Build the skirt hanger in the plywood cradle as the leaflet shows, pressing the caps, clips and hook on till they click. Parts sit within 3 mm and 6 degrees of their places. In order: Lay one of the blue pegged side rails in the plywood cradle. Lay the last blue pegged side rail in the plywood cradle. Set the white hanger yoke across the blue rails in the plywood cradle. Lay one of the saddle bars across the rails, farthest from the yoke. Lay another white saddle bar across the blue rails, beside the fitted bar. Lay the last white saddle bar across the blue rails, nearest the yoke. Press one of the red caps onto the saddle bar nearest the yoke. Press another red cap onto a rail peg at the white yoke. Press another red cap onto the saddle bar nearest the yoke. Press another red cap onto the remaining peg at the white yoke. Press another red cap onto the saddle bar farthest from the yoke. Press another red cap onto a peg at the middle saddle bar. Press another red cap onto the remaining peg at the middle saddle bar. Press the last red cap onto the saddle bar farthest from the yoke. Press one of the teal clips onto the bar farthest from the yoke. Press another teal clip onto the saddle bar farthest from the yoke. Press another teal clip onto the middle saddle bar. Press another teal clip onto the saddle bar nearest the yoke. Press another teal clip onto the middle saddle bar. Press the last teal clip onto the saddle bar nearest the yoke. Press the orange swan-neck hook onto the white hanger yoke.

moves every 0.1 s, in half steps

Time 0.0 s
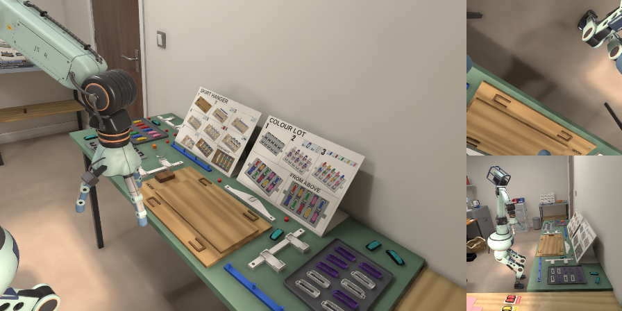C527 R446606389500600499425500567142t500418647i571541647m429541647e368510412

Rt500501500i499500500m501500500
R504502498500504500500t500512500i490494500m510494500
R509508493500512500500
R521516488500528500500t500511499i491495499m509495499
R532524481500544500500t500507499i491495499m509495499
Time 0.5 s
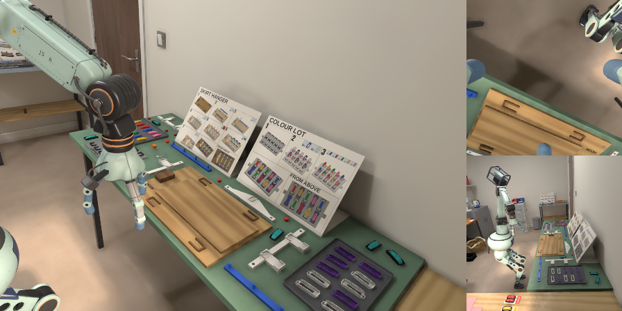C527 R449608387500600500437500577121t500431647i560534647m440534647e371511411

R542532474500556500500t500506500i490495500m510495500
R549538469500566500500t500505500i490494500m510494500
R547540469500564500500t500505500i489494500m511494500
R540536474500554498500t500507500i490494500m510494500
R527530483500540498500t500508500i490494500m510494500
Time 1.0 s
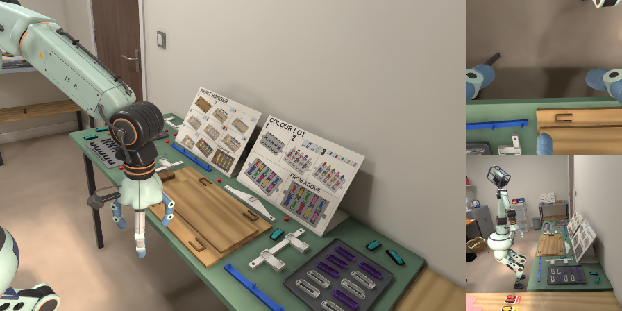C527 R461618380500600500486500599091t500441647i544526647m456526647e385517406

R513524491500522498500t500509500i490494500m510494500
R506516497t500509500i490494500m510494500
Rt500509500i490494500m510494500
Rt500510500i490494500m510494500
Rt500512500i490494500m510494500
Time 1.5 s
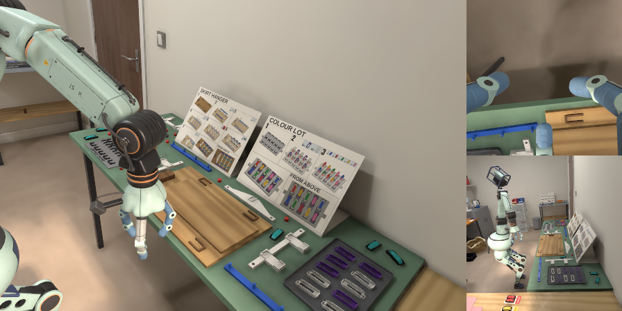C527 R462621379500600500491500600059t500455647i530517647m470517647e388518405

Rt500512500i490494500m510494500
Rt500512500i496497500m504497500 B501500500
Rt500512500i496498500m504498500 B507500498
Rt500503500 B519500495
Rt500507497i487492495m513492495 B532501492
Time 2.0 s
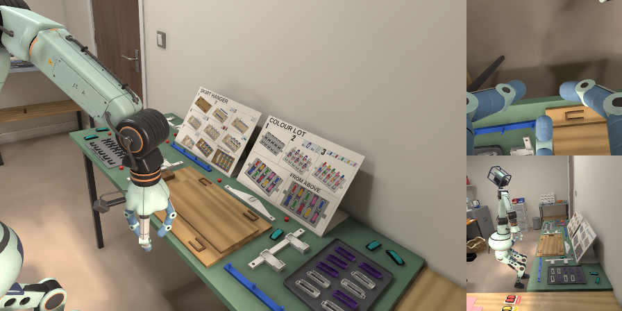C527 R464621381501600500492500600037t500470647i522513647m478513647e390518407

R505502506t500505500i499499500m501499500 B544501489
Rt500509498i491495496m509495496 B554501486
Rt500501501i505503502m495503502 B560501485
B562501484
B561501485
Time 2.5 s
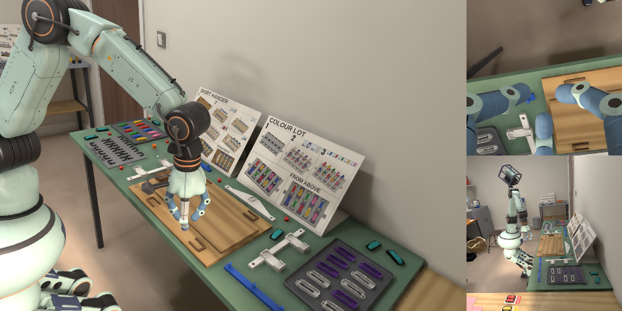C527 R483621399500600500498500600030t500476646i519511646m481511646e409518426

Rt500499501 B558501485
B551501487
B541500489
B530500492
B517500496
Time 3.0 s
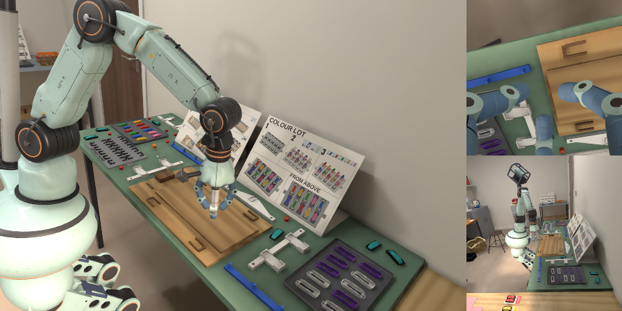C527 R498621410500600500502500600032t500475647i521512646m479512646e427518442

hold
hold
hold
hold
hold
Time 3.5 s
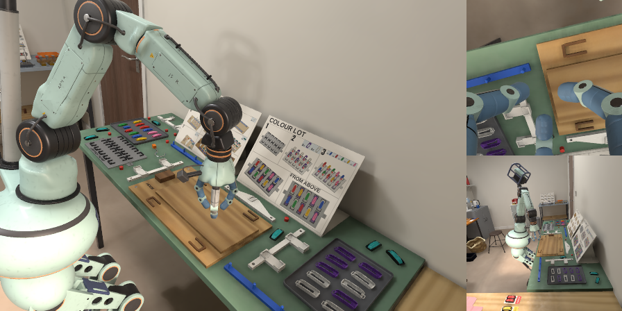C527 R498621410500600500502500600032t500475647i521512646m479512646e427518443

hold
hold
R507508493500506500500
R521520486500514500500
R537538472500526500500
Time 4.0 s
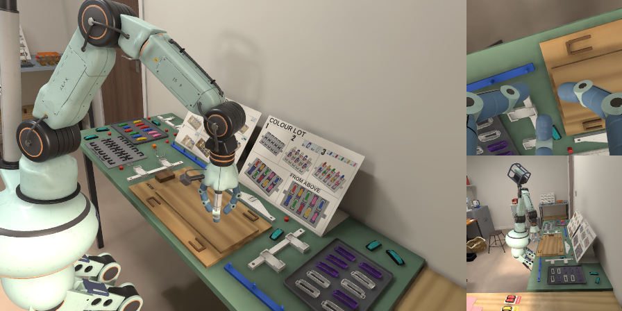C527 R501624408500600500509500600032t500475647i521512646m479512646e430520442

R552554461500536500500
R566568453500546500500
R571574449500550500500
R571576447500552498500
R569574447500552498500
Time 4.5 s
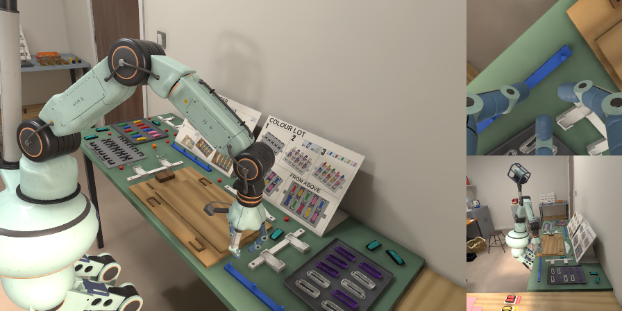C527 R519643395499600500551500586032t500475647i521512646m479512646e448537431

R562568454500546498500
R552562461500538498500
R534546477500522498500
R515530490500510498500
R504514498
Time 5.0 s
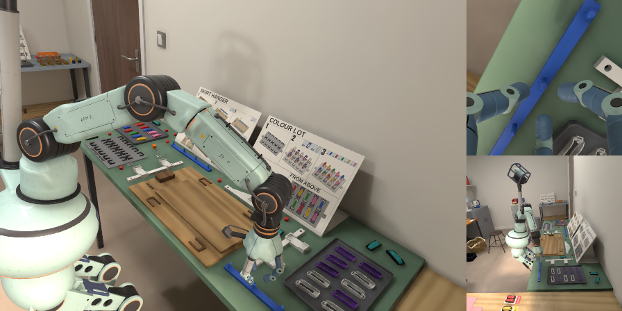C527 R528656388500600500570500571032t500475647i521512646m479512646e458555423

hold
hold
R500512500t500505500i496498500m504498500
R498524500498500500500
R498532500t500505500i496498500m504498500
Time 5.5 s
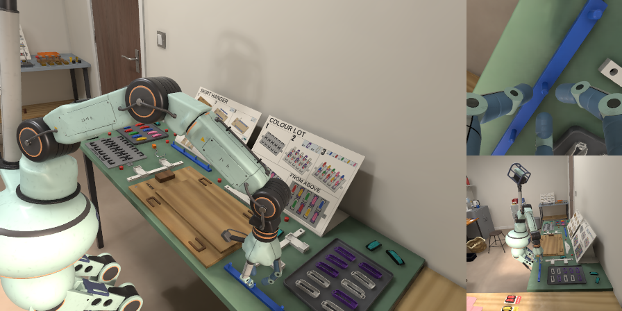C527 R528659388500600500570500572025t500479647i518510647m482510647e459556423

R498534500t500503499i496498499m504498499
R498526500t500510496i487493494m513493494
R498516500t500504499i495497498m505497498
R500508500t500508497i490494495m510494495
Rt500496502i506503503m494503503
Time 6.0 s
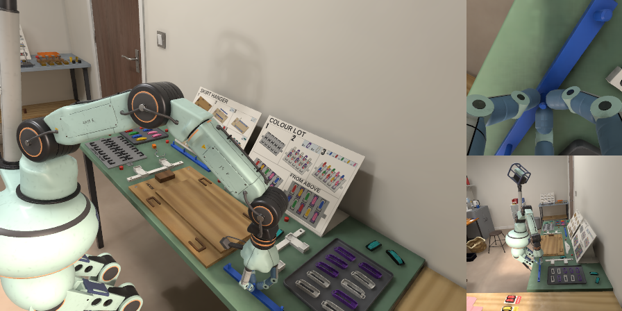C527 R528664388500600500570500572006t500488644i509505643m491505643e460558423

Rt500495502
Rt500494503i508505504m492505504
Rt500503501i499500502m501500502
hold
Rt500506500i495497500m504497500
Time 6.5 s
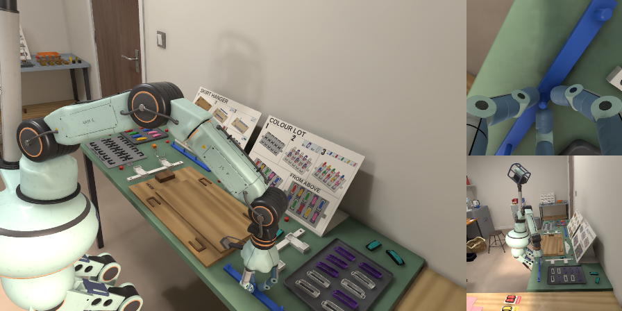C527 R528664388500600500570500572013t500486647i513508647m487508647e460558423

Rt500505500i495497500m505497500
Rt500505500i495497500m505497500
Rt500505500i495497500m505497500
Rt500501499i499499499
Rt500509495i488493492m512493492
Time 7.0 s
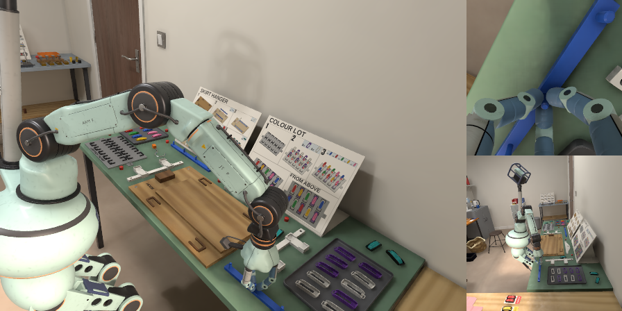C527 R528664388500600499570500572005t500490647i510506648m491505648e460558423

Rt500517489i478487483m522487483
Rt500520487i474485480m525486480
Rt500516491i479488486m520489486
Rm519489486
Ri479488485
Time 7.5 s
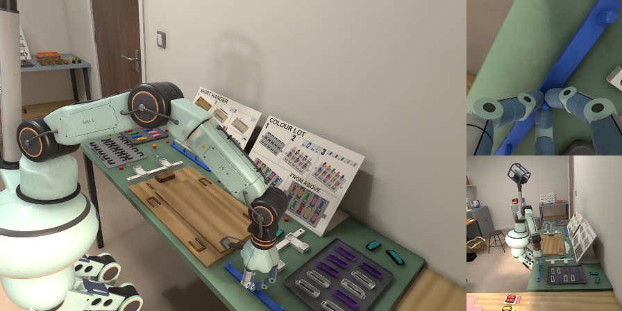C527 R528664388500600500570500572002t500491646i509505647m492504646e460558423

hold
hold
R500484500
R496466502
R481442514
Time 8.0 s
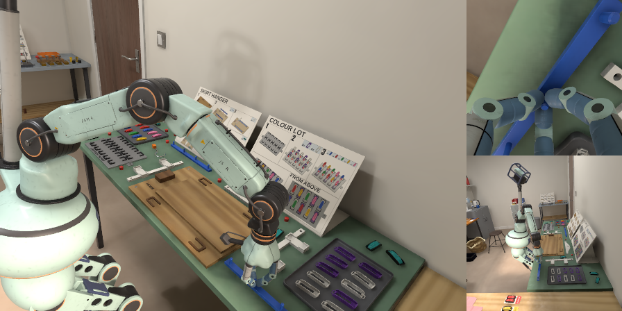C527 R527660388500600500570500572002t500491646i508505646m492504646e459556423

R463428532
R439436554500502500500t500517490i478488484m521489485
R417454572t500519488i476486481m523487482
R405474582t500521487i473485479m526486479
R404488584502502502500t500522486i472484478m527485478
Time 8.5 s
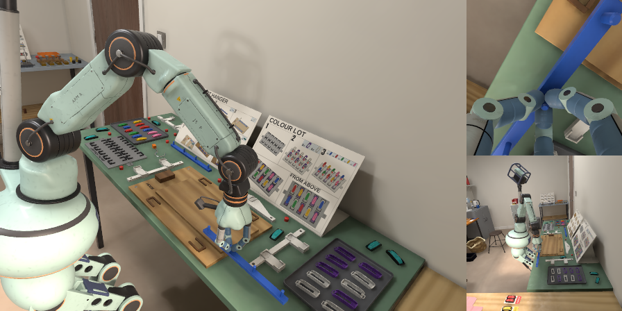C527 R507647406501600499571500571001t500492646i508505646m492504646e445534435

R402496584
R404500584
R404502584500502502500
R400502586
R402500584
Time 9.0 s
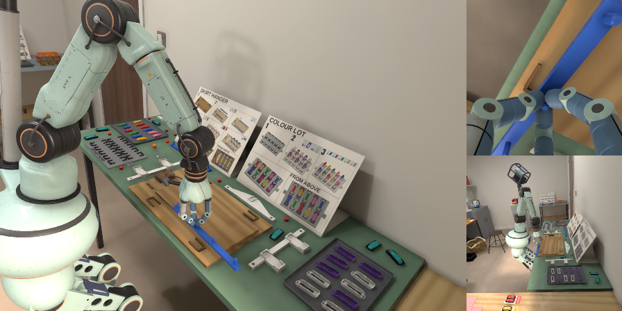C527 R481646429501600499572500570001t500492646i508505646m492504646e429519448

R402502584502502502500
R403508582
R405514582502502502500
R418526570
R437536554
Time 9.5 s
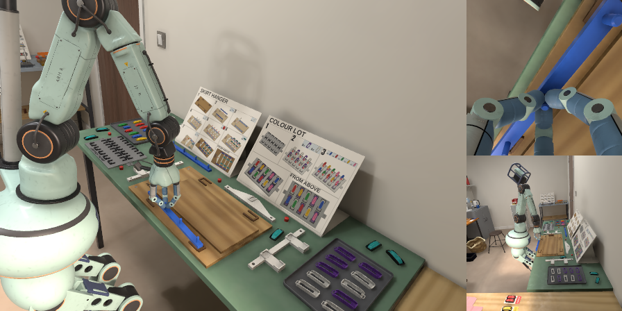C527 R457651449501600500573499569001t500492646i508505646m492504646e414512458

R467536529
R489530511
R498518502t500519488i476485481m525487481
R500506500500500500500t500515491i480487486m520490486
hold
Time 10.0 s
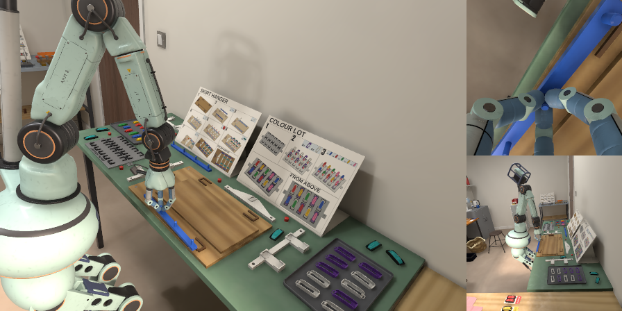C527 R454656452501600500573499569001t500492646i508505646m492504646e418514459

hold
R509502511500498498500
R516504523500498496500
R514506523498496496500
R510508515
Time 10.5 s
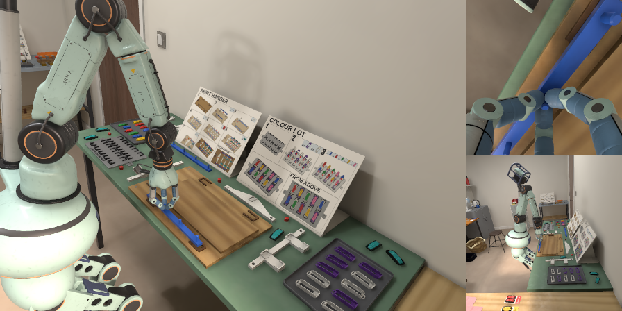C527 R457657456503600499571499570002t500492646i509505646m492504646e419515461

R505508508
R502506502
R500508500
R500510500
R504508496
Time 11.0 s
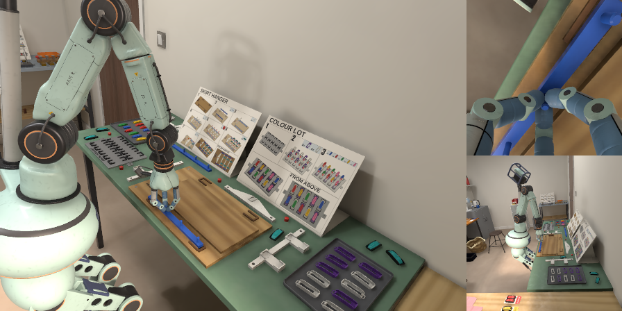C527 R457660456503600499571499570002t500492646i508505646m492504646e422516461

R507504491
R506504495498500498500
R500506500498500496500
R500506500498500496500t501517489i477486482m522489483
R498506502t501518489i475485481m524488482
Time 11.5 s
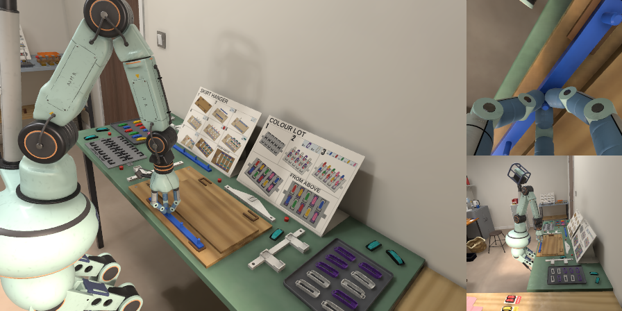C527 R458661455505600498571498570001t500492646i509505646m493504646e423517461

Rt501519488i474484479m525487480
Rt501520487i474484479m526487479
Rt501521487i473483478m527486478
hold
Rt501516490i478487484m521489484
R500500500t500506497i492495496m508496496
Rt500499500i501500500m499501500
R500498500t500497500i503501500m498502500
R500498500t500495500i504502500m496502500
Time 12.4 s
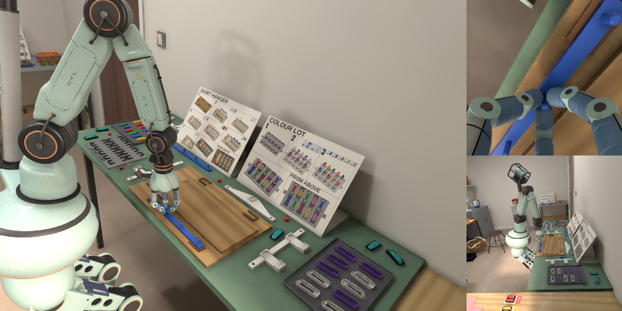C527 R458661456505600498571498570007t500489646i511506647m490505647e423517462

R500496500t500485499i512507499m487508499
R500490500t500486500m488507500
R500480500t500491500i508505500m491505500
R501472506
R500468538500500502500
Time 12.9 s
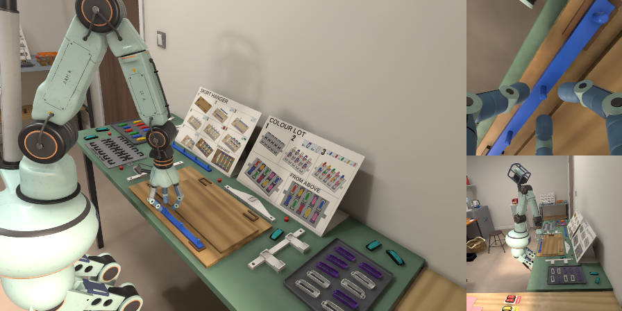C527 R458656457505600498571498570033t500475646i521512646m479512646e419515461

R499468574
R498476603
R497488617502502502500
R498494623502502502500
R498498627
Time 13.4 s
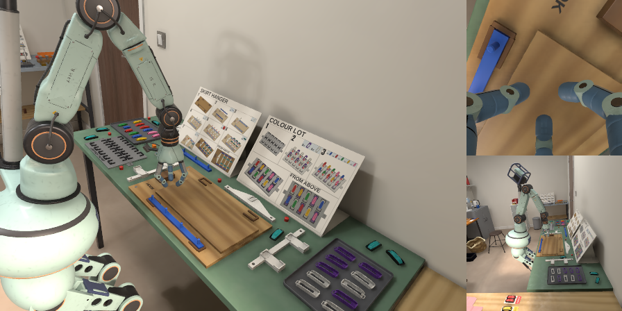C527 R458651486504600497572499570033t500475646i521512646m478512646e413514469

R498500627502500502500
R498500627504502504500
R498502629
R498502627
R498500627
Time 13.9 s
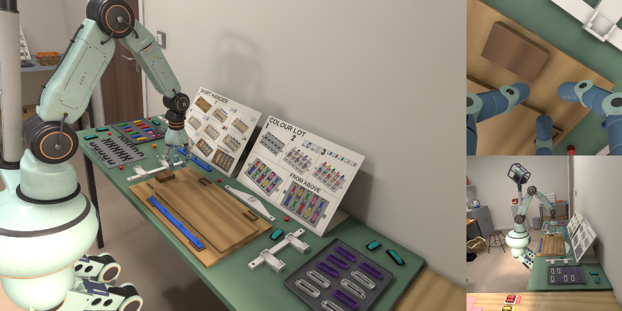C527 R457651521502600498572500569033t500475646i521512646m478512646e416520482

R498500625502502502500
R498502625
R498502629504500504500
R498502627
R498502623
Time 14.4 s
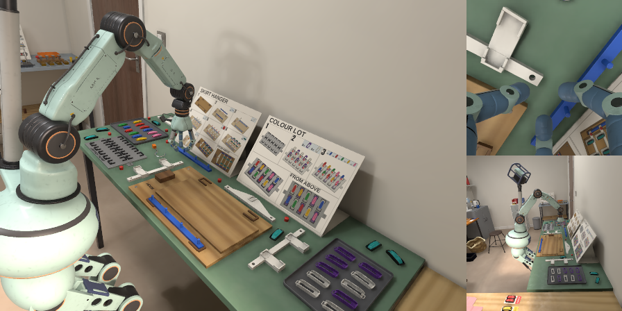C527 R457652555501600499573500568033t500475646i521512646m478512646e419530498

R498506609502502502500
R499508589
R500514558
R501518526
R501512506
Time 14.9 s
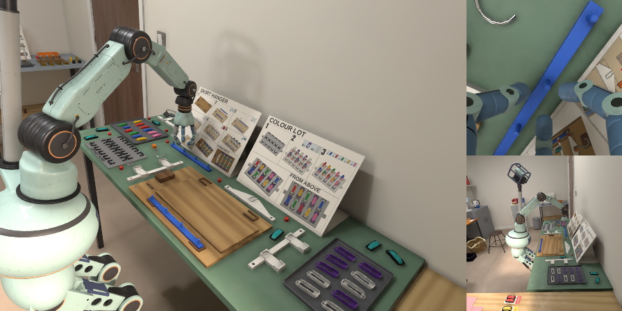C527 R457655571500600499574501567033t500475646i521512646m478512646e421542510

hold
R500500500
hold
R500502500t500504500i496498500m504498500
R502512502
R504526504i496498500m504498500
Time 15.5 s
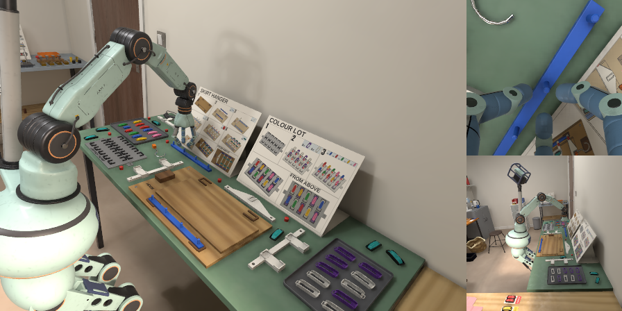C527 R457657571500600500574500568026t500479646i518511646m481511646e421542510

R504534504t500504500i497498500m504498500
R502536502t500505498i493496497m507496497
R502530500t500502500i498499500m502499500
R502518500t500505498i492495496m508495496
R500508498t500499502i502501502m498501502
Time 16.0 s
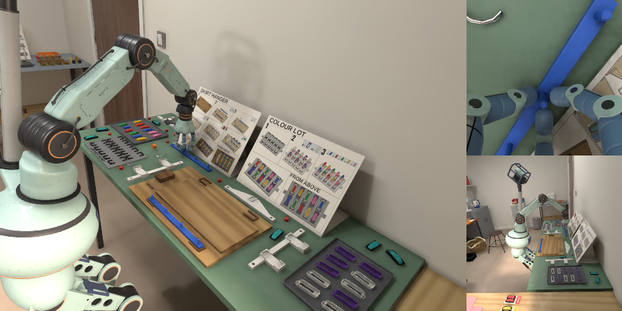C527 R458664572500600500574500568012t500484645i512507644m488507644e423547513

Rt500504499i494497498m506497498
Rt500498501i504503502m496503502
Rt500498501m497502501
Rt500502502i499499502m501499502
Rt500503501i498498501m502498501
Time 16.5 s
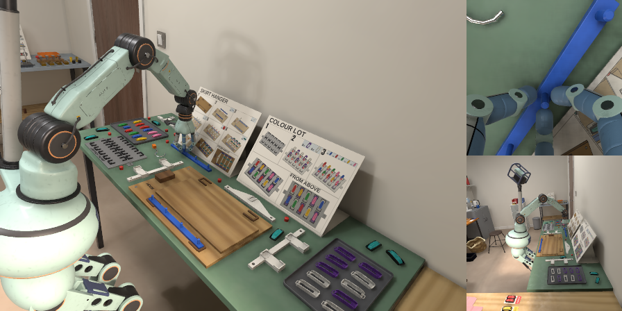C527 R458664572500600500574500568015t500484647i513508647m487508647e423547513

Rt500505500i496498500m504498500
Rt500506500i495497500m505497500
Rt500506500
Rt500506500i496497500m504497500
Rt500505497i494497496m506497496
Rt500513491i483490488m517490488
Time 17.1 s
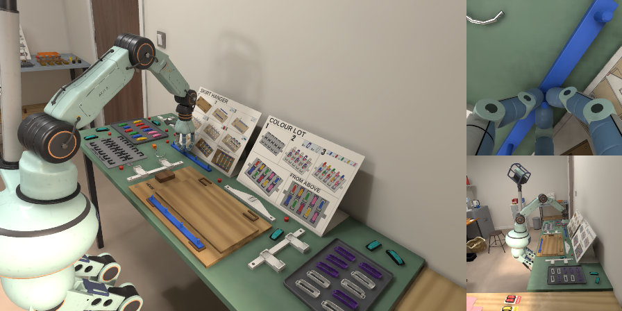C527 R458664572500600500574500568004t500490648i509505648m491505648e423547513

Rt500521486i474485479m526485479
Rt500523485i472484477m528484477
Rt500522486
Rm527485478
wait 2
R507492491
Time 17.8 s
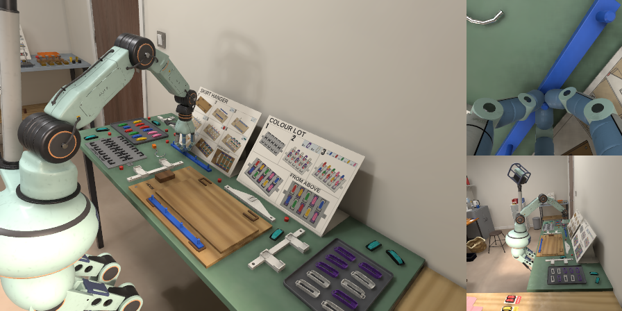C527 R458664572500600500574500568001t500492646i508505646m493504646e423547513

R518480480
R536464458
R550452437
R558448418
R563448403500500500500
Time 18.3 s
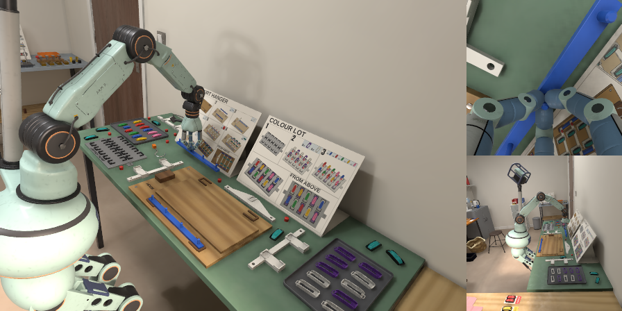C527 R468654558500600500574500568001t500492646i508505646m493504646e426538503

R562458396
R558468392
R553478386500500498500
R549486385
R547494381
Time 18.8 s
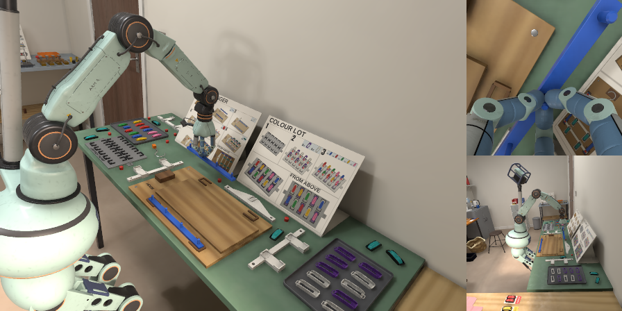C527 R483646528501600501574499568001t500492646i508505646m493504646e428529487

R547500379
R545506379
R543512383
R537524400
R530536421500500498500
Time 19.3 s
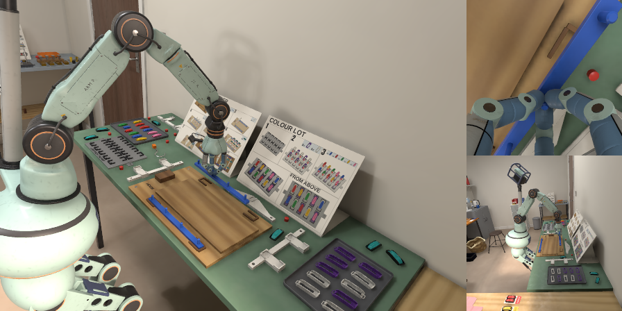C527 R495649497500600501574499568001t500492646i508505646m493504646e433527475

R518538456
R505532485
R500518498498500500500
hold
hold
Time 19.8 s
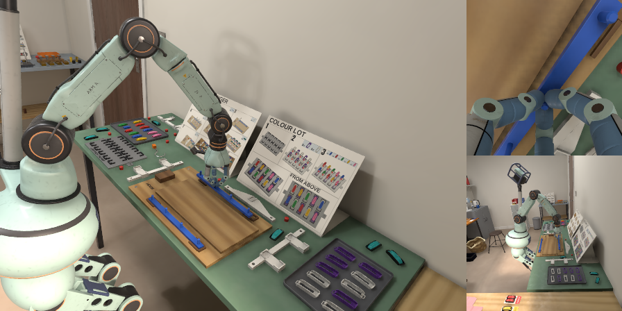C527 R497655491501600501574499568001t500492646i508505646m493504646e438530474

hold
R509504511500500498500
R516508519
R516510519498498498500
R511508513
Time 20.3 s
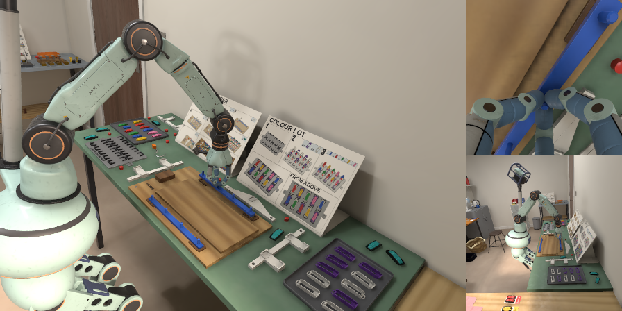C527 R499657494502600501573498568001t500492646i508505646m493504646e439532475

R505510506
R500510502
R500510500
R500510498
R504508496
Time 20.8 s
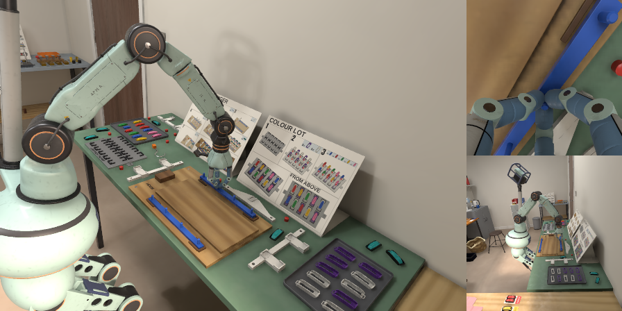C527 R500659495502600500573498568001t500492646i508505646m493504646e441534476

R507504493
R506504495500500498500
R500508500498500496500
R498508502
R498504502
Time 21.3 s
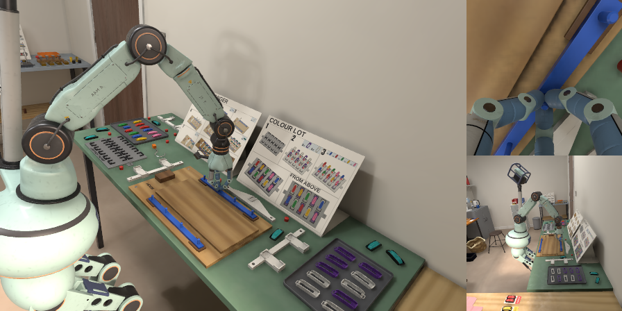C527 R501661494503600499573498568001t500492646i508505646m493504646e442535477

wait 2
Rt500511494i485491490m515492490
Rt500499500i499500500m501500500
R500498500t500498500i502501500m498501500
Rt500496500i503502500m497502500
R500496500t500490499i509505499m491505499
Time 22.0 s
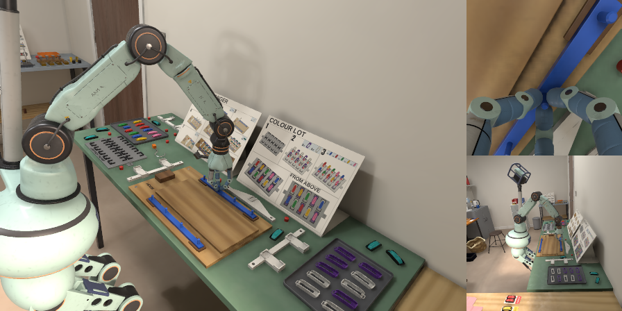C527 R500661494504600499573498568007t500489646i510506647m490506647e441534477

R500492500t500477499i520512499m479512499
R500488500t500471500i527516500m472516500
R500484498t500475501i523513501m477513501
R506476495500502500500
R515468490500506502500
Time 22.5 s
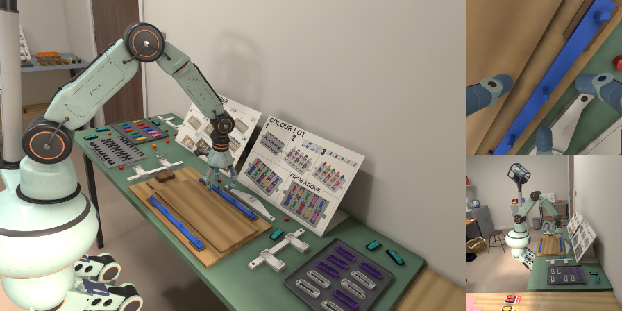C527 R501657494504600499573498568071t500456647i538522647m462522647e440532476

R529472483502510502500t500498500
R540484476502514504500
R546492473502516504500
R548494473504516504500
R547496471504516504500
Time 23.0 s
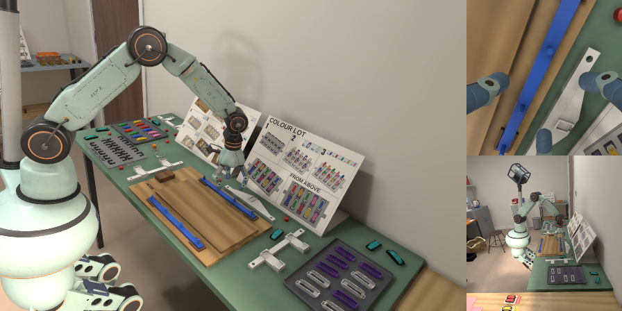C527 R511652488500600502582499558075t500454647i540523647m461523647e444535472

R547496469502516504500
R545498471502516504500
R547500471502516504500
R547500471502516504500
R545502471502516504500
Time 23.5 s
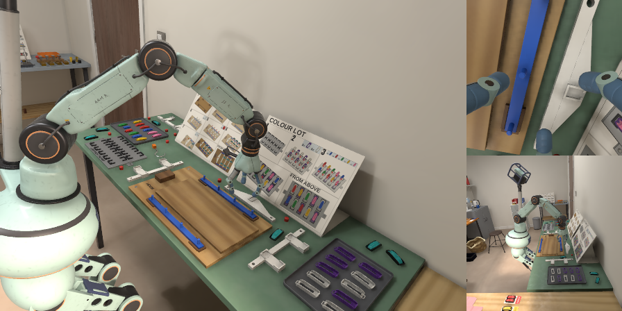C527 R524652480497600504589501545075t500454647i540523647m461523647e452543467

R545502471502516504500
R547502471502514504500
R547502471502516504500
R547504471502516504500
R547506471502516502500
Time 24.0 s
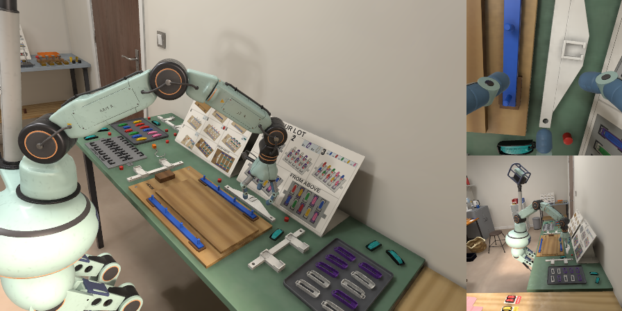C527 R536652472493600507595504531075t500454647i540523647m461523647e461555462

R546508473502514502500
R534514479500512504500
R525520484500508502500
R513520493500504500500
R504514498
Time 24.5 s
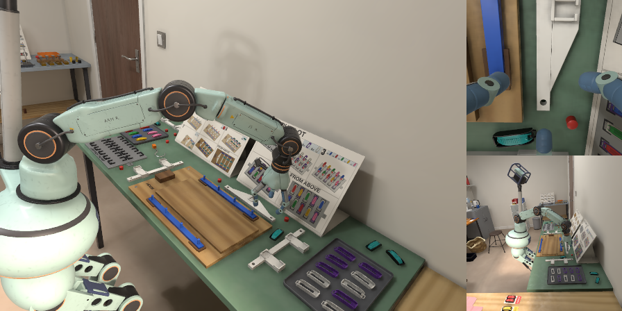C527 R545656467492599509597506522075t500454647i540523647m461523647e467567458

R500508500
hold
hold
hold
R500508498504500504500
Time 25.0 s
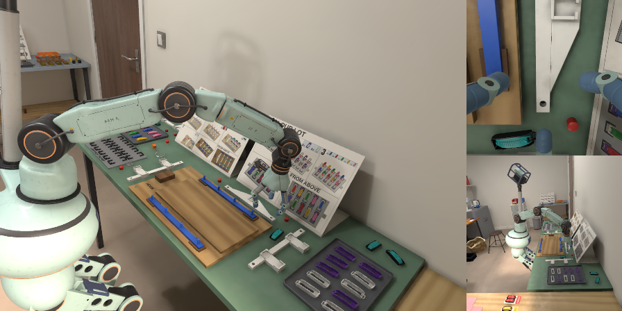C527 R545657467492599509597506522075t500454647i540523647m461523647e467568458

R502516496509502507500
R502526496507502507500
R502532496505502506500
R500528498
R500518500502500500500
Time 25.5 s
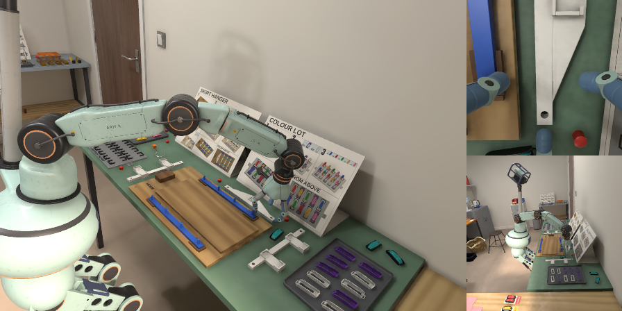C527 R545664466487598514597510521075t500454647i540523647m461523647e470576456

R495510507
R489504511
R485504515
R485502515
R493492511
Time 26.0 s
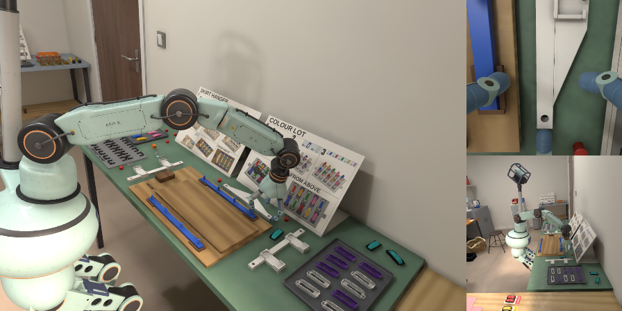C527 R542664469487598514597510521075t500454647i540523647m460523647e469572457

R498482504t500499500
R500484500
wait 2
Rt500501500
R500498500i499499500m501499500
R502488500t500504500i494497499m506497499
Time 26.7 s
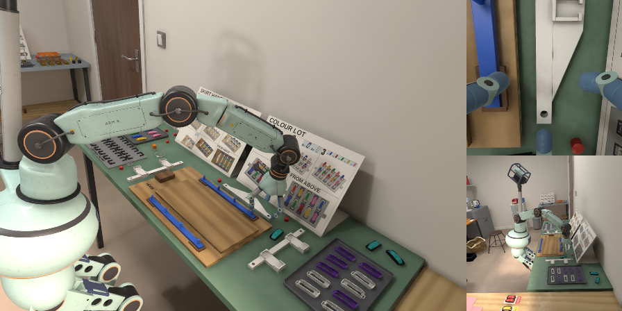C527 R542662469487598514597510521075t500454647i540523647m460523647e468570457

R500478504500496498500t500501500i499500500m501500500
R488480525497480492500
R473484551493464489500
R465488570490454485500
R461490576490450483500
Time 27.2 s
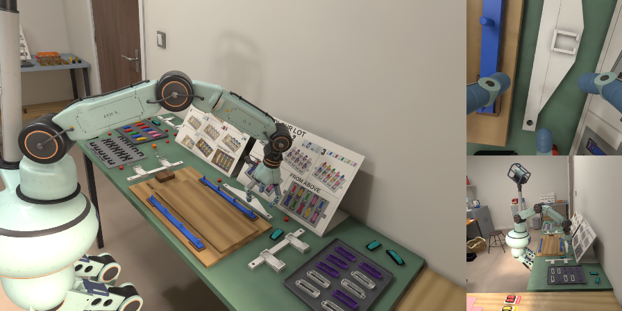C527 R538657478493599508590503543073t500455647i538522647m462522647e463560465

R465494570490454485500
R471500555491462491500
R481510536493476495500
R492514517498490498500
R496510504
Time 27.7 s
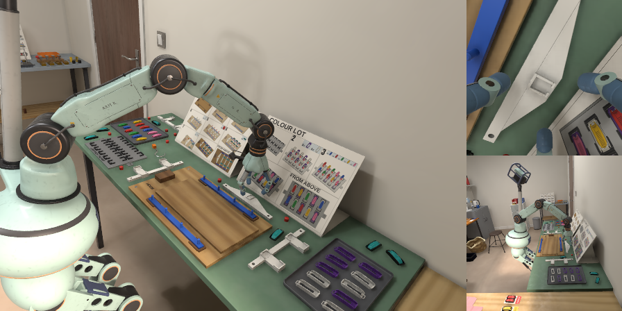C527 R532658491500600500574500567073t500455647i538523647m462522647e457553473

R500504500500500500500
hold
hold
R502512500
R504526500
R504534502
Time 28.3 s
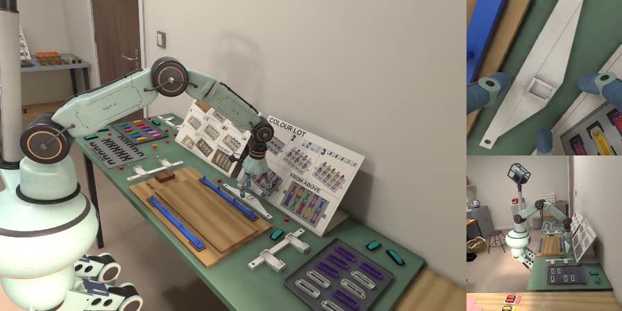C527 R532662491500600500574500567073t500455647i538523647m462522647e458555474

R502536500
R500528500
R500516500
R500508500
hold
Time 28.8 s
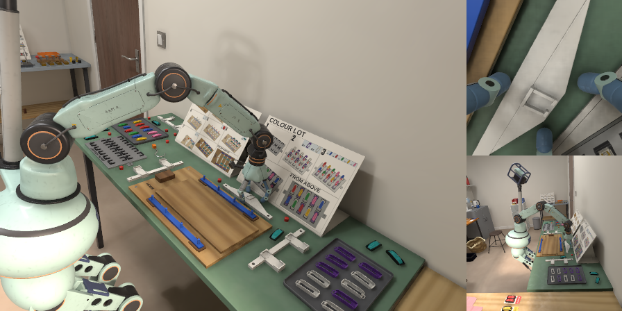C527 R532667491500600500574500567073t500455647i538523647m462522647e460559474

Rm499500500
hold
Rt500505500i496497500m504497500
hold
Rt500505500i496497500
Rt500505500i495497500m504498500
Rt500505500i495497500m504498500
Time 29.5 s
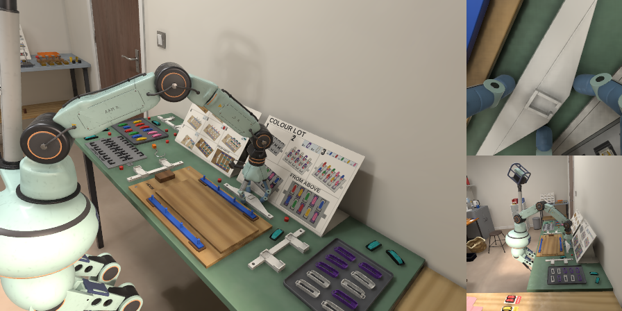C527 R532667491500600500574500567064t500460647i535520647m465520647e460559474

Rt500505500i495497500m504498500
Rt500499500i500500499m504498500
Rt500503499i496497499m504498499
Rt500509498i489494497m509494498
Rt500514496i484490495m514491495
Rt500514496i484490495m515491496
Ri488489496m512491496
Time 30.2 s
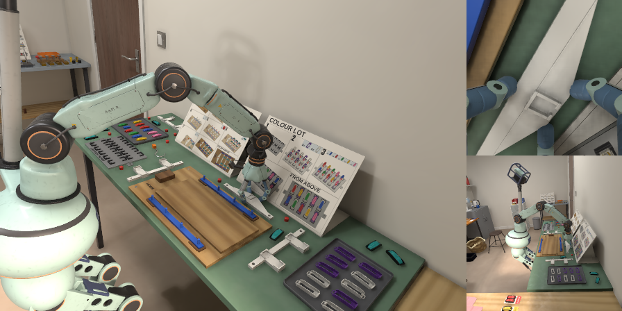C527 R532668491500600500574500567054t500463646i528519646m472519645e460559474

Ri491489496m509490497
Ri493488496m506489497
hold
R500498500i494488497m506489497
R500484500
R496466500500498500500
R478444502500486500500i494488497m505489497
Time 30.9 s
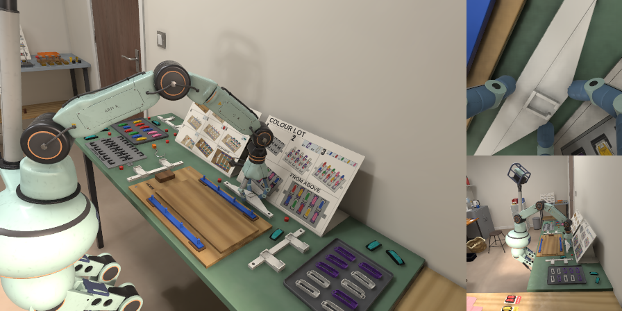C527 R532664491500600500574500567054t500461647i527518645m472518645e459556474

R454428504500472500500
R426436505500456500500
R404454507498442500500i495488497m505490498
R394474508498434500500
R388486509498430502500m504489498
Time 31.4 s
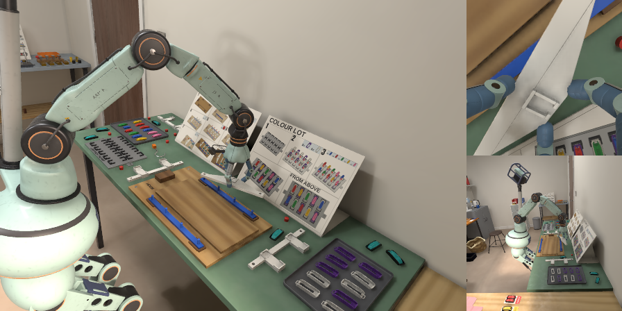C527 R511650493501600500538500593054t500461647i528517646m472517645e443535474

R390494509498432502500
R391498511500432502500i496488497m503489497
R390502509500432502500
R392502508498434502500
R392502508498434502500
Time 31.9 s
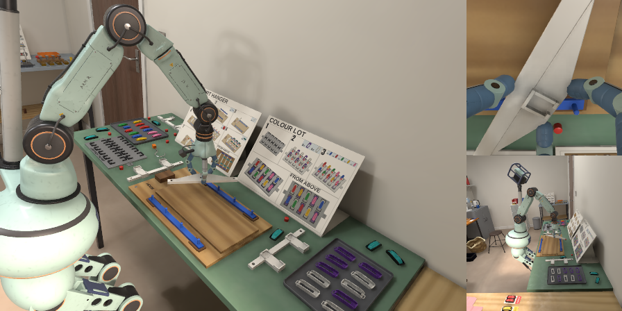C527 R481650495501600499474501597054t500460647i528517646m472517645e426522474

R394504508498434502500
R402508507498440502500
R418514508500450502500
R452522505500470502500
R482524502500488502500
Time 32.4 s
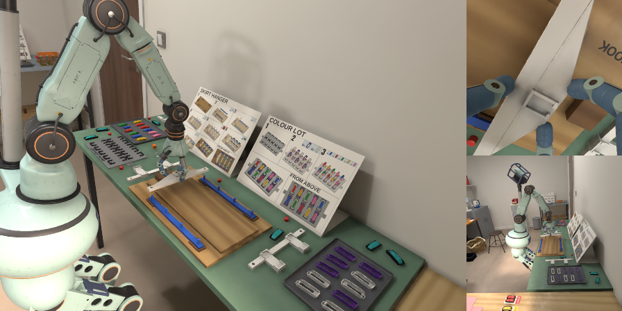C527 R459653497501600499432501573054t500460647i528517646m472517645e417517475

R496516500
hold
hold
hold
R502502500
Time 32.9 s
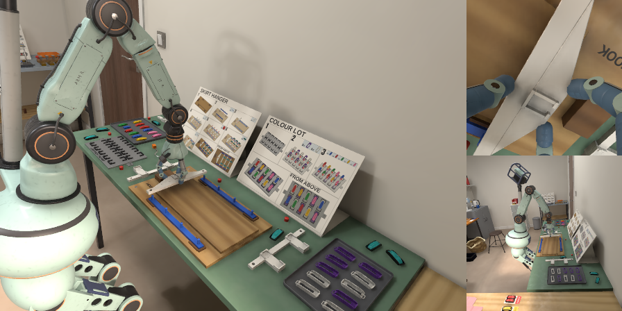C527 R458655497500600499431501573054t500460647i528517646m472517645e418518475

R504504498m502489499
R506504497498500498500
R508504497
R506506497
R504508498
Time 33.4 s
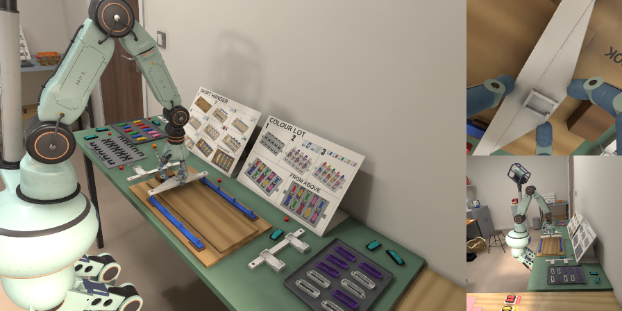C527 R459656497501600498431502572054t500460647i528517645m471516646e419519476

R502510500
R500510500
R500510500
R500512500
R500512500
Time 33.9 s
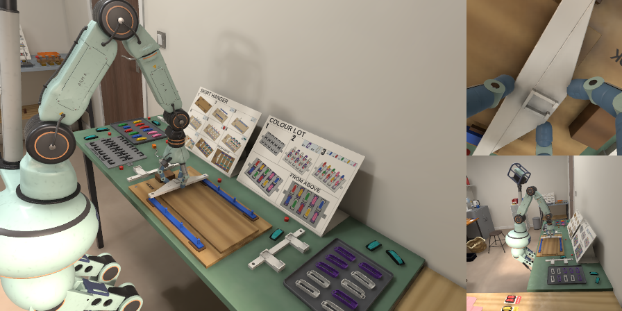C527 R460659496501600498431502573054t500460647i528517645m471516646e422520477

R500510500
R500510500
R500512500
R500512500
R500508500
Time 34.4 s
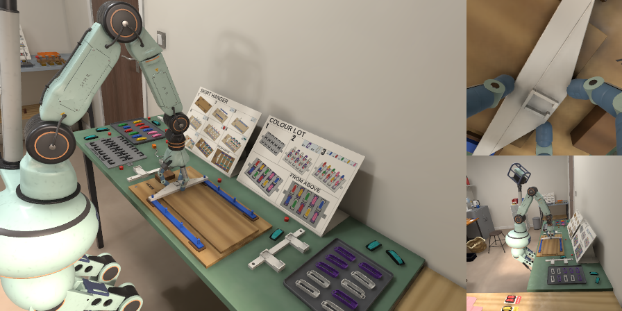C527 R460662497501600498431502573054t500460647i528517645m472516646e423522478

R500498498
hold
R500500500
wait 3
Rt500509498i498495499m502495499
R500498500t500499500i499500500m501500500
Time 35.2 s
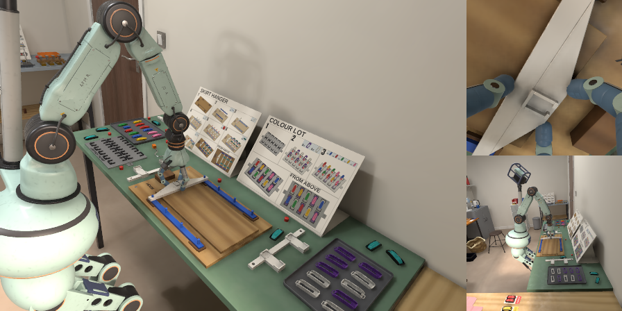C527 R460662496501600498431502573055t500459647i528517645m471516646e423522478

Rt500498500i502501500m498501500
R500496500t500496500i504502500m496502500
R500490500t500494500i510505500m490505500
R500486500i509505501
R498480500t500500499
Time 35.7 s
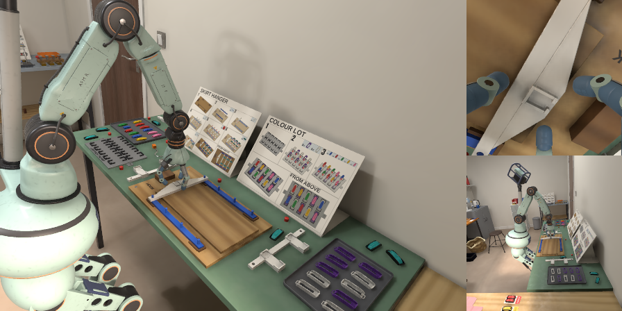C527 R460660496501600498431502572071t500453647i536521646m464521646e422520477

R498474500t500502500
R500474500
R500478500i501500500
R500486500
hold
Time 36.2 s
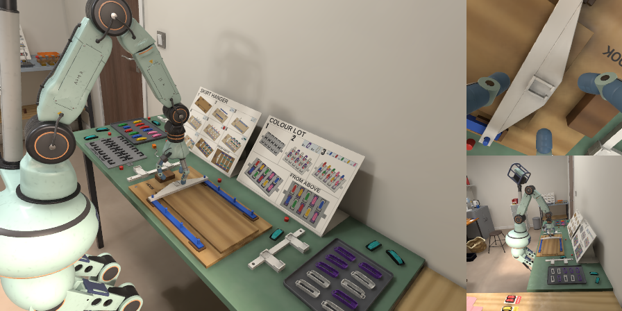C527 R459654496501600498431502573073t500454647i539523647m462522646e418517475

hold
hold
Rt500499501i502501501m498501501
Rt500490503i510505503m490506503
Rt500477503i521512503m479512503
Rt500472500i527516500m473516500
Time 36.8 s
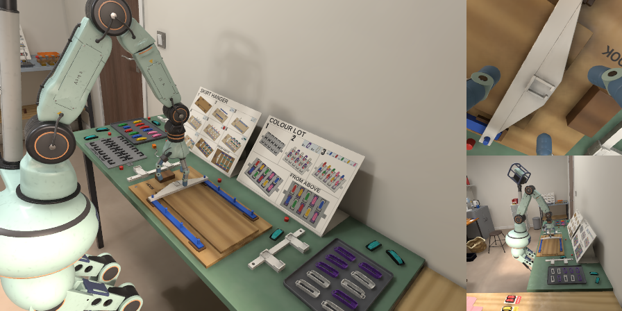C527 R459654496501600498431502573106t500439650i553530650m447530650e418517475

Rt500476497i523513497m477513497
Rt500484497
Rt500491498
hold
Rt500499500m499501500
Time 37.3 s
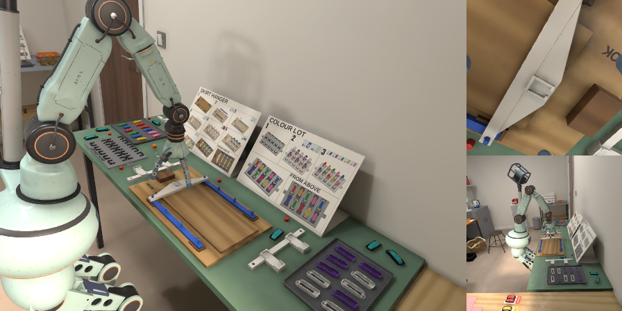C527 R459654496501600498431502573142t500417647i571541647m429540646e418517475

R500496500500504500500t500514500i490495500m511494500
R498492502500508500500t500513500
R495492507500520500500t500511499i491495499
R491494513500538500500t500506499i491495499m509495499
R488498517500554500500t500506500i491494500m510494500
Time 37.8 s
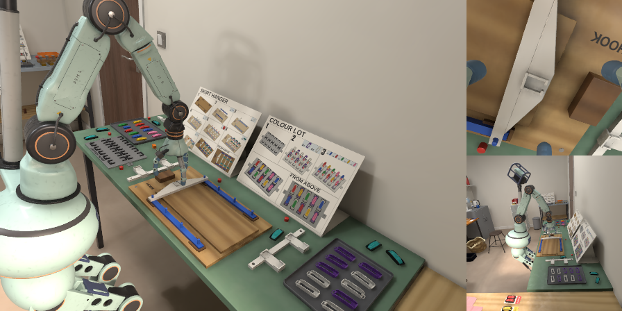C527 R458652498501600498449502586116t500433647i557533647m444533646e416517475

R484500520500562500500t500505500i490494500m511494500
R482500522500564500500t500506500i489494500m511494500
R482498522500566498500t500507500i490494500m511494500
R482500522502568498500t500508500i490494500m511494500
R482500522502568500500t500509500i490494497m510494495
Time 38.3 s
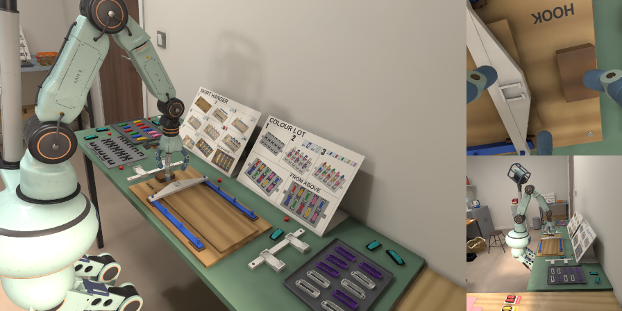C527 R453652504501600498508502600085t500443647i542524647m460523646e414516477

R482500522502566500500t500509500i490494493m510494491
R484500522502566500500t500509500i490494490m511493487
R484500520502566500500t500509499i490494489m506497493
R482500520500566500500t500512493i496498494m504498494
R482500522500568500500t500512490i496498496m502499498
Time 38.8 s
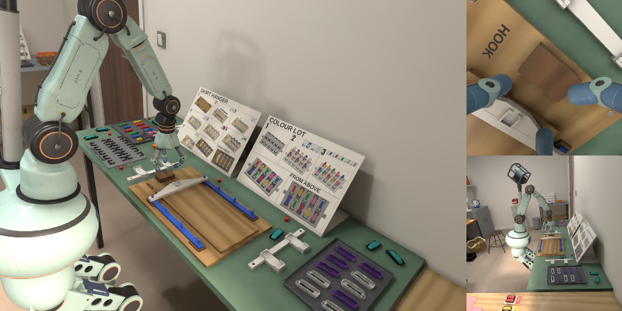C527 R449652510500600498565501576054t500460643i528516634m472516634e413516478

R482500522502566500500t500512487
R482500522502566502500t500508497i496498497m503498498
R484500522502566502500t500499502i499500500m501499500
R484500522500566500500t500500499
R482500520500568500500t500501496i501500501
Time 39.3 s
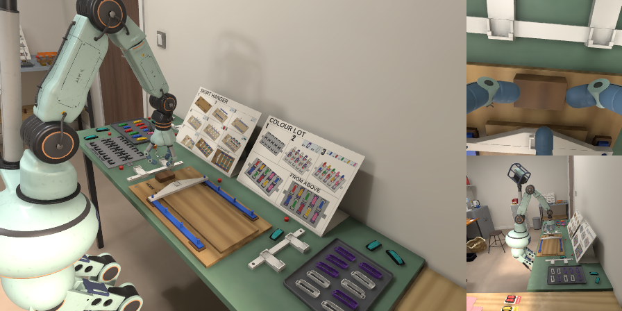C527 R444652516500600499597500523046t500467636i526515633m474515633e411517480

R482500520502566500500t500503497i496497498m504498498
R482502522502566500500t500500499i500500499m499500500
R482502522500568500500t500501499i501501500m499501500
R484504522500566500500
R484508522502566500500
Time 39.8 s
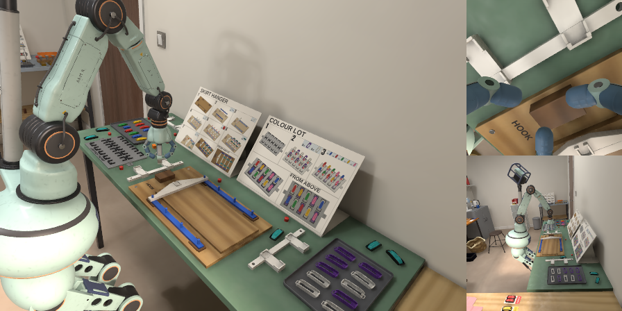C527 R439653522500600500592500461045t500469633i526515632m474515632e410517483

R482514522502568500500
R484524520500560500500
R487536515500548502500
R493538509502532500500
R496530502
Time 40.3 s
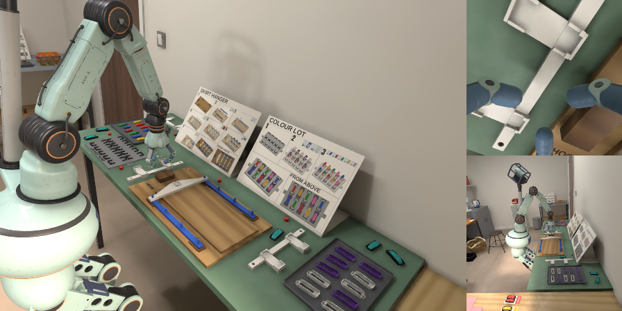C527 R436661526500600501567500426045t500469633i526515633m474515632e412521489

R498520500500502500500
hold
hold
R500500500
hold
R500508500
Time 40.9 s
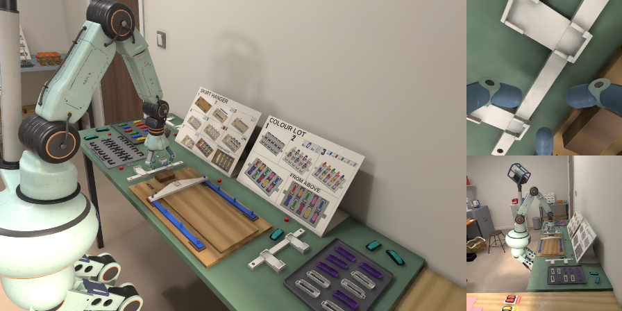C527 R436662526500600501567500426045t500469633i526515633m474515632e414523491

R502518500
R502528500
R500534500
R500532500
R500522500
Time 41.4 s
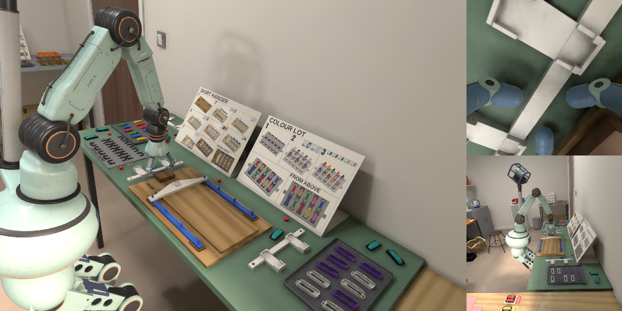C527 R436670526500600500567500426045t500469633i526515633m474515632e417527495

R500512500
hold
Rt500499500i499499500m501499500
Rt500501500i496498499m503498499
Rt500503498i494496497m506496497
Rt500507497i490494495m510494495
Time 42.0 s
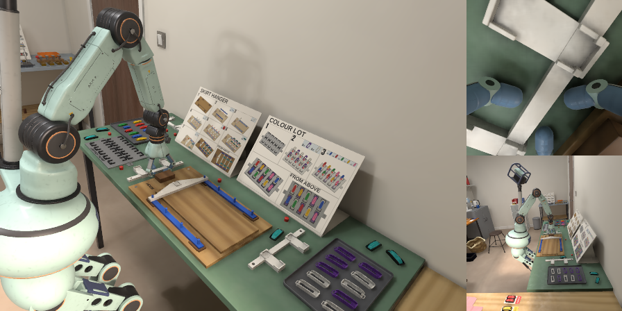C527 R436671526500600501567500426040t500470632i523514631m476514631e418528496

Rt500510496i488493494m513493494
Rt500509497i490494496m510494496
Rt500501503i500500505m500500505
Rt500495503i506503506m498500506
Rm499499505
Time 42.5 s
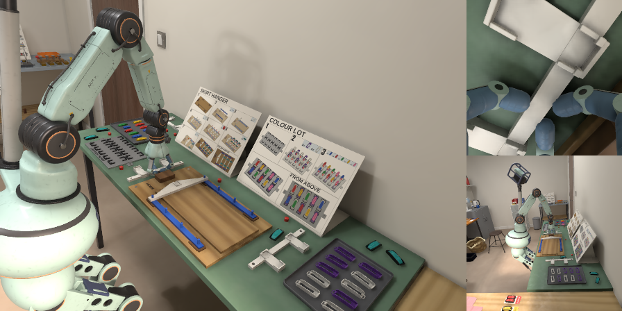C527 R436671526500600501567500426024t500476632i516510631m485509631e418528496

Rm502498501
R502500500498498500500m504497500
Rt500494501m504498500
Rm504498500
Rm504498500
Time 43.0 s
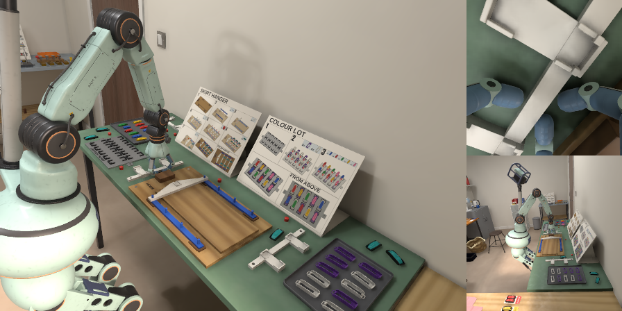C527 R436671526500600500568500426028t500470633i519511633m489507633e418528496

Rm504497500
Ri501500500m504497500
Rm505497500
Rt500500501i499499499m501500499
Rt500504499i493496497m505497496
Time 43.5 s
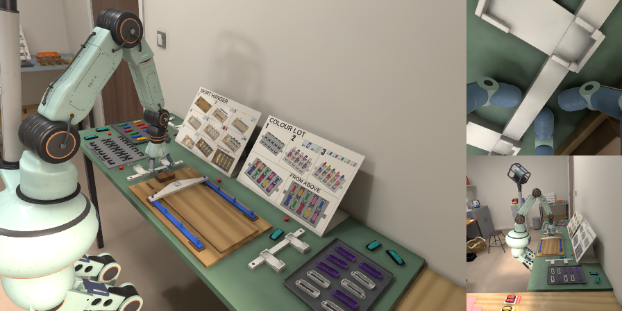C527 R436671526500600500568500426025t500468633i520511633m494503633e418528496

Rt500508497i488493493m509495492
Rt500509496i487493492m510494491
Ri492495495
Rt500507496i495497497m506494494
R500498500t500507497
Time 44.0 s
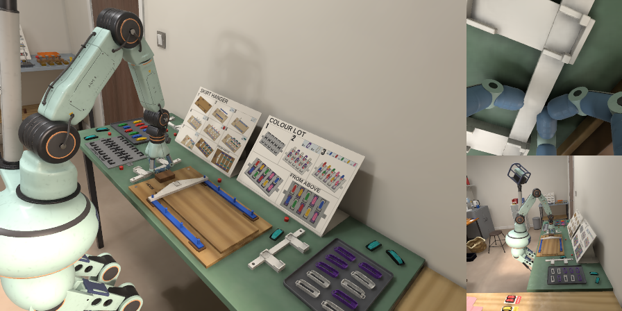C527 R436671526500600500568500426012t500473631i511506628m499503629e418528497

R500484500
R502466498500496500500t500506497
R513442487502484500500
R527428469500466500500
R545438449500448500500
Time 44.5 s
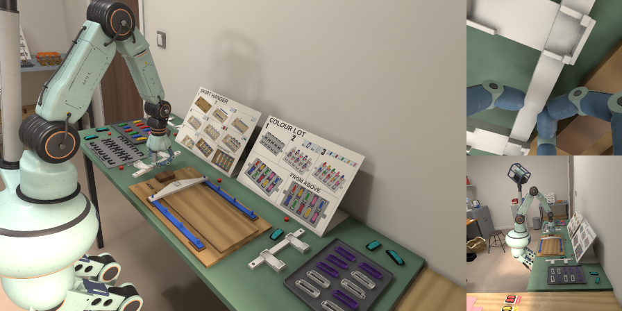C527 R439660523500600500577500436012t500473631i511506628m500503629e414521488

R558456436500432500500
R566474431498424500500
R567486429498422500500
R567494429498422500500
R565498429498422500500
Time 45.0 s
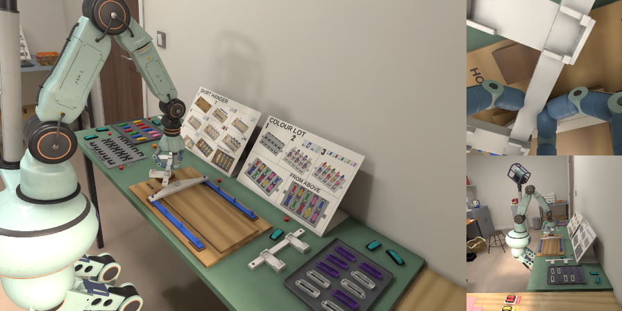C527 R456653505500600500600500498012t500473631i511506628m500503629e416517477

R567500429498420500500
R567500429500422500500
R567502429500424498500
R567502429498422498500
R567500429498422498500
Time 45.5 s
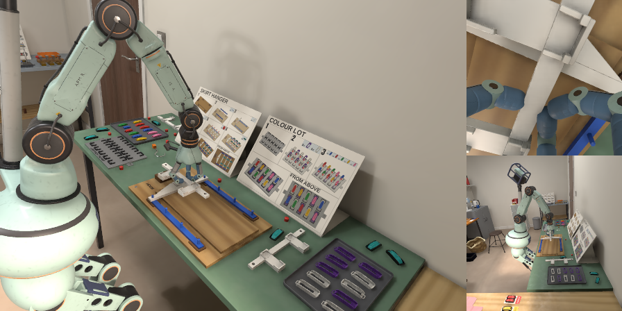C527 R474653485499600500576501565012t500473631i511506628m500503629e424520471

R567500427498422500500
R567500429498422500500
R567502429498422498500
R567502429498420498500
R567502429498420500500
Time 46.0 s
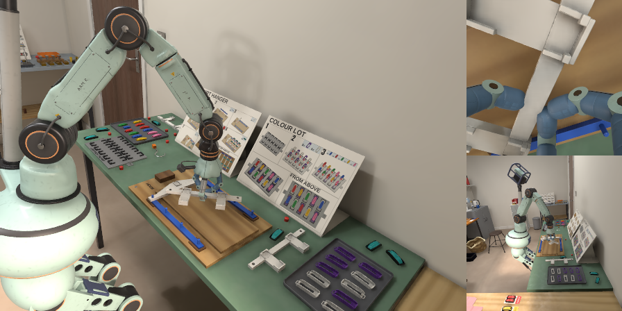C527 R492653465499600499512501599012t500473631i511506628m500503629e434524464

R565504429500424500500
R565508429500424498500
R560514436498430498500
R549518447498442500500
R529524469498466500500
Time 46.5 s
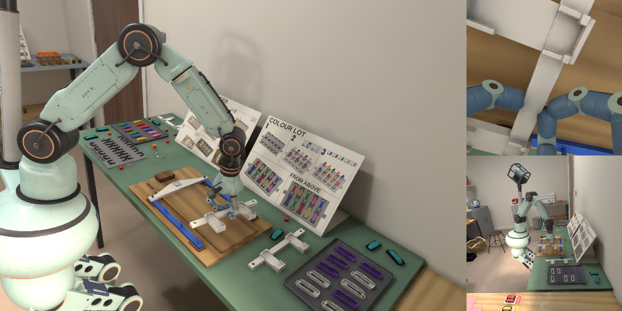C527 R508655448499600499450501586012t500473631i511506628m500503629e445533456

R511528489500486498500
R502518500500496498500
hold
hold
hold
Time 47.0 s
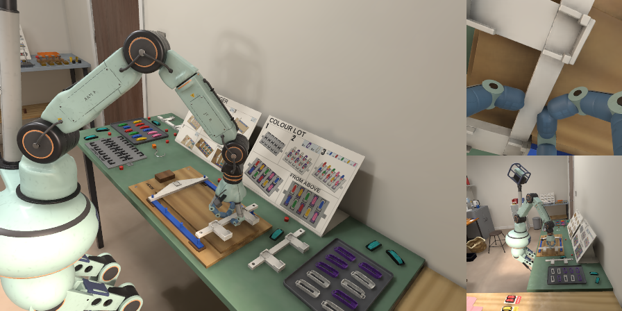C527 R509659446500600499444501583012t500473631i511506628m500503629e448535455

R498502498500502498500
R497506494500502496500
R497506492502502496500
R497506494502502496500
R498508498
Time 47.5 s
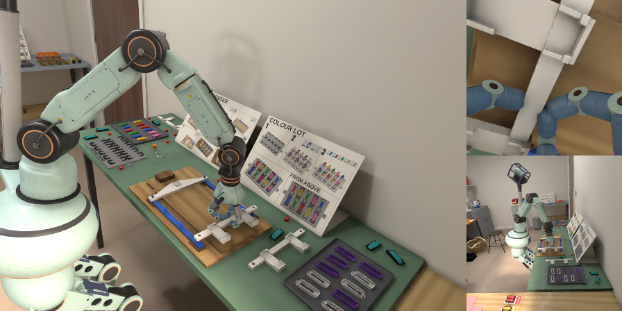C527 R509661445503600499446502584012t500473631i511506628m500503629e447535454

R498510500
R500510500
R500510500
R500510500
R500512500
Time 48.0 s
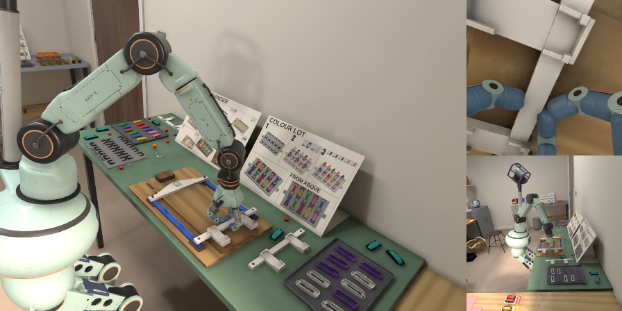C527 R509664445503600499446502584012t500473631i511506628m500503629e449536454

R500512500
R500510500
R500510500
R500512500
R500508500
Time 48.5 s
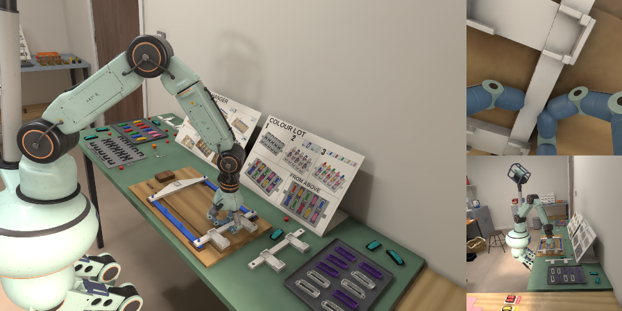C527 R509666445503600499446502584012t500473631i511506628m500503629e450538454

R500500500
hold
hold
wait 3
R500498500m505494495
Rt500503499i500501500m497499499
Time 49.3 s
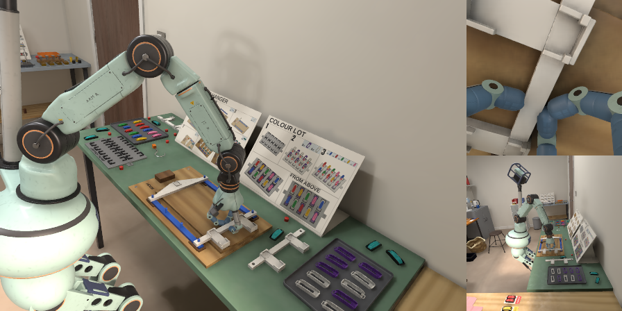C527 R509666445503600499446502584012t500473631i511506628m500503629e450538454

R500498500t500499501i509506503m483507503
R500496500t500497501i515509504m475511503
R500494502t500496502i514508504m475512504
R500490500
R500480500t500499501m494503501
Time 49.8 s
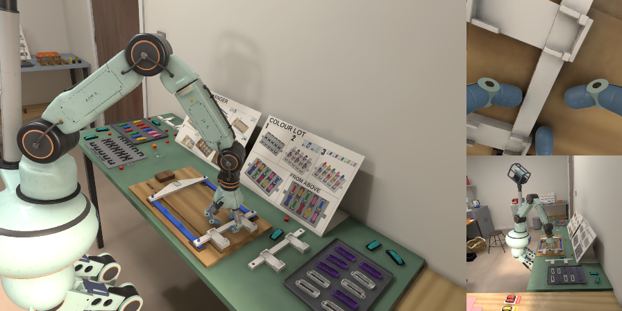C527 R509664445503600499446502584045t500469633i526515632m473516633e449537454

R506468497500498500500
R531452491500496500500
R562444480500494502500
R591458469500490502500
R613480463500488502500
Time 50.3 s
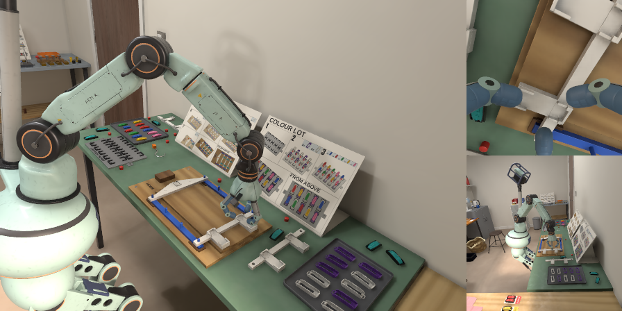C527 R524653440502600499440501580045t500469633i526515633m473515633e451538452

R625498460500486502500
R621510460502486502500
R603528466502488500500
R578544474500492500500
R543544488500496498500
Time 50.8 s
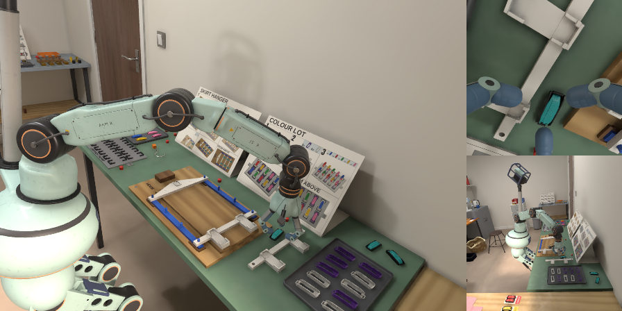C527 R550659431499600500433499574045t500469633i526515633m473515633e468568443

R516536496
R502518500
hold
hold
hold
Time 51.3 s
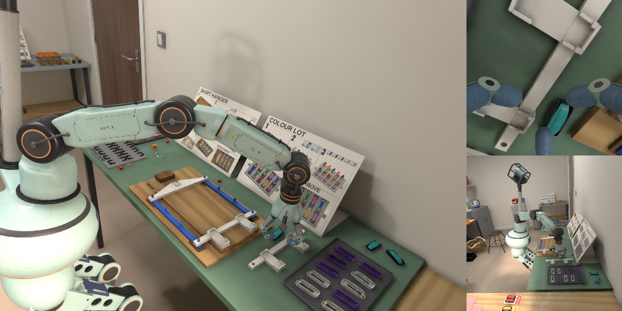C527 R551662431500600500433500574045t500469633i526515633m473515633e469573442

R500514500t500503500i497498500m503498500
R500526498
R502536498
R502538500t500503499i498499499m502499499
R500530500t500501500i499500500m501500500
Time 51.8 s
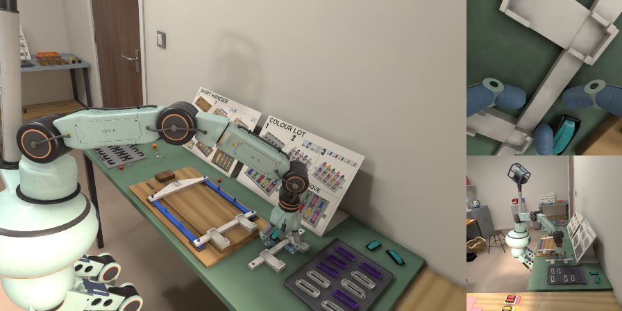C527 R551670431500600500433500574038t500473633i523513632m476513633e470577442

R500518500
R500508500
hold
Ri501500500
hold
Rt500504500i496497500m504497500
Rt500505500
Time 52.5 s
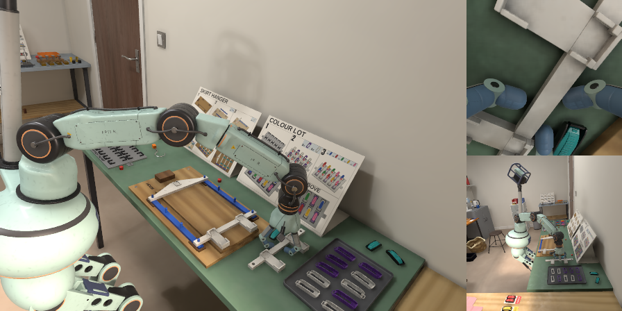C527 R551671431500600500433500574036t500474633i523513632m477513633e470578442

Rm504497500
Rt500503500i496498500m505498500
Rt500503500i496498500m505498500
Rt500498500i496498500m505498500
Ri496497500m499500500
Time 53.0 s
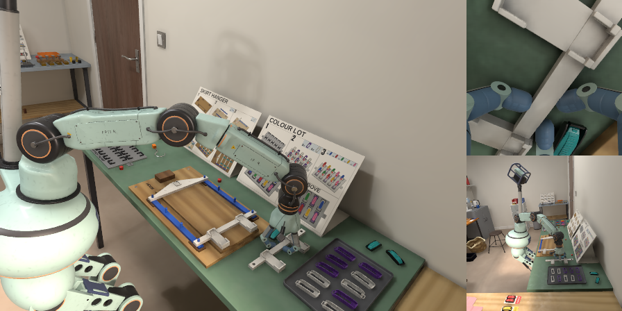C527 R551671431500600500433500574024t500479633i517510633m484510633e470578442

Ri496497500
Ri496497500
Ri496497500
Ri496497500
Ri496497500
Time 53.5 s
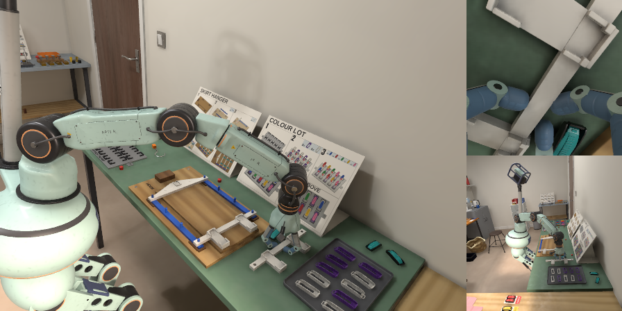C527 R551671431500600500433500574023t500476633i512507633m482510633e470578442

Ri495497500
hold
Ri495497500
Ri495496500
hold
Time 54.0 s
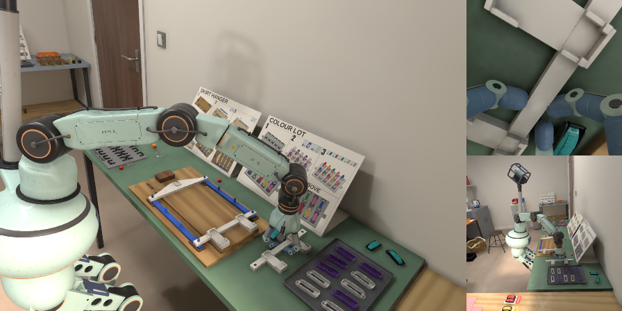C527 R551671431500600500433500574021t500475633i508506633m482510633e470578442

Rt500505498i498497497m503498498
Rt500509496i494495493m508496495
Rt500512494i490493489m512493492
Rt500512494i489491489m510494493
Rt500511495i490489491m507495496
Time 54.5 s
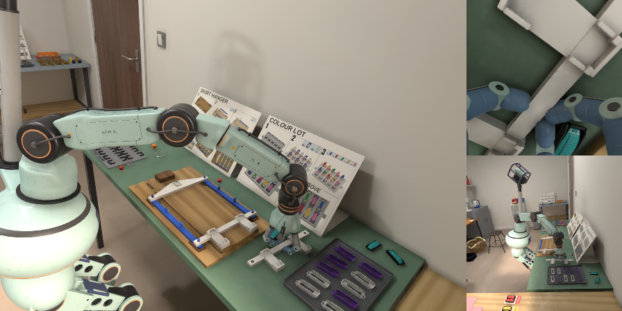C527 R551672431500600500433500574013t500478632i503508631m489507628e471578442

Ri492489492
hold
hold
R498486500
R488468503
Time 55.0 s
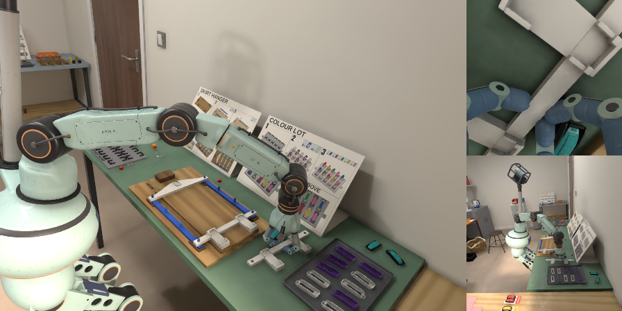C527 R551671431500600500433500574012t500478633i503507631m489507629e470577442

R455454510
R417448518
R392446527
R383450533500498502500
R382460546500496502500t500512494i493488492
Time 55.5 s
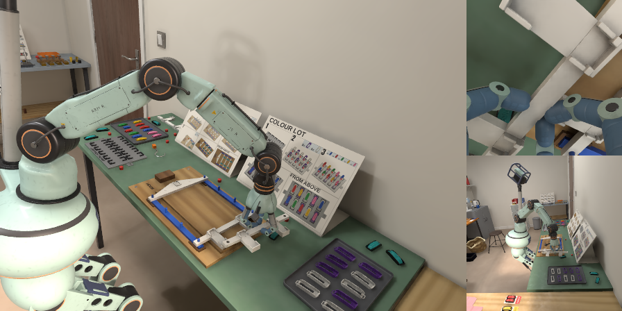C527 R529657436501600500432500573012t500478633i503507631m489507629e457546448

R383470560500494502500
R387484573500492502500
R391496581500490502500
R405508576500490502500
R424518564500492502500
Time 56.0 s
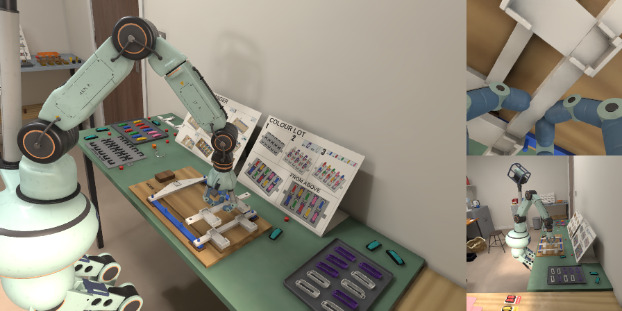C527 R500654455502600500427501568012t500478633i503507632m489507629e439528459

R456528538
R481530516500498502500
R496520502
Rt500512493i494487492
hold
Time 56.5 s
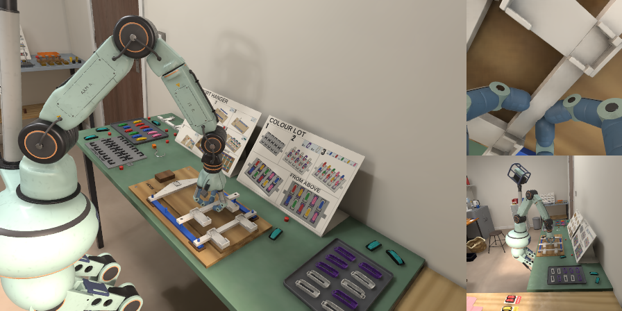C527 R494659460501600500425500567012t500478633i503507632m489507629e439528462

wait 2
R500502502
R500506504
R500508502
R500510500
R500512500
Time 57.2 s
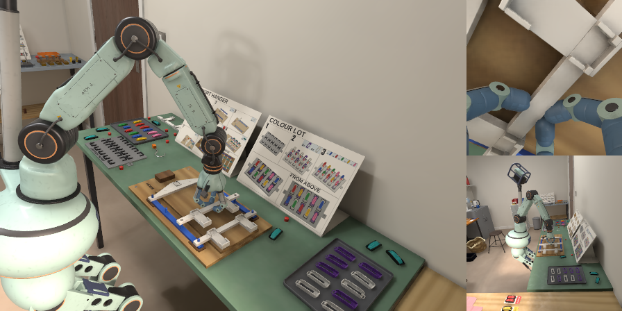C527 R494661461501600500425500567012t500478633i503507632m489507629e440529462

R500512500
R500510500i495486492
R500510500
R500512502
R500512502
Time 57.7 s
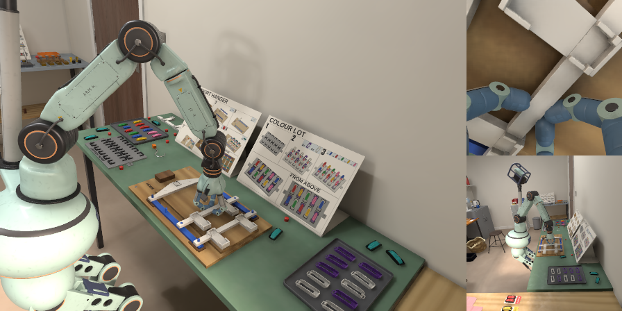C527 R494664461501600500425500566012t500478633i503507632m489507629e442531462

R500512500
R500510500
R502508500
R500500500
hold
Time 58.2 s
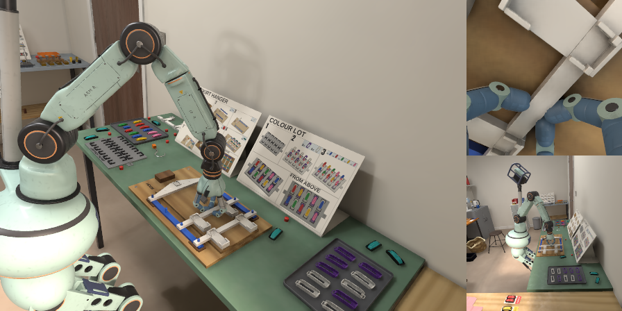C527 R494665461501600500425500567012t500478633i503507632m490507630e443531462

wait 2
Ri496485492
hold
Rt500507496i497492496m503497497
Rt500501500i500499500m501500500
R500498500t500498500i502501500m498501500
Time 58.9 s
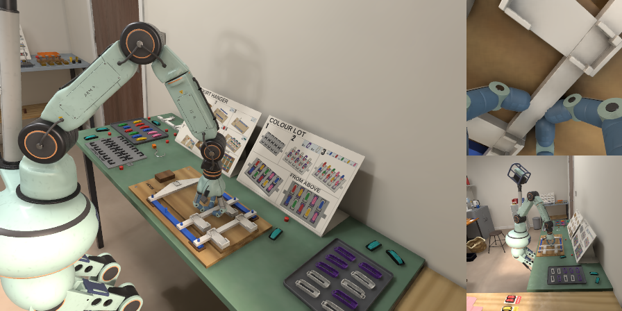C527 R494665461501600500425500567013t500477633i503508632m489507630e443531462

Rt500496500i504502500m496502500
R502496500t500491501i513506500m491505501
R500492500t500487502i525510499m487507502
R500486500t500493500i520507500m489506502
R500476500t500500499i512503501m492504502
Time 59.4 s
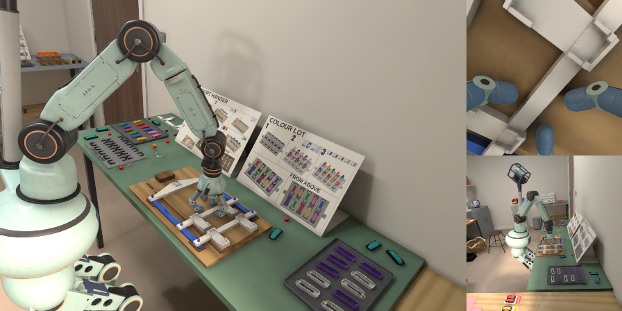C527 R494663461501600500425500567045t500465634i525516632m477514632e442530462

R499460508500496500500t500504498i503500501
R495436529500488500500
R487430555500478500500
R482440584500466500500t500501500
R480458604500458502500
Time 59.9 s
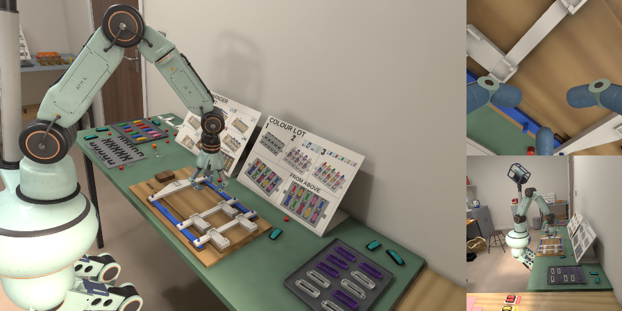C527 R491647475501600500413501550045t500469633i526516633m474515632e431523466

R481472612500456502500
R479482615500454502500
R477486615500454502500
R479490611502456502500
R481494598502462500500
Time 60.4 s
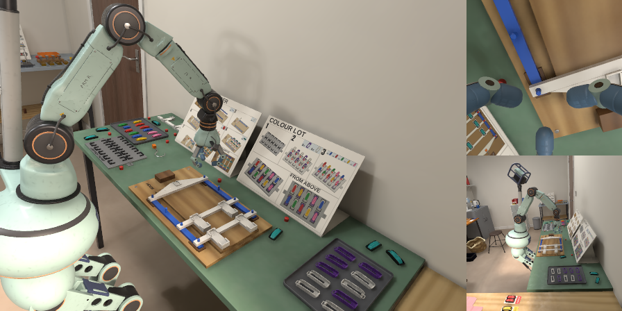C527 R486643506500600500401500510044t500470633i526516633m474515632e427523476

R485500574502472500500
R492510543502484500500
R498512518502492502500
R500508504
R500502500500500500500
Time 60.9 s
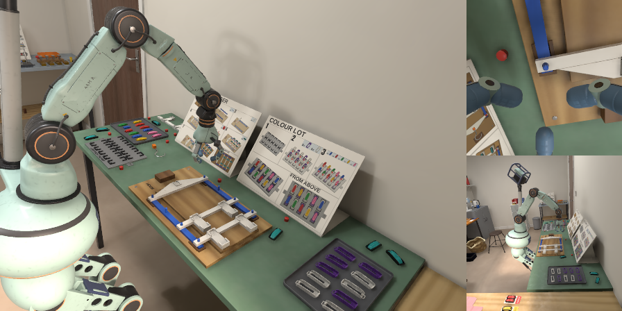C527 R484645514499600500400499499044t500470633i526516633m474515632e427525481

hold
hold
B500501500
B501504500
B502509500
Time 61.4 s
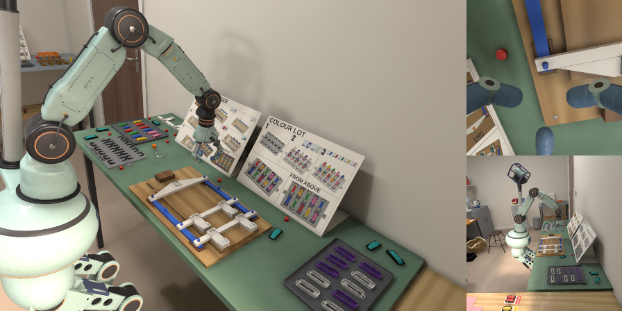C527 R484645515500600500400500499044t500470633i526516633m474515632e427525481

B502514500
B503518500
B504522500
B504527500
B505530500
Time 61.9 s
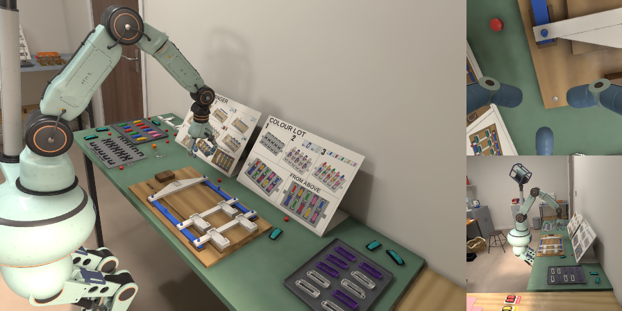C527 R477645525499600500400499499044t500470633i526516633m474515632e421525490

B506532501
B506534501
B506536500
R500500500 B506537500
B506537500
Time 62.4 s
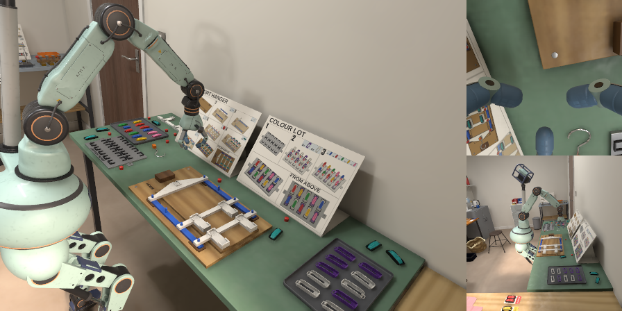C527 R467645542500600500400500499044t500470633i526516633m474515632e411525507

B506536500
B506535500
B506534500
B505532500
B505528501
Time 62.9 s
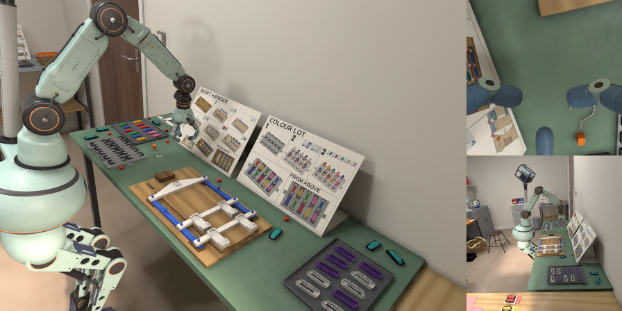C527 R456645558500600500400500499044t500470633i526516633m474515632e400525523

B504525501
B504521500
B503517500
B502512500
B501507500
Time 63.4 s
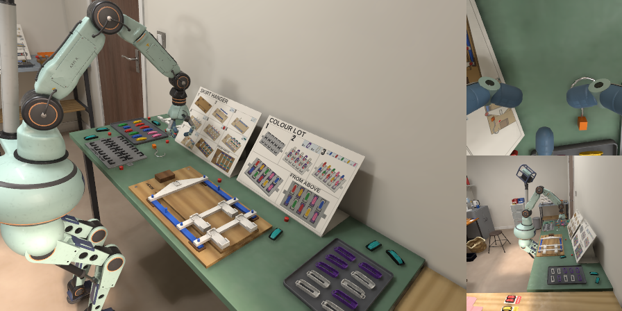C527 R451645566500600500400500499044t500470633i526516633m474515632e395525532

hold
hold
R500500500
R489500511
R476500526
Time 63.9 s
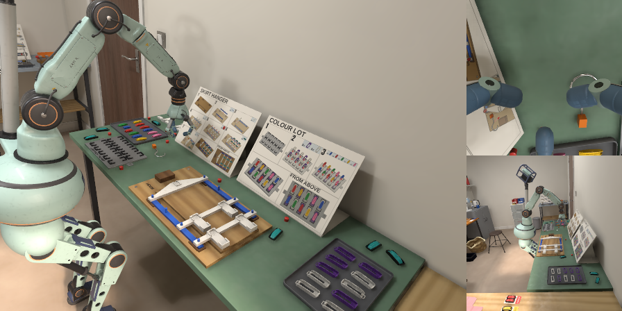C527 R450645568500600500400500499044t500470633i526516633m474515632e394525533

R461502552500498500500
R447502575500492500500
R441504596500486500500
R444506610500482500500
R453508619500476500500
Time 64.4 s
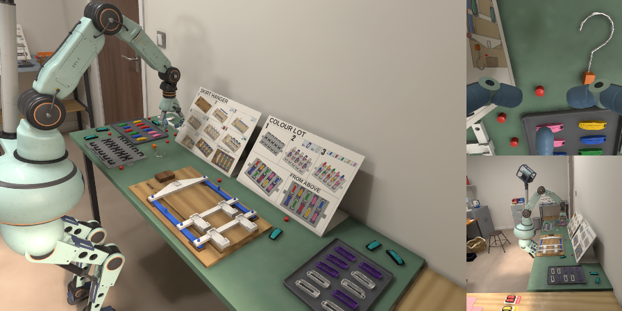C527 R436646592500600499401500487044t500470633i526516633m474515632e390527542

R462510622502472502500
R470512623502468502500
R476514623502464500500
R480514625502462500500
R484516622502462500500
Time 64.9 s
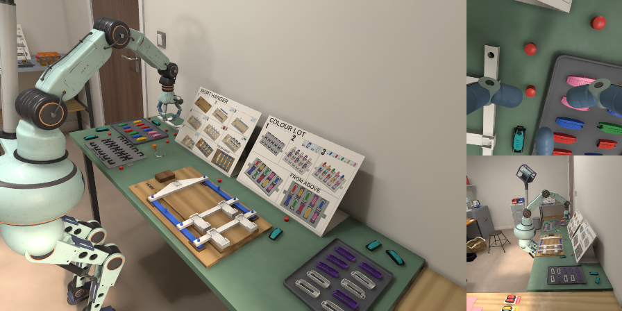C527 R429649626500600499410499456044t500470633i526516633m474515632e389541560

R486522620502464500500
R485528618502464500500
R488540600502468500500
R491548575502476500500
R496544543
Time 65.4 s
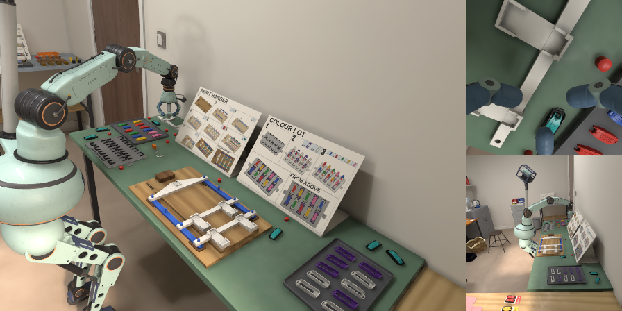C527 R425659652500600499426499433044t500470633i526516633m474515632e389567577

R499534514502496500500
R502518502
hold
R502502500
hold
R500502500
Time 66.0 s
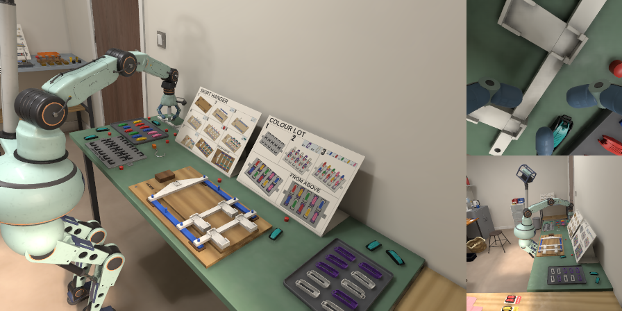C527 R425662653500600500426500433044t500470633i526516633m474515632e389572579

R500512502
R500526504502500500500
R500534504
R500536502
R500528500
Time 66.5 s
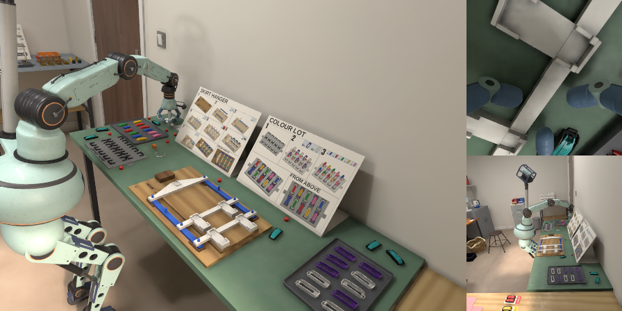C527 R425669653500600500426500433044t500470633i526516633m474515632e389576580

R500518500
R500508502
hold
R500502500
Ri501499500
Rt500503500i496497500m504497500
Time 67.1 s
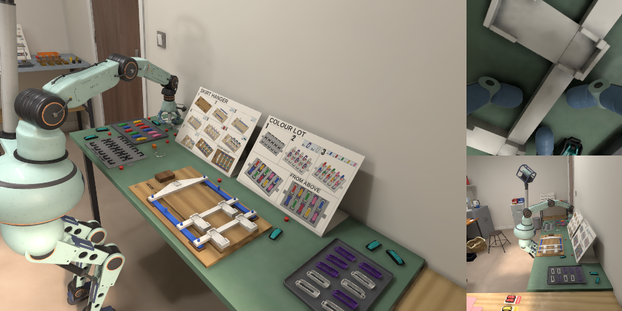C527 R425671653500600500426500433044t500470633i526515632m474515632e389577580

hold
Rt500506500
Rt500505500i496498500m504498500
Rt500504500i496498500m504498500
Rt500503500m504498500
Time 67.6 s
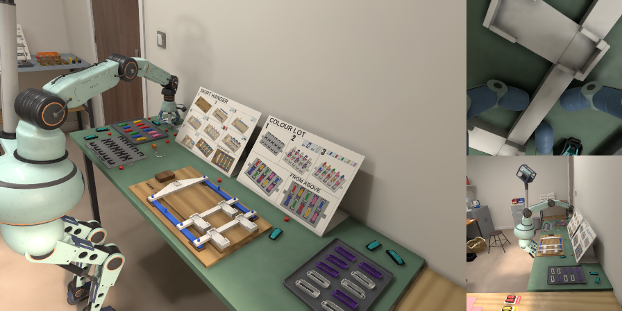C527 R425672653500600501426500433031t500476632i520512632m480512632e389577580

Rt500503500i496498500m504498500
Rt500503500i496498500m504498500
Rt500501500m504498500
Rt500498500i496497500m500499500
Rm499500500
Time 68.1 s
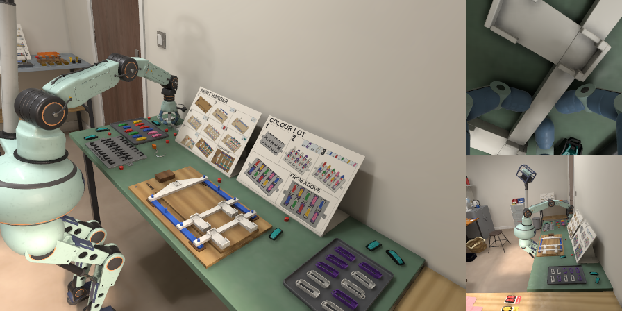C527 R425671653500600501426500433024t500478633i516510632m484510633e389577580

Ri496497500
Ri496497500
Ri496497500
Rt500503499i499499499m503498499
Rt500508497i495496496m507496496
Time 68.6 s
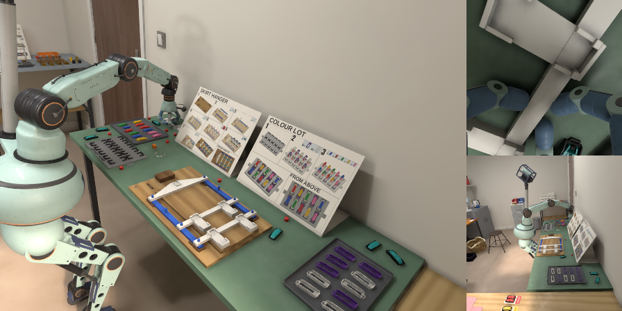C527 R425671653500600501426500433022t500476633i512507633m483510632e389577580

Rt500511495i491494492m512493492
Rt500510495i490493492
Rt500511495i490491492m508493495
Ri494491494m504493497
hold
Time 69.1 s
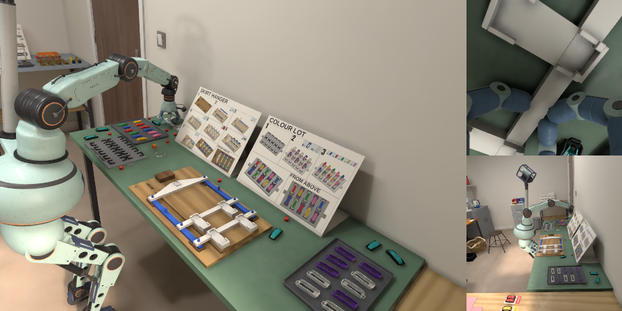C527 R425672653500600501426500433013t500479632i506508630m492508629e389577580

Ri497490495m502493497
hold
R500498500
R500486500
R498466498t500511493i498489495m501492497
R489434491
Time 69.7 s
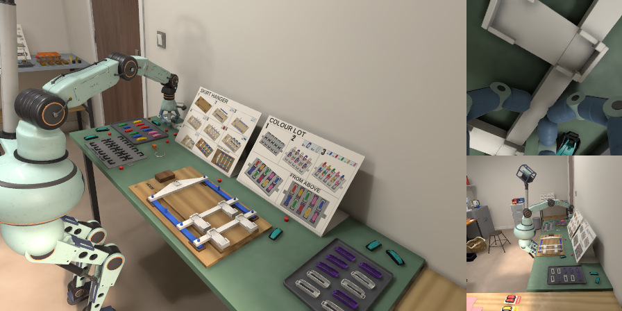C527 R425668653500600501426500433013t500479633i506508630m492508629e389575579

R476414478
R449426451m500492498
R430454422500502500500i499488496
R444480397498510500500
R472494378498520502500
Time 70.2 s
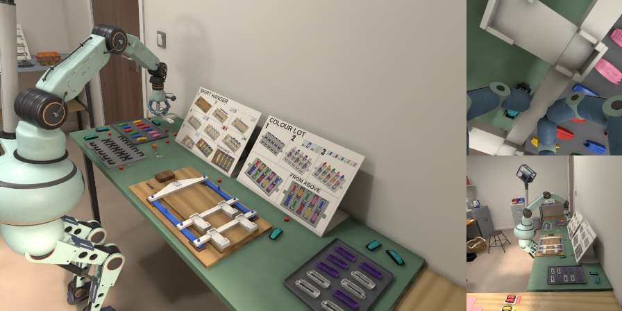C527 R413653637501600501424501435012t500478632i506508630m492508630e383546568

R504500371498526502500
R526500371498530502500t500512492i500488495m499492498
R542500375498532500500
R551500379498534500500
R555500380498534500500
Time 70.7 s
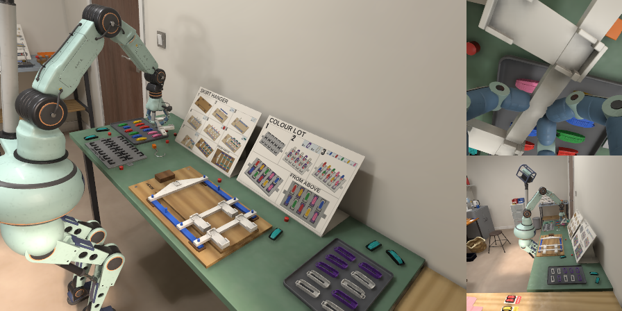C527 R419653603500600501409501458012t500478632i506507630m491507630e385529550

R555502382498534500500t500513492i500489496m498492499
R555502384498534500500
R555500384498532500500
R557500382498534500500
R555500384500534500500
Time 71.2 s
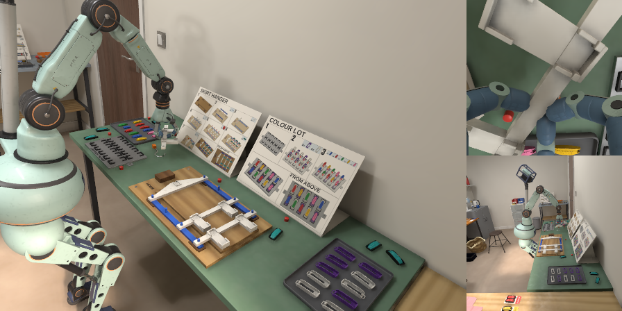C527 R434653571500600501401500489013t500478632i506507630m491507630e390524536

R555500384500532498500
R555500384498532498500
R557500382498534500500
R555500384498532500500
R555500382498532500500
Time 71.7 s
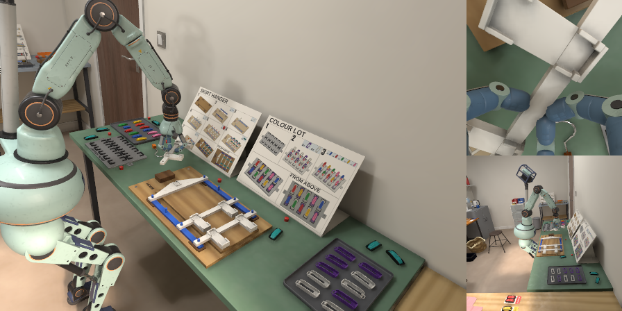C527 R449653539500600502402500520013t500478632i506507630m491507630e395522523

R555500384498534500500
R555500384498534500500
R557500382498532498500
R557502382498532498500
R557502382498534500500t500513491i501490497
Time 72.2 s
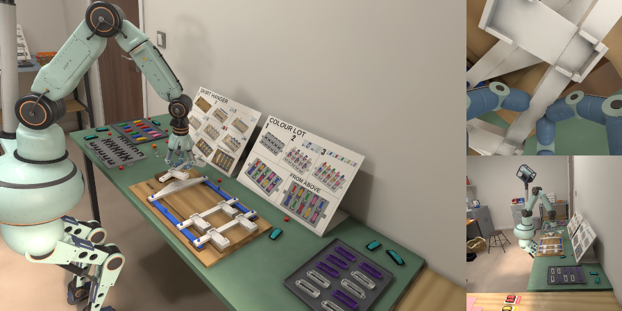C527 R463653507500600502413499549013t500478632i506507630m491507630e404526510

R557502382498534500500
R555506386498532500500
R548512397500528500500
R540518416500524498500
R525524449498514498500
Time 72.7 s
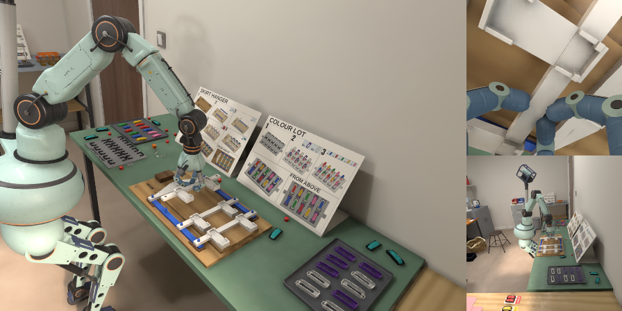C527 R476655478500600502430498572013t500478632i507507630m491507630e414534496

R510526481498506498500
R502518498
hold
hold
R500500500
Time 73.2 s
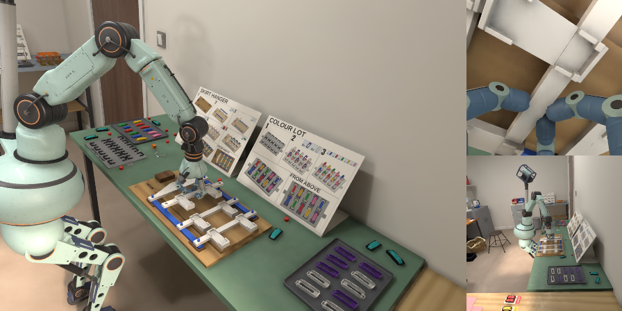C527 R477659476501600501432500574013t500478632i507507630m491507630e416537495

hold
R500502500504500500500
R500506502508500499500
R500508502
R498510500
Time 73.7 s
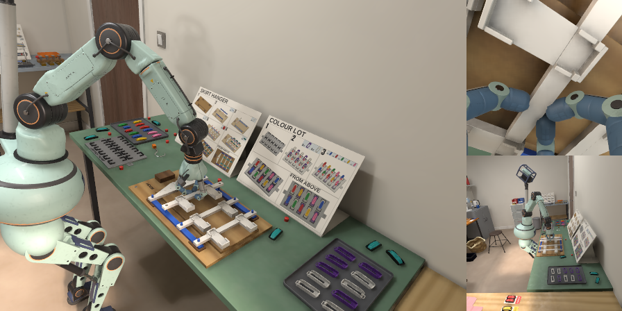C527 R477661476501600505432497574013t500477632i507507630m491507630e417537494

R498512500502500500500
R500512500
R502510500
R500510500
R500512500
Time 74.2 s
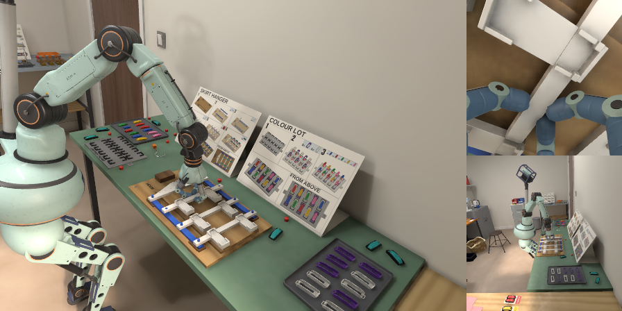C527 R477664476501600506432497574013t500477632i507507630m491507630e418539493

R500512500
R500512500
R500510500
R500508500
R500500500
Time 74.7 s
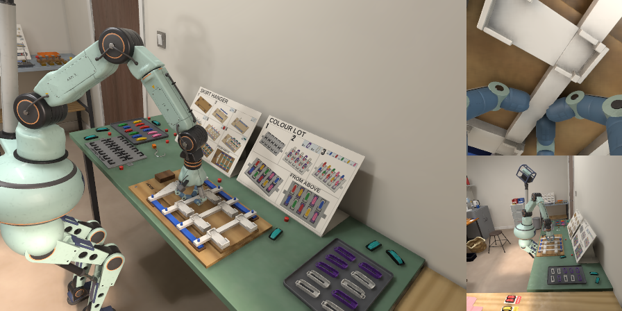C527 R477666476501600506432497574013t500477632i507507630m491507630e419540493

hold
hold
hold
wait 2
R500498502t500509495i500494499m500497499
Rt500502499i500499500m500499500
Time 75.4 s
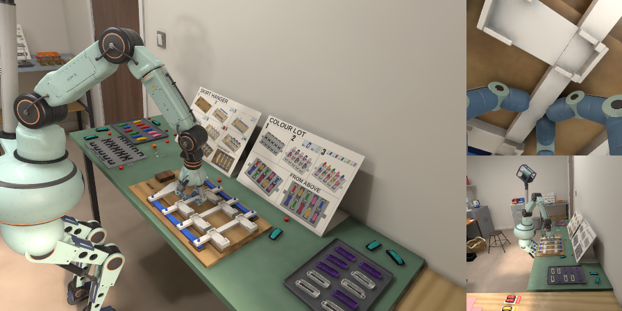C527 R477666476501600506432497574013t500477632i507507630m491507630e419540493

R500496500t500498500i502501500m498501500
R500494500t500496500i503502500m496502500
R500492500t500493499i511505500m490505500
R498488500t500489501i519508501m485507501
R498480500t500494501i515506502m487506502
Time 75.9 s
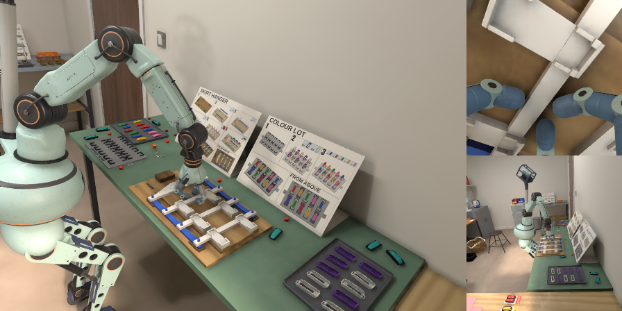C527 R477664476501600506432497574031t500470632i516512631m483511630e418539493

R500474500t500500501
R500474500t500503500i504501501
R500478500
R500488500
hold
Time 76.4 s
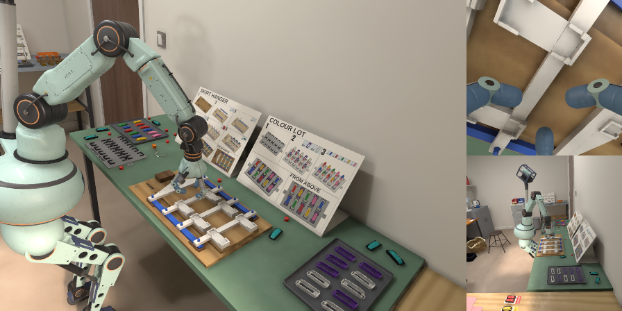C527 R477658476501600506432497574044t500469633i526515632m474515632e416536494

hold
hold
R500484500t500509500i496498500m504497500
R495470509
R480472546498504502500t500505500i496498500
R464484586496508504500t500502500i496497500m504498500
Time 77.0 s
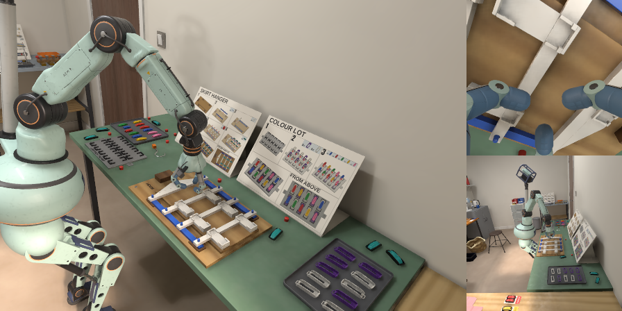C527 R475653480501600505433497574033t500477633i522513632m478513632e413532497

R456492611497510506500t500499499i498499499m501499499
R453496619499510506500t500503498i495497497m505497497
R452498623499510506500t500500499i498499499m502499499
R450500625499510506500t500503498i494496497m506497497
R452500623497512506500t500500501i500500501m500500501
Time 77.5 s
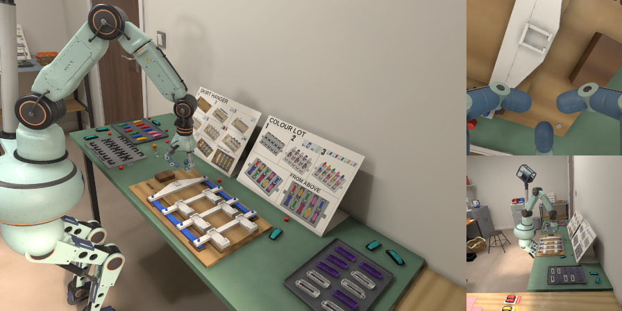C527 R463652513497600502441496581025t500479631i518510630m482510630e404526512

R452500623497512506500t500503499i496497499m504498499
R450500625499510506500t500499502i503502503m497502503
R450500625499510506500
R450500625499512506500i503502502
R452500623499512506500
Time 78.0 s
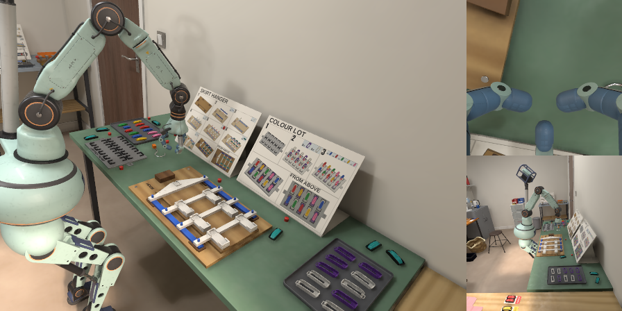C527 R449652546492600499450497587027t500479633i518511632m481511632e398526527

R452500623499512506500
R452500623499510506500
R452502623497510506500
R452502625497510506500
R452500627498512504500
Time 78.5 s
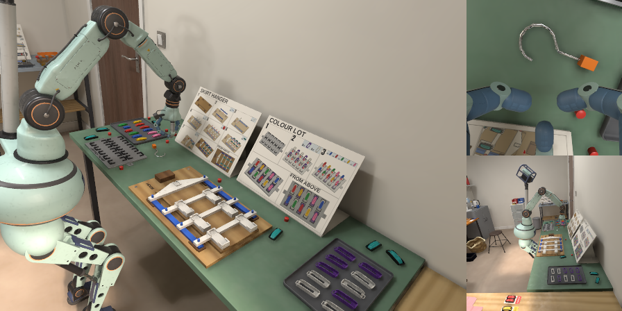C527 R436652580487599496459499591027t500478633i519511633m481511632e395530541

R456500625498512504500
R460500626499510506500
R466500630498508504500
R481502632498506504500
R494506627500504502500
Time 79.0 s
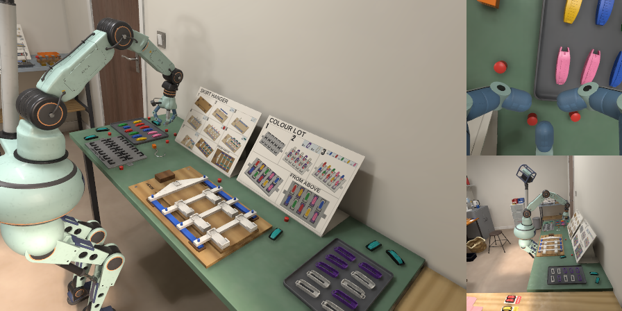C527 R427652615484598494467500595027t500478633i519511633m481511633e393543559

R502526606500502502500
R505546576
R504548540
R499538512
R498520498
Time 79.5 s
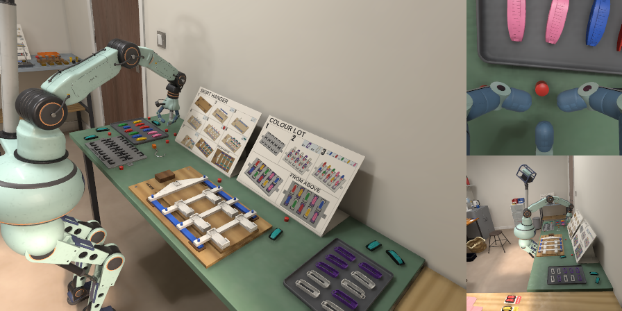C527 R427661632483598494468501595027t500478633i519511633m481511633e395561570

R500508498
hold
hold
R500512498t500501500
R500524496t500504498i497498498m503498498
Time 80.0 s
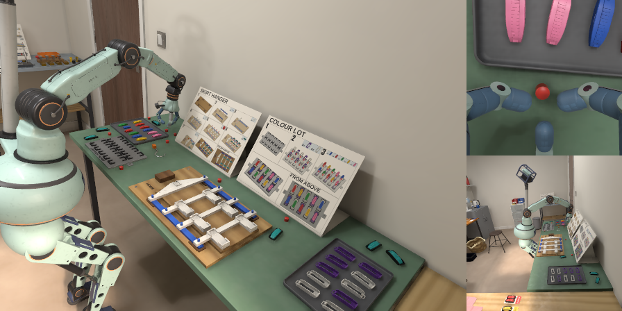C527 R426663632483598494468500595027t500479633i519511633m481511633e395561570

R498534498502502498500t500502500i498499500m502498500
R496534498t500503499i496498498m504498498
R496526498500500500500t500505497i493496496m507496496
R498516498t500499501i501500501m500500501
R500508500i502501502
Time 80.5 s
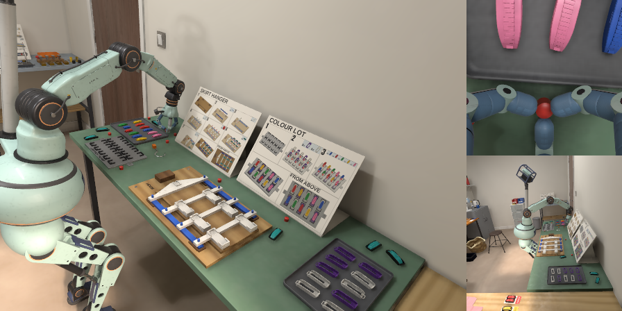C527 R426671631483598495469500595015t500484630i513508630m486508630e396564571

hold
hold
Rt500505500i496498501m503498501
Rt500506500i496498500
Ri496498500m504498501
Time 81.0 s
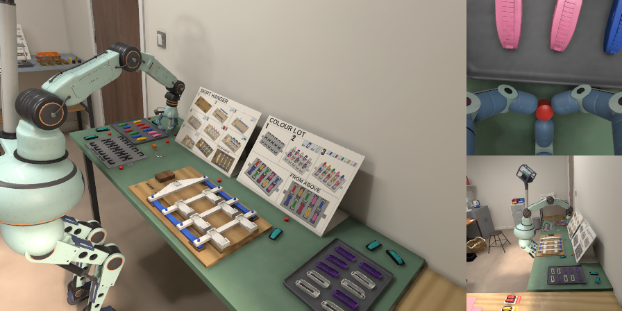C527 R426671631483598495469500595014t500485633i514508633m487508632e396564571

Rt500505500i495497500m504498501
Rt500503498i495497497m504498498
Rt500509493i487492489m512493490
Rt500514487i480488480m519489481
Rt500516487i479488480m521488480
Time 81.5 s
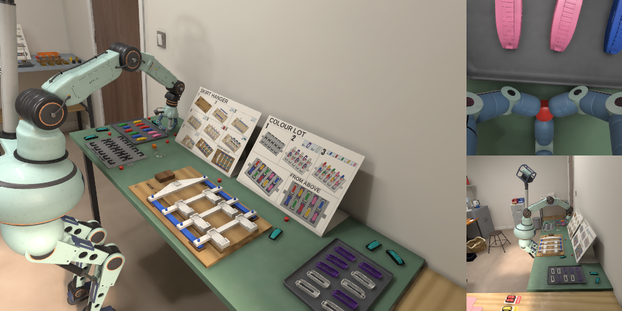C527 R426671631483598495469500595010t500487631i511507631m488507632e396564571

Ri480488482
Rt500515489
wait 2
R502484500
R504464500
R507432491
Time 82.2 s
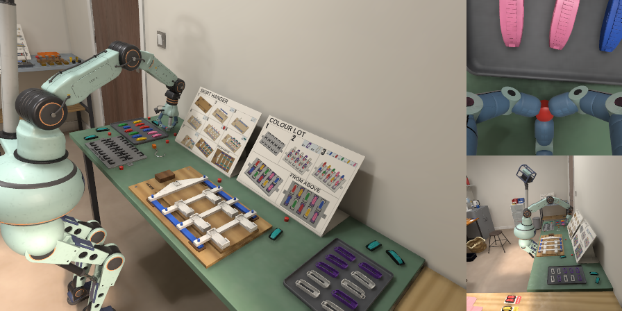C527 R426667631483598495469500595010t500487632i511507631m488507632e396562571

R510412475
R504428435
R500458396
R516482376500502498500
R538496376
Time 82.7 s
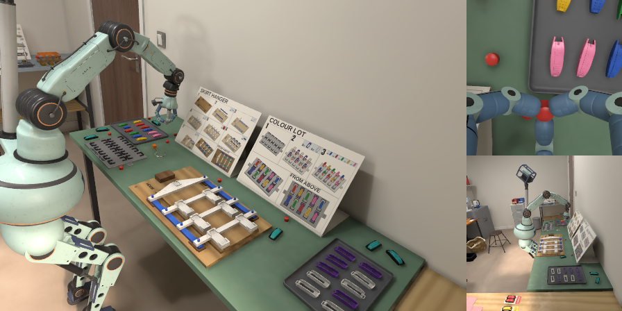C527 R428652611484599496470499595010t500487632i511507631m488507632e394542557

R554500378500502496500i480489483m521488479
R563500381500502496500
R567500385500502496500
R571500387499502494500
R572502391499504494500
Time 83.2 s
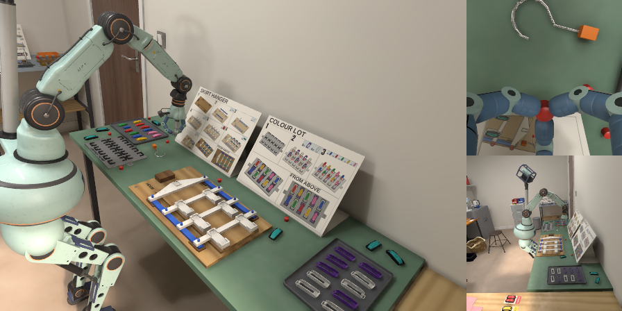C527 R445652579488599497471499596010t500487632i511507631m488507632e399534541

R574500388499504494500
R572500391500502496500
R574500388499502494500
R574502390499502494500
R574500390499504494500
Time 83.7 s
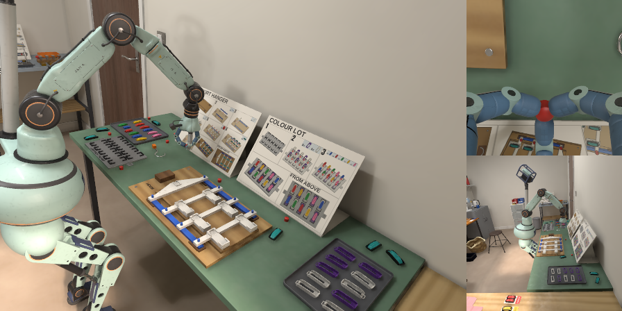C527 R465652549492600498474499597010t500487632i511507631m488507632e407533528

R574500388499504494500
R572500391499502494500
R572500391499502494500
R572500391501502494500
R574502390501504494500
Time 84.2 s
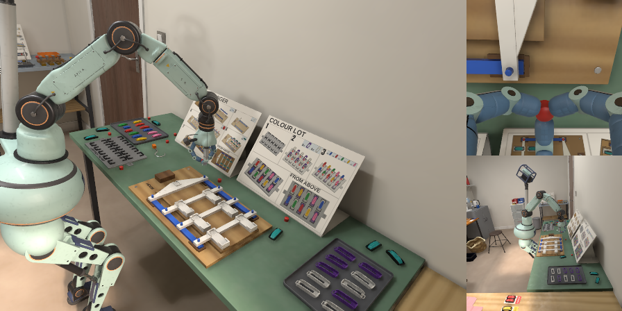C527 R484652519496600500477499597010t500487632i511507631m488507632e416538515

R572504393499504494500
R567506401
R554510418500502496500t500514489i480489484m521487478
R533518449
R514524479
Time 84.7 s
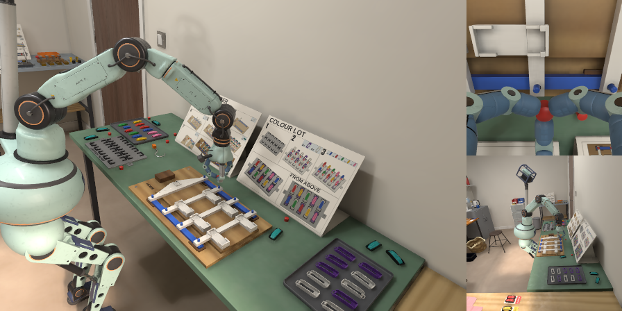C527 R500655495499600500479499598010t500487632i511507631m488507632e425548503

R504516496500500498500
hold
R500500500t500513491i482490487m520488480
Rt500510494i487493491m516490485
hold
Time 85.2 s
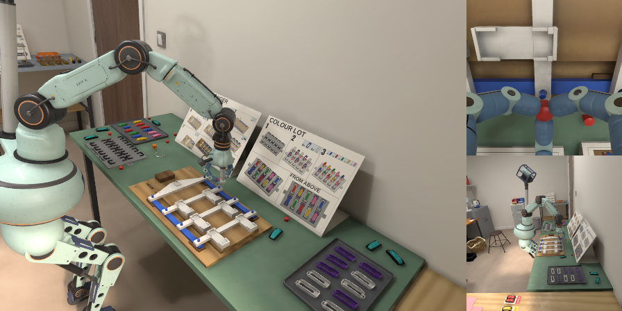C527 R500657494500600500479500598010t500487632i511507632m488507632e426549502

R500504500
R502508500t500510493m517491484
R502510500
R502510500
R500510498
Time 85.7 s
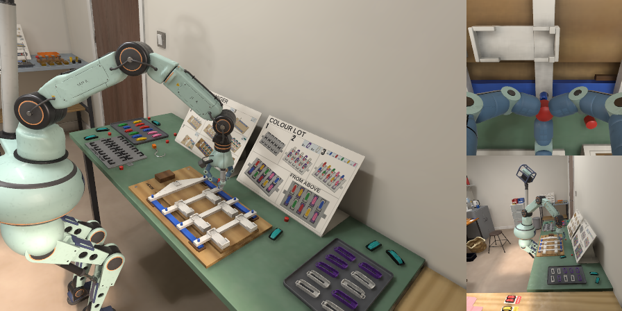C527 R501659494500600500479500598010t500487632i511507632m488506632e427550502

R500508498
R500510500
R500510500
R500510500
R500512500
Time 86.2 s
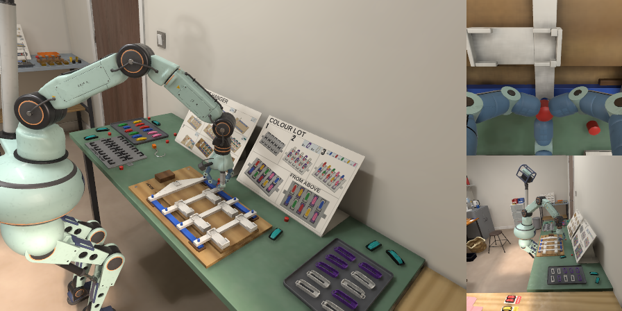C527 R500661494500600500479500598010t500487632i511507632m488506632e427552502

R500512500
R500512500
R500512500
R500514500i486491490m518491483
R500518500t500512492i484490488m519490481
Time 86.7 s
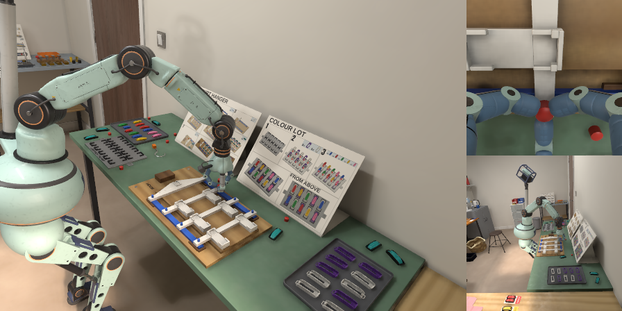C527 R500663494500600500479500598010t500487631i511507631m488506631e428553502

R500520500t500514490i482489486m521489479
R500520500t500515490i481489485
R502502500t500515489i480488482m520489483
hold
hold
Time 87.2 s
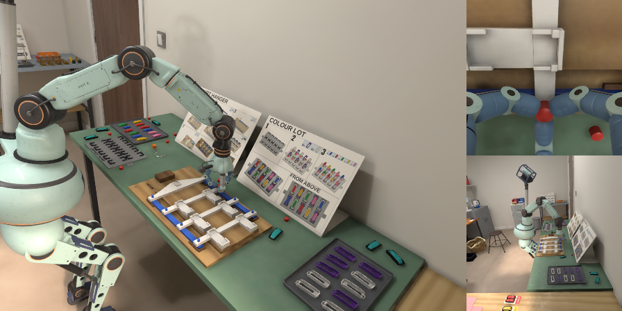C527 R501663494500600500479500598010t500487631i511507631m488506631e428553502

R500502500
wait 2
Rt500510493i487492490m513493490
R500500500t500502499i497498499m503498499
Rt500498500i501501500m499501500
R500498500t500496500i503502500m497502500
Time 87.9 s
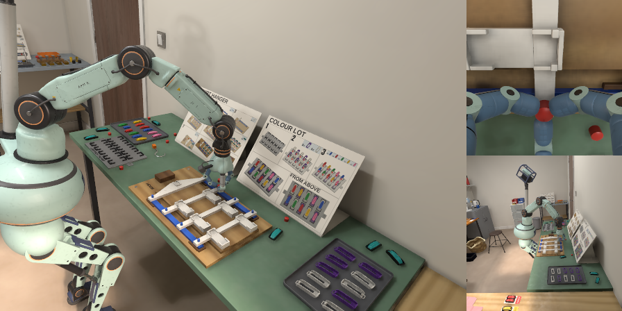C527 R501663494500600500479500598012t500486632i512507631m487506632e428553502

R500496500t500492500i507504500m494504499
R500492500t500482501i516509501m485509500
R500480500t500486501i513507501m488508501
R495466507t500492500i508504501m492505501
R473460535500504498500t500499500
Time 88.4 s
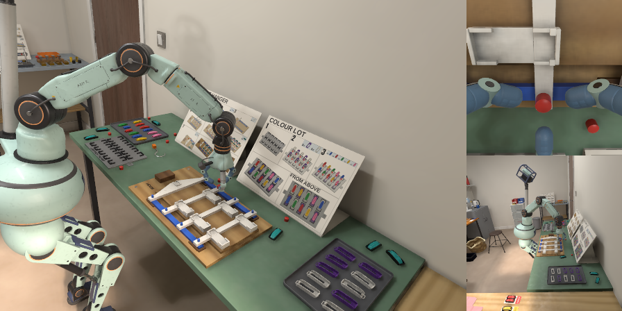C527 R500659494500600500479500598044t500469632i526515632m474515632e426550503

R450462565498508498500
R432472589498510500500
R423484600498510500500
R420494604500512500500
R418498606500512500500
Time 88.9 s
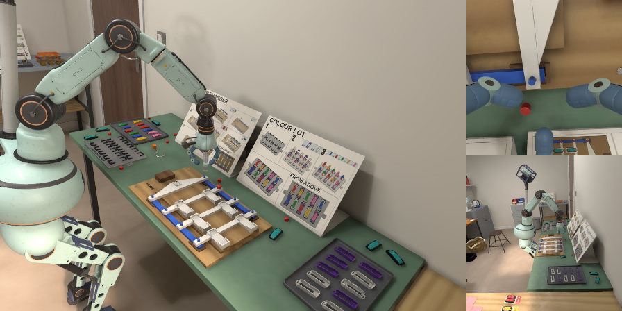C527 R483653518502600499488501599044t500470633i526515632m474515632e413535515

R418500606500512500500
R418500606500512500500
R420500604500512500500
R420500606500512500500
R420500604500510500500
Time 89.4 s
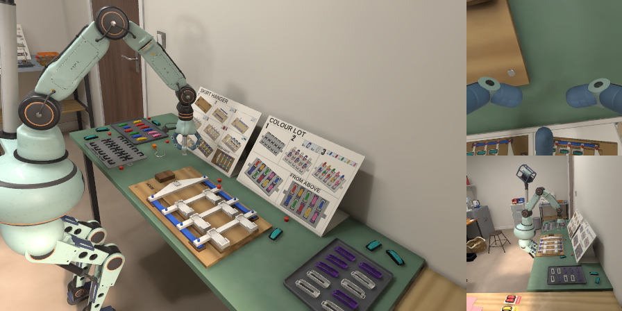C527 R461653547503600498500502600044t500470633i526515632m474515632e401528527

R420500604498510500500
R420500606500512500500
R420502604500512500500
R420502606500512500500
R424502610500512498500
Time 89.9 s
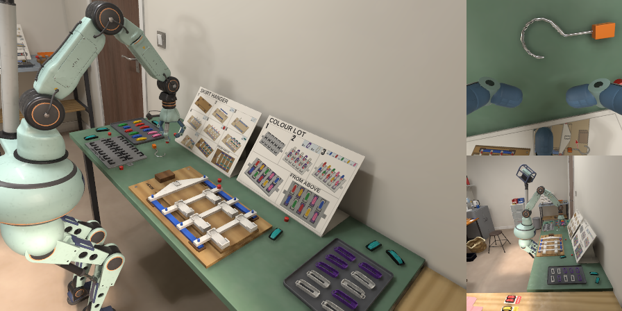C527 R439653576504600496510504599044t500470633i526515632m474515632e391526539

R437506613500512498500
R451512617500510500500
R480520623502508500500
R510528622502508500500
R534532605
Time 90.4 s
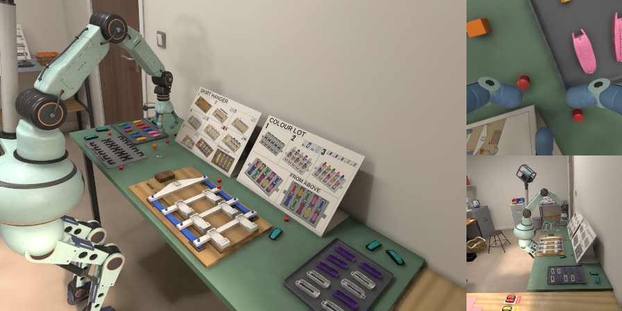C527 R430657608505600494520504598044t500470633i526515632m474515632e389538556

R548532580502502500500
R545524552
R533514529
R519506512
hold
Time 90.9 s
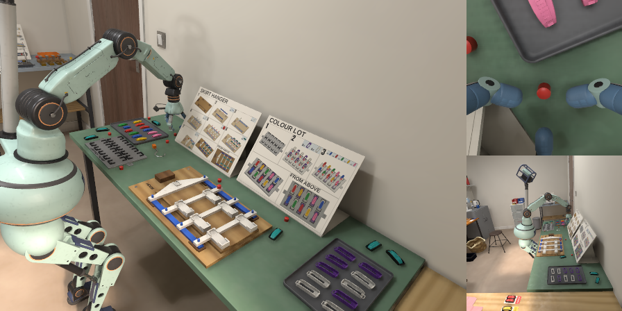C527 R439662621505600495521504598044t500470633i526515632m474515632e394551564

hold
hold
R500514500t500503500i496498500m504498500
R502526498
R502534498t500506500i496498500
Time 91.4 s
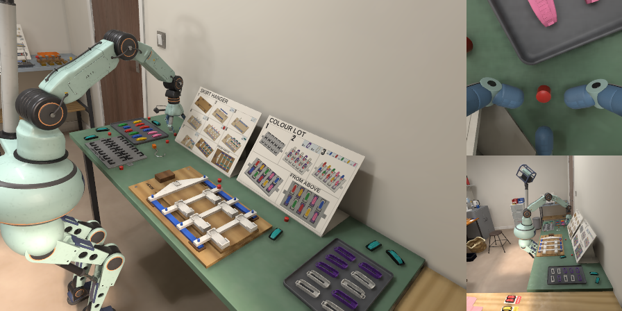C527 R439665621505600495521504598039t500472633i524514632m476514632e395552565

R502534498t500505500i496498500m504498500
R502526498t500504500i496498500
R502516498t500503500i496497500m504498500
Rt500503500i496497500m504498500
R500502500t500503500i496497500m504498500
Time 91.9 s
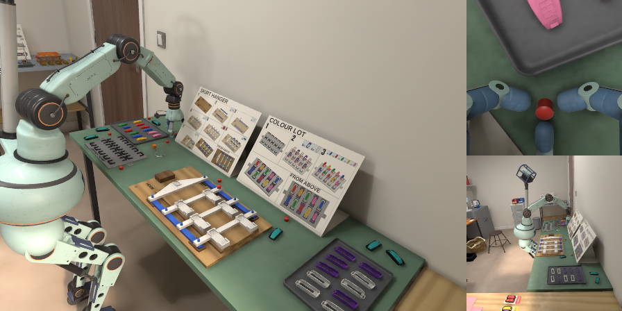C527 R439671620505600495521504598027t500478633i518511632m481511632e396556566

Rt500503500i496498500m504498500
Rt500504500i496498500m504498500
Rt500504500i496498500m504498500
Rt500504500i496498500m504497500
Rt500504500i496498500m504497500
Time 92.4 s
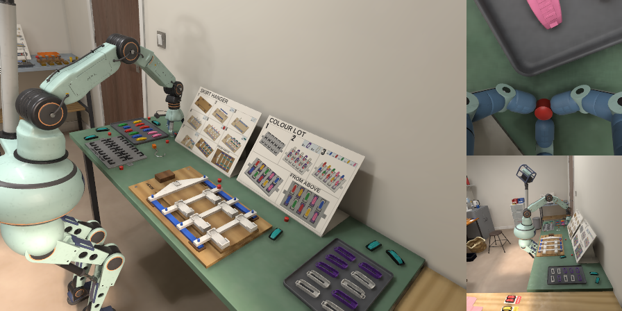C527 R439671621506600495521504598015t500483633i513507633m487508632e396556566

Rt500504500i496498500m504497500
Rt500502498i496498497m503498498
Rt500509493i488493490m512493490
Rt500515488i481489481m519489482
Rt500516488i480488481m521488481
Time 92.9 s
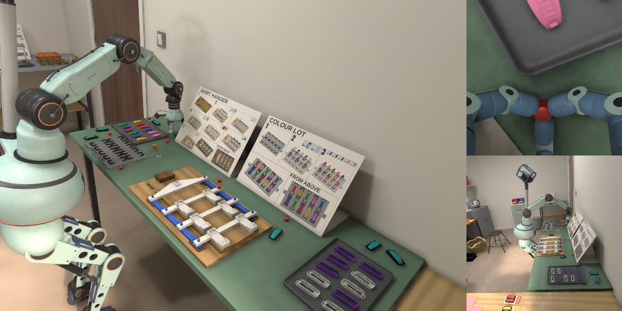C527 R439671621506600495521504598010t500486631i511506632m489507631e396556566

R500498500m520488482
R498486498
R489472493
R465458473
R443450447
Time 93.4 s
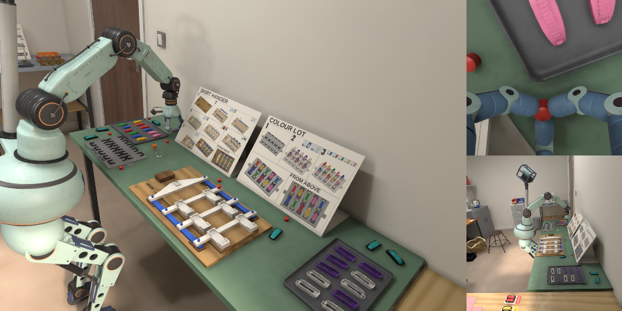C527 R434664617506600495521503598010t500486631i511506632m489507631e394549563

R438446424500500502500
R449448407500502502500
R485460391500502502500
R523474383500502502500
R551486383500504504500
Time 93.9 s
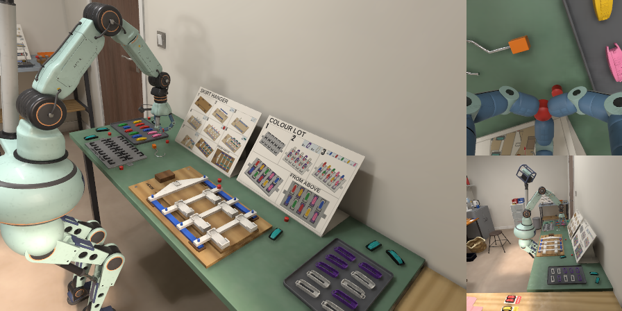C527 R430653589505600497522502598010t500486631i511506632m489507631e387528546

R565494387500504504500
R574498392500504502500
R578500392
R578500396500504500500
R578500396500504502500
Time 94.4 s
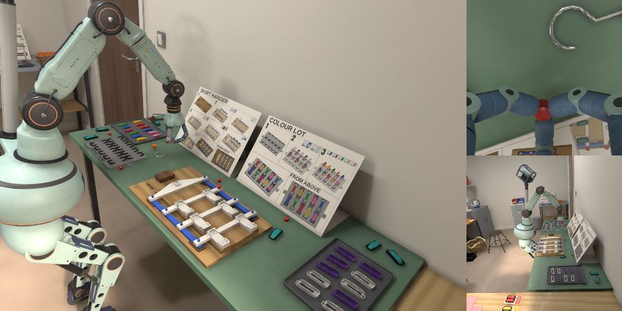C527 R450653560502600498526501597010t500486631i511506632m489507631e395526533

R580500396500504502500
R580500396
R578500394500504500500
R578500394500504500500
R578502396500504500500
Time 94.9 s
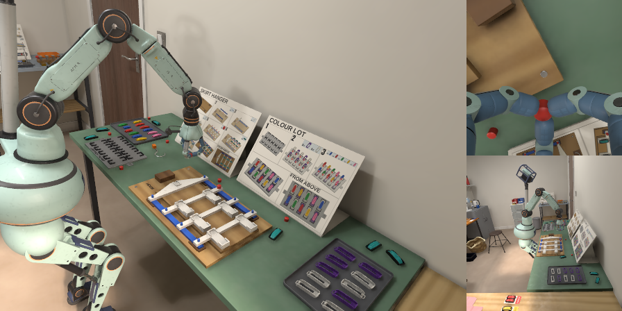C527 R471653531501600500529500596010t500486631i511506632m489507631e406530522

R577502400500502500500t500514490i480488481m520489481
R569506407500502500500
R557510422500502500500
R536516452500502500500
R516520480
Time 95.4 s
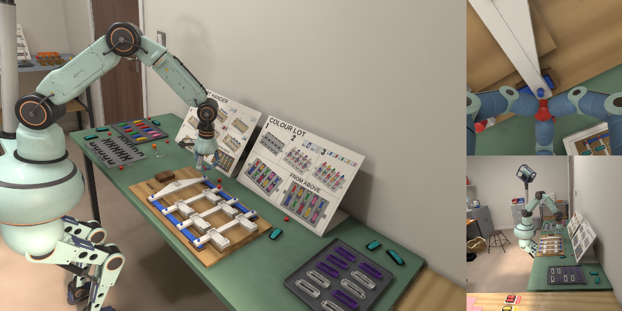C527 R485656511499600501530500595010t500486631i511506632m489507631e417538512

R506514495
hold
R500502500
hold
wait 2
R498502500
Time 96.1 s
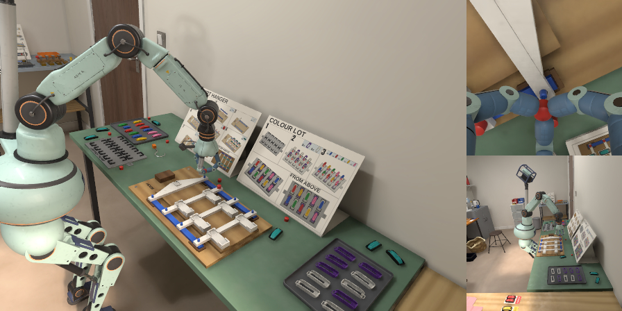C527 R486657511500600500530500595010t500486631i511506632m489507631e418539511

R500506500
R500510500
R500512502
R500512502
R502510500
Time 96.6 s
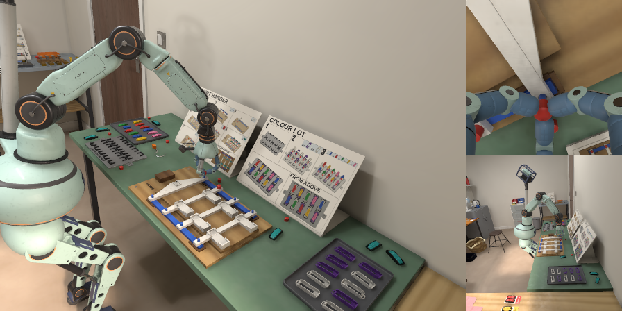C527 R485660511500600500530500595010t500486631i511506632m489507631e419540512

R500510500
R500512500
R500512500
R500512500
R500512500
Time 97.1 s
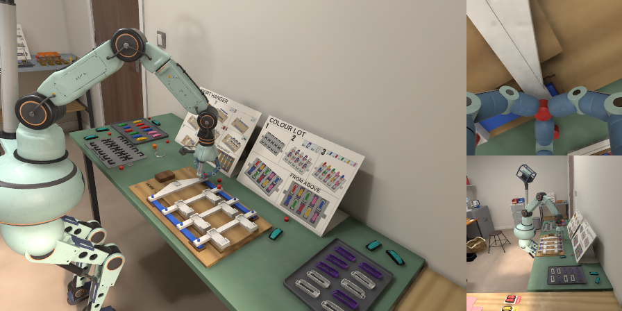C527 R486663511500600500530500595010t500486631i511506632m489507631e420542512

R500512500
R500514500
R500518500
R500520500
R502500500
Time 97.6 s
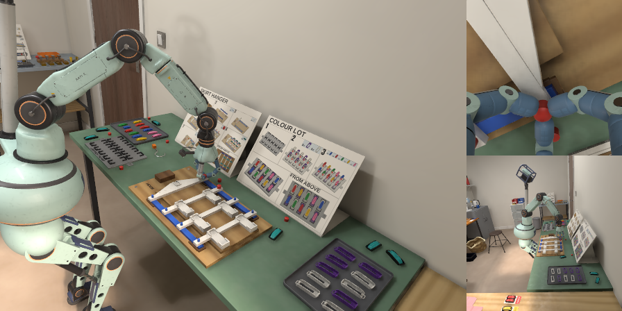C527 R486663511500600500530500595010t500486631i511506631m489507630e420543512

R500500500t500515490m520488483
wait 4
Rt500512492i483490486m517490487
R500500500t500505497i493496495m507496495
Rt500499500i501500500m499500500
R500498498t500497500i502501500m498501500
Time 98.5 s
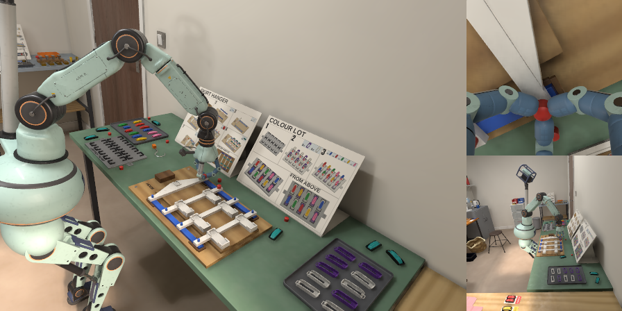C527 R486663511500600500530500595011t500485631i511506632m489507631e420542512

R500494500t500495500i504502500m496502500
R500490500t500484501i515509500m485508501
R500480500t500486501i515509500m486508501
R496470504500502500500t500491501i511507501m490506501
R479464532500508500500
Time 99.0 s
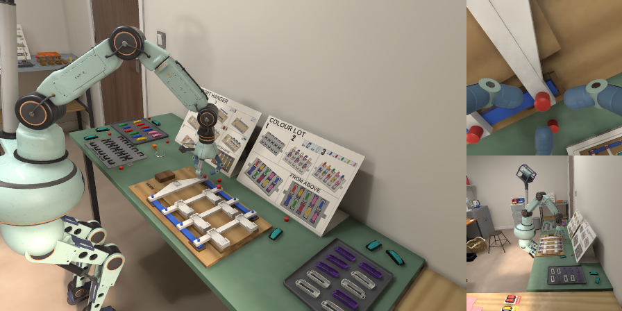C527 R485659511500600500531500595043t500469632i526515632m475514632e418540512

R460462564500514500500
R444472590500520502500
R438484603500524502500
R434494609500524500500
R434498607500524500500
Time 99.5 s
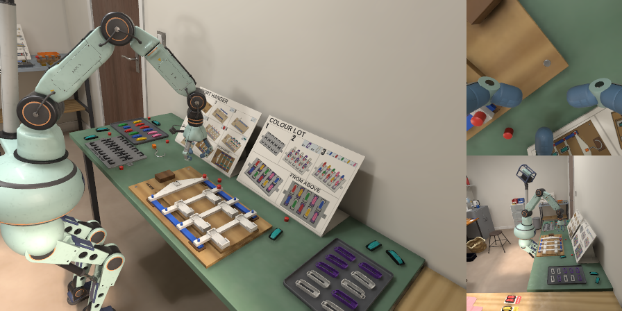C527 R471653535500600500548500588045t500469633i527516633m474515632e407531522

R432500607502524502500
R434500607502524502500
R434500607500524502500
R434500607500524502500
R432500609502524502500
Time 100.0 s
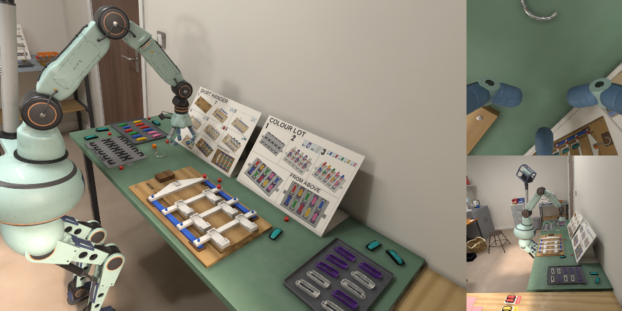C527 R453652565500600499567500574045t500469633i527516633m474515632e398529534

R434502607502524500500
R434508609502526500500
R436514605502524502500
R446526588500520502500
R458536568500516500500
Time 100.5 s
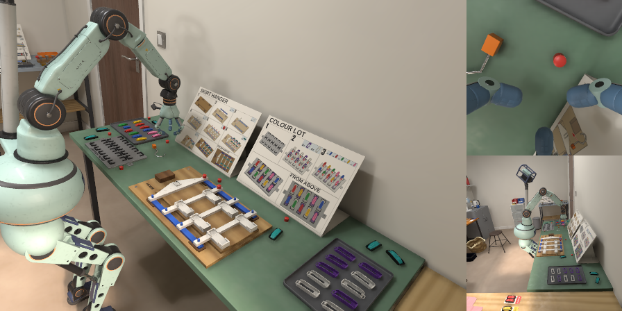C527 R436656592500600500581500558045t500469633i527516633m474515632e393532547

R476538541502510500500
R491532515
R500518500
hold
hold
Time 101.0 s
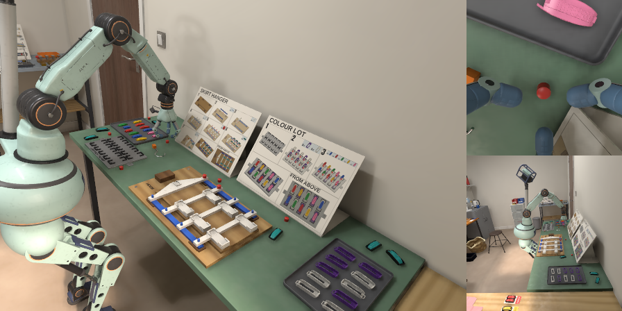C527 R433662598500600500584500555045t500469633i527516633m474515632e393536551

hold
R500512498t500503500i496497500m504498500
R500524498
R502534498t500506500i496497500m504498500
R502534500t500505500i496498500m504498500
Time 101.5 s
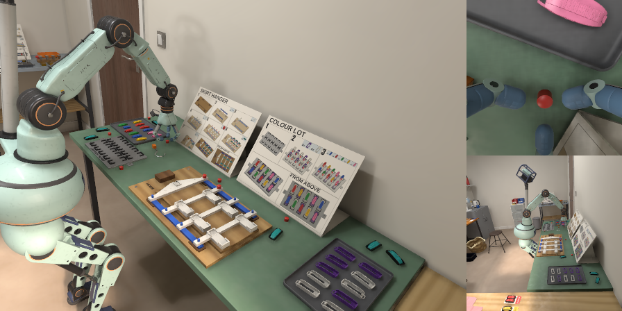C527 R433668597500600500584500555036t500474633i523513633m478513632e395539553

R500526500t500504500i496498500m504498500
R500516500t500503500i496498500m504498500
Rt500503500i496498500m504497500
R500502500t500503500i496498500m504497500
Rt500504500i496498500m504497500
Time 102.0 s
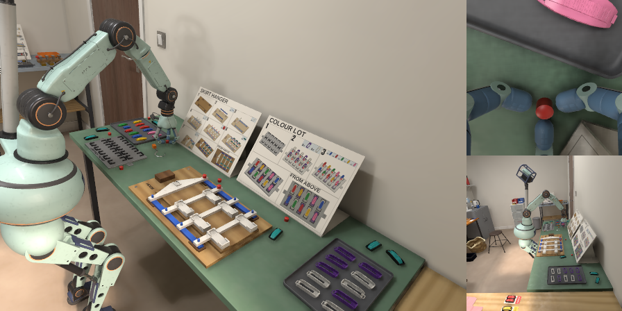C527 R433671598500600500584500555024t500479633i517510633m483509632e396541554

Rt500504500i496497500m504498500
Rt500504500i496497500m504498500
Rt500504500i496497500m504498500
Rt500504500i495498500m504498500
Rt500505500i495498500m504498500
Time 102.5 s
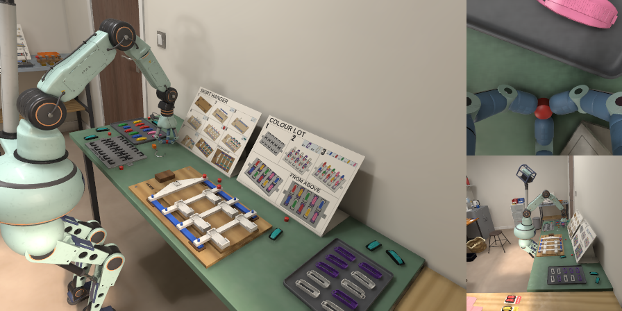C527 R433671598500600500584500555013t500485633i512507633m488507633e396541554

Rt500503497i495497496m504497496
Rt500509492i487492488m513492489
Rt500515488i480488480m520488481
Rt500516488i479488480m521489481
R500498500i480488482
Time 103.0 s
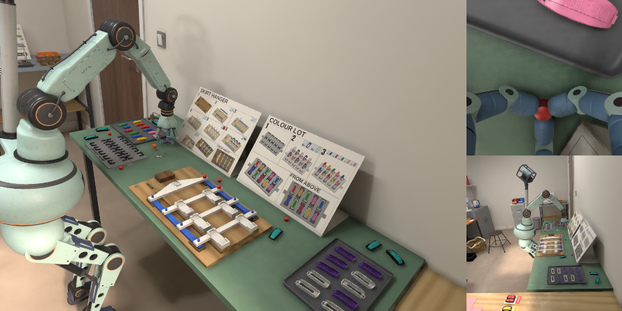C527 R433671598500600500584500555010t500486632i511506631m489506631e396541554

R500486498
R501472488t500515489
R506462457
R511456425
R515452402
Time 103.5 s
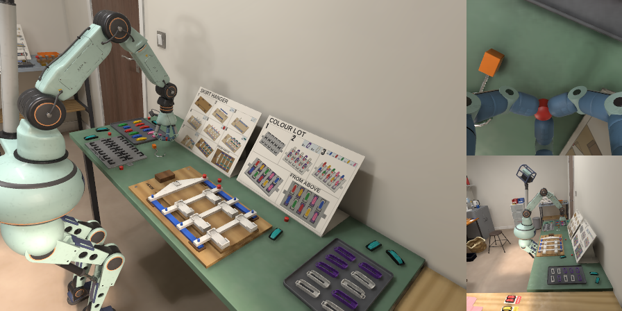C527 R434662586500600501584499555010t500486632i511506632m489506631e394534547

R515454388498500502500
R518462380
R520472379498502500500
R522480377
R524488377498502500500
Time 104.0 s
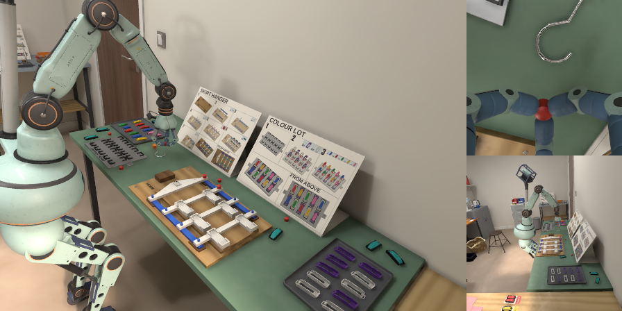C527 R440653553500600501584500554010t500486632i511506632m489506631e391522530

R524494373498502500500
R524496375498504500500
R526498377498504500500
R528500375498504500500
R526502373
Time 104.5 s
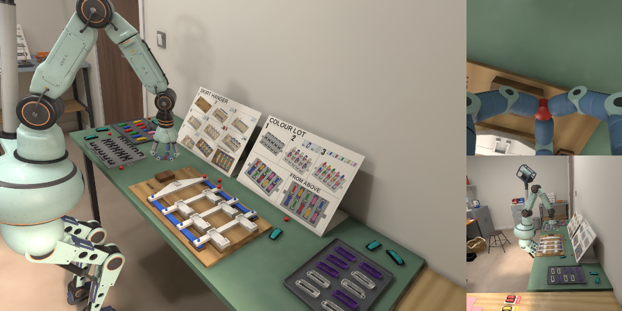C527 R446652520499600501586500551010t500486632i511506632m489506631e394520517

R526502373498504500500
R526500375
R526500373
R528502373498504498500
R528502375
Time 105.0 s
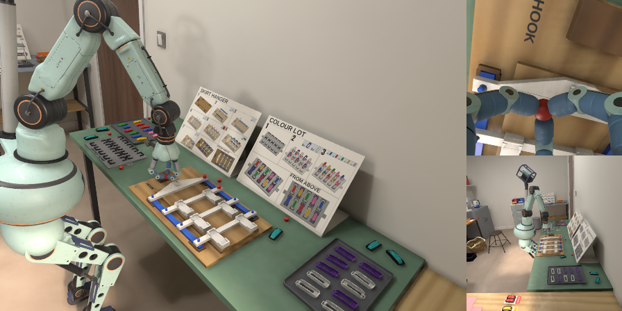C527 R453652485500600501587500548010t500486632i511506632m489506631e400522503

R528502375498504500500
R526504379
R523508389496502500500
R519510408496502498500
R511516443
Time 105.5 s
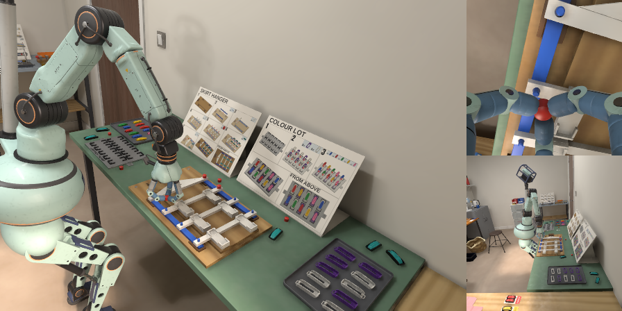C527 R458654457500600500589500546010t500486632i511506632m489506631e406527488

R506522477
R502516496
hold
R500500500
hold
hold
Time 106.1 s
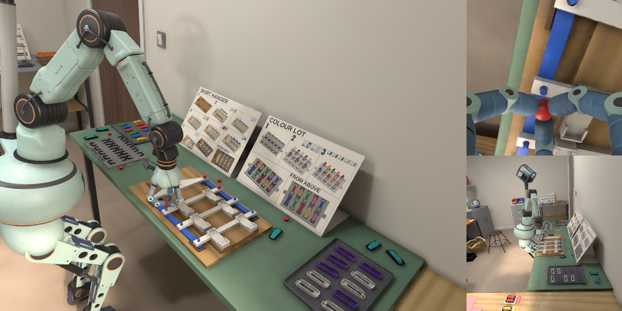C527 R459657455500600500588500547010t500486632i511506632m489506631e408529486

R498504500
R496510500
R496512502
R498510502
R498510502
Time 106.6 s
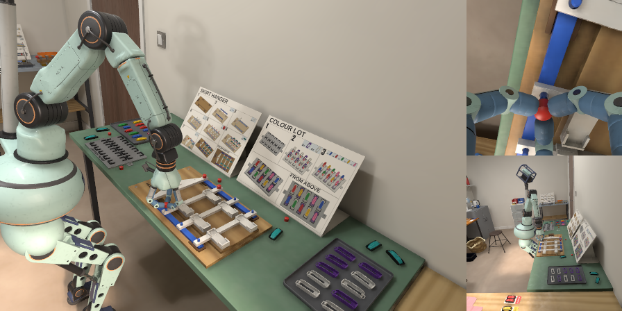C527 R458659456500600500588500547010t500486632i511506632m489506631e409530486

R498510500
R500512500
R500512500
R500512500
R500512500
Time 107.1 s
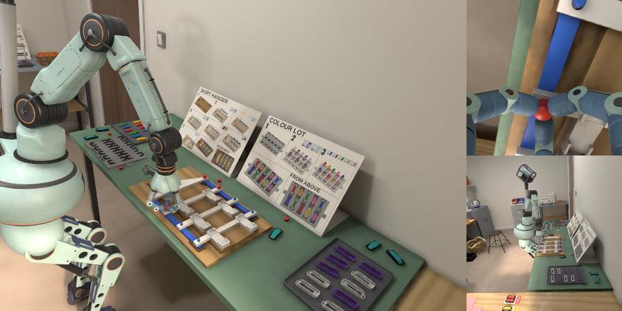C527 R458662456500600500589500547010t500486632i511506632m489506631e411532486

R500510500
R500510500
R500514500
R500518500
R500520500
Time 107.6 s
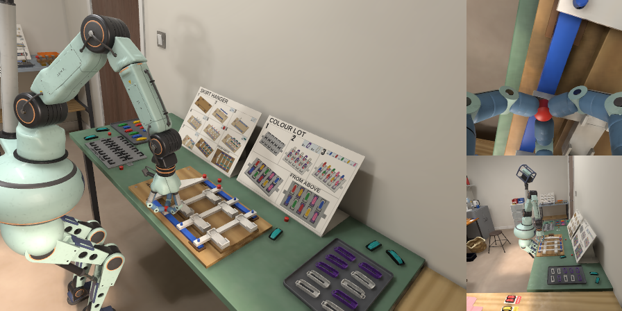C527 R458663456500600499589500547010t500486631i511506631m489506631e411533485

R500500500
hold
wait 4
Rt500510493i486492489m514492489
R500500500t500503499i496498498m504498498
Rt500498500i501501500m499501500
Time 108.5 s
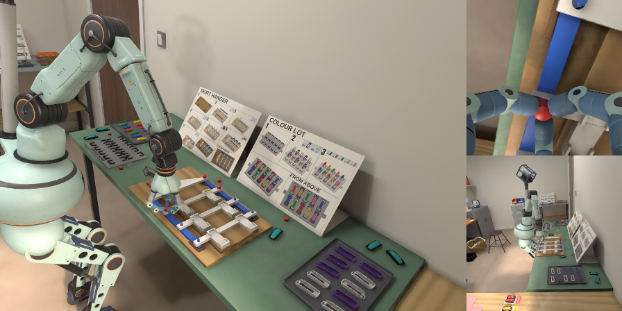C527 R458663456500600500589500547011t500485632i511506632m489506631e411532485

R500498500t500496500i503502500m497502500
R500494500t500493500i506504500m494504500
R500490500t500483502i516509500m484509500
R500480500t500487502i513507501m487508501
R497470506t500492501m491505501
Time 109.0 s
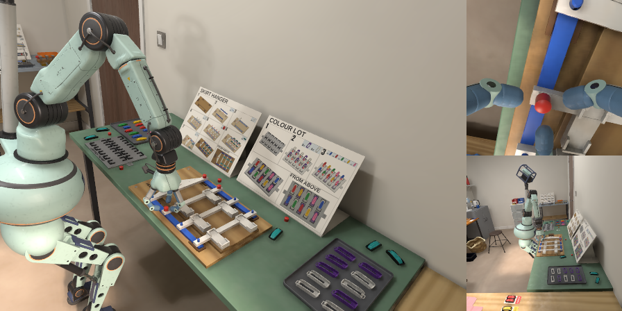C527 R458660456500600500588500547043t500469634i525514632m475515632e410531486

R479462532
R458460562t500501499
R442472588502498502500t500501499
R433486599502498502500
R430494605
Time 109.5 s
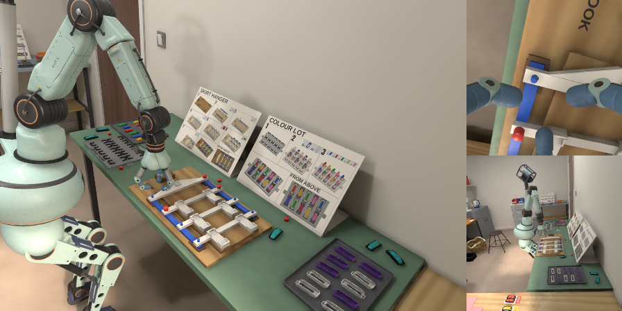C527 R444652476500600500588500547045t500470633i527515633m474515632e398521497

R430498607
R430500611500498502500
R434500611502496502500
R451500617
R469500620
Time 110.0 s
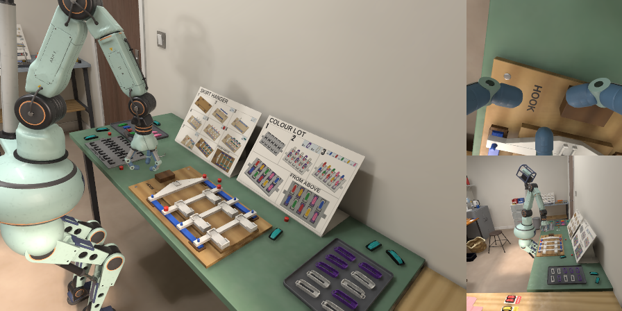C527 R429652507500600500587500549045t500470633i527515633m474515632e386514510

R472500625502498502500
R468500624
R461500620502498500500
R451500619
R441500616502498502500
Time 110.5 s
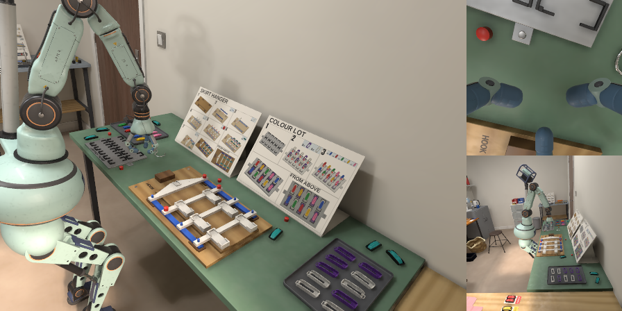C527 R418652539500600499586500550045t500470633i527515633m474515632e379513521

R432500609
R423500602502498502500
R415500599
R408500589502498502500
R401500582
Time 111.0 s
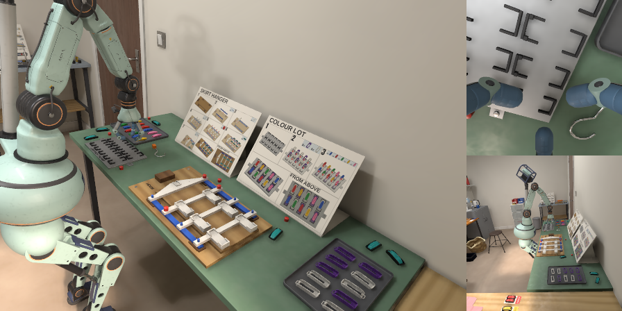C527 R396652565500600499586500552045t500470633i527515633m474515632e373513529

R397502576502498502500
R395502575
R406502584502498502500
R417502598502496502500
R426508606
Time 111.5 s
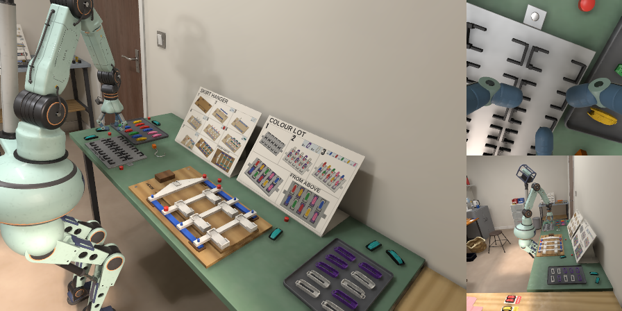C527 R371652588501600500584500554045t500470633i527515633m474515632e366516539

R430516605
R440528590
R453538571502498502500
R474540541
R493532515
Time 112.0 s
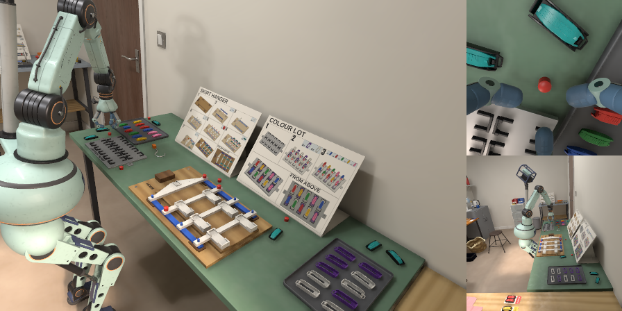C527 R359661606500600500584500555045t500470633i527515633m474515632e361525556

R500518504
R500506500
R500502500
hold
R500502500t500503500i495498500m504498500
R498512500
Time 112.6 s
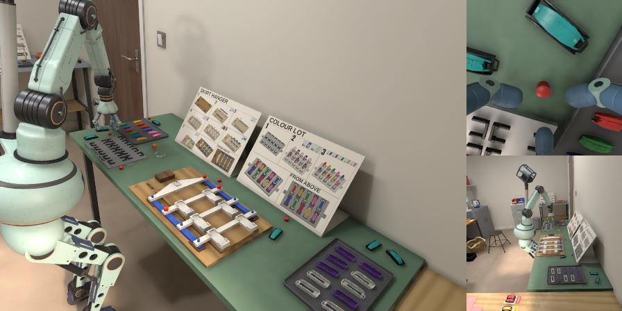C527 R359662606500600501584500555043t500470633i526515633m474515632e362527558

R498524500t500506500i495498500m504498500
R498532500t500505500i496497500m504497500
R498534500t500504500i496497500m504497500
R500526500t500503500i496497500m504497500
R500516500t500503500i495497500m504498500
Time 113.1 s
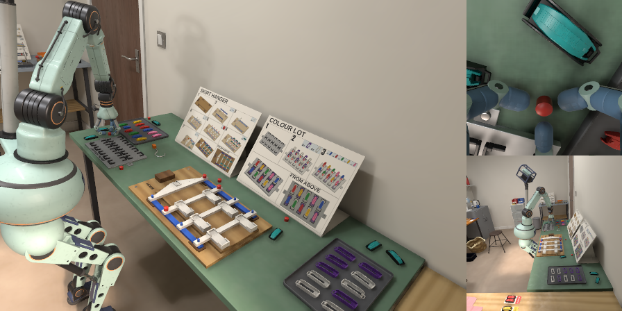C527 R359670606500600500584500555029t500477633i519511633m481511632e362531563

R500508500500500500500t500503500i495498500m504498500
Rt500503500i495498500m504498500
Rt500504500i495497500m504498500
Rt500504500i496497500m504498500
Rt500504500i496497500m504498500
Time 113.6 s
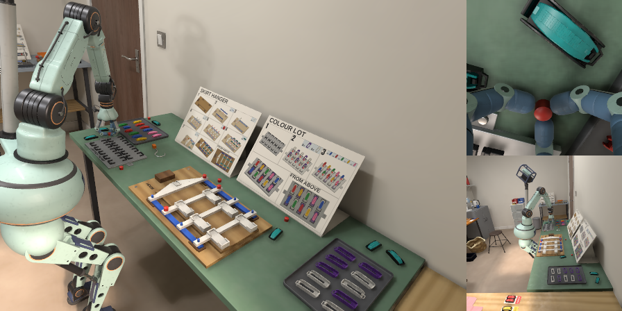C527 R359671606500600500584500555016t500482633i512507633m486508633e362532563

Rt500504500i495497500m504498500
Rt500500499i499499499m501499499
Rt500506495i491495492m509495493
Rt500512491i483490484m517490485
Rt500517488i479488479m521488480
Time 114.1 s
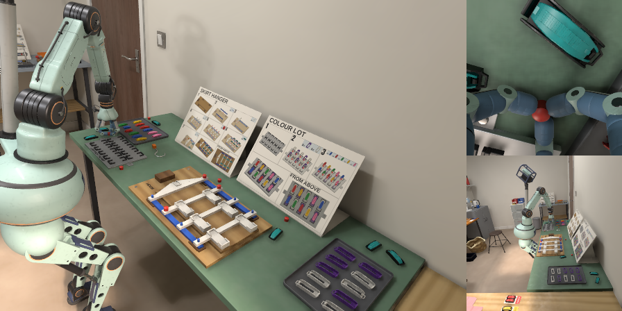C527 R359671606500600500584500555010t500484631i510505631m488507631e362532563

R500498500t500516489i480489481
R500484500i480489482m520488482
R502466496
R514440479
R528424455m521488481
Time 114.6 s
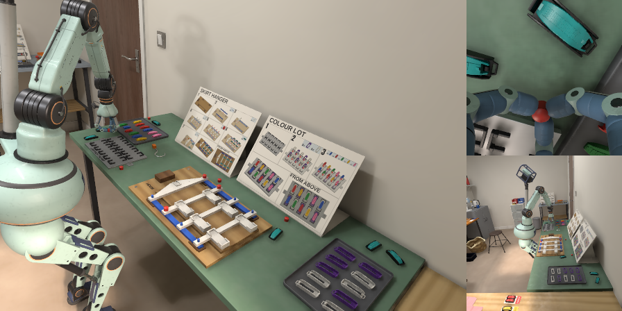C527 R360663605500600500584500555010t500485632i509506632m488507632e362526557

R547434425500502500500
R563456403
R572478395498504500500
R578490394
R592498409
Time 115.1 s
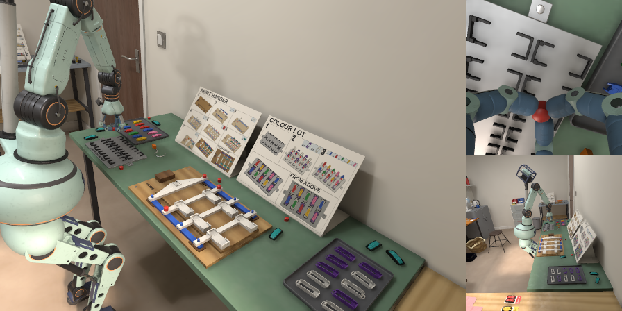C527 R377652580499600501585500553010t500485632i509506632m488507632e367514536

R607500421498502498500
R611500427498504498500
R607502421
R604502410498502498500
R595500402498502498500
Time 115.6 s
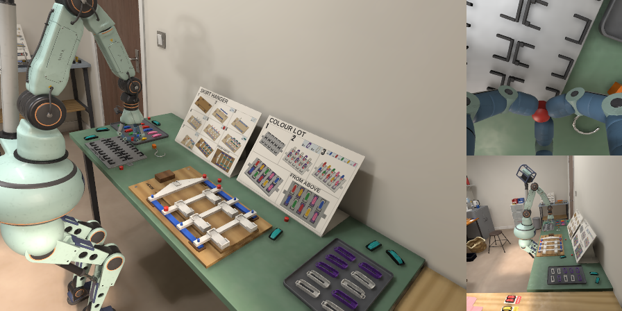C527 R405652557499600501586501551010t500485632i509506632m488507632e375513527

R584500397
R578502390498502498500
R567502383
R556502376498502498500
R544502371498504498500
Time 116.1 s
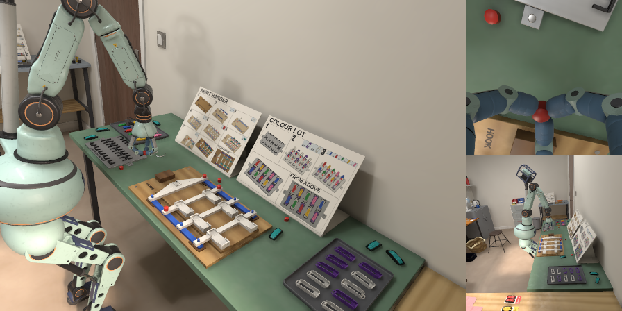C527 R424652527499600501587500549010t500485632i509506632m488507632e382514518

R534502370
R521502369498502498500
R519502368498502498500
R534502372
R555504380496502498500
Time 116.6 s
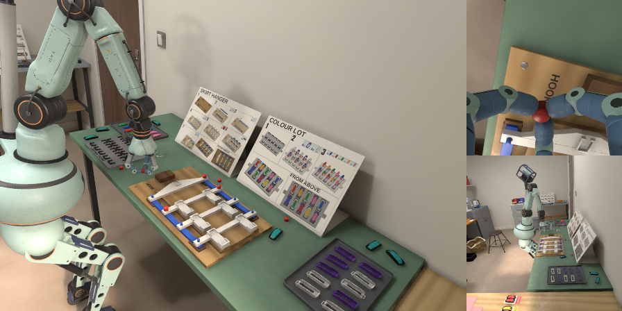C527 R431652492500600502588499548010t500485632i509506632m488507632e388515506

R562508396496504500500
R556512412
R535518444
R516522474
R505516491
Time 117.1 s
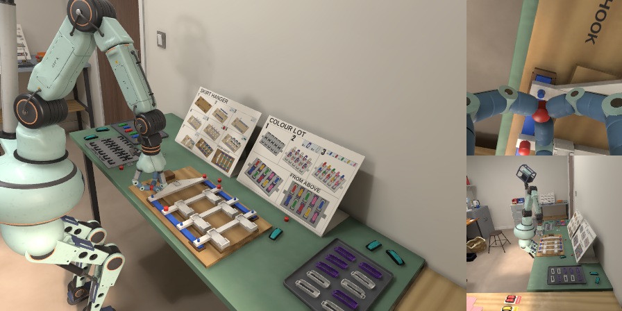C527 R442656473499600501589500546010t500485632i509506632m488507632e399521496

hold
hold
hold
hold
R500504500i481488482m521487480
R500510500
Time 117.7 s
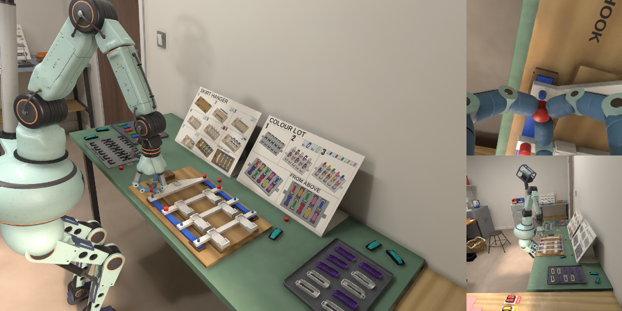C527 R443657473499600500589500546010t500485632i509506632m488507632e400522496

R500512500
R500508500500500498500
R500508500
R500508500
R500510500
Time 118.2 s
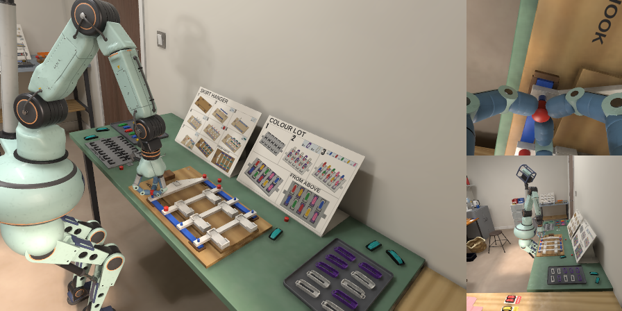C527 R443660473500600500589500546010t500485632i509505632m488507632e401523496

R500510500
R500512500
R502512500
R502510500
R500510500
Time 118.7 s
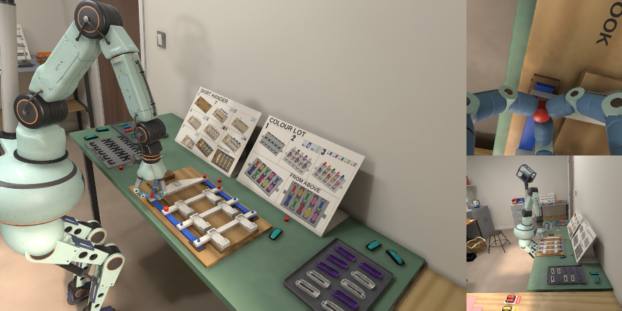C527 R443663473500600500589500546010t500485632i509505632m488507632e404525495

R498512502
R498512502
R500516500
R500520500
R500500500i480488481m521488482
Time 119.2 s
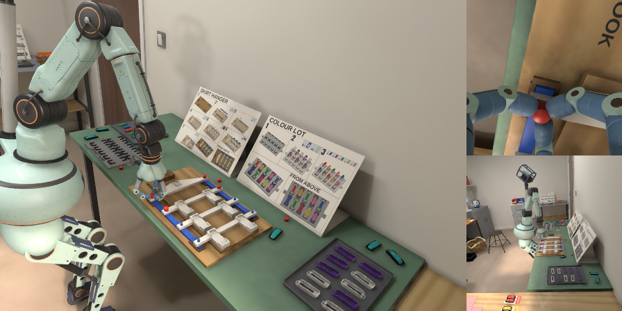C527 R443663473501600500589500546010t500485631i509505631m488507631e404525495

hold
hold
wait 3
Rt500511493i486492488m515492489
R500500500t500503499i496498498m504498498
R500498500t500498500i501501500m499501500
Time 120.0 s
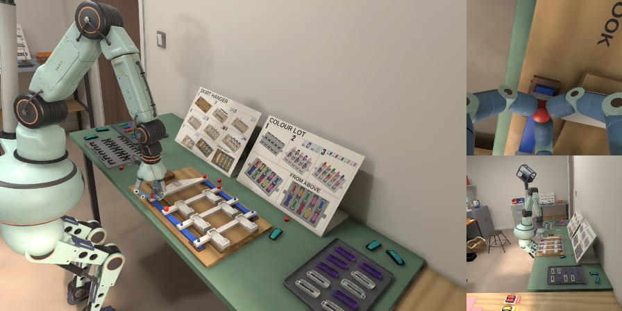C527 R443663473500600500589500546011t500484632i509506632m488507631e404525495

Rt500496500i503502500m497502500
R500494500t500493500i508504500m494503500
R500490500t500483502i518510500m485508500
R498478502t500488502i515508501m488507501
R497468508t500493501
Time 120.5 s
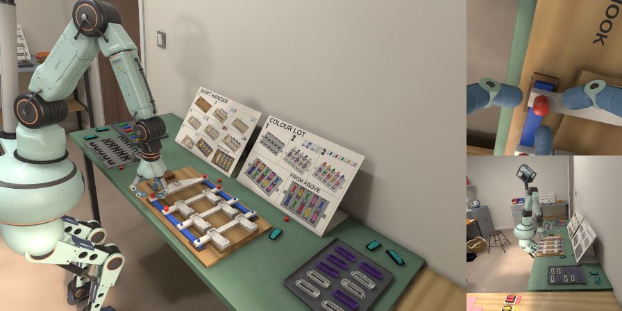C527 R443659473500600500589500546043t500469633i525514632m475514632e402523496

R490462537500504500500i503502500
R481462572500508502500t500501499
R474472603500510502500
R469484618500512500500
R468492626502514500500
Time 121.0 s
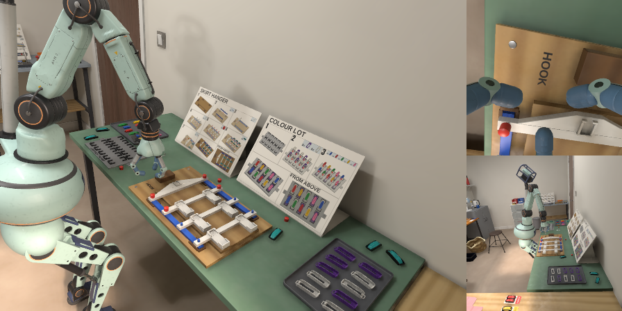C527 R437652497500600499592500538045t500470632i526515632m473515632e391517507

R468496626502514500500
R468500626502512502500
R466502626502512502500
R466500626502512502500
R468500626502512500500
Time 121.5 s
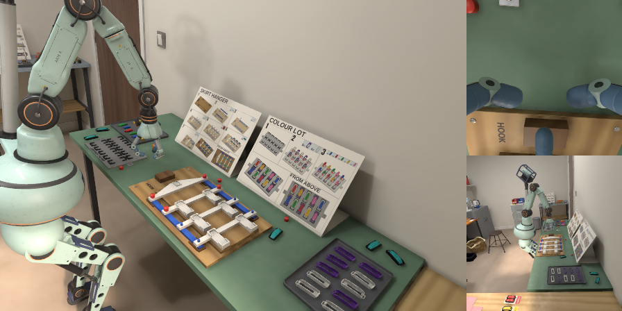C527 R428652531500600499596500527045t500470632i526515632m473515632e384515518

R468500628504512500500
R468500628504512502500
R468500626502514502500
R468500628502514502500
R468502628502512502500
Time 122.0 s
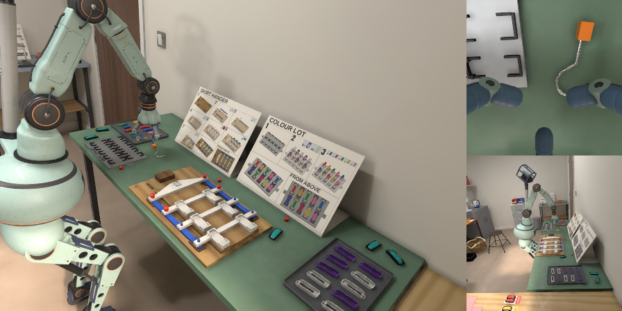C527 R420652565500600499599500515045t500470632i526515632m473515632e382517530

R466502630502512502500
R466500628502512500500
R468500628502514500500
R468500628502514502500
R468502626502512502500
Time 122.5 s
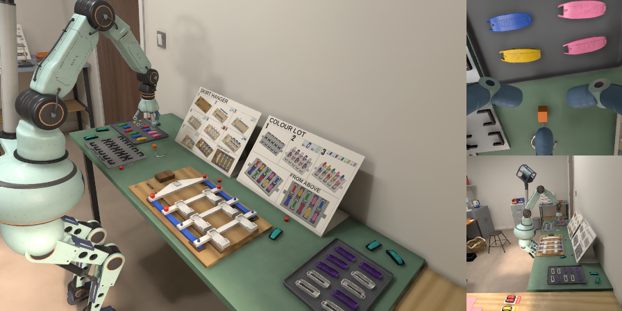C527 R411652599500600499600500503045t500470632i526515632m473515632e381525546

R468502626502512500500
R468500626502512500500
R468500626502512502500
R468502626504512502500
R468502626502512500500
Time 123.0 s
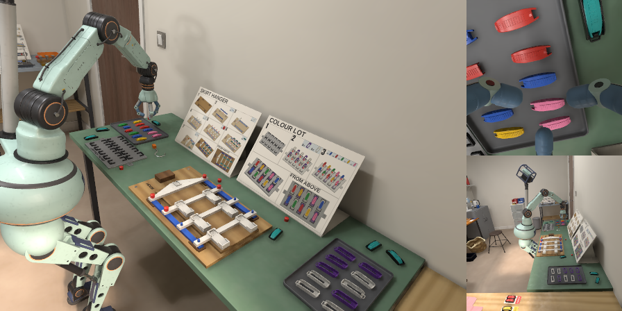C527 R402652634500600500600500492045t500470632i526515632m473515632e378538564

R468502628502514500500
R468508626502514500500
R469516620502512500500
R474530603502510500500
R480540580502506500500
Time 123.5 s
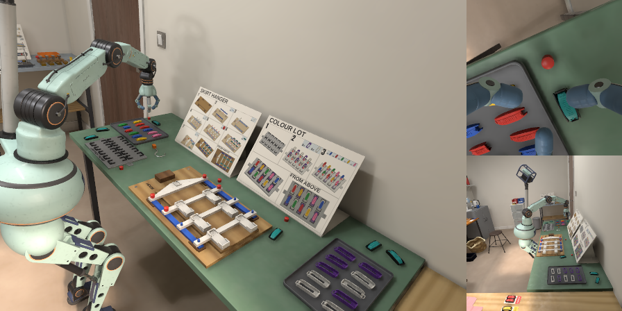C527 R394656664500600499598500480045t500470632i526515632m473515632e374565583

R490540545502504500500
R498534516
R500520504
hold
hold
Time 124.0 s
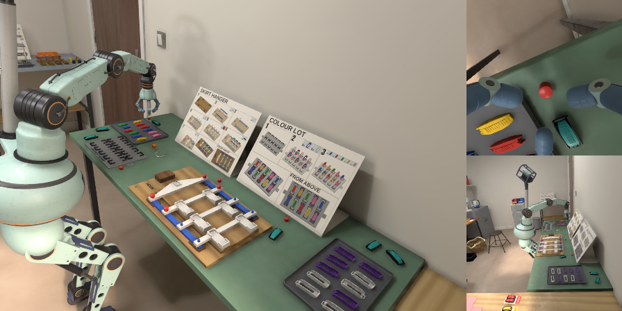C527 R393662668500600500598500479045t500470632i526515632m473515632e373577587

hold
R502512500t500506500i496497500m504498500
R504526500
R504534500t500505500m504498500
R502534500t500504500i496498500m504498500
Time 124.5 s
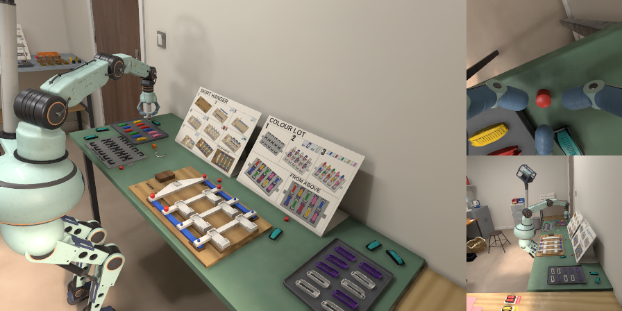C527 R394668668500600500598500479035t500476632i523513632m477513632e373579587

R500528500i496498500m504498500
R500518502i496498500m504498500
Rt500503500i496498500m504497500
Rt500503500i496498500m504497500
Rt500503500i496498500m504497500
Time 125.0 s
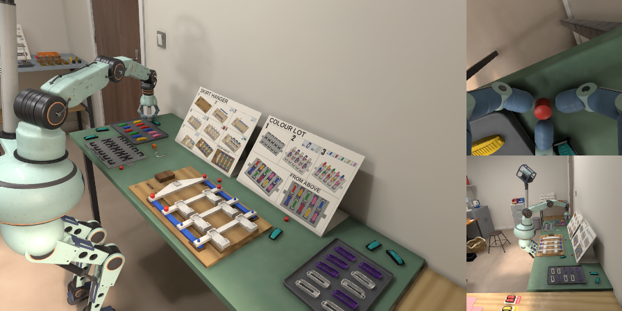C527 R394671669500600500598500479023t500480633i517510632m483510632e373582588

Rt500503500i496498500m504498500
Rt500504500i496498500m504498500
Rt500504500i496497500m504498500
Rt500504500i496497500m504498500
Rt500504500i496497500m504498500
Rt500503498i496498497m505497497
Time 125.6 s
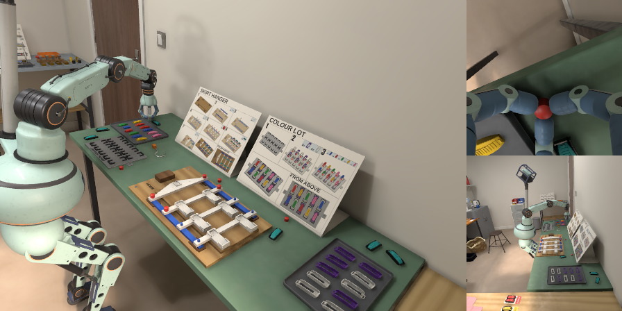C527 R394671669500600500598500479013t500485633i512507633m488507633e373582588

Rt500509493i487493489m513492489
R500498500t500515488i480489481m520488481
R500484498t500515487i479488480m521488480
R502466496t500515489i480488481
R508440477500498500500m520488482
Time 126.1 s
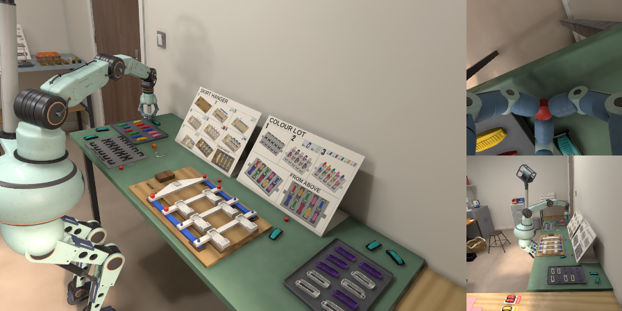C527 R394667668500600500598500479010t500486632i511507632m489506632e373579587

R517424452500496500500
R532432420500494502500
R544452393500492502500
R547474379498490500500
R548488375498490500500
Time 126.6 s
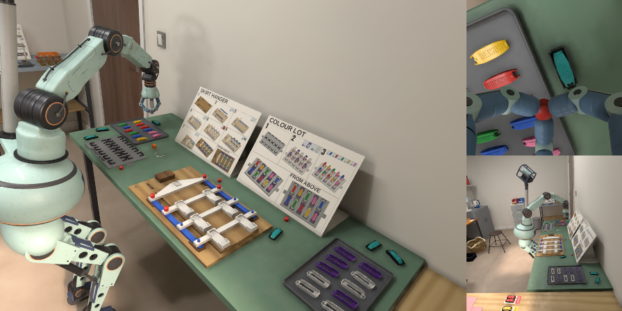C527 R403653645500600501599500486010t500486632i511507632m489506632e378548572

R548496377498490500500
R548500377498490500500
R550500375498490500500
R548500377498490500500
R549500379498490500500
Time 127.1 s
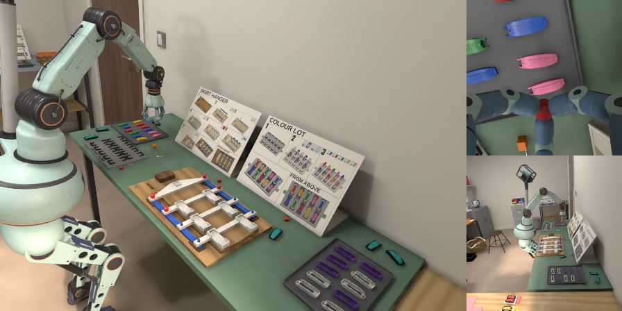C527 R416652612499600501600501495010t500486632i511507632m489506632e383532554

R548500377498490500500
R548500377498490498500
R548502377498490498500
R548502377498490500500
R549500379498490500500
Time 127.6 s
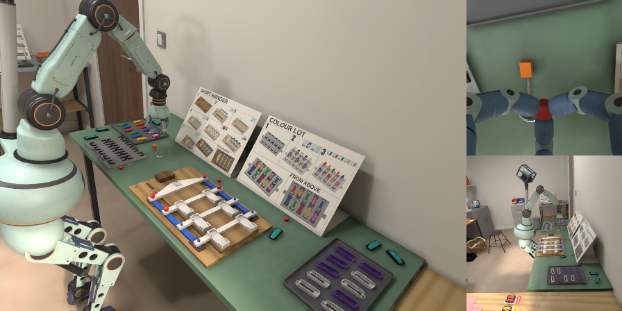C527 R428652578499600501600501505010t500486632i511507632m489506632e387523538

R550500377498490500500
R550500375498490500500
R551500379498490498500
R551500379498490498500
R550500375498490500500
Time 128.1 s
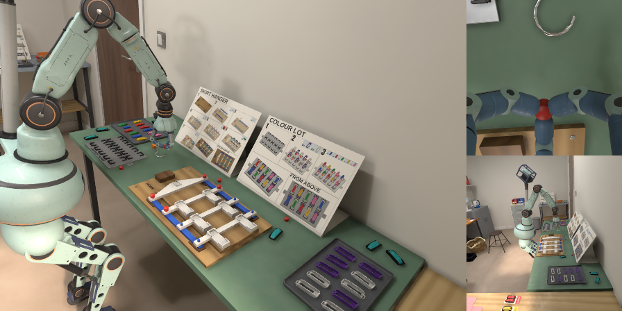C527 R442652544499600501599500514010t500486632i511507632m489506632e391520525

R550500377498490500500
R550502377498490498500
R551502379498490498500
R551500379498490498500
R550500377498490500500
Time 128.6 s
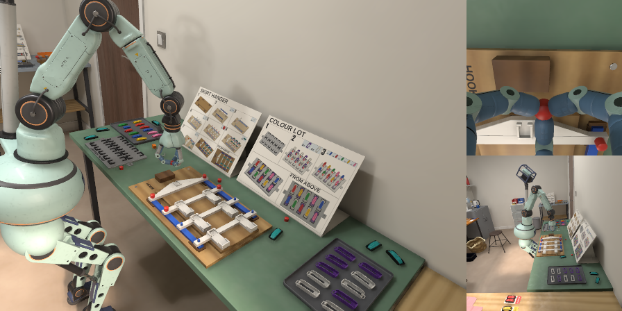C527 R454652510500600501597500524010t500486632i511507632m489506632e399522512

R550500377498492500500
R552500374498490498500
R552500374498490498500
R550500377498490500500
R552500376498490500500
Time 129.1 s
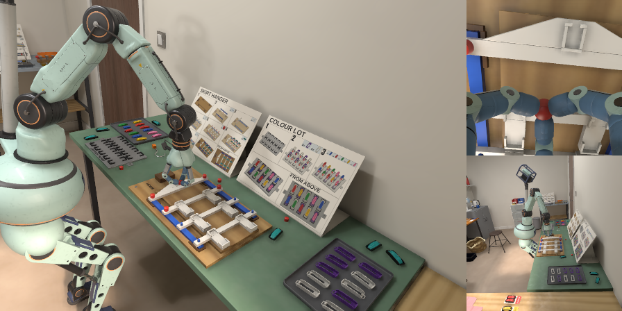C527 R467652477499600501595501532010t500486632i511507632m489506632e408528497

R550500377498490498500
R550502377498490498500
R550502377498490498500
R550502377498490498500
R549502379498490500500
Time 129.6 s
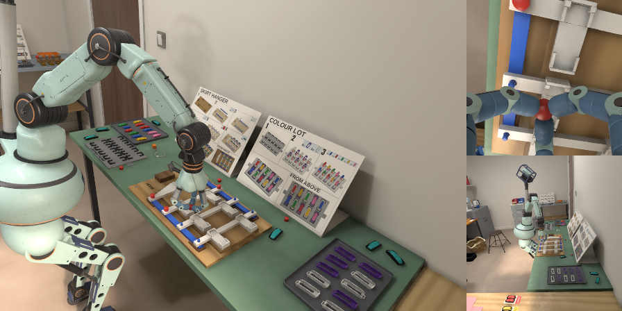C527 R480652443499600501591500541010t500486632i511507632m489506632e417541478

R544506391498492500500
R537510408500494498500
R524518441500496498500
R512522475
R503514494
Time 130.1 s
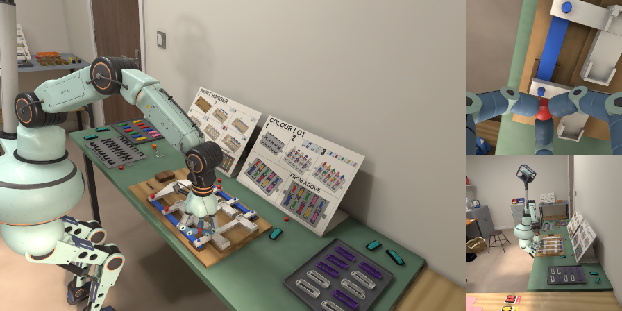C527 R488656423499600501589501546010t500486632i511507632m489506632e423556465

R500504500498500498500
R500500500
hold
R500502500
R500506500
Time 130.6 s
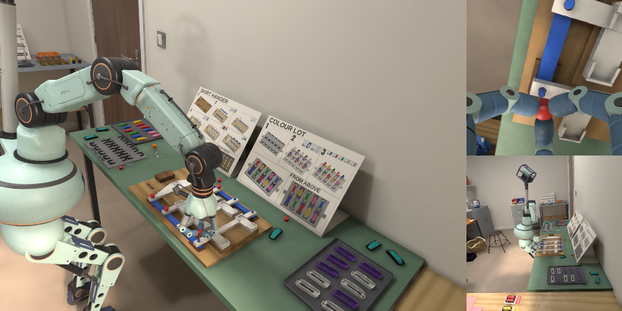C527 R488656422500600500589500546010t500486632i511507632m489506632e423556466

R498508500
R498510498
R500510498
R500510498
R500508500
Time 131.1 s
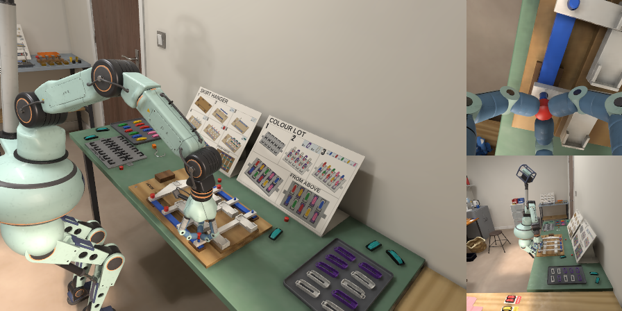C527 R488659422500600500589500546010t500486632i511507632m489506632e423557465

R500508500
R500510500
R500512500
R500512500
R500512500
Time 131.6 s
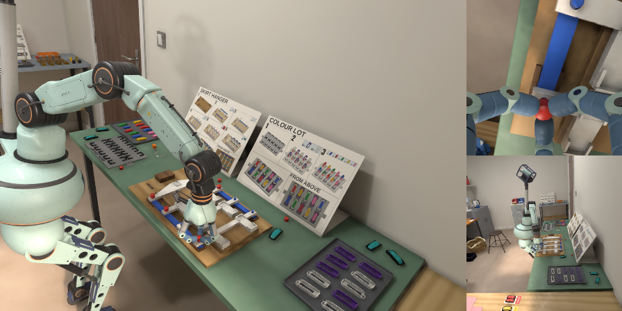C527 R488662422500600500589500546010t500486632i511507632m489506632e424559465

R500512500
R500512500
R500512500
R500518500
R500520500
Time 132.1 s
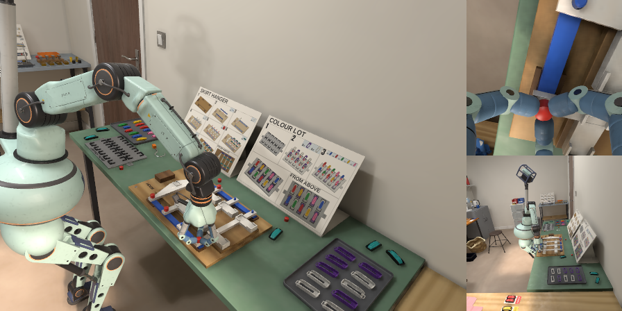C527 R488663422500600500589500546010t500486631i511507631m489506631e424559465

R500520500t500514490i479488481m520489482
R500502500
hold
hold
hold
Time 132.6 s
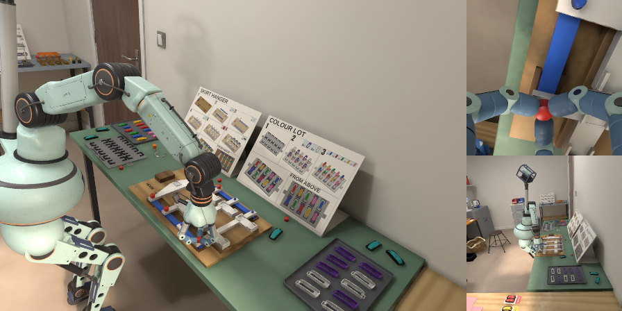C527 R488663422500600500589500546010t500486631i511506631m489506631e424559465

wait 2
R500502500t500509494i488493491m512493491
R500500500t500501499i498499499m502499499
Rt500498500i501501500m499501500
R500498500t500496500i503502500m497502500
R500496500t500490501i508505500m491505500
R500490500t500482502i516509500m484509500
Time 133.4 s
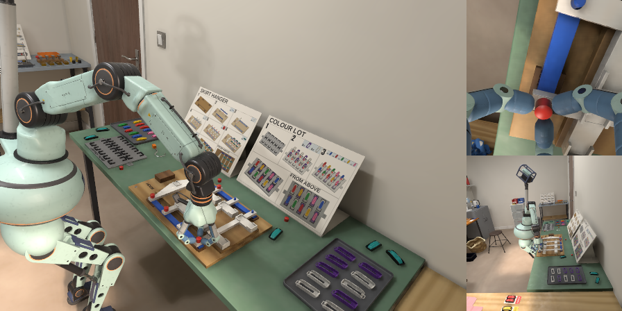C527 R488662422500600500589500546023t500479632i516510632m483510632e424559465

R500480500t500487502i513507501m487507501
R496468502t500494501i508504501m493504501
R482452520t500500499
R464438542t500501499
R444444570
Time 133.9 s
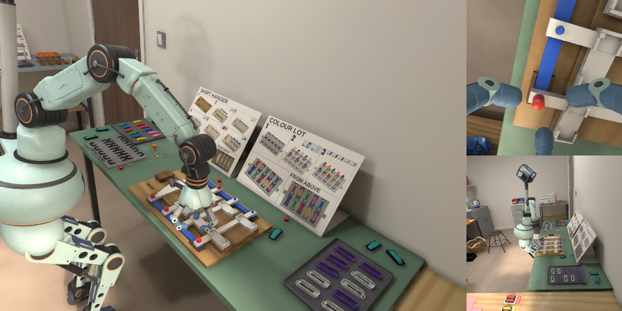C527 R483651428500600500589500546045t500469633i527515633m474515633e420549469

R428460587
R421476596
R419484596
R419488598
R421492596
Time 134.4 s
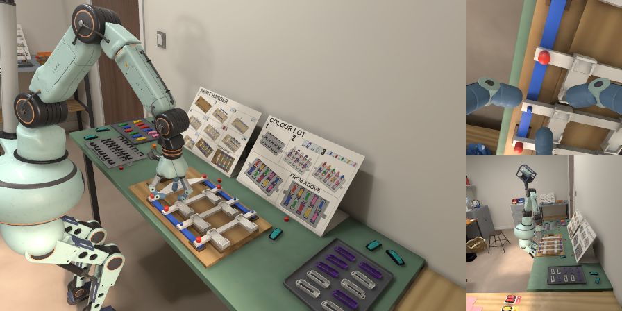C527 R461645454501600500589500546045t500470632i527515633m474515633e405527486

R419492598
R419492598
R421494596
R423494596
R432496585
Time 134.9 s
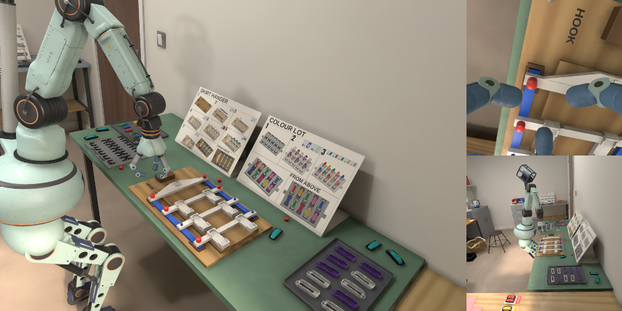C527 R440643480500600499589500546045t500470632i527515633m474515633e389515501

R441500572
R462508544
R482514520
R495512507
R500504502500500500500
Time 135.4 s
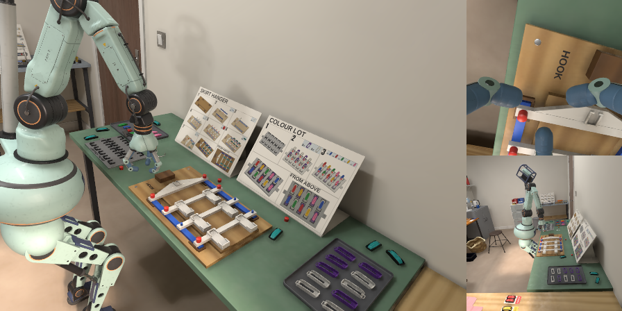C527 R433645489500600500589500546045t500470632i527515633m474515633e383513506

hold
hold
hold
B500499500
B500497500
B500495500
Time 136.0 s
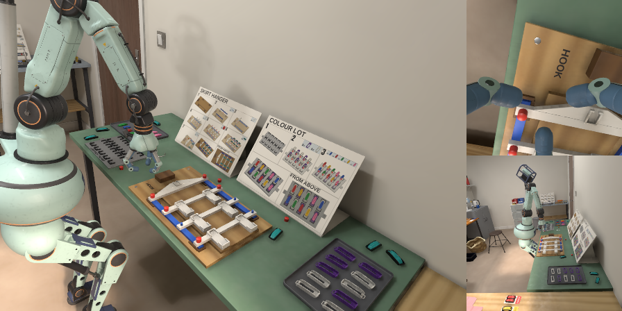C527 R434645488500600500589500546045t500470632i527515633m474515633e383513505

B499493500
B499491500
B499489500
B499487500
B499486500
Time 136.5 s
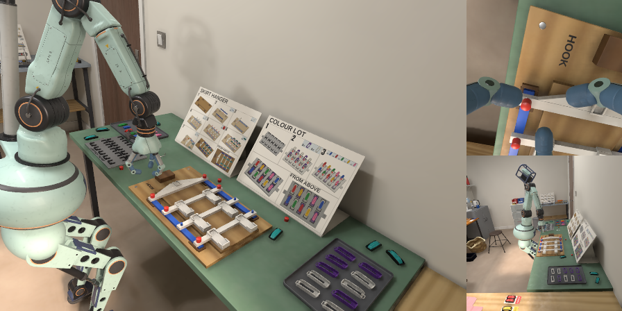C527 R437645484500600500589500546045t500470632i527515633m474515633e386513501

B499484500
B499482500
B499480500
B499478500
B499476500
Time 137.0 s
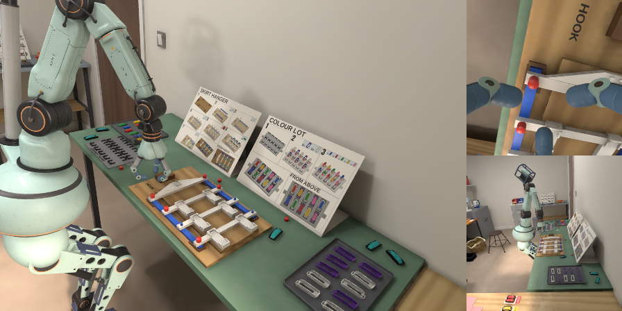C527 R444645475500600500589500546045t500470632i527515633m474515633e393513493

B498475500
B498473500
B498472500
B498470500
B498469501
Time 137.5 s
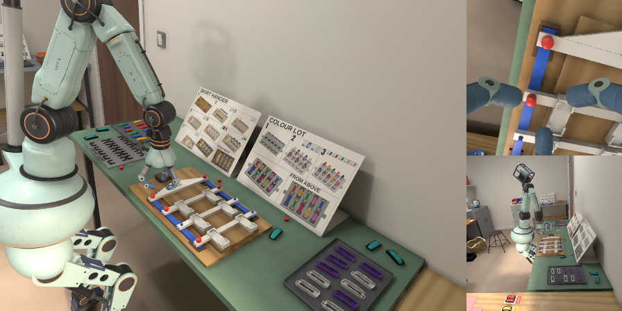C527 R453645464500600500589500546045t500470632i527515633m474515633e402513482

B498468501
B498467500
B498466500
B498464500
B498463500
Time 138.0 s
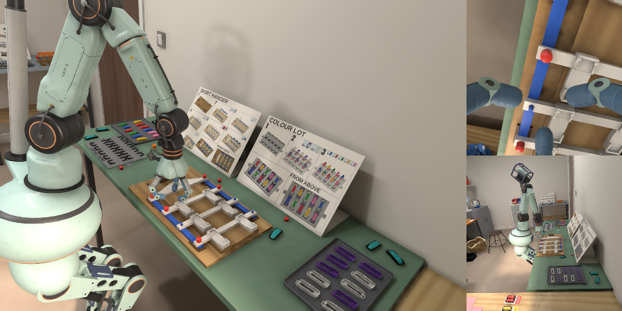C527 R465645449500600500589500546045t500470632i527515633m474515633e414513467

B498463500
B497462500
B497461500
B498461500
B498460500
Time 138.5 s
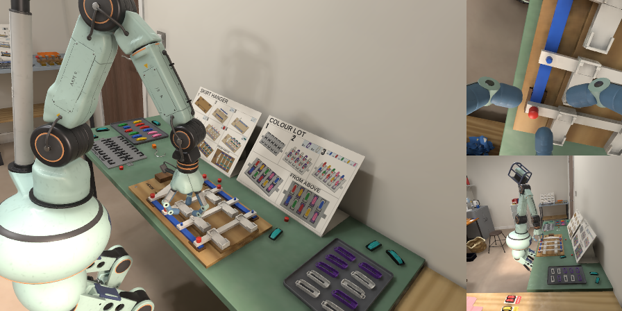C527 R479645433500600500589500546045t500470632i527515633m474515633e427513451

B497460500
B497459500
B497459500
B498459500
B498459501
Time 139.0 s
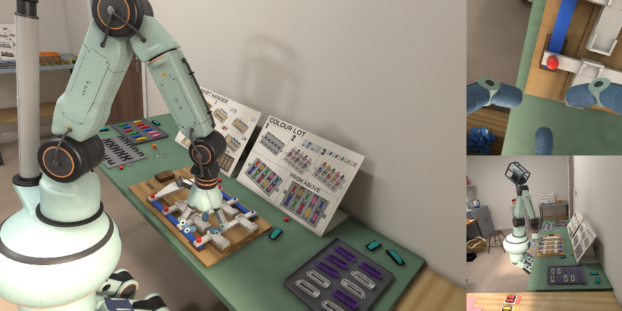C527 R493645415500600500589500546045t500470632i527515633m474515633e441513434

B498460501
B497459500
B497460500
B497461500
B498461500
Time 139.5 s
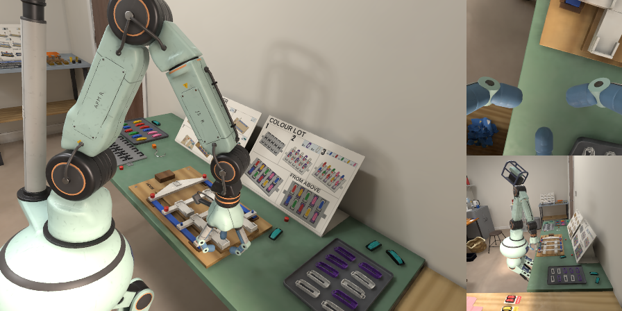C527 R506645398500600500589500546045t500470632i527515633m474515633e455513417

B498461500
B497461500
B497463500
B498464500
B498465500
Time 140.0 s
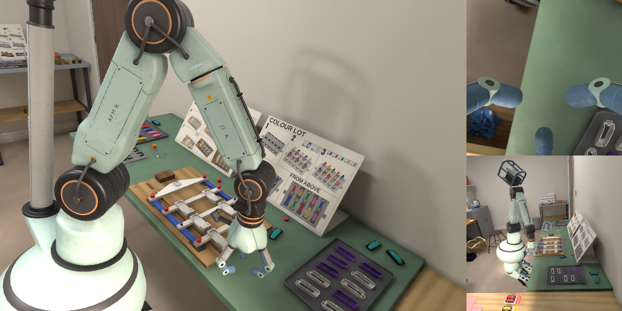C527 R519645383500600500589500546045t500470632i527515633m474515633e468513401

B498466500
B498467500
B498469500
B498470500
B498471501
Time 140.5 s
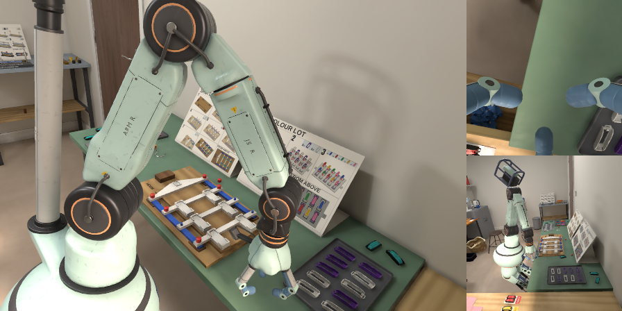C527 R530645369500600500589500546045t500470632i527515633m474515633e479513387

B498472501
B498474500
B499475500
B499477500
B499479500
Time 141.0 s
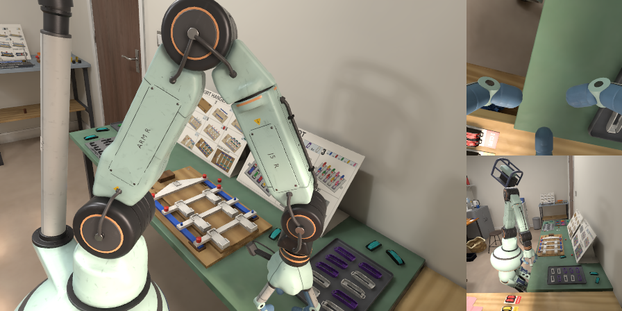C527 R539645358500600500589500546045t500470632i527515633m474515633e488513376

B499481500
B499483500
B499484500
B499486500
B499488500
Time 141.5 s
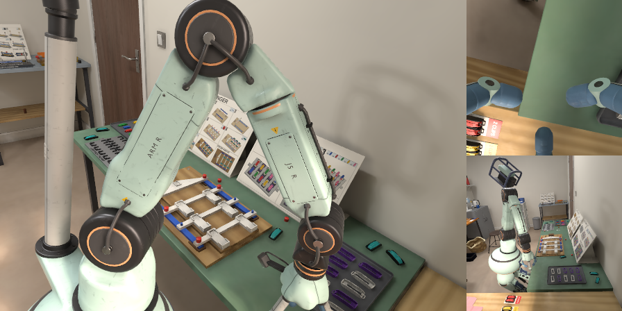C527 R544645352500600500589500546045t500470632i527515633m474515633e494513369

B499490500
B499492500
B500494500
B500496500
hold
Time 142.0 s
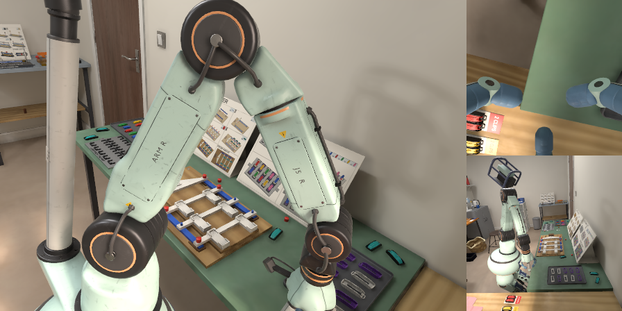C527 R547645349500600500589500546045t500470632i527515633m474515633e496513366

hold
R498500502
R493500515
R485502532
R478502562502502500500
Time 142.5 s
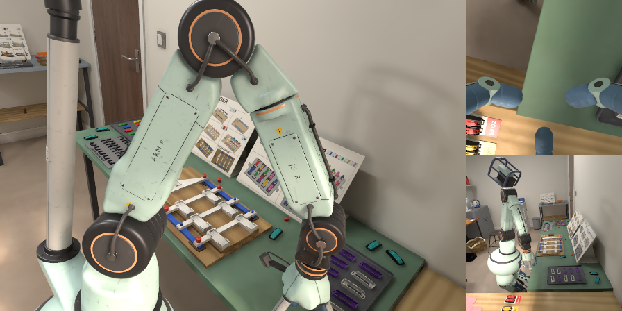C527 R544645354500600500589500546045t500470632i527515633m474515633e495512367

R477504593
R477504617502502502500
R478504627504504502500
R472504627
R460504626504502502500
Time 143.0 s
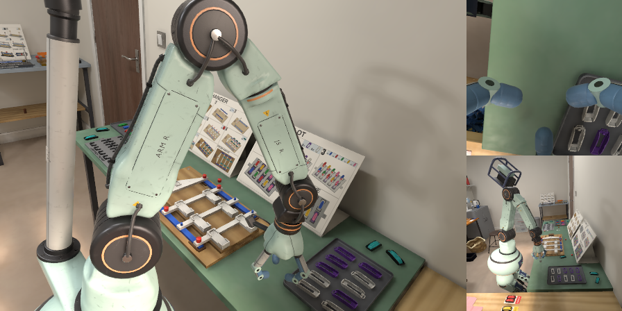C527 R538646386500600501590500544045t500470632i527515633m474515633e490511375

R450502623504502502500
R441502620504502502500
R431502615504502502500
R424504608504502502500
R413504601504502504500
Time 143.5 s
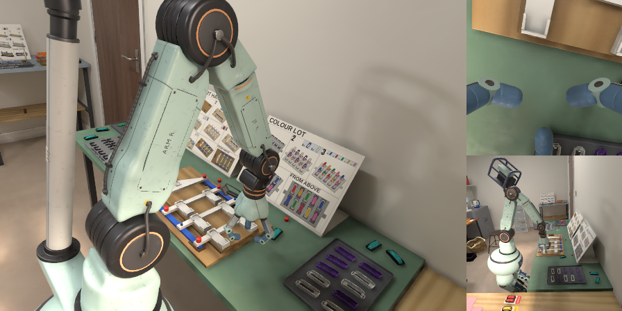C527 R520647417500600502591499542045t500470632i527515633m474515633e485511382

R405502596504502504500
R398502586504502502500
R391504577504502502500
R386504567504502504500
R381504558502504504500
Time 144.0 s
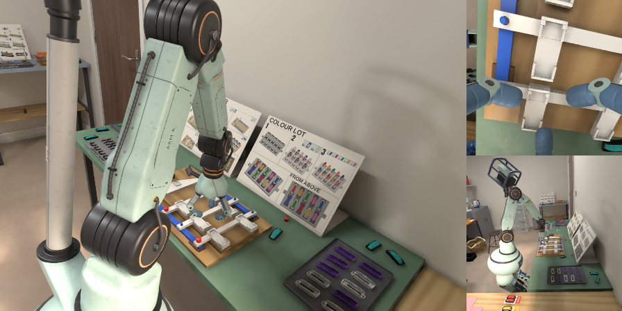C527 R491648438499600504591499540045t500470632i527515633m474515633e479512389

R374504548502504504500
R374504542504502504500
R380504550504502504500
R388506565504504504500
R399506582
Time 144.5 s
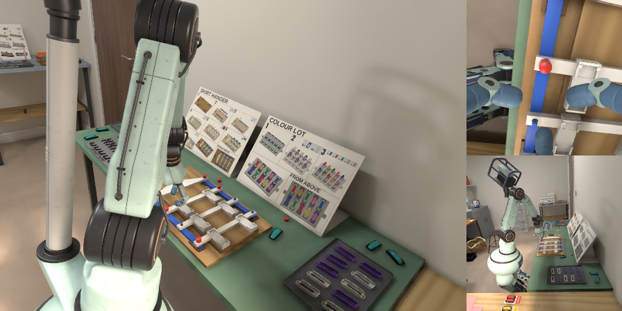C527 R460649453499600507593499538045t500470632i527515633m474515633e471514399

R409504593502502504500
R411504601502502504500
R414504603502504504500
R412504603
R413506601504502502500
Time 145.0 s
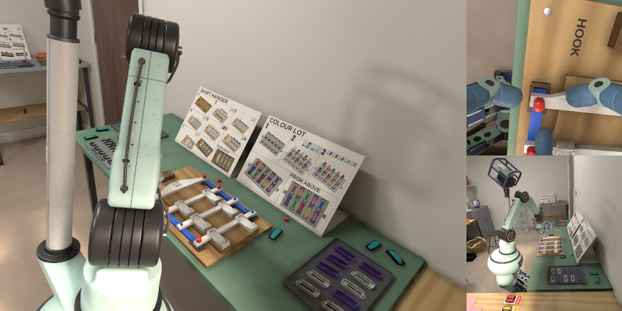C527 R436650481498600508594499535045t500470632i527515633m474515633e460524416

R414506603504502502500
R415506601504502502500
R415508601504502504500
R414512603504504504500
R416516603
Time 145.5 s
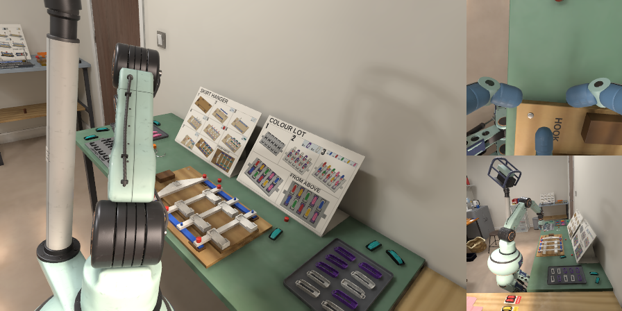C527 R413653508497599510595500533045t500470632i527515633m474515633e446541433

R419520598504502502500
R428528589
R441534574504502502500
R466536545
R488532519
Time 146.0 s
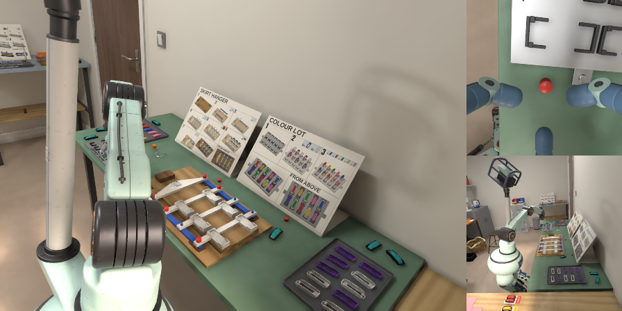C527 R398661526497599511595500531045t500470632i527515633m474515633e433567444

R499520506
hold
hold
hold
R500514502t500503500i495498500m504498500
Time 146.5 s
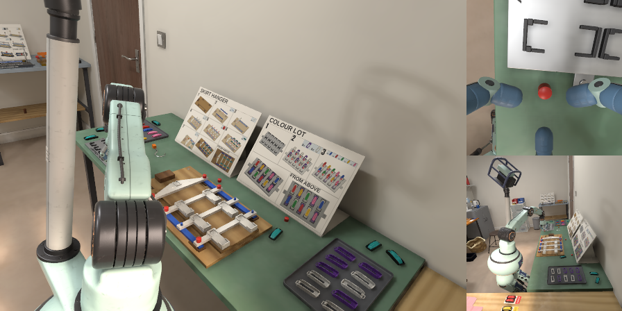C527 R398662527496599512595500531045t500470632i527515633m474515633e433569445

R502526502
R500536504t500505500m504498500
R500536504t500505500i496497500m504498500
R500528504i496497500m504498500
R500516502t500503500i496497500m504497500
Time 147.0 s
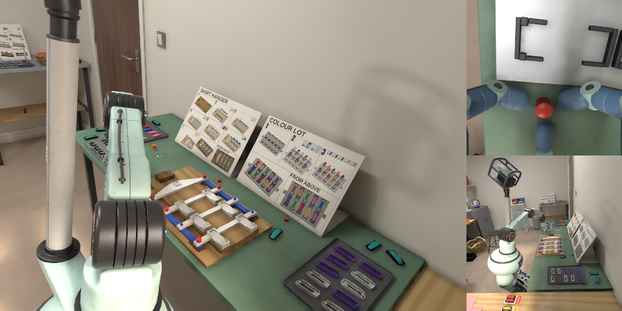C527 R398671528496599512595500531030t500476632i520511633m480512633e432575446

R500508500t500503500i495498500m504497500
R500504500t500503500i495498500m504497500
Rt500503500i496498500m504498500
Rt500504500i496497500m504498501
Rt500504500i496497500m504498501
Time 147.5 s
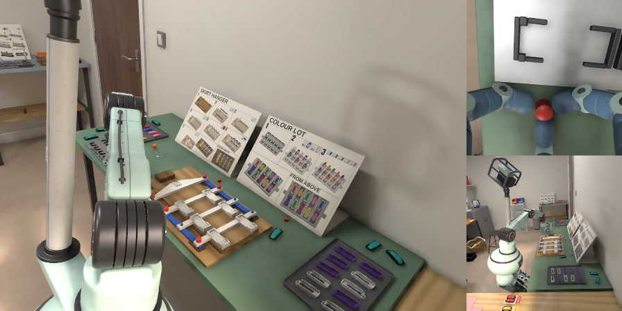C527 R398671528496599512595500531018t500481633i514508633m486508632e432575446

Rt500504500i496497500m504498501
Rt500504500i495497500m504498501
Rt500500499i499500499m501500500
Rt500506496i491495493m508495494
Rt500512491i483490485m516491486
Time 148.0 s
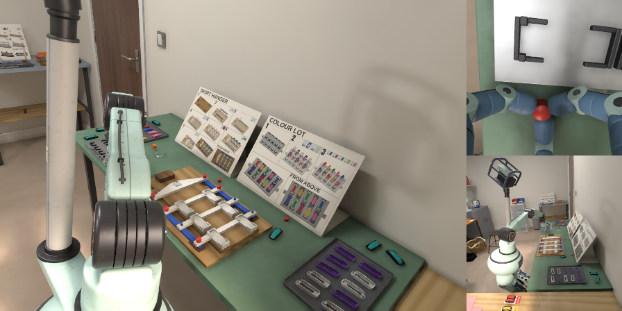C527 R398671528496599512595500531011t500484632i510506632m489506632e432575446

Rt500517488i479488479m521488480
Ri480488481
R500492500i480488482
R502476498t500515489
R509454485
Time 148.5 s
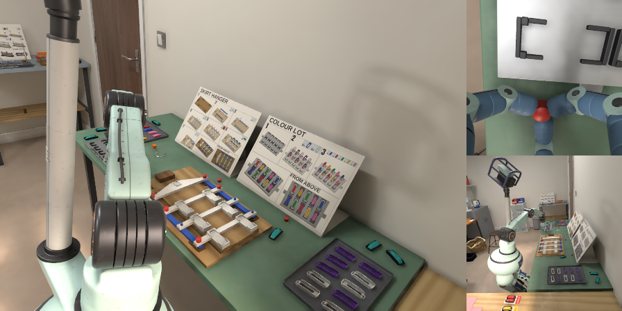C527 R399668527496599512595500531010t500485632i510506631m489506632e433574446

R521432470498498500500
R541426448498494498500
R563440424498490498500
R577460408496488498500
R583478404494486497500
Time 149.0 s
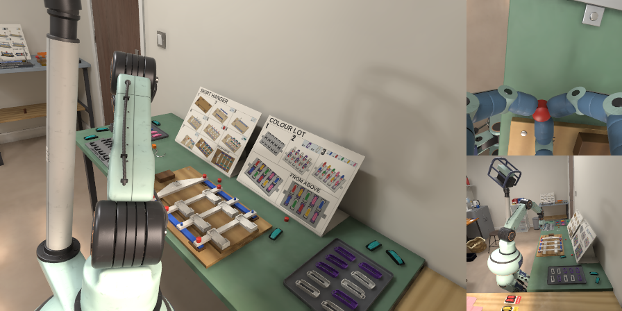C527 R413653509496599510592500539010t500485632i510506631m489506632e443547436

R587490401494486497500
R587498401494486497500
R587500399494486497500
R585502401496486496500
R587502401496486496500
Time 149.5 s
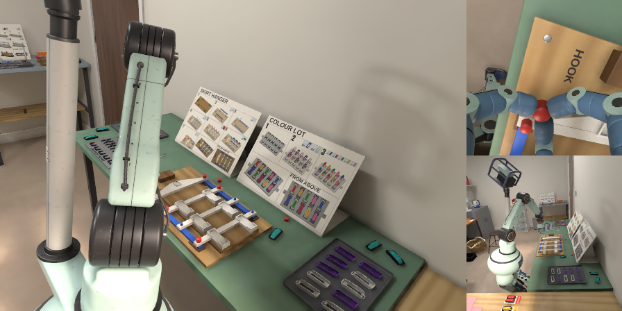C527 R436652482497600507586499551010t500485632i510506631m489506632e457528421

R585500403494486497500
R585500403494486497500
R585502401494486497500
R585502401494486497500
R587502401494486497500
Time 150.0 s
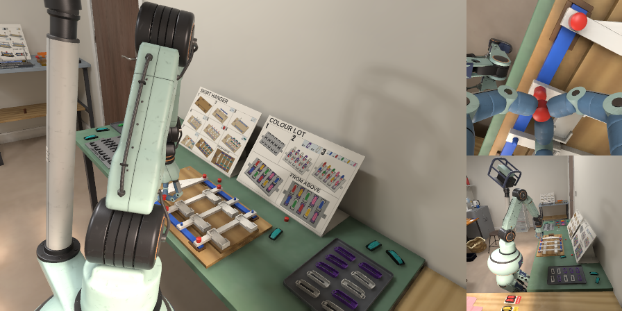C527 R459652455499600503579499561010t500485632i510506631m489506632e468518407

R581506408496486496500
R570510419496488498500
R553514441496492498500
R527520471
R509520493498498498500
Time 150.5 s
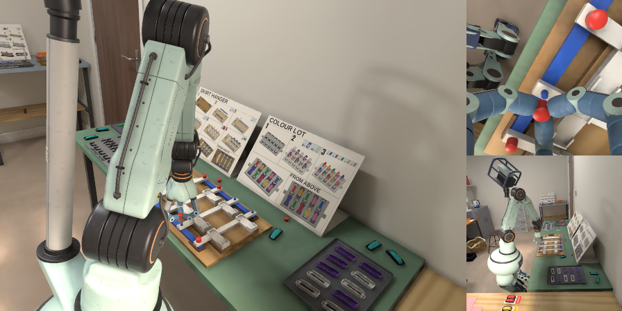C527 R473656439499600500574500567010t500485632i510506631m489506632e475515399

hold
R500502500
hold
hold
R500504500
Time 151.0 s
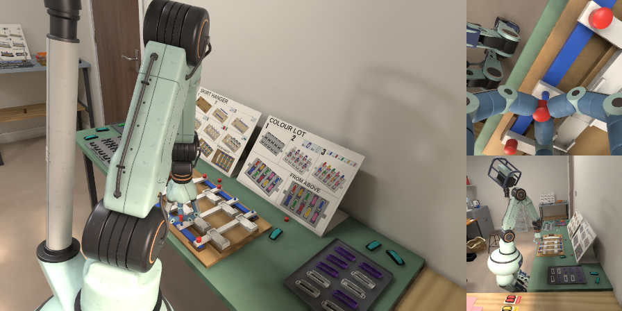C527 R473657439500600500574500568010t500485632i510506631m489506632e475516400

R502508502
R504510504
R502510504i481488483m521488480
R502510502
R502510500500500498500
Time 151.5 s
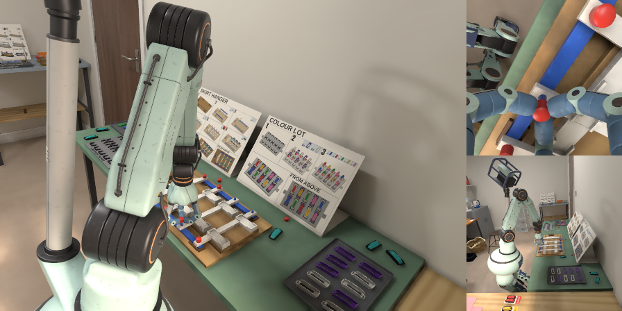C527 R473660439500600500574500568010t500485632i510506631m489506632e476517403

R500512500
R500512500
R500510500
R500510500
R500512500
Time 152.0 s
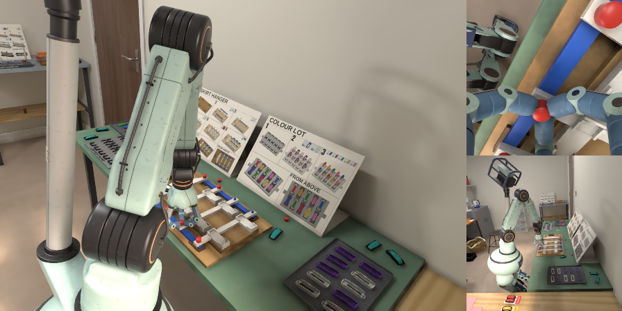C527 R473663439500600500574500568010t500485632i510506631m489506632e476519406

R500512500
R500512500
R500516500
R500520500i480488481m520488481
R500500500
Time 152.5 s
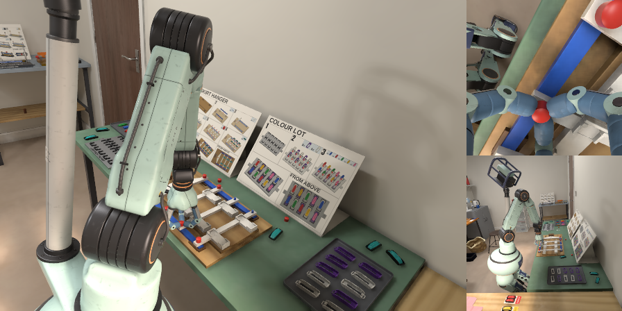C527 R473663440500600500574500568010t500484631i510506630m489506631e476520407

hold
hold
hold
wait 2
R500500500t500508495i489494492m511494492
R500498500t500499500i499500500m501500500
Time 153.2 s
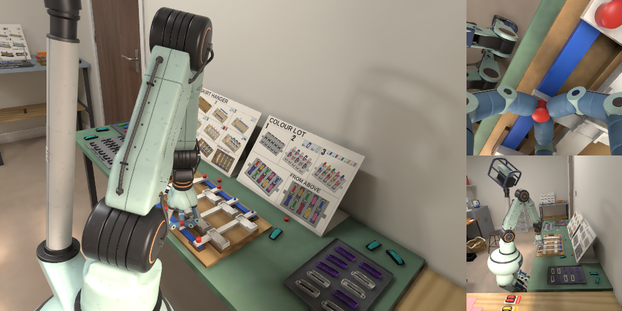C527 R473663440500600500574500568010t500484631i510506631m489506631e476519407

Rt500498500i502501500m498501500
R500496498t500496500i504502500m496502500
R500494500t500490500i511506500m490506500
R500490500t500484501i516509501m485509501
R500480500t500490501i512507501m488507501
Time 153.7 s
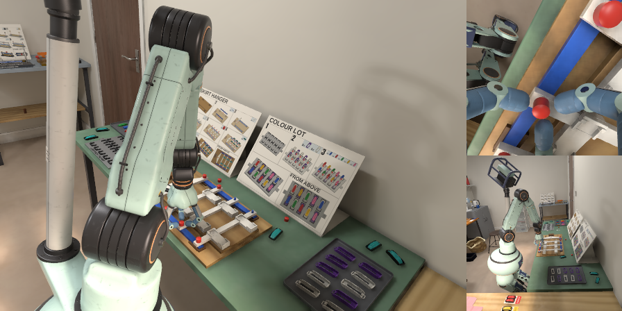C527 R473662440500600500574500568031t500473632i519511631m480511632e476519406

R500470504500498500500t500496501i507504501m493504501
R511462529500482500500
R524460558502466500500
R532470581502452500500
R538482597502444500500
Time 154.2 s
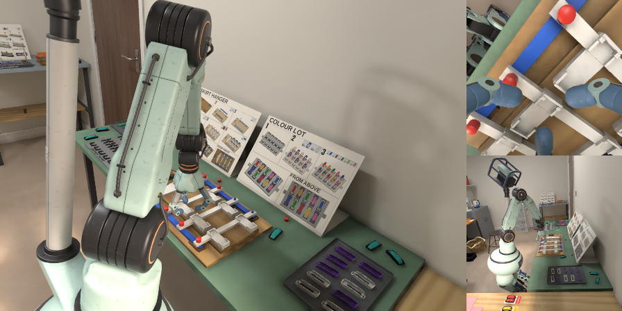C527 R478653451500600501556499583044t500469633i526515632m474515633e476517402

R540492603504440500500
R540498603504440498500
R540502603504442498500
R540504607504444498500
R538508607506448495500
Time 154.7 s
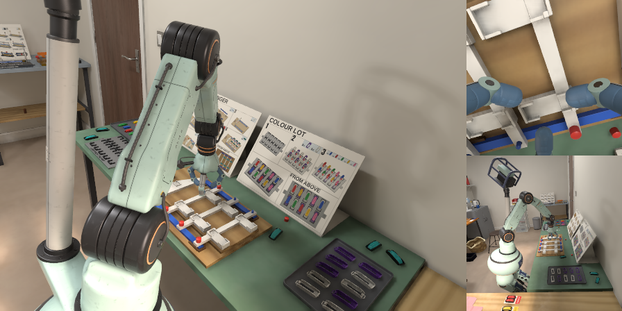C527 R489652479500600503505497600044t500469633i526515632m474515633e480527416

R539514611506452495500
R537522613504460496500
R533528611504468498500
R526530602504478498500
R520530584504488498500
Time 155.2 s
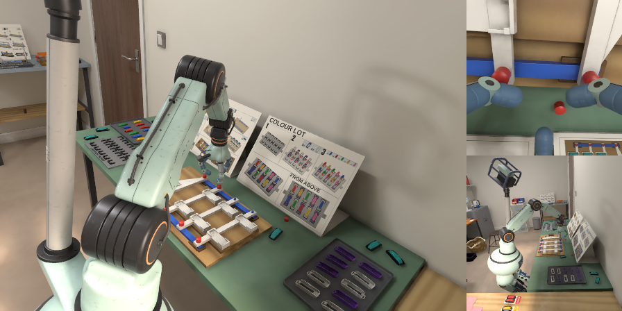C527 R498658508501600505471495596044t500469633i526515632m474515633e484547434

R514524559
R509516535502498500500
R504508516
hold
hold
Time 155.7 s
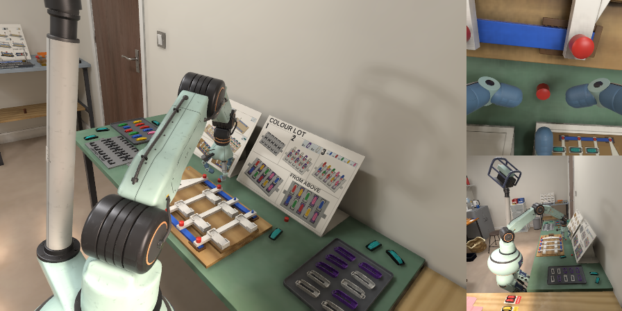C527 R500662517501600506468494595044t500469633i526515632m474515633e484556439

hold
R502512500503502494500t500503500i496498500m504498500
R502524502505502489500
R502534504505500489500t500506500i496498500m505498500
R502538504503500492500t500505500i496498500m504498500
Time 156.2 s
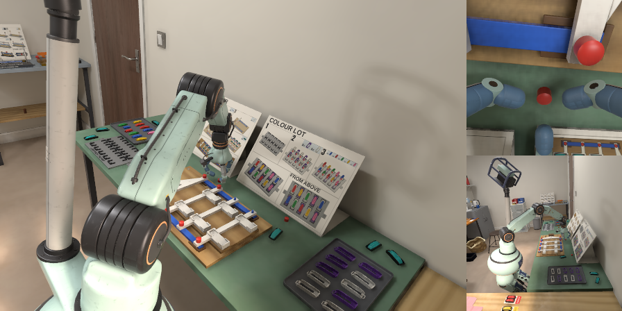C527 R501666518507599509469493595037t500473633i523513632m477513633e483557440

R502532502t500505500i496498500m504497500
R502518502t500503500i496498500m504497500
Rt500503500i496498500m504497500
R500502500t500503500i496498500m505498500
Rt500504500i496498501m505498500
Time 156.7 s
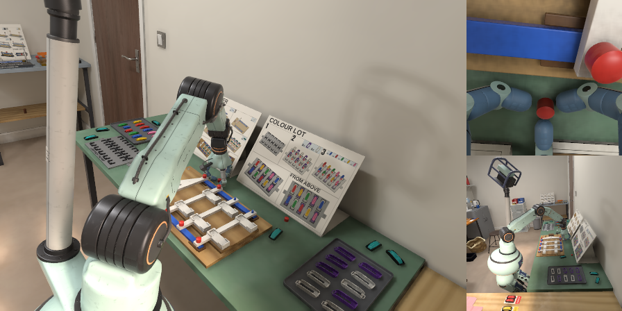C527 R502671518508599510469493595024t500479633i517510632m483510633e483559441

Rt500504500i496498500m505498500
Rt500504500i496497500m504497500
Rt500504500i495497500m504497500
Rt500505500m504497500
Rt500500499i499500499m501499499
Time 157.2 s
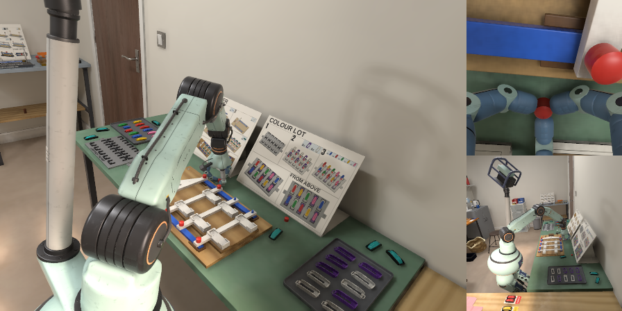C527 R501671518508599510469493595013t500484633i512507633m488507633e483559441

Rt500506495i491495493m509495493
R500502500t500512490i483490484m517490484
Rt500517488i479487480m522488479
Rm520489482
R498492500
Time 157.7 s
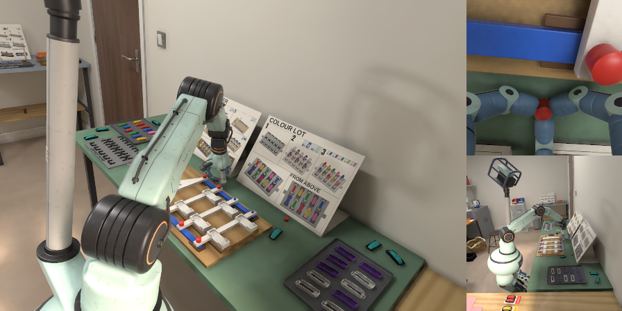C527 R501671518508599510469493595009t500486631i511507632m491506631e483559441

R498478498t500515490m519489484
R499454488
R503426472498502502500
R513420445496504504500
R530438415494506505500
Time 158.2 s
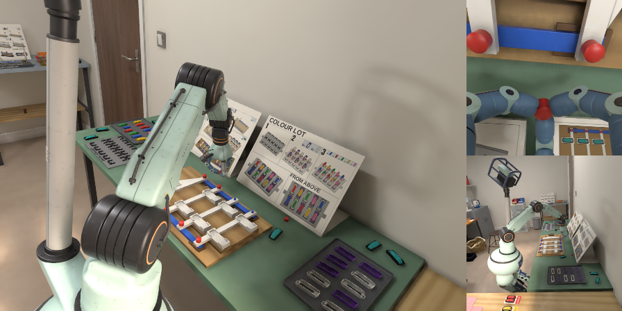C527 R502657512507599509470494595009t500486631i512507632m491506631e484547434

R542460393493508507500
R549484385491508509500
R548500391489508509500
R543508403491508507500
R529516429492506505500
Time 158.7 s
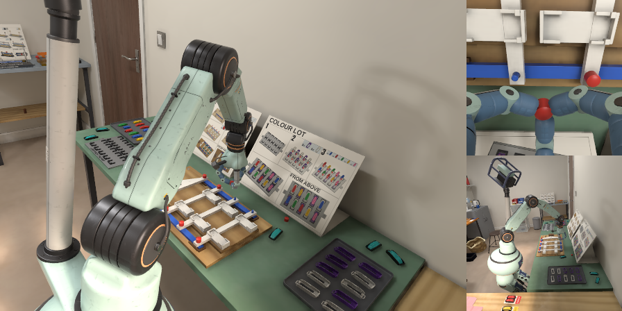C527 R514653484501600502477498597009t500486631i512506632m491506631e490533419

R516524462
R505522489
hold
R500502498
hold
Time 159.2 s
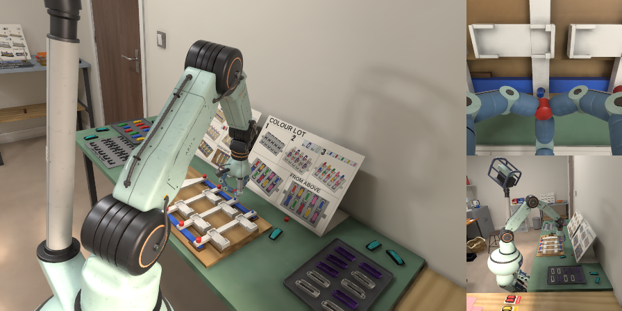C527 R515656478500600500479500598009t500486631i512506632m491506631e492534419

hold
R502504500
R502508500i479488480m518489484
R502510500
R502510500
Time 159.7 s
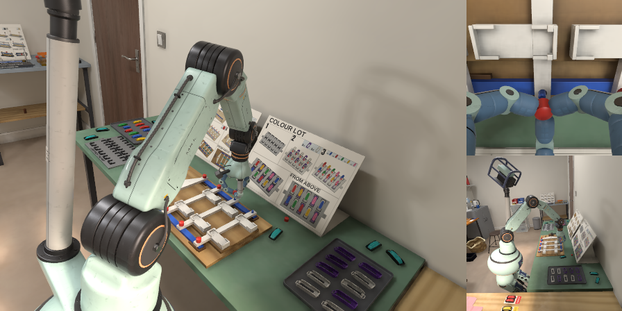C527 R516658478500600500479500598009t500486631i512507632m491506631e492535419

R502508500
R502508498
R502508498
R502510500
R500512500
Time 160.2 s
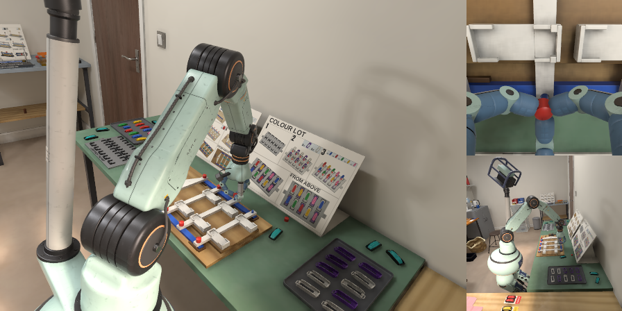C527 R516660478500600500479500598009t500486631i512507632m491506631e493536420

R500512500t500514490i479487479
R500512500
R500514500
R500518500
R500522500
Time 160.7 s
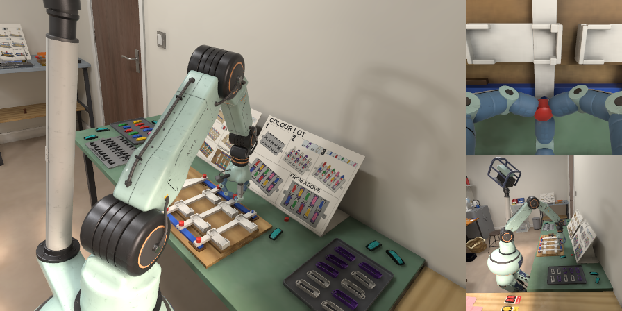C527 R516662478500600501479499598009t500486630i512506631m492506630e493537421

R500500500t500515490i479489482m518489483
hold
hold
hold
hold
hold
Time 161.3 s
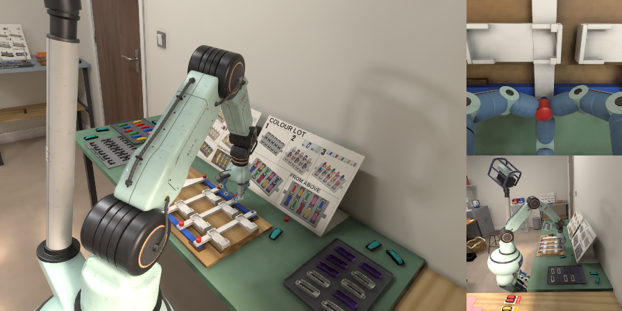C527 R516662478500600500479500598009t500486630i512506631m492506631e493537421

R500496498
R498490498
R498482498
R500478498
R500482500
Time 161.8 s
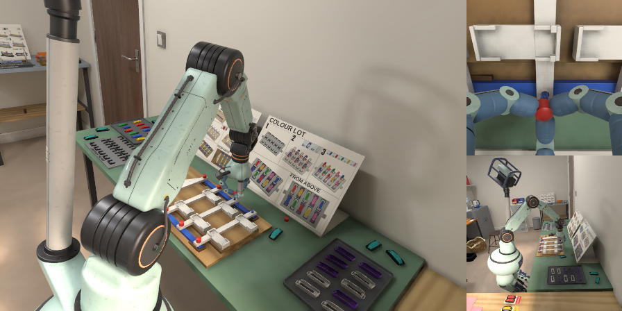C527 R516658478500600500479500598009t500486630i512506631m492506631e493535419

R500488500
hold
hold
Rt500514491i479488481m519488482
hold
hold
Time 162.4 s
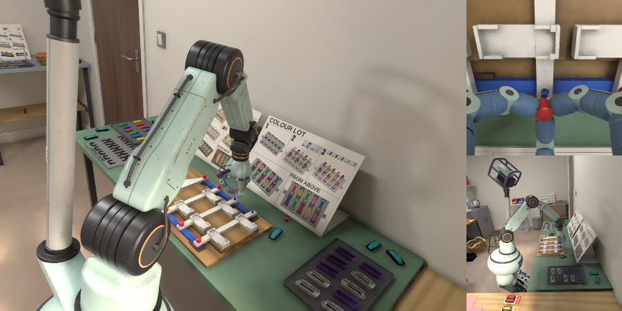C527 R516657478500600500479500598009t500486630i512506631m492506631e492534419

R500504502
R500510502
R500512500
R500510500
R500508500
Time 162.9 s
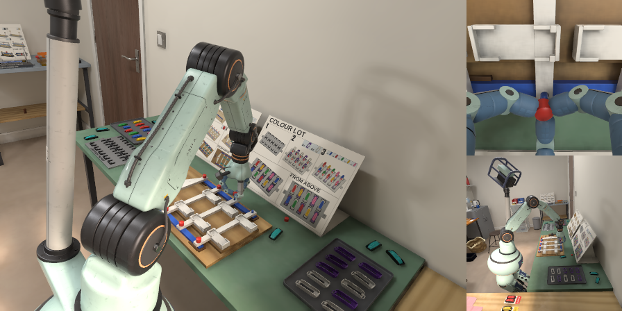C527 R516659478500600500479500598009t500486630i512506631m492506631e493535420

R500508502
R500510500
R500510500
R500510500
R500512500
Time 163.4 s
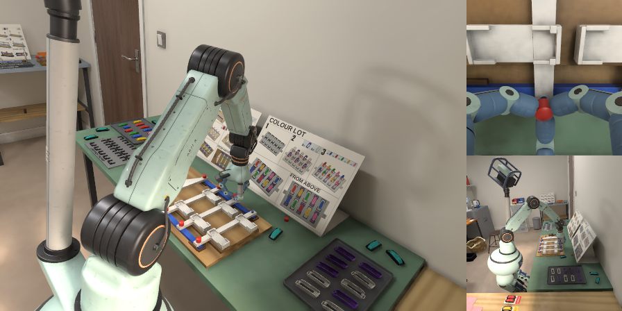C527 R516661478500600500479500598009t500486630i512506631m492506631e493536421

R500512500
R500516500
R500522500
R500522500t500514492i481488485m518488483
R500516500
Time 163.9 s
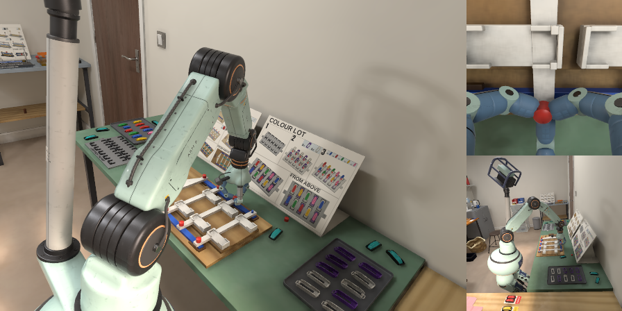C527 R516664478500600500479500598007t500486630i510507629m492506629e494538422

R500516500
R500518500
R500502502t500514492i481488485m517488485
hold
R500502500
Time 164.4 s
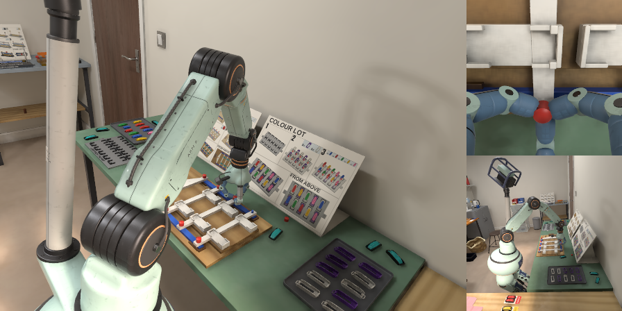C527 R516664478500600500479500598007t500486630i509507630m492506630e494538422

hold
Rt500515490i482488484m518489484
hold
R500504500t500516489i481487482m519488482
R500508498t500517488i480486481m520487480
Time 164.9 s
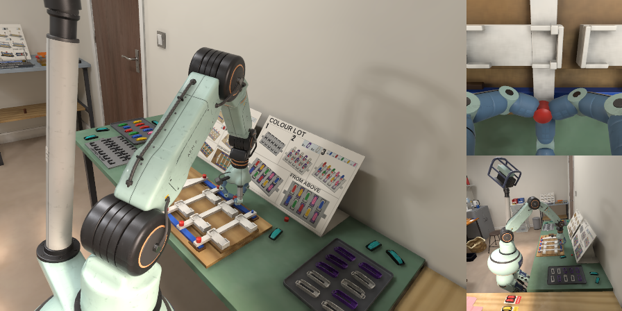C527 R516664478500600500479500598007t500486630i509507630m492506630e494538422

R500512498
R500516500
R500520500
R500526500
R500530500
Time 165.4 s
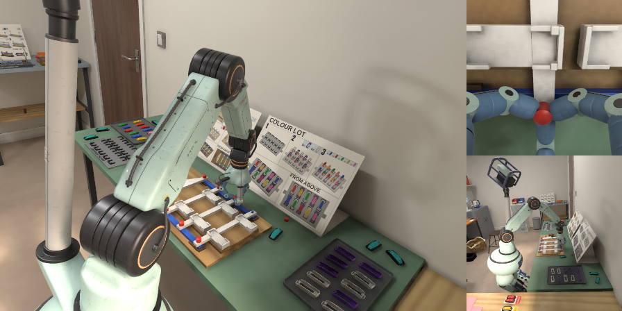C527 R516664478500600501479499598007t500486628i509507628m493506628e494538422

R500534500t500516491i480487483m519487483
R502502502
R500502500
hold
Rt500517489i480486481m520488481
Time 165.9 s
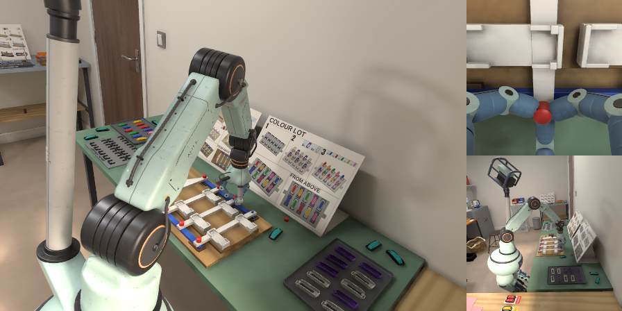C527 R516664478500600500479500598007t500486630i509507629m492505629e494538422

hold
hold
R500504498t500515491i483488485m518489485
R500502498t500506497i492494495m508495495
Rt500499500i499500500m500499500
R500500498t500497500i502501500m498501500
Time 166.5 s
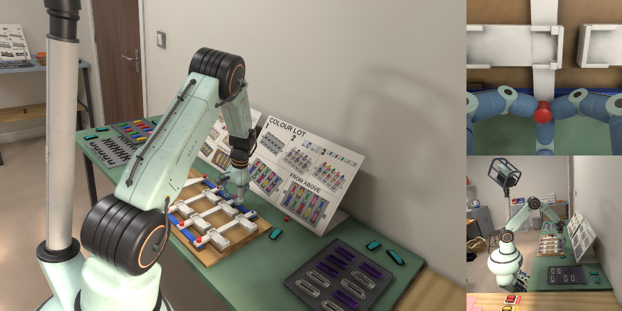C527 R516664478500600500479500598010t500484630i510508630m491506630e494538422

R500494498t500495500i503502500m497502500
R500490500t500493502i507503501m492505501
R500484500i508503502m491505502
R500484500t500498502
R500490500i503501501m497501501
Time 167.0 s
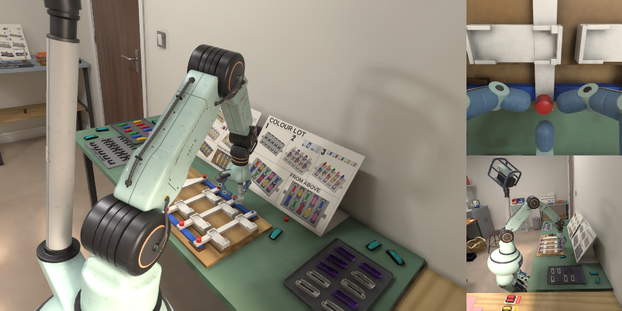C527 R516661478500600500479500598028t500478632i518511632m482511632e493536421

Ri501500501m499500501
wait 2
Rt500505500i492495500m509495500
Ri496497500
Rt500505500i496497500m504497500
Rt500504500i496497500m503498500
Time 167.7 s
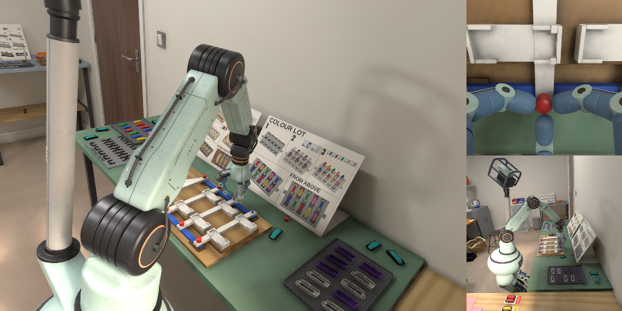C527 R516661478500600500479500598015t500483633i514508633m488507633e493536421

Rt500503500
Rt500504500
Rt500502498i496498497m504498497
R500500500i496497496m504498497
R500498498t500503498i494496496m505497497
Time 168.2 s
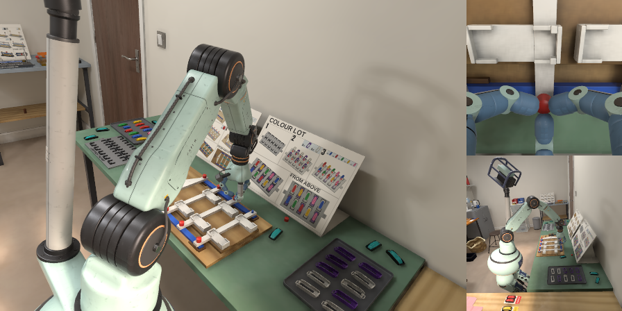C527 R516661478500600500479500598010t500486632i511507633m490506632e493536421

R498496498t500504498
R498494498i493496496m506497497
R500494498498500500500t500505497i493496495m507496496
R500496498i492495494m508496495
R500498498i493495495m507496495
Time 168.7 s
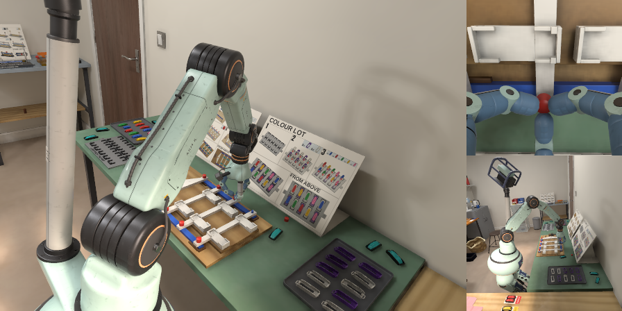C527 R516659478500600499479501598010t500486633i511507633m490506633e493535420

Ri493496495
Rt500504497i494496496m506497496
hold
Rt500505497i493496495
Rm507496495
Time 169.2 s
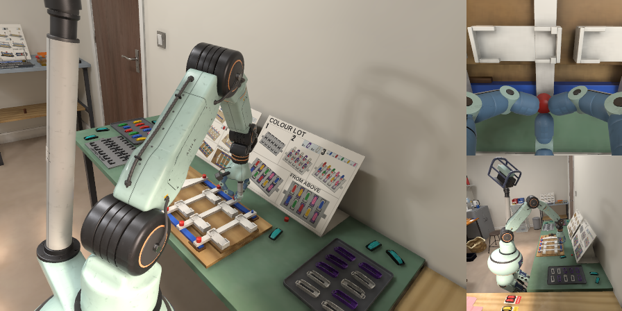C527 R516659478500600499479501598010t500486633i511507633m490506633e493535420

R500502498
R500506498t500504497i494496496m506497496
R500510498
R500514498
R500514498
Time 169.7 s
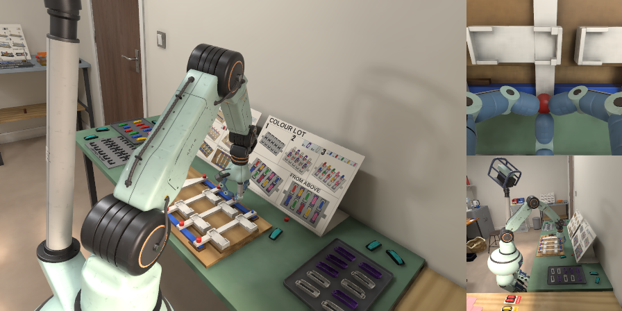C527 R516661478500600500479500598010t500486632i512507633m490506632e493536421

R500516498
R500520498t500505497i492494494m508495495
R500522498t500507497i490493493m510494494
R500526498t500509496i487492492m512492492
R500530498t500511494i485491489m515491489
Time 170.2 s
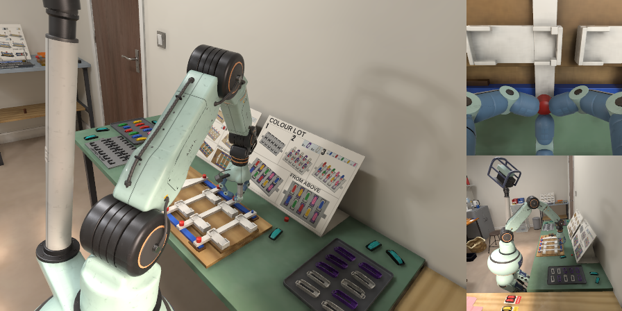C527 R516661478500600500479500598010t500486631i512507632m490506631e493536421

R500532498i484491489
R500502500t500512493i483490488m516490488
hold
Ri483490487m517490487
Ri483490486
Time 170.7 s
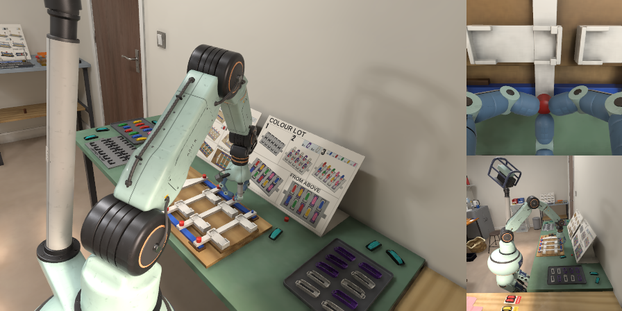C527 R516661478500600500479500598010t500486632i512507633m490506632e493536421

hold
hold
R500488496t500508495i489494492m511494492
R506472495500504500500t500501499i498499499m502499499
R531462491505524506500t500498500i501501500m499501500
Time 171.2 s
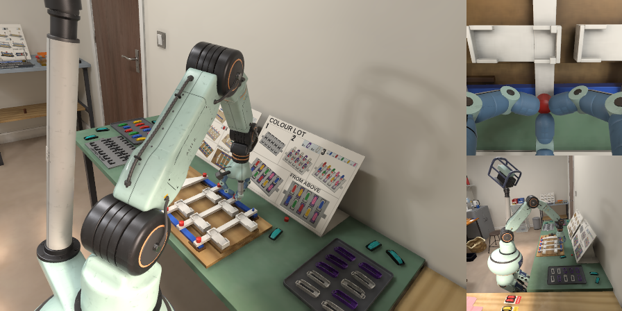C527 R517657477500600500482500598010t500486632i512507633m490506632e493535419

R559462488507548509500t500496500i503502500m496502500
R581474486507566513500t500492499i507504499m491505500
R589488483508574517500t500494500m492504500
R591496481506576520500t500496500
R590500479504574520500
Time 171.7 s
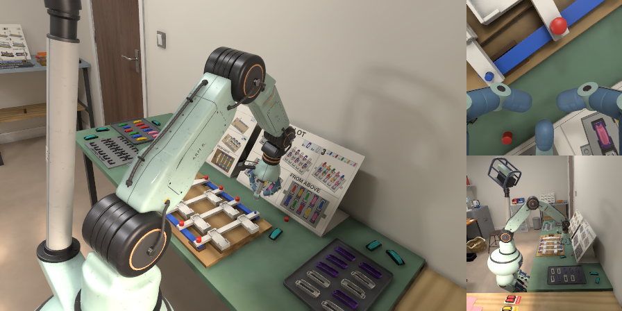C527 R539653473488599510545496589026t500479632i519511632m482511632e503535413

R594510475502572522500
R595518469500568522500
R587528463500552516500
R573536461499536512500
R549536467499520506500
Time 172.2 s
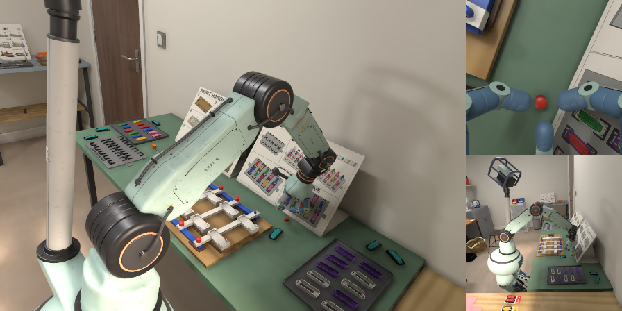C527 R561659463479596518582507557027t500478632i519511632m482511632e519546409

R524528480500508502500
R509514491
hold
hold
hold
R502490498
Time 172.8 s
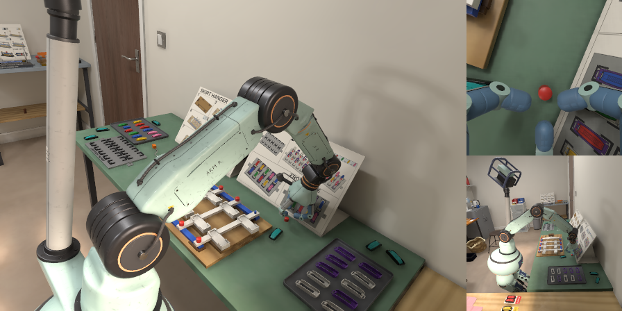C527 R563662462479596519583507556027t500478632i519511632m482511632e521548408

R504480496500500498500
R500480496499500490500
R496488498498502482500
R492496499498502478500
R490502499498502476500
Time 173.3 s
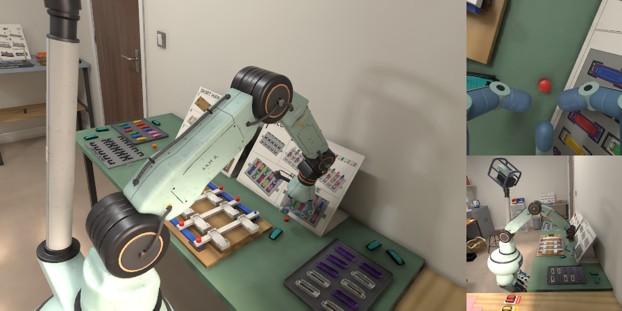C527 R563659461490598518584498555027t500478632i519511632m481511632e517542407

R492506501498502476500
R492510503498502480500
R494516505
R500520504
R502514502
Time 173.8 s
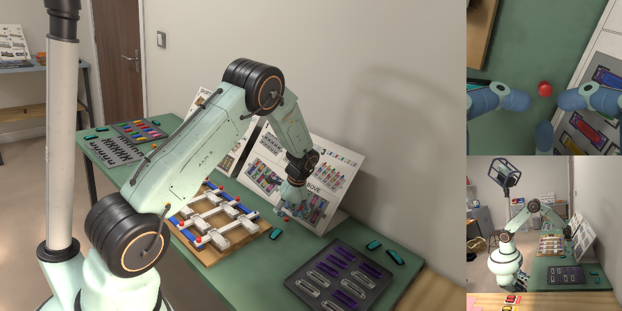C527 R562662461503599517583488554027t500478632i519511632m481511632e513540408

hold
R498500500500500498500
hold
hold
R500512504t500499500i501501500m499501500
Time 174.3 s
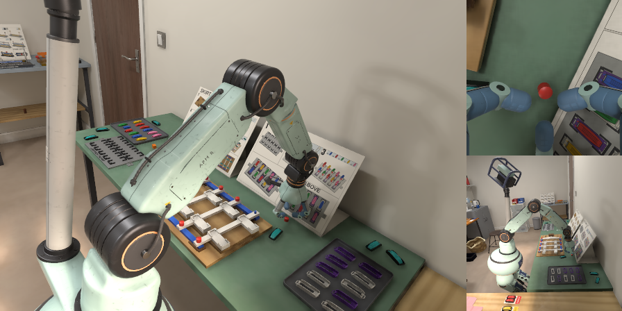C527 R562662462504598517583487554027t500478632i519511632m481511632e513540409

R501524506500502502500
R503532506
R503534506
R501528506
R500516504
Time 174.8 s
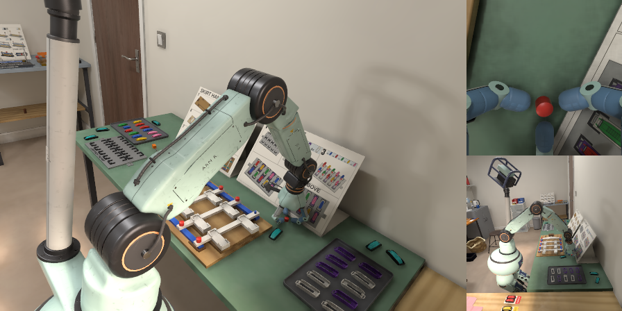C527 R562670463503599517584488553030t500477632i520512632m481512632e516545412

R500506500
hold
R500502500t500499501
hold
Rt500504501i496498500m504497500
hold
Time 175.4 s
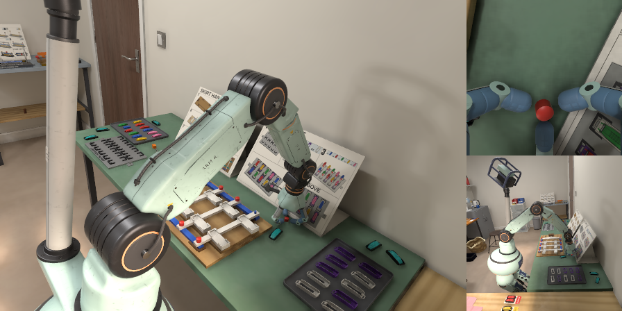C527 R562671463503599517584488553026t500480632i519511632m482511632e516545412

Ri496498500
Rt500503501i496497500m504498500
Ri496497500m504498500
Rt500503500i496497500m504498500
Rt500503500i496498500m504498500
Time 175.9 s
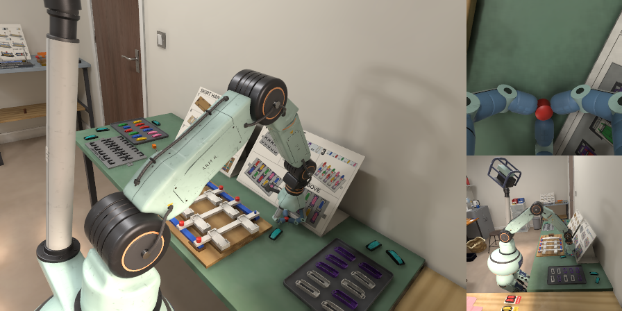C527 R562671463503599517584488553014t500485632i513507633m488507633e516545412

Rt500504500i495498500m504498500
Rt500502499i495498497m504497497
Rt500508494i487493489m513492489
Rt500514489i480488481m520488481
Rt500515488i480488480m521488480
Ri481489483
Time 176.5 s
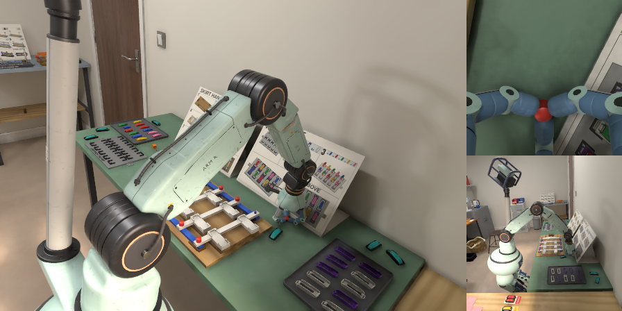C527 R562671463503599517584488553010t500486632i511506631m489507632e516546412

hold
hold
R500484496
R497464494500498500500
R483436490498486498500
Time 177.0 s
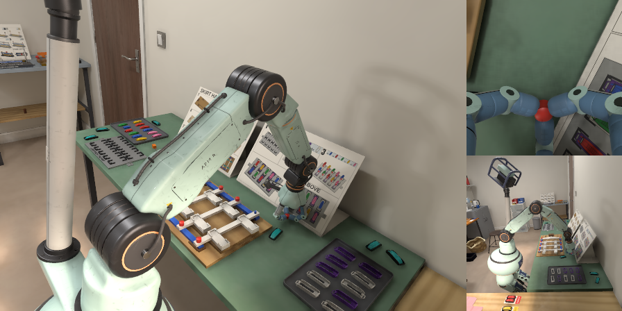C527 R562666462503599517583488555010t500486631i511506631m489507632e515543411

R465418487494472497500
R441430490489452495500
R423456495485434493500
R414480500483422496500
R412494505484422498500
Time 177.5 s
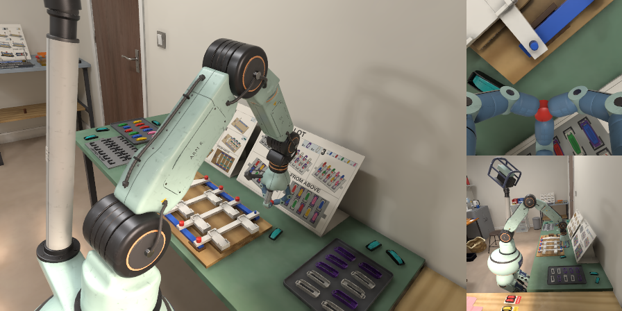C527 R543652461502600507541493591010t500486631i511506631m489507632e503530407

R420506504486428499500
R432510503488438501500
R460518502492462501500
R484524502496484500500
R496518500498496502500
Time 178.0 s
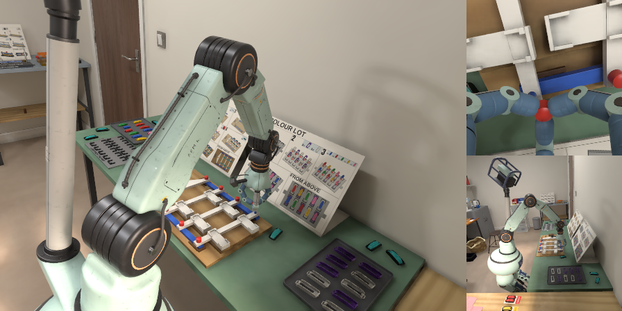C527 R531657461501600500503500600010t500486631i511506631m489507632e498530410

R498506500
hold
hold
R502500498
R506498495
R507494491
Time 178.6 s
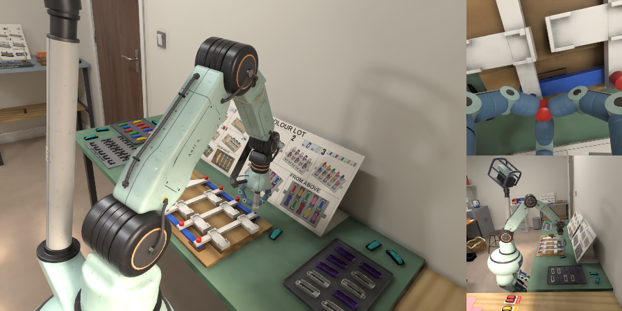C527 R531657461500600500504500600010t500486631i511506631m489507632e499530411

R509492489
R509494489i481489484m520487480
R507496493
hold
R500498500
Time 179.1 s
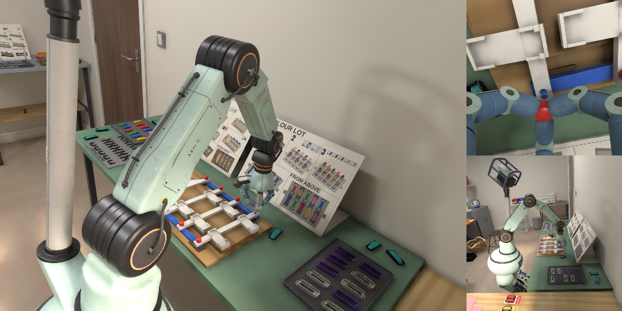C527 R533655459500600500504500600010t500486631i511506631m489507632e499529409

hold
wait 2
R500504500
R500510500
R500512500
R500512500
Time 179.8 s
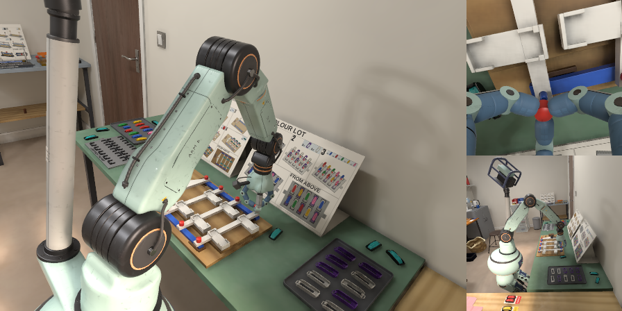C527 R533657459500600500504500600010t500486631i511506631m489507632e499530410

R500512500
R500512500
R500512500i482489485
R500510500
R500508500
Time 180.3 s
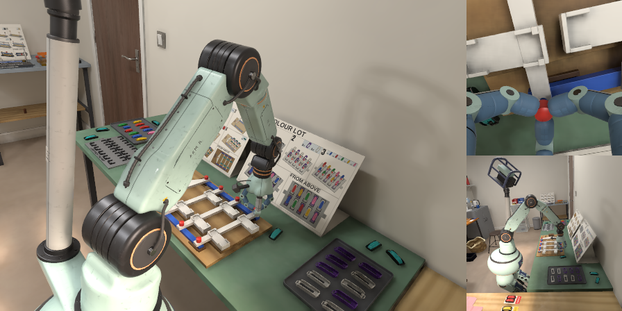C527 R533660459500600500504500600010t500486631i511506631m489507632e500532411

R500508500
R500508500
hold
hold
hold
R498500502
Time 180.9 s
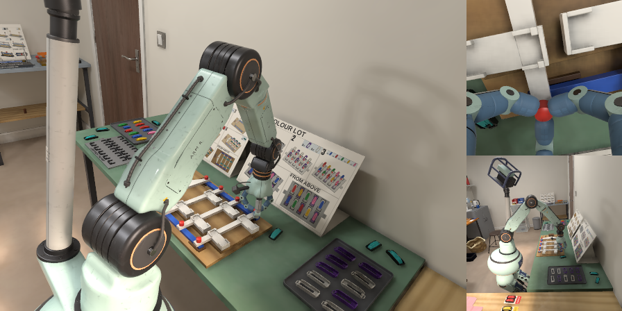C527 R533661459500600500504500600010t500486631i511506631m489507632e501532412

R496500504
R495500507
R493500507
R493500507
R493500507
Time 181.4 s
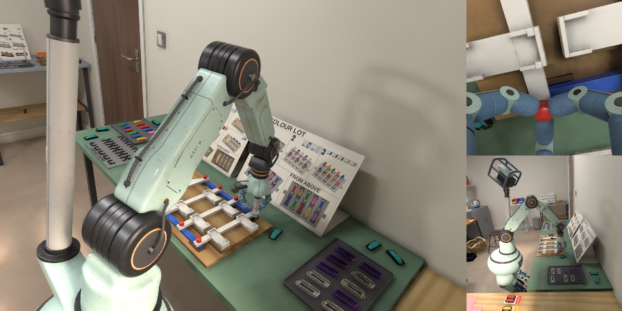C527 R532661460500600500504500600010t500486631i511506631m489507632e500533412

R495500507
R496500504
hold
R498500500i482489486
hold
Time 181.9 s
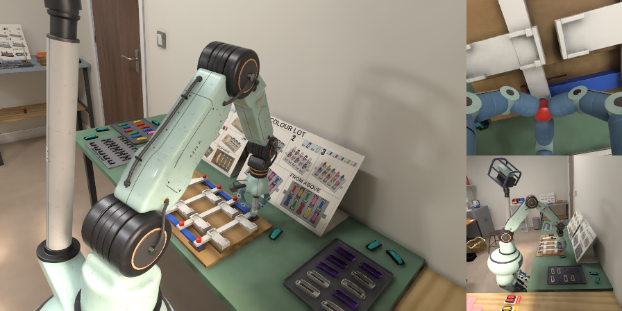C527 R531661461500600500504500600010t500486631i511506631m489507632e500533413

hold
hold
R500502500
R502506498
R502510498
R500512500
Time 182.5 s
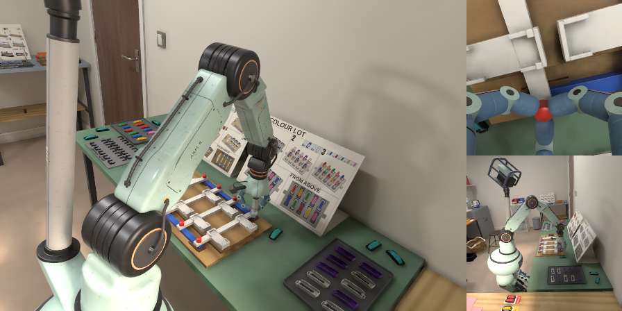C527 R531663461500600500504500600010t500486632i511506631m489507632e500533413

R500510502
R500512500
R500516500
R500520500
R500520500i480489482m520488482
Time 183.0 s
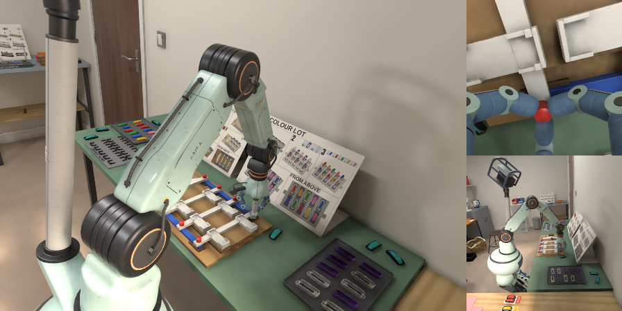C527 R531664461500600501504499600010t500486631i511506630m489506631e500534414

R500500500
hold
hold
hold
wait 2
Rt500510493i486493489m514492489
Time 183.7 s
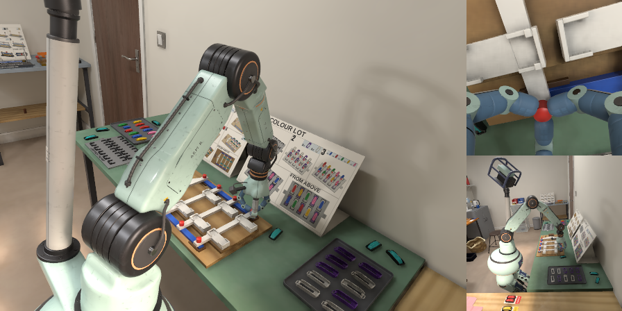C527 R531663461500600500504500600010t500486631i511505631m489506631e500534414

R500500498t500502499i496498498m504498498
R500498498t500498500i501501500m499501500
Rt500496500i503502500m497502500
R500496500t500493500i506504500m494504500
R500490500t500484502i515509501m485509500
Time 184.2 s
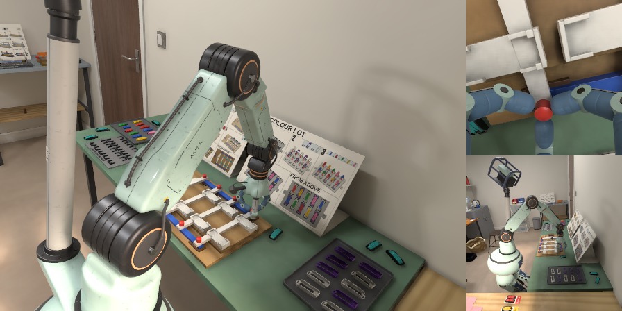C527 R531663461500600500504500600021t500480632i515508631m485509631e500534413

R500480500t500488502
R502470498500496500500i509506501m491505501
R513460489500480500500i503502501
R530456475500460500500t500500499
R544468462500440500500
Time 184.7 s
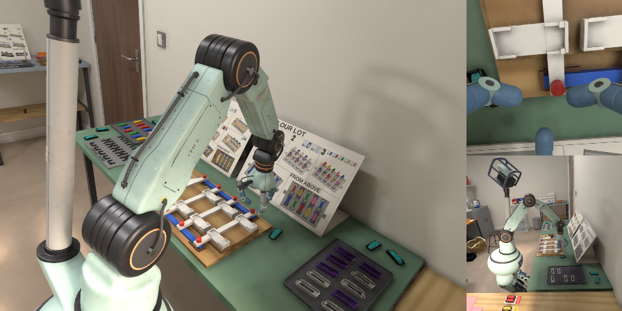C527 R535653457500600500482500598045t500470633i527515633m473515632e499529408

R552486455500428500500
R554500453500424500500
R554510453500424498500
R544528462500436498500
R533542471500452500500
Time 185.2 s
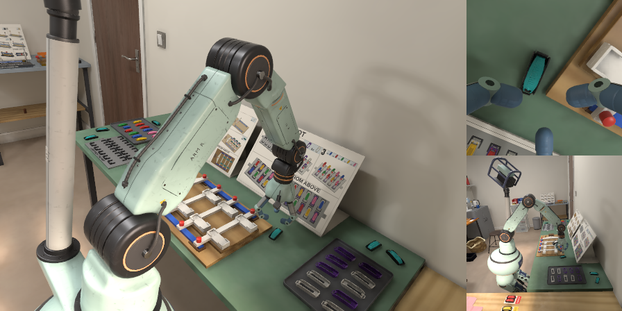C527 R548657445500600500426499568045t500470632i526515633m473515632e505529403

R519540484500474500500
R506530495
R500516500
hold
hold
hold
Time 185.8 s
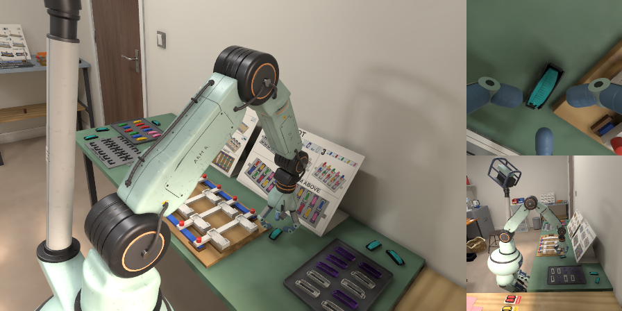C527 R550662444500600500422499562045t500470632i526515633m473515632e508533405

R498512502498498498500
R498524504498496498500
R498532504
R498534500
R498528500
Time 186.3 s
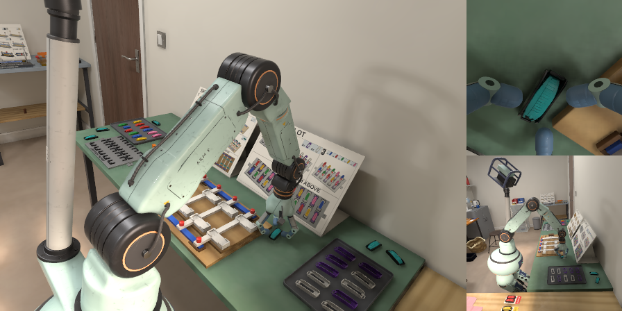C527 R549669445500600499421501561045t500470632i526515633m473515632e510536408

R500518500
hold
hold
hold
Rt500503500i495498500m504498500
hold
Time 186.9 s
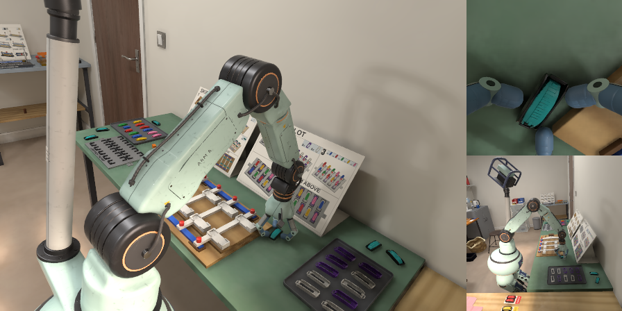C527 R549670445500600500421501561041t500471632i525514633m475515632e511538409

Rt500506500i495498500m504498500
Ri496497500m504498500
Rt500504500i496497500m504498500
Rt500503500i496497500m504498500
Rt500499500i499499499m501499500
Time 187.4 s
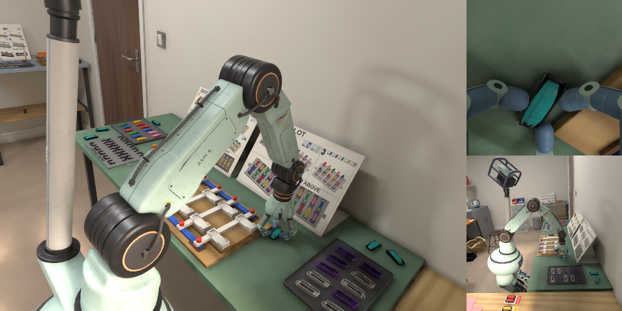C527 R549670445500600500421501561031t500476633i519511633m479512633e511538409

Rt500502498i495497496m505497497
Rt500506496i490494493m510494493
Rt500510495i488493492m512492492
Ri491493494m509494494
Rt500511495i493492496m507493496
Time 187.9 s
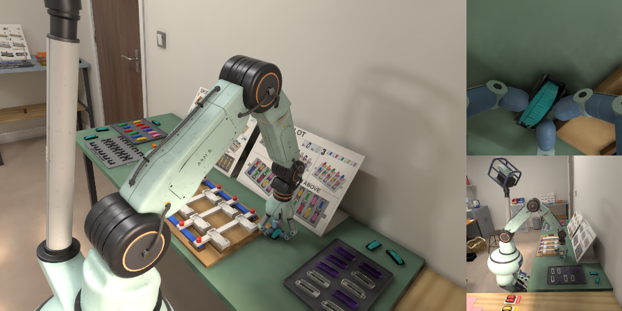C527 R550670445500600500421501561022t500476632i511511629m486510629e511538409

Rt500512494i496492497
Ri497491497m505493497
R498502500500498500500t500511494m504493497
Ri498490496m504492496
hold
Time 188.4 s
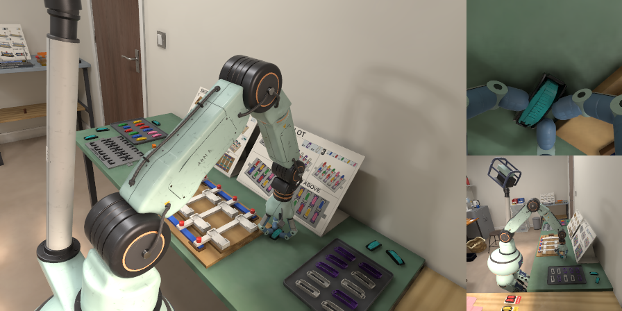C527 R550670445500600500421500561021t500476632i511510630m486510630e511538408

R498494498
R498480498i499489496m503492496
R492458497500494500500
R479434492500482500500
R458430482500464500500t500512493i500489497m501491497
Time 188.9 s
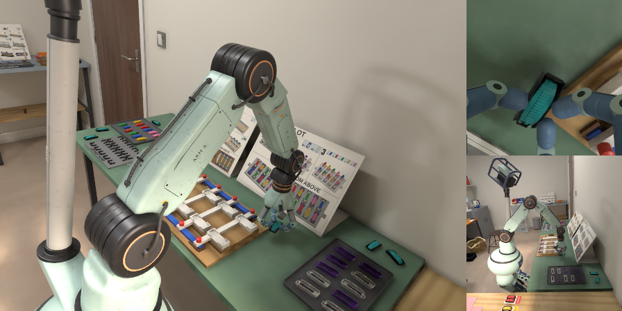C527 R546660443501600500415501553021t500476632i512510630m487510630e507532405

R433442472500444500500
R418462468498432502500
R416480466498428502500t500511494i493493493m507494494
R416492466498426502500
R416498466498426502500
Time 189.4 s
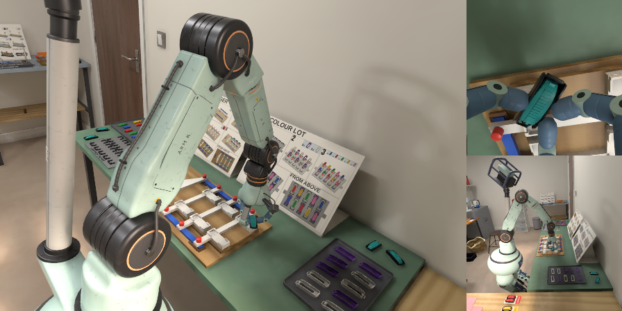C527 R524652435500600500400500490019t500476632i510510629m489510629e493519396

R416502466500428502500
R414504464500428502500i496492496m503493497
R420506466500432502500
R431510473500440502500
R452516481500458502500
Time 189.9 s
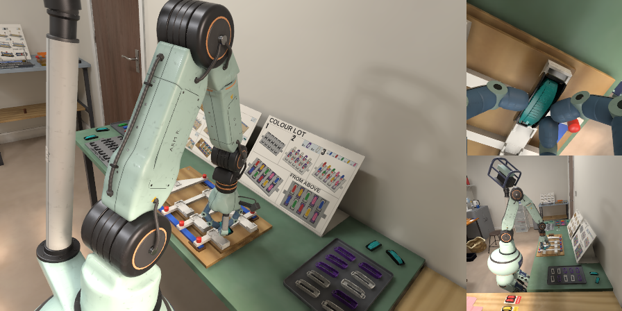C527 R503654426500600500425500434018t500476632i509510629m490510629e484514391

R477522490500480502500t500511494i498492496m501493497
R494520497
hold
hold
Ri499491497m501492497
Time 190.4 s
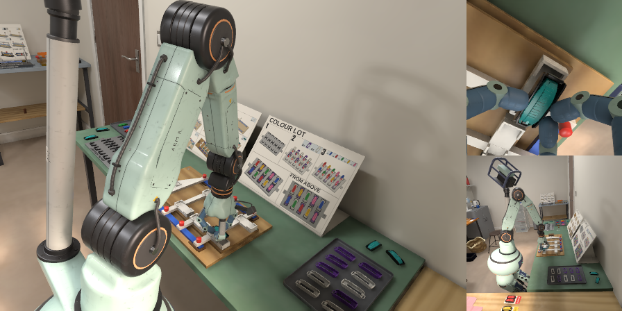C527 R501657425499600500428499430018t500476632i509510629m490510629e485515393

hold
R498504502
R498508502500502500500
R498510502500504500500
R498510502
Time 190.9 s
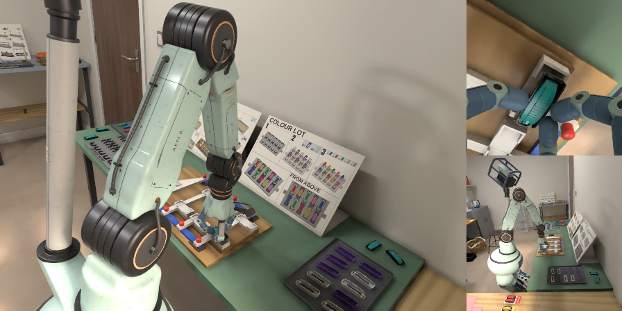C527 R501659426499600500427499432018t500476632i509510629m490510629e486516394

R498510500500502500500m500491497
R498514500
R500516500
R500516500t500512493i500490497
R500510500
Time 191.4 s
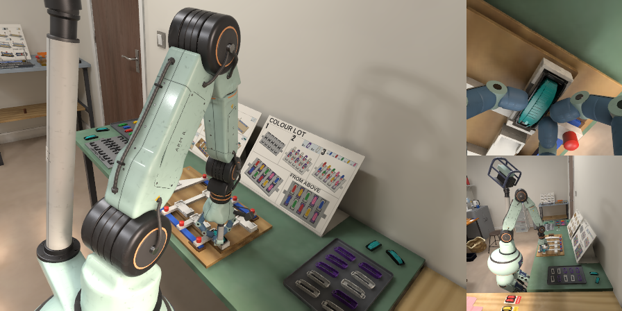C527 R501662426499600500426499432018t500475632i509510628m490510628e488518397

R500506500
Ri501491498m499492498
hold
R500506500
R500508500t500518489i496487494m504489495
R500514500t500520487i493486492m507487493
R500518500
R500522500t500518490i489488489m511489490
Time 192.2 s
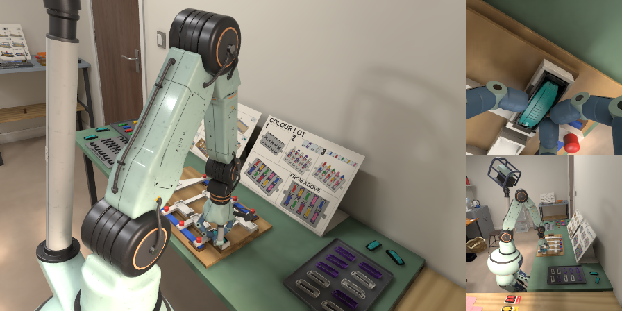C527 R501663426499600501426500432018t500476631i508511627m491511627e488518398

R500524500i489488490
R498526498
R498498500t500516493m508488493
hold
R500500500500500500500m509488491
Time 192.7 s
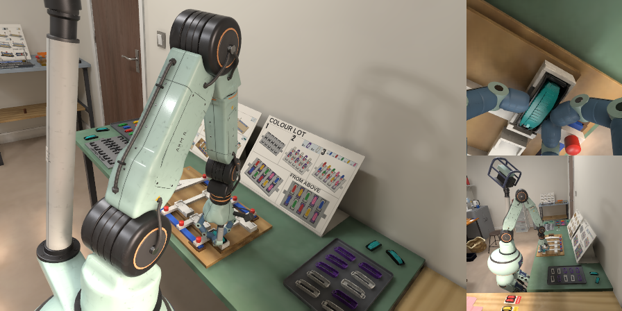C527 R501663426499600500426500432016t500477631i506511628m493511628e488518398

hold
hold
hold
R498500498498500502500t500510495i494493494m505493495
Rt500501500i499499500m501499500
R500498500t500498500i502501500m498501500
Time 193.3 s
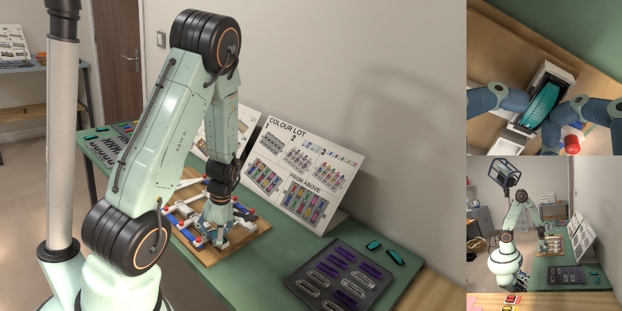C527 R501663426499600500426499432017t500477631i506511628m493511628e488518398

Rt500496500i504502500m496502500
R500496500t500492500i513505501m489505501
R500490500t500489502i518505503m485504503
R500478500t500495501i515503503m487503504
R504464500500504500500t500500501m491501503
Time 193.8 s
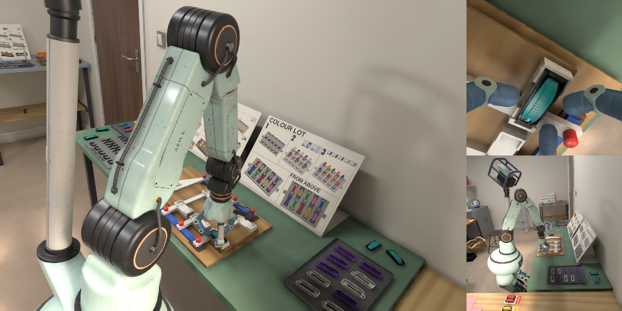C527 R501660426499600500426499432042t500466633i522516631m479516630e487517396

R524448498500524500500t500503500i504499502m495500502
R548436493500546500500
R568446493500566500500
R580464492498578502500m499500500
R588478491498582502500
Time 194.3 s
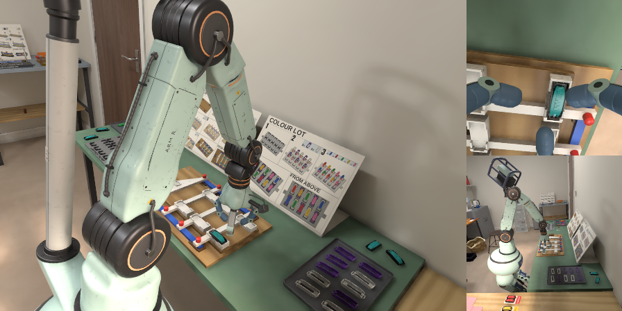C527 R515647424498600501404499474044t500469633i526515633m474516632e484512385

R588484491498584500500
R588488491498584498500
R586490492498584498500
R587492490498586500500
R585494490498582500500
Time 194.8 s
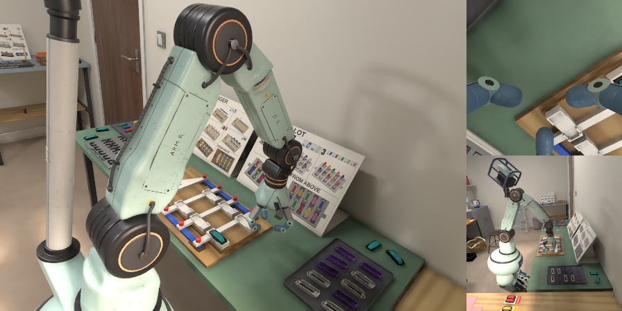C527 R538643422498600501414498551045t500469633i526515633m474516632e493515386

R580496492500576498500
R566498494500564498500
R546506496500544498500
R524514498498522498500
R508510499500510498500
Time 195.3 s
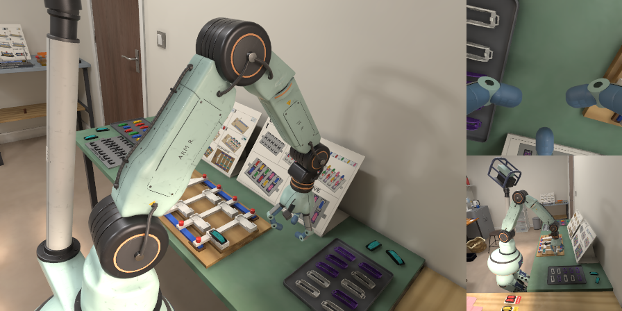C527 R554644420499600501449499586045t500469633i526515633m474516632e501519388

R500504500500502500500
hold
R500500500
hold
B505495500
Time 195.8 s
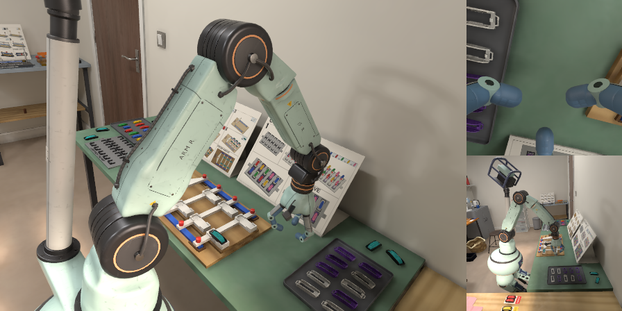C527 R554644420499600501450499587045t500469633i526515633m474516632e501520388

B514487500
B524479500
B530474499
B531472499
B528474499
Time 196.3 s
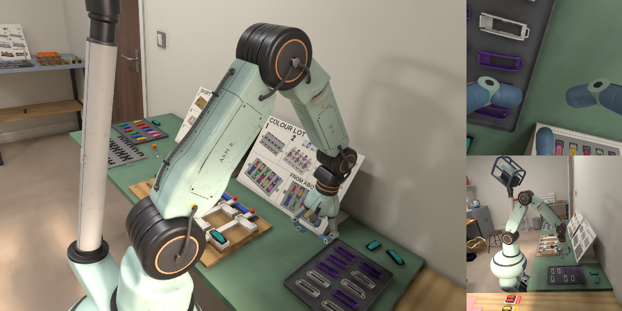C527 R573645420499600501450499587045t500469633i526515633m474516632e517520389

B523479500
B515487500
hold
hold
hold
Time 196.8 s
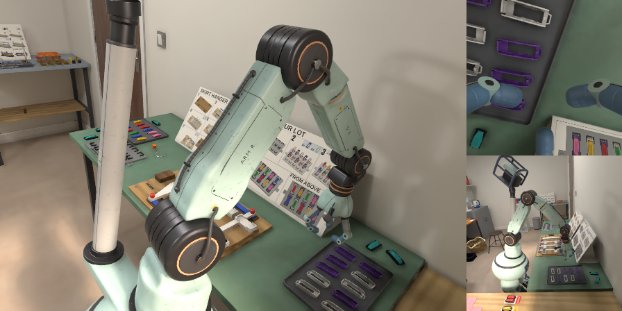C527 R579644420499600501450499587045t500469633i526515633m474516632e527520389

hold
hold
hold
hold
R510500501500508500500
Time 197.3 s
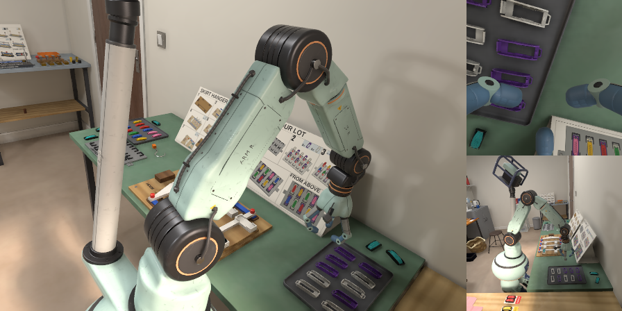C527 R580644420499600501451499587045t500469633i526515633m474516632e527520389

R524502502500518500500
R545506504500534500500
R563508508500550500500
R579510508500562500500
R587510510498568500500
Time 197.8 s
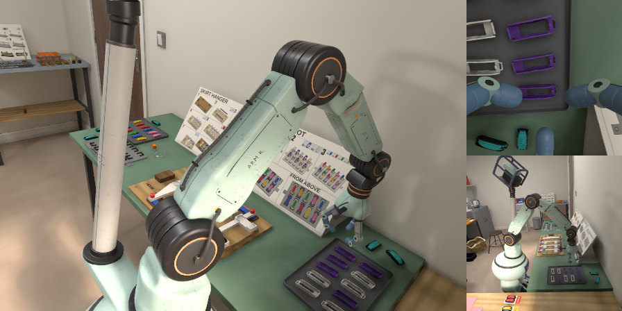C527 R595646421499600501491499600045t500469633i526515633m474516632e535526391

R591510509498572500500
R591512509500572500500
R589514509500570498500
R589514509500570498500
R590516511500570498500
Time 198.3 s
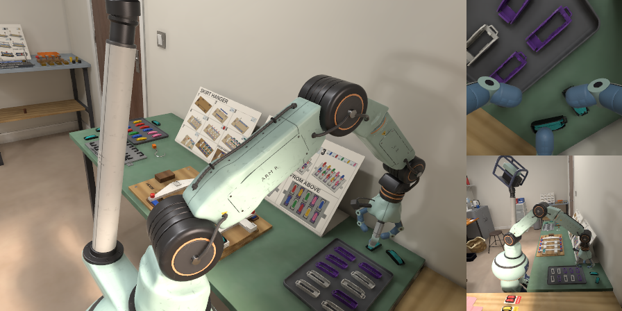C527 R620650424499600500555500583045t500469633i526515633m474516632e550541394

R589518509500570498500
R591520509500572498500
R585524510500568498500
R575532509500558498500
R559536506502546498500
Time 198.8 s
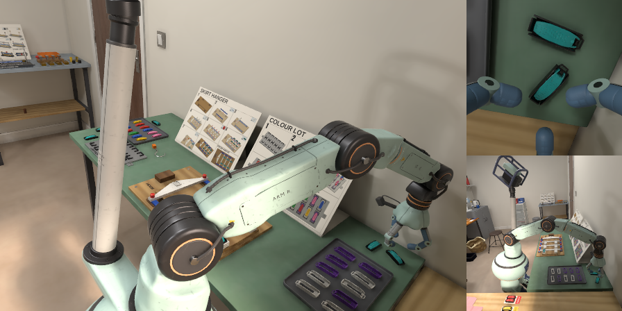C527 R642657426499600499593501537045t500469633i526515633m474516632e565564396

R535534505502528498500
R512526503
R502516502
hold
hold
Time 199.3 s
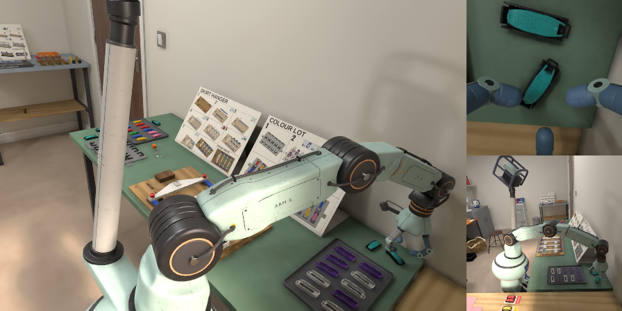C527 R645662426500600500596500529045t500469633i526515633m474516632e568574396

hold
R500512500500502500500
R498524500500506500500
R498534502500506500500
R500536500
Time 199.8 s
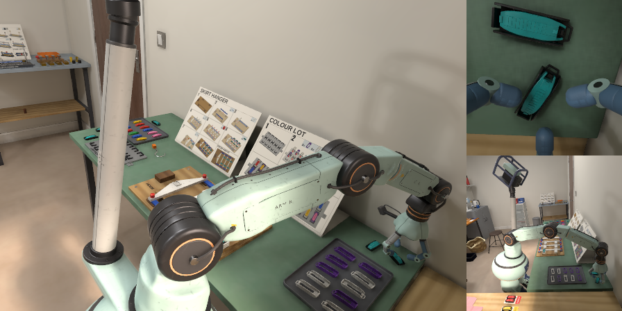C527 R645667427500600500597500526045t500469633i526515633m474516632e568576396

R500528500
R500516500
R500508500
R500504500
hold
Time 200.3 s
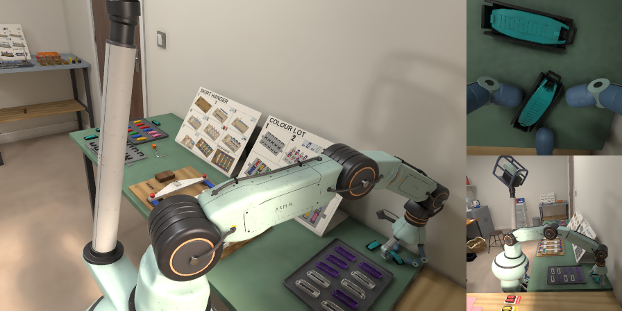C527 R645671427500600500597500526045t500469633i526515633m474516632e569578396

hold
Rt500503500i496497500m504497500
hold
Rt500504500i495497500
Rt500505500i495498500m504498500
Rt500505500i495498500m504498500
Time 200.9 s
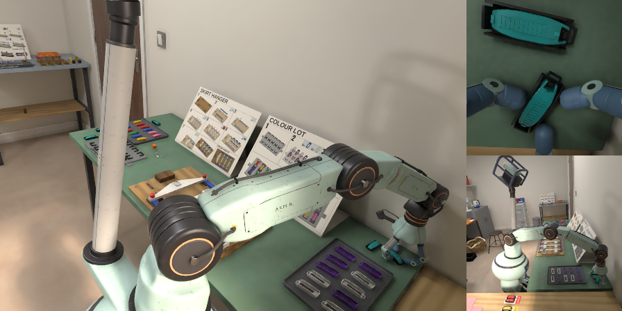C527 R645671427500600500597500526034t500474633i521512633m478513632e569578396

Rt500504500i495497500m504498500
Rt500498500i500499500m504497500
Rm504497500
R500500500m504497500
Rm504497500
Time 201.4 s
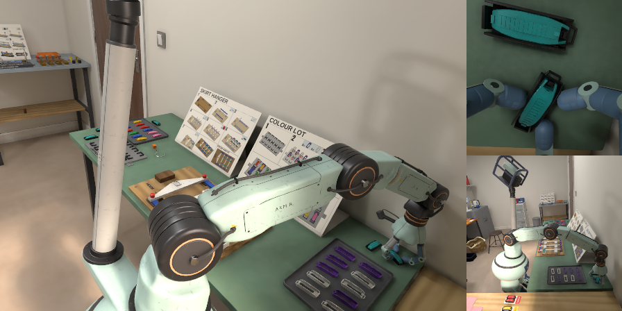C527 R645671427500600500597500526030t500473633i519511633m483510633e569578396

Rm505497500
Rt500505499i496498498m503498498
Rt500509496i491495494m507496494
Rt500512494i486493491m510493490
Rt500511494i489493493m510491491
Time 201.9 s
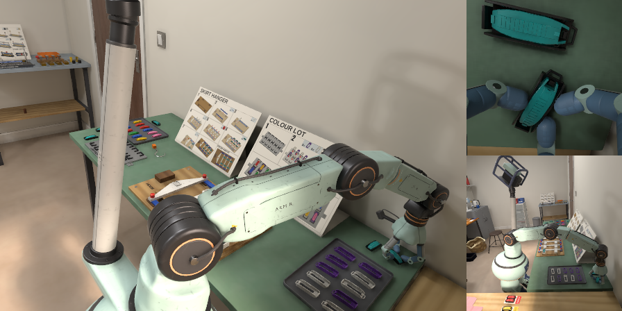C527 R645671427500600500597500526022t500475632i514510630m488510631e569578396

Rt500512495i492492495m509490493
Ri497492497m505490495
Ri498492498
Rm503489495
R500498500
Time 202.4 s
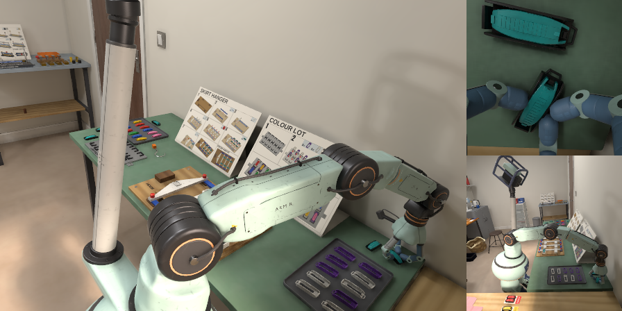C527 R645670427500600500597500526017t500475633i509509629m492509630e569578396

R498486500t500512493i499491497
R490468499
R461450496
R427440491i500491498m502488495
R397440494500498500500
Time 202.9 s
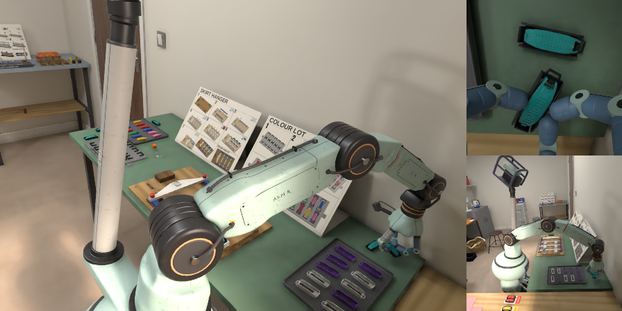C527 R637661426501600500596499526017t500475633i509509630m492509630e563561396

R382450501500494502500
R375466512498490502500t500513492i501491498m501488495
R371478519498488502500
R370488525500486502500i502491498
R368494529500484502500i503491498m500487495
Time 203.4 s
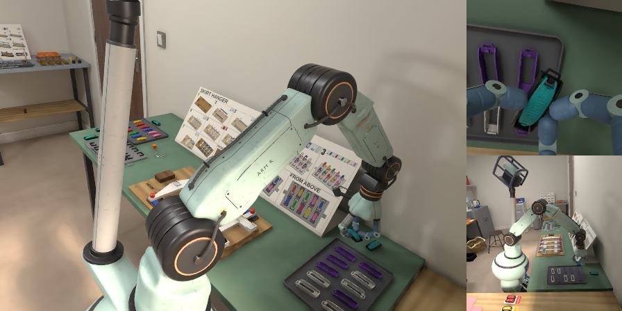C527 R603652429501600501594499535017t500475633i509509630m492509630e543535396

R368498531500482502500
R372500530500482504500
R373500532500482504500
R371500533500482502500
R371500533500482502500i503490499m500488496
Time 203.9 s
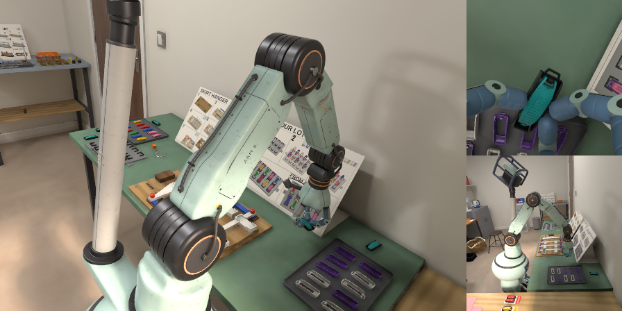C527 R568652438500600501586499550017t500475633i510509630m492509630e526523398

R373500532500482502500
R373502532500482502500
R374504530500482502500
R386508529500484502500
R404512525500488502500
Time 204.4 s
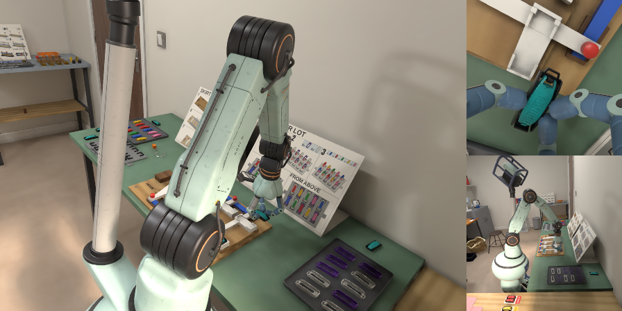C527 R534653446500600501577499564017t500474633i510508630m492508631e513519400

R439520516500492504500t500514491
R476524506
R496518502
hold
R500500502502500500500
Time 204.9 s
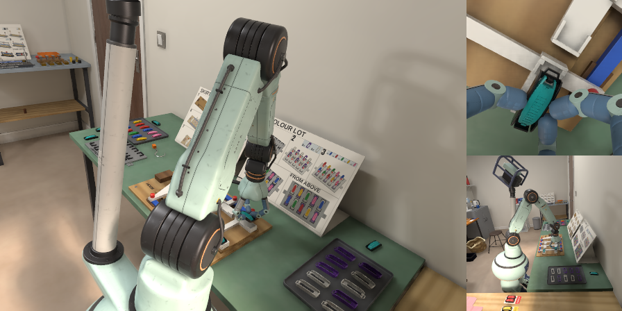C527 R526657448499600501575501567017t500474632i510508630m492508631e511520404

hold
hold
R502506500504500500500
R502510498506502497500
R502510498508502497500
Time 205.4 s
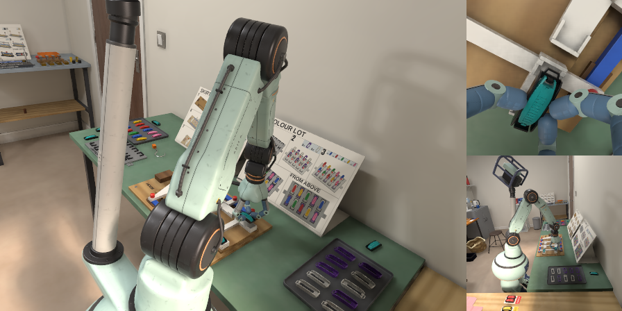C527 R526658449500600504575498566017t500474632i510508630m492508631e512520404

R500510498508500497500
R500512498504500498500
R500514500
R500516500
R502514500
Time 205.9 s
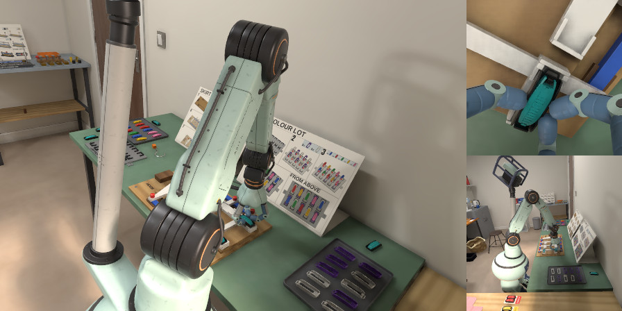C527 R526661448501600507575495566017t500474632i510508630m492508631e513521405

R500508500
hold
hold
R500508500t500522485i498488494m505486491
R500512500t500524483i495486492m508484489
R500516500t500521486
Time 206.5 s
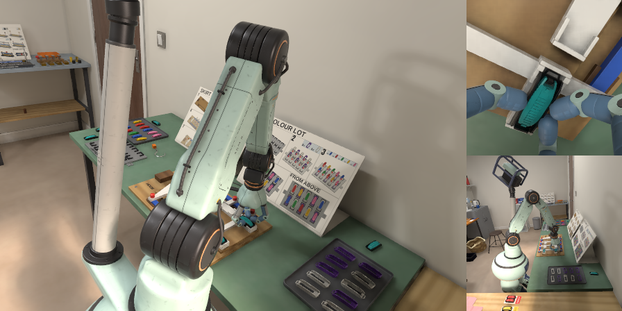C527 R526662448501600507575495566017t500475631i510509629m492509630e513522406

R500520500i495485493m507483490
R502524502t500519491i486489487m514488486
R502526502
R500498502
Ri489488490m511487489
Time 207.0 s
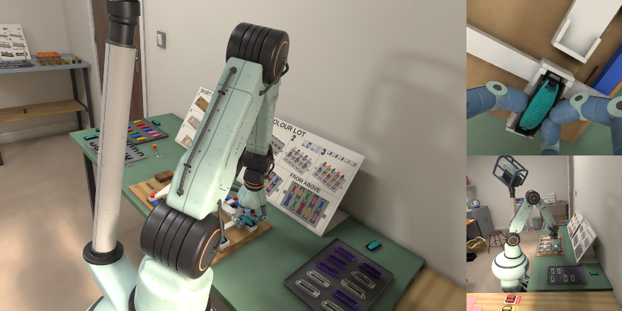C527 R526662449501600507575495566016t500476631i507510628m495510629e513522406

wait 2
Rt500518490i489487487m511486486
hold
Rt500509495i494493494m506493493
Rt500501500i499500500m501500500
R500498500t500498500i502501500m498501500
Rt500496500i504502500m496502500
R502496500t500490500i512505501m485506500
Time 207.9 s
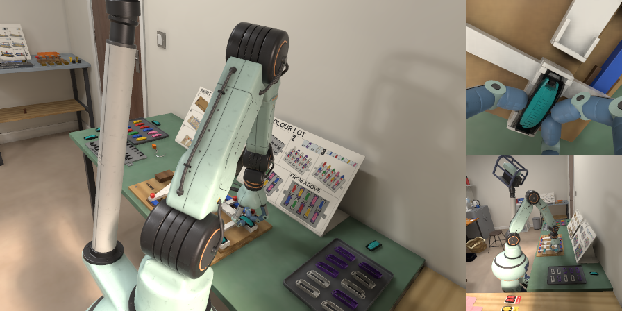C527 R526662449501600507575495566020t500474632i509511629m493512630e513522406

R500492500t500489502i515505502m480508501
R500484498t500496501i514503503m484504503
R500472498t500502500m491500502
R524464496500490500500i505500501
R561462490498474498500
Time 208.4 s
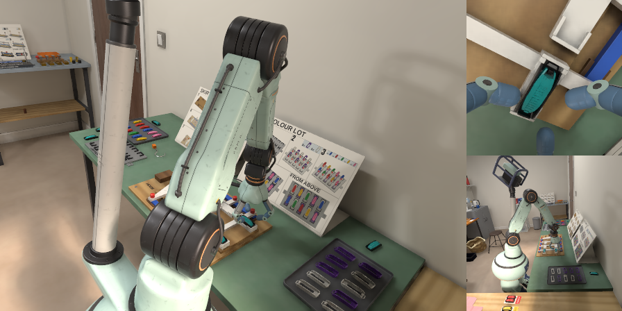C527 R528657448501600507573494568045t500468633i525515632m474516632e512519402

R595468483498462498500t500501500
R613480479498454498500t500501500
R620492478498450496500
R624498478496448496500
R626500478496446496500
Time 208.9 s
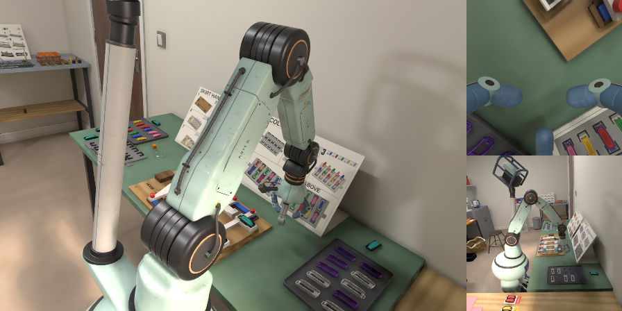C527 R558652442500600505539495592045t500469633i526515632m474515632e522521398

R626500478498446496500
R624500478498448496500
R626500478498448496500
R625502480498448496500
R625506482496448496500
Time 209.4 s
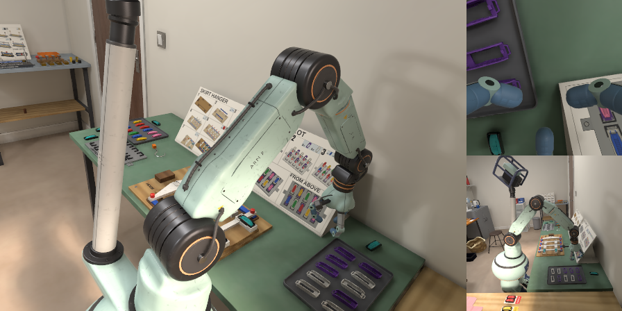C527 R592652436499600503490497599044t500469633i526515632m474515632e538531398

R625510488496450496500
R628516494498452498500
R617526505500462498500
R602538518500472498500
R573538525500482498500
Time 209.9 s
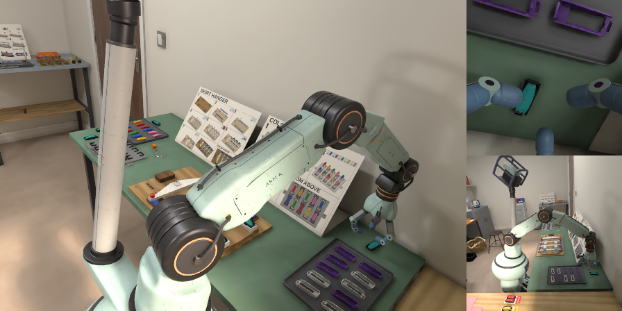C527 R624657435498600501453499588044t500469633i526515632m474515632e556553400

R543530524
R520520516500498496500
hold
R500502504
hold
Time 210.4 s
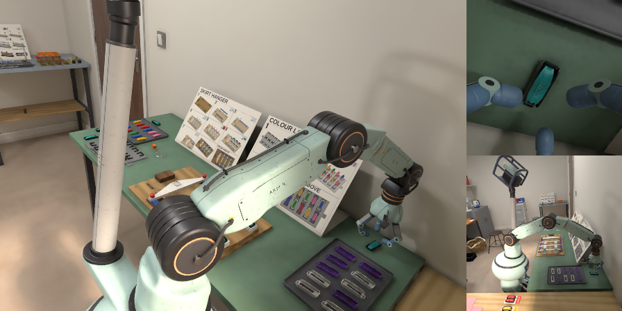C527 R630662439500600500450500587044t500469633i526515632m474515632e560562402

hold
R500514500500496500500
R500526502500492500500
R500536502500492500500
R500536502
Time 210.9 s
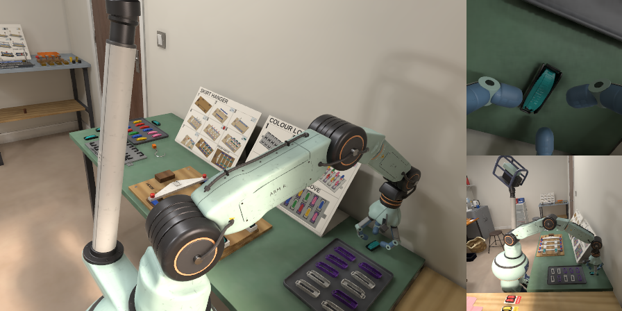C527 R630666439500600500446500584044t500469633i526515632m474515632e561565403

R500528500
R500516500
R500508500
hold
hold
Rt500503500i496498500m504498500
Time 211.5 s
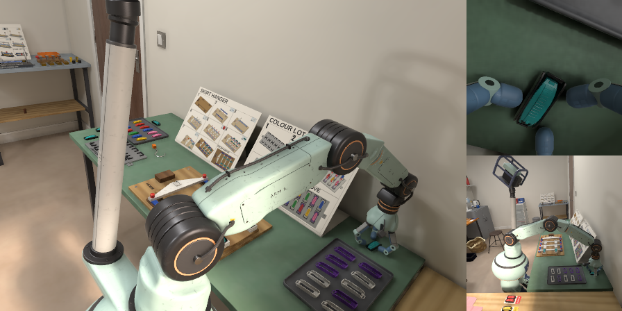C527 R630671439500600500446500584044t500469633i526515632m474515632e562567403

hold
Rt500506500i496498500m504498500
Rt500505500i496498500m504497500
Rt500504500i496498500
Rt500503500i496497500m503497500
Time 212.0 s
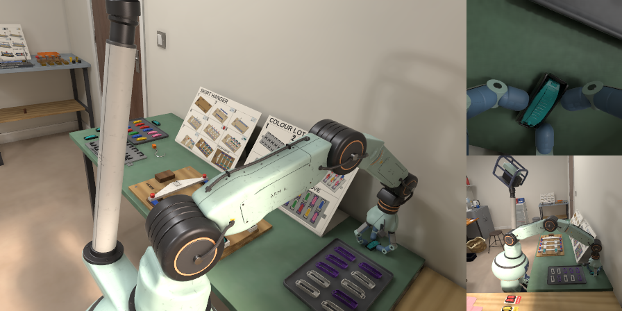C527 R630671439500600500446500584032t500476633i521513632m479512632e562567403

Rt500498500i499499500m499500500
Rt500502498i496497498m504497498
Rt500506496i492495494m509494494
Rt500510494i489493492m513492492
Rt500509495i491494494
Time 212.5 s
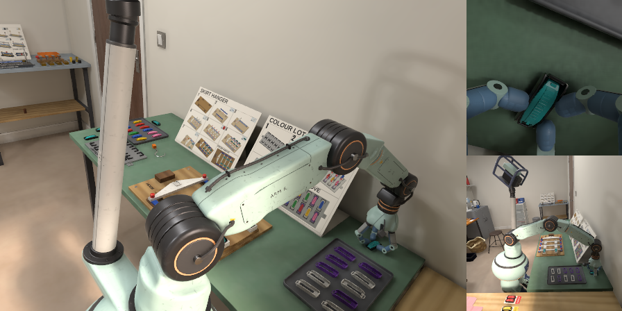C527 R630671439500600500446500584023t500476631i514511629m486511629e562567403

Rt500511495i493493496m508493496
Rt500512495i496493498m503492498
Rt500512494i498492498
hold
R500500500t500511494i499491497m501491497
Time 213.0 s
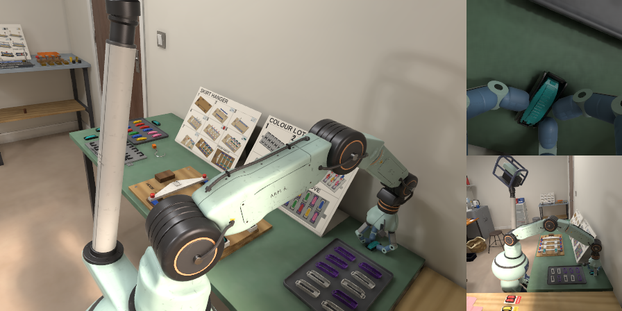C527 R630670439500600500446500584020t500476633i511511629m489511629e562567403

R500488498
R493472495
R471458475t500511493m501490497
R447450453500498500500i500490497m500490497
R424446441500494500500
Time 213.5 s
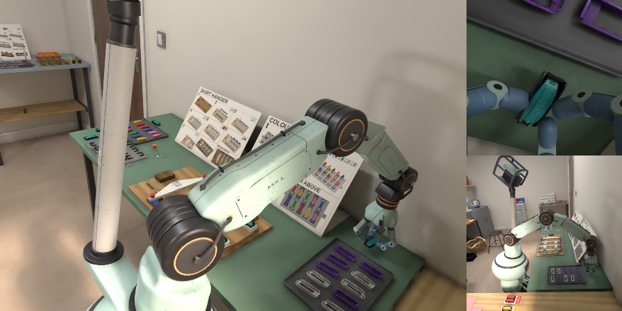C527 R622661432500600501445500583020t500476633i511510629m489510630e557554400

R406448445498488502500
R394460468498476502500t500512493i501491498m499490497
R385472493498464502500
R381482514498456502500t500511494i495494495m506494495
R384488527498450502500
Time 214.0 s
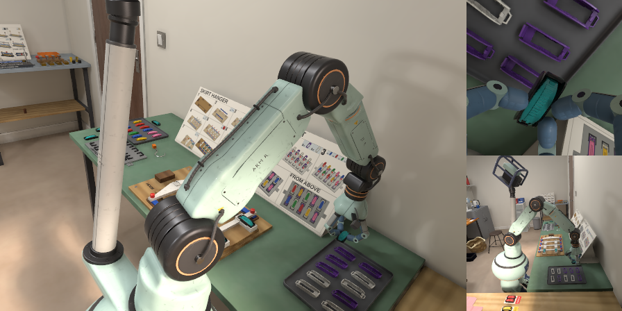C527 R592652429500600500423500564020t500476632i511510630m489510630e539531396

R387494535498448502500
R389498541498448502500
R392500543498448502500
R392500543498446502500
R394500542500448502500
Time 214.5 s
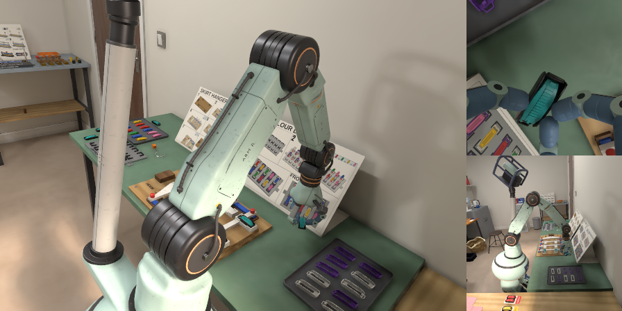C527 R563652440500600499402500519019t500476632i510510629m491510629e525523399

R392500545500448502500
R390502545500446504500m503493496
R394500542500448504500
R394500542498448502500
R394502542498448502500
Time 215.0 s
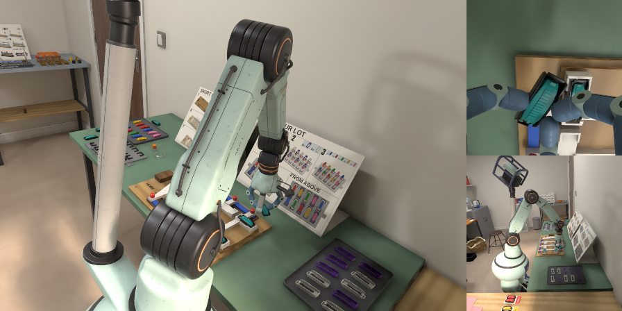C527 R533652452500600497405499469019t500476632i510510629m491510629e514521403

R394502544500448504500
R396504542500450504500
R407508537500456504500
R421512532500462504500
R456518520500478502500
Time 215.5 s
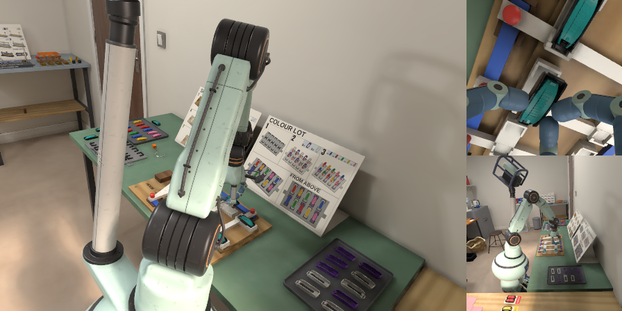C527 R509654462499600497425497434019t500476632i510510629m491510629e505522410

R483522508500492502500
R496516502
hold
hold
hold
R502506500504500502500
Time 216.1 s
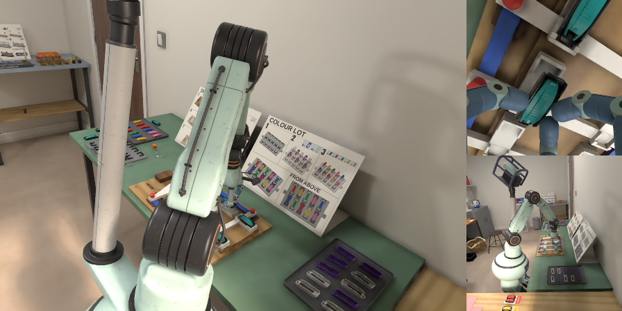C527 R508657463499600497426497433019t500476632i510510629m491510629e504524413

R502512502506500503500
R502512502506500503500
R502510502
R500514502502500502500
R500516500
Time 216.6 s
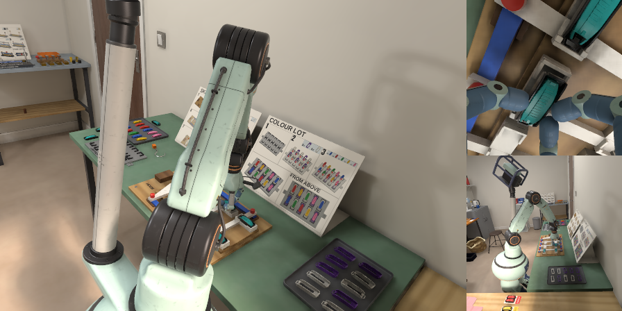C527 R508660463496600501426498433019t500476632i510510629m491510629e505525414

R500516500
R500514500
R500508500
hold
hold
R500508500t500515492i492490493m508490493
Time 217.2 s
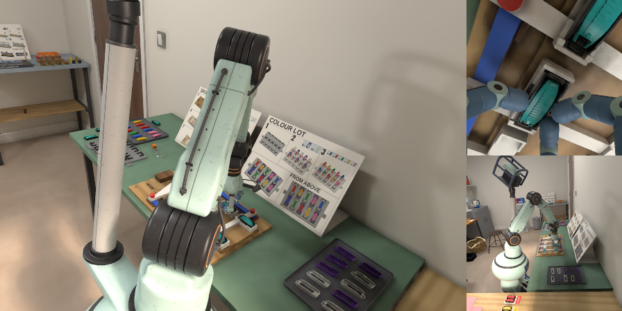C527 R508662463496600501426498433018t500476632i509511628m491511628e506526415

R500512500t500517490i490489491m510488490
R500516498t500517490m510488490
R498520498i492487491
R498522498t500516492i493487492m508487491
R500526498i492488492m509488491
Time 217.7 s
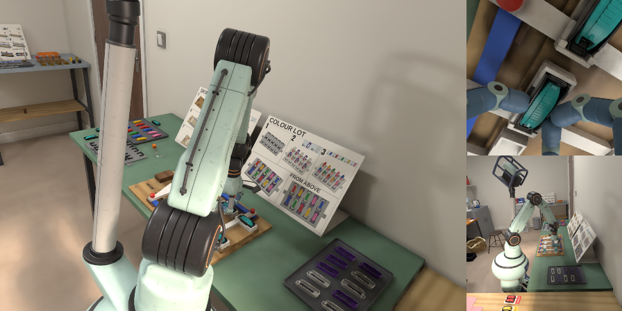C527 R508663463497600502426499433017t500477630i507512626m493512627e506527416

R500526498
R500500500498500500500
hold
hold
hold
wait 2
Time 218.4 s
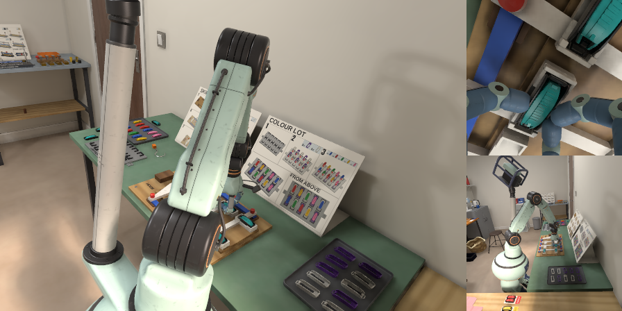C527 R508663463497600502426499433017t500477631i507512627m493512628e506526416

R498502496t500509495i495493495m506493494
R498500496t500501500i499499500m501499500
Rt500498500i502501500m498501500
R500498500t500496500i504502500m496502500
R500496500t500491501i512505502m488505502
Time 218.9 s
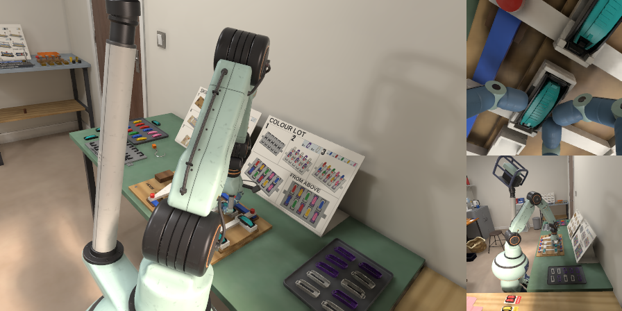C527 R508663463497600502426499433022t500474631i509513627m491513628e506526416

R500490500t500490502i517505504m483505503
R500476500t500496501i514502504m486503503
R502462500498504500500i509500503m491500503
R518446502498524500500t500502500
R539434508498548500500i502500501m498499501
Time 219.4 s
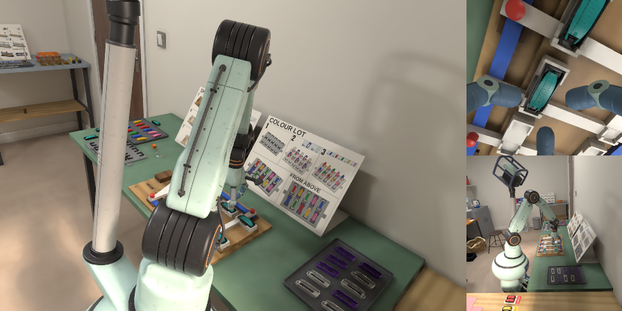C527 R511653463497600501418498443044t500469632i525515632m475516632e505522410

R555444511498570500500
R563464512496582500500m499500500
R570476515496588500500i501500500
R572482515496588500500
R572488515498590498500
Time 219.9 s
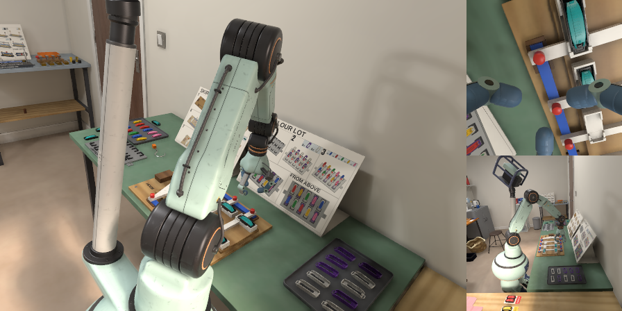C527 R529644467497600501402497517045t500469633i526516632m474515632e510521406

R570490515498588498500
R564492514498580498500
R555498511498568498500
R535506507500544498500
R518512504500524498500
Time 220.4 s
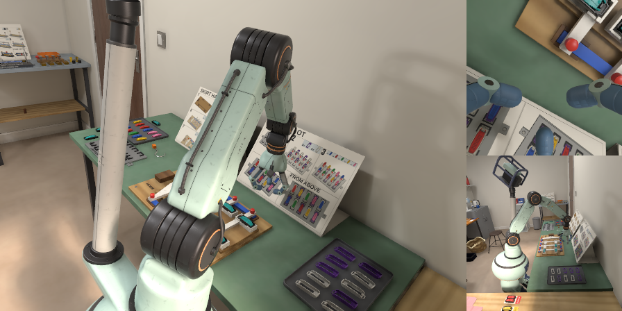C527 R543644470499600501429499570045t500469633i526516632m474515632e515524408

R506510501
hold
hold
R500500500
B500501500
B500502500
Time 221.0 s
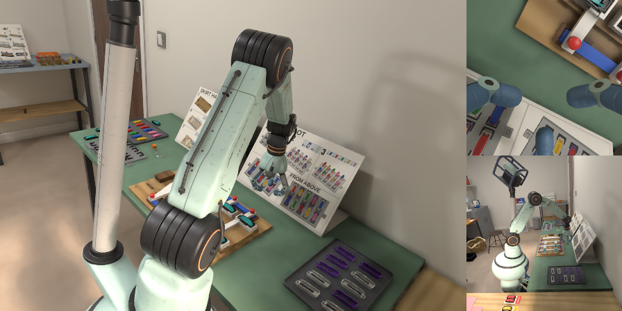C527 R543645470499600501430499572045t500469633i526516632m474515632e516525409

B500504500
B499506500
B499508500
B499510500
B499511500
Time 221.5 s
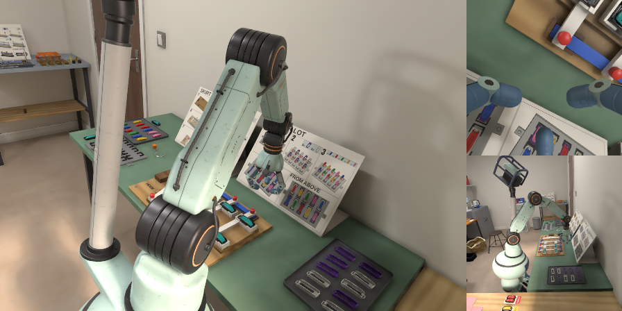C527 R540645473499600501430499572045t500469633i526516632m474515632e513525412

B499512500
B499514500
B499516500
B498518500
B498519500
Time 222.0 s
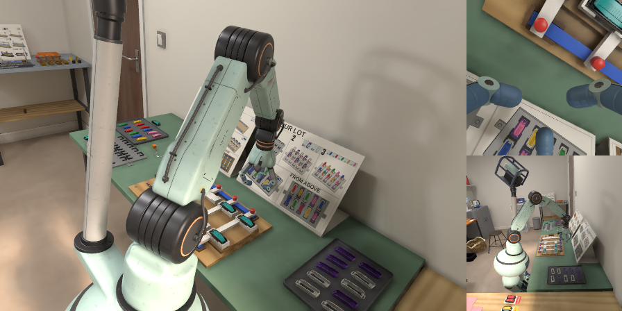C527 R534645478499600501430499572045t500469633i526516632m474515632e507525417

B498520500
B498522500
B498524500
B498525500
B498526500
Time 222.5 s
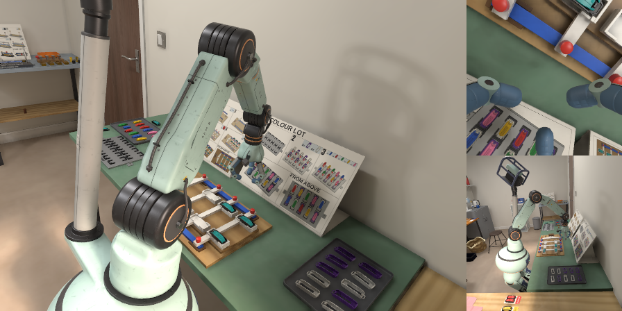C527 R525645487499600501430499572045t500469633i526516632m474515632e498525425

B497528500
B497529500
B497530500
B497531500
B497532500
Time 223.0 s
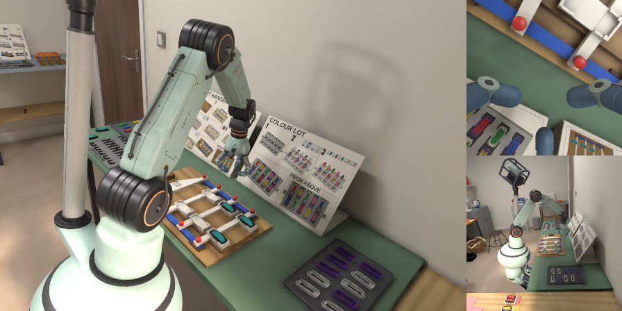C527 R513645498499600501430499572045t500469633i526516632m474515632e486525436

B497533500
B497534500
B497535500
B497536500
B497537500
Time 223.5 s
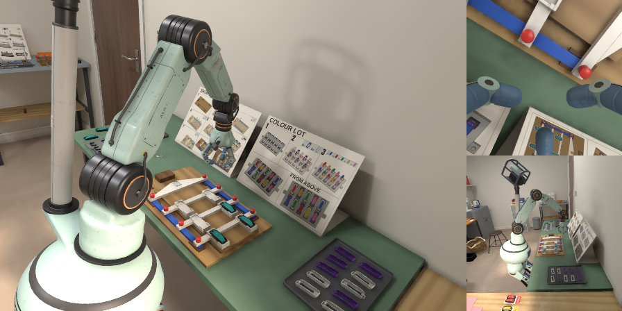C527 R498645510499600501430499572045t500469633i526516632m474515632e472525449

B497538500
B496538500
B496539500
B497539500
B497540501
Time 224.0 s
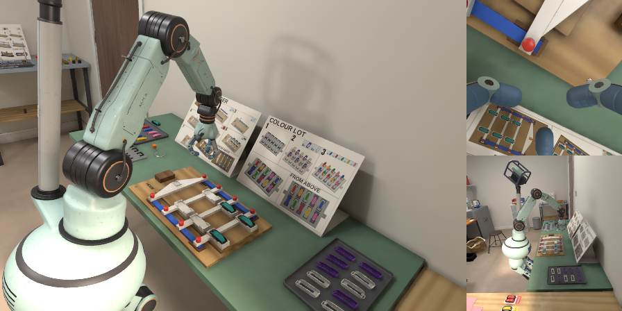C527 R483645525499600501430499571045t500469633i526516632m474515632e457525463

B496540501
B496541500
B496542500
B496541500
B496541500
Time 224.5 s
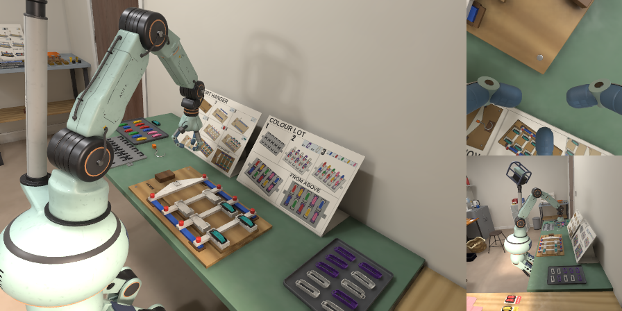C527 R466645540499600500430499571045t500469633i526516632m474515632e440525478

B497541500
B497541500
B496541500
B496540500
B496541500
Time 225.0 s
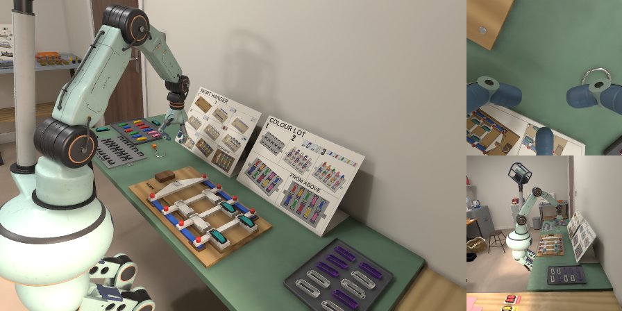C527 R449645555499600501430499571045t500469633i526516632m474515632e424525493

B497541500
B497540500
B496539500
B496538500
B496538500
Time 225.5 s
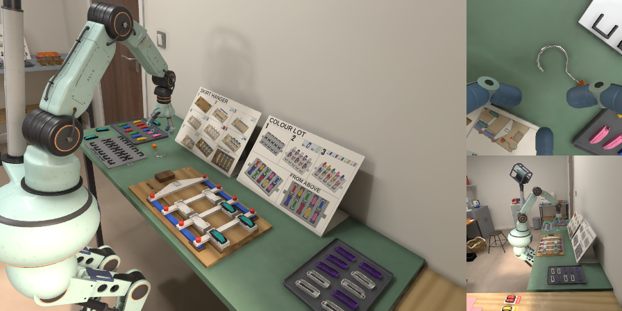C527 R433645569499600501430499571045t500469633i526516632m474515632e408525507

B497538500
B497537500
B497536500
B497534500
B497534500
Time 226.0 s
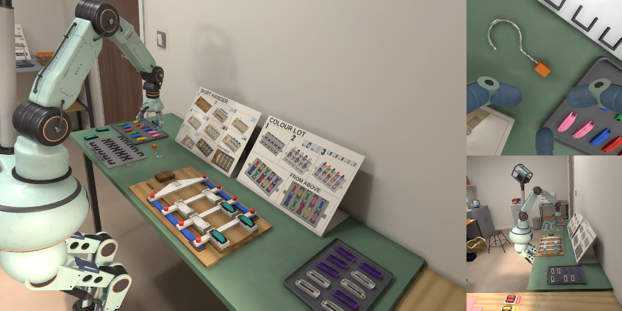C527 R419645583499600501430499571045t500469633i526516632m474515632e393525521

B497534500
B497532500
B497531500
B497529500
B497528500
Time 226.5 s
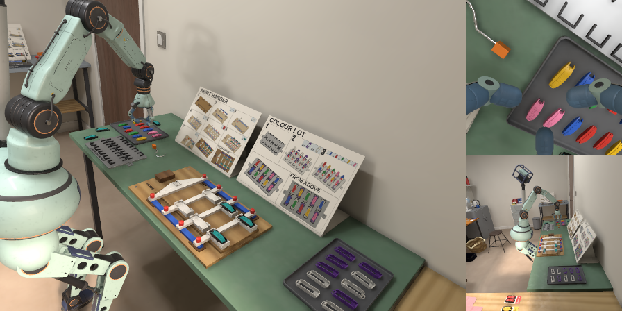C527 R406645594499600501430499571045t500469633i526516632m474515632e380525533

B498528500
B498527500
B498525500
B498523500
B498522500
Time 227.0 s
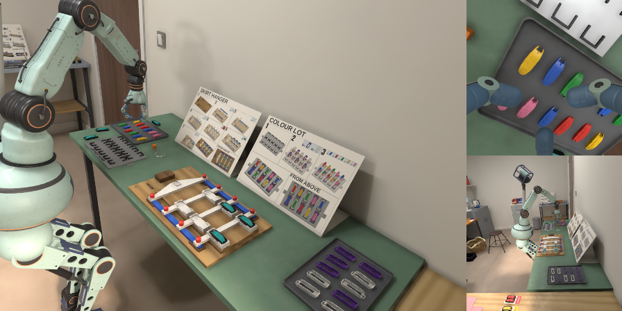C527 R396645603499600501430499571045t500469633i526516632m474515632e369525542

B498520500
B498519500
B498517500
B499516500
B499514500
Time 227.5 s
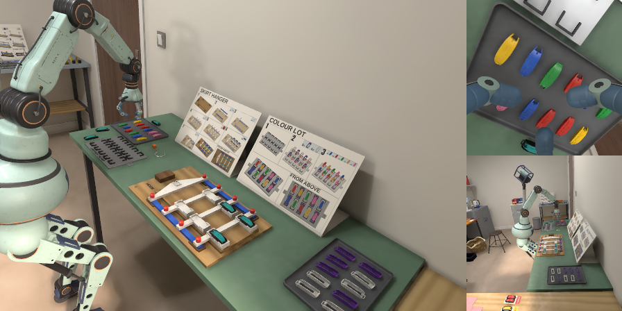C527 R389645610499600501430499571045t500469633i526516632m474515632e362525549

B499512500
B499511500
B499509500
B499507500
B499506500
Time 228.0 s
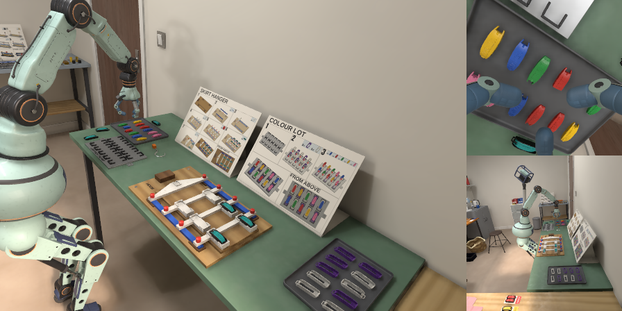C527 R385645613499600500430499571045t500469633i526516632m474515632e358525553

B500504500
hold
hold
hold
hold
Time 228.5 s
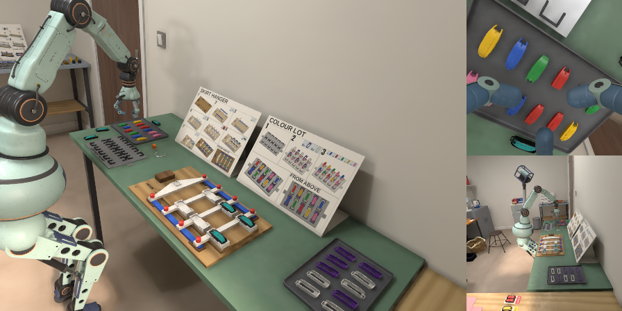C527 R385645614499600501430499571045t500469633i526516632m474515632e357525553

hold
hold
hold
R505502514502506500500t500497505i509505511m491505511
R511504531504512500500t500489512i511506513m489506513
R522510556506522501500t500487513i510505511m490506511
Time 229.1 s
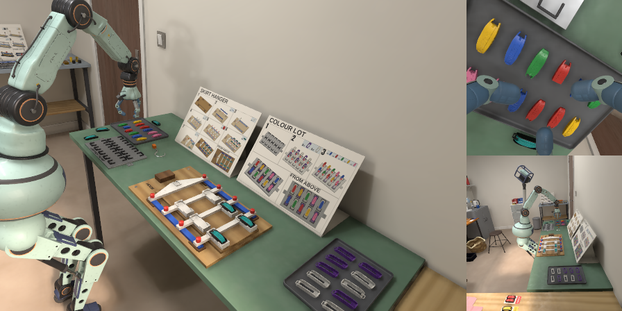C527 R386645617499600502433498574059t500465638i534520641m467520641e358527555

R530514581508534503500i506503505m494503505
R538516601510542503500t500496503
R541518609513544505500m498501501
R543520610515544505500t500498500
R543520610515544505500
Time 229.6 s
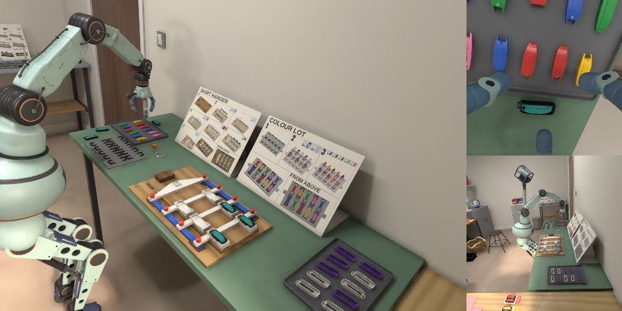C527 R396650643498599511465489593075t500455647i539523646m460523647e364543569

R538522599513542505500
R530524581511534505500
R519526550508520503500
R508524521504508502500
R503514506
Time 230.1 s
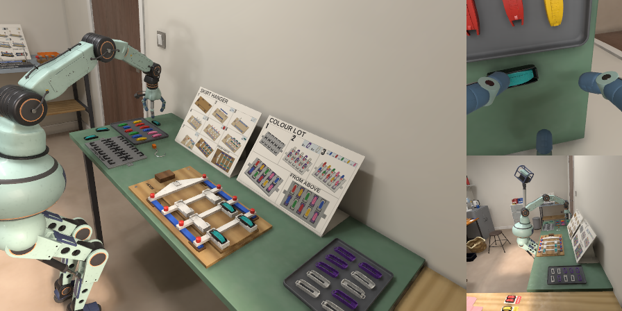C527 R403656661498598518489482598076t500454647i539523646m460523647e368559578

R500506502502502500500
hold
hold
R498508500
R498520500
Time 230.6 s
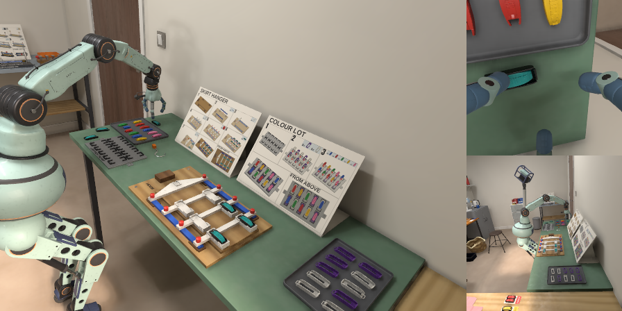C527 R402657661498598519490481598076t500454647i539523646m460523647e368560578

R500530500
R500534500
R500528498
R500518500
R504508504
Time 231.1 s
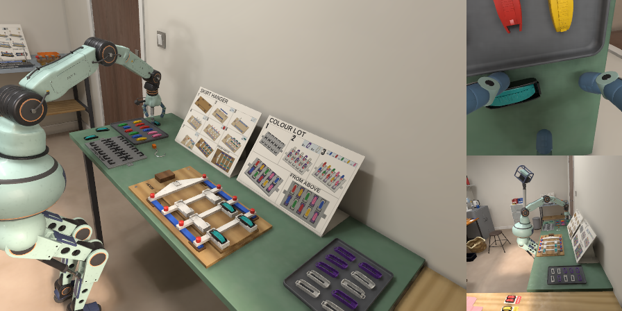C527 R402665661498598519490481598076t500454647i540523646m460523647e369563580

R509502509
R516500517
R520500522
R518502518
R511498511
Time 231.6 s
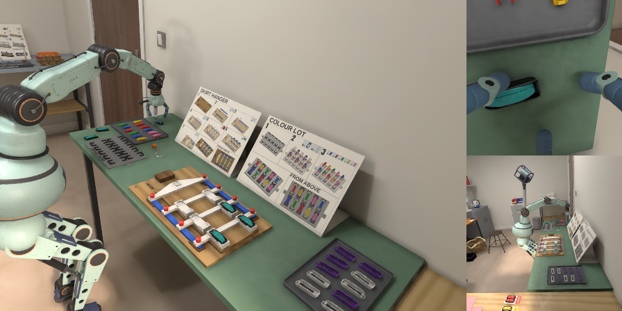C527 R406665665498598519490481598076t500454647i540523646m460523647e370571582

R504488504
R500478500
R500484500
hold
hold
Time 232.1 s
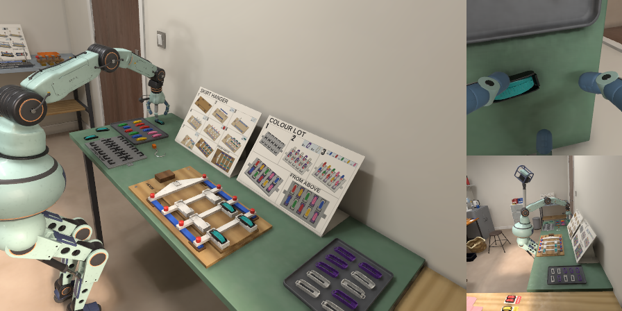C527 R407662666498598519490481598076t500454647i539523646m460523647e370570581

R500500500
R500498500500498500500t500506495i493496493m505497496
R500488498500496498500t500511491i488493486m510494488
R501480494500490498500t500512487i489494487m512493486
R501482492497466494500t500511493i498499500m503498499
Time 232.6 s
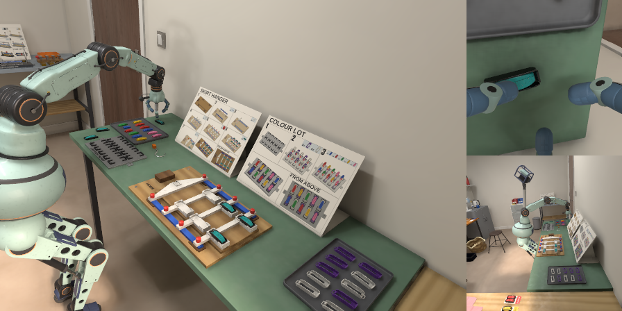C527 R407659665498598519483481597050t500466636i528516634m471517635e370568581

R503490492497440488500t500508497i492495498m510494498
R503496492495424486500t500498501i498499498m502499497
R505498489495416486500t500496499i499499496m501500495
R505500489495412486500t500499497i502501498m498501497
R505500489493412487500t500502498
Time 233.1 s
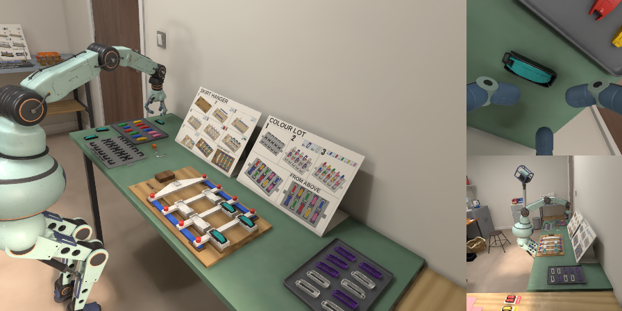C527 R408658662499599513420491559046t500468634i526515633m473515633e370569581

R503500490493412489500t500502499
R503500490493412491500t500501499
R505500489493412493500
R505500489493412493500
R503502490493412495500
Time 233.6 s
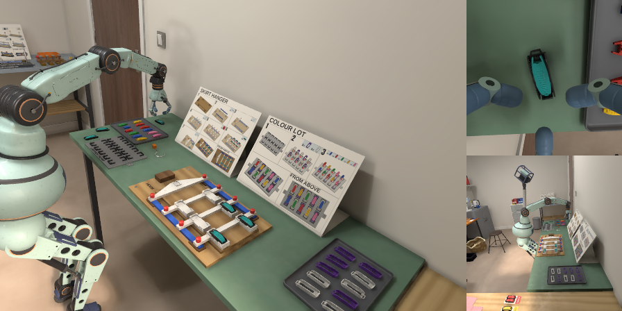C527 R409658659499600505402500480044t500470633i526515632m473515633e371572582

R503502490493412495500
R503506490496422496500
R503508492496434498500
R502514496496458498500
R502520500498482500500
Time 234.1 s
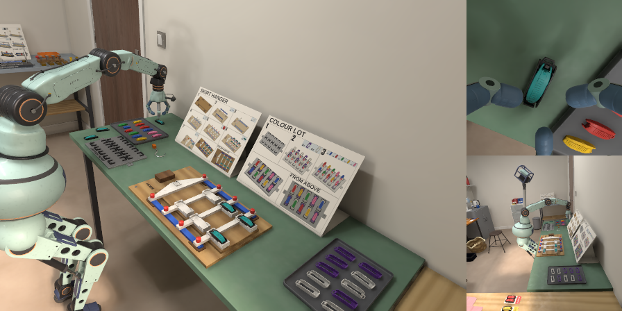C527 R410661657500600500429500429044t500470633i526515632m473515633e371574583

R500514500500494500500
hold
hold
hold
R500512500500494500500
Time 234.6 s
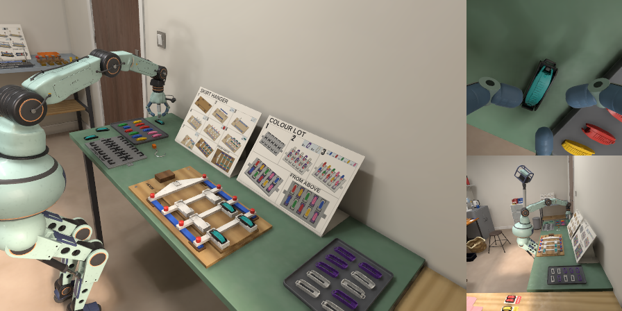C527 R410662657500600500431500428044t500470633i526515632m473515633e371575583

R500526500500488500500
R498534498500490500500
R498536500500494500500
R500528500
R500518500
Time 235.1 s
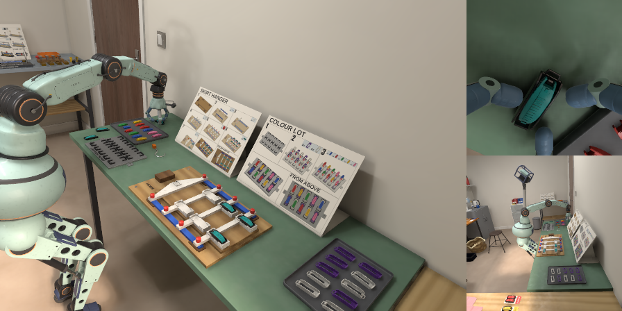C527 R410670657500600500435500424044t500470633i526515632m473515633e371580584

R500508500
hold
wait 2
Rt500503500i496498500m505497500
hold
Rt500506500i496498500
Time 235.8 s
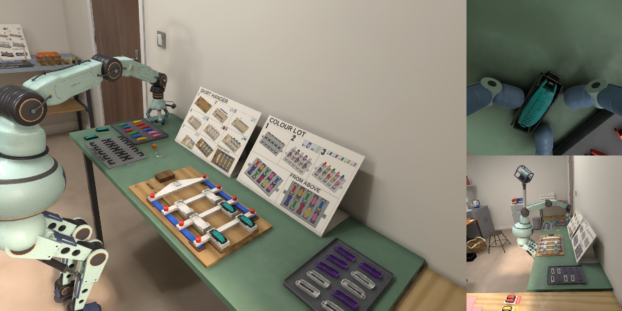C527 R410671657500600500435500424039t500472633i524514632m477513633e371580584

Rt500505500i496498500m505497500
Rt500504500i496498500m505497500
Rt500498500i496498500
Rt500500499i498498499m503498498
Rt500505497i494496496m507496495
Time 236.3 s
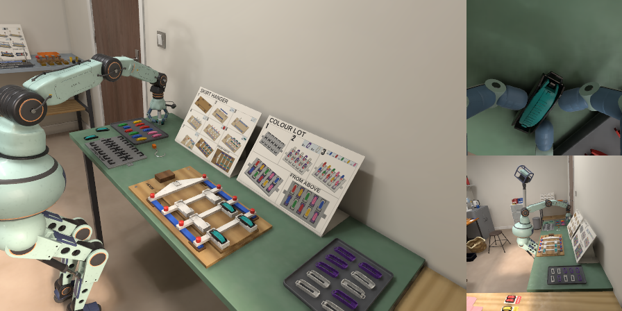C527 R410671657500600500435500424030t500474633i519511633m482511633e371580584

Rt500510494i490494492m510494492
Rt500510495i490493493
Rt500511495i491492494m508492494
Ri494492497m505492497
Rt500511495i496492498m504491497
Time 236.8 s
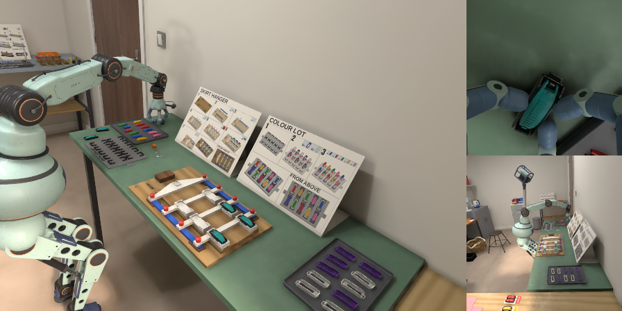C527 R410671657500600500435500424021t500476632i512510629m488510630e371580584

Ri497492497
hold
R500490500i498491496m503490495
R500476500
R503450494500504500500
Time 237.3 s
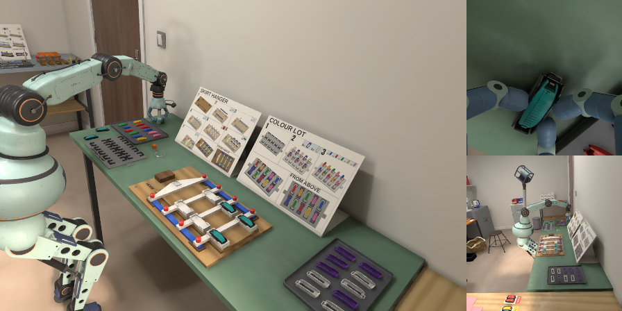C527 R410668657500600500435500424020t500476632i512510630m488510630e371578584

R508422481500510500500i499490497m503490496
R522418456500522500500
R537442426498538500500
R547468405498550502500t500512493i500490497m501490496
R554486394500558502500
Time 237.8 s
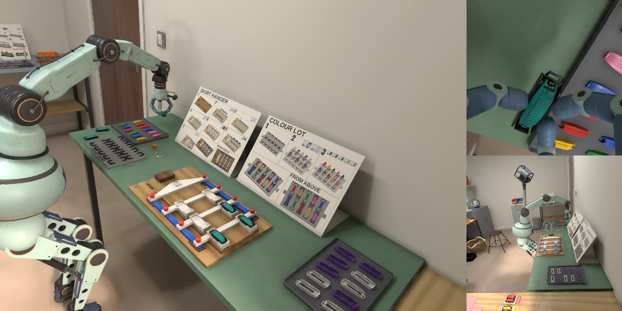C527 R417652642500600500417500444020t500476632i512510630m488509631e374557573

R554498392498558500500
R554500392498558500500
R554500394498558500500
R554500394498558500500i501490497m500489496
R552500394498556500500
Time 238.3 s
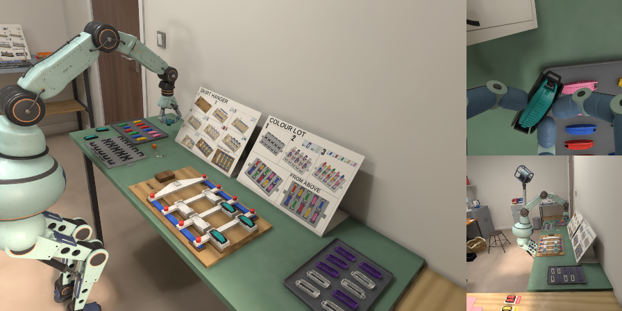C527 R431652613499600501400500495020t500475632i512509630m488509631e380544558

R554500392498556500500
R554500392498558500500
R552500394498558500500
R554500394498558502500
R552500394498556502500
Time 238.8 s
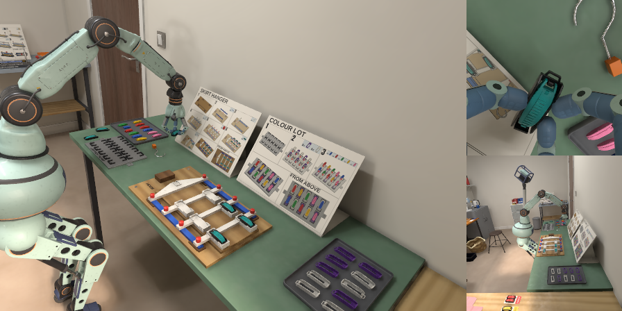C527 R446652584499600501412499548020t500475632i512509630m488509631e386539545

R554500394498556500500
R554500394498556500500
R552500394498556500500
R552500392498558500500t500513492m499489497
R554500392498558500500
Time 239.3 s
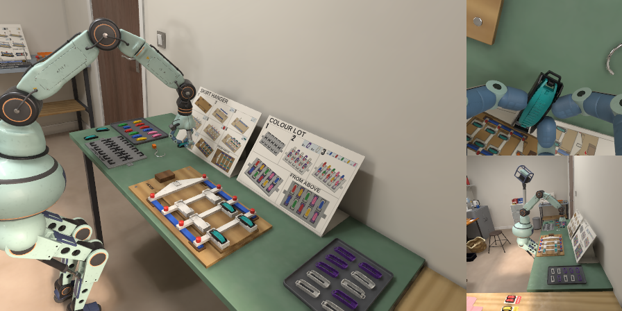C527 R460652555498600501450499586020t500475632i512509630m488509631e393539532

R554500392498558500500
R554500392498558500500
R554500394500556500500
R554500394498556500500
R554500392498558500500
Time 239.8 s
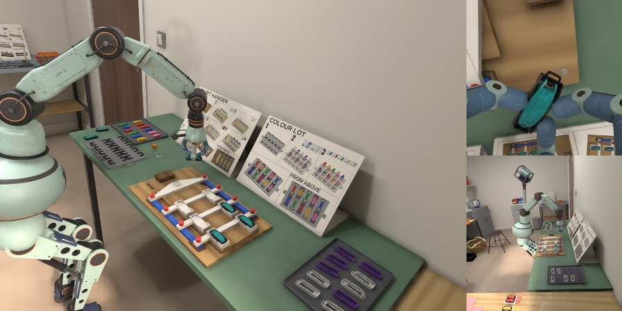C527 R474652525498600501502499600021t500475632i512509630m488509631e401544519

R552500396498556500500
R552500394498556500500
R554502394498556500500
R554500394498556500500
R551504401498554500500
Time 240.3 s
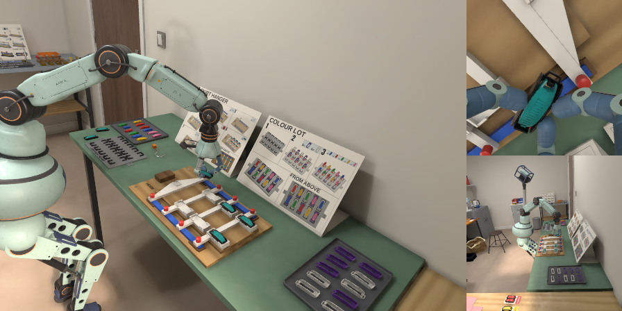C527 R489652496497600501553500585021t500475632i512509630m488509631e410556504

R544510411498548498500
R532518437500534498500
R515524470500516498500
R505522491t500514491i502491498
R500512500
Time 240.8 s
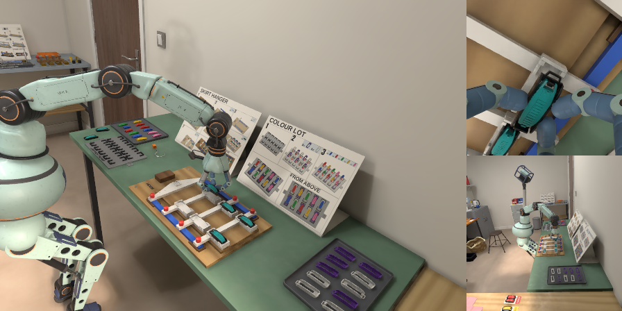C527 R496657482498600501573500568021t500475632i512509630m488509631e415568496

hold
R500500502
hold
R500502500
R502508498502502496500
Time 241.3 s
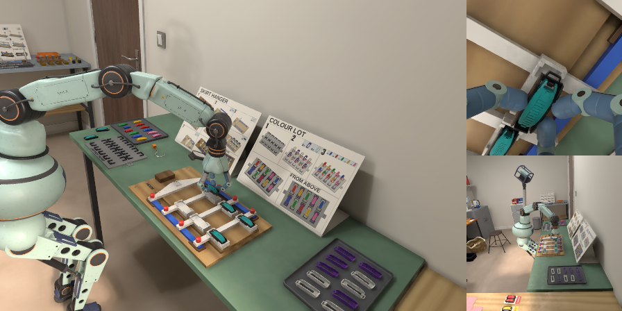C527 R496657482499600501573500568021t500475632i512509630m488509631e415568496

R502512498503504494500
R502512498503502494500
R502512498
R502514500502500498500
R500516500
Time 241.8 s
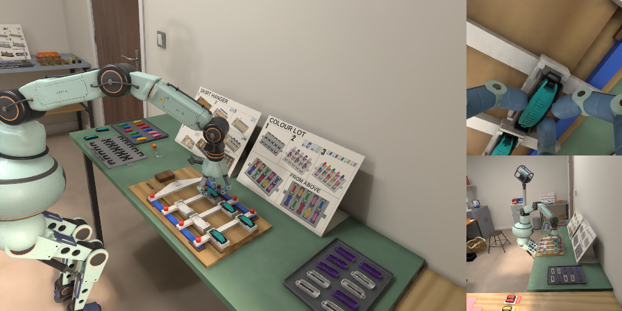C527 R496661482503600503574496567021t500475632i512509630m488509631e414567495

R498516500
R500512500
Rt500512495i494494494m507493493
hold
hold
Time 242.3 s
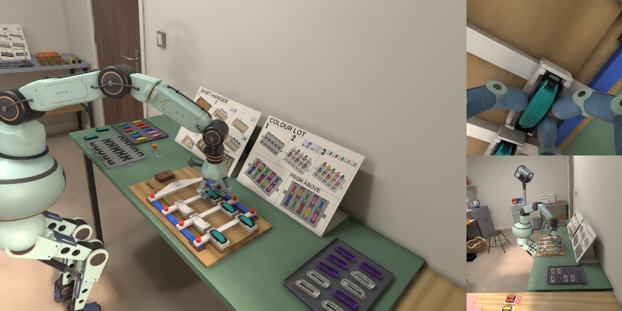C527 R496663482503600503574496567020t500476632i511510630m489510630e415568495

R500506500t500515492i489490490m512489489
R500510500t500517491i487488488m514488487
R500514500i488488488m513488487
R500518502t500517491
R500522502i492488490m509487489
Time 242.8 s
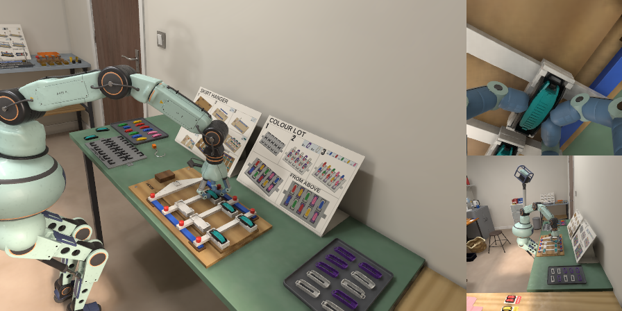C527 R496663482503600503574496567017t500477631i507511627m493511628e415568495

R500526502
R500526502
hold
hold
R502516502t500509496i495494496m505494495
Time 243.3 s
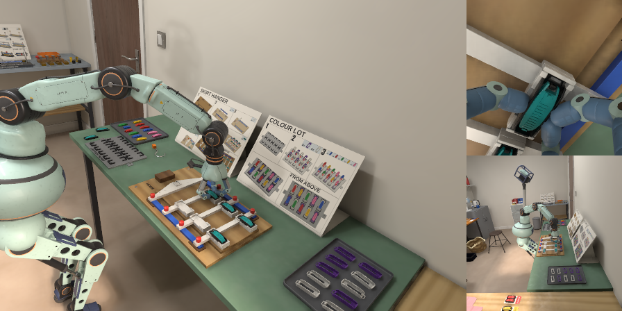C527 R496664482503600503574496567017t500477630i507511627m493511627e415569495

R500508502t500500501i499500500m501500500
R500502502t500498500i502501500m498501500
R502498502t500495500i504502500m497502500
R502494502t500491502i513505502m486506502
R500490500t500490504i515504504m484505504
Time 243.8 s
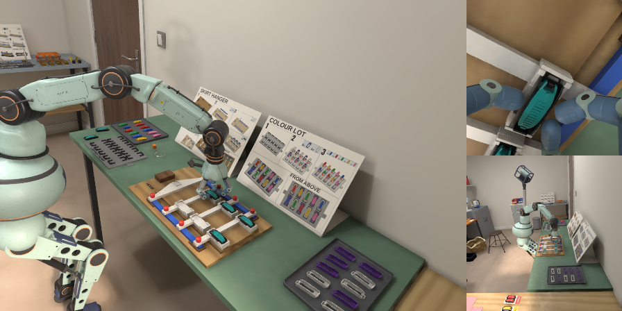C527 R496663482503600503574496567031t500470631i514514628m486515629e415568495

R498478500t500496502i513502505m486503504
R494468505500502500500t500501500i509501503m492500503
R472460525500510500500i505500502m496499502
R445458550500520500500t500502500m497499501
R422468570500528502500
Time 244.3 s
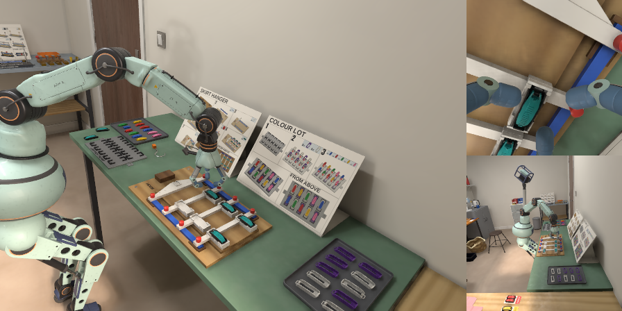C527 R488654489504600503581495559044t500469632i526515632m474515632e410556499

R409480581500532504500t500501500
R404492586500534504500
R404498584500534504500
R404500584500534504500
R404500586500534504500
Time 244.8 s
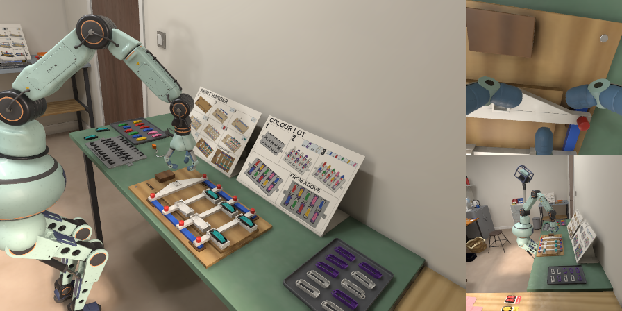C527 R462652512503600502595496530044t500469632i526515632m474515632e395535513

R404500586500534504500
R406500586502534502500
R406500584502534502500
R404500586500534504500
R404500586500532504500
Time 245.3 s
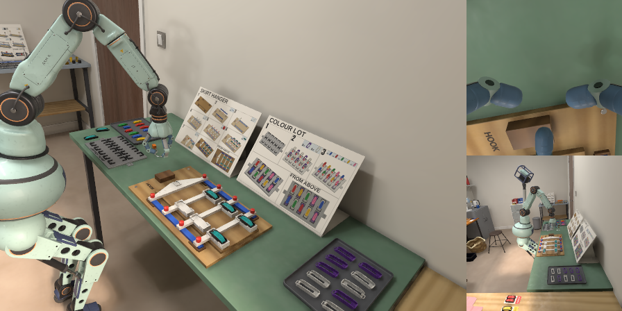C527 R436652536503600501600497499044t500469632i526515632m474515632e380524524

R406500584500532504500
R406500584502534502500
R404500586502534502500
R404500586500534504500
R406500586500534504500
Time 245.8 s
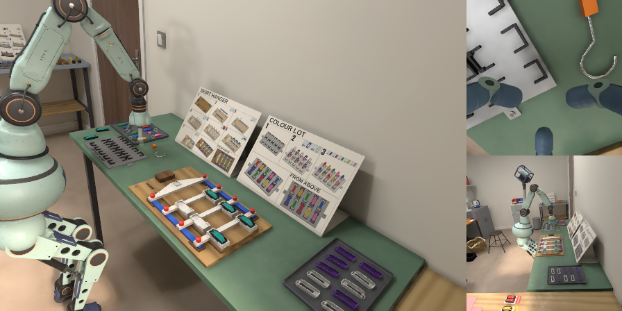C527 R410652559502600501595498468044t500469632i526515632m474515632e366518531

R404500588500534502500
R404500586502534502500
R406500586502534504500
R406500587500534504500
R406502587500534502500
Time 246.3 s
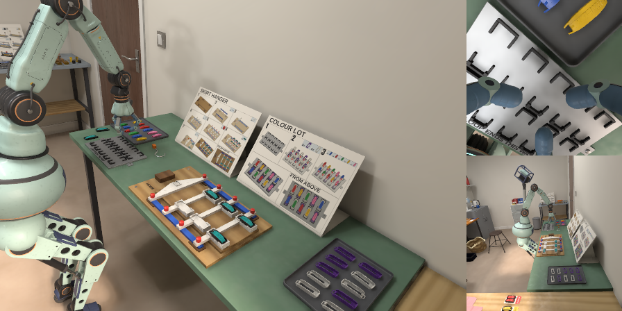C527 R384652582501600500580499440044t500469632i526515632m474515632e357517539

R406500587502534502500
R406500587502534502500
R404502588500534502500
R406508587500534502500
R406514586500534504500
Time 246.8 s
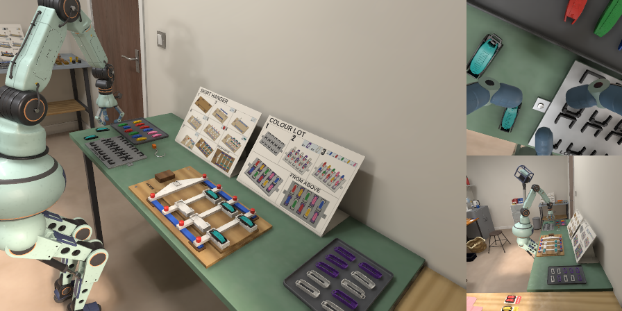C527 R359653605501600500557499418044t500469632i526515632m474515632e349521551

R419526574500528504500
R437536558502522502500
R465538534502512502500
R487534513
R500520502
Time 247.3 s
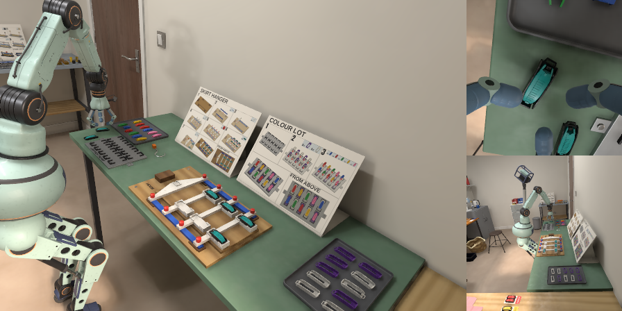C527 R347662615500600500545500411044t500469632i526515632m474515632e345528563

hold
R500500500500502500500
hold
hold
R500514500500498500500
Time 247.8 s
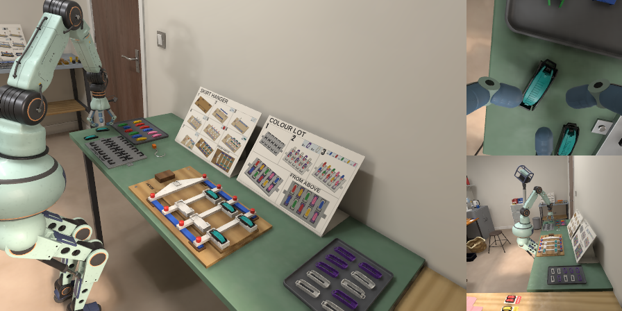C527 R347662615500600500544500410044t500469632i526515632m474515632e345529564

R500526500
R500532500
R500534500
R500528500
R500516500
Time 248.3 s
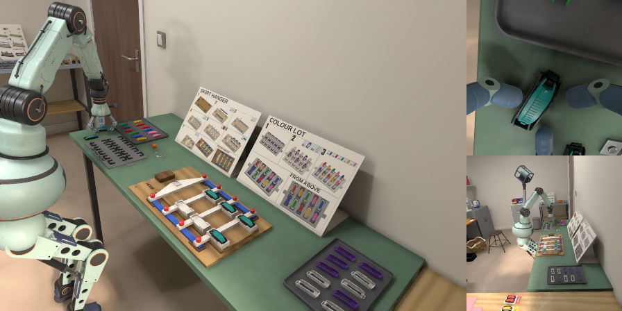C527 R347670615500600500545500411044t500469632i526515632m474515632e346533568

R500508500
R500502500
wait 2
Rt500503500i496497500m504498500
hold
Rt500506500m504498500
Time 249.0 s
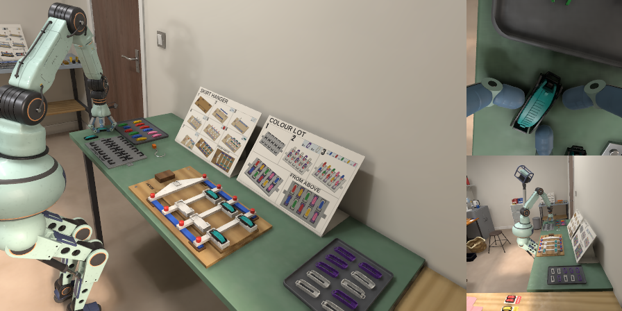C527 R347670615500600500545500411038t500472632i523513632m477513632e346534569

Rt500505500i496498500m504498500
Rt500504500i496498500m504498500
Rt500500501m504498500
Rt500498500i501500500m504497500
Rm504497500
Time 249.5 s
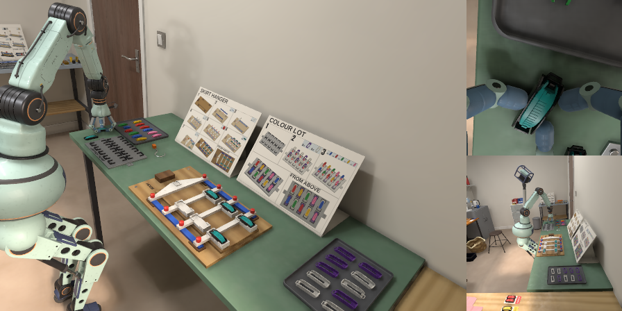C527 R347670615500600500545500411031t500474633i520512632m481511633e346534569

Rt500501500i500499500m500499500
Rt500506498i494496497m504497497
Rt500510496i488493494m509495494
Rt500511494i486492492m512493491
Ri490493493m510492492
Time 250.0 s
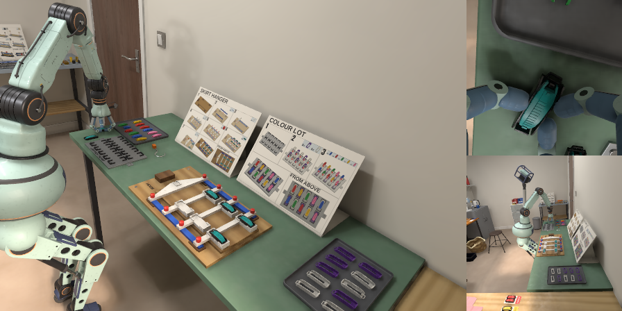C527 R347670615500600500545500411020t500476632i512510629m488511629e346534569

Rt500512494i493492495m507491494
Rt500511495i494492495m507492495
hold
hold
R500486500
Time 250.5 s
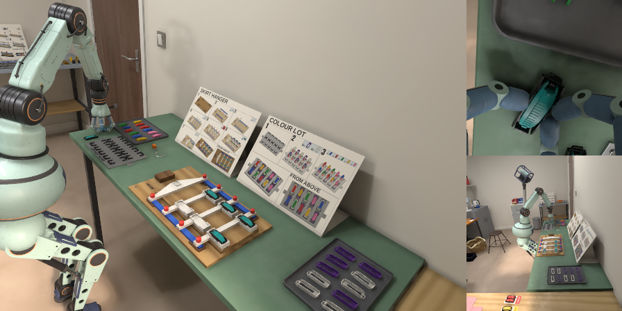C527 R347670615500600500545500411018t500477633i510511629m492511629e346534569

R502466498
R512442483500494500500t500511494m503492496
R529428463500488500500
R552434439500480500500
R568454419500474500500
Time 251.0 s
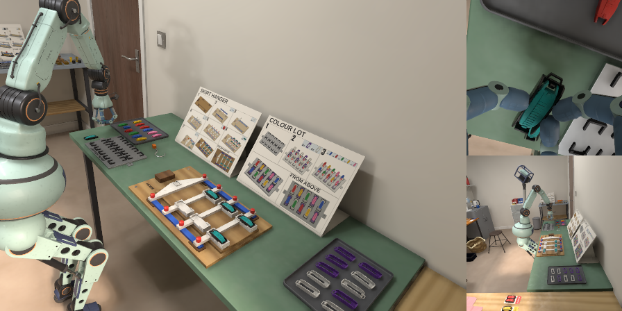C527 R355655605500600501555501416018t500477633i510511629m492510629e347523556

R577476408500472500500
R581488404498470500500
R583496402498470498500i495491495m502491497
R581500404500470498500
R581500404500470498500
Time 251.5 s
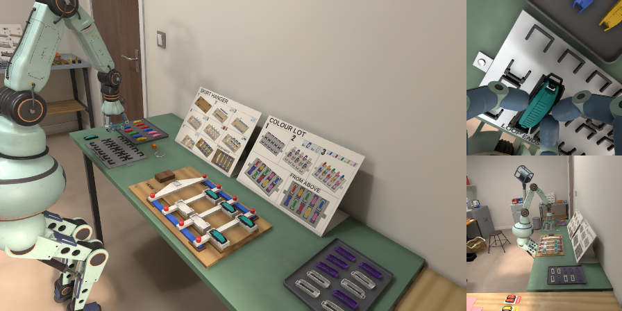C527 R377652579500600501576501435018t500477633i510511630m492510629e353516539

R581500404498470498500
R581500404498470498500
R583502404498470498500i496490494m502491496
R585502401498468498500
R583502402498468498500
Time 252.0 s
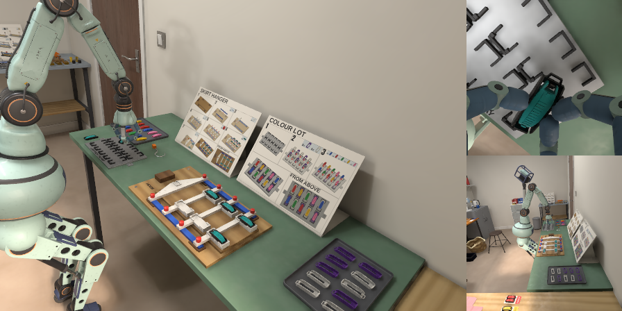C527 R399652553500600501591501459018t500476633i510511630m492510629e359515530

R583500402498470498500
R585500401498470498500
R585502401498470498500
R585502401498468498500
R583502404498470498500
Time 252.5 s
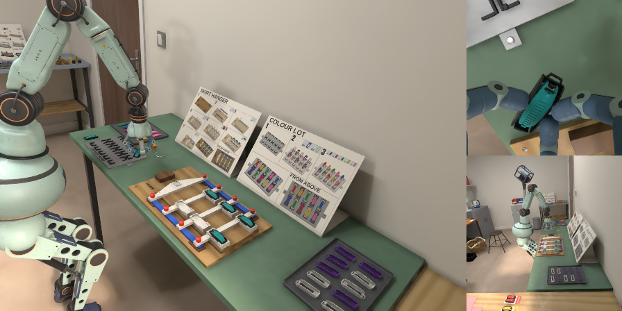C527 R421652526500600501599501486018t500476633i510511630m492510629e370517522

R583500404498470500500
R585500401498470498500
R585502401498470498500
R583502402498470498500
R585502401498468498500t500512493i497489494m501490496
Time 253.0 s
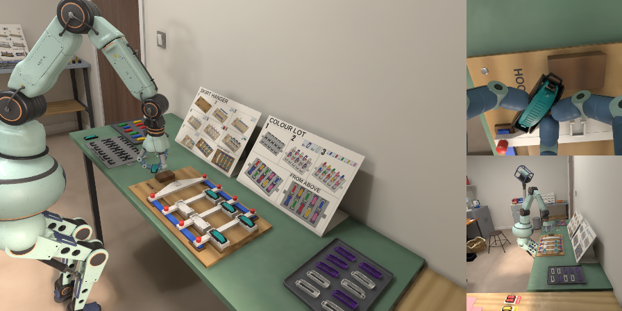C527 R443652500499600501599500515018t500476633i510510629m492510629e383524511

R585500401500468498500
R583500404500470498500
R581502404498470498500
R581502404498470498500
R583500404498470498500m500491497
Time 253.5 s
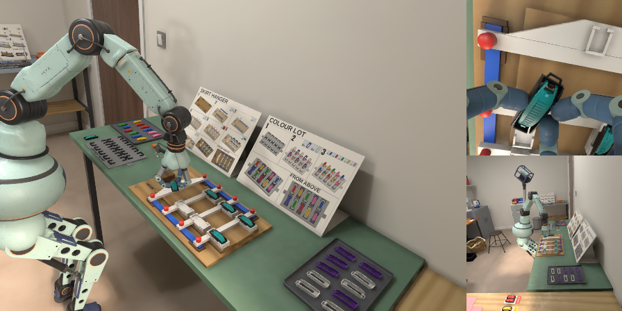C527 R465652473499600501591500542018t500476633i510510629m492510629e397537497

R583500402500470498500
R583504402500470498500
R579506406500472498500
R572508415498474498500
R560512430498478498500
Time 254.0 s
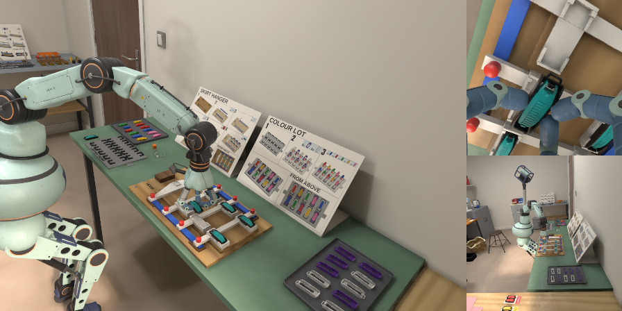C527 R485653448499600501576500564018t500476633i510510629m492510629e409560481

R536522460500486498500
R515526485
R504516498m499490497
hold
hold
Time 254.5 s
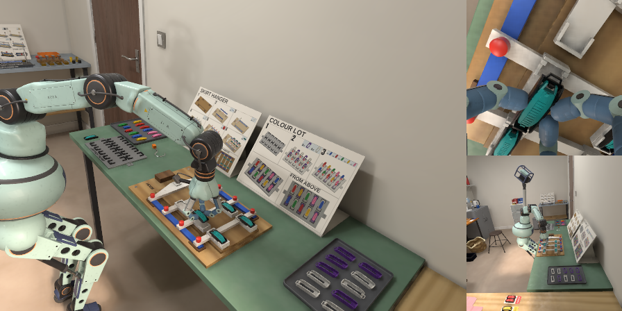C527 R488657444499600501574500567018t500476633i509510629m492510629e412570476

hold
R500506502498500496500
R498512504495498494500
R498512504
R500510502498498496500i498489495m499490498
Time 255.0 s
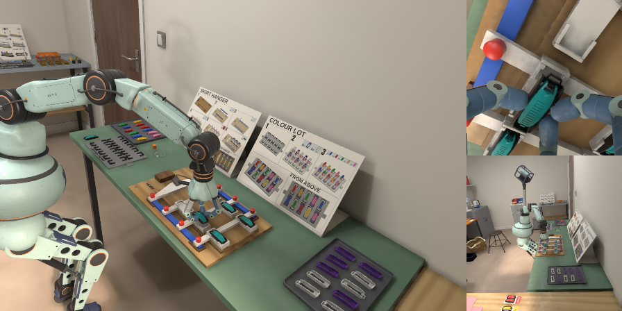C527 R488659445502600499573499568018t500476633i509510629m492510629e411568478

R500514500
R500516500
R500516500
R500514500
hold
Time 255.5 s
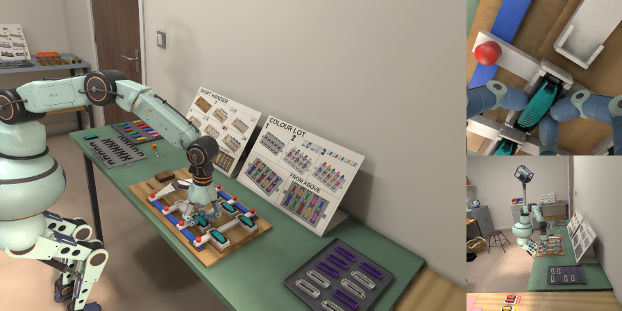C527 R488663445503600498573499569018t500476633i509510629m492509629e411568478

hold
R500508500t500519488i493486490m504487494
R500512500t500521486i490485487m506486491
R500518500t500520487
R500522500t500519488
R500526500m506485493
R500528500t500519490i489488489m511488489
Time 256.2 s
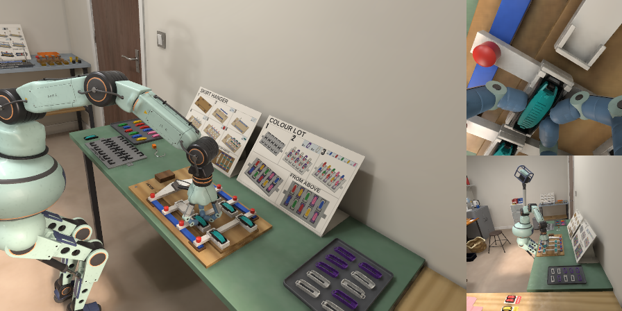C527 R488663445504600498573499569017t500475631i508510627m492510628e412569478

R500528500
hold
R504502500500500500500
R502502500
R500504500502500500500
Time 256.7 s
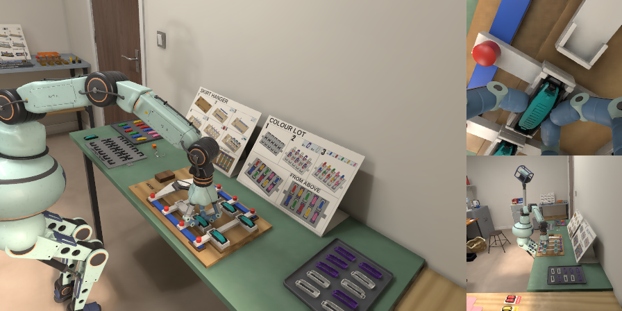C527 R489664445503600497573500569016t500477631i507511627m494511628e412569478

hold
hold
hold
R498504502t500515492i491489491m509489490
R498504502502500500500t500507497i496495496m504495496
R500502502t500499500i501500500m499500500
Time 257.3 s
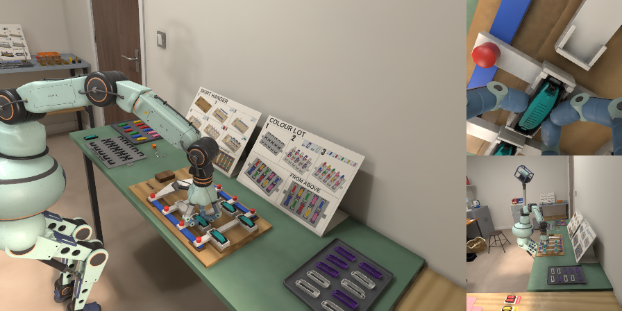C527 R488664445503600498573499569016t500477631i507511628m494511628e412569478

R500500500t500497500i502501500m498501500
R500498500t500495500i504502500m496502500
R500492500t500490502i515506502m484506502
R498478500t500491503i517505504m482505504
R494466505500502500500t500498501i514503504m486503503
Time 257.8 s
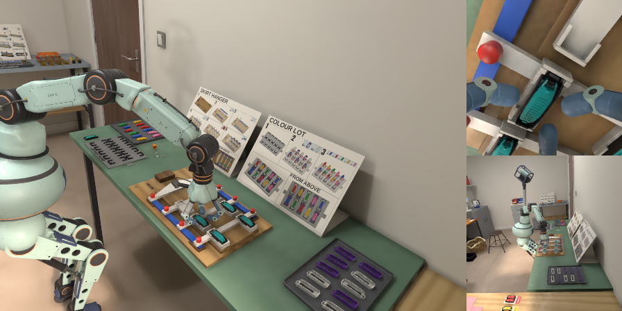C527 R488660445503600498573499568042t500466633i521516630m479516631e411568478

R471460529500510500500i507500503m493501502
R441462558500518500500m497500501
R418470582502524500500i502499501
R408484591502526502500t500501500
R407494593502528502500
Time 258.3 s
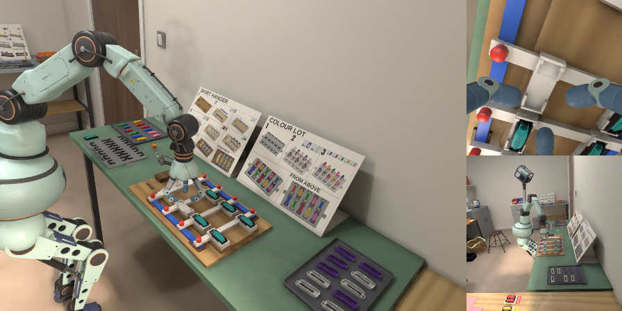C527 R470653464504600498585498553045t500469632i526515633m474516632e401544490

R407498593502528502500
R405500594502528502500
R403500596502530502500
R405500596502530504500
R405502596502528504500
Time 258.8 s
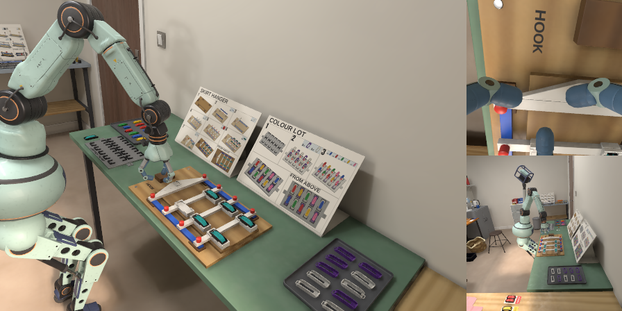C527 R444653489503600498596497529044t500469632i526515633m474516632e387527505

R407502593502528502500
R405500596502528502500
R405500596502528502500
R407500593504528502500
R409500593504528502500
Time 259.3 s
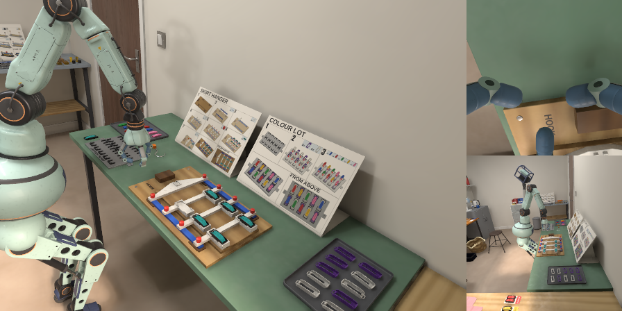C527 R419653515503600499600497502044t500469632i526515633m474516632e371517517

R411500597502528502500
R420500606502530502500
R433500613502530504500
R437500615502528504500
R435500615502526502500
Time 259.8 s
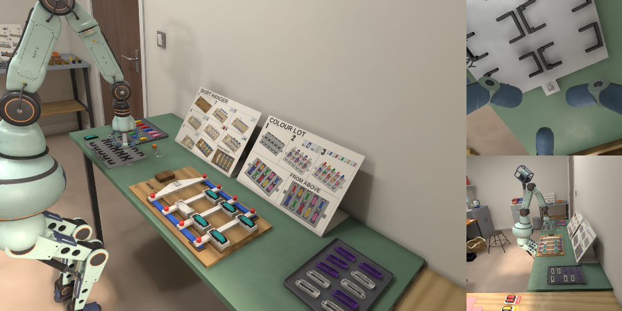C527 R398653544502600498597497475044t500470632i526515633m474516632e360514526

R426500612504526502500
R418500608504526502500
R409500599502526502500
R400502592502526502500
R393502583502526502500
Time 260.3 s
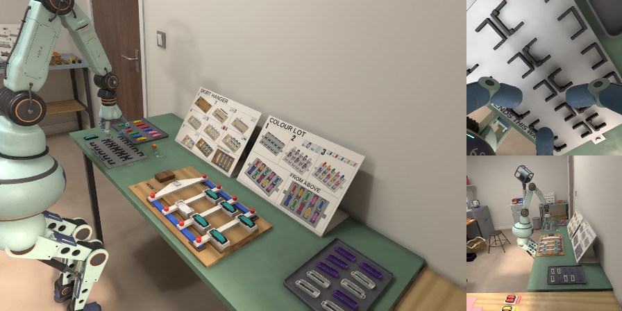C527 R374653571502600499588497453044t500470632i526515633m474516632e352514534

R387502575502528502500
R384506568502528502500
R386512563502528504500
R405524561502526504500
R431536559502520502500
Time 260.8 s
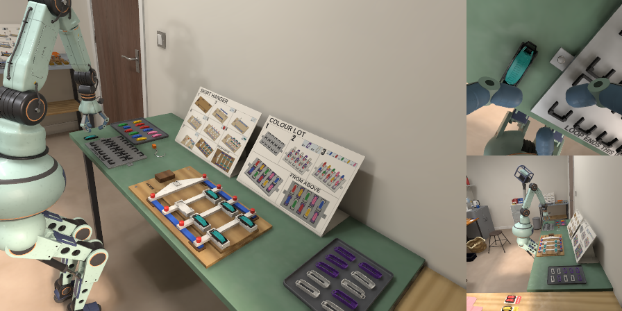C527 R346657588502600499574498432044t500470632i526515633m474516632e344516545

R460540542502512502500
R486534517
R498520504
hold
hold
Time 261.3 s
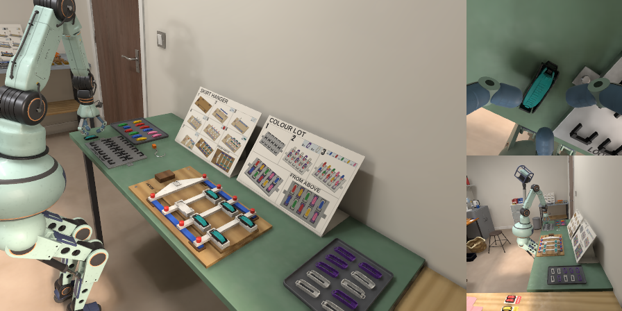C527 R343662591501600500571499430044t500470632i526515633m474516632e344521554

hold
R500512500
R500524498500500502500
R500530498
R502532500
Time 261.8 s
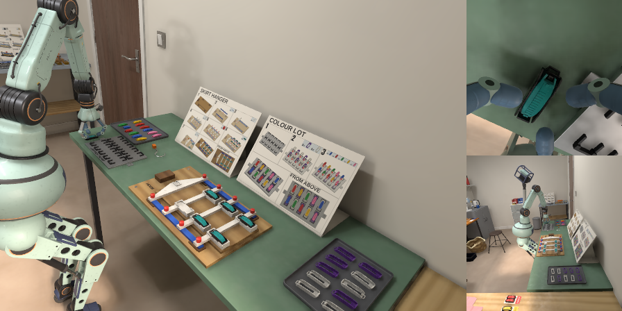C527 R343667591500600500571500430044t500470632i526515633m474516632e344523557

R502524500
R500514502
R500506500
hold
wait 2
Rt500503500i495498500m504497500
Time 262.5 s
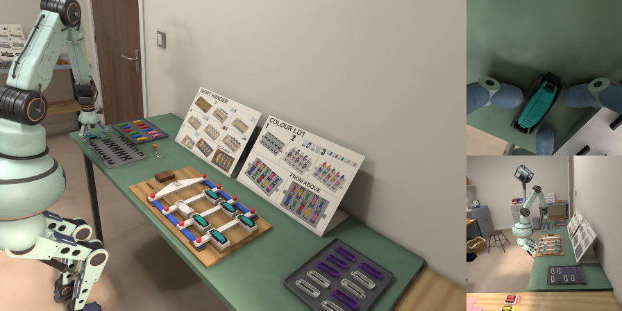C527 R343670591500600500571500430044t500470632i526515633m474516632e345526560

hold
Rt500506500
Rt500505500i496497500m504498500
Rt500504500i496497500m504498500
Rt500503500i496497500m504498500
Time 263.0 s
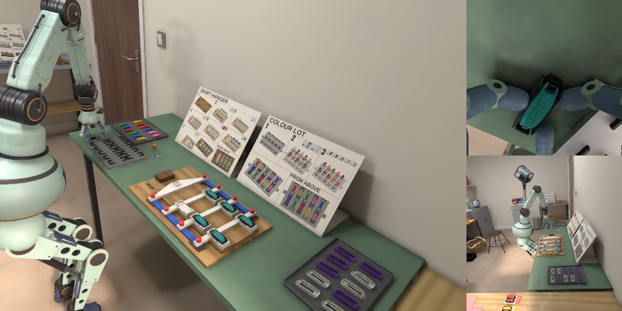C527 R343670591500600500571500430032t500476633i521512633m479512632e345526560

Rt500498500i501500500m504497500
Ri501500499m504497500
Rm504497500
Rm502498500
Rt500505498i494497497m504497497
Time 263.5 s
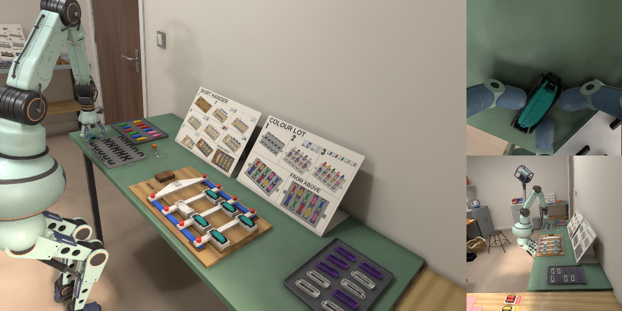C527 R343670591500600500571500430030t500473633i521512632m484510633e345526560

Rt500510496i489494495m508495494
Rt500512494i486492492m512493491
Ri491493494m510492492
Rt500512495i493492495m508491494
Ri497492497m504491496
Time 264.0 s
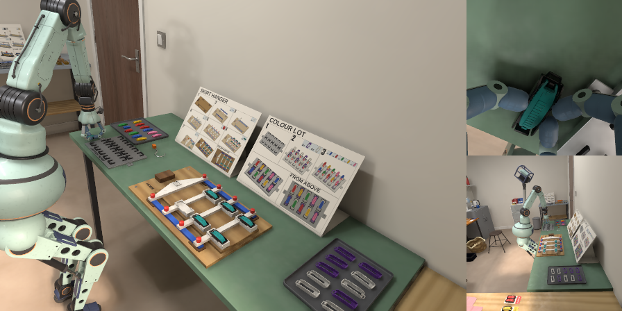C527 R343670591500600500571500430019t500476632i511510629m490510629e345526560

Rt500511495m504490496
hold
Ri498491496m503489495
R500492500
R500478500
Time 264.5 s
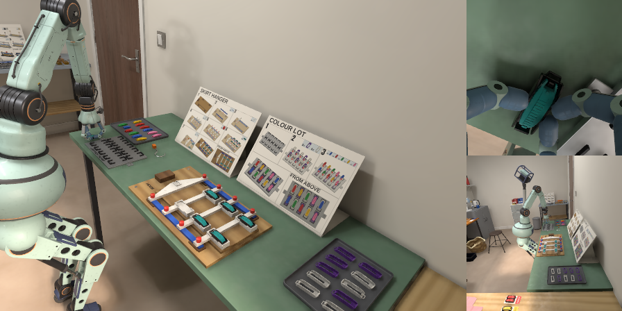C527 R343670591500600500571500430019t500476633i511510630m491510630e345525559

R509456489500496500500t500512493m502488495
R526432473500492500500
R552430457500484500500i499491497
R581448446500476502500
R603468442498472502500i500490497m501488496
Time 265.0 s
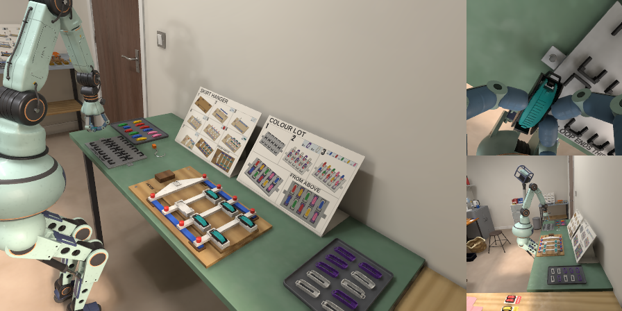C527 R354655583499600501579501439019t500476633i511510630m490510630e347515542

R613484441498470500500
R612494435500470498500
R609498425500470498500
R603500418498472498500t500513492i501490497m499488496
R596502410498472498500
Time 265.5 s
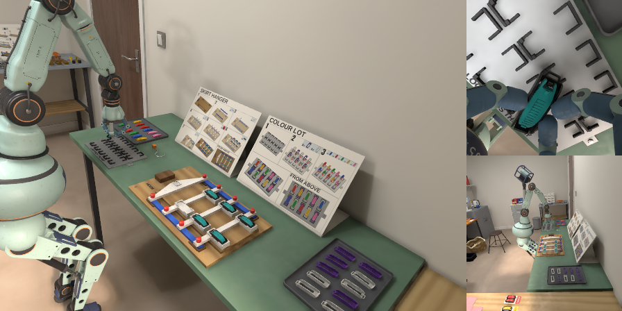C527 R383652564498600501593502462019t500475633i511509630m491509630e354514532

R587502401500472498500
R580502392500472498500
R568502389498470498500
R559502384498468498500
R565502387498468498500
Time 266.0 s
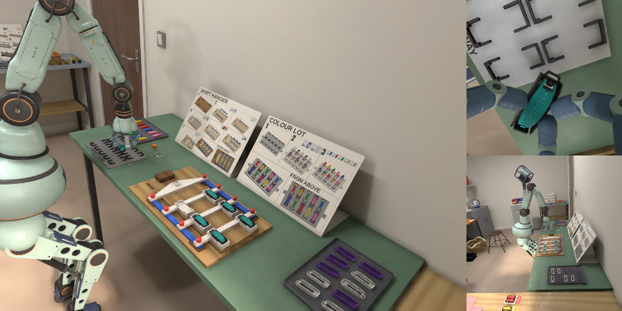C527 R403652535498600502599502489019t500475632i511509630m490509630e362514523

R580502396498470498500
R591502403498470498500
R595502406498468498500
R596502408498468498500
R595502406498470498500
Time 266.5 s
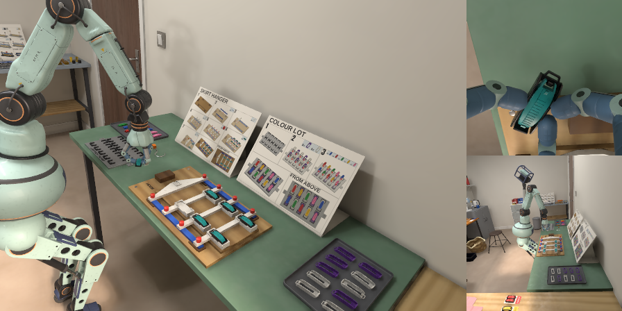C527 R426652509498600502598501518019t500475632i511509630m490509630e375519514

R595502406498470498500
R595502406498468498500
R594502409500470498500
R595500406500470498500t500514492i502490498
R594502409498470498500
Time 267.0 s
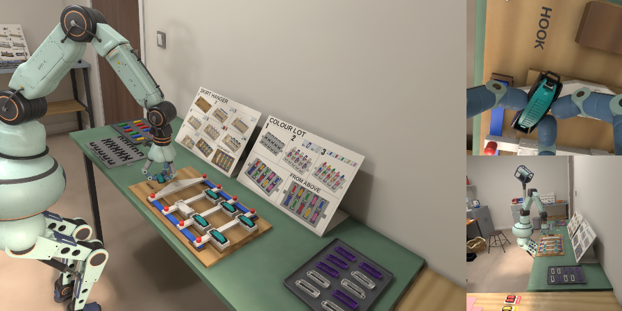C527 R451652484498600502589501545019t500475632i511509630m490509630e391530502

R594504409498468500500
R586508415500472498500
R577512424500476498500
R557516444500482498500
R529524471498490498500
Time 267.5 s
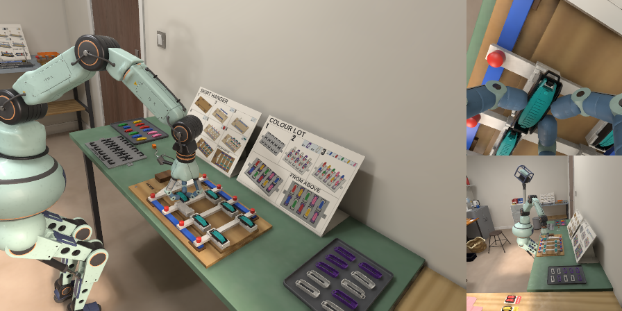C527 R472655463497600502576501565019t500475632i511509630m490509630e404548489

R509522493
R502512502
hold
hold
hold
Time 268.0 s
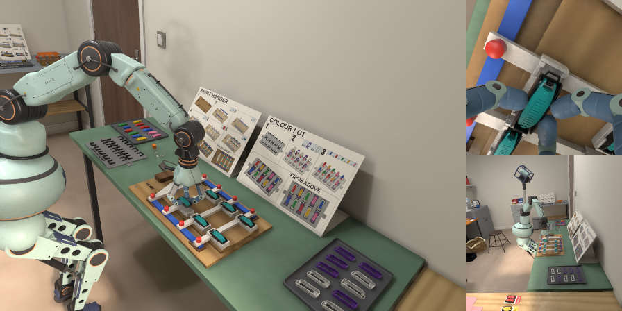C527 R473658462498600501575501566019t500475632i511509630m490509630e405550488

R500504500502500498500
R502508500504500498500
R502510500506500497500
R502510502t500514491m499489497
R500512502502500500500
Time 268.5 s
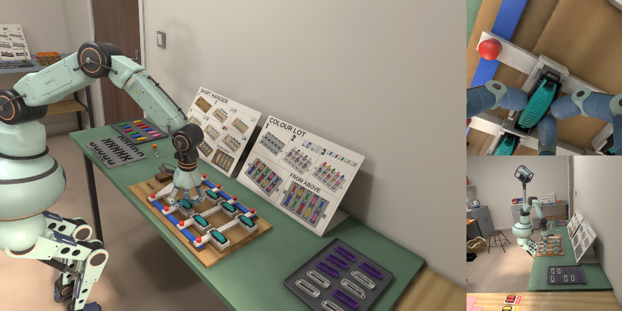C527 R474660462500600504575498566019t500475632i511509630m490509631e405551487

R500516500
R500516500
R500512500
R500508500
hold
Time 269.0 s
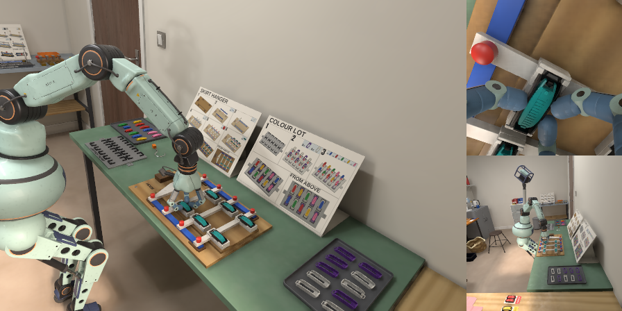C527 R474663462500600504575497566019t500475632i512509630m490509630e406552487

hold
R500508500t500521485i496487494m505486492
R500512500t500523483i494486491m508484490
R500516500t500521486i494485492
R500520500
R500524500m507483490
R500530500t500519490i486489487m514488485
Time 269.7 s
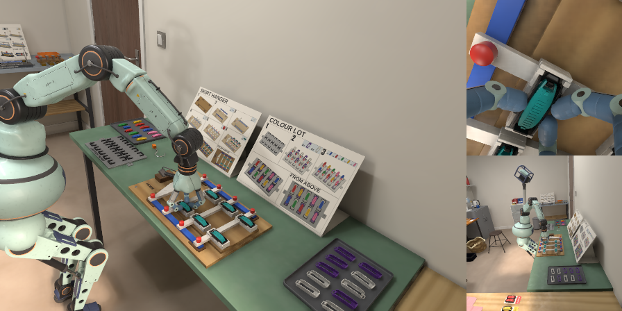C527 R474663462500600504575498566019t500475631i511509629m491509629e407553487

R500530500
R502500500
Rt500518493i489488490m511487489
hold
hold
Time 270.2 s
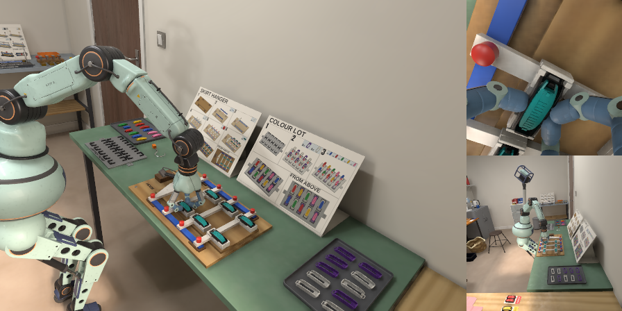C527 R474663461499600504575498566016t500476631i508510629m495510628e407553487

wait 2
R500500502t500513493i492492492m508492492
Rt500504498i498497498m502497498
R500498502t500499500i501501500m499501500
Rt500496500i503502500m497502500
R502494502t500495500i506503500m494503500
R500490502t500489502i514505502m484506502
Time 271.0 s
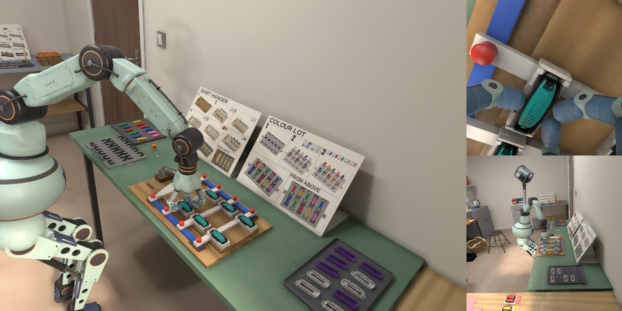C527 R474662462500600504575498566025t500472632i511513629m491513628e406552487

R500478502t500492503i514504503m484504503
R497468506500502500500t500498501i512502503m487502503
R483460536500516500500t500504499m492500502
R467462572500530502500i504500501
R455470599498540502500m498500501
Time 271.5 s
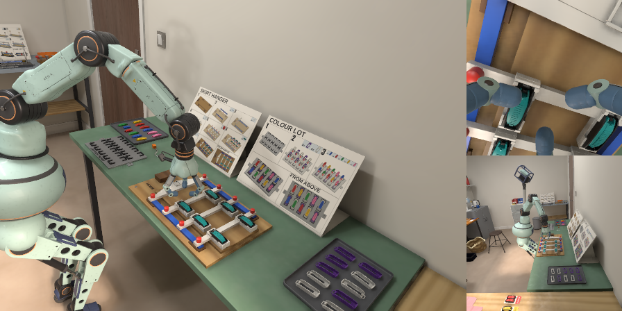C527 R469654472500600504584498554044t500469632i525515632m474515632e402544492

R450484609498546502500
R447494616500548502500
R447498616500548502500
R447498616500548504500
R447500614500548504500
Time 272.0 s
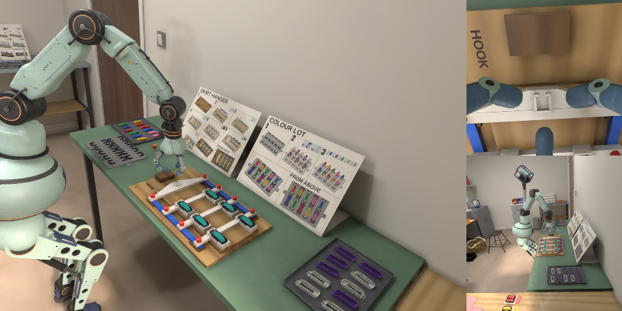C527 R455652504500600502599499512044t500470632i526515632m474515632e392531509

R447500616500550502500
R447500616500548502500
R449500613500548502500
R449500613500548502500
R449500615500548502500
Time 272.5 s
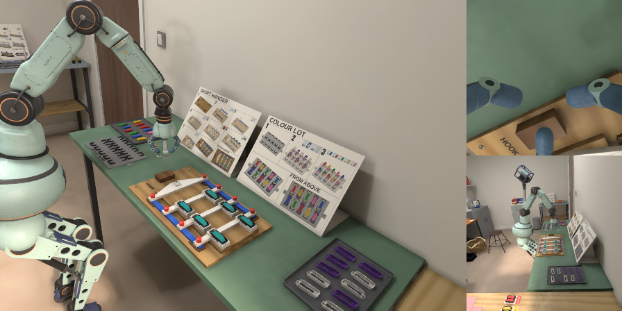C527 R441652535501600501594500467044t500470632i526515632m474515632e382526523

R449500613500548502500
R447502616500550502500
R447502616500550500500
R447504616500550500500
R451510611500548500500
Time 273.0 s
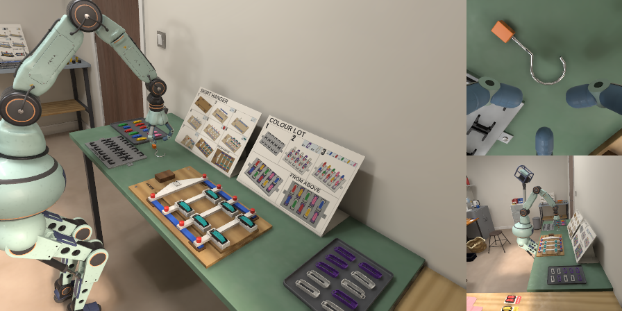C527 R427653567501600499570499428044t500470632i526515632m474515632e376526536

R455520599500542502500
R464530582500534502500
R480534546502520500500
R494532517502508500500
R498520502
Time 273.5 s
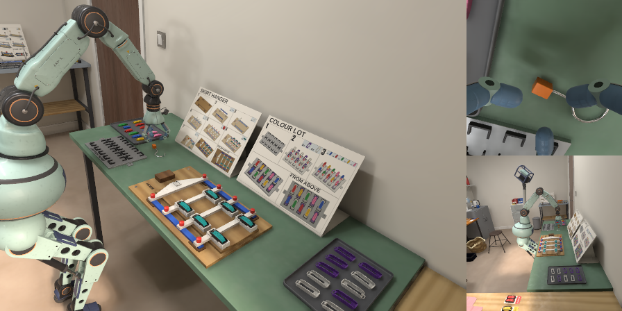C527 R421661581500600499553499415044t500470632i526515632m474515632e376531546

hold
hold
hold
R502510496502496500500t500503500i496498500m504497500
R502522496502494500500
R500532496t500502500i499499500m501499500
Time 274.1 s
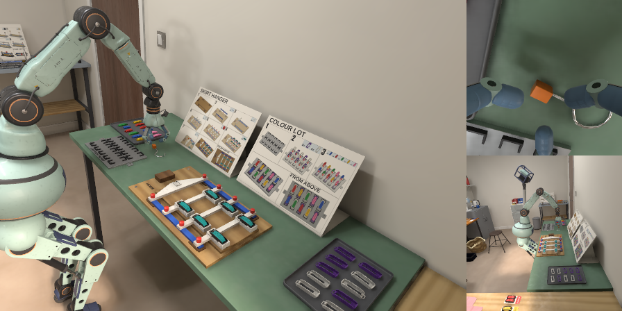C527 R421663580500600500555500417039t500472632i524514632m476514633e377532546

R500534498502498500500t500505499i496497498m505497498
R500526500t500502500i499499500m501500500
R500516500500498500500t500503499i495497498m506497498
Rt500498501i501501501m499500501
Rt500500501i501501501m499501501
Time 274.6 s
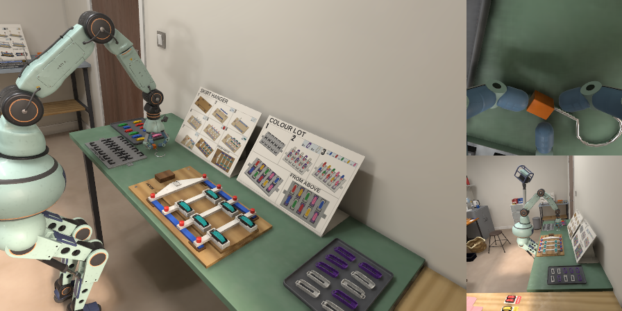C527 R421669580500600500557500418031t500475632i520512631m481511631e380536548

hold
hold
Rt500505500i496498500m504497500
Rt500505500m504497500
Rt500505500m504497500
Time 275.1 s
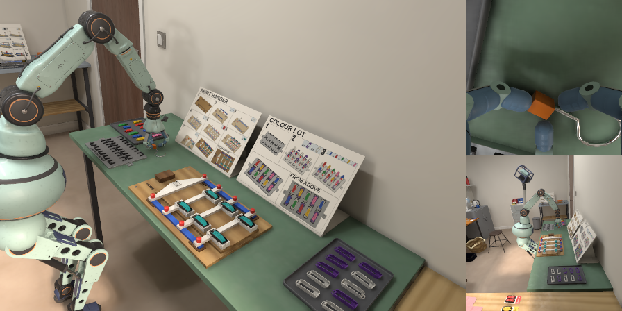C527 R421669580500600500557500418027t500479633i519511632m482510633e380536548

Rt500504500i496498500m504498500
Ri496498500m504498500
Rt500503500i496498500m504498500
Rt500504500i496497500m504498500
Rt500504500i496497500m504497500
Rt500501499i497498499m503498498
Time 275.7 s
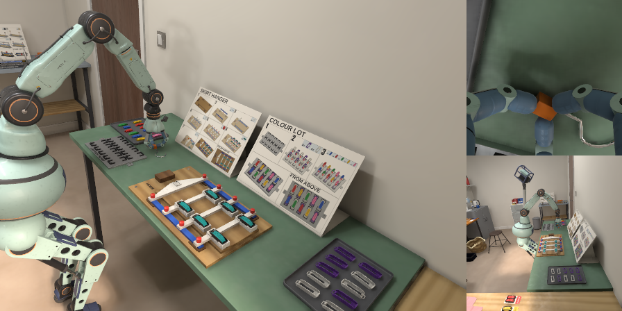C527 R421669580500600500557500418017t500484633i515508633m486508633e380536548

Rt500506495i490495493m511494492
Rt500512491i484491486m517491485
Rt500513490i481490484m519490483
hold
Rt500512491
hold
Rt500512492
hold
R500492500
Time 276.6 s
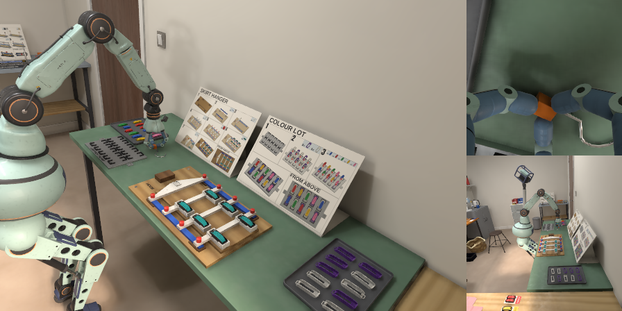C527 R421669580500600500557500418015t500485632i514508633m486507633e380536548

R500476500
R503454492500490500500
R512432475500474500500t500509494i480492484m520492484
R520428456500452502500
R528448439502432502500
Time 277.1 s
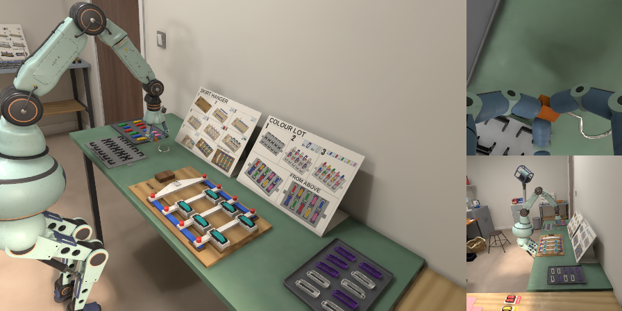C527 R423656575500600501572500430013t500488630i515506632m486505632e375528541

R535468428502420500500t500508495i480493483m520494484
R537484426500416500500
R537492426500416500500
R537498424502416500500
R537500424502414500500t500507496i479493483m521494484
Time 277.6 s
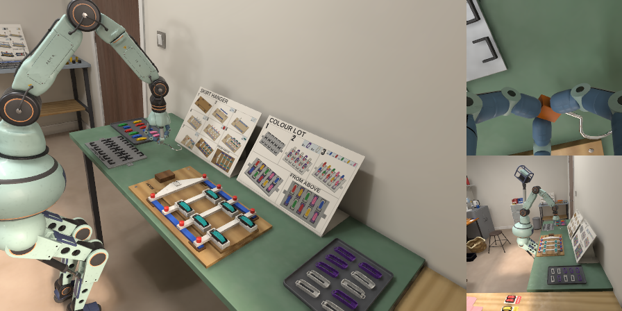C527 R433651555499600502600501499012t500488630i515507632m486505632e377525531

R537500424500414498500
R537500426502416498500
R537500424502414498500t500506497i478493482m522494483
R535500426502414498500
R535500424502414498500
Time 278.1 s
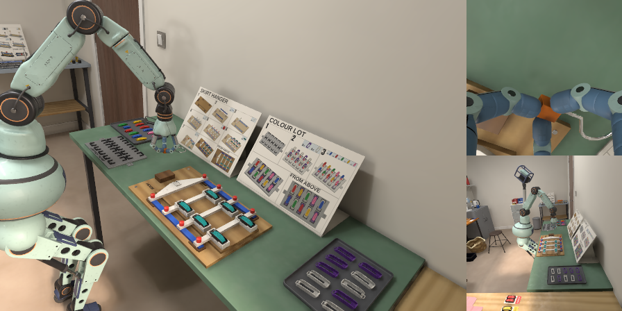C527 R442651534497600503570499572012t500488630i515507632m486505632e383526523

R537500426502416498500i478493481
R537500426502416498500
R537502426502416496500t500505497m522495482
R535500424504416496500
R535502424504414496500i477493480m523495482
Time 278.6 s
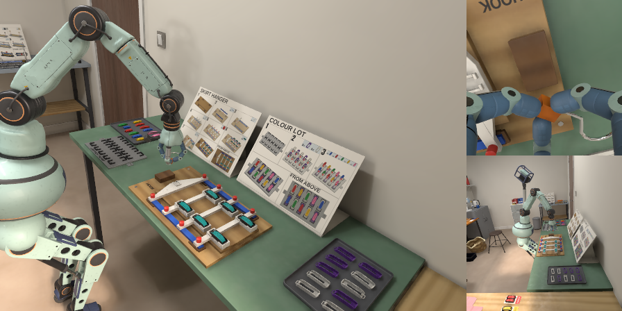C527 R452651514497600504498496600012t500488630i515507632m486505632e389530515

R537502424502414496500t500505498
R535506430502420496500
R530508439502428498500t500504498
R522514456502448498500
R512524475502472498500i477494480
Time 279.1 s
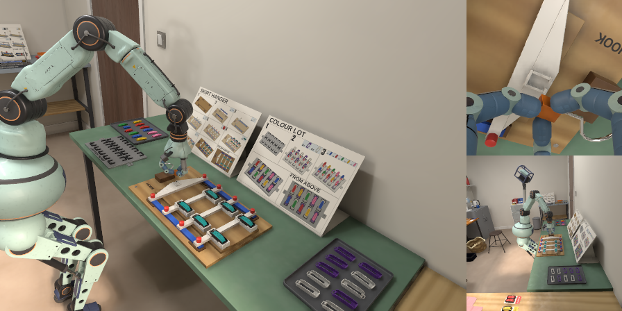C527 R460653497496600505436494576012t500488631i515507632m486505632e396536506

R503522492
Rm523496482
hold
Rt500503499
hold
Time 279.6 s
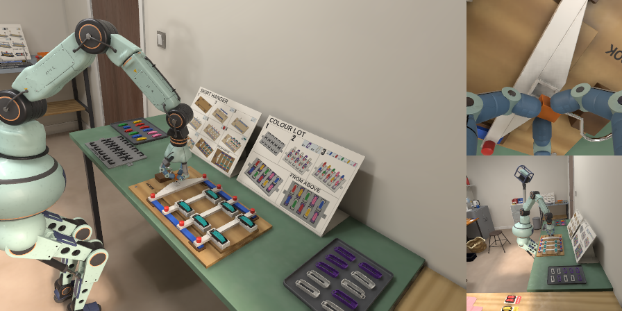C527 R461656495496600505433494574012t500488631i515507632m486506632e397537505

R502504500
R502508500502500502500m523497482
R502510500502500504500t500502499
R502510498502500504500
R502510500502500504500i477495480
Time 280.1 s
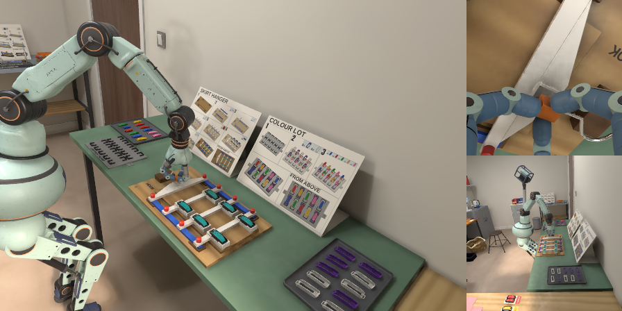C527 R461658495494600506433492573013t500488631i515507632m486505632e399539505

R502508500502500504500t500502500
R502510500502500502500
R500512498t500501500
R500512500
R500510500m523498482
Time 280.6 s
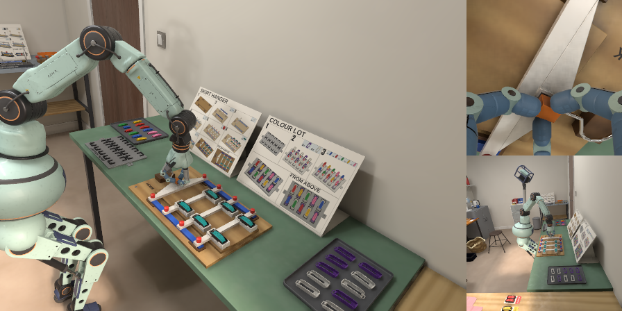C527 R461661495492599508433489573013t500488631i515507632m486505632e401541504

R500510500t500501500
R500512500
R500514500m523498483
R500518500
R500520500
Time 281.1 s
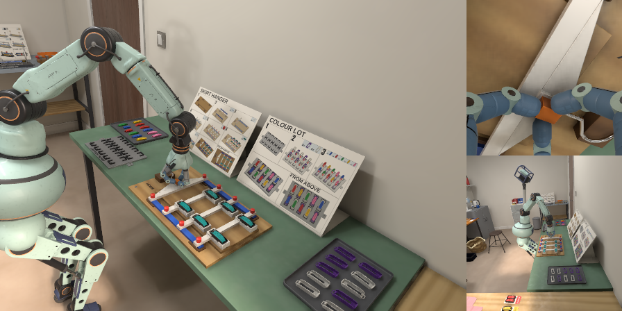C527 R461662495493599508433490573013t500488631i515507630m486506630e401542504

R500524500m523498485
R500526500t500509492i481491488m518492488
R500526500
R500526500i481491489
hold
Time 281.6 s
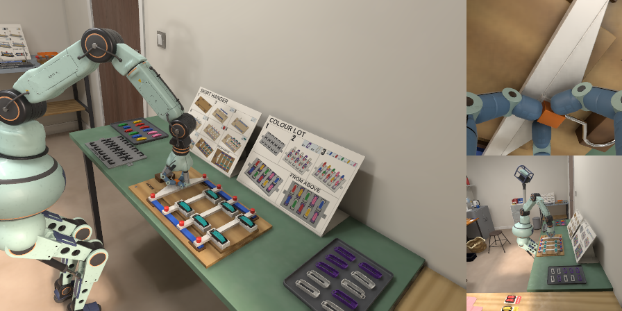C527 R461663495493599508433490573012t500489628i516506629m486505629e402543504

Rt500507496
Rt500506497i484493491m516494491
R498516502t500503499i493497497m507497497
R498508502t500499500i500500501m500500501
R498504502t500497500i502501500m498501500
R498500502t500495500i504503500m496503500
R498496500t500482502i514510504m486510502
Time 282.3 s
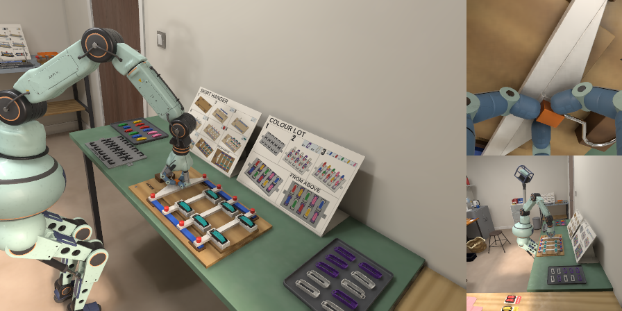C527 R461663495493599507433489573016t500486628i517507629m485505629e402543504

R500492500t500480505i514510506m486510504
R500482500t500486504i509507503
R500470500t500494503i503503501m495504502
R498444500
R496414500
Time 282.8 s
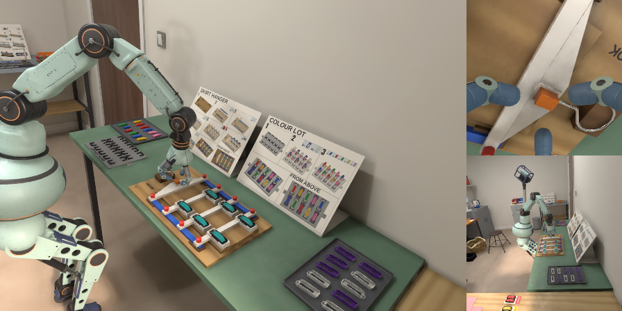C527 R461655495493599507433490573049t500467633i529516634m472515633e399539504

R490392501m500501501
R480382502498500498500
R460388504496500496500
R438402508493500495500
R423430510491500495500
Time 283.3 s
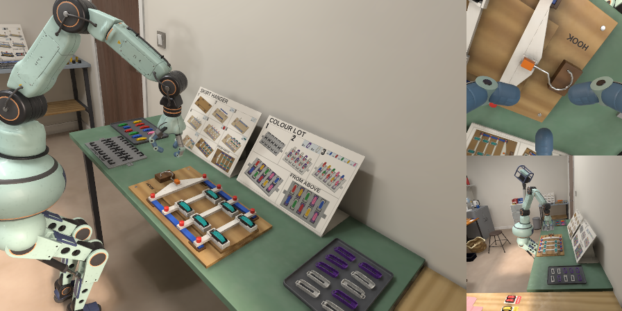C527 R453626496496600504433494574050t500467634i529516634m471516634e380522508

R419466510491500495500
R442494506494500497500
R470510503496500498500
R488512501
hold
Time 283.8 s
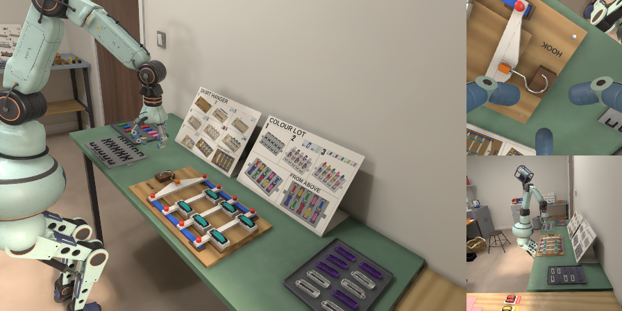C527 R440623498500600499433501574050t500467634i529516634m471516634e367514511

hold
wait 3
R500502500
hold
hold
hold
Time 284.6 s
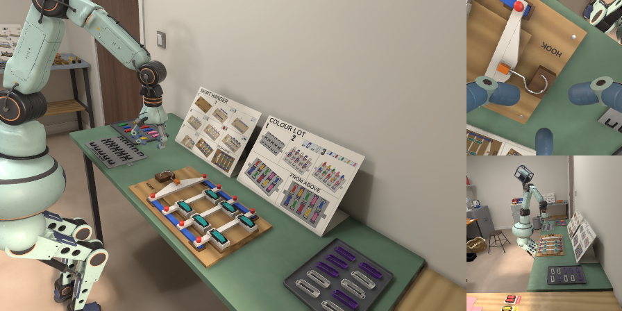C527 R440624498500600499433500574050t500467634i529516634m471516634e367514511

hold
hold
hold
hold
hold
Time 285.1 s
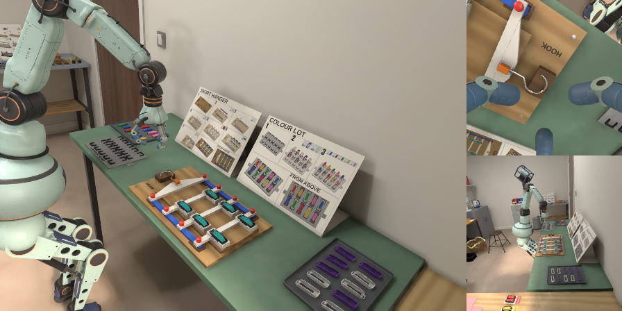C527 R440624498500600499433500574050t500467634i529516634m471516634e367514511

done
